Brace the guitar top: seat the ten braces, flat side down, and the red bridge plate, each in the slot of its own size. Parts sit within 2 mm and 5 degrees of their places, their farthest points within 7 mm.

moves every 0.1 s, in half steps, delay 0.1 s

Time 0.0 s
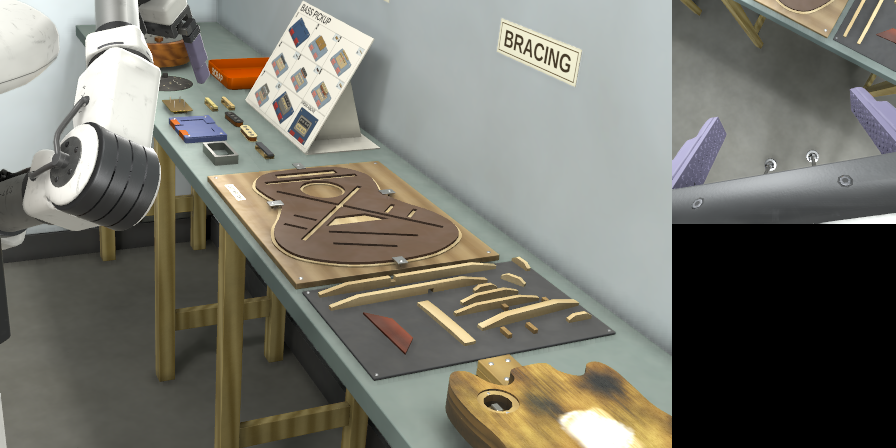C524 R445590566521588543590499457110e445591469

hold
Re510508508
Re529520521
Re539528532
Re530522526
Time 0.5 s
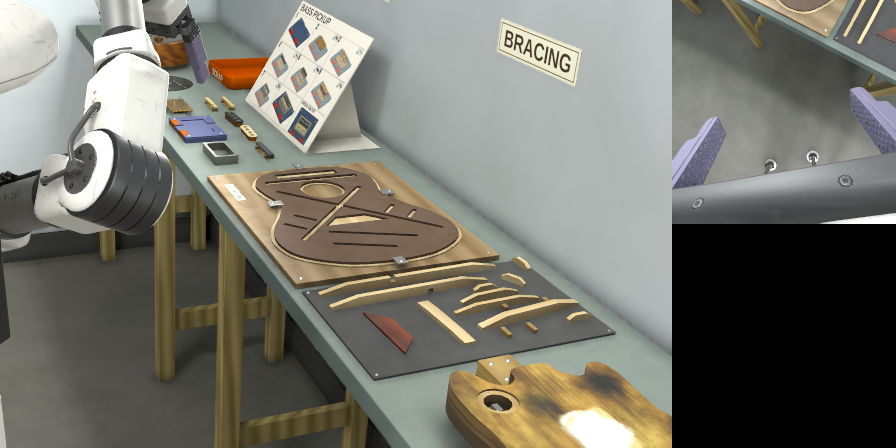C524 R445590566521588543590499457110e447593471

hold
hold
hold
hold
B501500499
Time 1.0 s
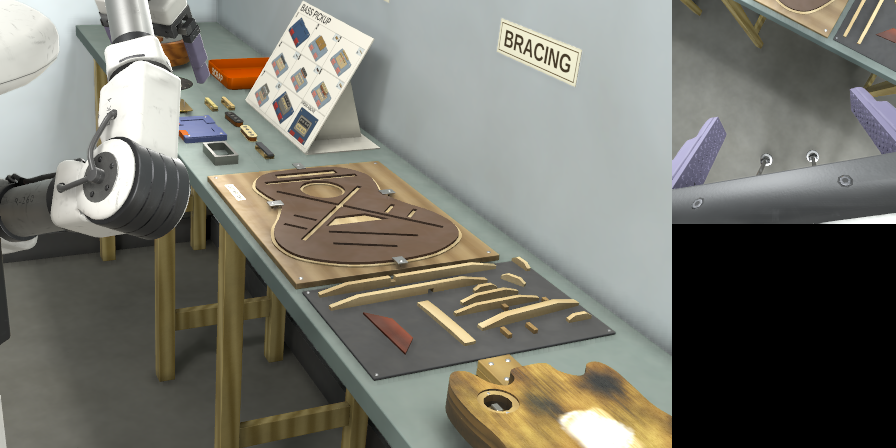C524 R445590566521588543590499457110e451596475

B504503495
B510508487
B517514477
B525520467
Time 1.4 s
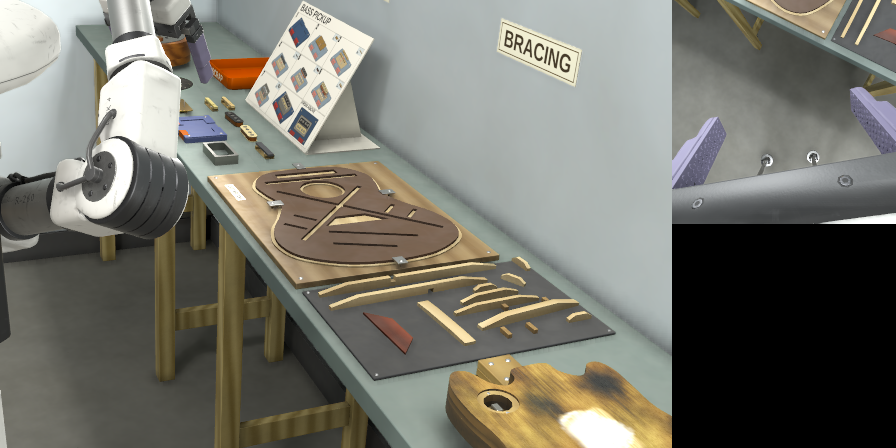C524 R447590567522588542589499455110e451596475

B531525459
B537528451
B542531445
B547535440
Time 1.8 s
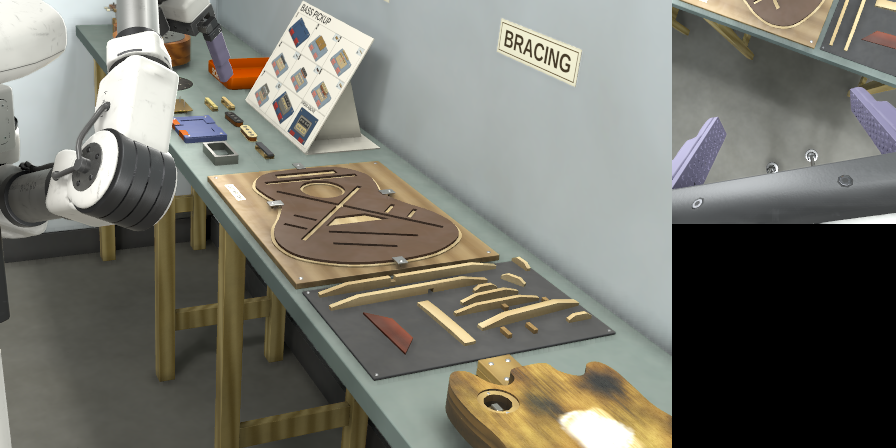C524 R455590572528588539582499443110e447596480

B550537436
B552538433
B553539431
B554539430
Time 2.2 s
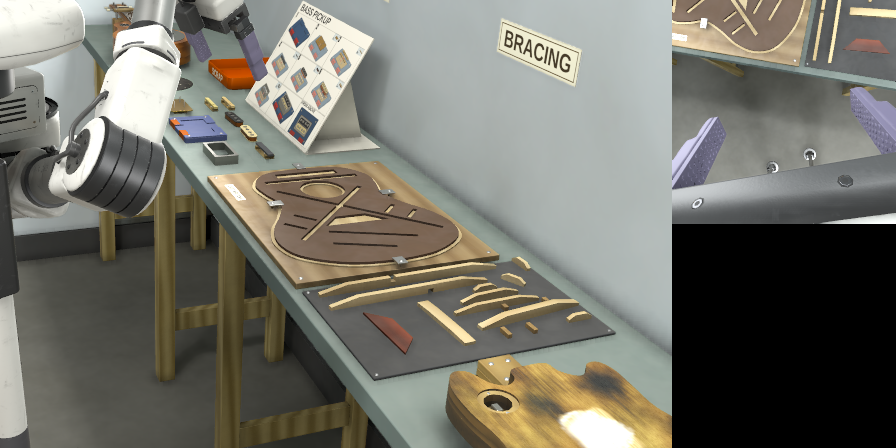C524 R468590578535588533570499429110e443596488

B553539431
B551537433
B548535437
B545533442
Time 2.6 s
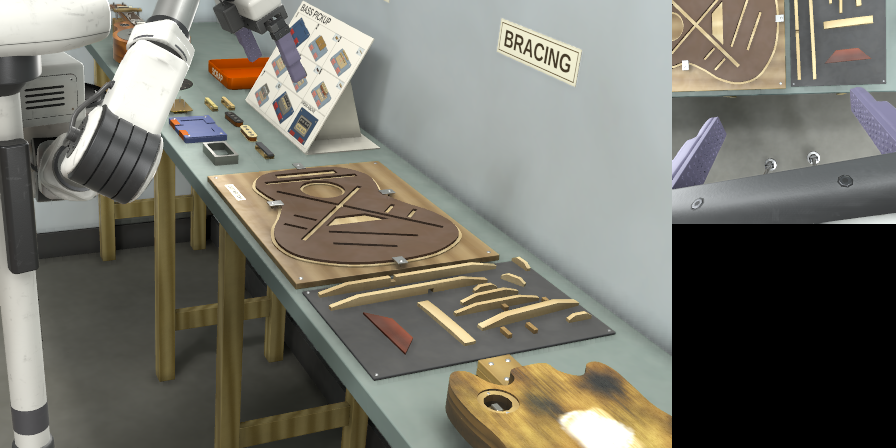C524 R484590580540588525554499416110e441596498

B540530448
B535527455
B528522462
B522517471
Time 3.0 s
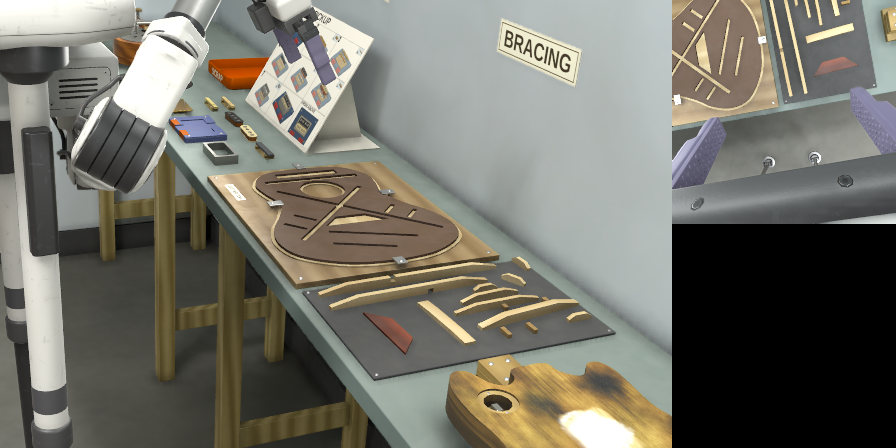C524 R495590581544588519541499409110e441596506

B515512480
B508507489
hold
hold
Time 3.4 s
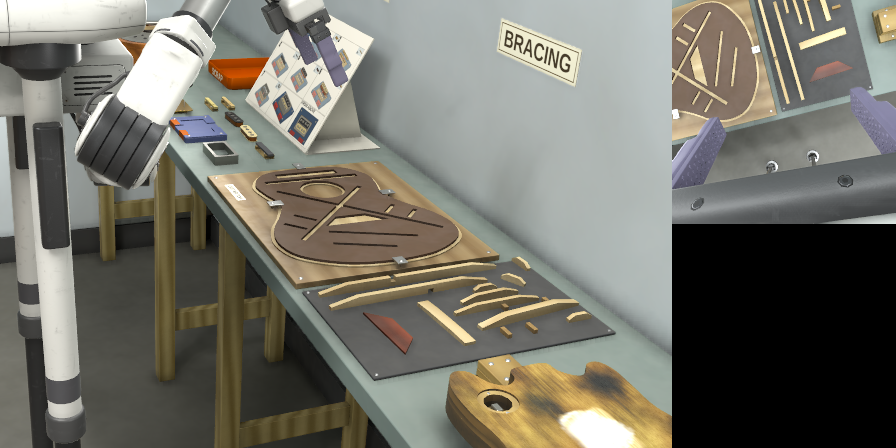C524 R499590580545588516536499407110e441596509

hold
hold
hold
R508508502500500500460e484494499
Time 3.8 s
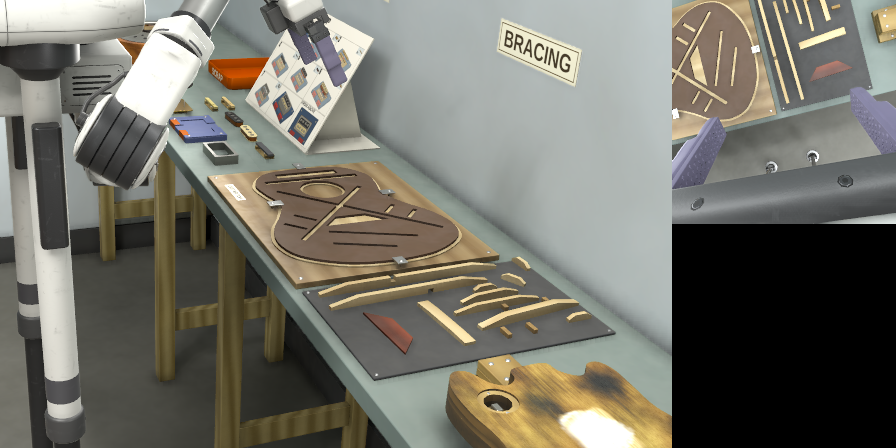C524 R499590580545588517536499407110e441596509

R522520504500500500460e478488500
R539534507500498500460e496498501
R554548509
R568562511501496502460
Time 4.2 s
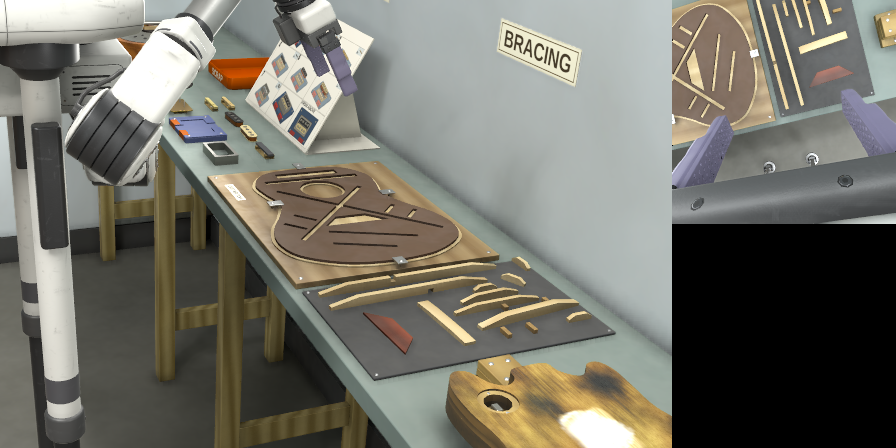C524 R505595581544588517537499407088e439595509

R578570515501496502460
R581574515500496500460
R581576515499498498467
R581578515500498500500
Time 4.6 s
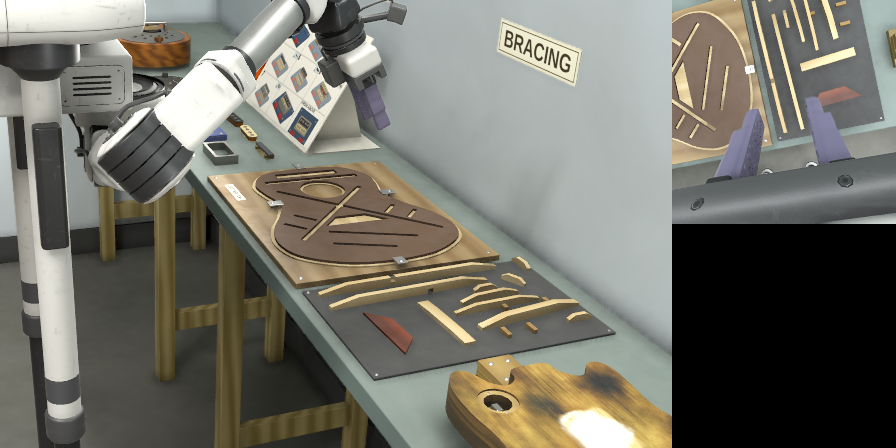C524 R521610584543589518539500408031e448600510

R581578515500496500500
R579578516
R579578516500498500500
R579580516500496500500
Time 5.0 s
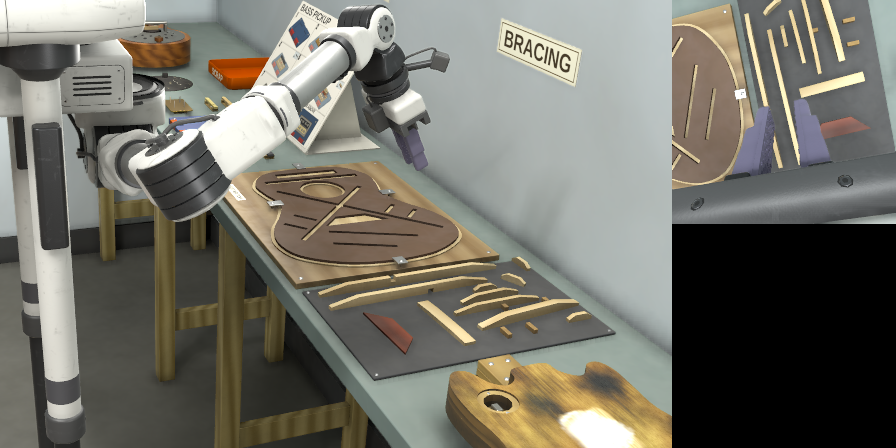C524 R538627587542589519541500409019e458606512

R578580515
R576582516502498499500
R576582516502496499500
R573584515
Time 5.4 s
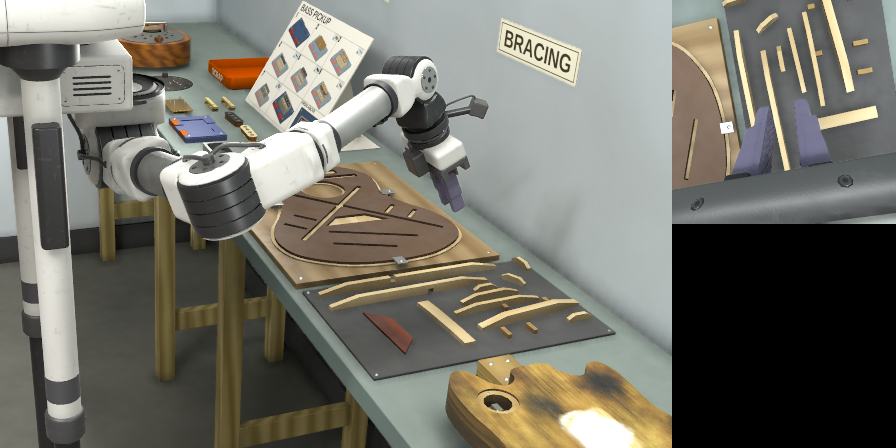C524 R555645591541589520544500410019e469613516

R571586515500498500500
R565586514500498500500
R558582511500498500500
R546572507499498498500
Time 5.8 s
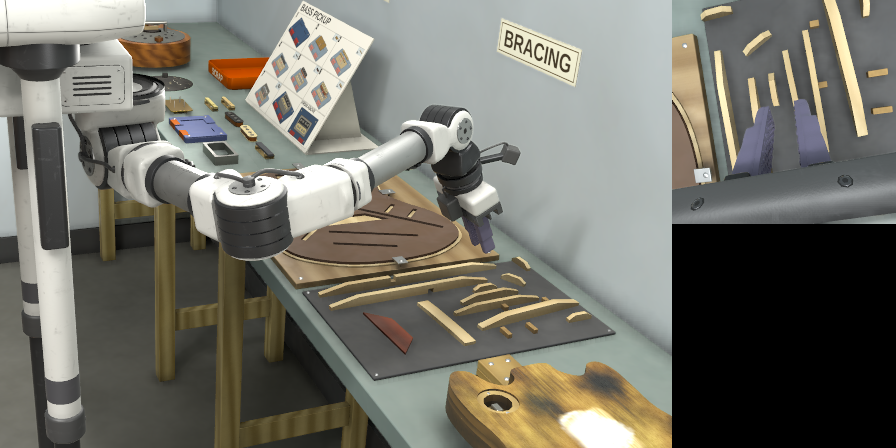C524 R569663594540589521546501411019e479622521

R533560506
R517542503
R506526501
R500514500
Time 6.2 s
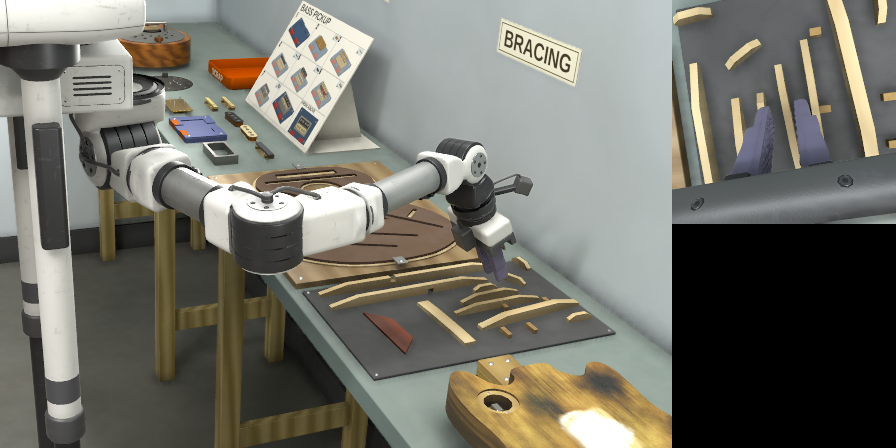C524 R575675595540589521547500412019e483629525

hold
hold
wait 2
R499506498
R496516498501500502500
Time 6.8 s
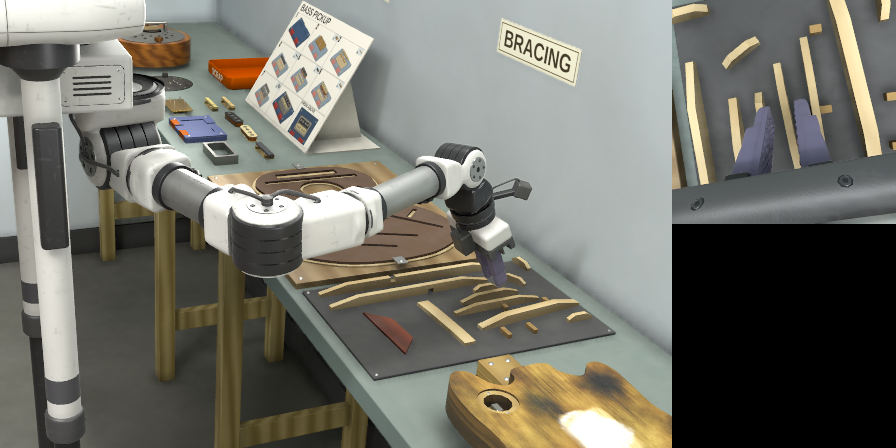C524 R575676595540589521546500411019e483630524

R496522498
R497522499
R497520499
R499516498
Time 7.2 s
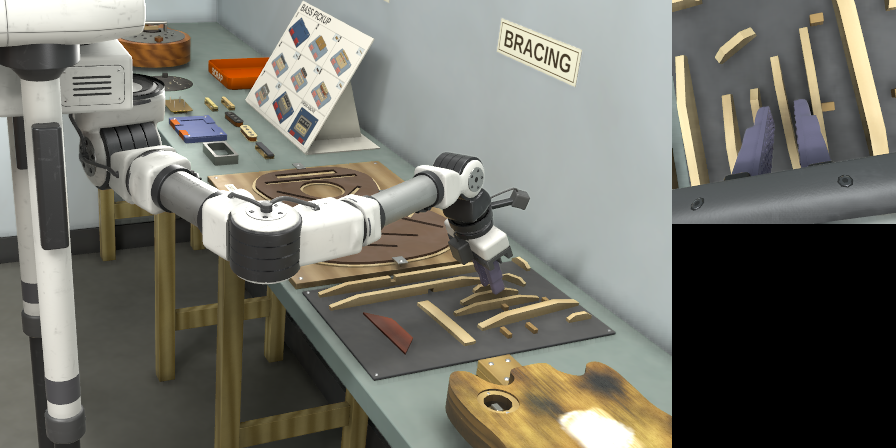C524 R574680595540589521546501411019e483632524

hold
R500504500
R500502500500500500480
hold
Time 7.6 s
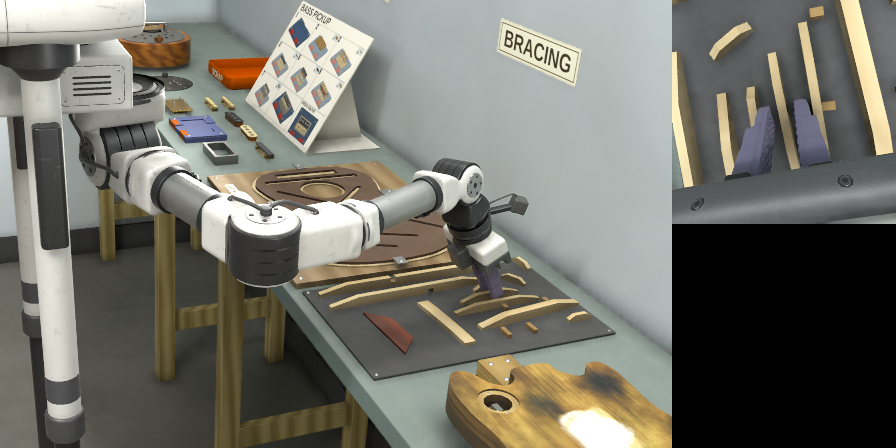C524 R574682595540589521546500411019e483633524

hold
hold
hold
hold
hold
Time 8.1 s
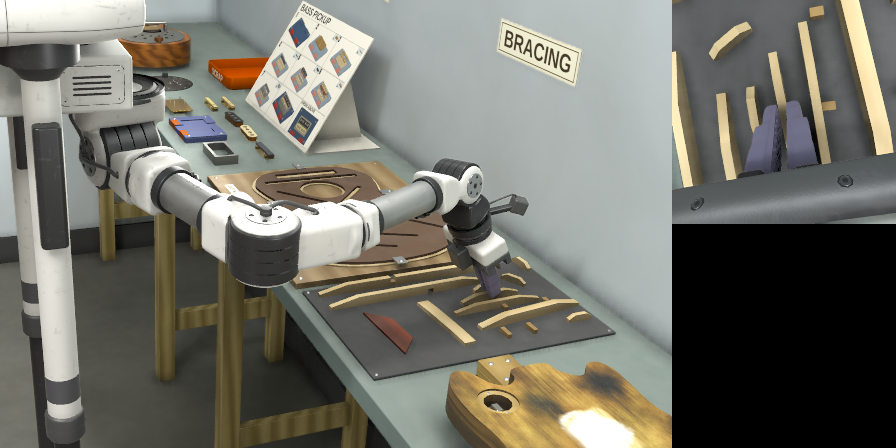C524 R574682595540589521546501411006e483633524

hold
R500488500
R497472502
R486456512500504500500
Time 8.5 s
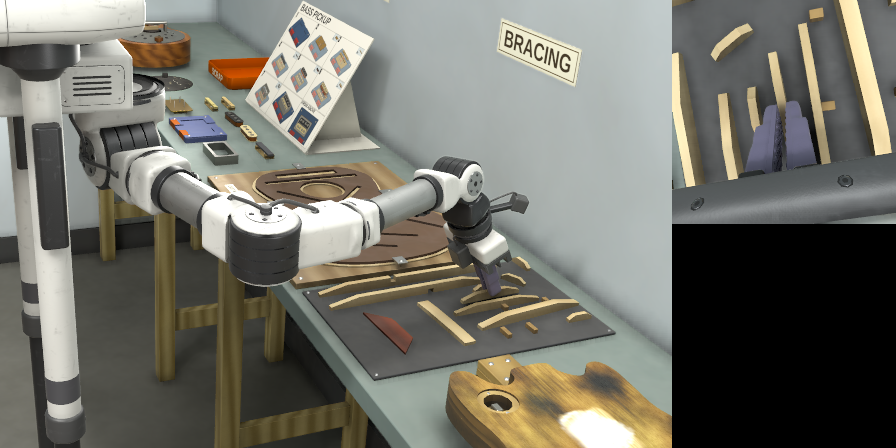C524 R574680595540589521546501411006e483633524

R471446522500508500500
R450448537498512501500
R430456550498516504500e502468503
R419468558498520504500
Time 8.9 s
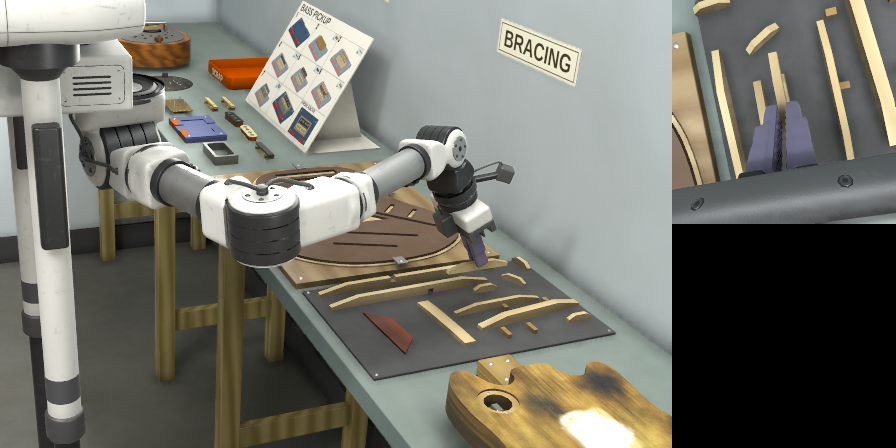C524 R566670600541589518540500408006e482626523

R416476562499520503500
R415486560499520503500
R414494562499522503500
R413502564499522503500
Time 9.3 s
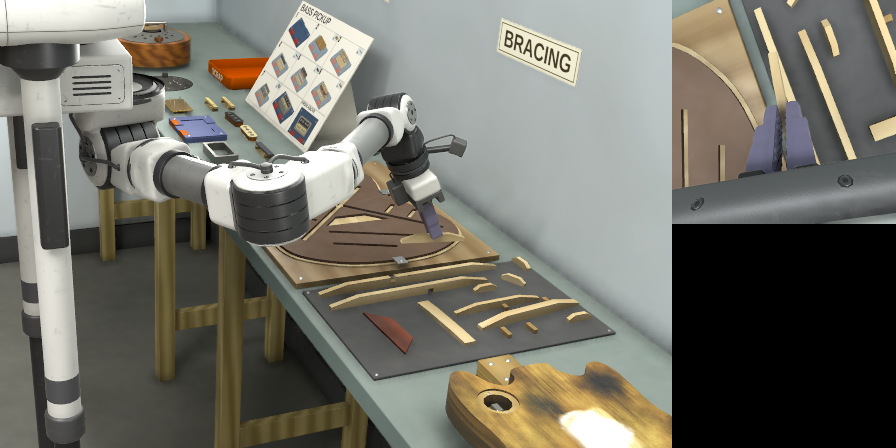C524 R548665614542590511526500403006e484620526

R415508563499522503500
R419518558498520504500
R427524552498518504500
R445532540499514503500
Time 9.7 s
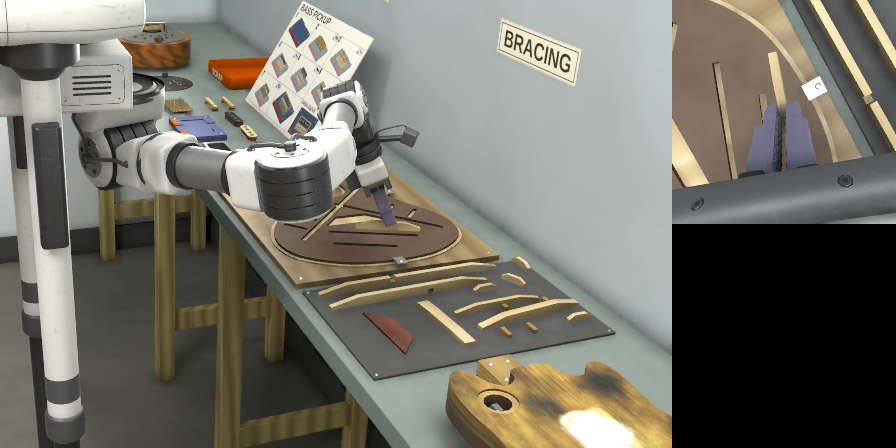C524 R530667627541591504511499401006e491615534

R462536526501510502500
R479532515
R492524506
R498514501
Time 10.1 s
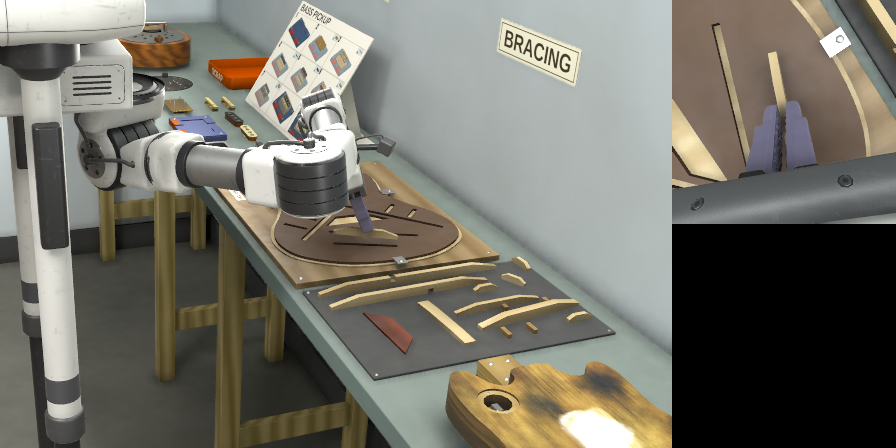C524 R523674632541591502505500400006e496616541

hold
hold
hold
R501506502
R501514502
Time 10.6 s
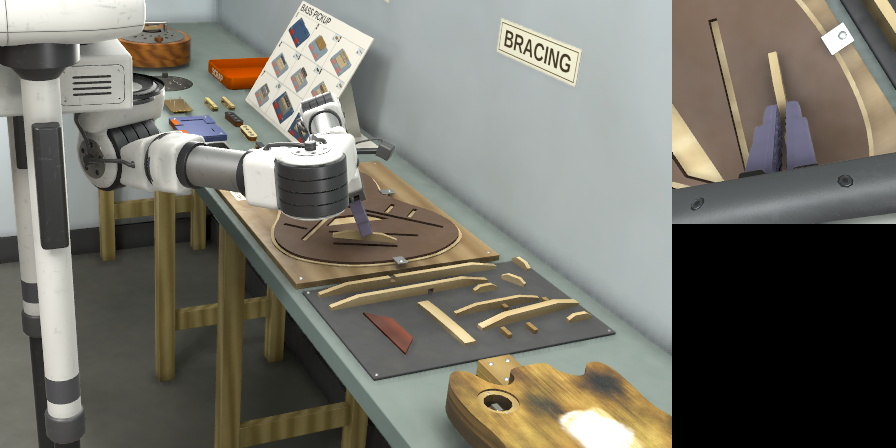C524 R523676632541591502505500400006e497617541

R501516502
R503512501
R503506501
R504502499
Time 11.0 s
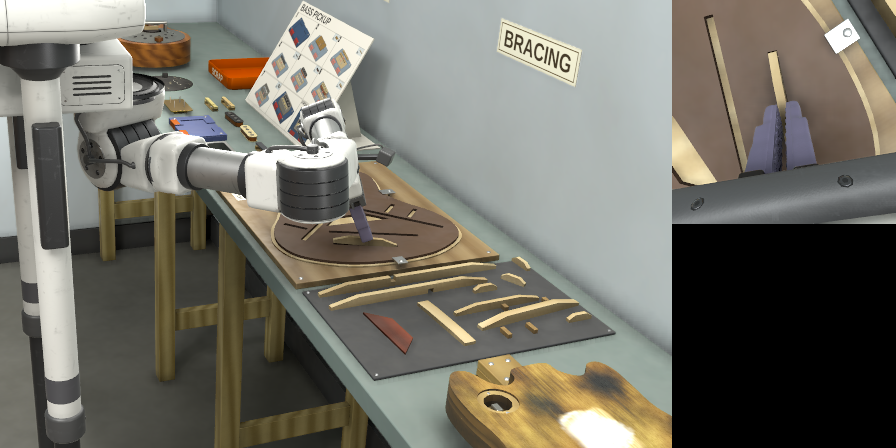C524 R524678632541591502505500400006e497618541

R503502501501502497500
R500504500503502493500
R500506500501500494500
R500506500499500496500
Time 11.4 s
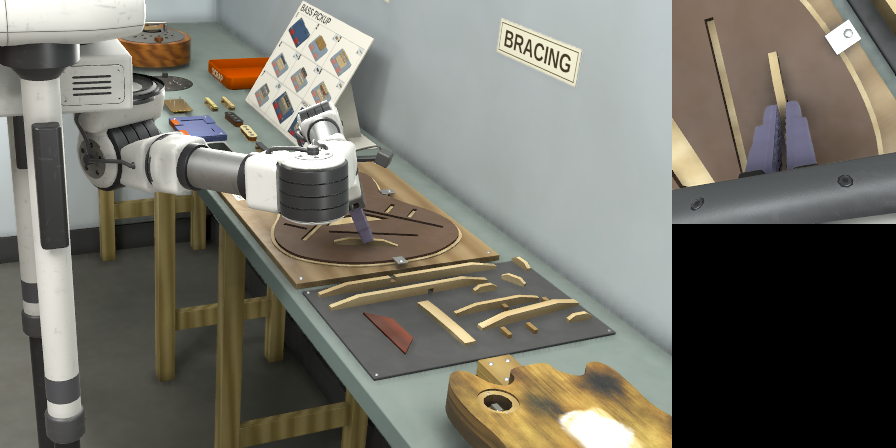C524 R524679632543590503504501400006e497619541

R500504500
R500504500
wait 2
R500502500498500501510
hold
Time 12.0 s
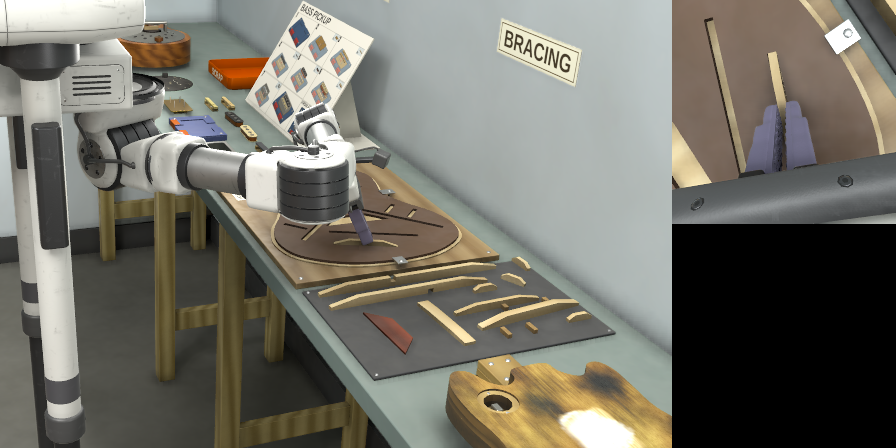C524 R524679632545589502504501400006e497619541

hold
hold
hold
hold
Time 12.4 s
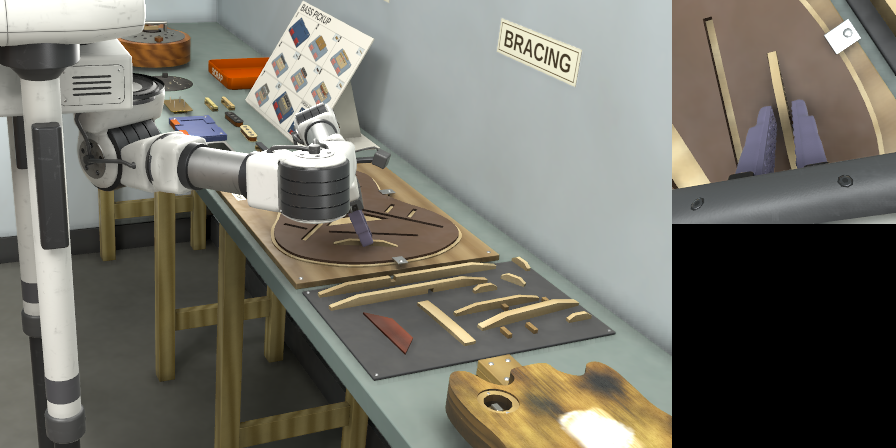C524 R524680632545589501504500400016e498619542

R500494500
R502480499
R512464492500496500500
R530452480501494502500
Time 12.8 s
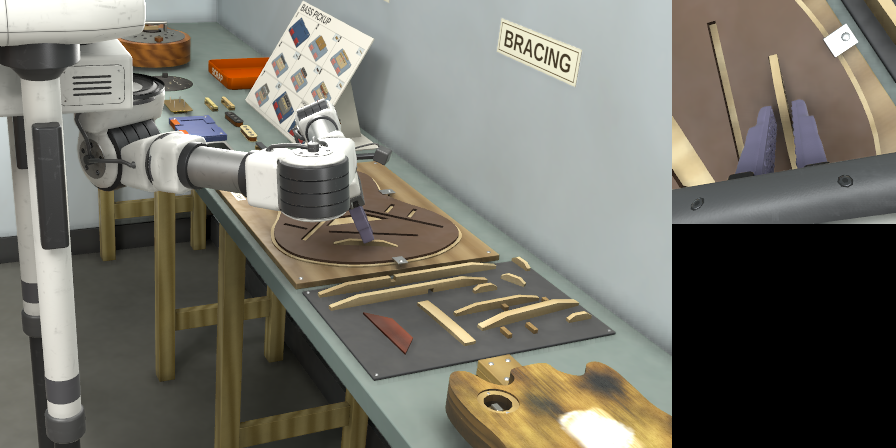C524 R524677632545589502504500400016e497618542

R553452464500490500510
R573462448500486500500
R586476438502482499500
R590486433502482499500
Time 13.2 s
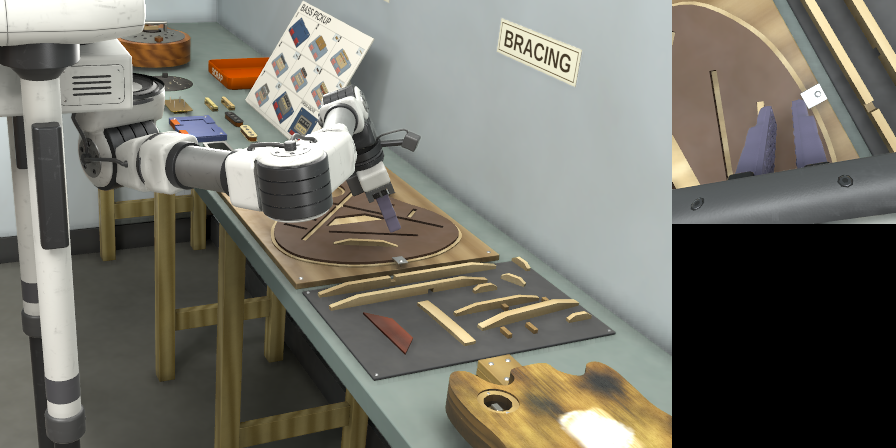C524 R537668623544590506513500401016e491615534

R593494434502480499500
R591500435500480500500
R591506435499482498500
R591510435501482497500
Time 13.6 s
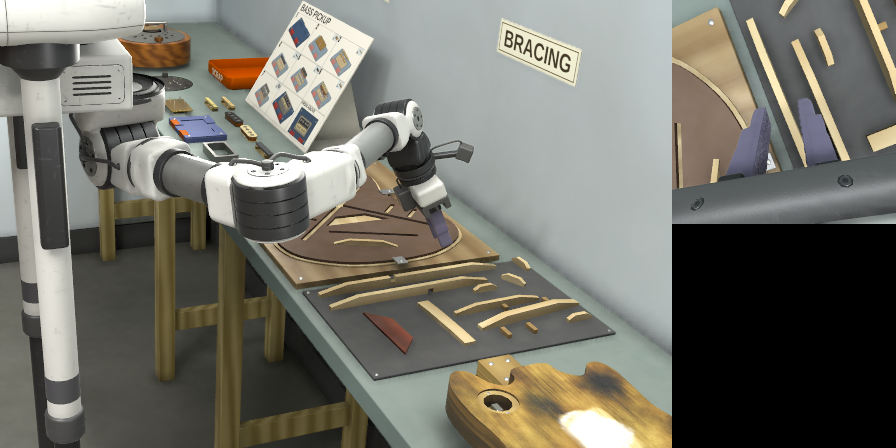C524 R556667609543590512527500404026e484619526

R590518436501482497500
R584524438499482498500
R573528448499484498500
R557530459502488499500
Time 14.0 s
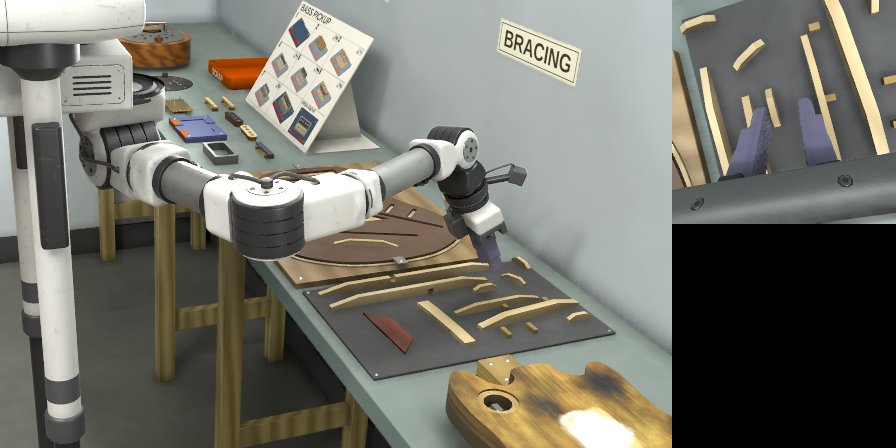C524 R575671595541589518539500408026e484624525

R538530474
R518528488499498498500
R505520497499498498500
hold
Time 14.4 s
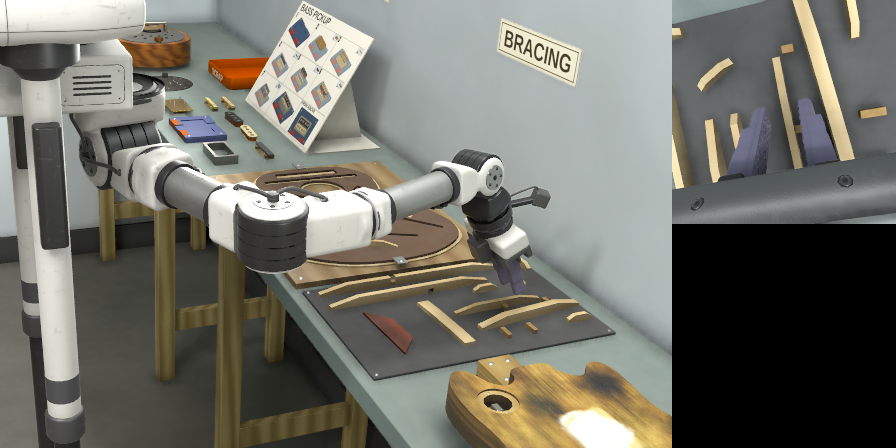C524 R582677590541589520543500410026e485629526

hold
hold
R500504500
R500510500
R500516500
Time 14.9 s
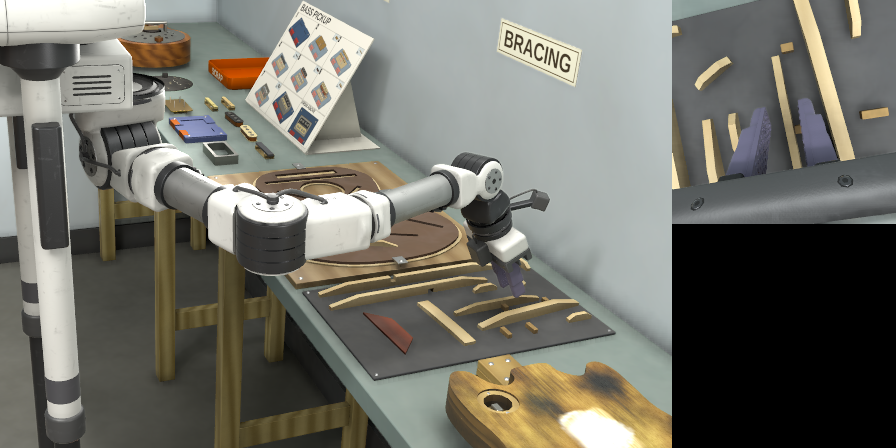C524 R582678590541589520544500410026e485630526

R499516498
R499514498
R499510498
R500508500
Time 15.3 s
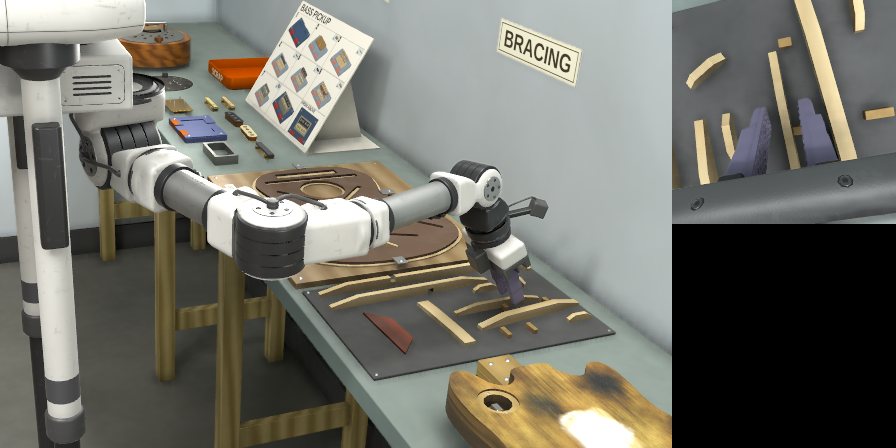C524 R581681590541589520543500410026e485631526

hold
hold
R500500500500500500474
hold
hold
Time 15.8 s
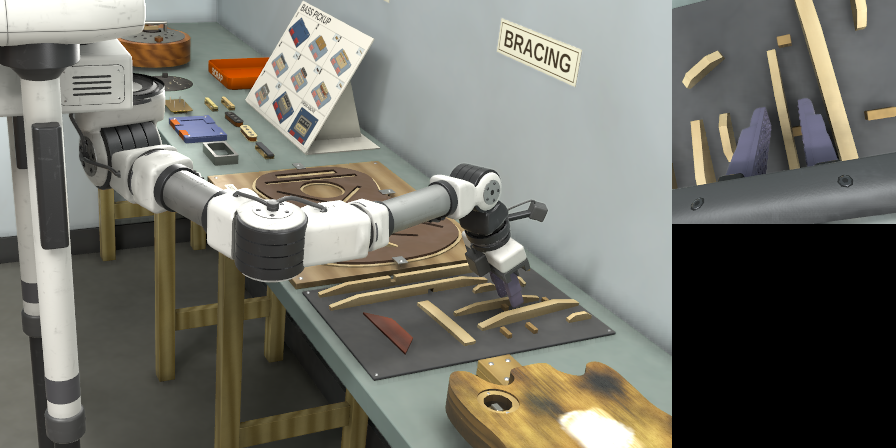C524 R581682590541589520543500410026e485632526

hold
hold
hold
hold
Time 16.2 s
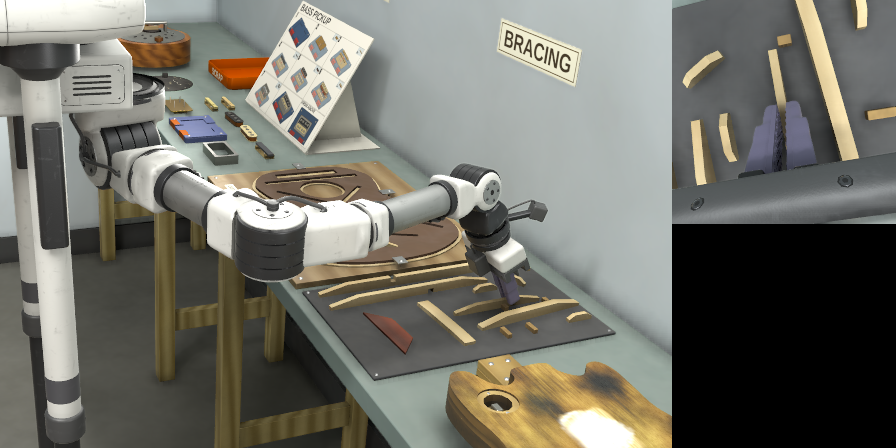C524 R581682590541589520544500410006e485632526

hold
R500488500
R498474501
R491454508498502501500
R483442521498504501500
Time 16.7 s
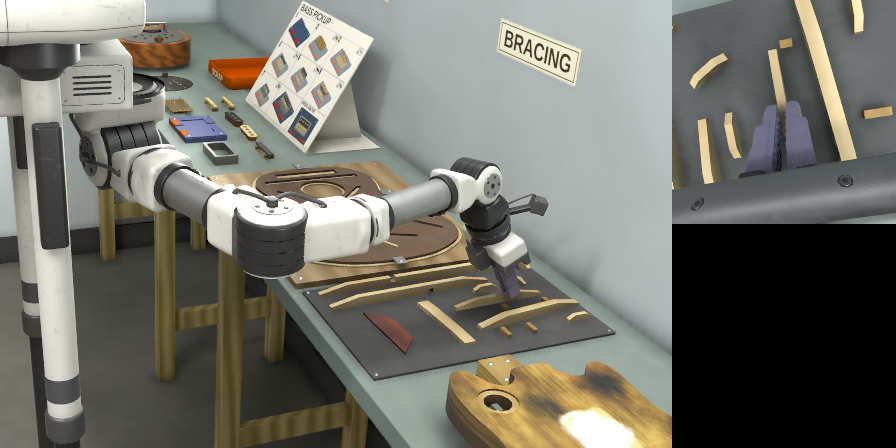C524 R581679590541589520543500410006e485631525

R464444544498508501500
R444458563498514501500
R434470574501516502500
R432478578501516502500e514476517
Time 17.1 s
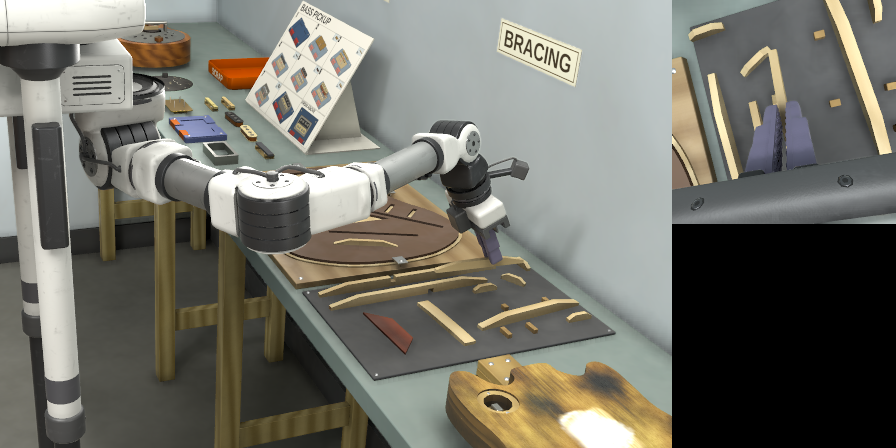C524 R572668601542589516536499407006e485623526

R431486579499516503500e521482524
R429494580499516503500e527480532
R430498582499516503500
R431502579499516503500
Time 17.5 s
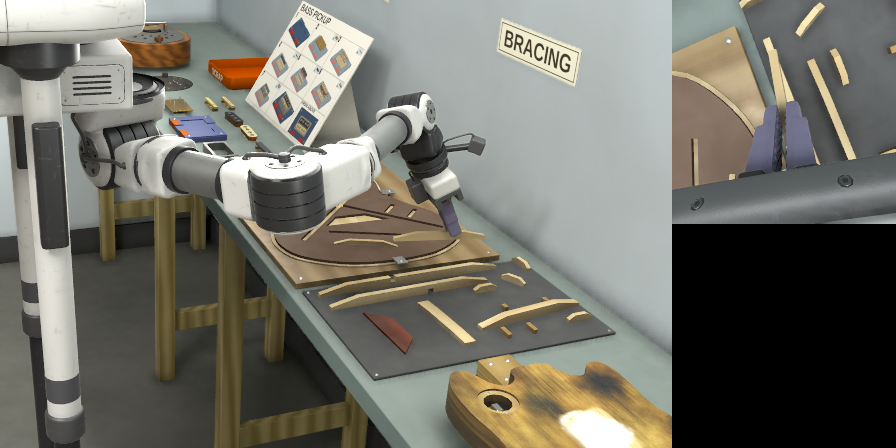C524 R557665618543590511525500403006e489618531

R431508579499516503500
R431514579498516501500
R434520574500516500500
R440526568501514502500
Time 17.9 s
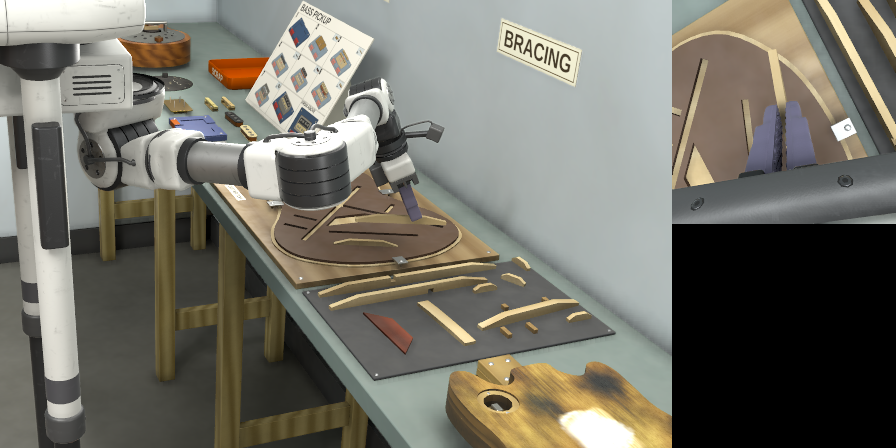C524 R542667635543590505513500401006e497614542

R454532553501512502500
R469536536
R484530519501504502500
R493524507
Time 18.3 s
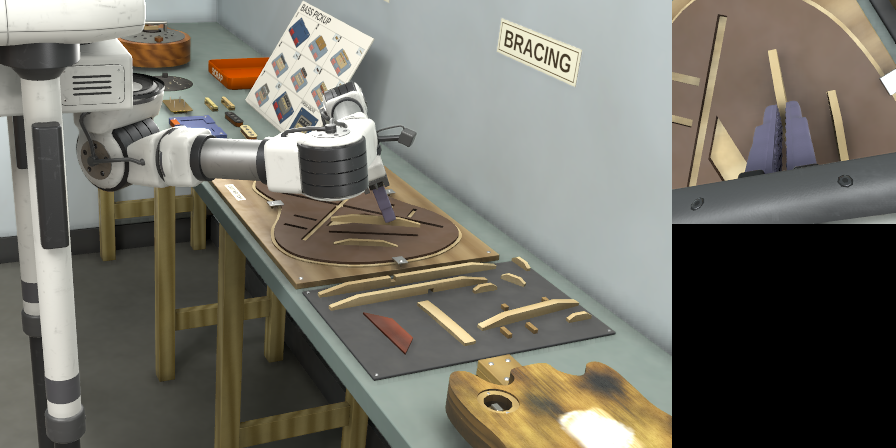C524 R533674645543590503506500400006e503615553

hold
R500504500
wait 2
R501504497499500498500
R501508497
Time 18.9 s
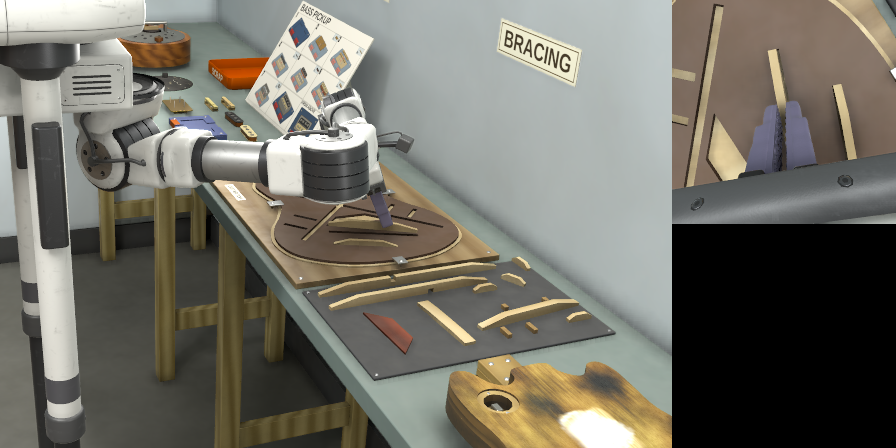C524 R533676646542591503505501400006e504616554

R499510498
R500510500
R503506501
R506502501
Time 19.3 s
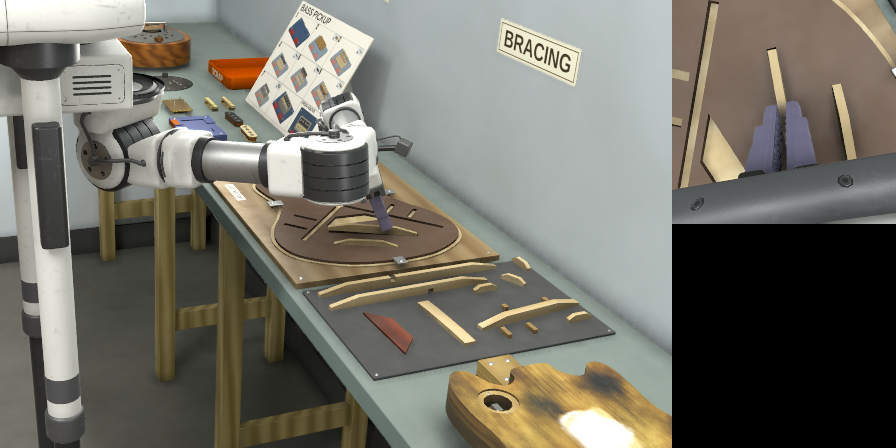C524 R533678645543590502505500400006e504617554

R506504501499500498500
R503506501499500496500
R500506500499500496500
R499504498499500496500
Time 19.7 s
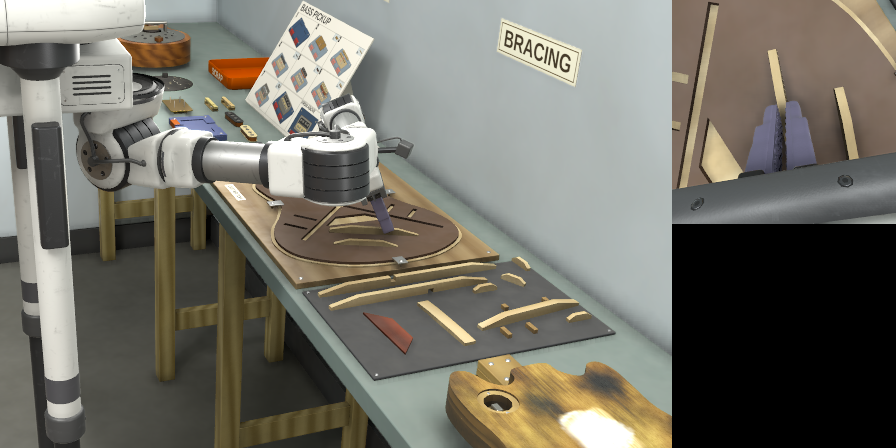C524 R534679645544590502505500400006e504617555

hold
hold
hold
R500500500500500500510
hold
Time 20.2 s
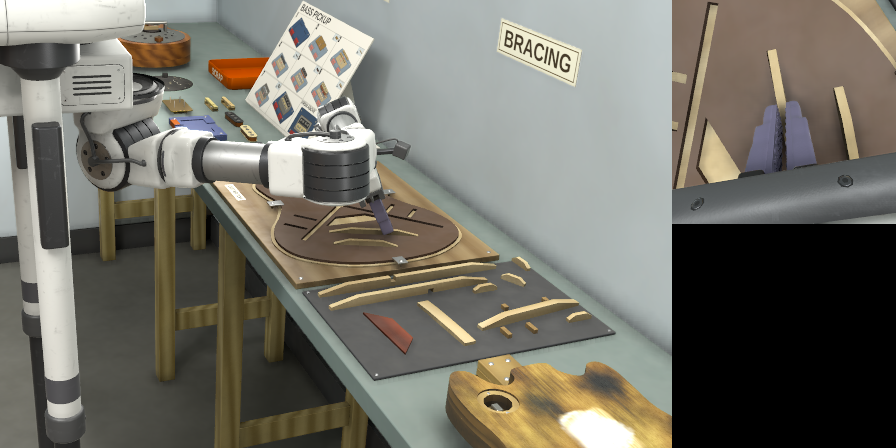C524 R534680645546589502505499400006e504617555

hold
hold
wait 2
R500494500
R502480499
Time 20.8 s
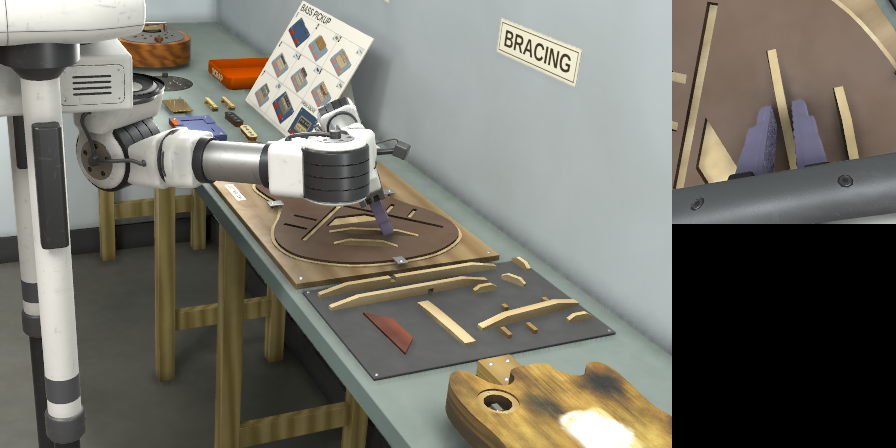C524 R534680645546589502505499400016e504617555

R509466489500496500500
R525456473500492500500
R545456452501488502506
R563466433501484502500
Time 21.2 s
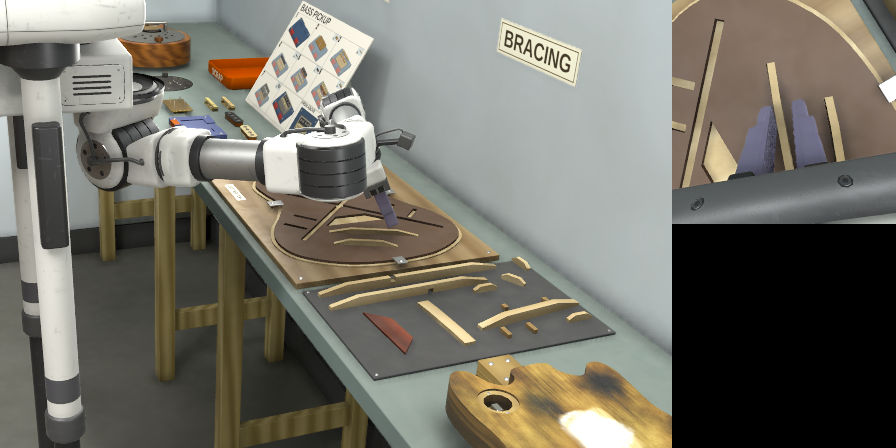C524 R536673643546589503508499400016e502614551

R572480421500480500500
R576490419500478500500
R576498419500478500500
R576504419502480499500
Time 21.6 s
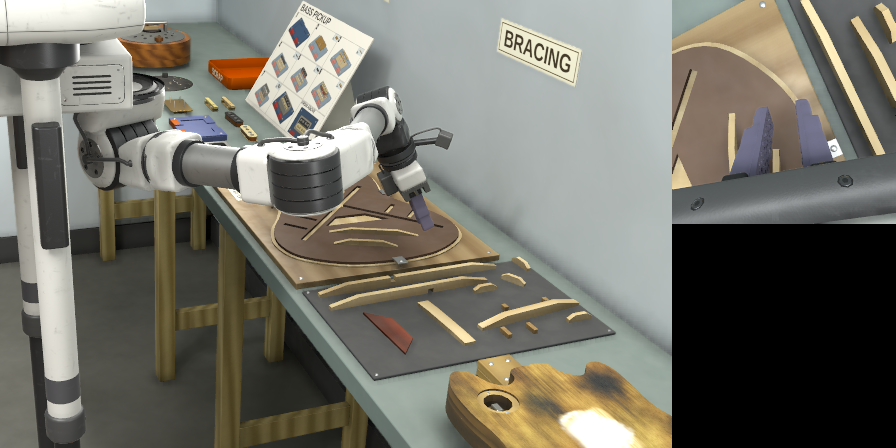C524 R551668627544589509522499402022e493615537

R574512420500480500500
R571520423500480500500
R561526434500482500500
R545532450500486500500
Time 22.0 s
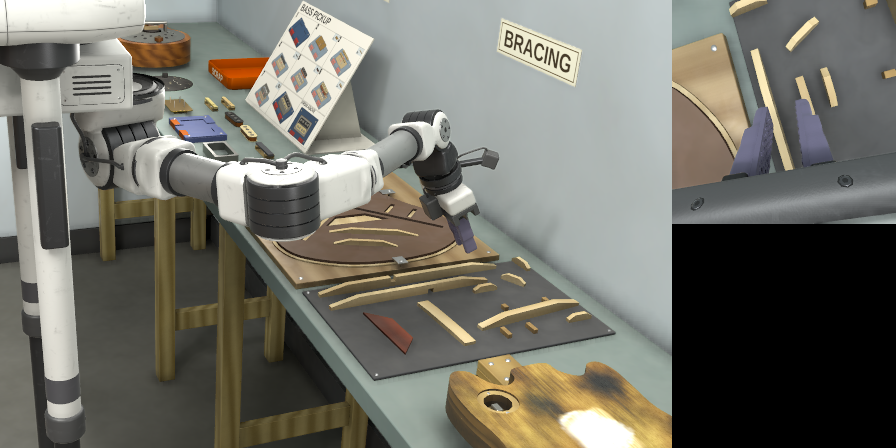C524 R566670610542589516536500407022e487620529

R531530467500492500500
R514528485
R505518497
R500508500
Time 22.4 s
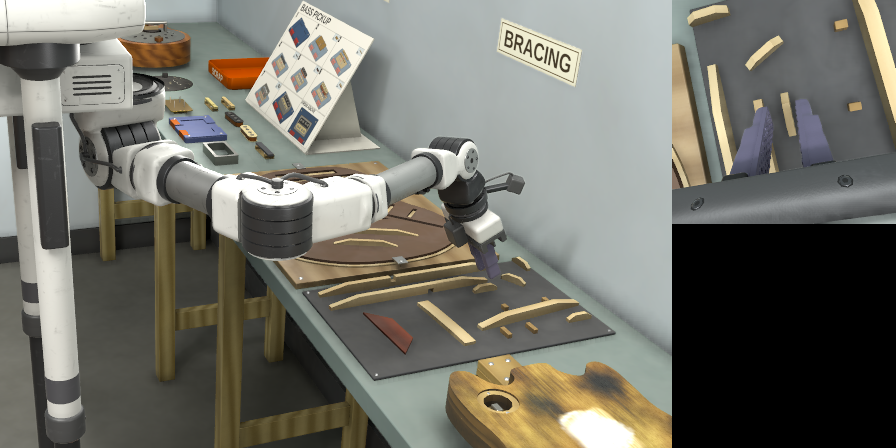C524 R573677602540590519542500409022e486626527

hold
hold
R500500500
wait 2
R500504500
R500510500
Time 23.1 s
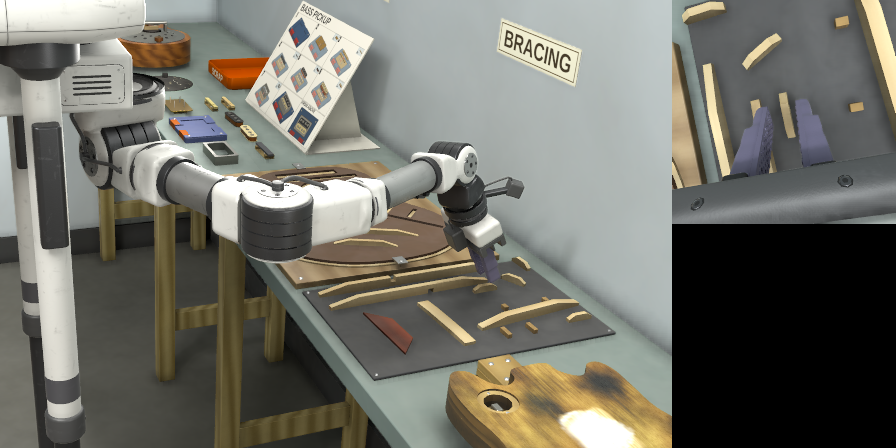C524 R573678602540589519542500409022e486626527

R500516500501500497500
R500518500
R500514500
R500510500
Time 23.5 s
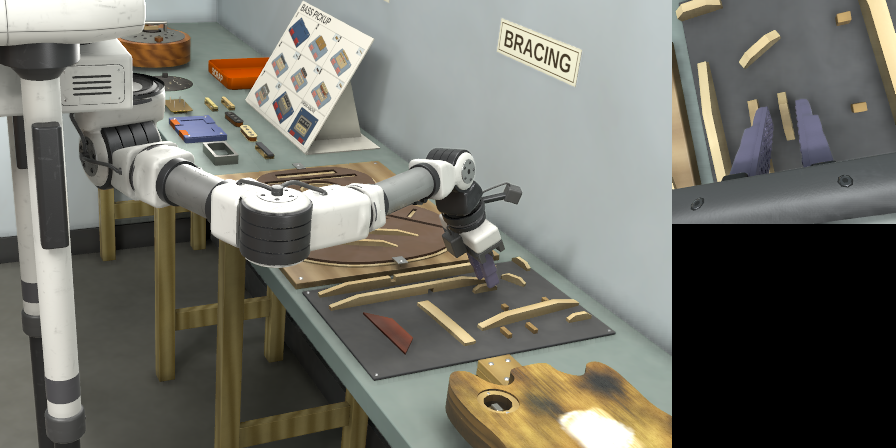C524 R574681602542589519542500409022e486628527

R500506500
R500504500
hold
R500500500500500500478
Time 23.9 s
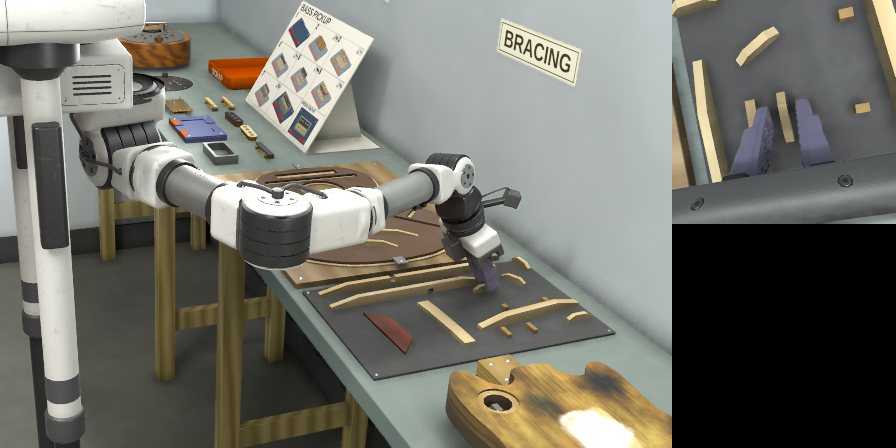C524 R574682602542589519542500409022e486629527

hold
hold
hold
hold
hold
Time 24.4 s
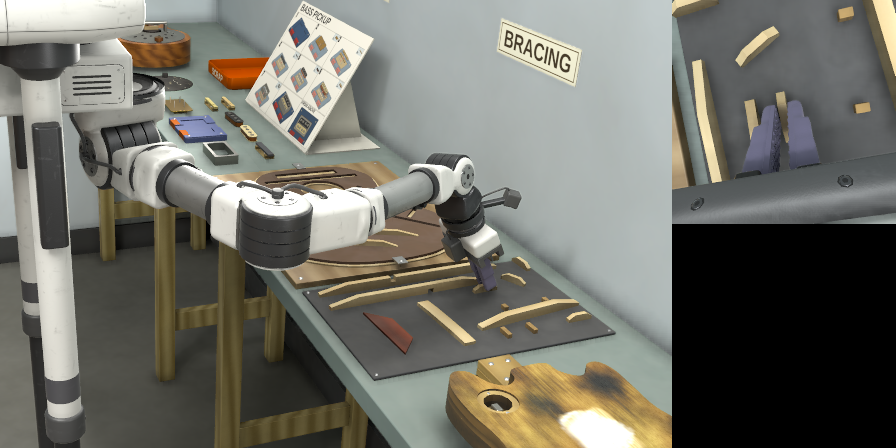C524 R574682602542589519542500409007e486629527

hold
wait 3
R500486500
R498472504500498500500
R490454521498494501500
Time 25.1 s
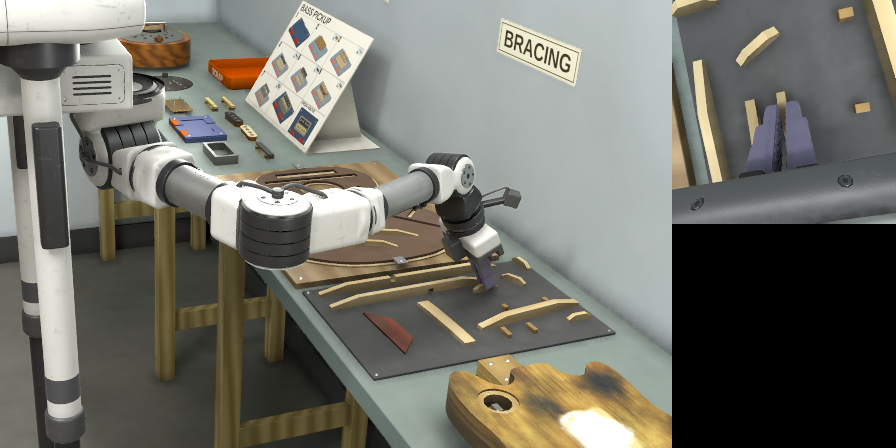C524 R574681602542589519542500409006e486628527

R481446542499488503500
R467448569498480504500
R456456588498474504500
R451468599498472504500
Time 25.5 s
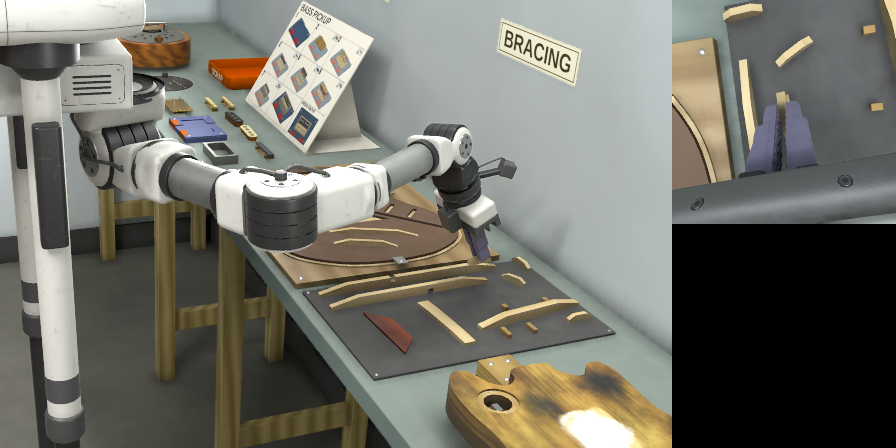C524 R570671610539590522550500413006e488622529

R449478603498470504500
R450486604498470504500
R449492605498470504500
R447496604497470502500
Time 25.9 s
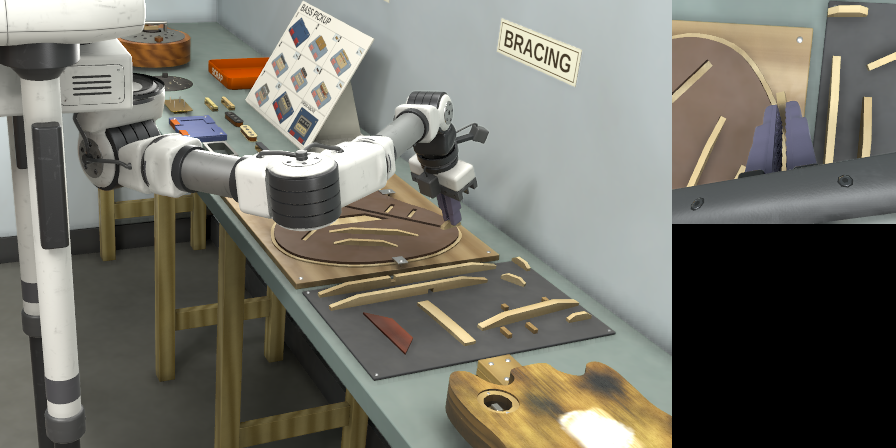C524 R559666632531591528567500426006e495619539

R447500604497470502500
R449506603497470502500
R449512603497470502500
R451518599498470501500
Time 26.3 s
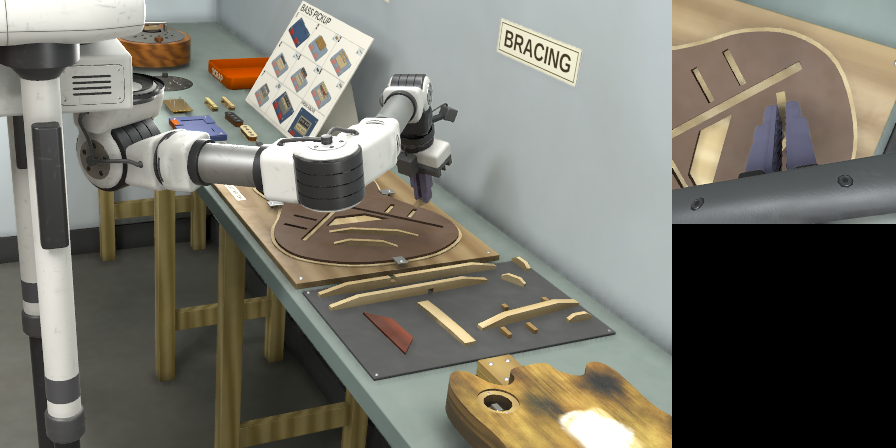C524 R548666654522592531582499443006e503617552

R456526591498472501500e527518568
R465534570498480501500e521524556
R473536550498486501500
R486532526500492500500
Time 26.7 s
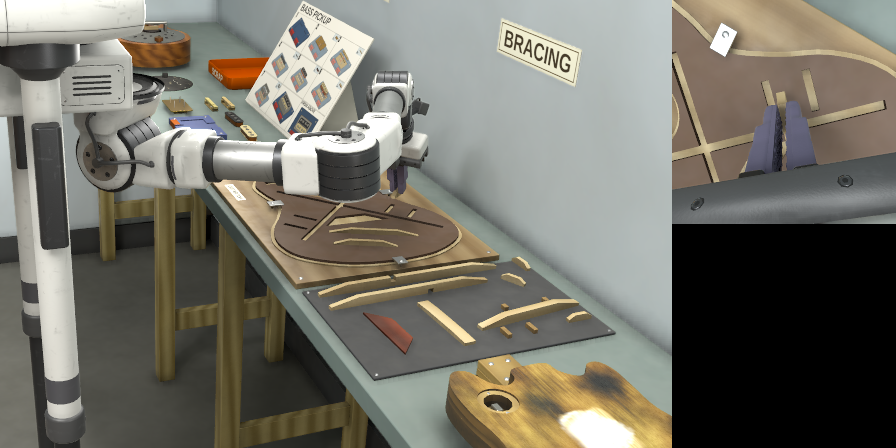C524 R538671673515593532592499460006e509620567

R497526509
R500514500
hold
hold
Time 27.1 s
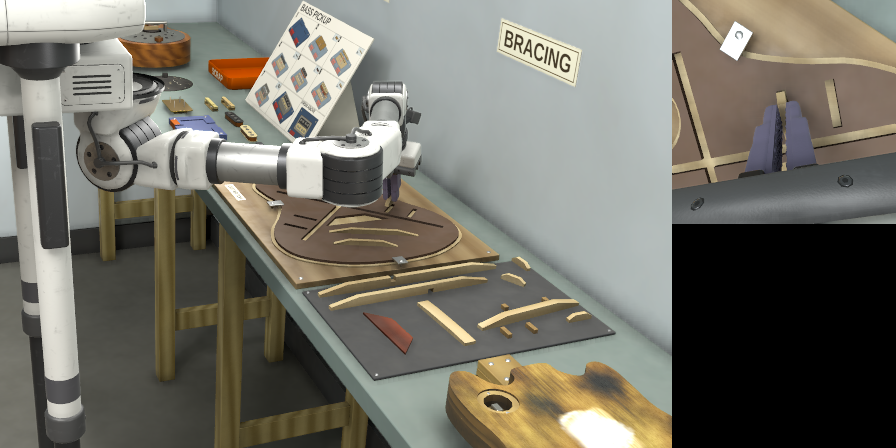C524 R537676677514593533593499463006e510623570

R500500500
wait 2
R500504500
R500510500
R500512500
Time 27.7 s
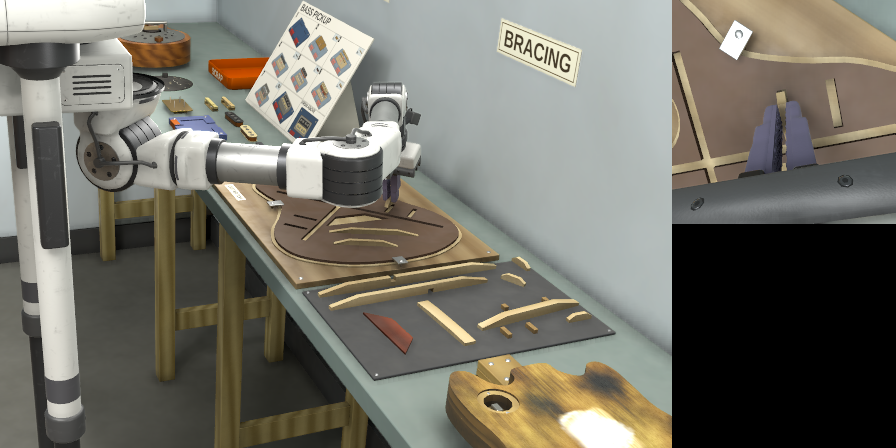C524 R537677677514593533593499463006e510623570

R500512500
R502508503
R503504505
R501504502506500498500
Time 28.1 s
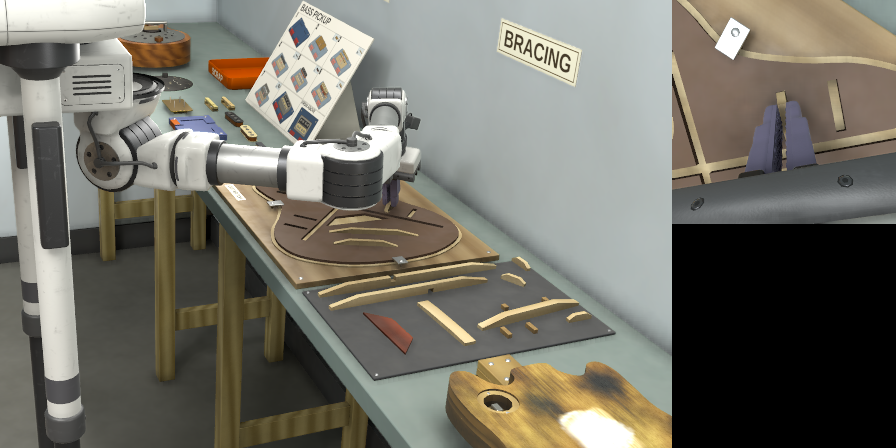C524 R537679677514593533593499463006e510624570

R500504500512502497500
R499504498515502497500
R499504498511500498500
R499504498506500498500
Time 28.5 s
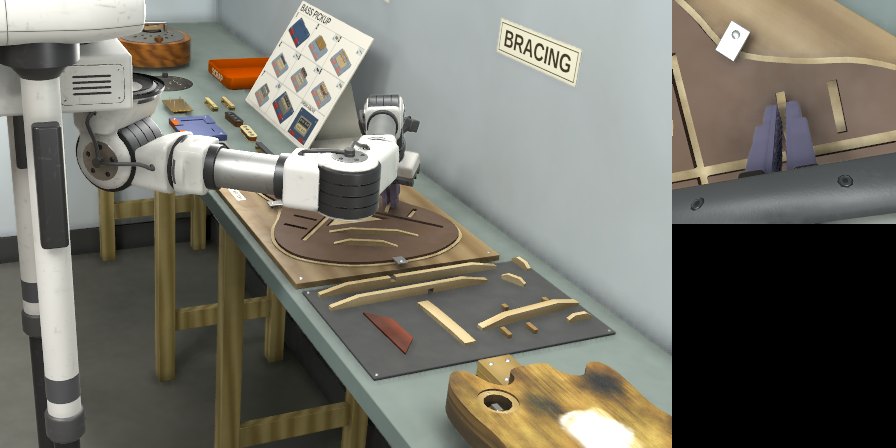C524 R537680677516590541593500462006e509627566

R500502500
hold
hold
R500502500498500501510
hold
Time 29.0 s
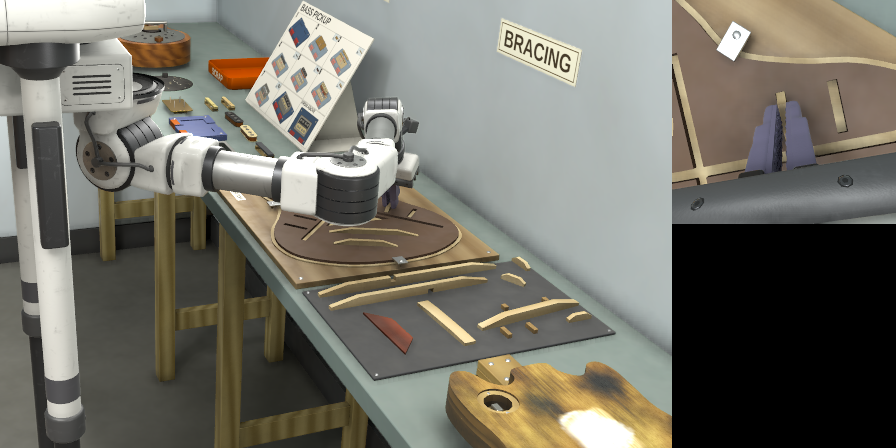C524 R537680677517589542593500463006e509628564

hold
hold
hold
hold
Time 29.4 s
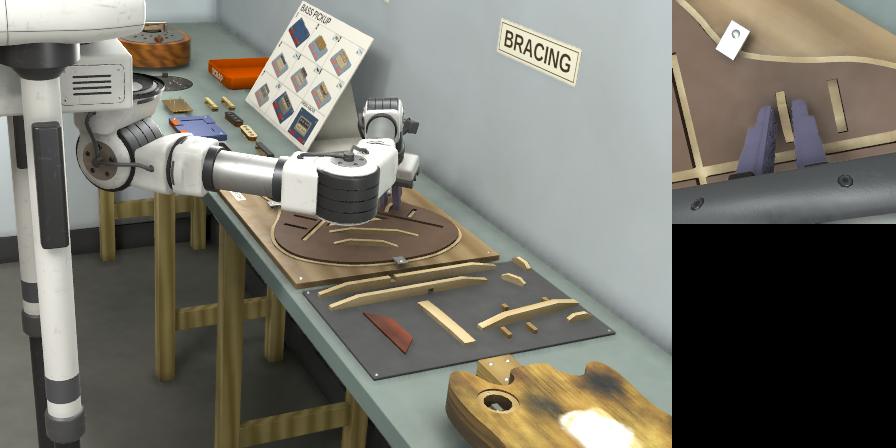C524 R537680677516589541593500463016e509628565

R500492500
R502482499
R511468488500502500500
R525460469502506499500
R540460448503512501510
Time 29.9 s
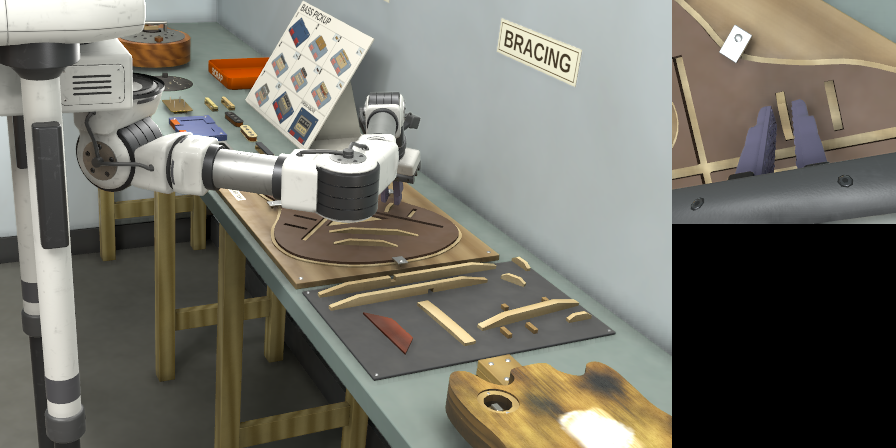C524 R538676676517589541593500462016e509626564

R554466429500516500500
R564474417500518500500
R567480413502520499500
R567488410502520499500
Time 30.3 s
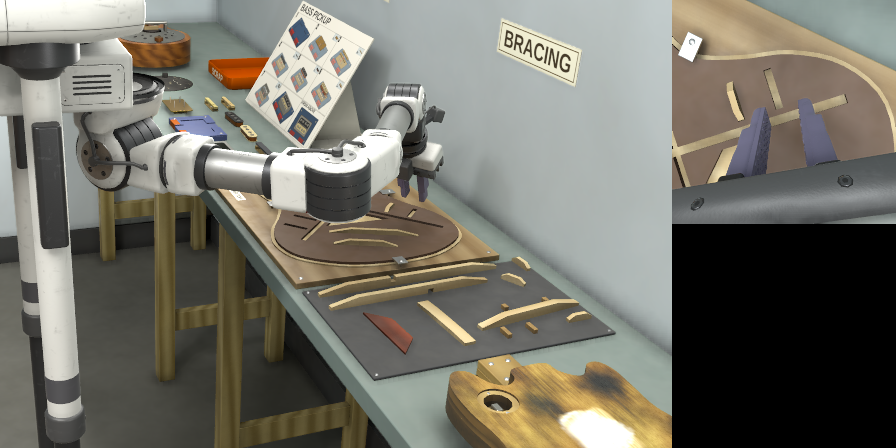C524 R548669662521589540588500452026e505623554

R567492410500520500500
R568494412500522500500
R568496412499520498500
R570498411501520497500
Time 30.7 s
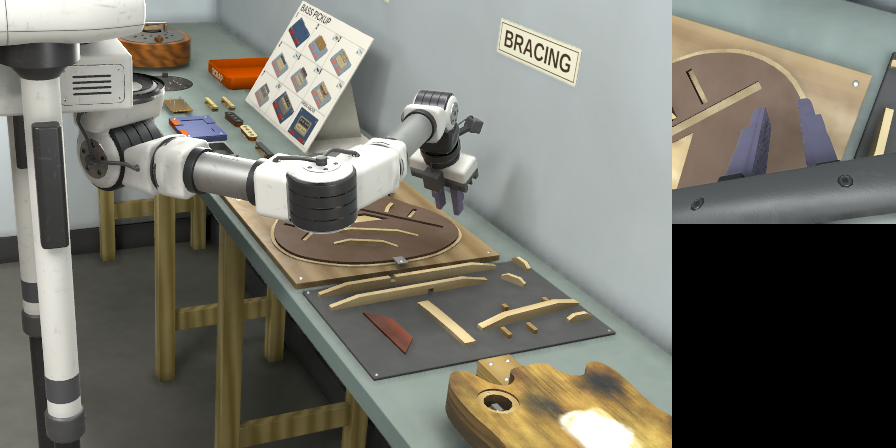C524 R563667643527589537579501439026e500623545

R569502409502520499500
R567504410500520500500
R567504410499522498500
R568506412501522497500
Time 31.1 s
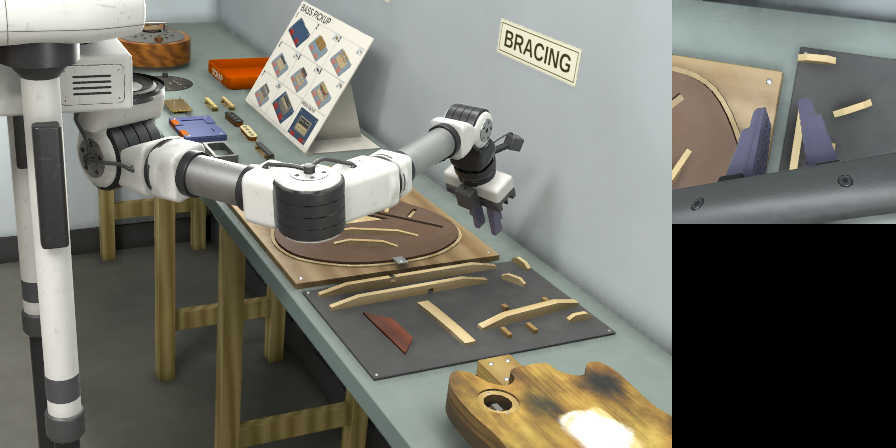C524 R577667623533588533570501428026e496624539

R569508409502520499500
R567510410500520500500
R568514412499520498500
R566516416501520497500
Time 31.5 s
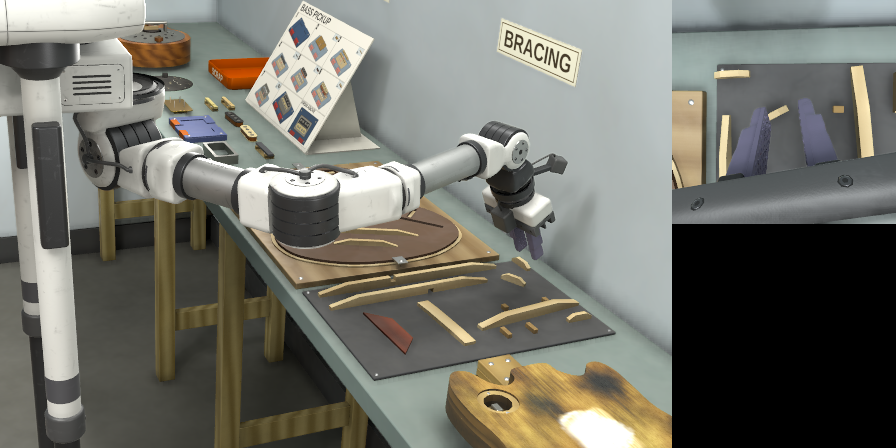C524 R592669604538588528558501418026e495625538

R563520418501518497500
R552522428499516498500
R541524443499514498500
R528522464499510498500
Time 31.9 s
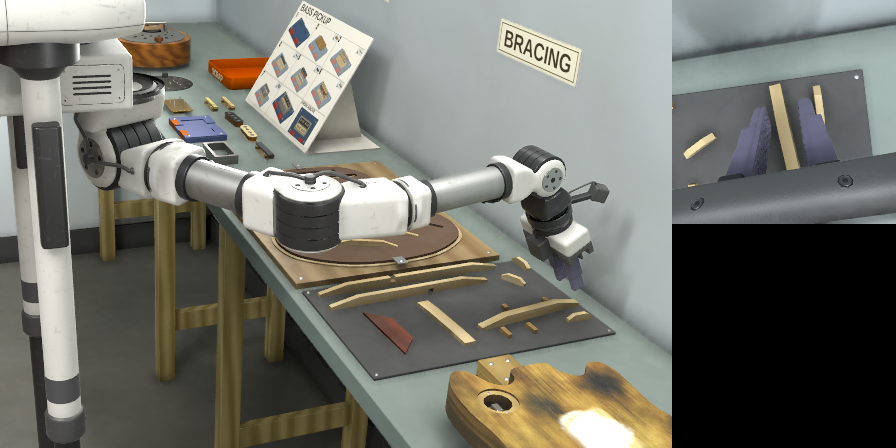C524 R605673586542588523547500412026e497628540

R515522483
R505516494
R501508497
hold
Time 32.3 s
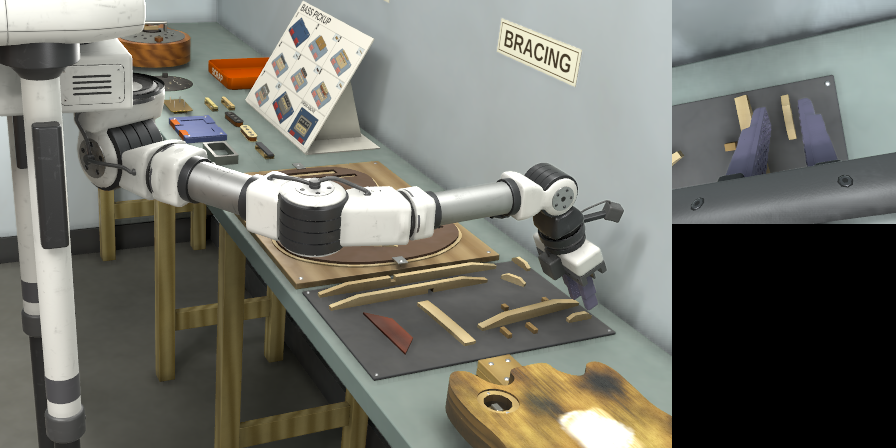C524 R609677581544588521543500410026e498630541

R500500500
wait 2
R500506500500502500500
R500512500
R500516500502502499500
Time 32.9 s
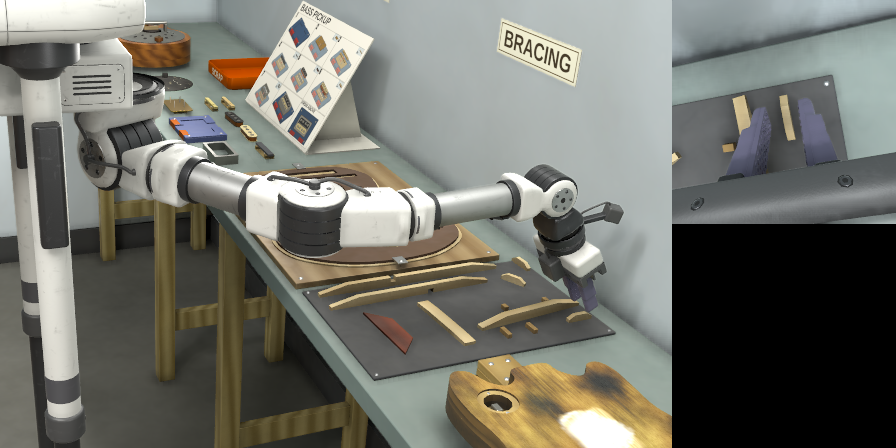C524 R609678581544588520542500409026e498630541

R500516500
R500516500
R500514500
R500508500
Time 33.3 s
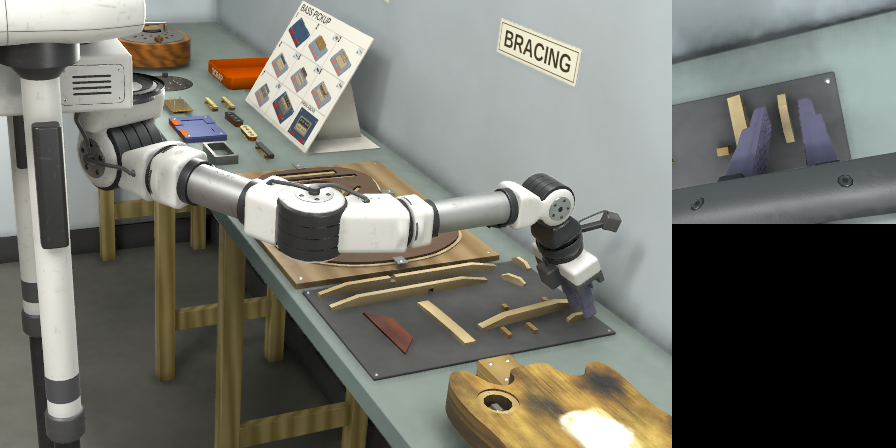C524 R609681581545587520541500409026e497632541

hold
R500500500500500500474
hold
hold
hold
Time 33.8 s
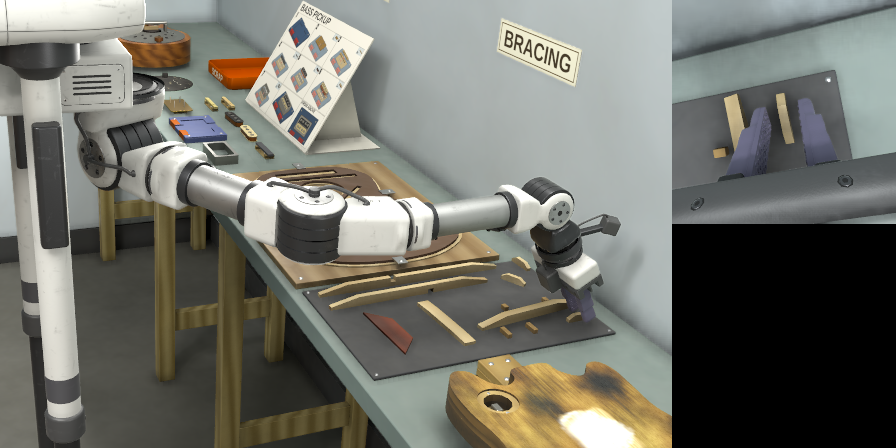C524 R609683581544587520541500409025e497632541

hold
hold
hold
hold
R500488500
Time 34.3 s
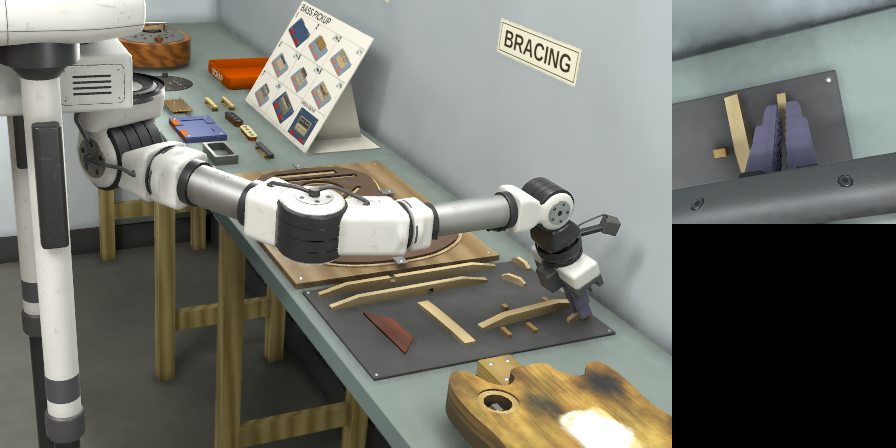C524 R609683581544587520541500409006e497632541

R498474504
R489458515498496501500
R478452532499492503500
R464450554499488503500
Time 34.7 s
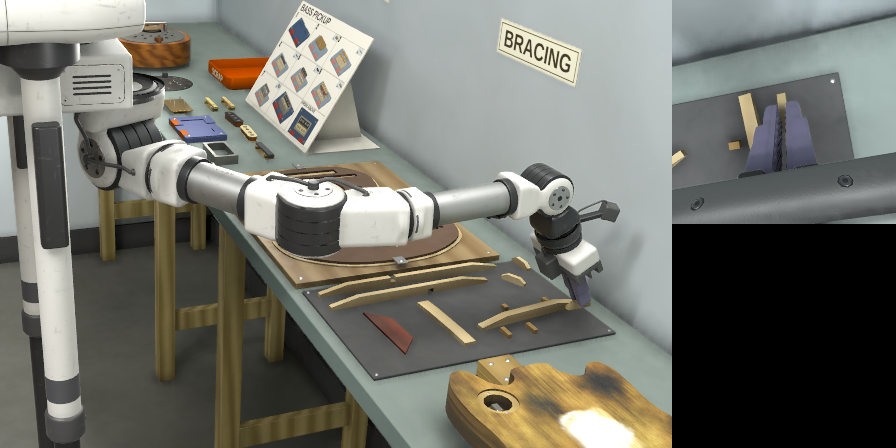C524 R607676583544587521543500410006e497630540

R450458573499482503500
R444466584498480501500e498486497
R442474588498478504500e498492501
R440482589498478504500
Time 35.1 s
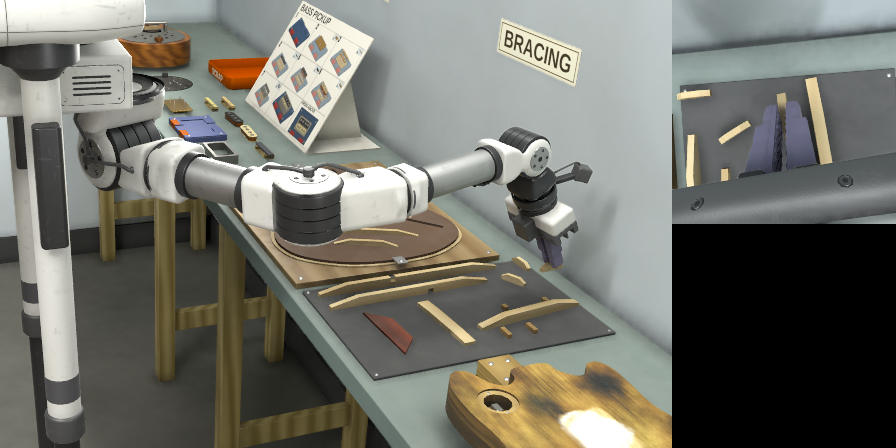C524 R597668599540588525554499416006e496625539

R440486589499478503500
R440490589499478503500
R438492591498478504500
R438496591498478504500
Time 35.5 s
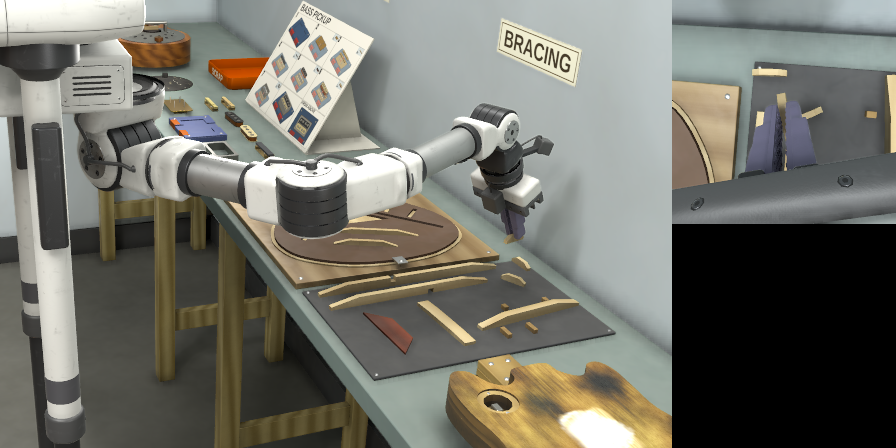C524 R584665619534589530567500426006e497623541

R440498589498478501500
R440500589498478501500
R438502591498478504500
R438506591498478504500
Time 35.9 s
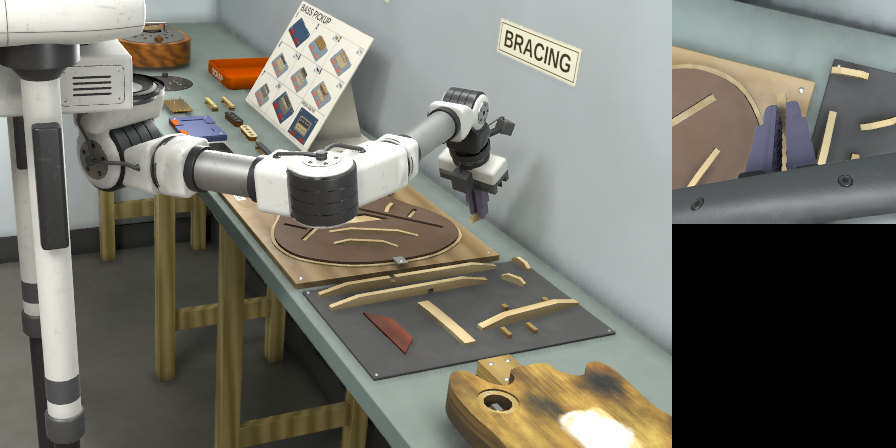C524 R571664638527590533578499438006e501621546

R440508589498478501500
R441512587498478501500
R441516587498478501500
R444524582498480501500
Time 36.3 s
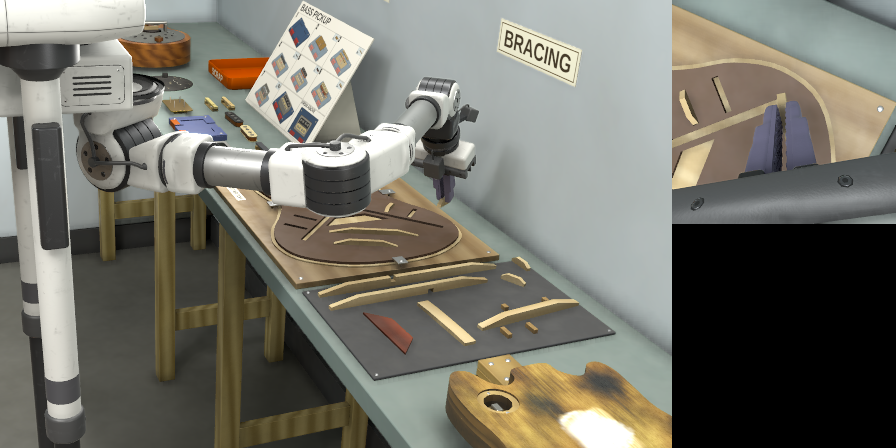C524 R558666657520591535587500451006e505621555

R449528574498482501500
R461534556498486501500
R474536540498490501500
R486532519
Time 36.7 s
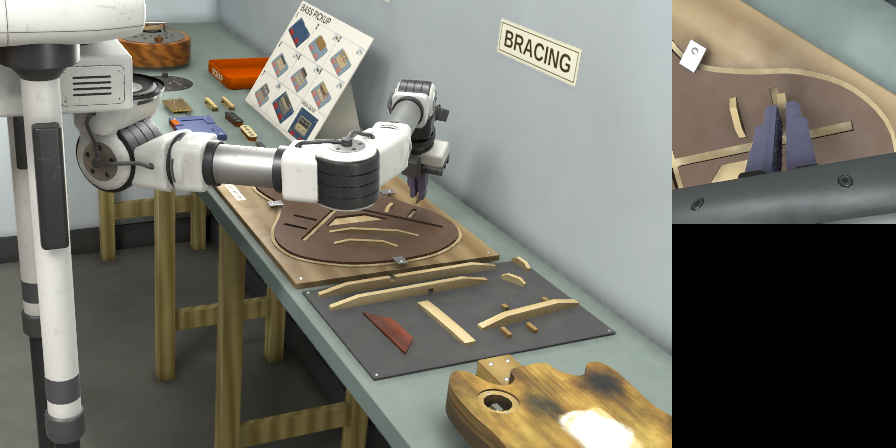C524 R548673671515592536593499462006e509623565

R496522505500498500500
R502510499
R502504499
hold
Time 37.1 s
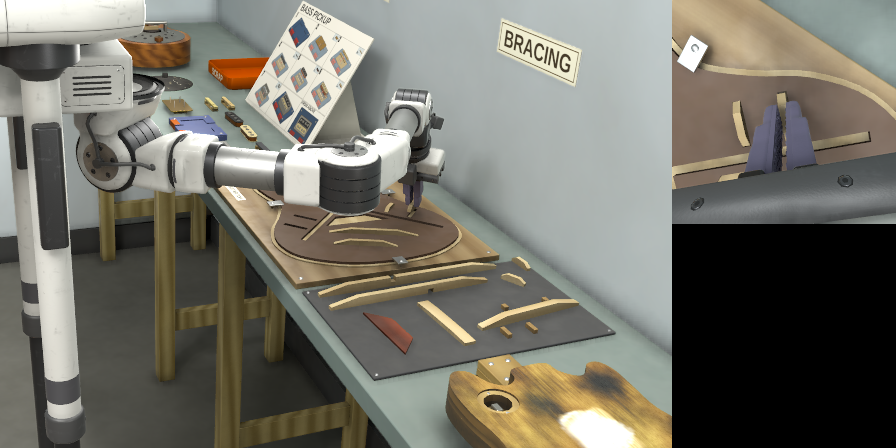C524 R547677673514592536593500464006e510625567

hold
hold
R500504500
R500508500
R500510500
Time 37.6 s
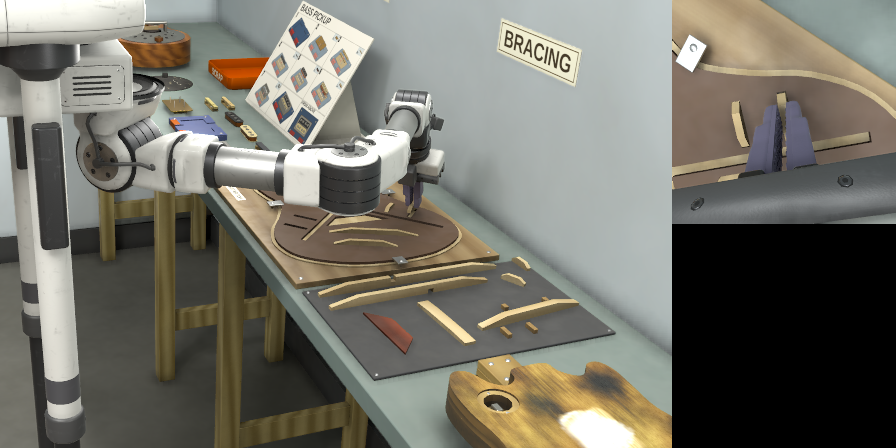C524 R547677673515592536593500464006e510625567

R500510500
R501506502
R501504504
R501504504506500498500
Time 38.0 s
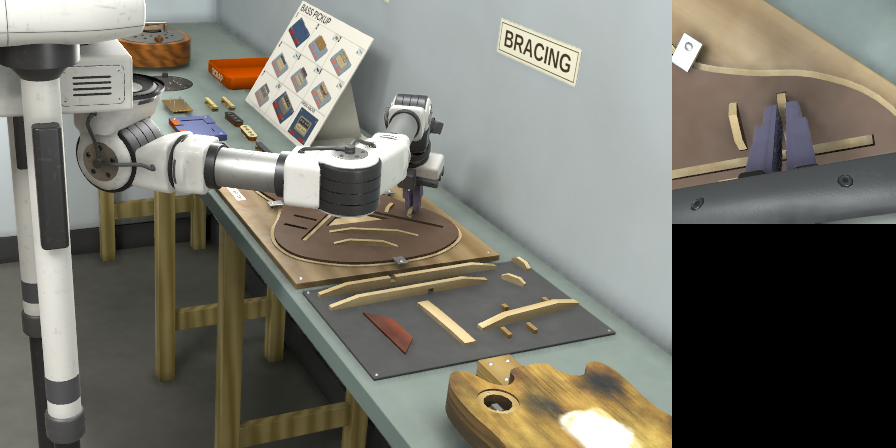C524 R547679673515592536593500464006e510626567

R500504500514500495500
R499504498514502495500
R499504498508502494500
hold
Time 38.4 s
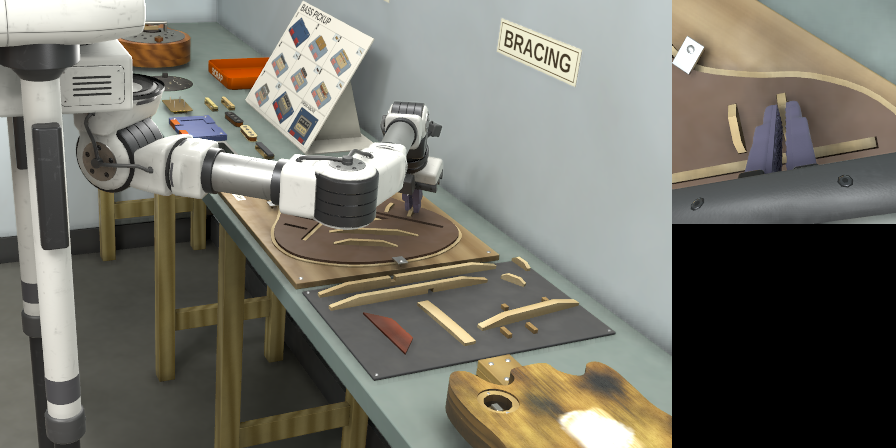C524 R547680673518588543593500463006e509629563

R500504500502500499500
hold
hold
R500504500498500501510
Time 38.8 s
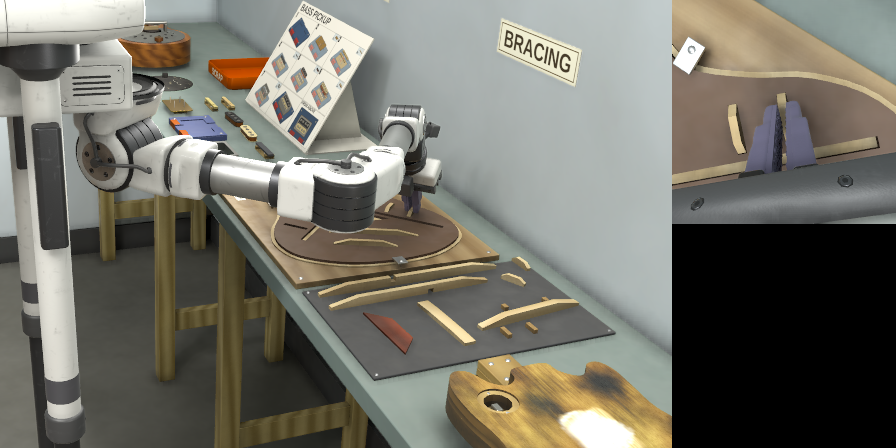C524 R547680673519587545593499463006e508630562

hold
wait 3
R500500500
R500498500
R500488500
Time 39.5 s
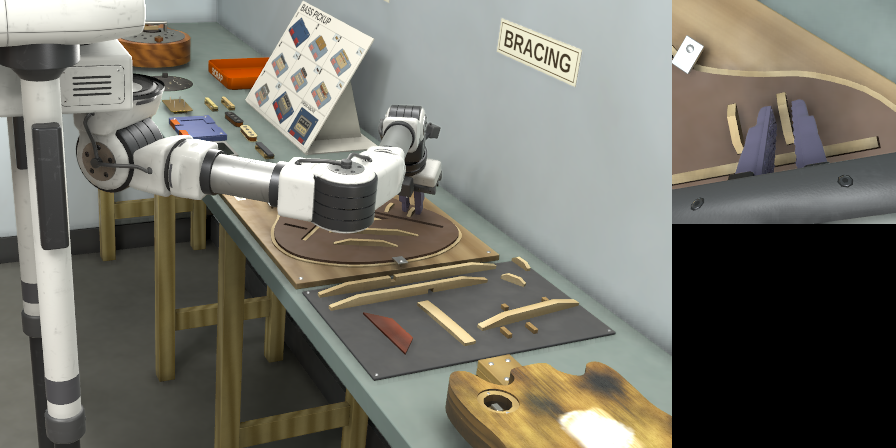C524 R547680673519588544593499463016e508630562

R502474496500502500500
R510464486500512500500
R517460476500522500510
R526464468500530500500e493482483
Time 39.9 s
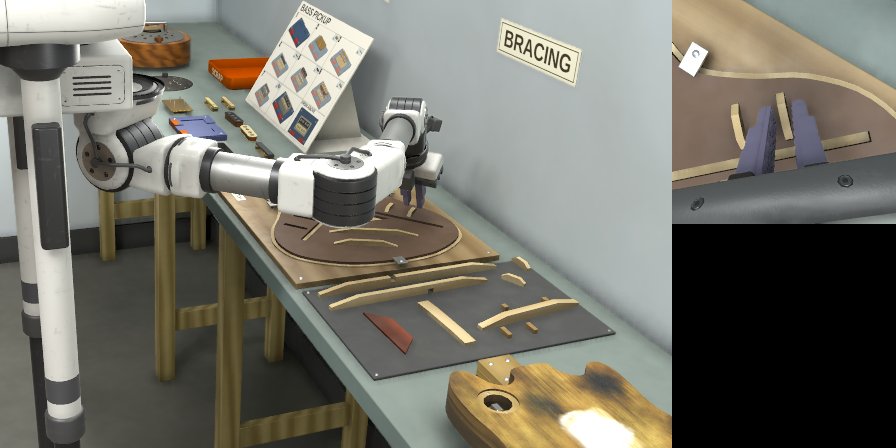C524 R548676672520588543591499460016e508627561

R529474461500534500500e492484481
R529482458500536500500
R531486457498538501500
R531488457498538501500
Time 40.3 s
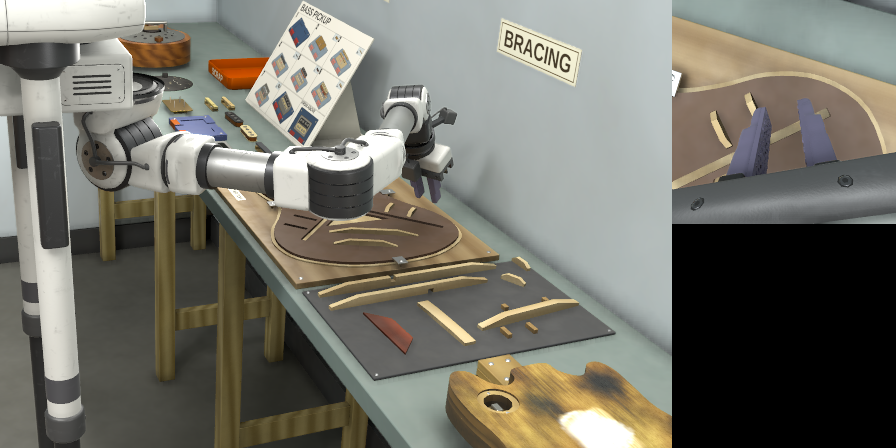C524 R554669664530588538579499439026e506623557

R533492456500538500500
R530494455500538500500
R530496455500536500500
R530498455500536500500
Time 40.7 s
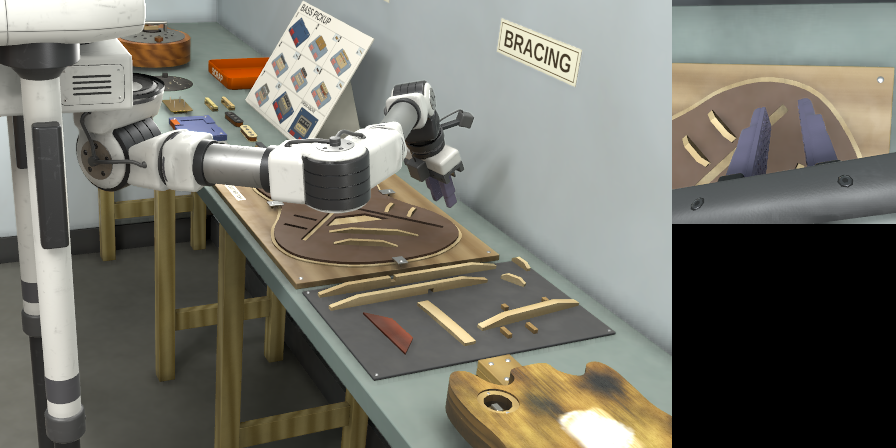C524 R561667654539588528559500419026e505619555

R530498455500538500500
R528498456500538500500
R528500456497538499500
R528502456498538501500
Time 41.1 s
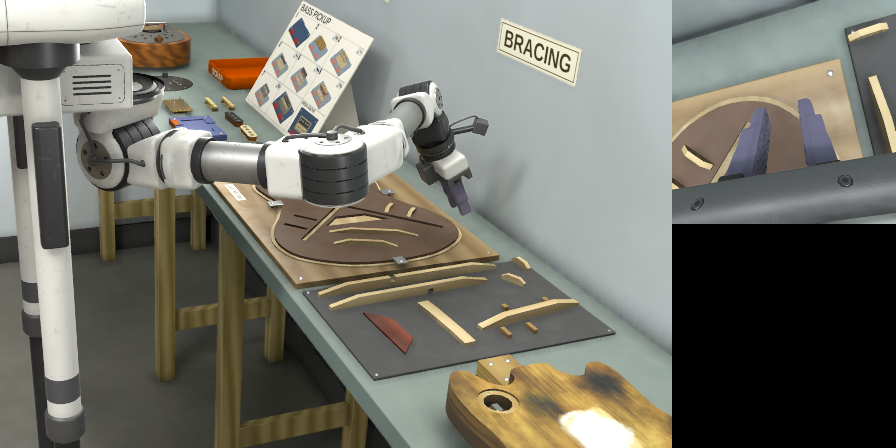C524 R567667645545588516534500406026e504617553

R528502456500538500500
R529504454500536500500
R529504454500536500500
R527506455500538500500
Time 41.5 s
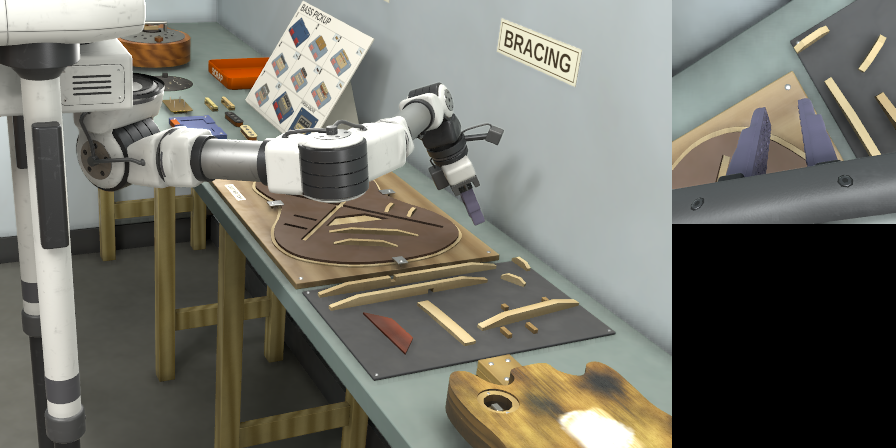C524 R573667635547588503507500400026e504615554

R526506456500538500500
R526508456498538501500
R526510456500538500500
R527512458499536498500
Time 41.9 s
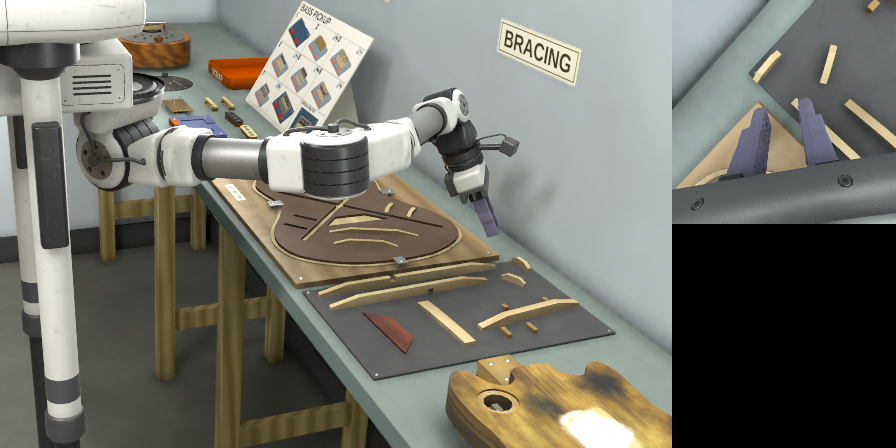C524 R579669625546588490479500402026e504615555

R526512456499536498500
R525514459500536500500
R522518461500534500500
R519520468500528500500
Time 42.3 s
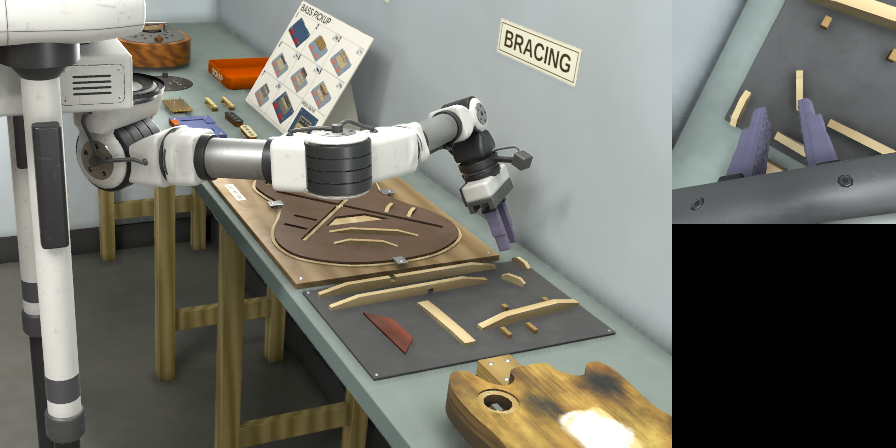C524 R584672616542588478453500412026e505616557

R514522474500522500500
R509522484500512500500
R503520493500506500500
R502512499
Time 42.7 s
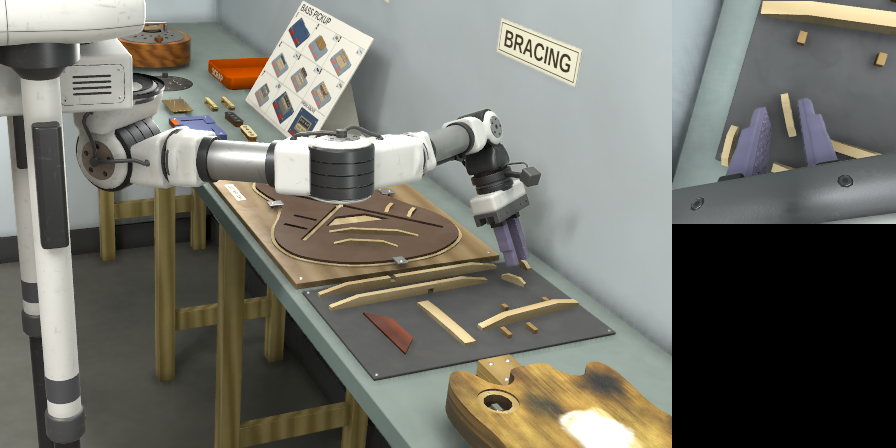C524 R587676610537588472439500421026e507619559

hold
R500500500
hold
hold
hold
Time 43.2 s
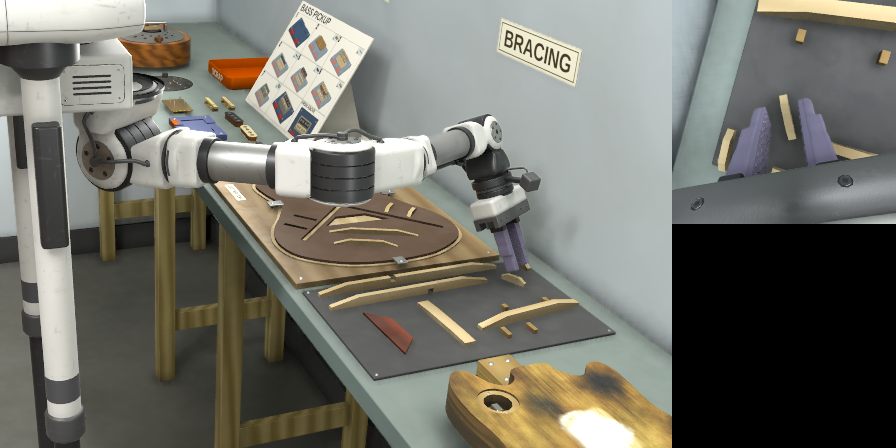C524 R587678610537588471439500421026e507619559

R500506500
R498512501500498500500
R498516501
R500514500
R500514500
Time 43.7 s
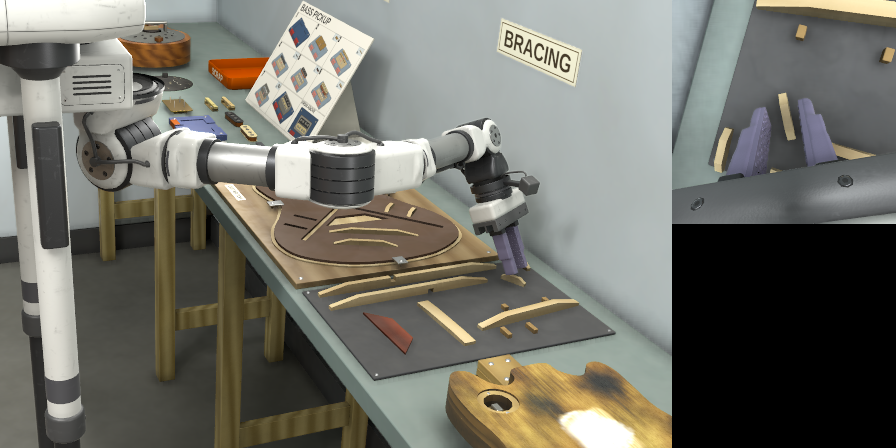C524 R587680610537588472439500421026e507620559

R500512500
R500508500
R500504500
hold
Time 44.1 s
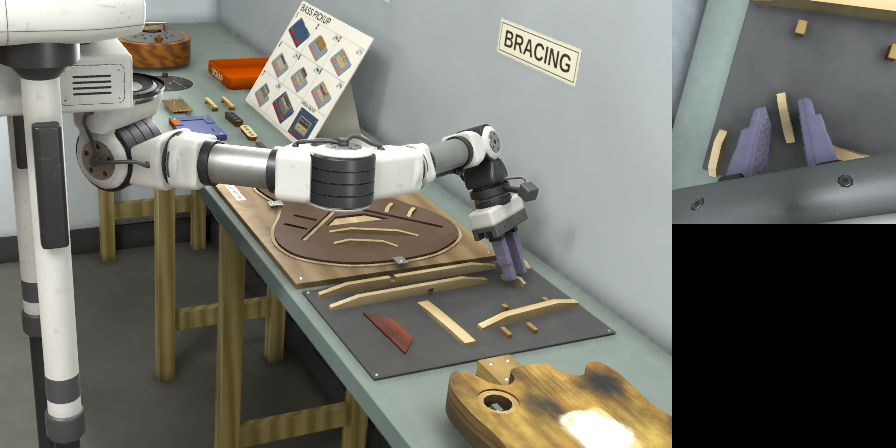C524 R587682610537588472439500421026e507622559

R500500500499500498474
R500500500
hold
hold
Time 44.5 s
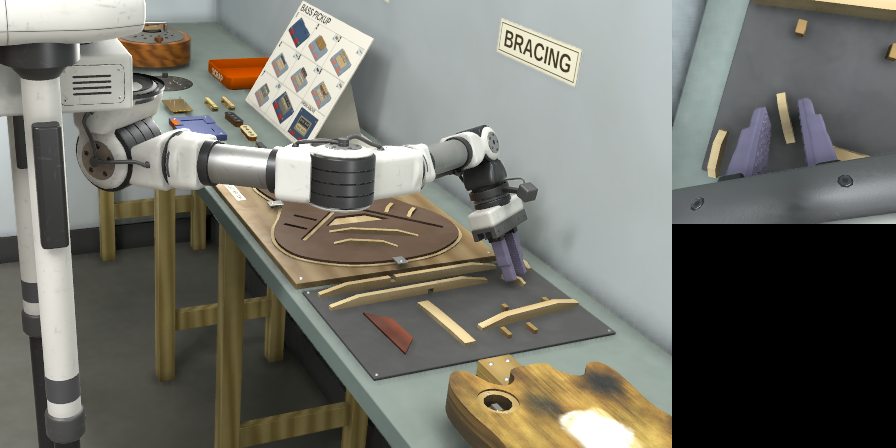C524 R587682610538588471439500421026e507622559

hold
hold
hold
hold
R500488500
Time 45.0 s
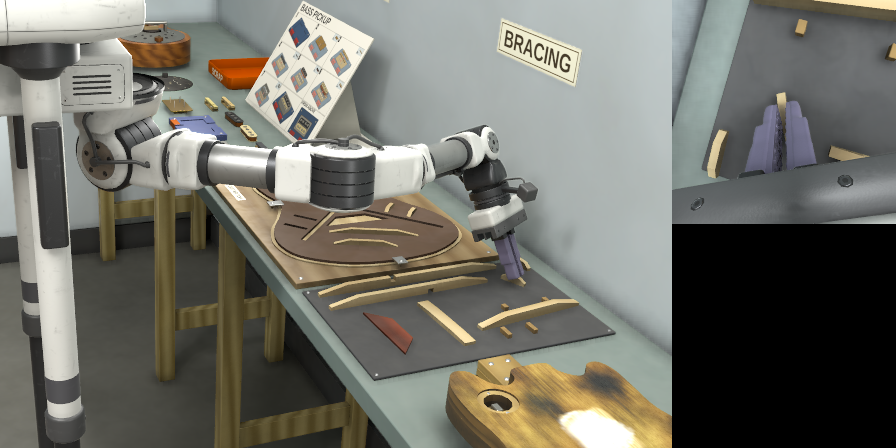C524 R587682610538588471439500421006e507622559

R497474502
R481456508501498502500
R461448514501496502500
R435450522501494502500
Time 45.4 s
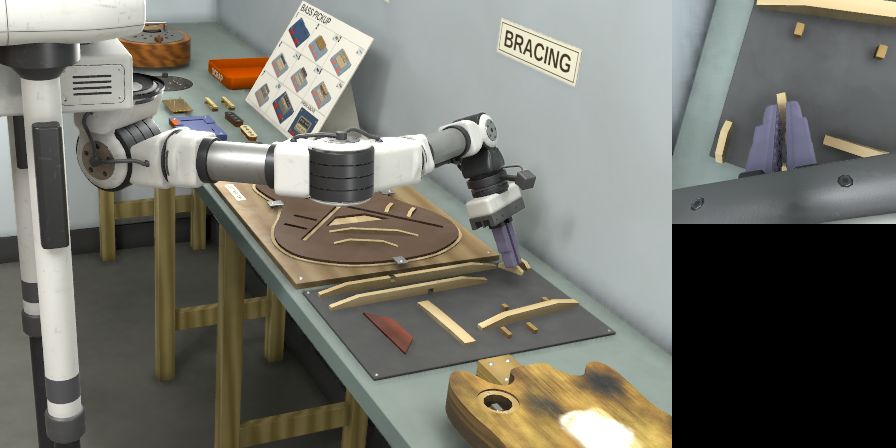C524 R585676612538588472440500420006e506619559

R413458533501494504500
R404468537501492504500
R399476540502492503500
R395484538502492503500
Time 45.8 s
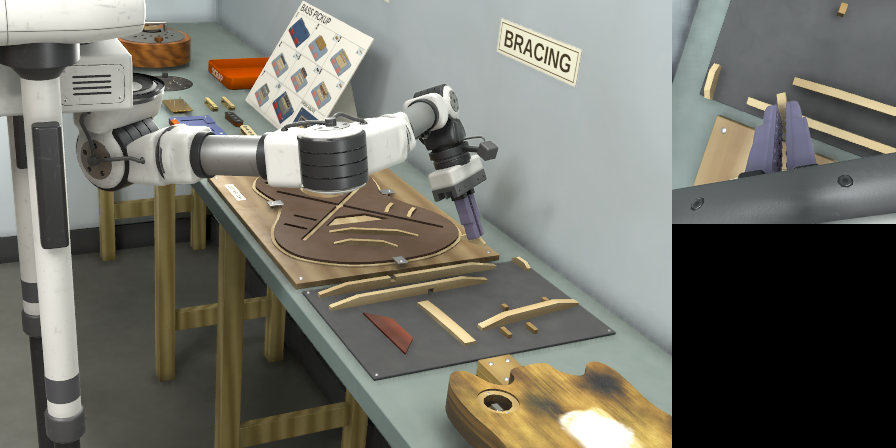C524 R566667619538589475445500417006e503613554

R395488538501492504500e495496493
R396492540501492504500
R396496540502492503500
R396500540502492503500
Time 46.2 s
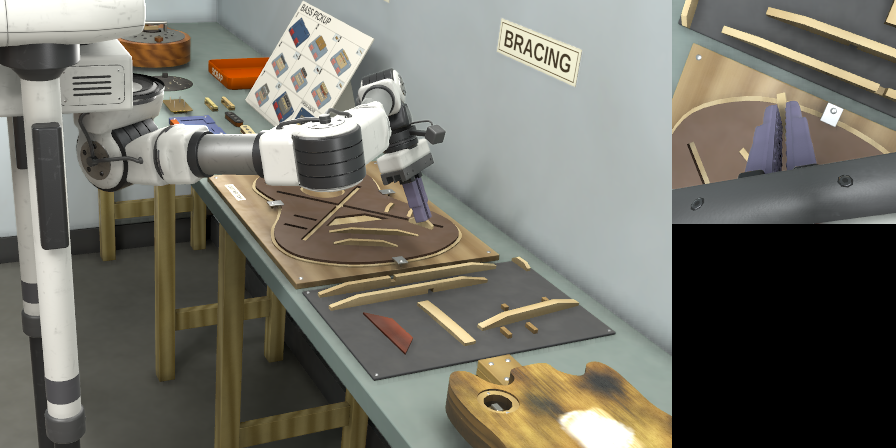C524 R544665627538590478450500413006e502611552

R396502540502492506500e501466519
R395506541502492506500e502458528
R395508541501492504500
R396514540502490503500
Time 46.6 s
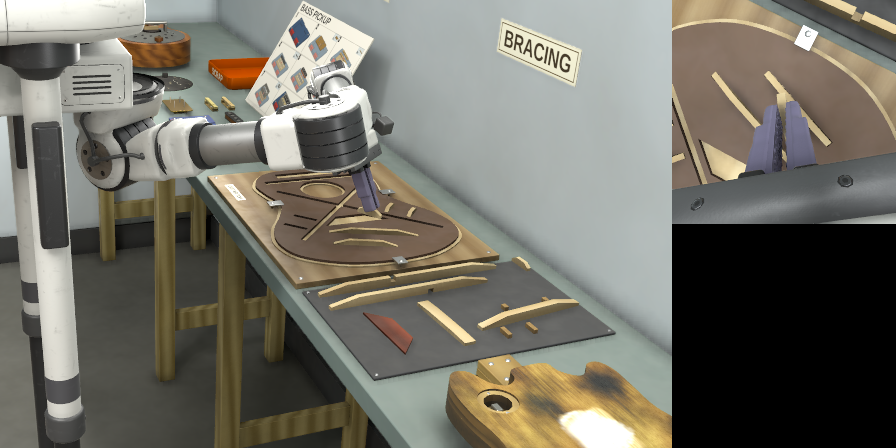C524 R522665635537591482455500410006e502605555

R398516538502490503500
R402522538502492503500
R412528534501494504500
R433536526501494504500
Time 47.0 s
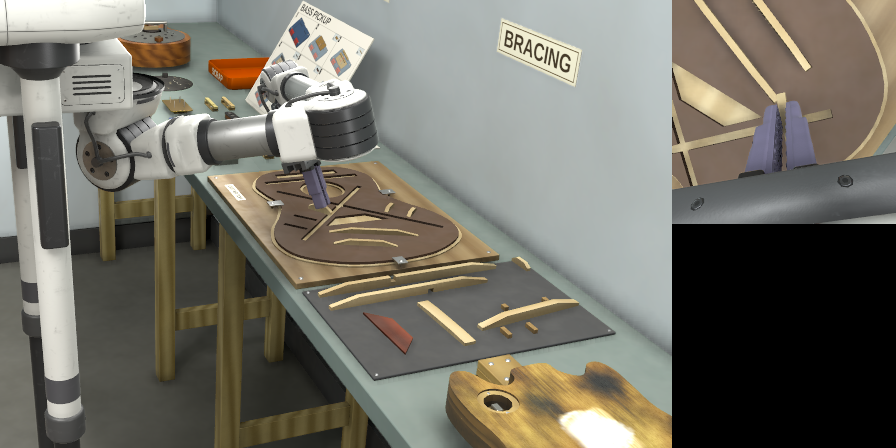C524 R500669644537592486461501408006e506604565

R454538517
R474532508
R491524504
R498514501
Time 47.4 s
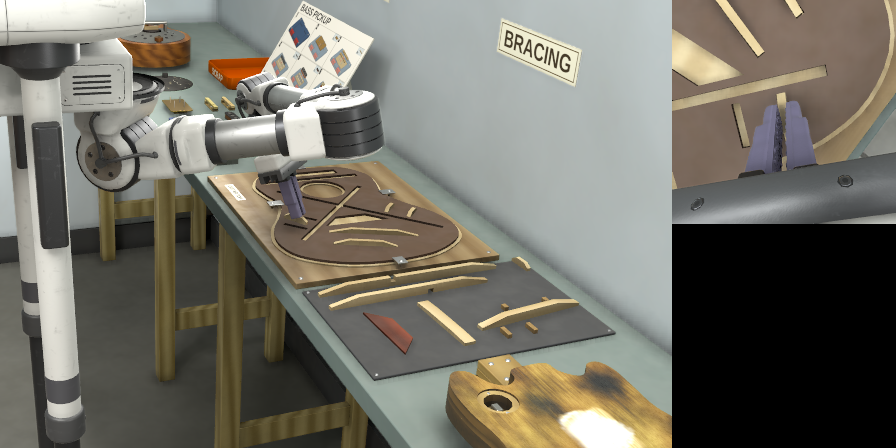C524 R492676647536592486463501407006e509607574

hold
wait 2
R501500502
R501500504
R501504504
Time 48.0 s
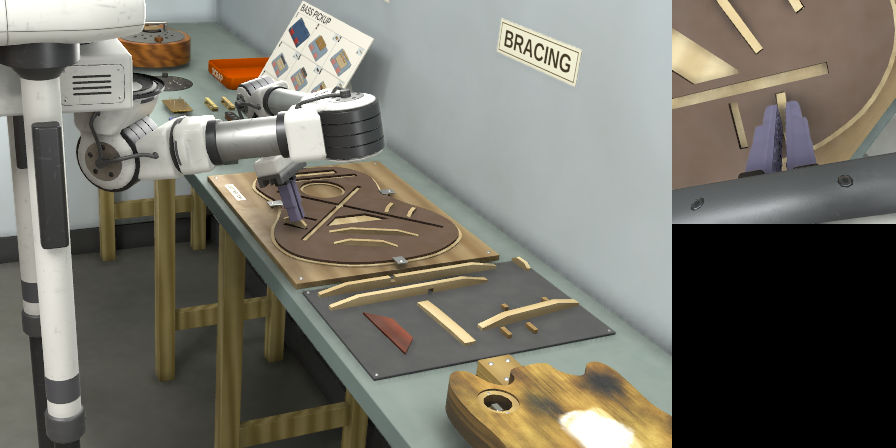C524 R492678647535593487463501407006e509608575

R501508502
R504508499
R506504498
R502504499498500494500
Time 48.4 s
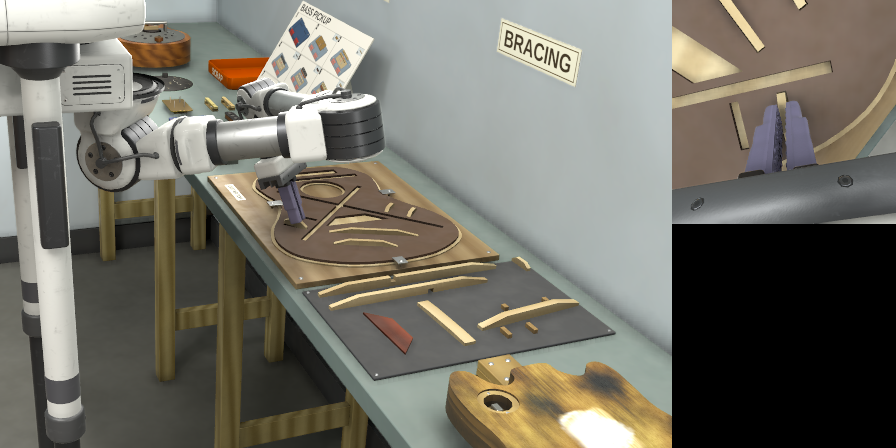C524 R492679647535593487463501407006e509609575

R500506500494500487500
R500506500495498486500
R498502501498498489500
hold
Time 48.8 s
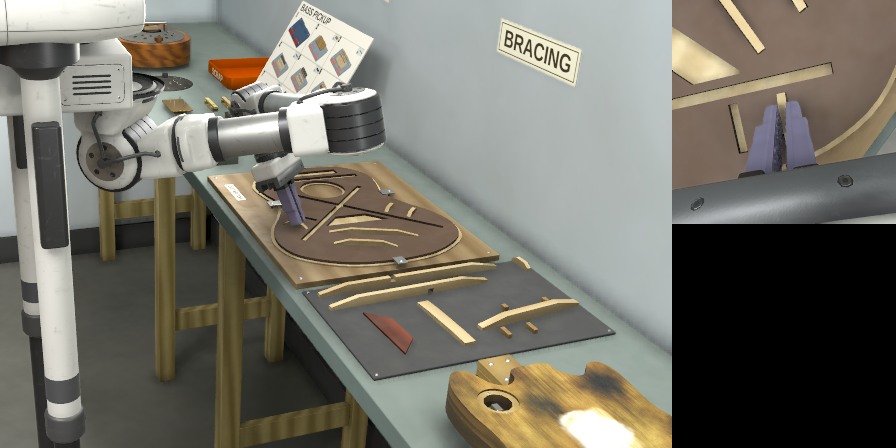C524 R492680647542589484464501407006e510607579

R500502500499500498500
hold
hold
R500502500500500500510
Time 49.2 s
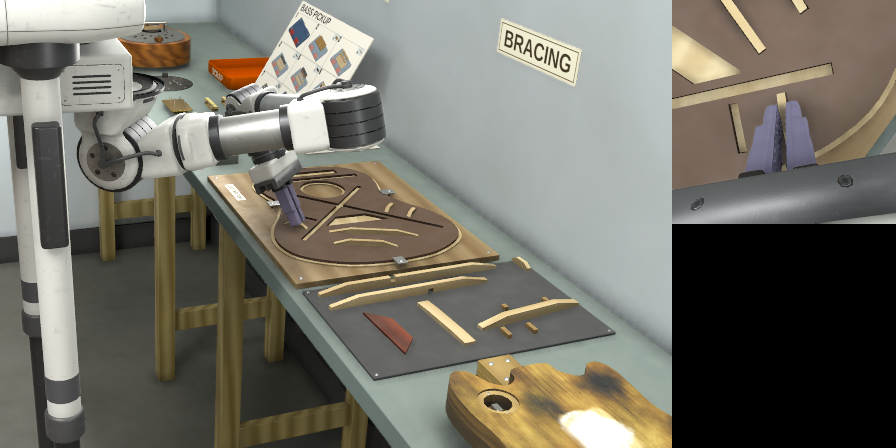C524 R492680647544588484464501407006e510607581

hold
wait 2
R500500500
hold
R500492500
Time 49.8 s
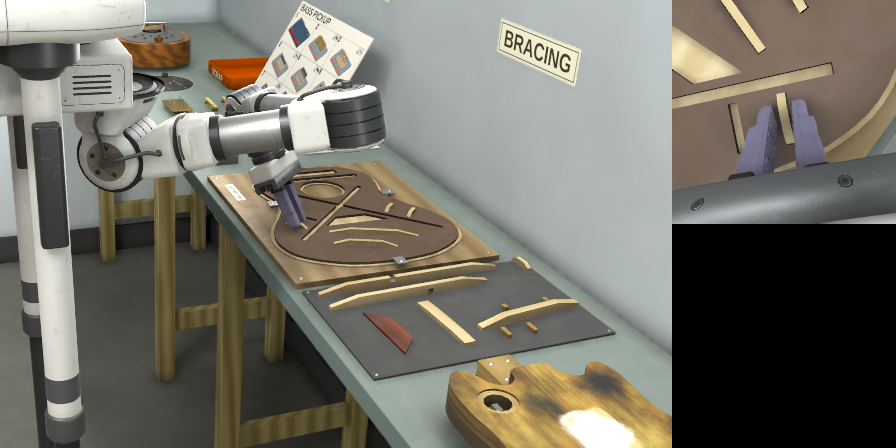C524 R492680647544588484464501407016e510607581

R502482499
R514468495500502500500
R534458493500506500500
R560458488500512500510
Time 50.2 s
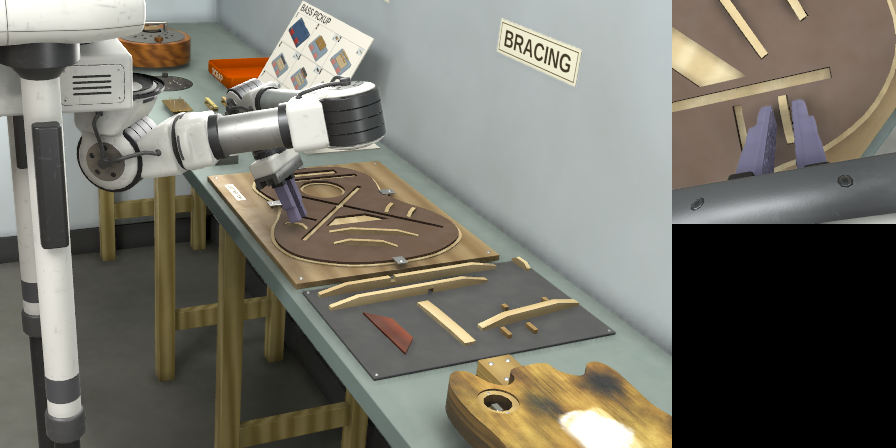C524 R493676647544588484464501407016e509605579

R585466483500518500500
R600474480500520500500
R605480479500522500500e492504467
R606488478499522498500
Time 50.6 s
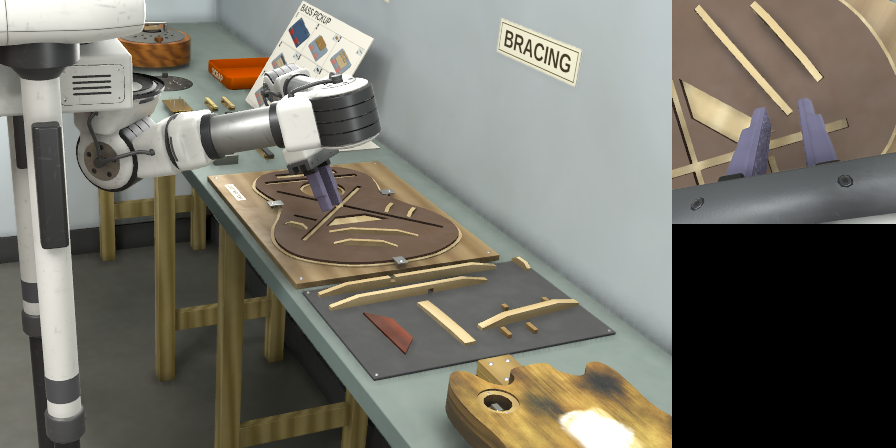C524 R510669644542588479453501412026e506602570

R606494478499522498500
R607496480499522498500
R607498480499522498500
R607500480501520497500
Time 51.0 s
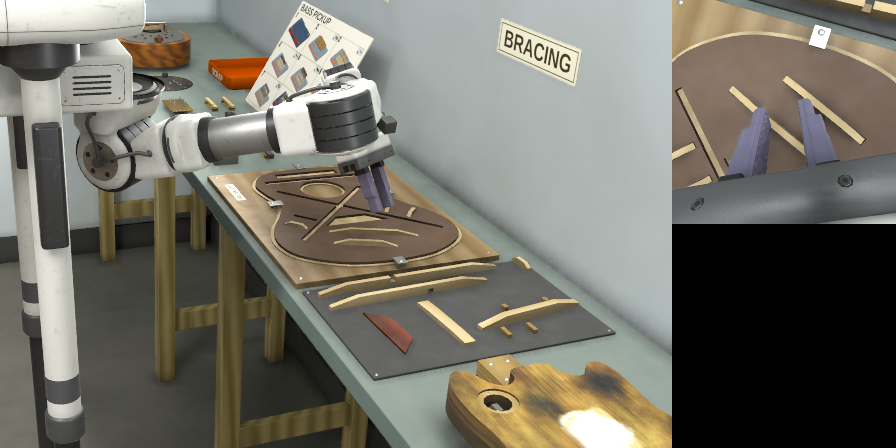C524 R533667639537588471439500421026e506603567

R606504481502520499500
R606506481500522500500
R607508480499522498500
R606512481499522498500
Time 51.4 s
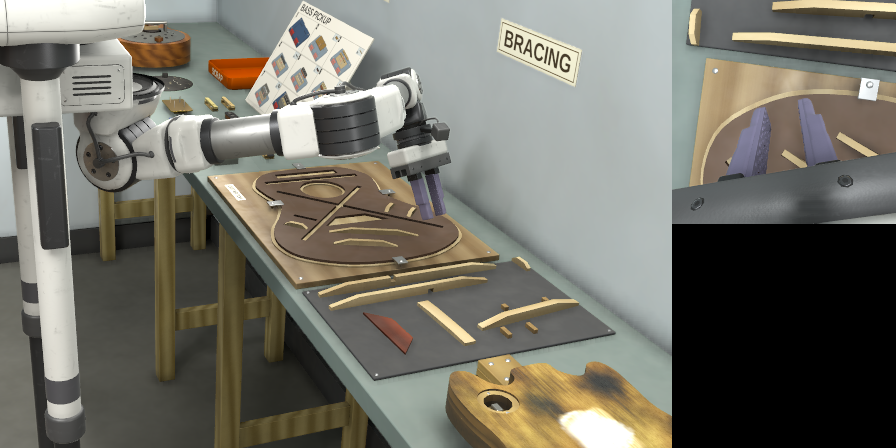C524 R556667634532588465427500432026e507606570

R606514481499522498500
R602518483499520498500
R598520484501518497500
R585524486501516497500
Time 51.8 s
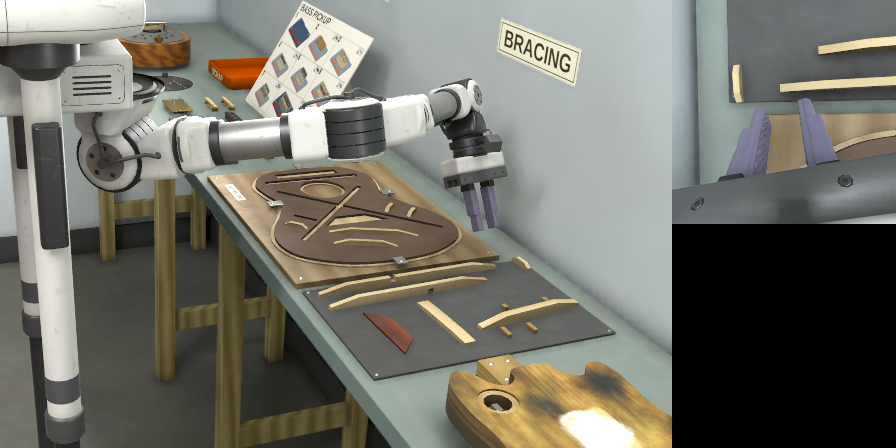C524 R578670629526588460417499445026e511611580

R565526489499514498500
R543528495499508498500
R522524500
R508518502
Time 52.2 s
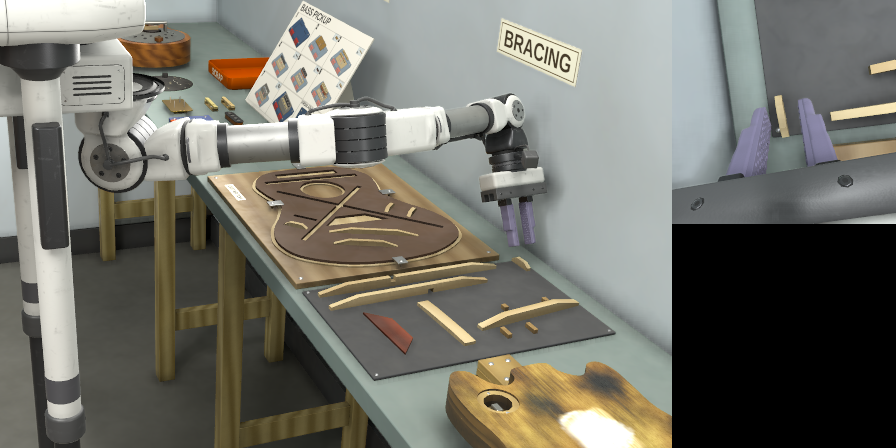C524 R592675626522588457411499454026e512618592

hold
hold
hold
R500500500500502500500
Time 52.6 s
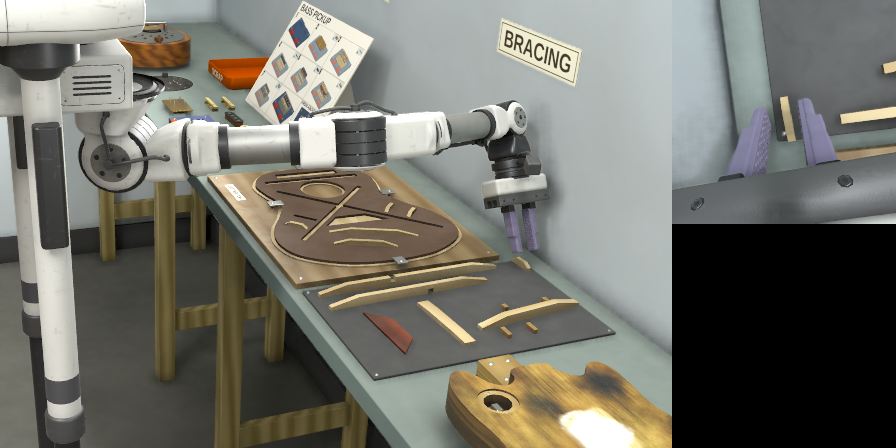C524 R593678626522588457412500453026e512619593

hold
hold
R499506503
R498512504499502498500
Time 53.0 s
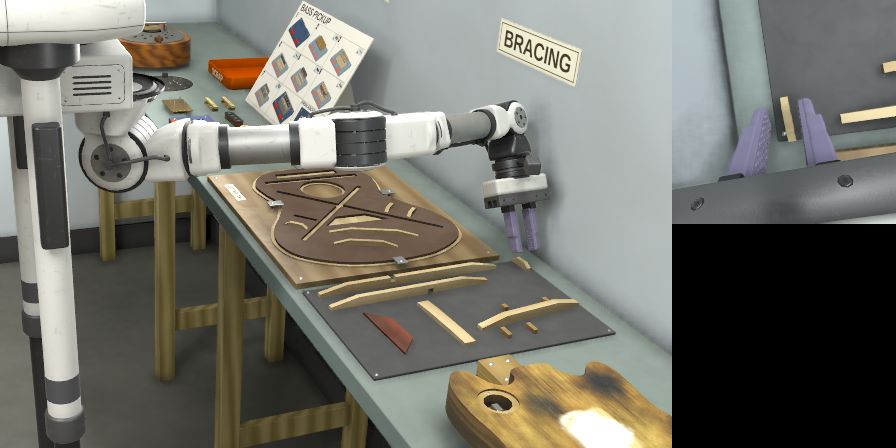C524 R594678626522588457411500454026e512619593

R498516504
R498518501500502500500
R500516500
R500512500
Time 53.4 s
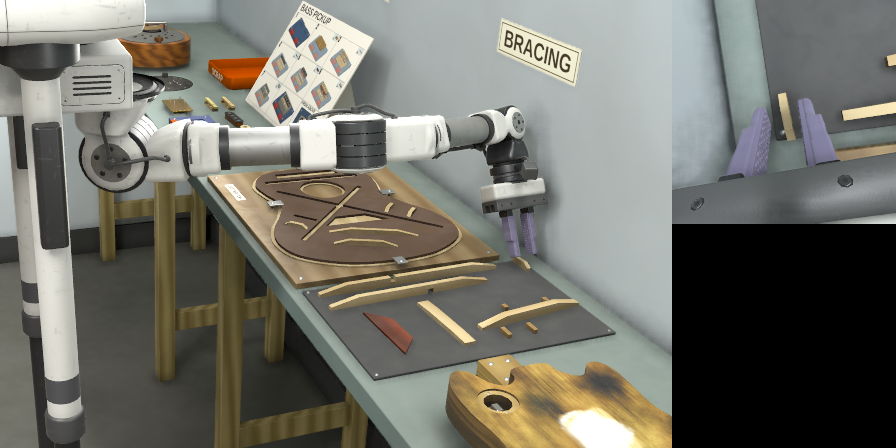C524 R593681627522587456411500455026e513621594

R500508500
R500504500
hold
R500500500500500500474
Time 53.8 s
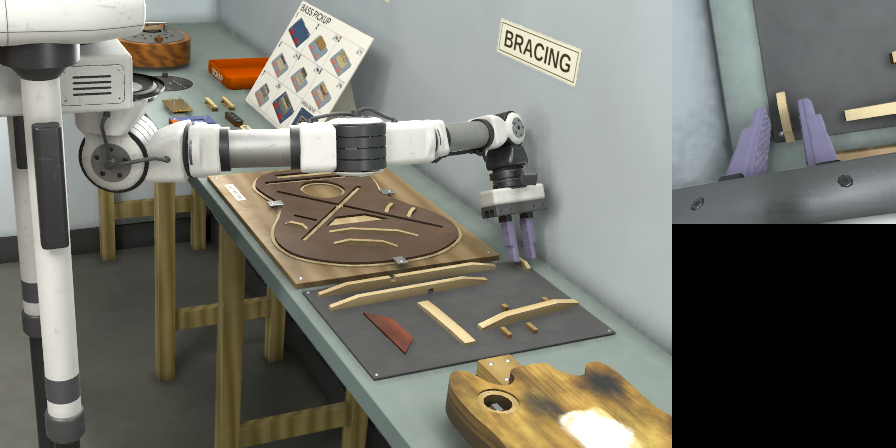C524 R593683627522587456410500456026e513622594

hold
hold
hold
hold
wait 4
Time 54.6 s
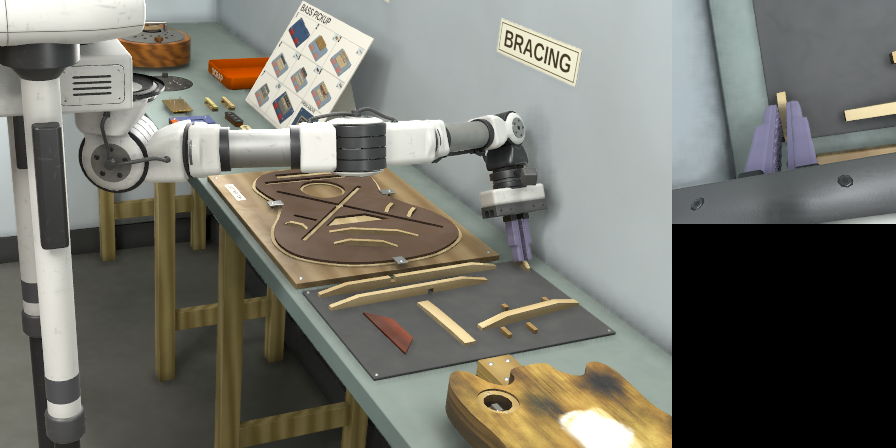C524 R593683627522587456410500456006e513622594

hold
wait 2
R500486500
R496472501
R480456506502496499500
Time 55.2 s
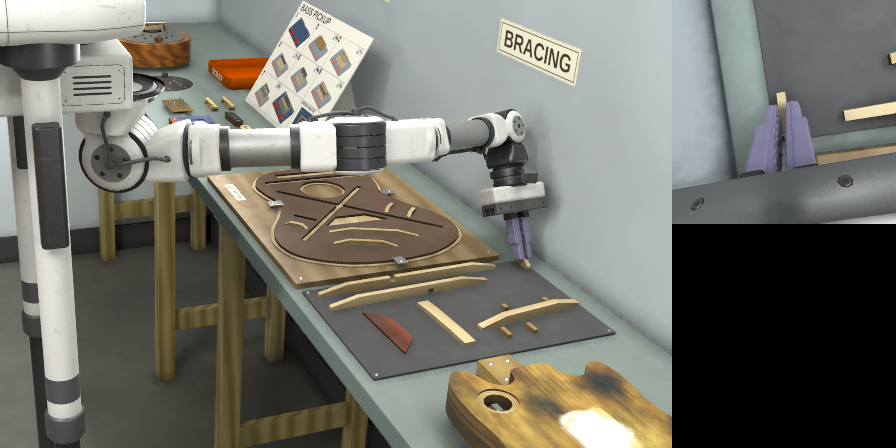C524 R593681627522587456410500456006e513621594

R460448513503490501500
R433450519501486502500
R412458527501482502500
R402468531502478503500
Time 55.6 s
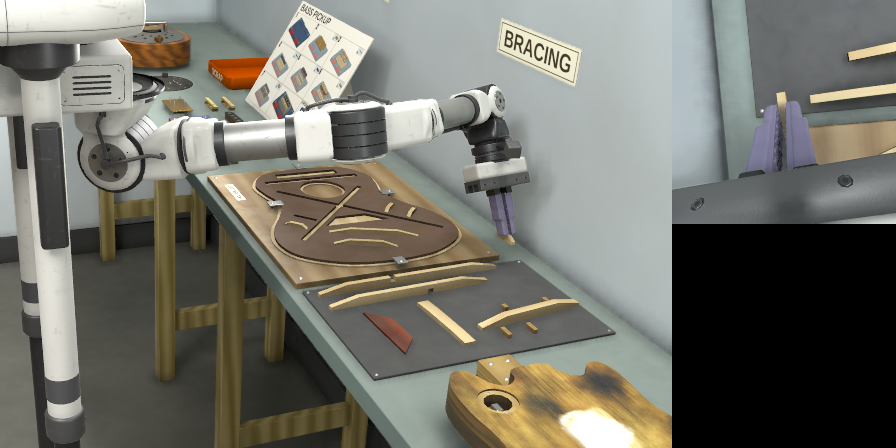C524 R583670630526588459414501448006e512614586

R398476531503478505500
R395482531502478503500
R393488532502478503500e491488470
R393492535502478503500
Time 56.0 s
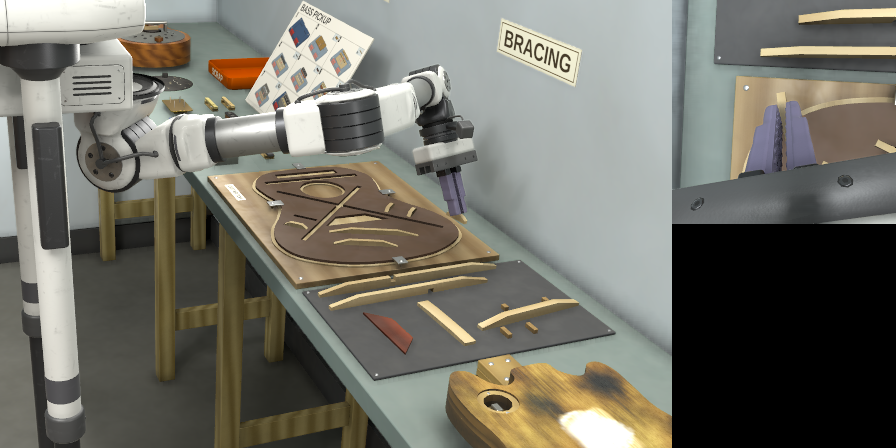C524 R561665637531589466424501435006e509606575

R393496535502478506500
R393498535502478506500
R393500535502478503500
R393504535502476503500
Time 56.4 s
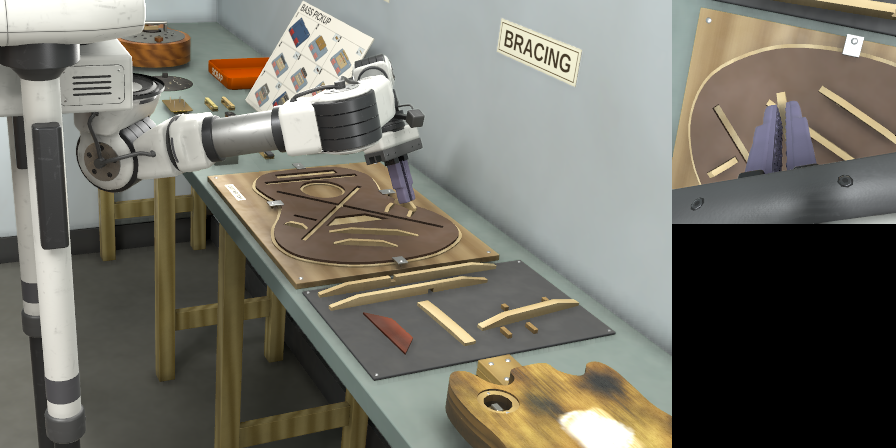C524 R538664644534590473436501423006e507604572

R394508536502476503500
R394514536502478506500
R396516535502478506500
R401522532502478503500
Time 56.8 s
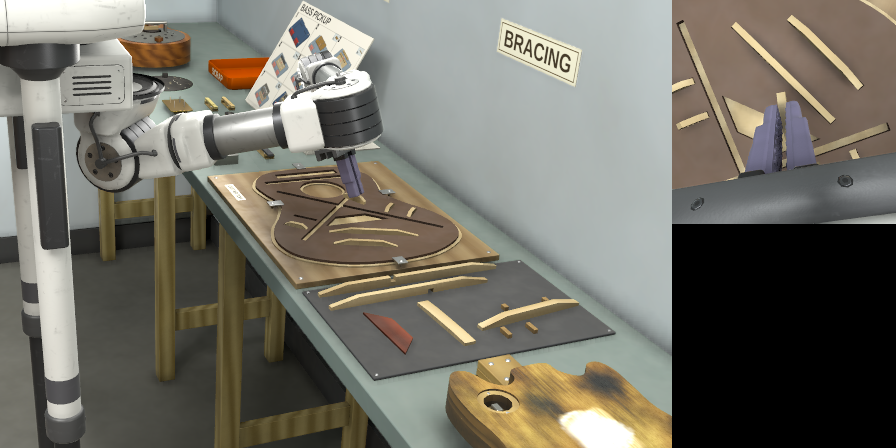C524 R515666652536591480450501413006e508603574

R408528529502480503500
R428534523501484504500
R451538517499490503500
R474534508
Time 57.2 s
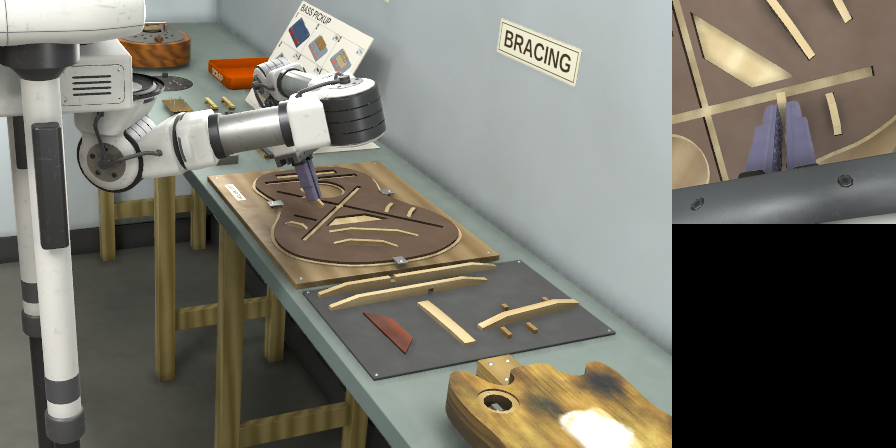C524 R498672657537592486462500407006e509605582

R491526504500498500500
R498514501e506518498
Re503510498
hold
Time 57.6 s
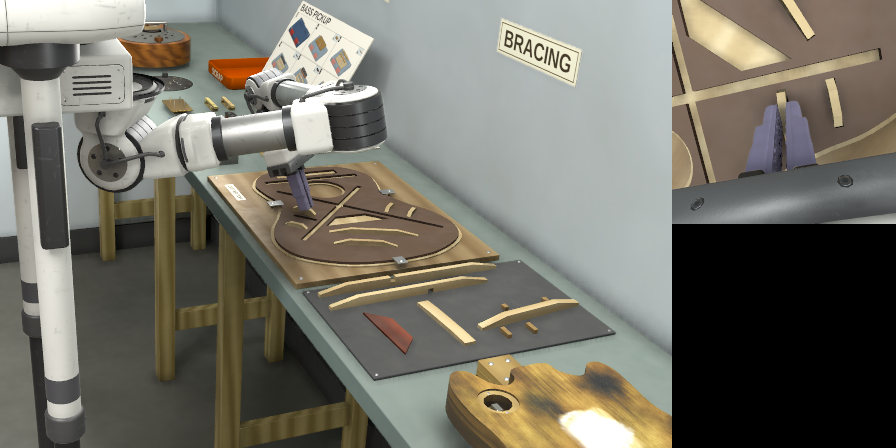C524 R496677658537592486464500407006e510608585

hold
R500504500
R500508500
R502510499
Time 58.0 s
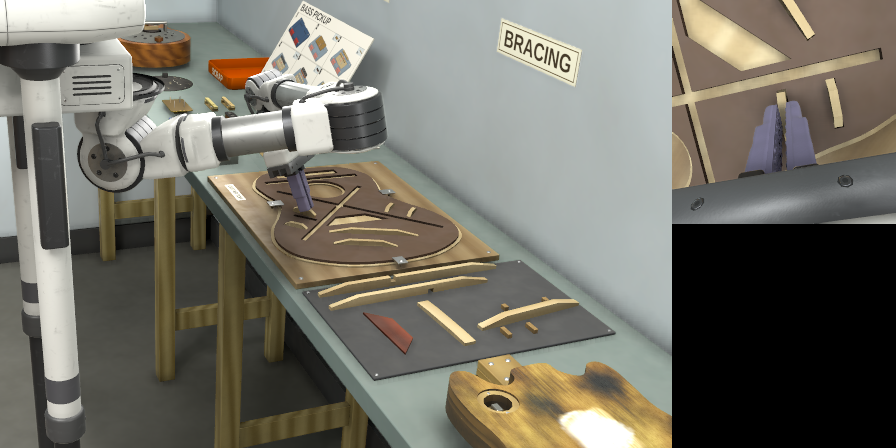C524 R496677658537592486464500407006e510609585

R502510499
R504506499
R506502498
R503502498498500494500
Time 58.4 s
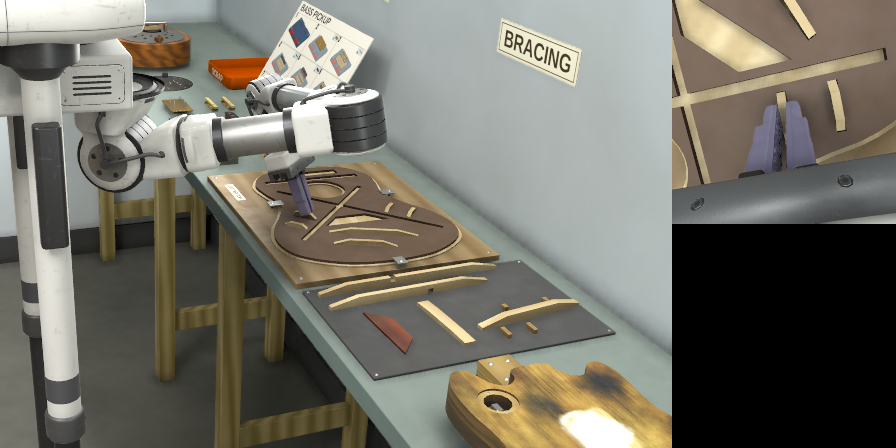C524 R496679658537592486464500407006e511609585

R500504500497500488500
R500506500495500486500
R500506500496500491500
R500502500497500495500
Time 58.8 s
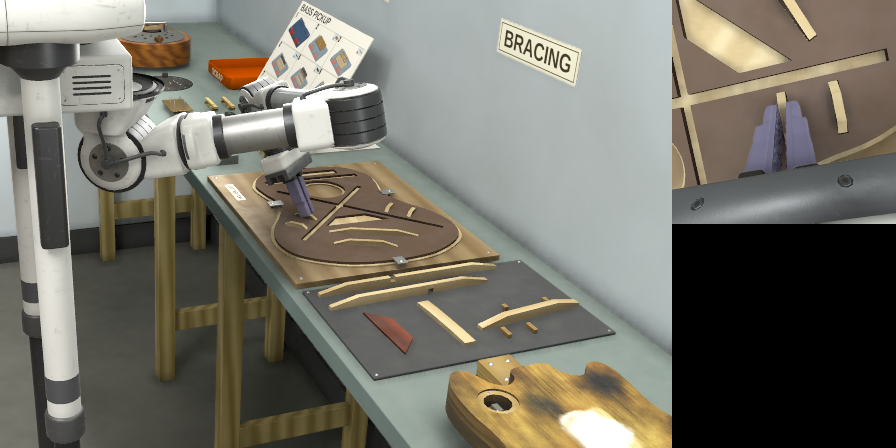C524 R496680658544589484464501407006e511608589

R500502500
hold
hold
R500502500500500500510
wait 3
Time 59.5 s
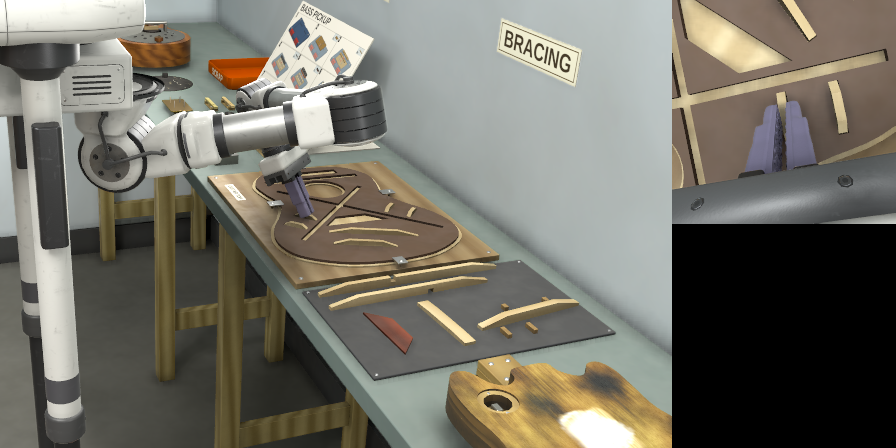C524 R496680658545588483464500407006e511608591

hold
hold
R500492500
R500480500
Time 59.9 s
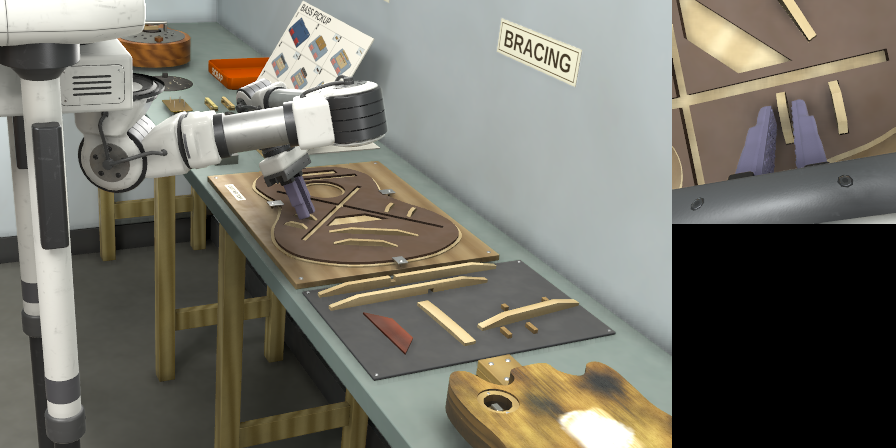C524 R496680658545588483464500407016e511608591

R508468487500502500500
R521458466500508500500
R535458445501514502522
R548466426501518502500
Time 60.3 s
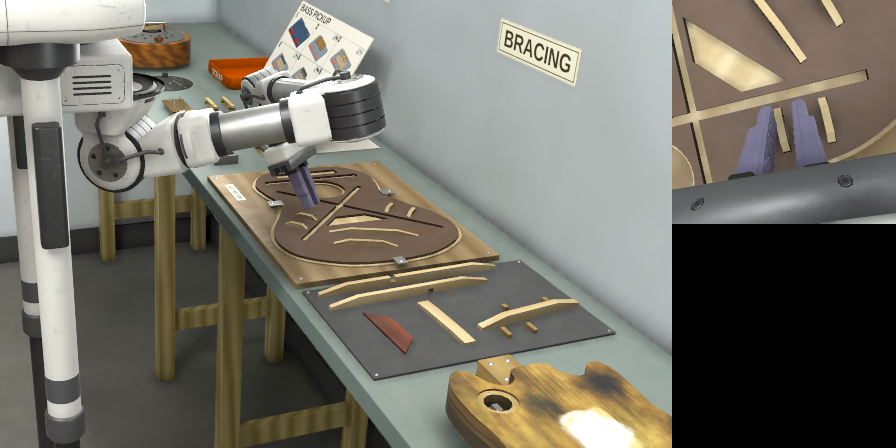C524 R499673653544588482460501408016e509604586

R557476413499520503500
R560482408498522501500
R560488408500522500500
R559492406501522502500
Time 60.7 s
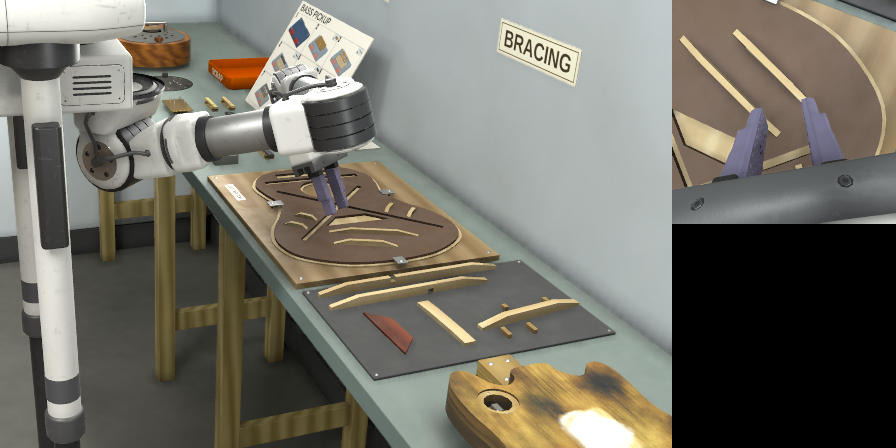C524 R511668635539589475447500415037e504601564

R559496406501522502500e459510412
R560500408501522502500e460514421
R560502408500522500500
R560504408500522500500
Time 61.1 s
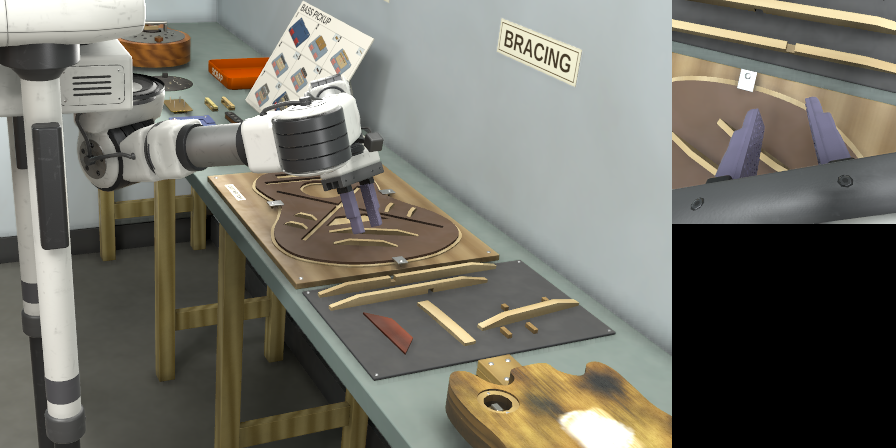C524 R524667615534589471434500425038e496603545

R559506409501522502500
R560508408501522502500
R560512408500520500500
R559514409500520500500
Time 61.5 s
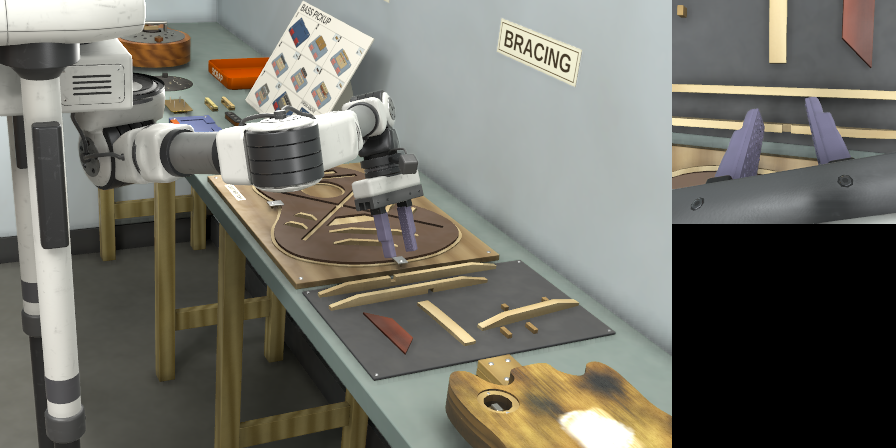C524 R537669595527590466422500437038e487605533

R557516413500522500500
R554520417502520499500
R547524427502516499500
R538526442500514500500
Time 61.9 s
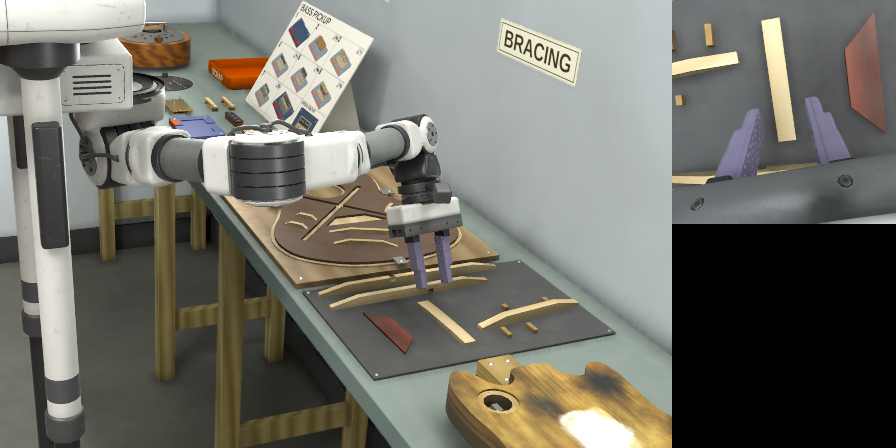C524 R549673576522590463414500449038e482608527

R526526463500510500500
R512524482
R503516493
R502508499500500500500
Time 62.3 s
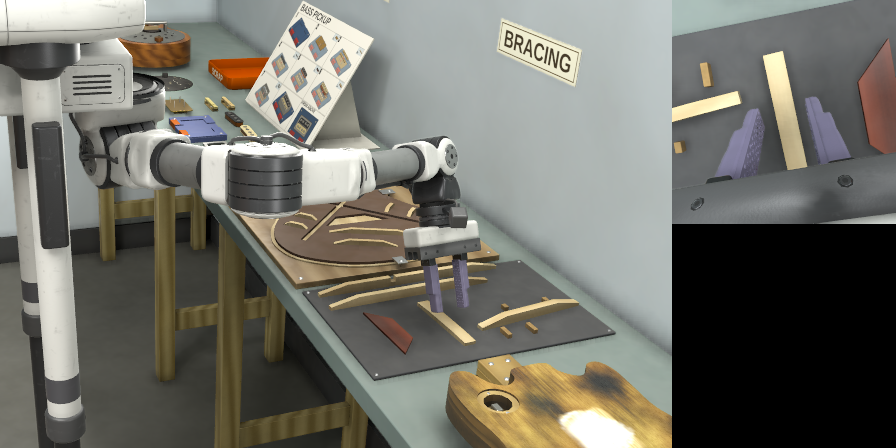C524 R553678569519591462411500454038e482611525

R500502500
hold
hold
hold
R501504502
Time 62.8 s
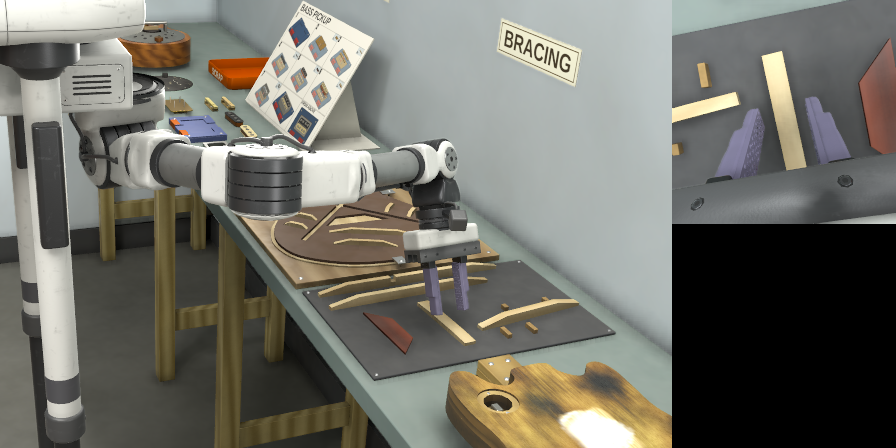C524 R553678569519591462411500454038e482612525

R501510502
R501514502
R499516503
R498514501
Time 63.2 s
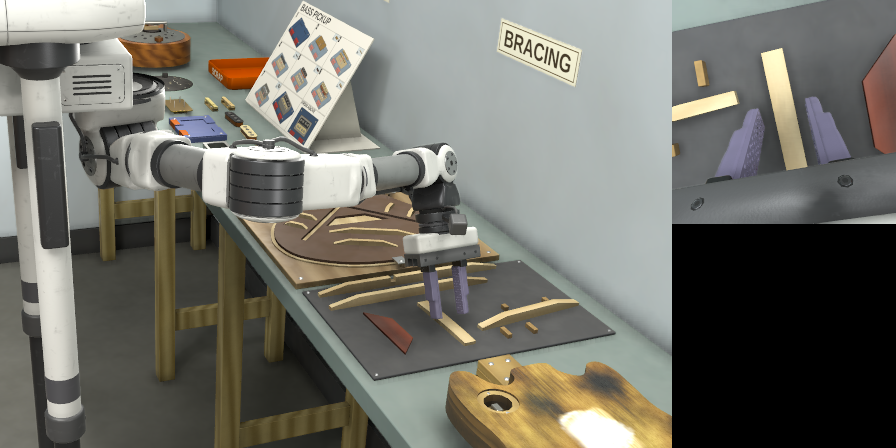C524 R554681569519591462411500454038e482613526

R500512500
R500508500
hold
hold
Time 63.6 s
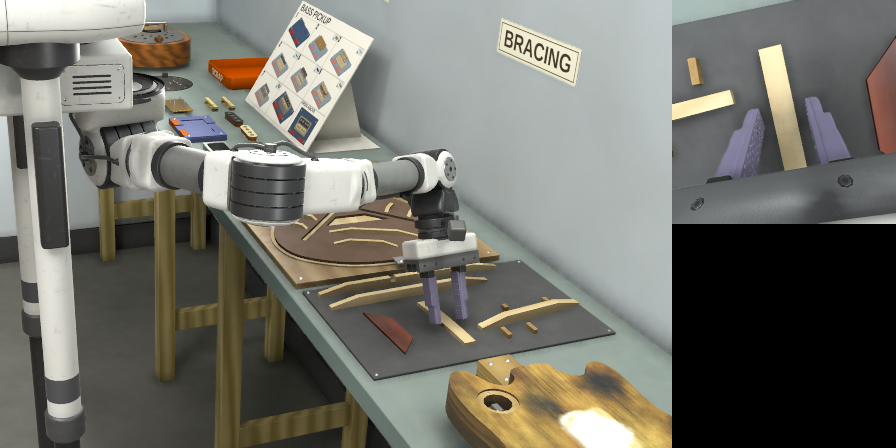C524 R553683569519591462411500454038e483614526

R500500500500500500497
hold
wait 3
R500500500500500500497
hold
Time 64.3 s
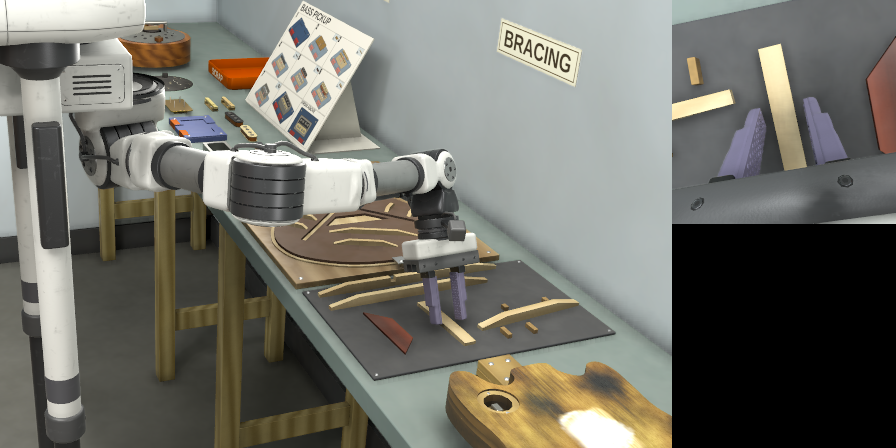C524 R553683569519591462411500454032e483614526

R500500500500500500497
hold
R500500500500500500497
hold
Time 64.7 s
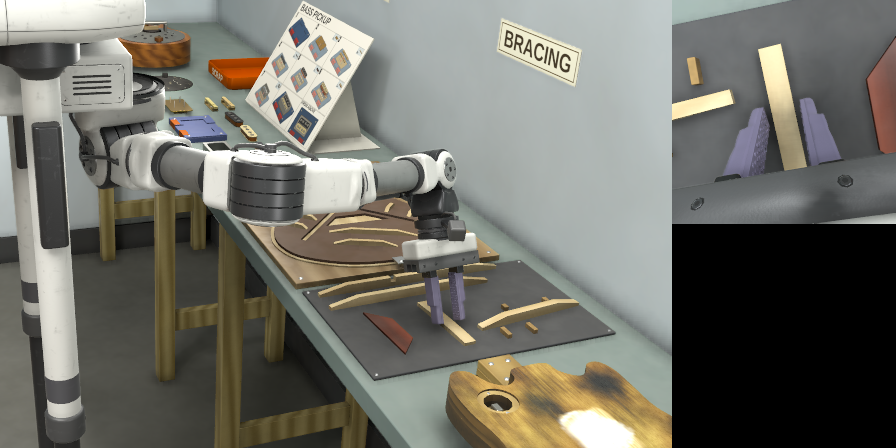C524 R553683569519591462411500454026e483614526

R500500500500500500497
hold
R500500500500500500497
hold
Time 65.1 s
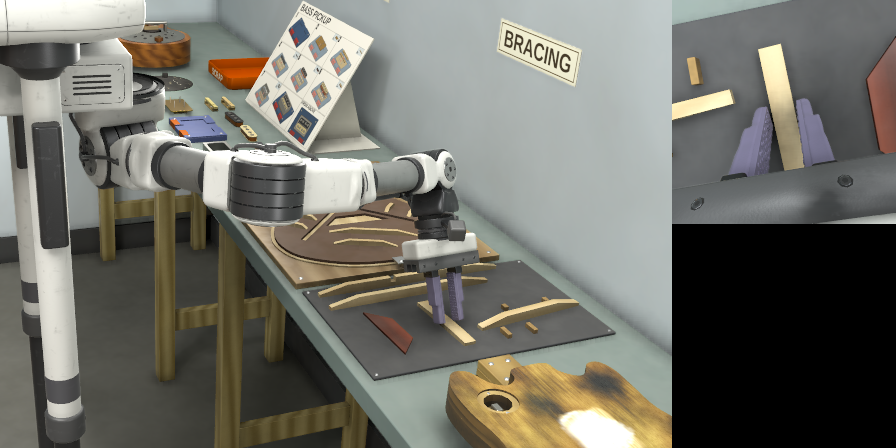C524 R553683569519591462411500454020e483614526

R500500500500500500497
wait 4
R500486500
R498472504500498500500
R490456521500492500500
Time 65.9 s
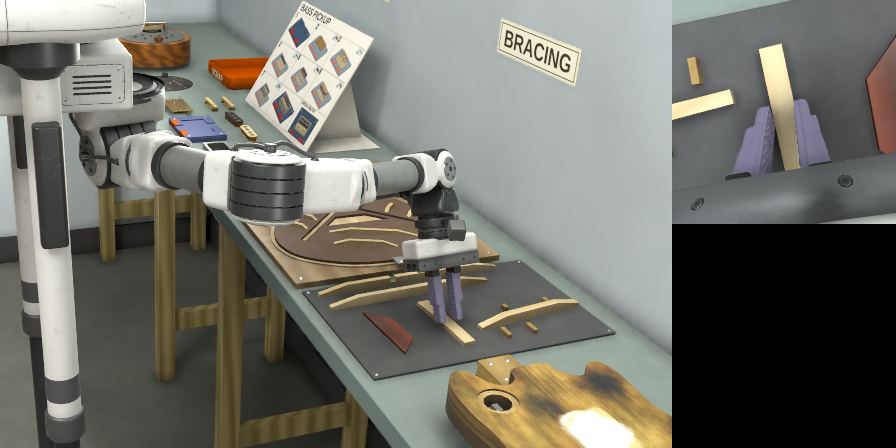C524 R553682569519591462411500454019e483613526

R483446543500486500500
R475448570500480500500
R467458590500474500500
R461466602500470500500e525488529
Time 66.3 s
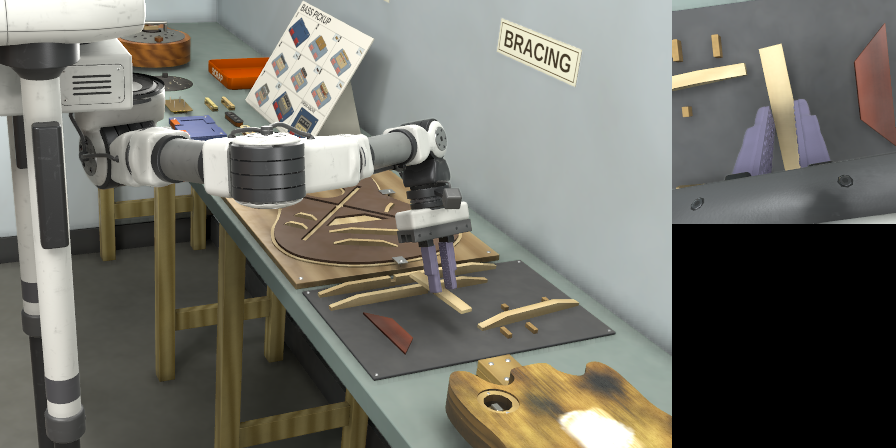C524 R550672578523591464416500446019e483608528

R460474605501470502500e530490537
R461480606501470502500e534490542
R460482608501468502500
R457486607501468502500
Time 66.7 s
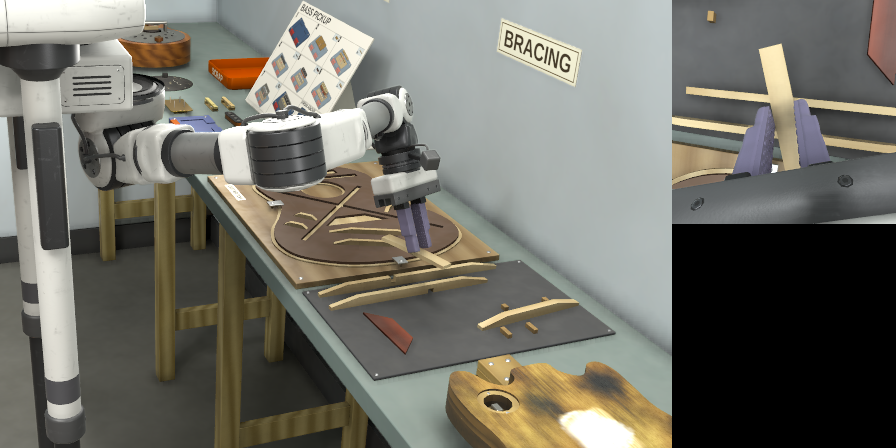C524 R542665600530591471430500429019e489605535

R459490606501468502500
R460492608500468500500
R460494608500468500500
R458496609501468502500
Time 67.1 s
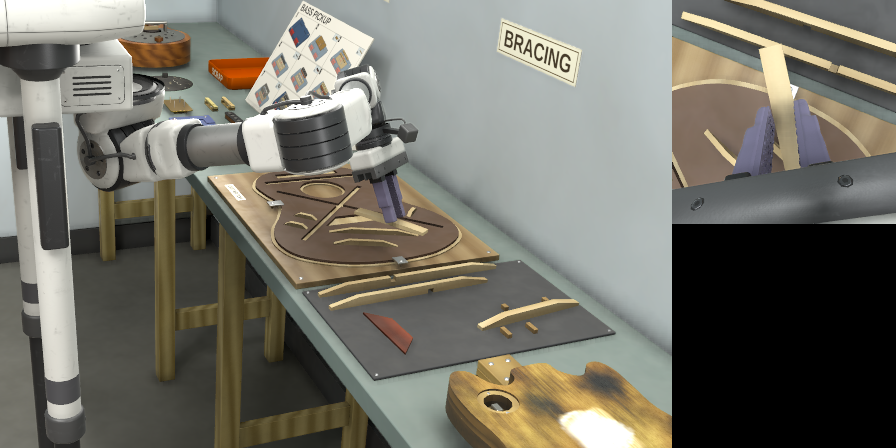C524 R533663624536591478449500414019e497603548

R458496609501468502500
R458498609501468502500
R458500609501468502500
R458502609503470501500
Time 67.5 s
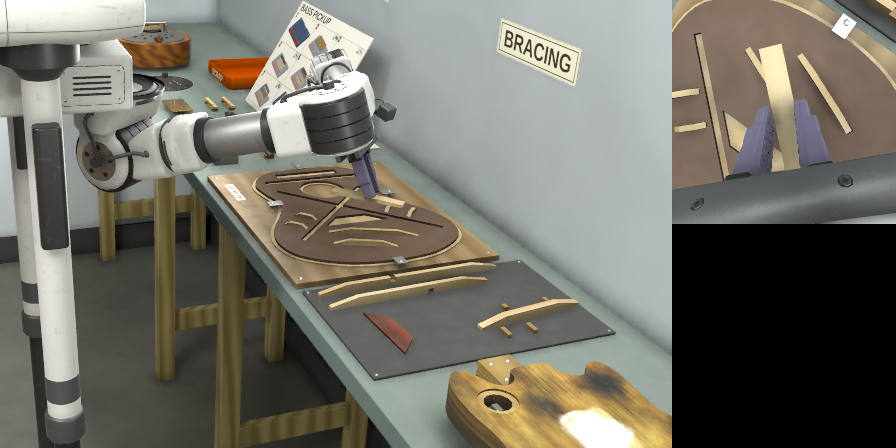C524 R524662647539591487471499404019e505602565

R458502609503470501500
R458504609500468500500e517512592
R458506609500468500500
R457510607501468502500
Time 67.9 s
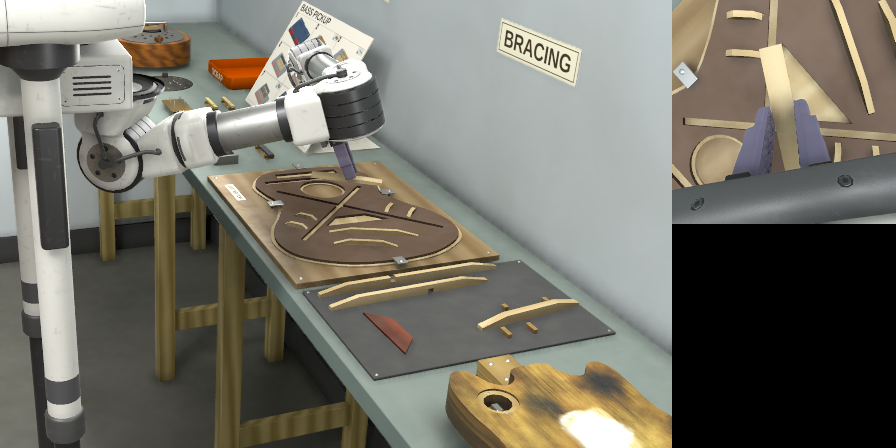C524 R515663671540591497493500400019e509603584

R457512607501468502500
R455514608501468502500
R457518607500468500500
R459522603502470499500
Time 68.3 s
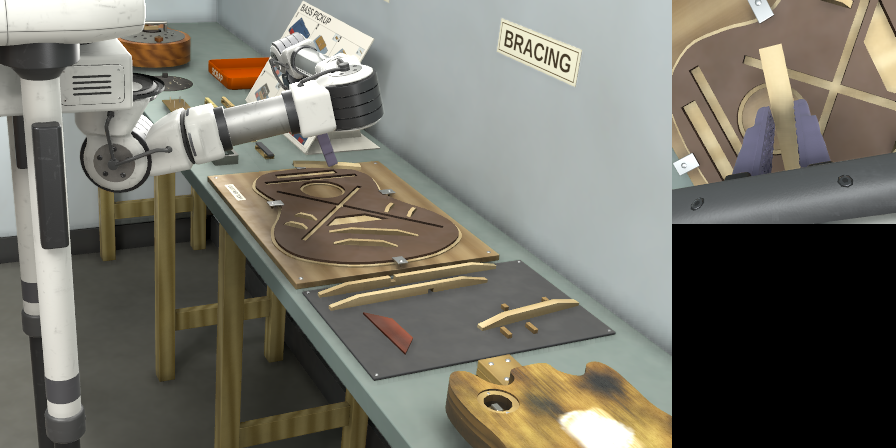C524 R505665694539592506517499401019e509606604

R462528594503472501500
R469534575501478502500
R479538551500484500500
R489534527
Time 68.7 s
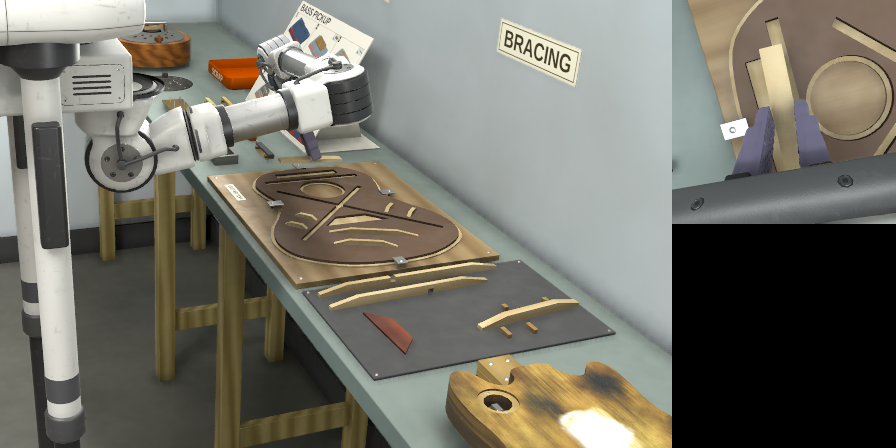C524 R497671714537592514536500407019e506610621

R498526508
R500514500
R500506500
hold
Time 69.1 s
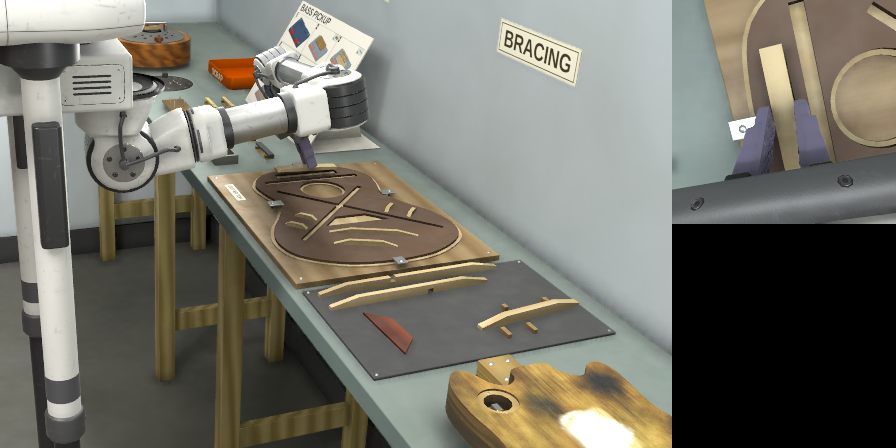C524 R496677717536592515540500408019e505613624

hold
hold
R499504498499500506500
R499510498497500509500
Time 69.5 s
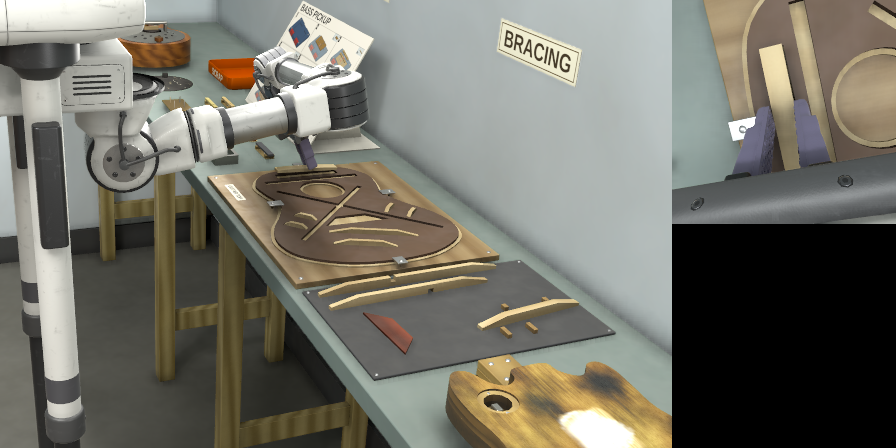C524 R496677717536592515540500408019e505613624

R502512499496500508500
R501510502
R501508502
R503504501
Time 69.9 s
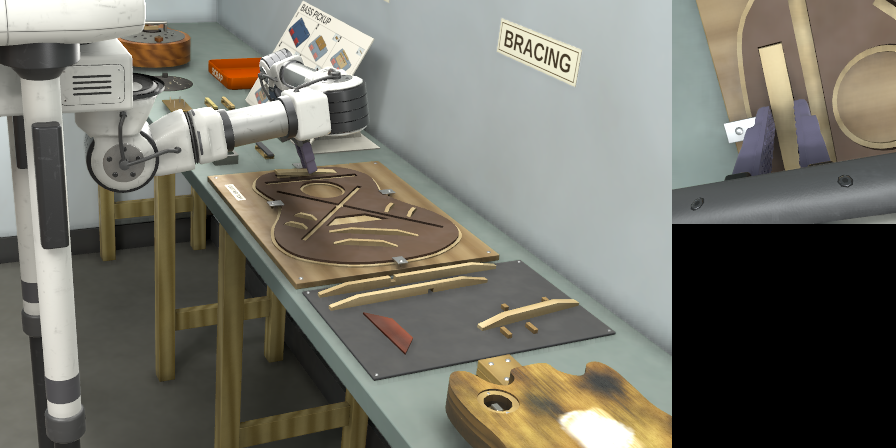C524 R496679717532594513540500408019e506615624

R504504502502500499500
R503504501502500496500
R500504500503500493500
R499504498501500494500
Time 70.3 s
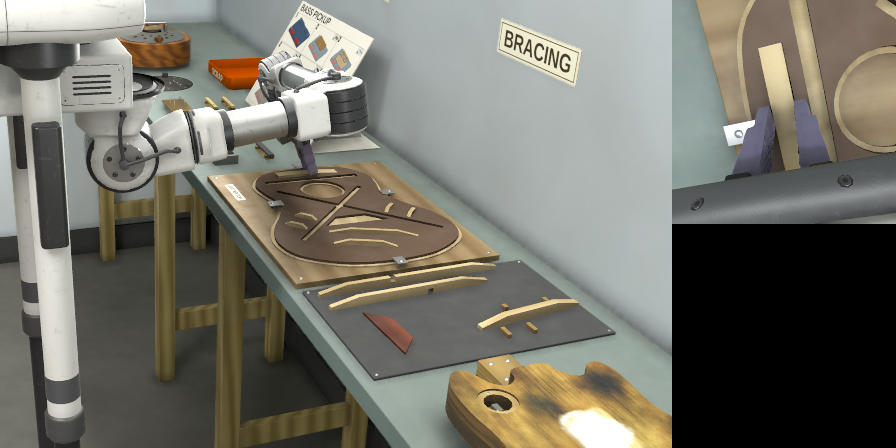C524 R496680717534593514540500408019e506615624

hold
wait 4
R499502498
hold
hold
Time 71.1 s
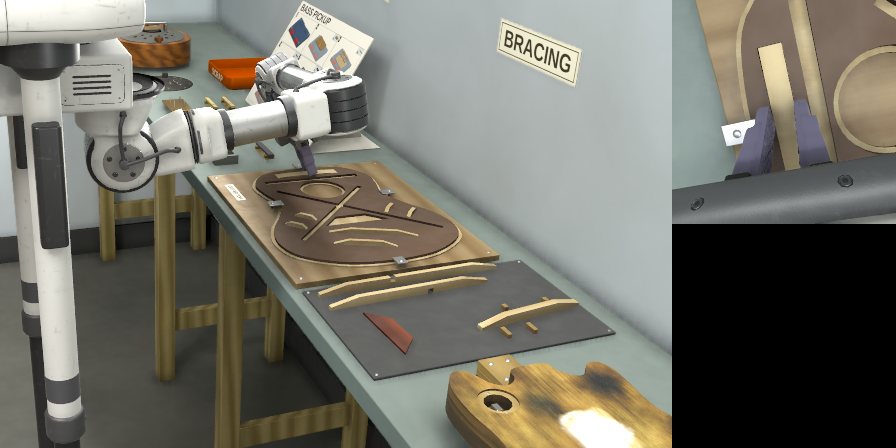C524 R496680717535592515540499408019e506615624

hold
R500502500500500500507
hold
hold
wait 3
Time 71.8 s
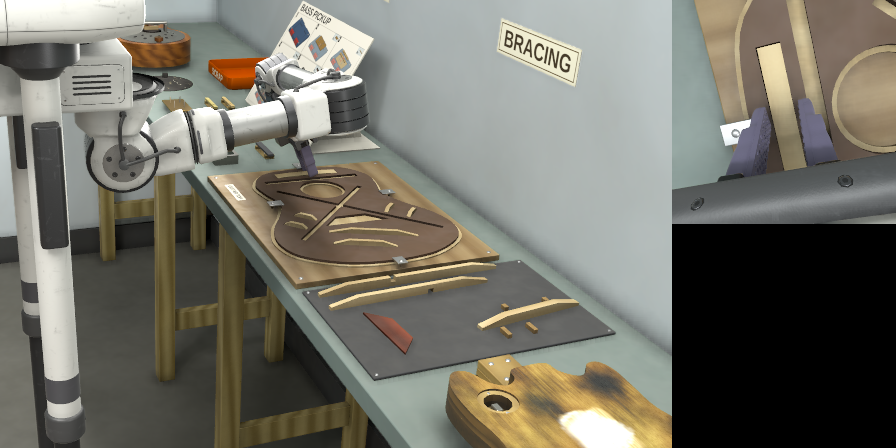C524 R496680717535592515540500408026e506615624

R500496500
R500484500
R509470489
R525462469501498497500
R543462446501498497505
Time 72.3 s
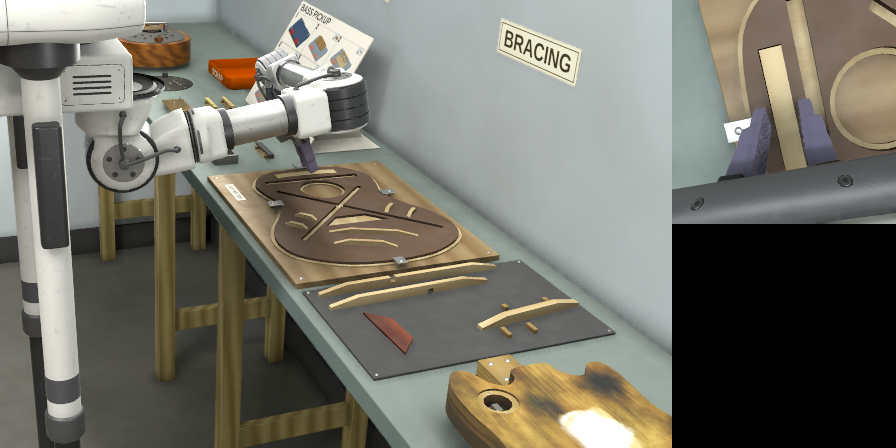C524 R497677716535592515540500408026e506613623

R556468430
R564476420500498500500
R566482416502498499500
R567488413502498499500
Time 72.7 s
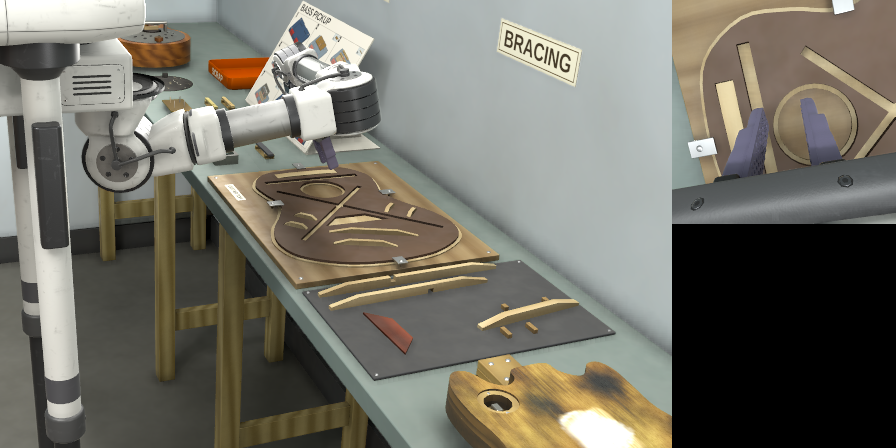C524 R508670702536592516541499409031e510609606

R568490415
R568492415499498498500
R567494413501496497500
R567494413
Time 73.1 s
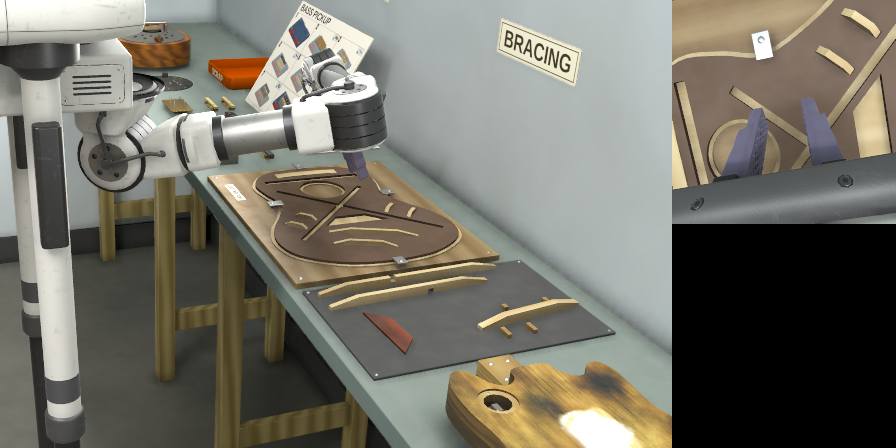C524 R522668684537591517542500409031e510608584

R568496415
R568498415502498499500
R568500415
R568500415501498497500
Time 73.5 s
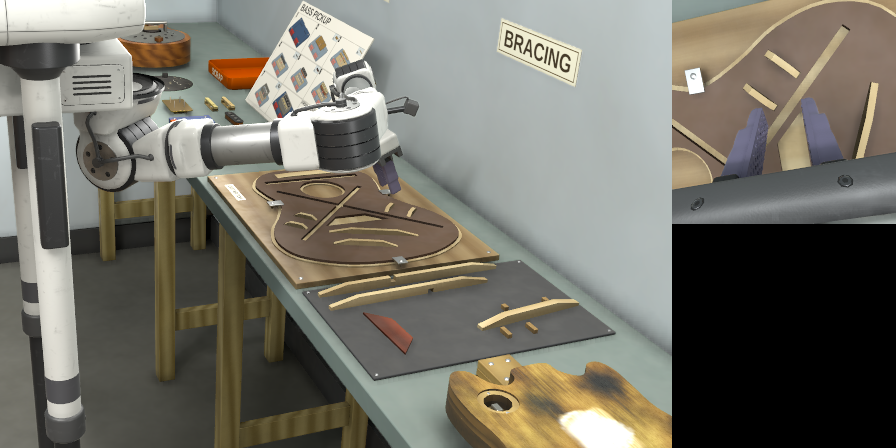C524 R537667665538591519544500410031e507610564

R568502415
R567502413501498497500
R568502412502498499500
R569504414502498499500
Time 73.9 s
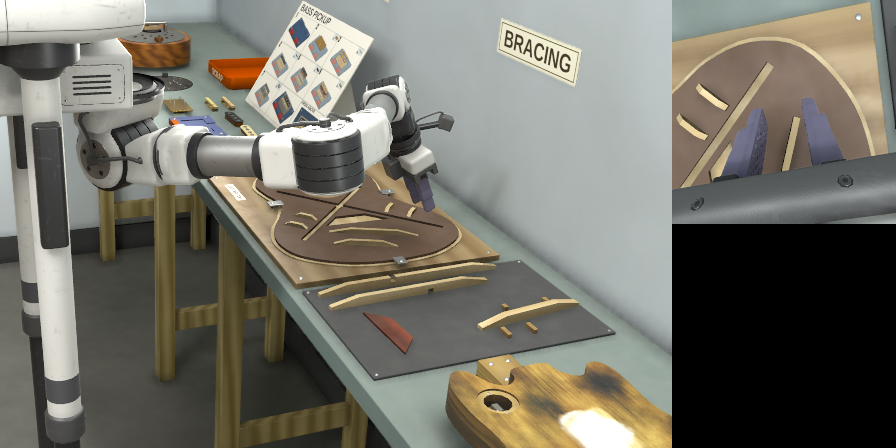C524 R551667646539590520545500411031e501612549

R568504415
R566506416501498497500
R568506415501496497500
R568506415
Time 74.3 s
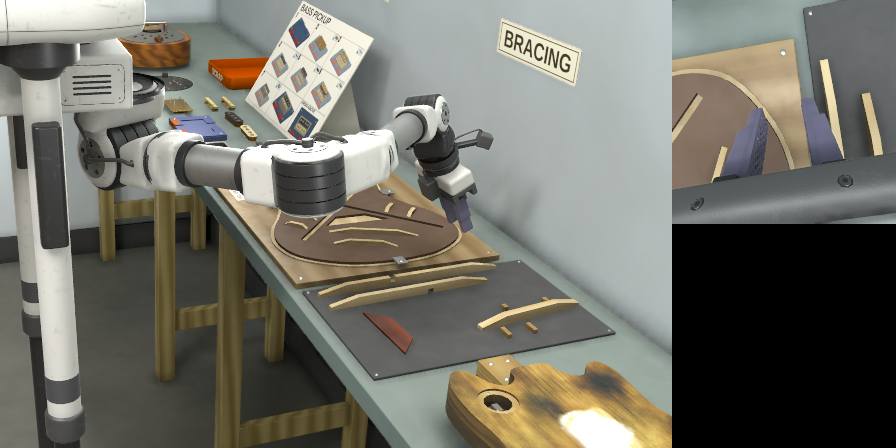C524 R566668628539590521547500412031e495616539

R568508415502498499500
R568510415
R567512413501498497500
R564514417501498497500
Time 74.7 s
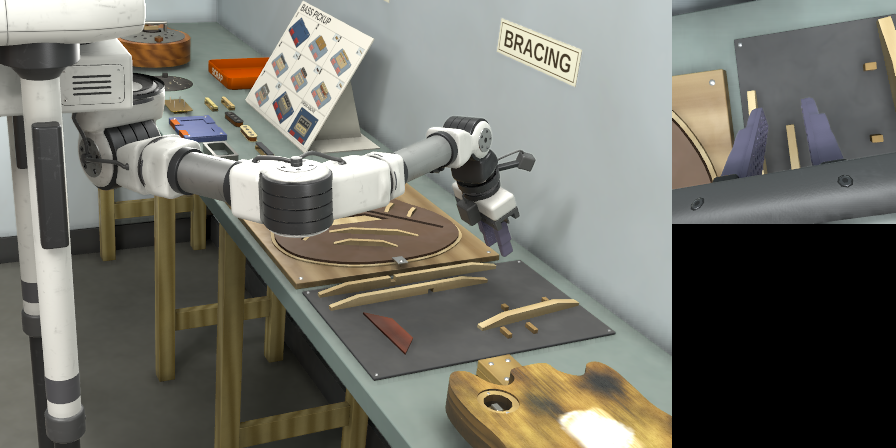C524 R580670609539589523549501413031e492621534

R562516421501498497500
R556518433
R543520446501500497500
R528520464
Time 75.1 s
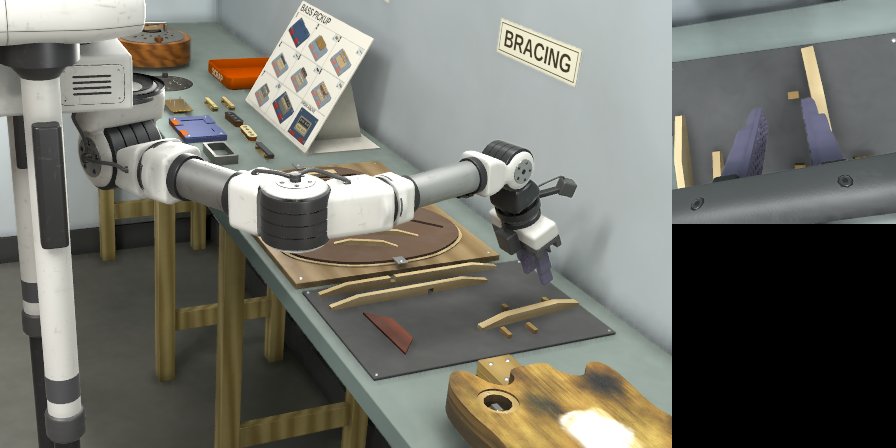C524 R593674592540589524550500413031e492626533

R515520480
R505514494500500500500
hold
R500502500
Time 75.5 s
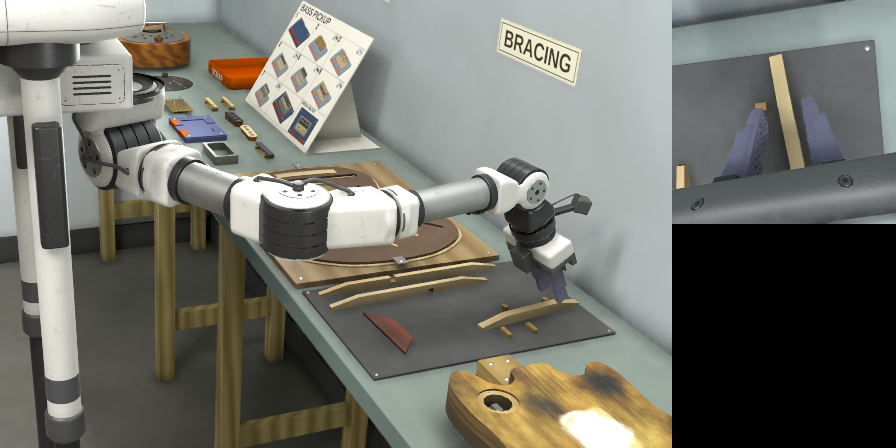C524 R597678587541588524550500414031e492628534

hold
hold
R500504500
R500510500
R500514500
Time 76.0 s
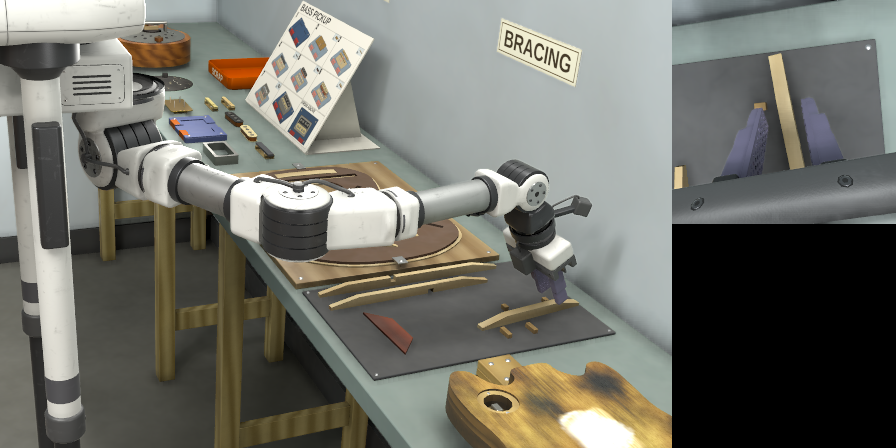C524 R597678587541588524550500413031e492629534

R500516500
R500514500
R500510500
R500506500
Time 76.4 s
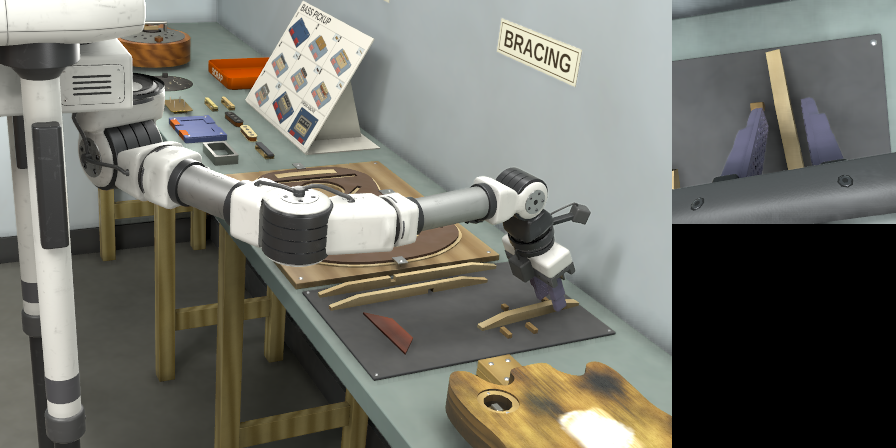C524 R597681587541588524550500413031e492630534

hold
hold
R500500500500500500469
hold
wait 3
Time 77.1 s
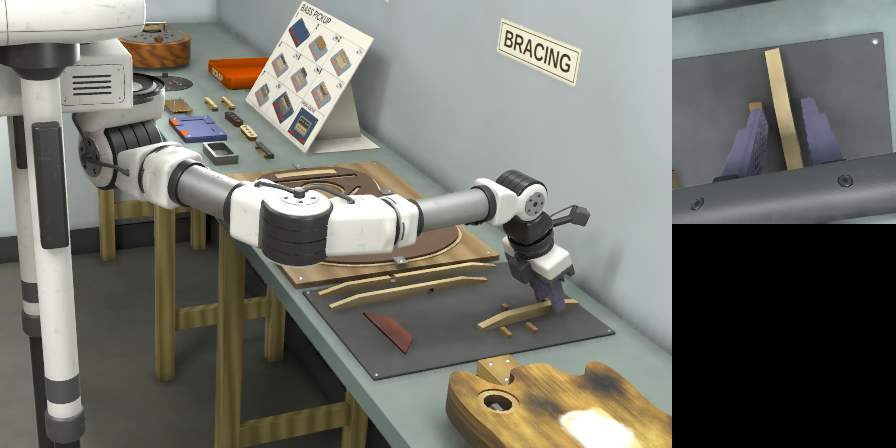C524 R597682587541588524550500413030e492631534

hold
hold
hold
R500486500
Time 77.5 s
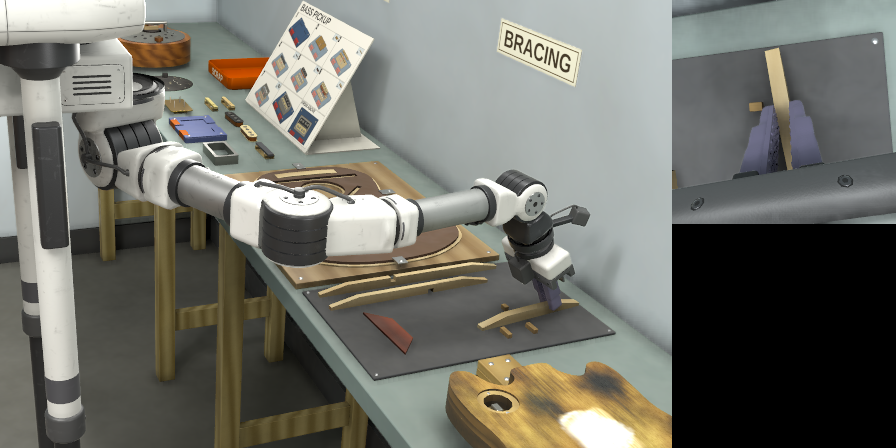C524 R597682587541588524550500413011e492631534

R497470502
R485454517
R473448538
R457450561
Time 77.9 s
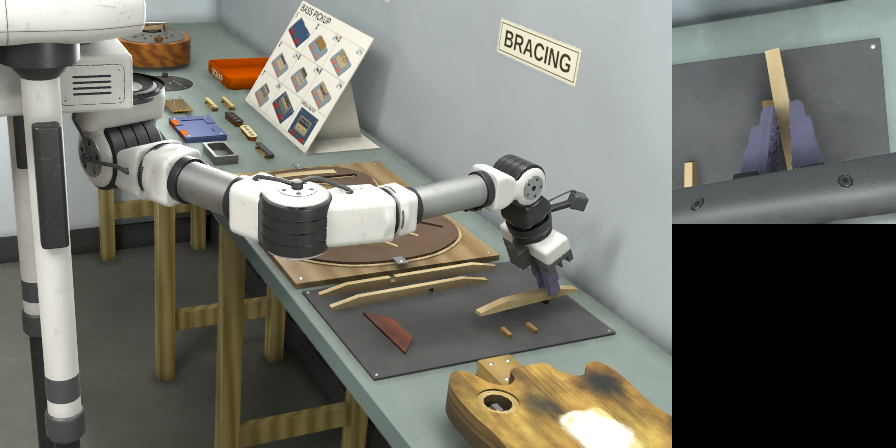C524 R595675590541588524550500413011e492628534

R443458580498502501500e498472501
R436466587
R434474591499502503500
R434480591
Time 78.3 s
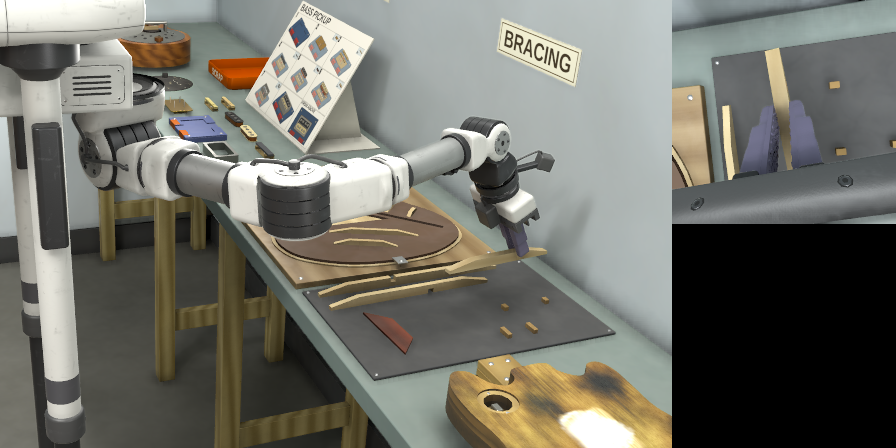C524 R583666606541588522549499413011e492621534

R435484593501502502500
R434488591500502500500
R434490591498502501500
R432492592499502503500
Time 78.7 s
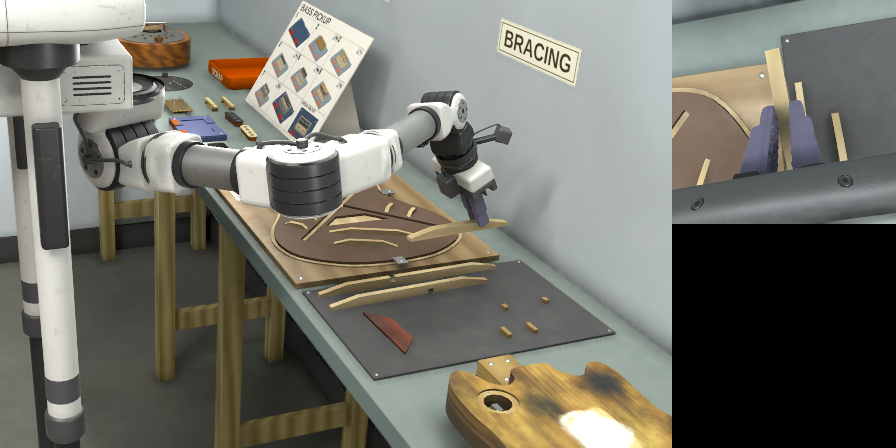C524 R569663626541588522547500412011e494615538

R433494594501502502500
R434496591500502500500
R434496591500502500500
R434498591501502502500
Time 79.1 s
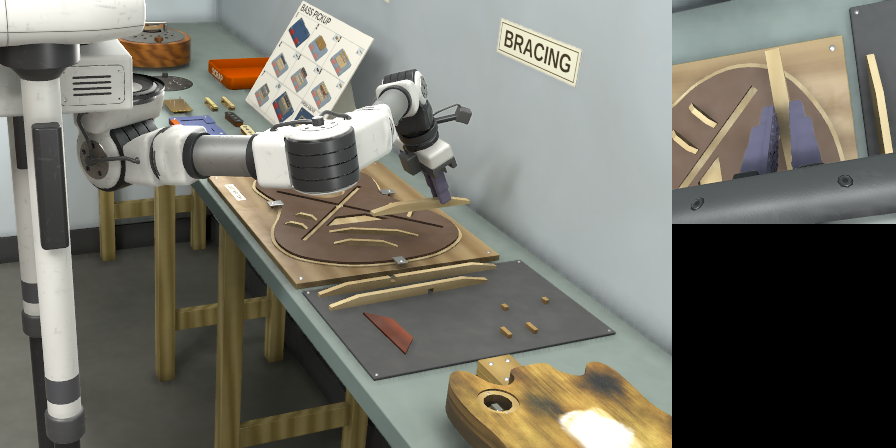C524 R555662646541589521546500411011e500610548

R432500592499502503500
R433502594498502501500
R433502594500504500500
R434504591
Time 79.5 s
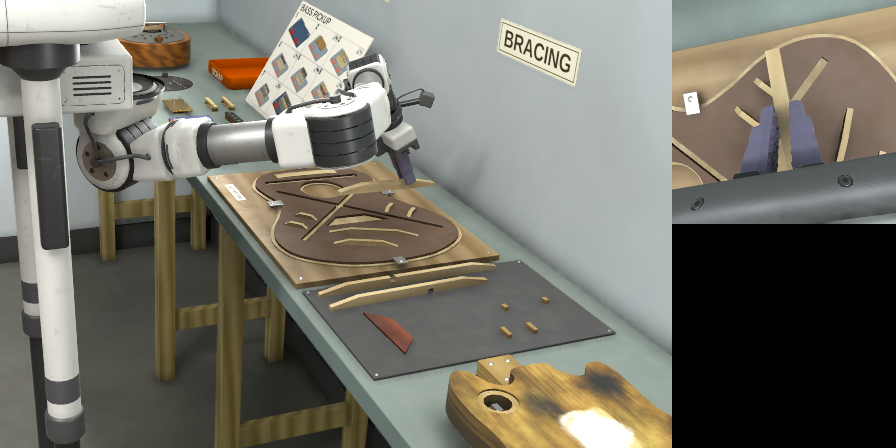C524 R541662666541589520544500410011e506607563

R434506591500502500500
R434510591
R434512591498502501500
R435514593
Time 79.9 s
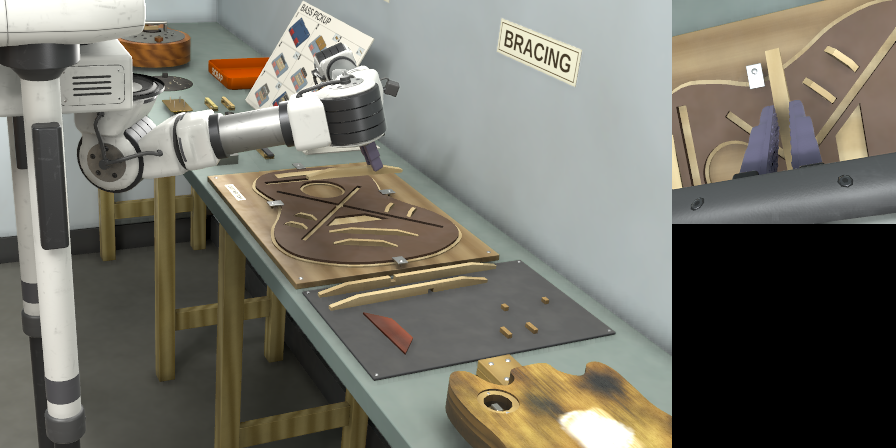C524 R526663686541589519543500410011e509605583

R434518591501502502500
R438524586
R443528580500502500500
R454534563500502500500
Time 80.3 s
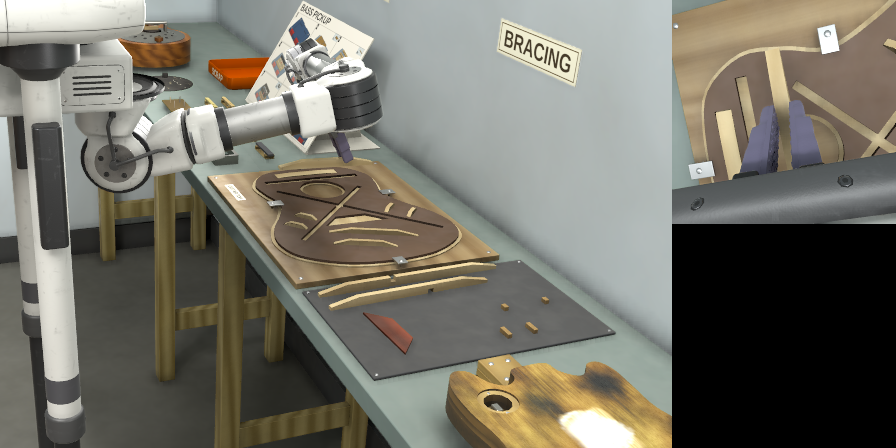C524 R513668705540590519541500409011e509606605

R466538545
R484534523
R494526509
R500514500
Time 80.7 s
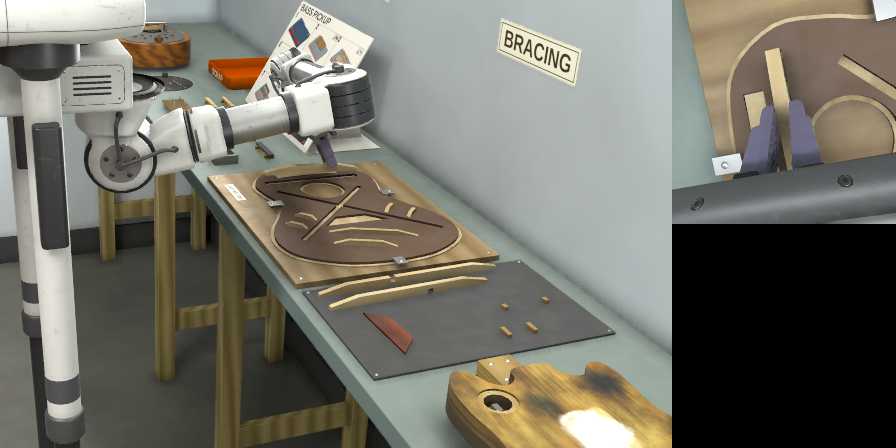C524 R507675714541590518540500409011e507610617

hold
hold
R500500500
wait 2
R502502499498502501500
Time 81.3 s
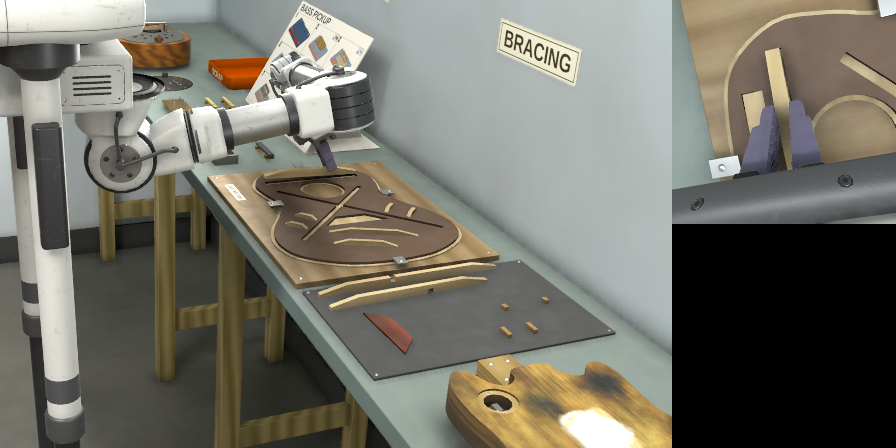C524 R507676714540590518541500409011e507611617

R503506501
R503510501
R501512502
R501508502
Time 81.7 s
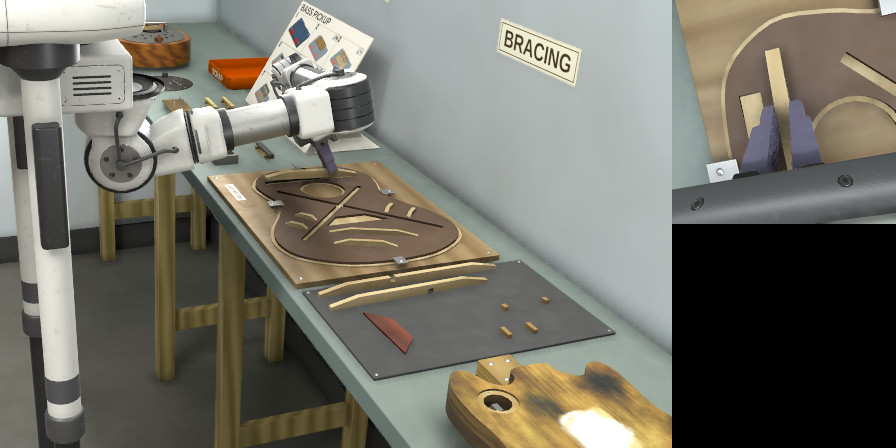C524 R507678714540590517540500408011e507612618

R503504501
R503502501501500497500
R500504500504500495500
R500506500
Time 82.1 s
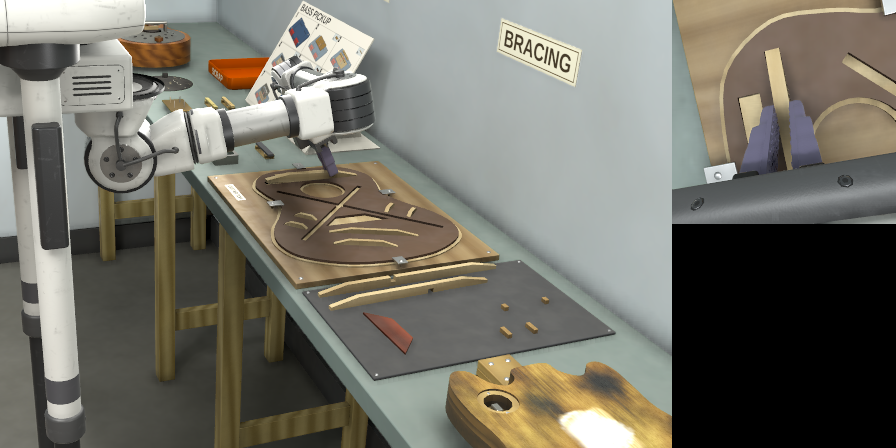C524 R508679714541589518540500408011e507613618

R499506498501500497500
hold
R500504500500500500500
hold
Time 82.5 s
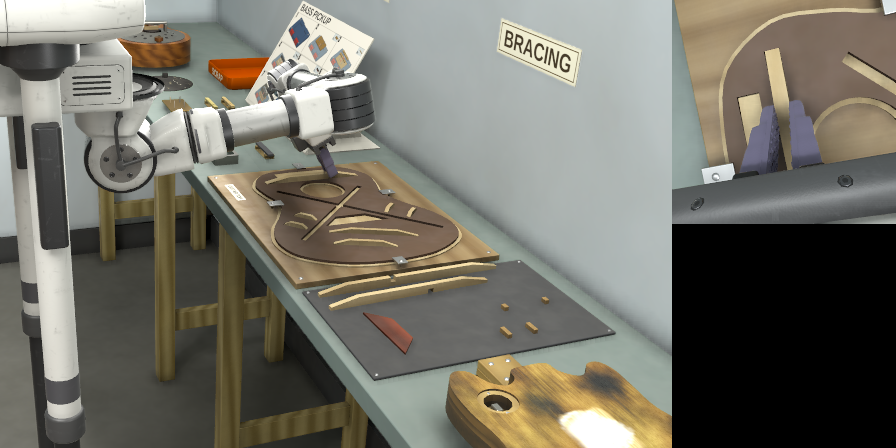C524 R507679714544588519540500408011e508612618

R500502500
hold
hold
R500502500498500501510
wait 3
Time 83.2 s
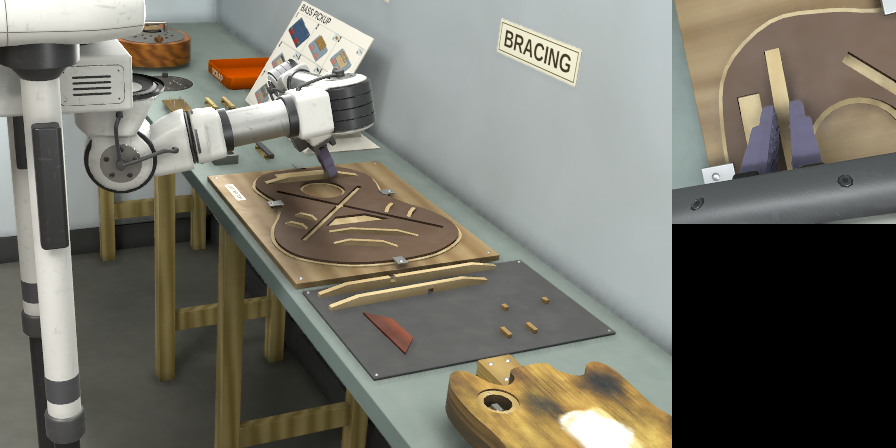C524 R507679714543588519540500408014e508612618

hold
hold
R500494500
R499482498
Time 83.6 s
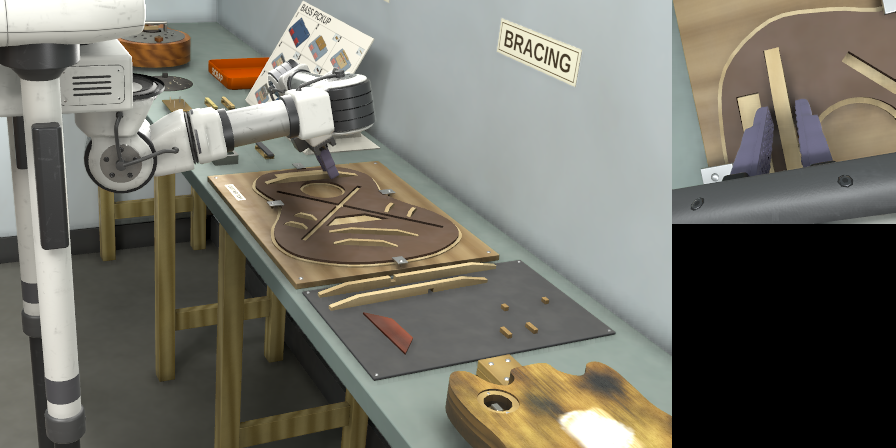C524 R507680714543588519540500408021e508613618

R503468486
R507460464
R512460436500500500506
R516466414
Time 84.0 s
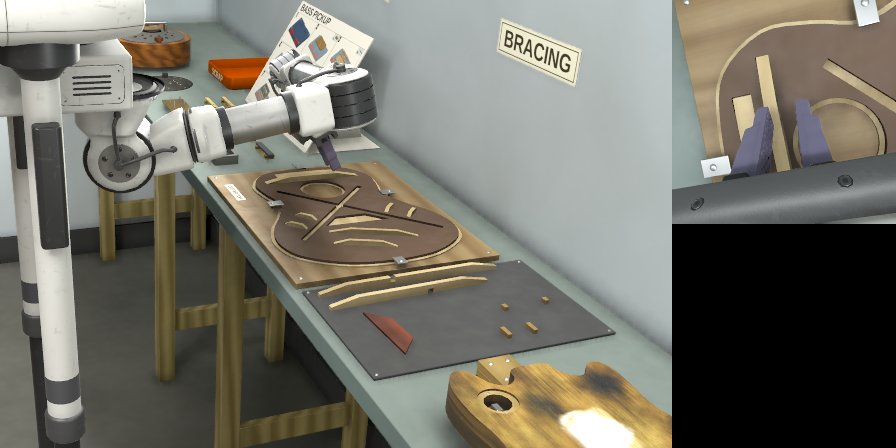C524 R508673709543588519540500408021e508609614

R519476400499498503500
R520484394
R521488393498500504500
R521492393
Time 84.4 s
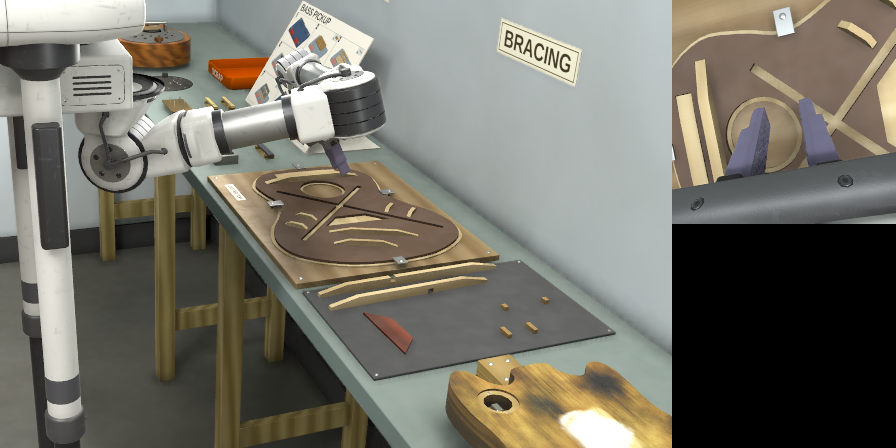C524 R512668687542589519541501409027e510605592

R519496393
R519498393498498501500
R520502392
R521504393498500504500
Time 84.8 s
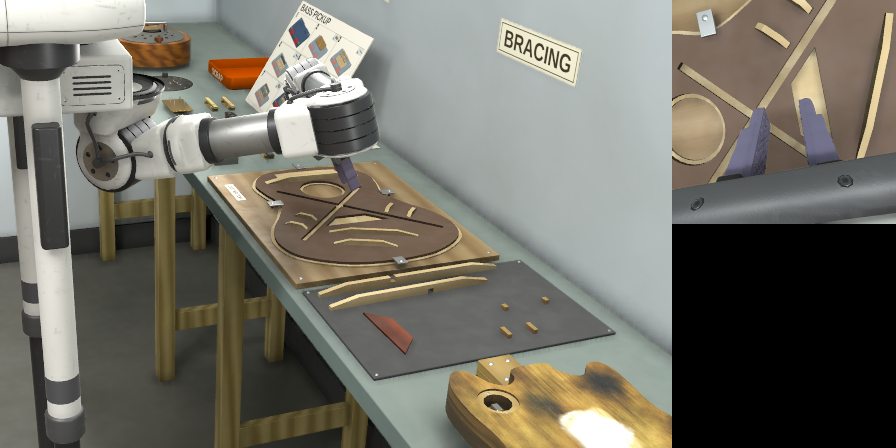C524 R517666664541589519542500409027e506604568

R520504394
R520506394
R519508393498500501500
R520510392499498503500
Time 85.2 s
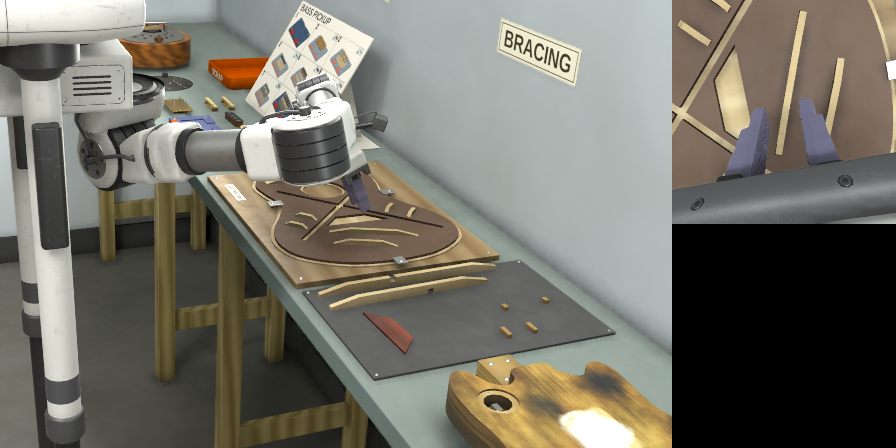C524 R521668641540590518541500409027e496606544

R520512394499498503500
R520514394
R519518397498500501500
R518520403
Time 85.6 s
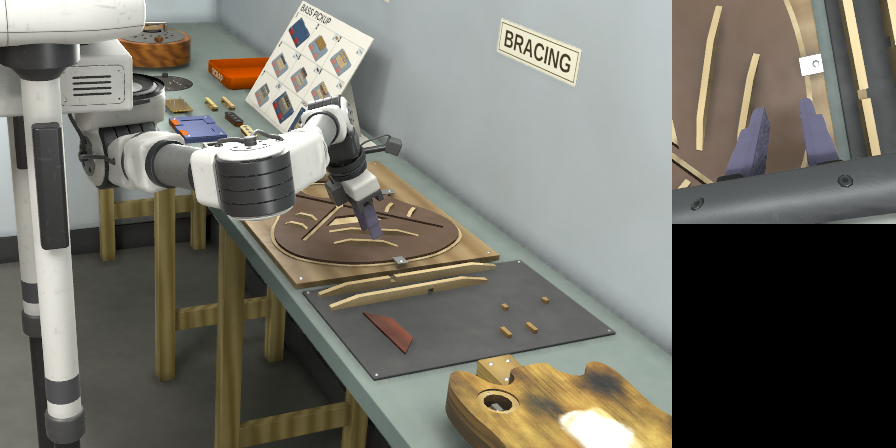C524 R525670618538591518542500409027e479611523

R516522417499500503500
R513526433
R509526457498500501500
R505524479
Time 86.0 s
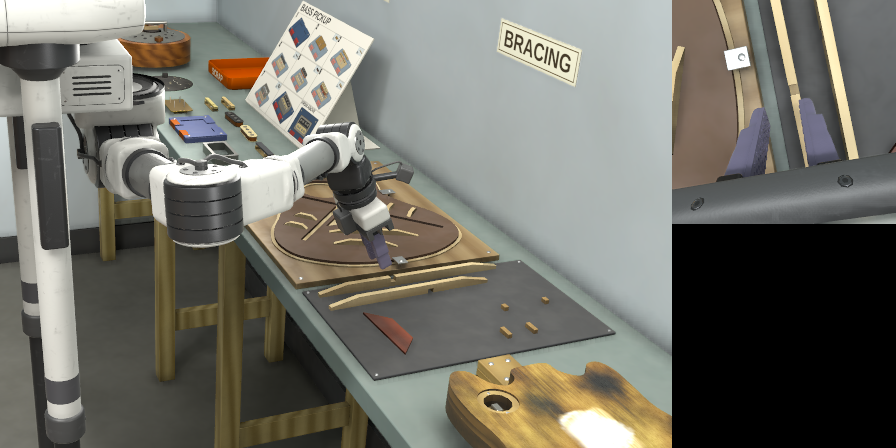C524 R528675601537591518543501410027e464616512

R502516492
hold
hold
R501500502
hold
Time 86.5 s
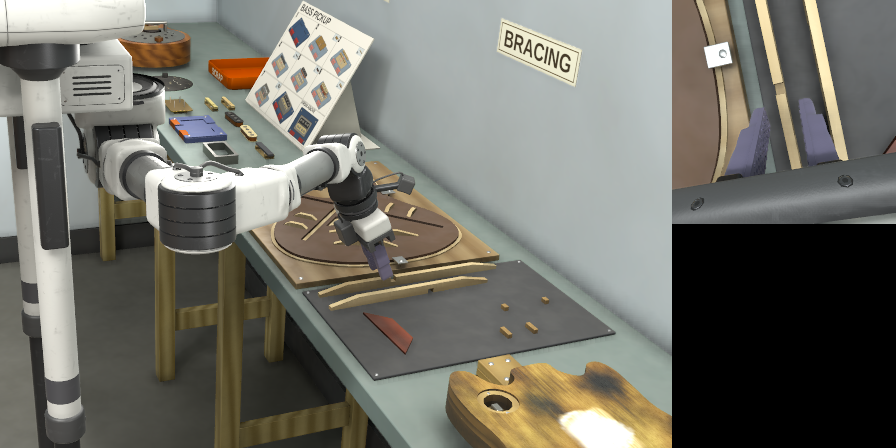C524 R528678599537591517543500410027e463617511

hold
hold
R500504500
R501510502
R501514502
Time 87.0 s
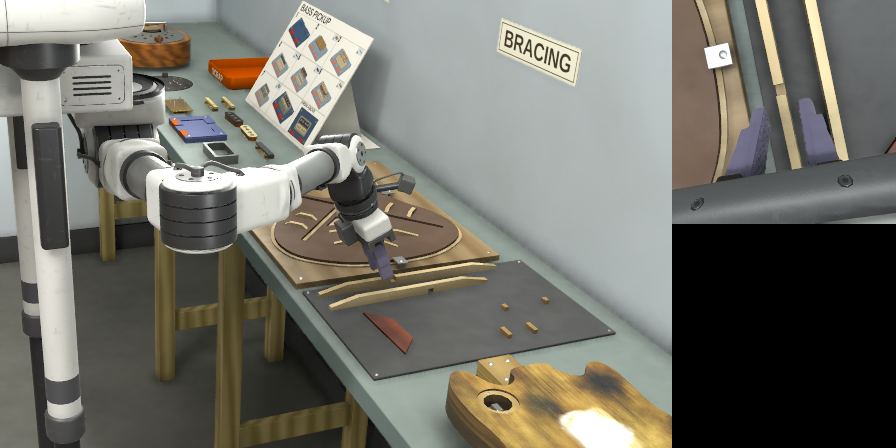C524 R529678600537591517543500409027e463617511

R500514500
R500510500
R500508500
hold
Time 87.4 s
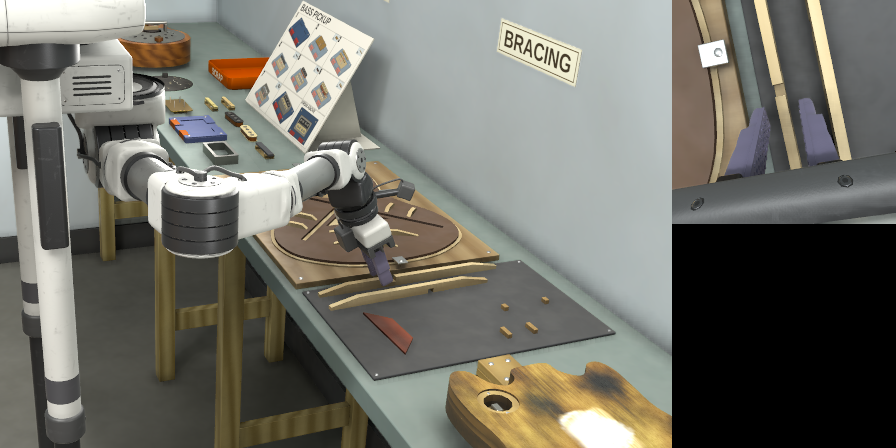C524 R529681600537591517543500410027e463619511

R500502500
R500502500500500500473
hold
hold
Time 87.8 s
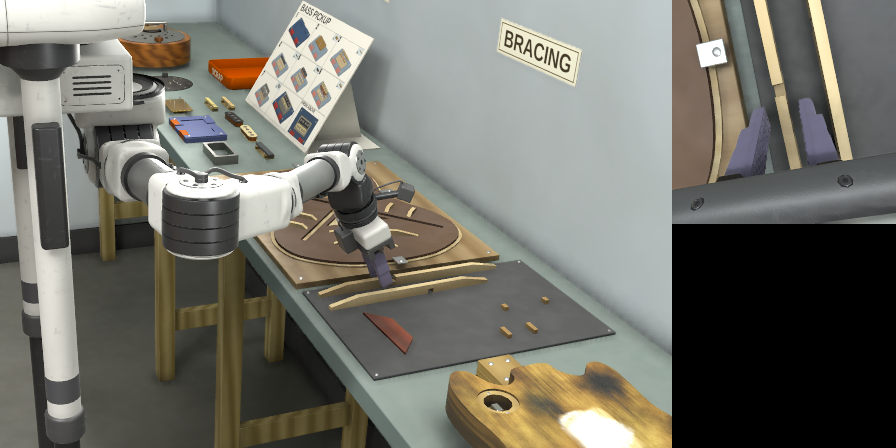C524 R529682600537591518543500410027e464619511

hold
hold
hold
hold
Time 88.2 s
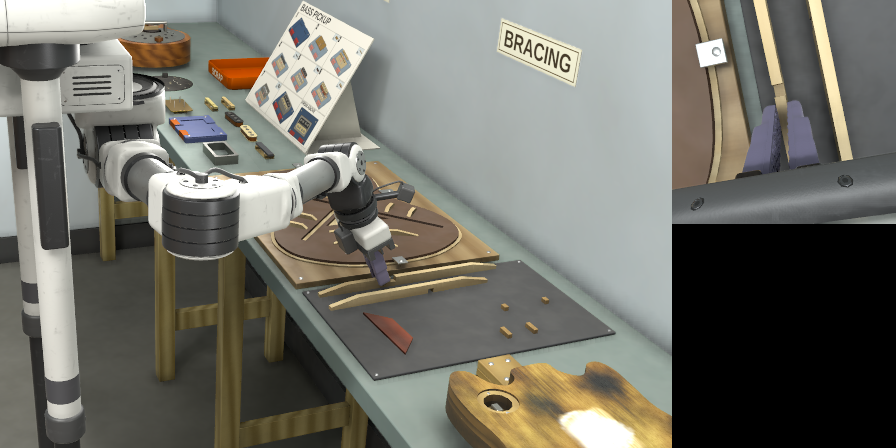C524 R529682600537591518543500410008e464619511

hold
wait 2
R500488500
R499474503
R496458515500504500500
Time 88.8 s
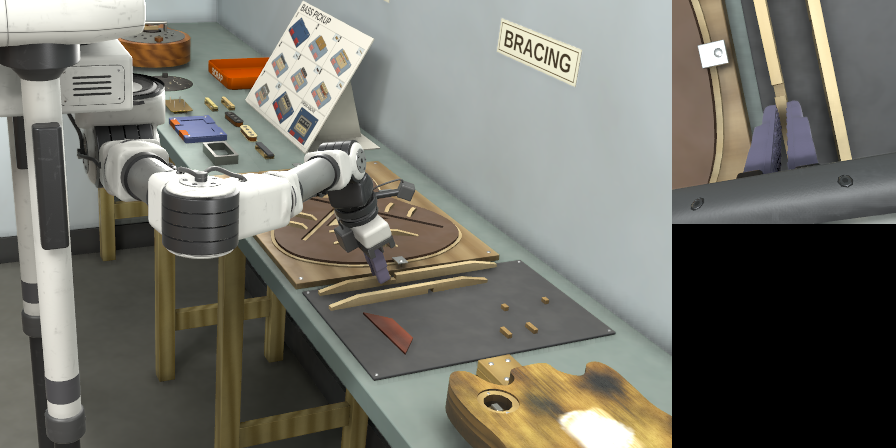C524 R529680600537591517543500409007e463619511

R491450533500510500500
R483450557500518500500
R479456580500522500500
R477466591500526500500
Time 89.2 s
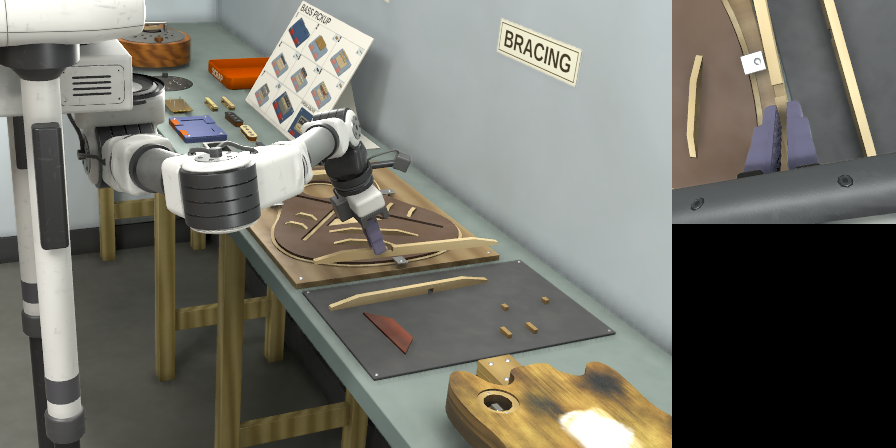C524 R526670609538591514534500406007e469612516

R475476595500528500500
R475484597501530497500
R475488597501530497500
R475492597502528499500
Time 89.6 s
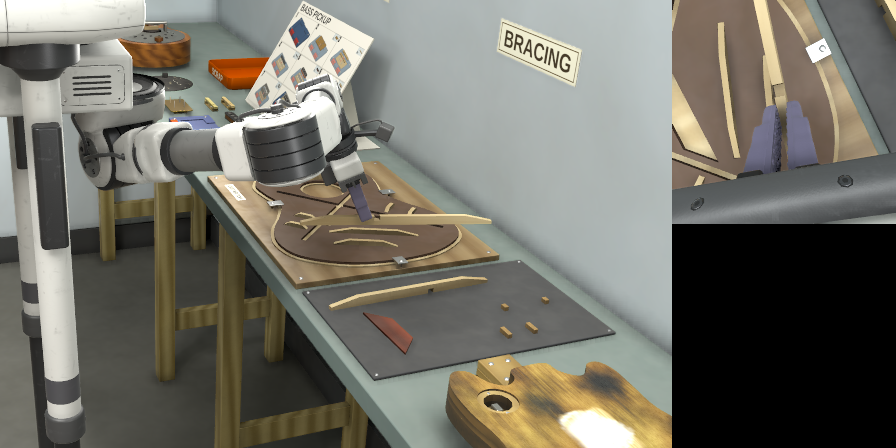C524 R521665630541591506513500401007e487603534

R473496599500528500500e569484625
R473502599500530500500e566510629
R473506599502530499500e559528632
R473510599502528499500e544524632
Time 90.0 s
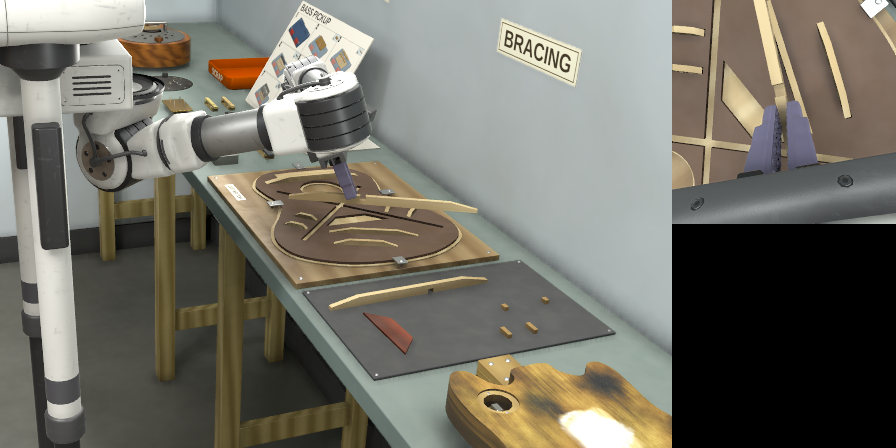C524 R515665651542591497491500400007e503600561

R473514596501528497500e528512633
R473520589499526498500e511494623
R477526579500524500500e502496610
R483532560502518499500
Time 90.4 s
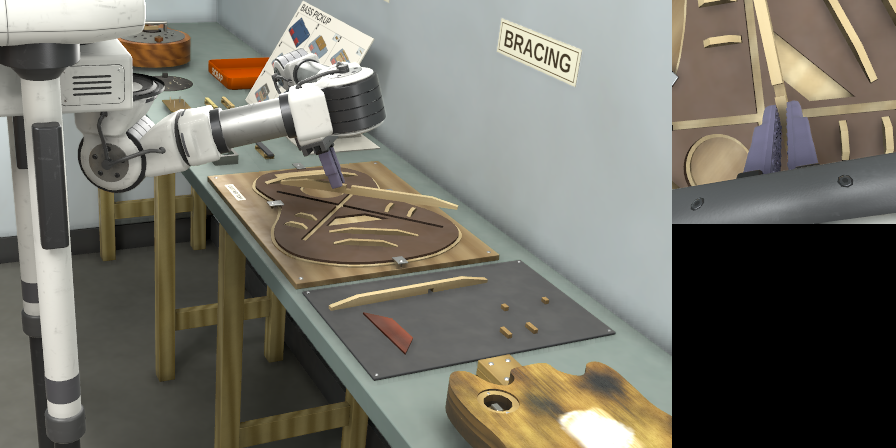C524 R509669671541590488472500404007e509603589

R489536541502512499500
R495532521
R497522507501502502500
R498512501
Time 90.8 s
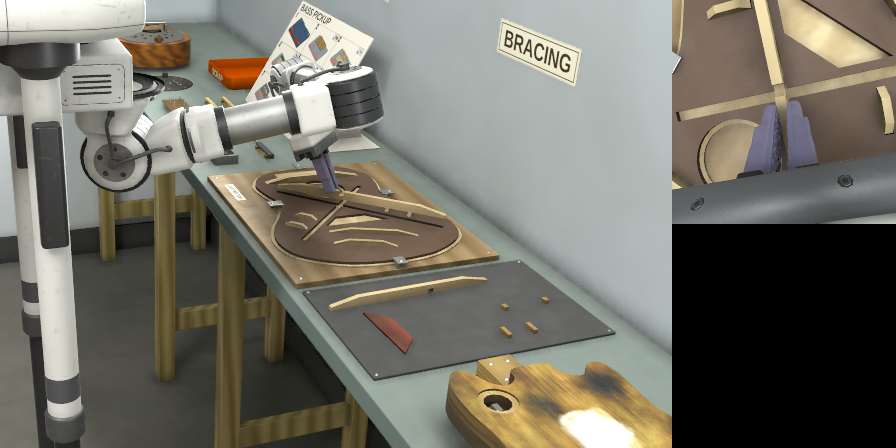C524 R507676678540590485464501407007e509605602

hold
hold
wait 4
R500498500
hold
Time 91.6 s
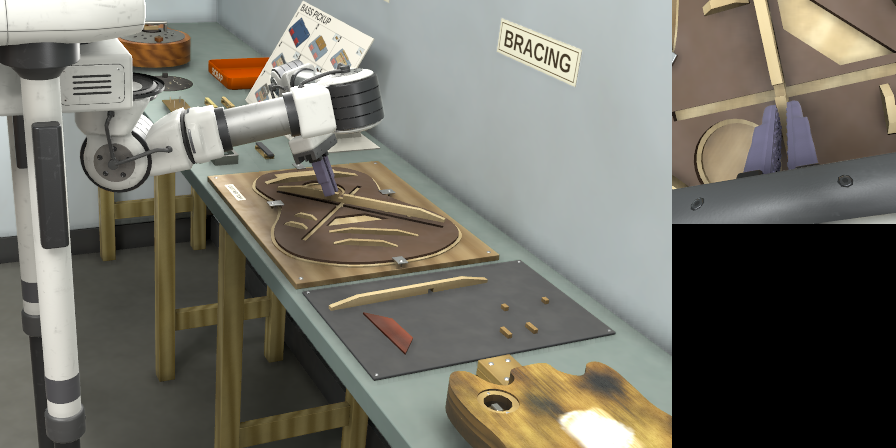C524 R507677678540591486464501407007e510606602

hold
hold
R500504500
R501508502502500499500
R501510502
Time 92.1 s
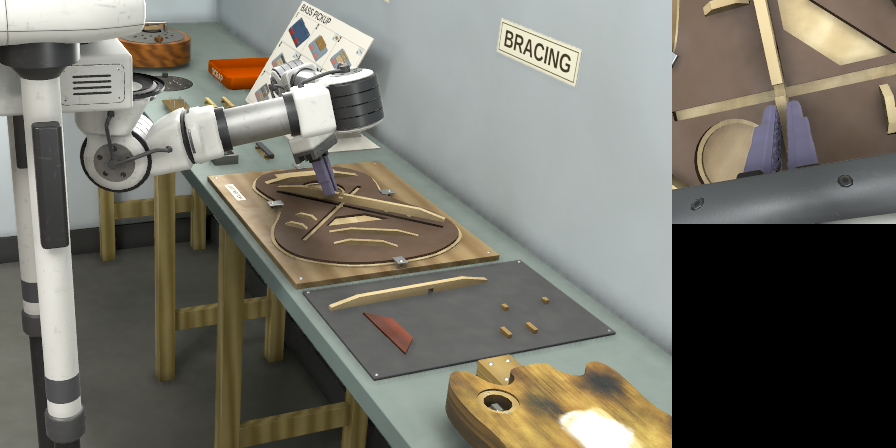C524 R507677678540591486464501407007e510606602

R500510500
R497508499
R496506501
R496504501498500501500
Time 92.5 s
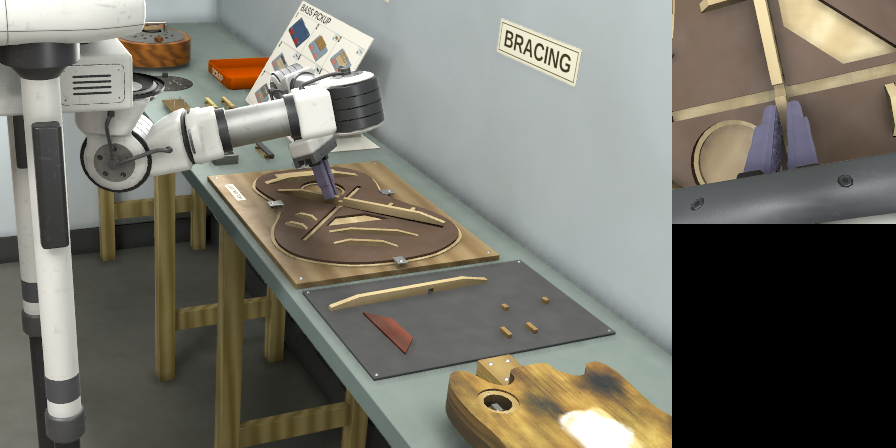C524 R507679678540591486464502407007e510607602

R498504501498500504500
R502506499
hold
R502502499
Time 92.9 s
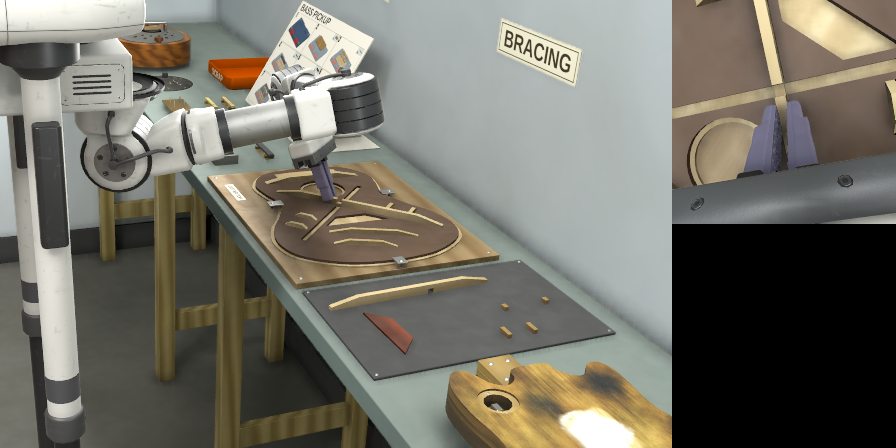C524 R507680679538591486464500407007e510608603

R502502499500500500500
hold
R500502500
hold
hold
R500502500500500500510
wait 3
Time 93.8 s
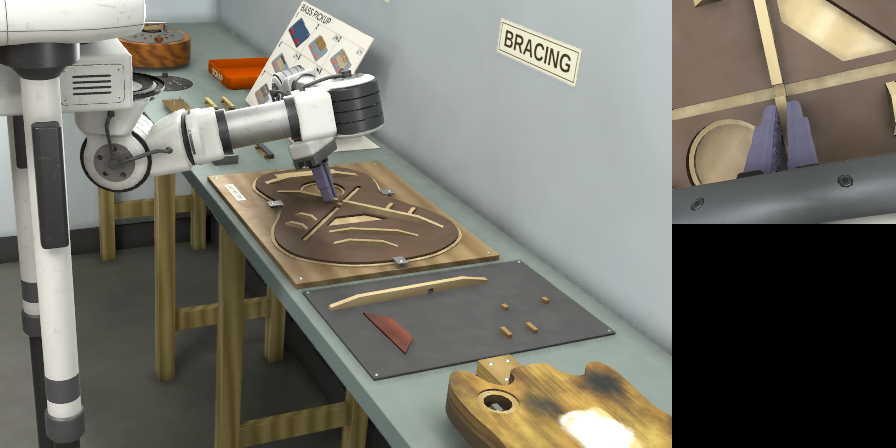C524 R507680678538591486464500407007e510608602

hold
hold
R500492500
R500480500
R507468488500498500500
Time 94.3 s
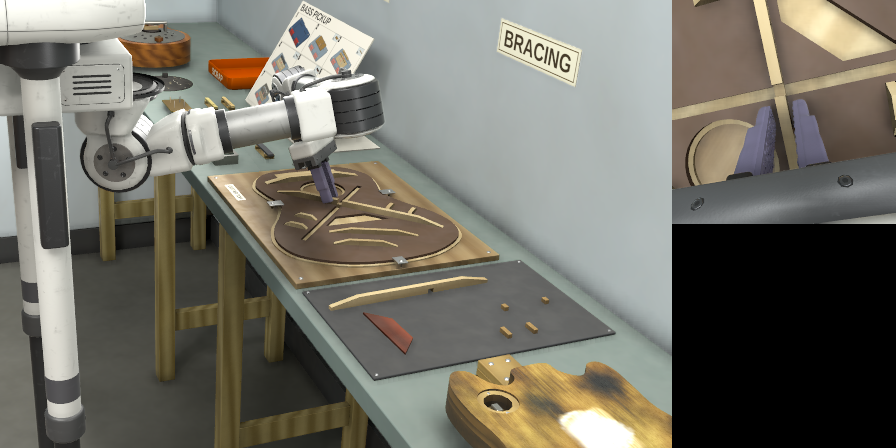C524 R507679678538591486464500407017e510608602

R515458468500492500500
R526456443500484500510
R536462422500478500500
R542474409500474500500
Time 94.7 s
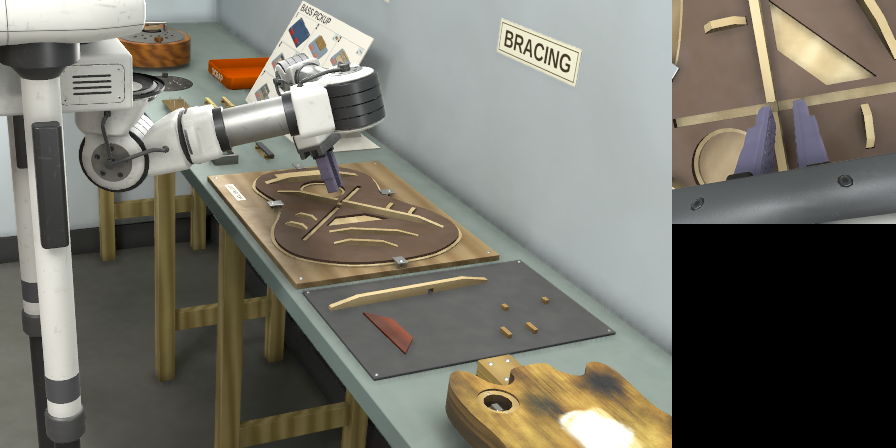C524 R510671672539591488470501405017e509603593

R543484403500472500500
R544490402500472500500
R544494402500472500500
R543498400498472501500
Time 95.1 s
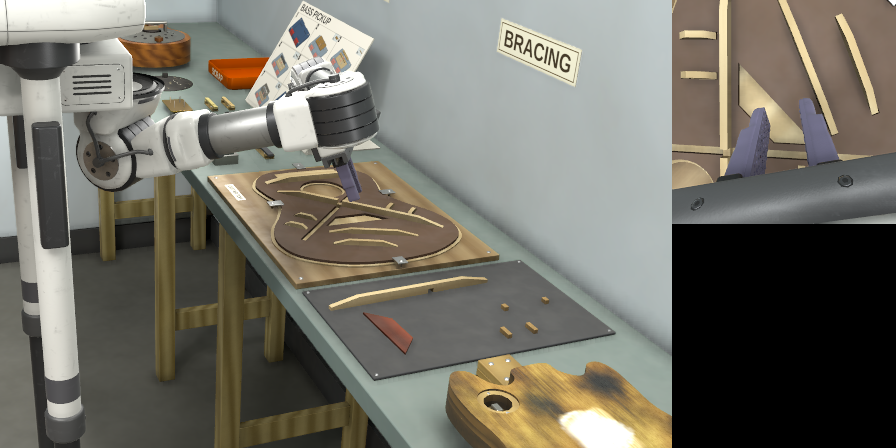C524 R519667652541591496490501401027e505601565

R544502402500472500500
R544506402500472500500
R543508403500472500500
R543510403500472500500
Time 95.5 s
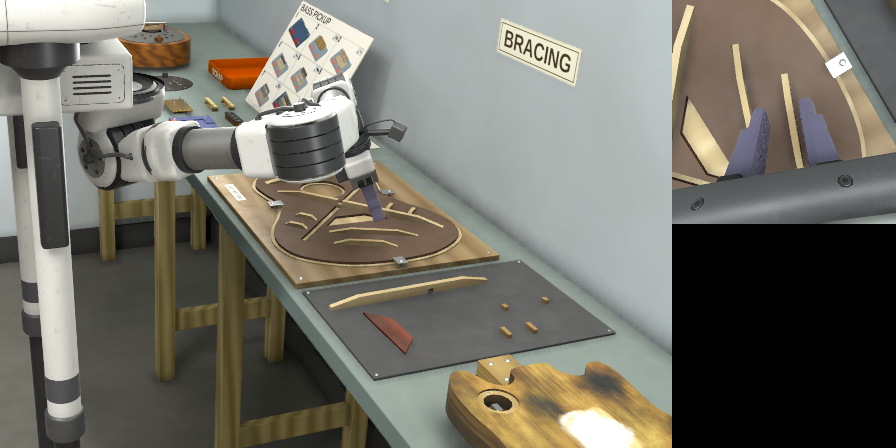C524 R529667630540591505510501401027e492605539

R543514403500472500500
R542518406500474500500
R539520412500474500500
R535524423500478500500
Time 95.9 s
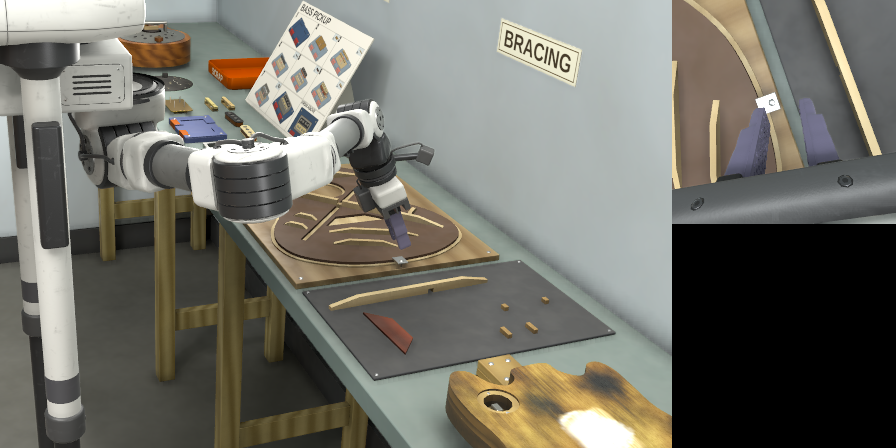C524 R538670609539591513530501405027e476612521

R526528439499482498500
R516528460499488498500
R508524480500494500500
R504518495
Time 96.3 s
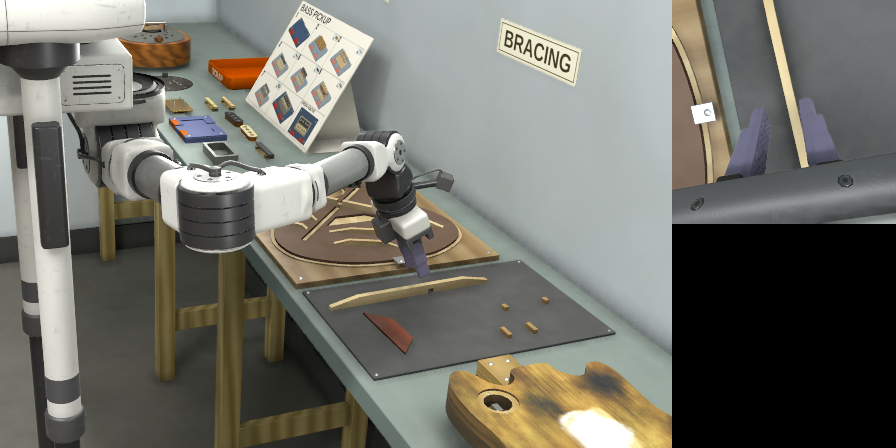C524 R543676596537591518543500410027e468618514

hold
hold
hold
R500506500
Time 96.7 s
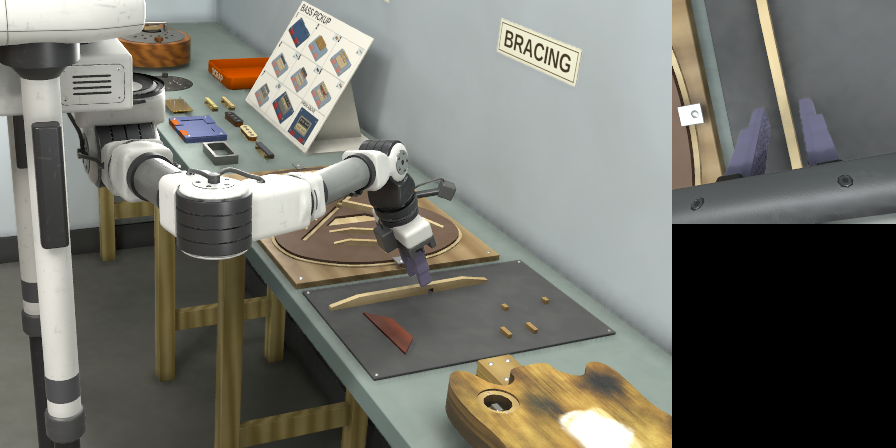C524 R544678595537591518544501410027e467620513

R500510500497500499500
R498514501
R498514501
R498514501
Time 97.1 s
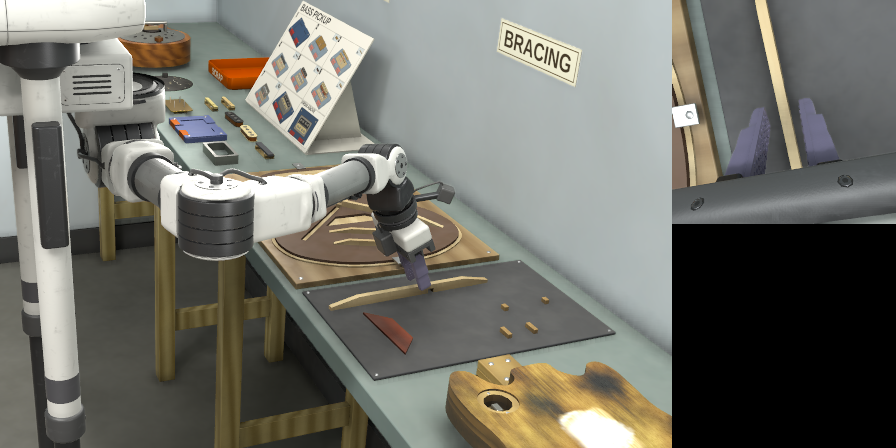C524 R544680595537591517544499410027e468620514

R500510500
R500506500
R500504500
hold
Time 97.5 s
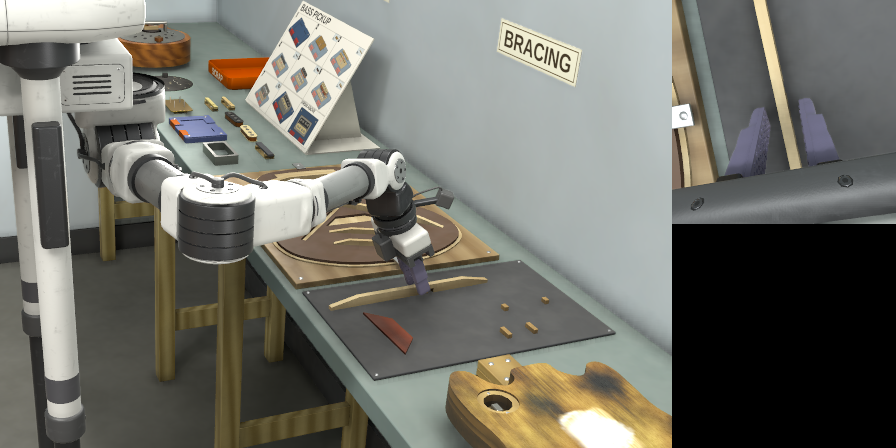C524 R544682595537591517544499410027e468621514

hold
R500500500500500500473
hold
hold
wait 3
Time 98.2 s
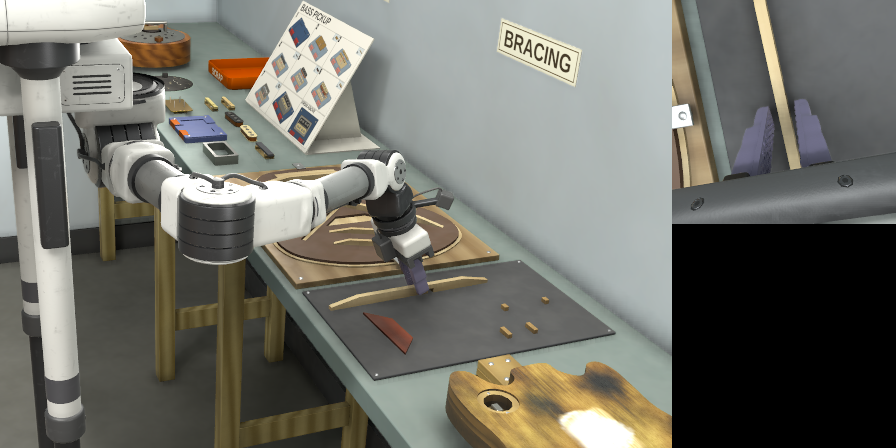C524 R544682595537591517544499410013e468621514

hold
hold
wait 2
R498486501
R498470504
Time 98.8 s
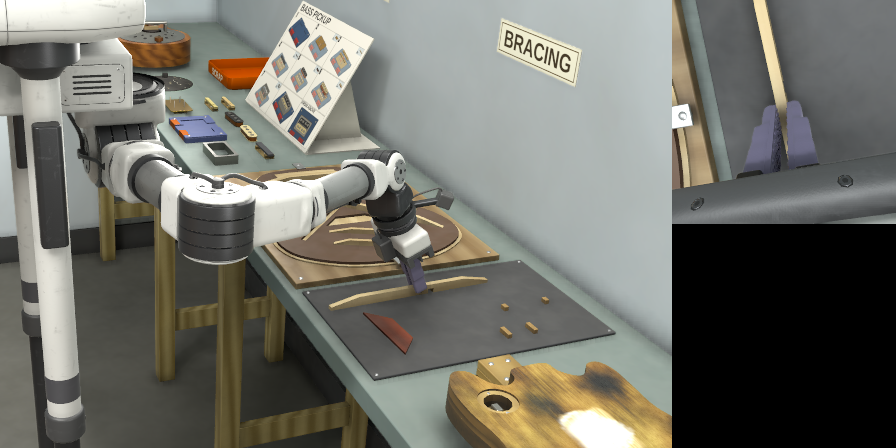C524 R544682595537591517544499410007e468621514

R491454518500494500500
R482444541500488500500
R471446568500480500500
R461454588500476500500
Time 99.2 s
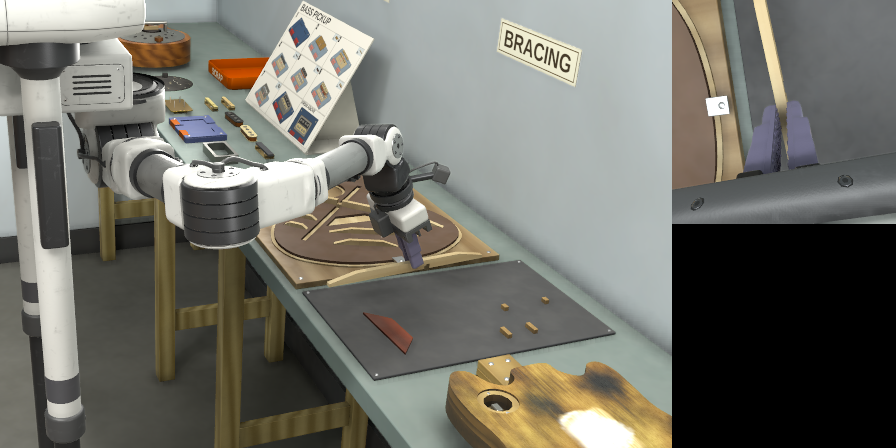C524 R541672601536591519549499413007e469617515

R456466598500472500500
R455474604501470502500
R454482607501470502500
R453488605500470500500
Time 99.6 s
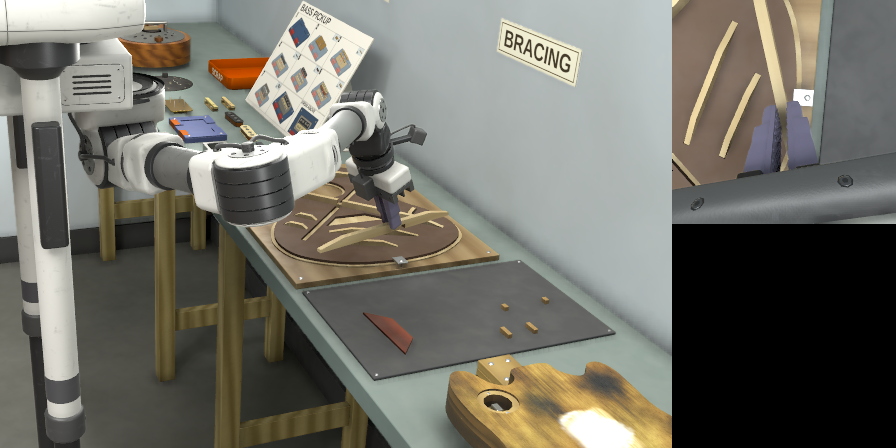C524 R532665623531592526566500425007e479612522

R453492605500470500500
R451496606500470500500
R451502606500470500500
R453508605501470502500
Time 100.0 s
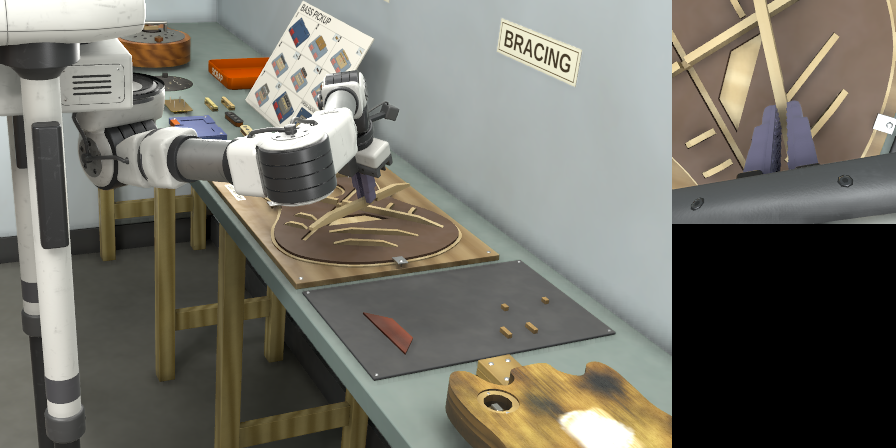C524 R521663646524592532581499441007e492610536

R457516600503472501500
R458524591502474499500
R466530571500480500500
R477534552500486500500
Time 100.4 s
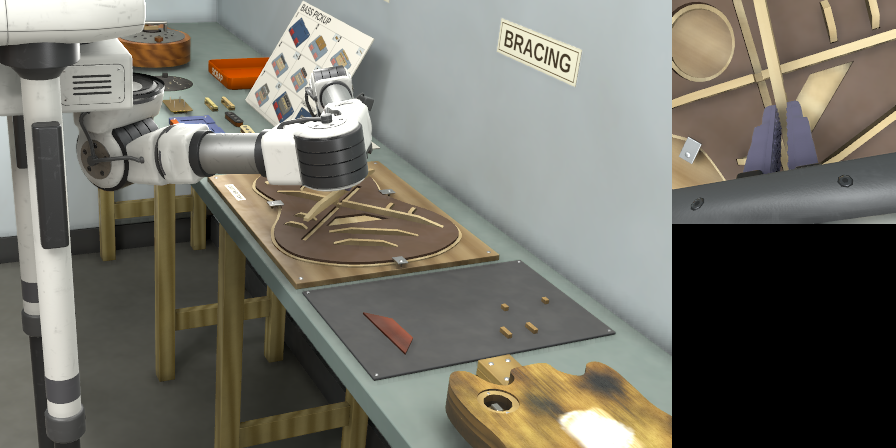C524 R512667666517592536591499459007e503611553

R488532528
R494526509500496500500e507522507
R498514501
hold
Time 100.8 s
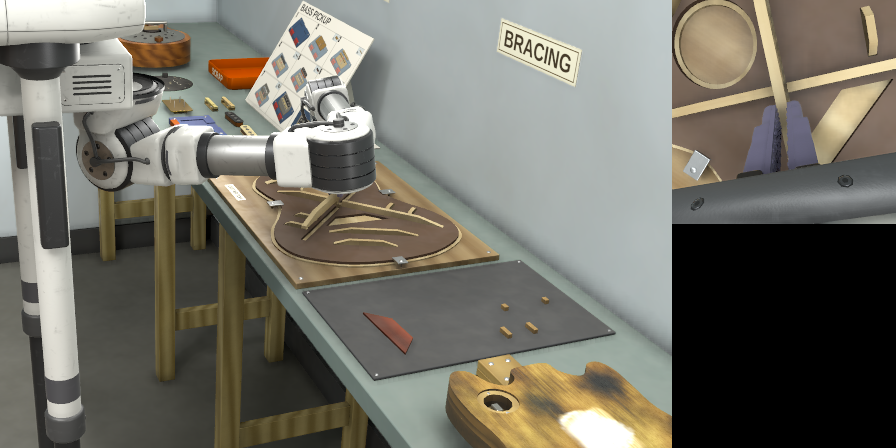C524 R510674671515592537593499464007e506614560

hold
hold
R502504499
R502508499
R502510499
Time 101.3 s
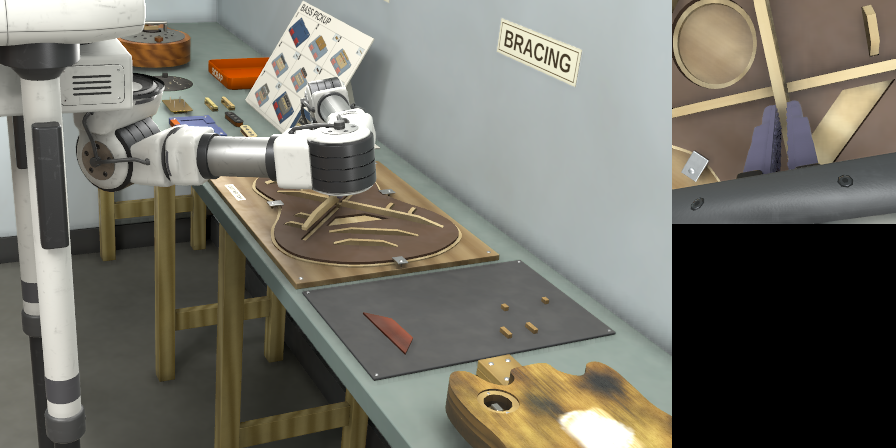C524 R510674672515592537593499464007e506615560

R501510497
R500510500
R500508500
R500508500500500500500
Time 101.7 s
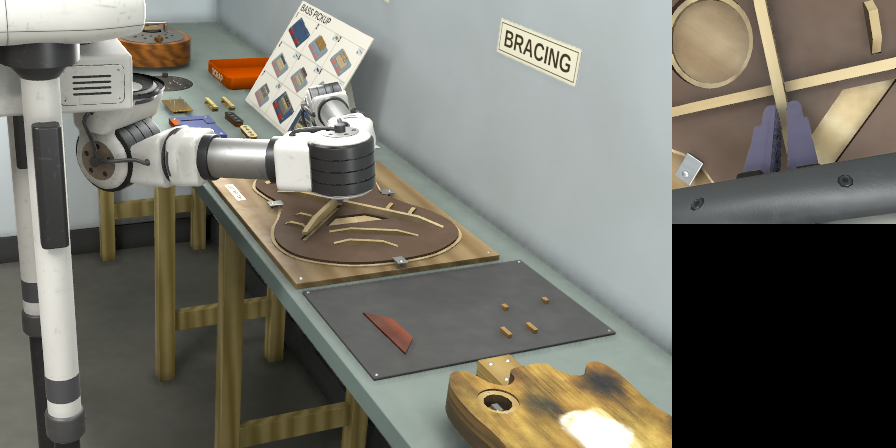C524 R510676671515592537593499464007e506616560

hold
hold
R498502501501500502500
R498504501
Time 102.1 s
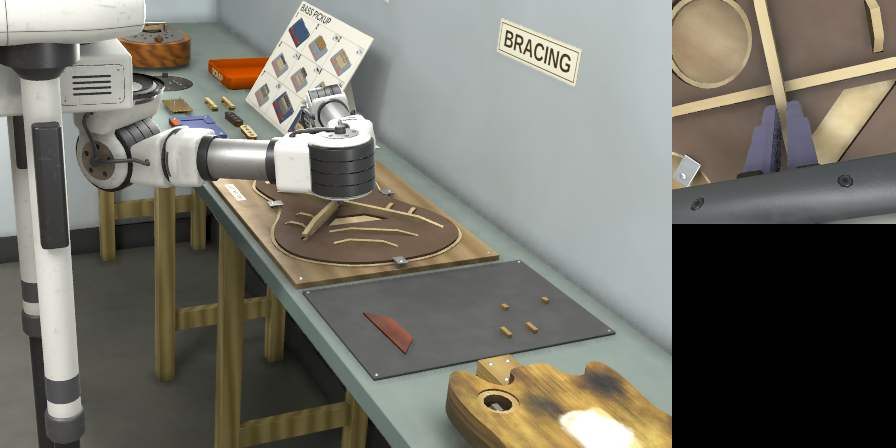C524 R510677671515592537593499464007e507617560

R498506501
R498508501
R498512501
R497514499500500500500
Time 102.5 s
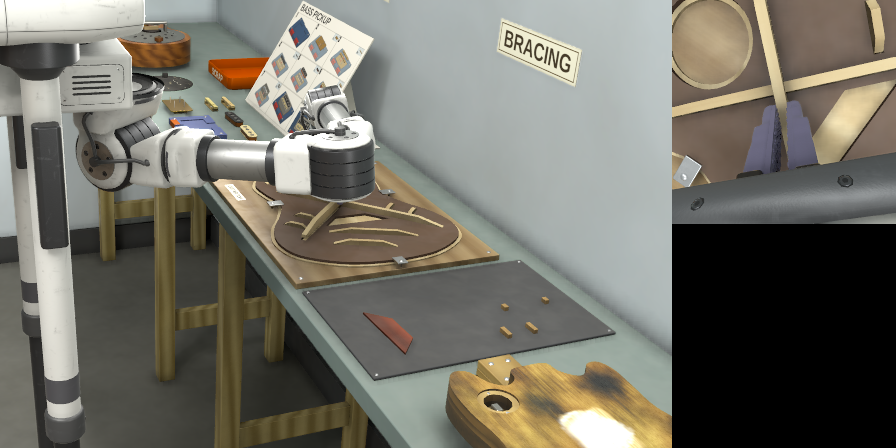C524 R510677671515591538593500464007e506617559

R499516498
R500512500500500500500
R500514500
R500516500497500502500
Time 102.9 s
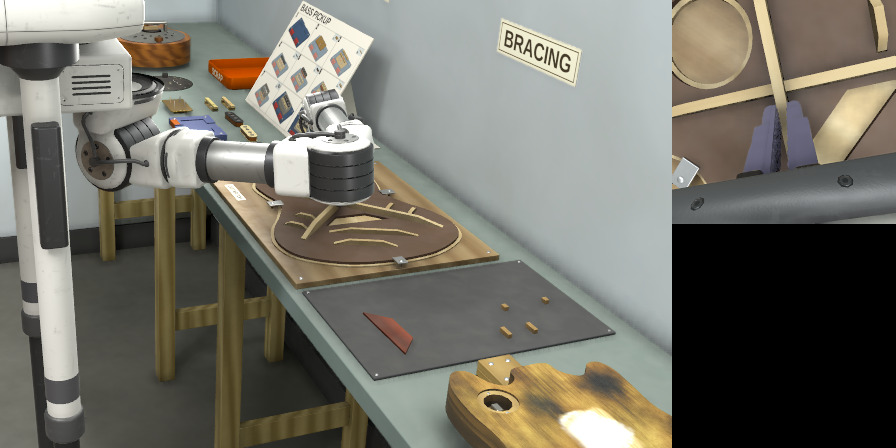C524 R510678672516590540593499463007e506618559

R500514500
hold
R500508500
R500506500
hold
R500504500
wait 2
R499506498498500501500
hold
R501506497497498502500
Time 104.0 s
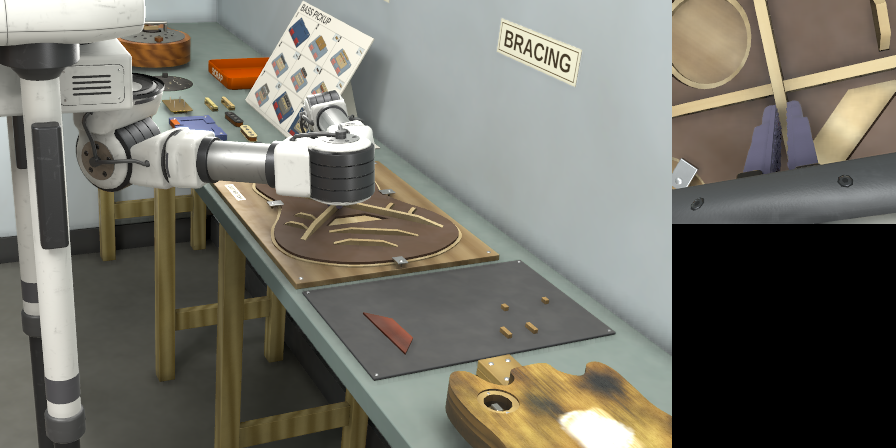C524 R510679672515591539593500463007e507619559

hold
hold
R500508500497502499500
R500510500
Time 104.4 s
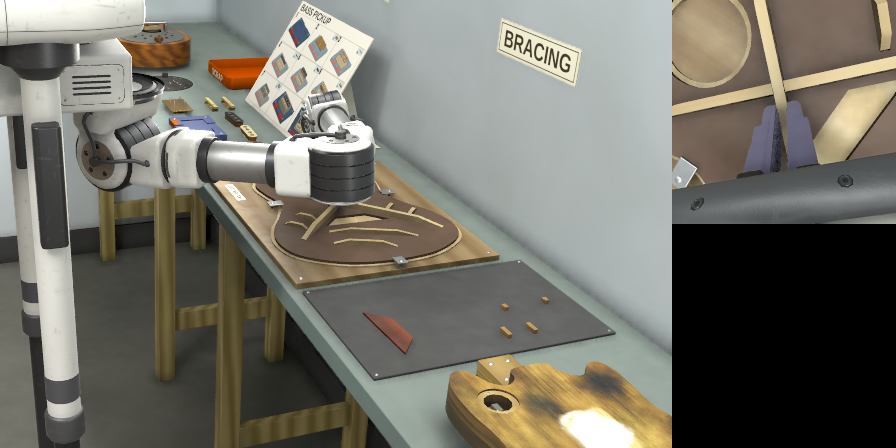C524 R510679671515591539593500464007e507619559

R500512500
hold
hold
R500508500
R500504500
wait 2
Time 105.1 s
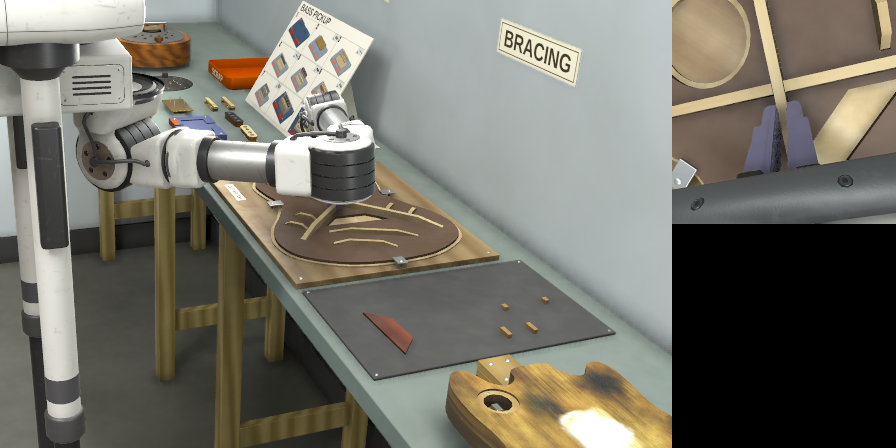C524 R510680672515591538593500463007e507618560

hold
R500504500498500501510
hold
hold
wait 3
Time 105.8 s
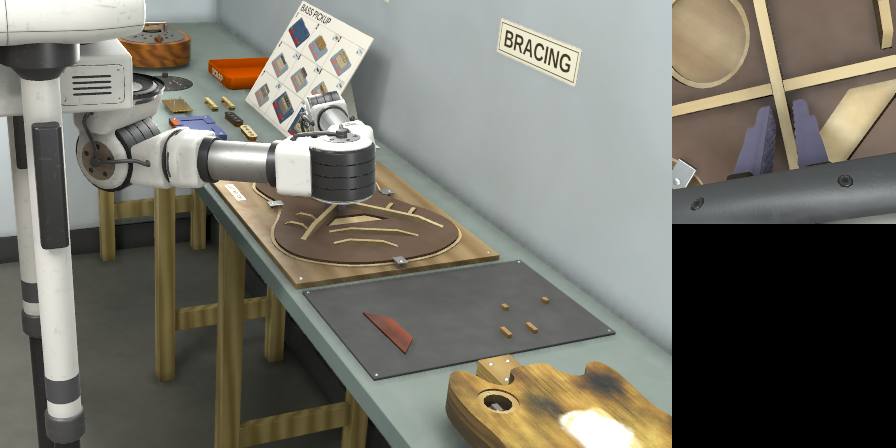C524 R510680672515592537593500463017e507619560

R502492499
R501482497
R502470489500506500500
R506464474500516500500
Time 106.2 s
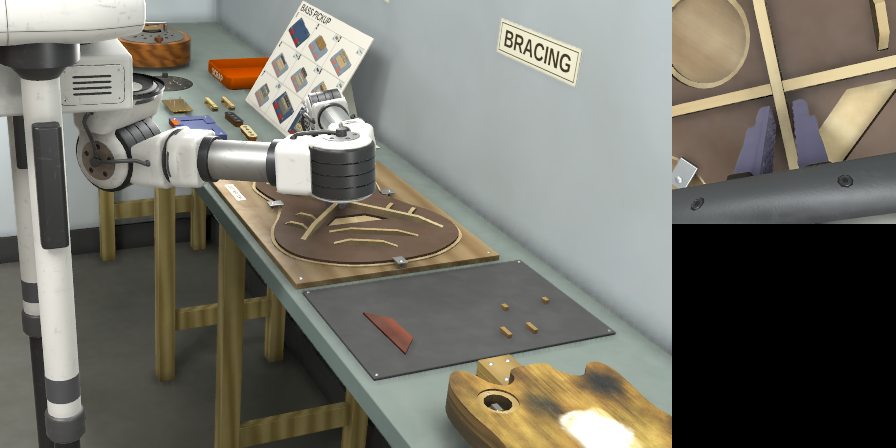C524 R510678671515592537593500463017e507618560

R512464458500526500535
R514470447500534500500
R514478439500538500500
R518486437500538500500
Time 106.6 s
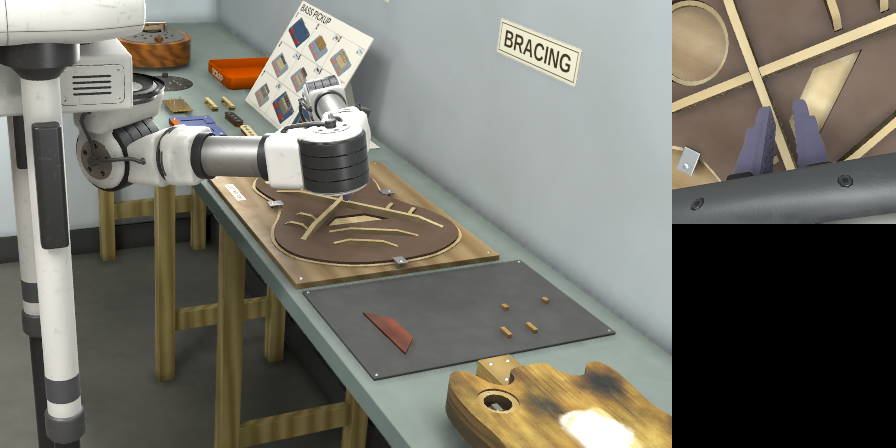C524 R512671663521591534585500448020e503612553

R516490438500538500500
R516490438497538499500
R515492437497538499500
R515494437500538500500
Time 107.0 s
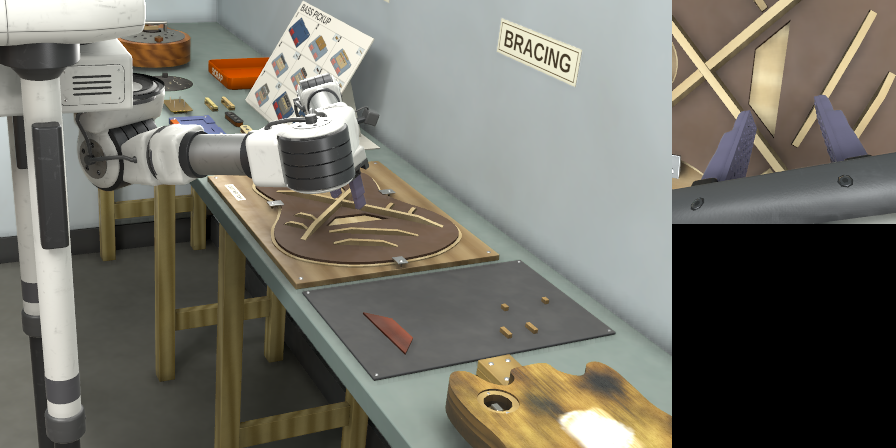C524 R515668650530592527567500426052e497608544

R515496437500538500500
R515498437500538500500
R515498437498538501500
R516498438498538501500
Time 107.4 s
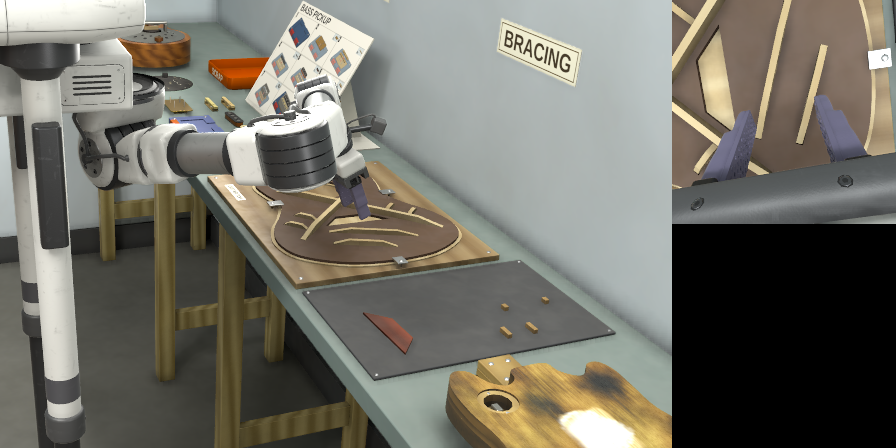C524 R518667636536591518543500410052e490606536

R513498438500536500500
R513500438500536500500
R512502436500538500500
R514502435498538501500
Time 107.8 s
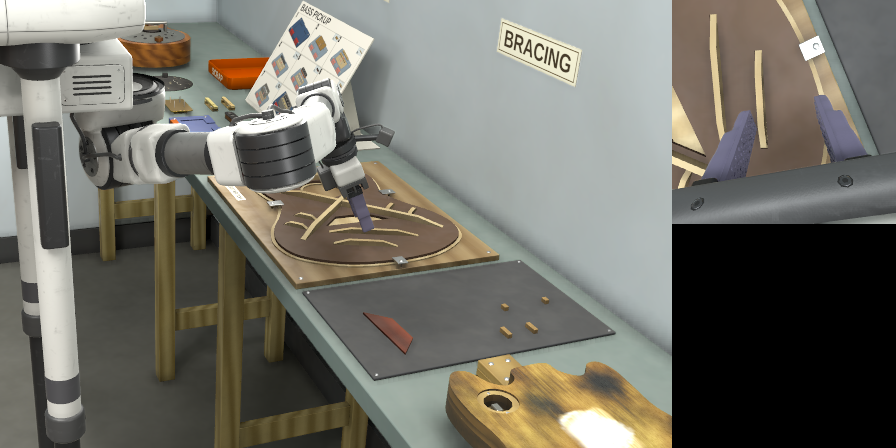C524 R521667622539592507517500402052e484604530

R513502438498538501500
R513502438500538500500
R512504436499538498500
R512504436499538498500
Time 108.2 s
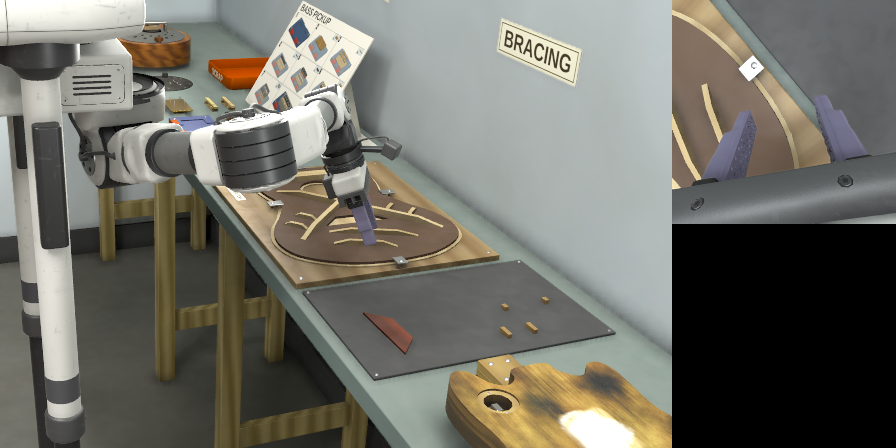C524 R524667609539592496489500401052e478602525

R513504438500538500500
R512506436498538501500
R510506437498538501500
R510506437500538500500
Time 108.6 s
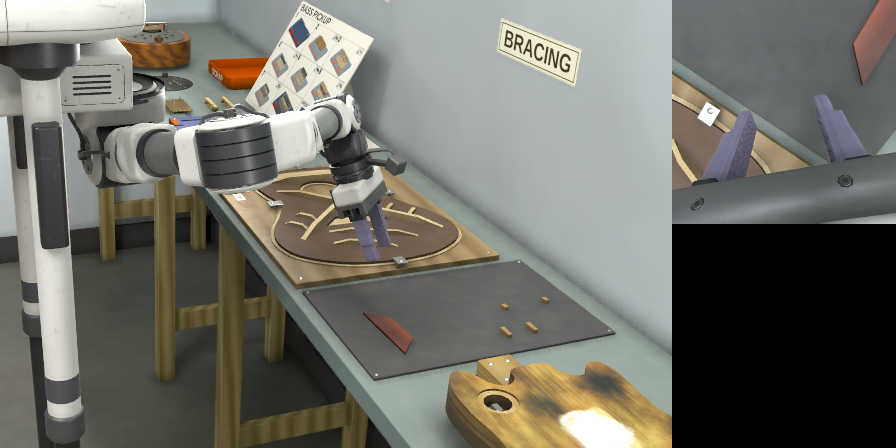C524 R527668595537592485461500408052e472602521

R510508437500538500500
R510510437500538500500
R511510439500538500500
R511512439500538500500
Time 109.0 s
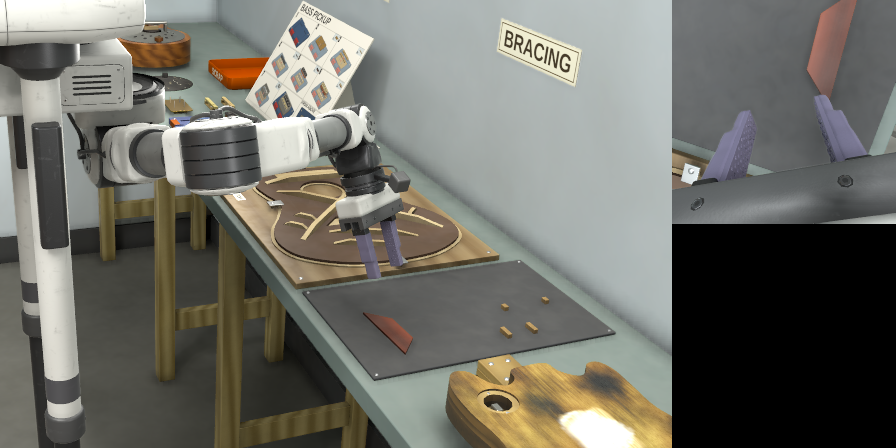C524 R529670581531592475437500422052e468602518

R510514440500536500500
R508514441498534501500
R507516449497530499500
R506520459499526498500
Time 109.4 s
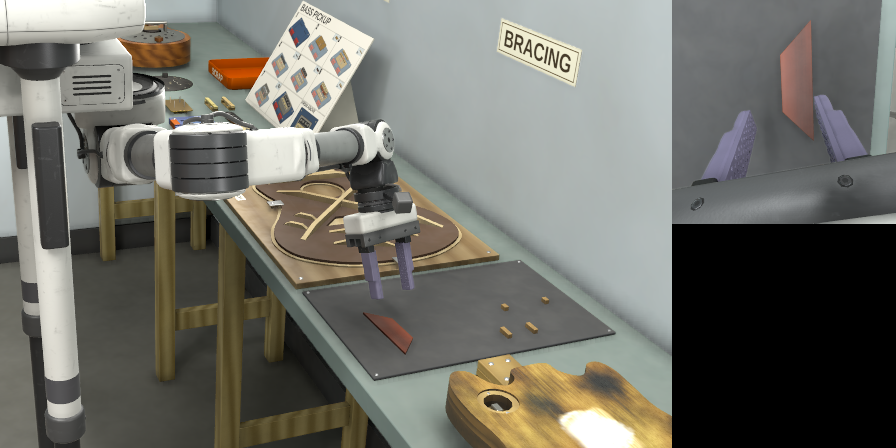C524 R531673568523592468418500442052e465603516

R505522472500518500500
R501520484500510500500
R501516494
hold
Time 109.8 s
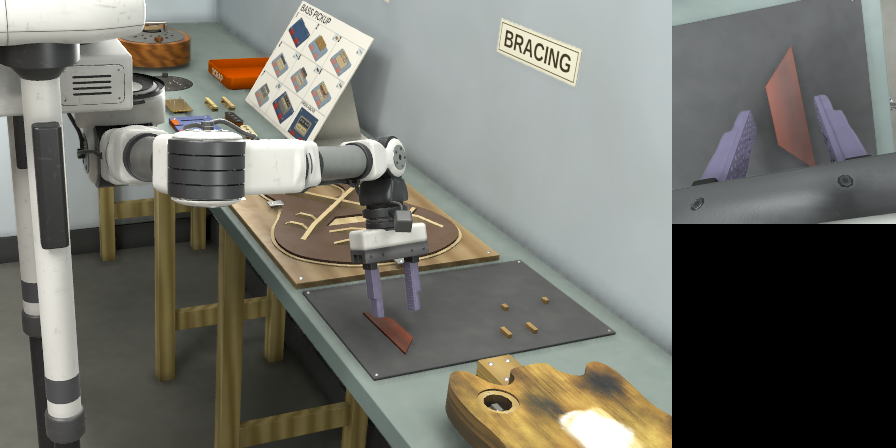C524 R532677562518592465411500455052e465605515

hold
hold
R498506501
R500514500
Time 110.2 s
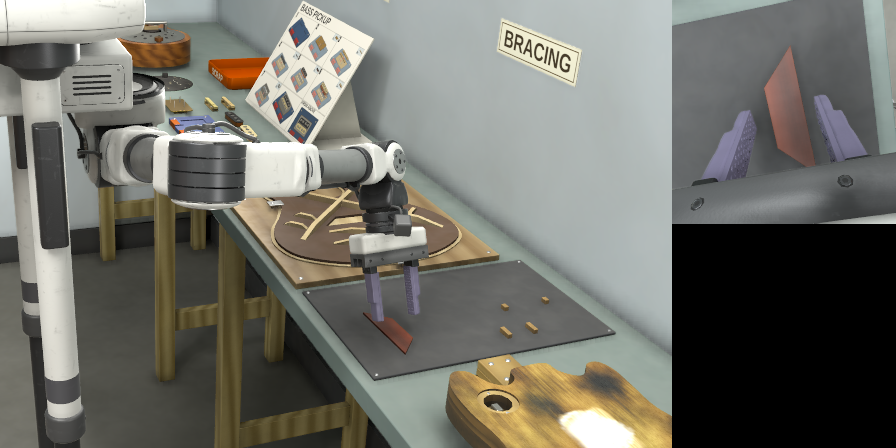C524 R532678562518592465411500455052e465605515

R500518500
R500520500
R500516500500498500500
R500512500
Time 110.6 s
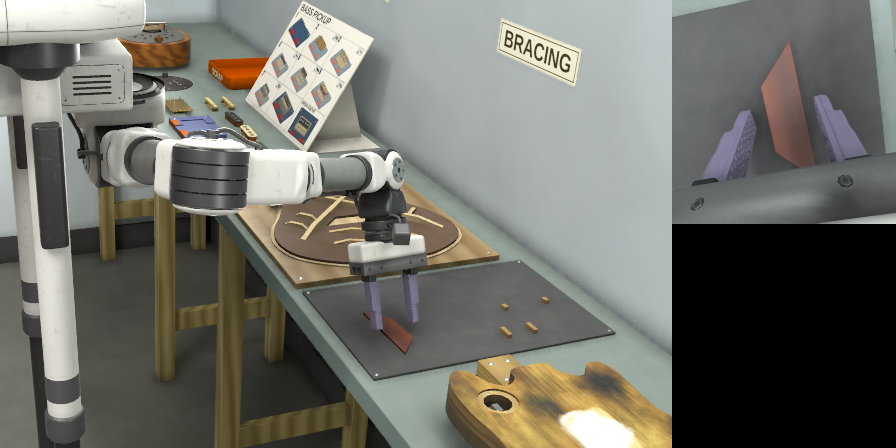C524 R532682562518592465411500454052e466607515

R500508500
R500506500
R500502500
hold
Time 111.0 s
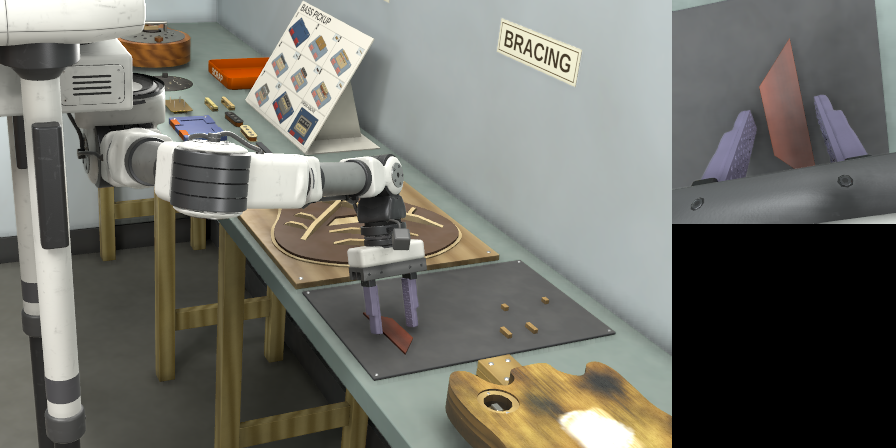C524 R532684562518592465411500454052e466608515

R500500500500500500497
R500500500500500500496
hold
hold
R500500500500500500497
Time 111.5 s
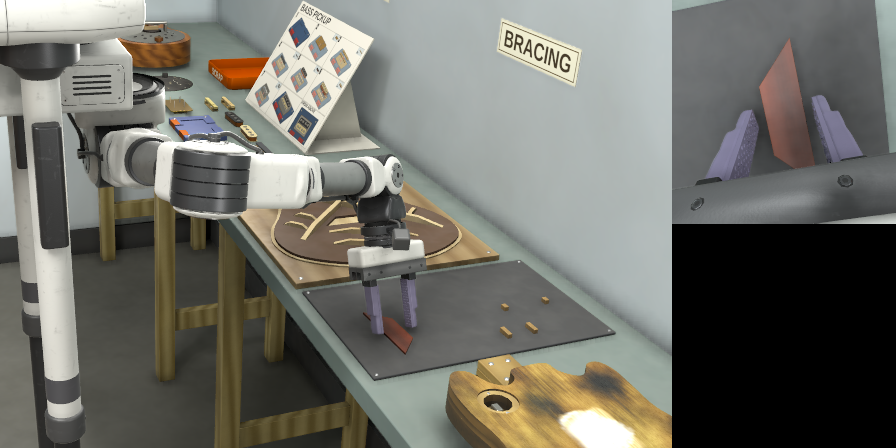C524 R532684562518592465411500454048e466608515

hold
R500500500500500500497
hold
R500500500500500500497
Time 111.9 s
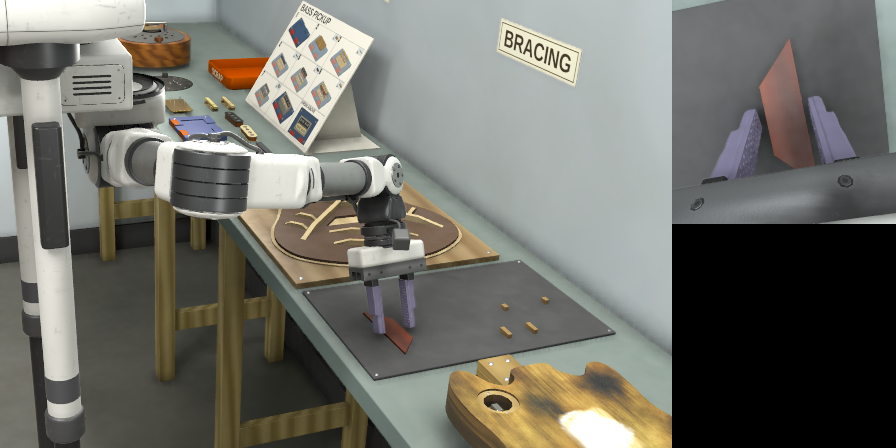C524 R532684562518592465411500454042e466608515

hold
R500500500500500500497
hold
R500500500500500500497
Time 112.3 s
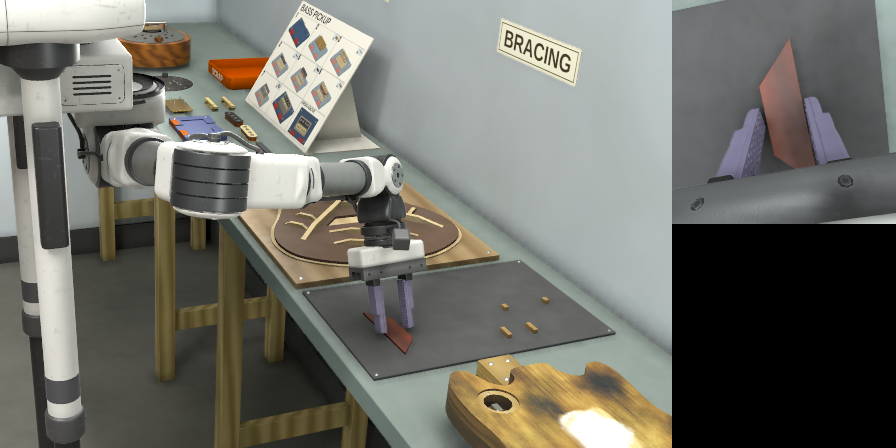C524 R532684562518592465411500454036e466608515

hold
R500500500500500500497
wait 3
R500488500
R499472503
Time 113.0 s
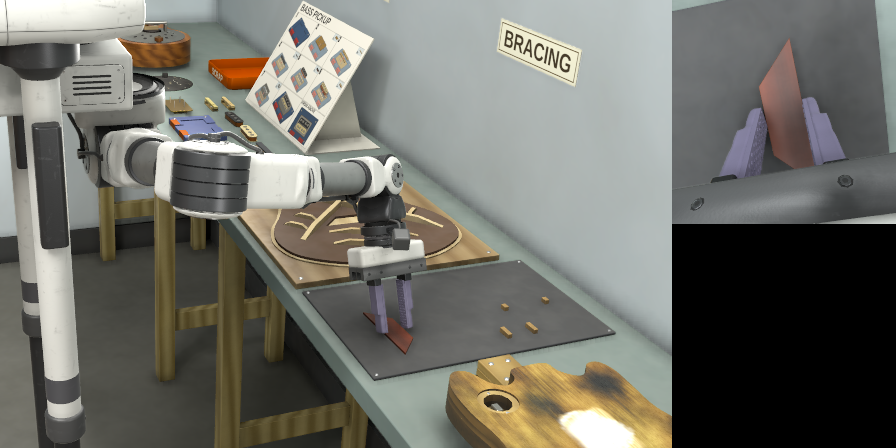C524 R532684562518592465411500454033e466608515

R498458518500492500500
R496450537500484500500
R495452559500474500500
R491460576501466502500
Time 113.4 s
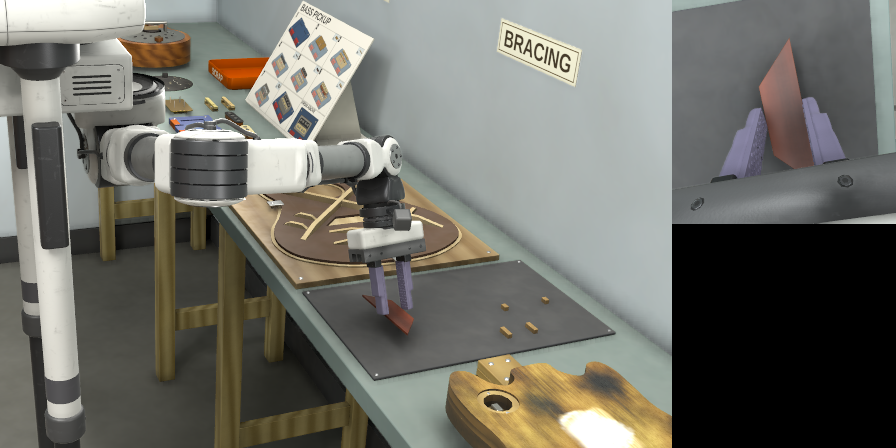C524 R532676566521592466414500449033e466604516

R492470583501462502500
R490478584500462500500
R490484584500464500500
R490488584501464502500e539502529
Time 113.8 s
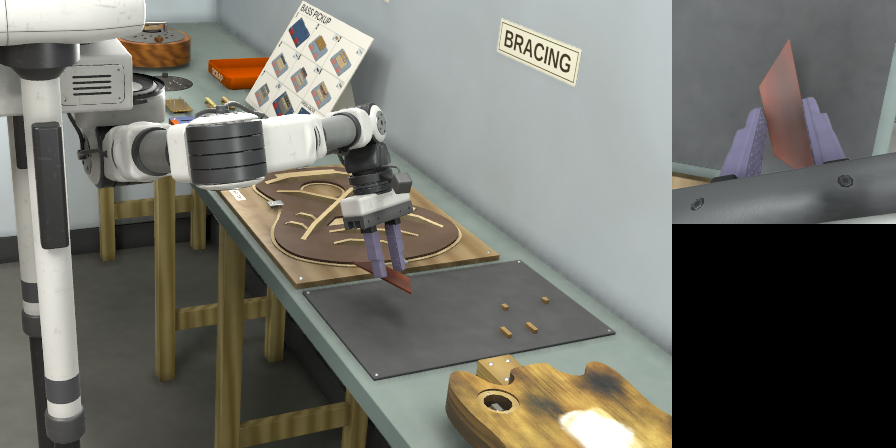C524 R530669583528592473431500428033e471600521

R492490583501462502500e539506529
R490492584501462502500
R488494586502464499500
R490496584502464499500
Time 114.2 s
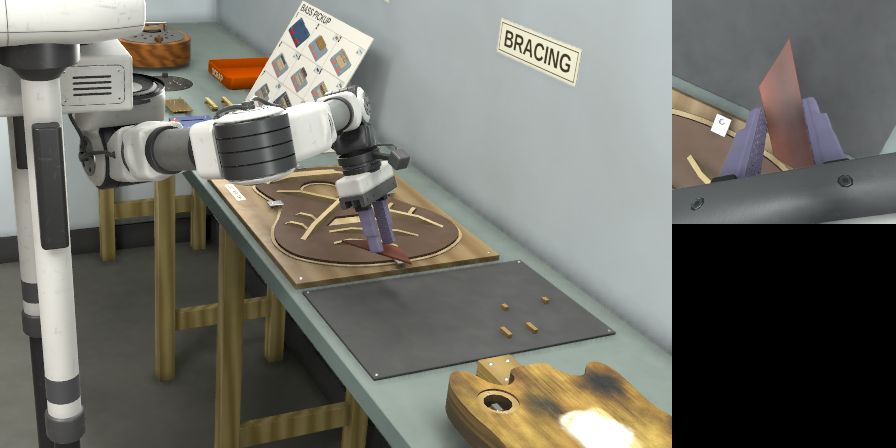C524 R528666601534592481453499412033e479600527

R490498584501462502500
R490500584501462502500
R488502586501462502500
R488504586501464502500
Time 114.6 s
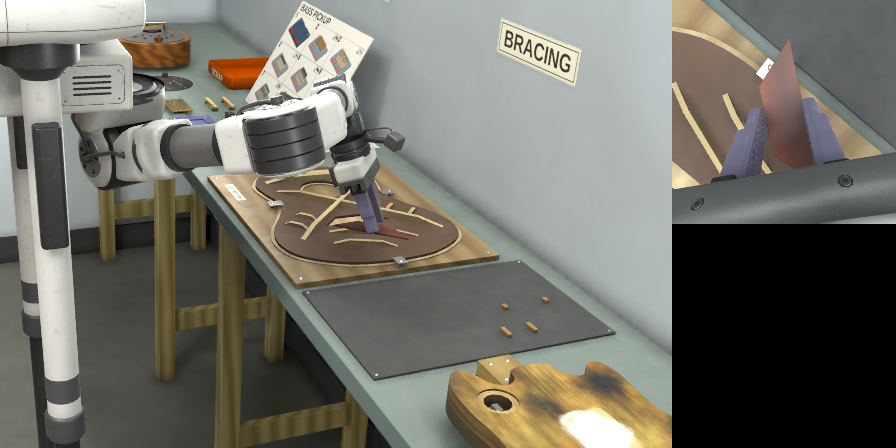C524 R525666619537592492479500402033e488601536

R488508586500464500500
R488510586500462500500
R488510586503462501500
R487514584503464501500
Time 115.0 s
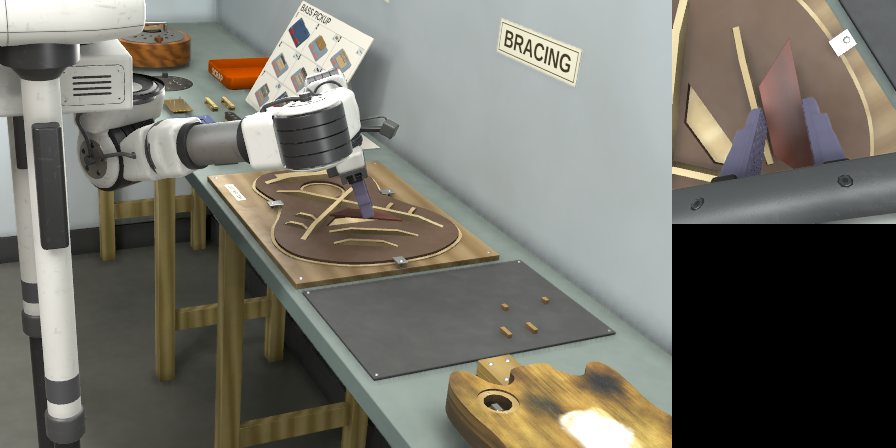C524 R523667638538593502507499400033e497602547

R487520579500464500500
R488524574500468500500
R491530562501474502500
R493534543501480502500
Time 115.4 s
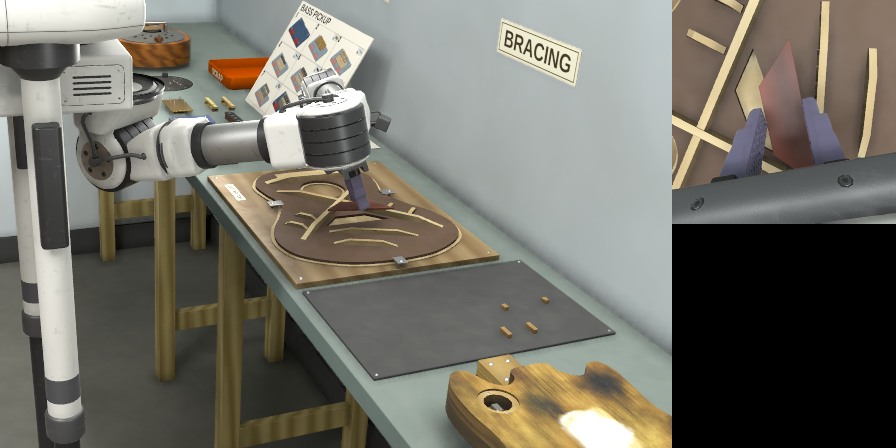C524 R520671655536593512532500405033e504606559

R497530524
R498524508502496499500
hold
R499504498500500500500
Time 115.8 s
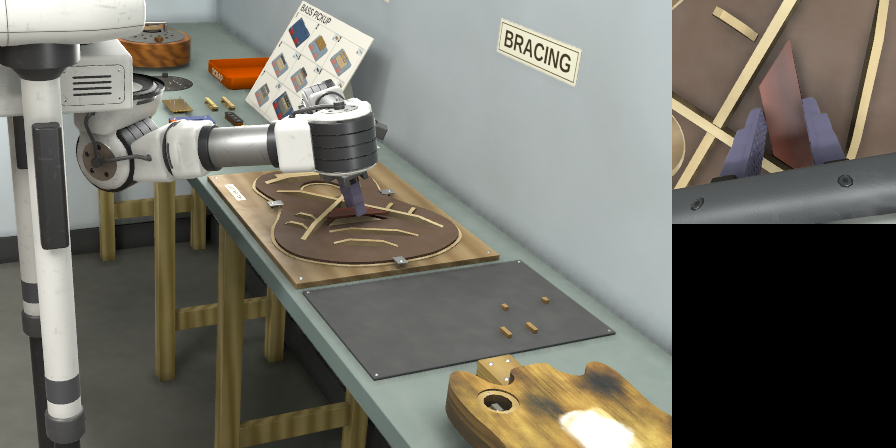C524 R519678661534593516541500409033e506610564

hold
R500500500
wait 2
R500504500
R500508500499500498500
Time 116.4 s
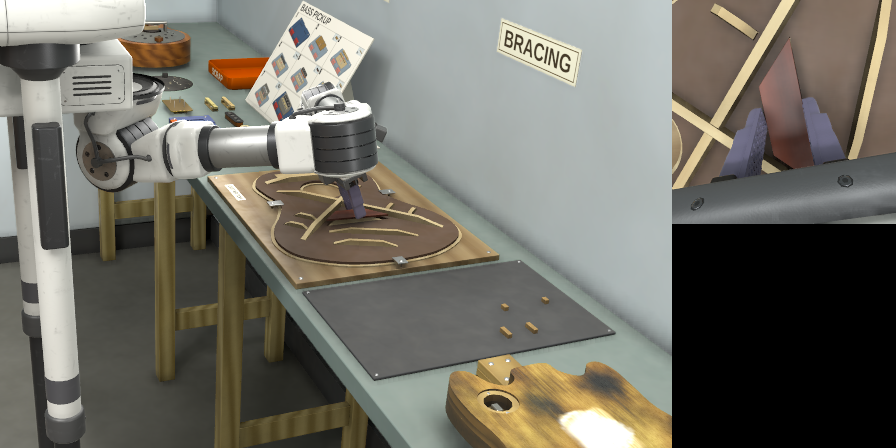C524 R519678661534593515541500409033e506610564

R498510501
R500510500
R503506501
R506502501
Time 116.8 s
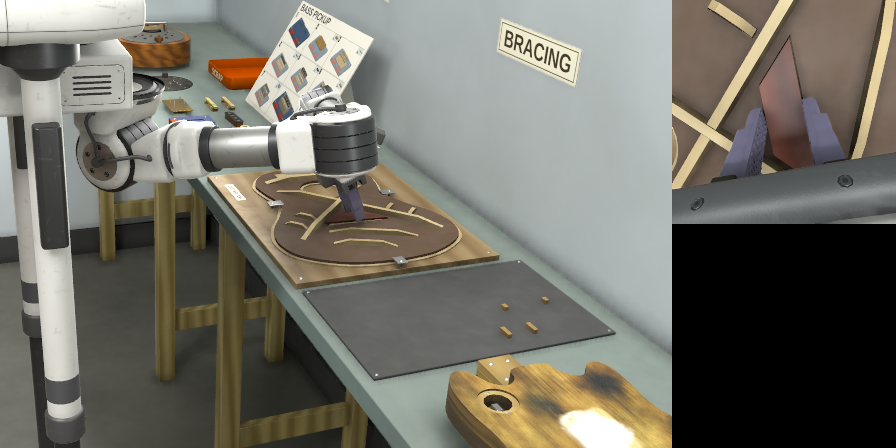C524 R519680661535593515541500409033e507611564

R504500502501500497500
hold
hold
R500502500
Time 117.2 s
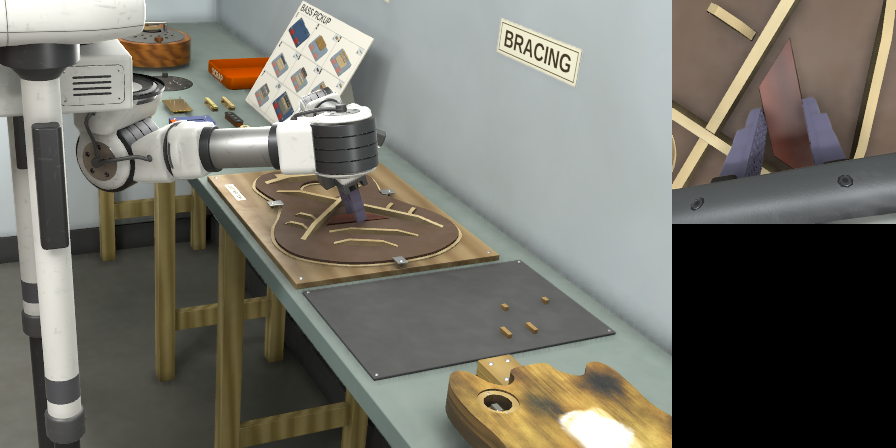C524 R520680662536592515541499409033e507611564

hold
hold
hold
R500502500500500500509
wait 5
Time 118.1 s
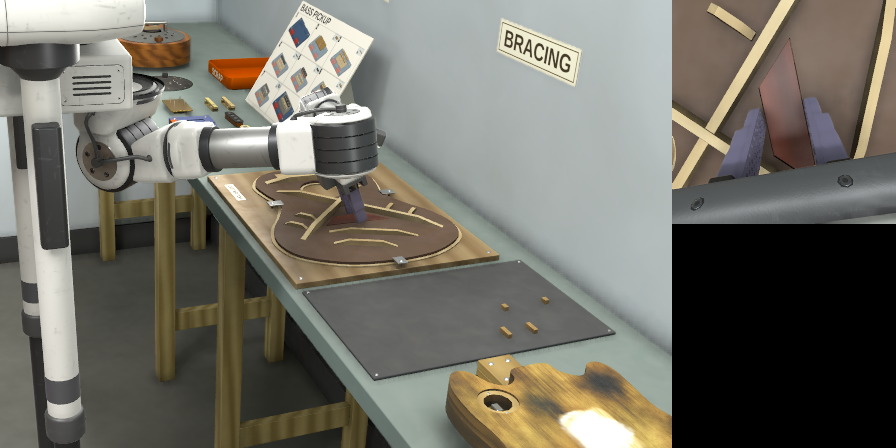C524 R520680661536592515541499409042e507611564

R498494501
R498484501
R497464499
R495442496
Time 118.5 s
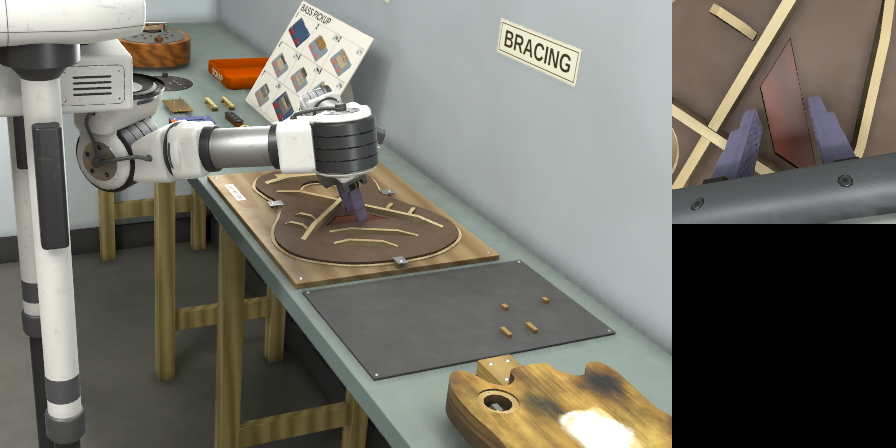C524 R519679662536592515541499409042e507610564

R491420494500500500540
R489404491500500500540
R485396489500500500540
R482394488500500500540e487474487
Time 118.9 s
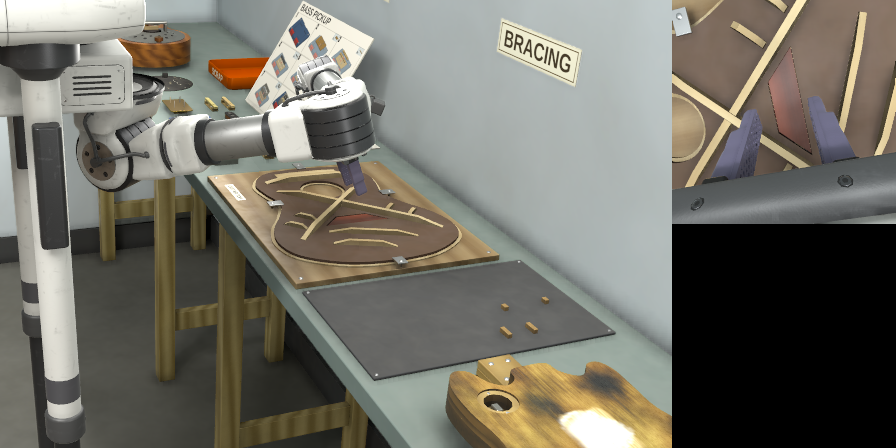C524 R518663660536592515541499409047e504602562

R482398488500500500540e494494492
R484404487500500500534e492486496
R485416489e488474496
R486430490
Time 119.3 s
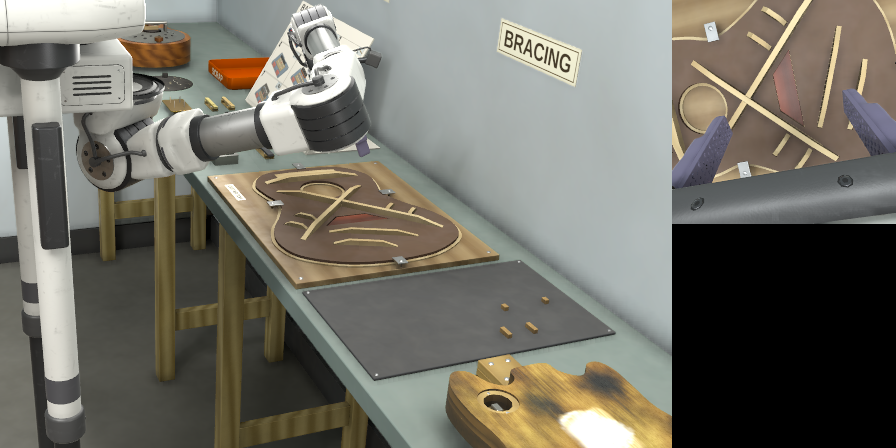C524 R514641657536592516541500409105e501598559

R490450492
R495468496
R498482497
hold
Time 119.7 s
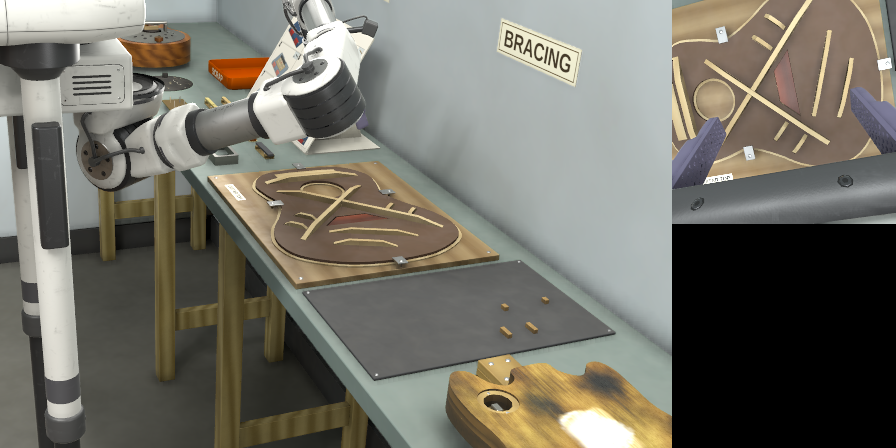C524 R512629656536592516541500409110e499593559

R500498500
hold
hold
hold
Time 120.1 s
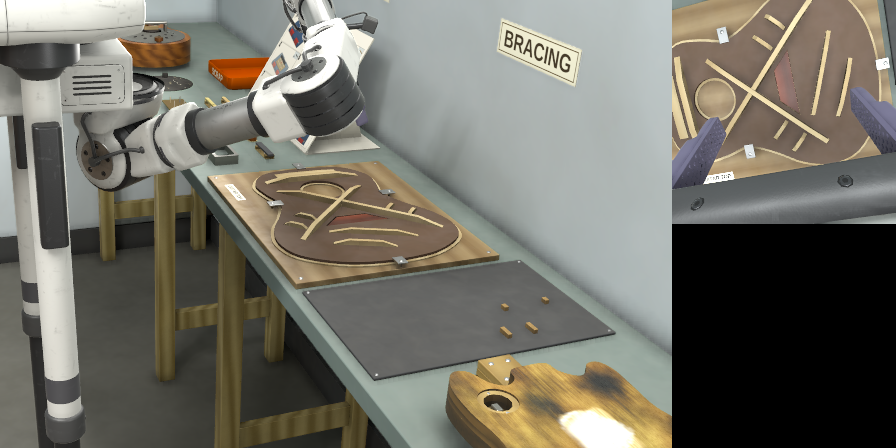C524 R511628656536592516541500409110e499592559

hold
hold
hold
hold
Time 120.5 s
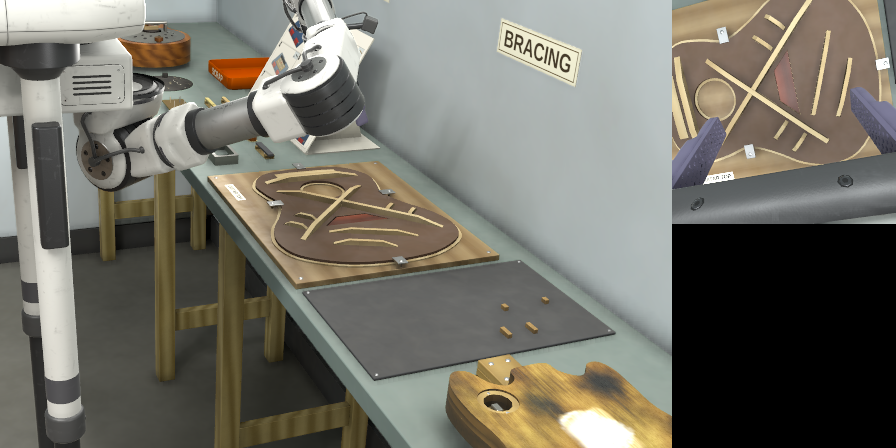C524 R511628656536592516541500409110e499592559

hold
hold
hold
hold
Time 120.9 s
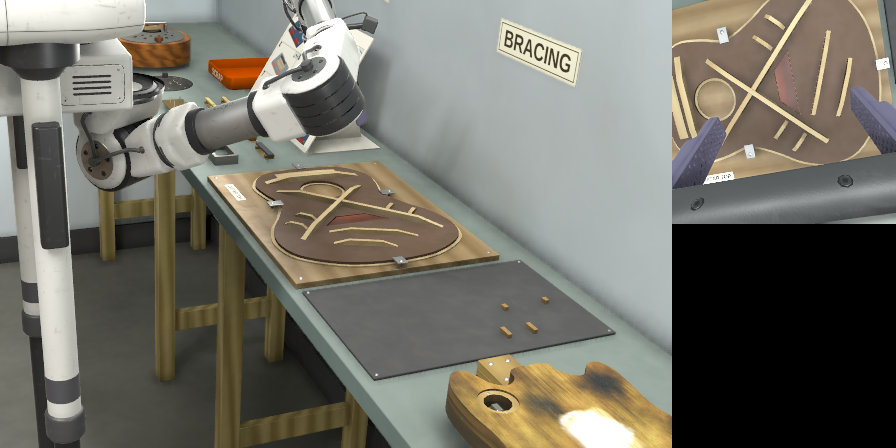C524 R511628656536592516541500409110e499592559

done
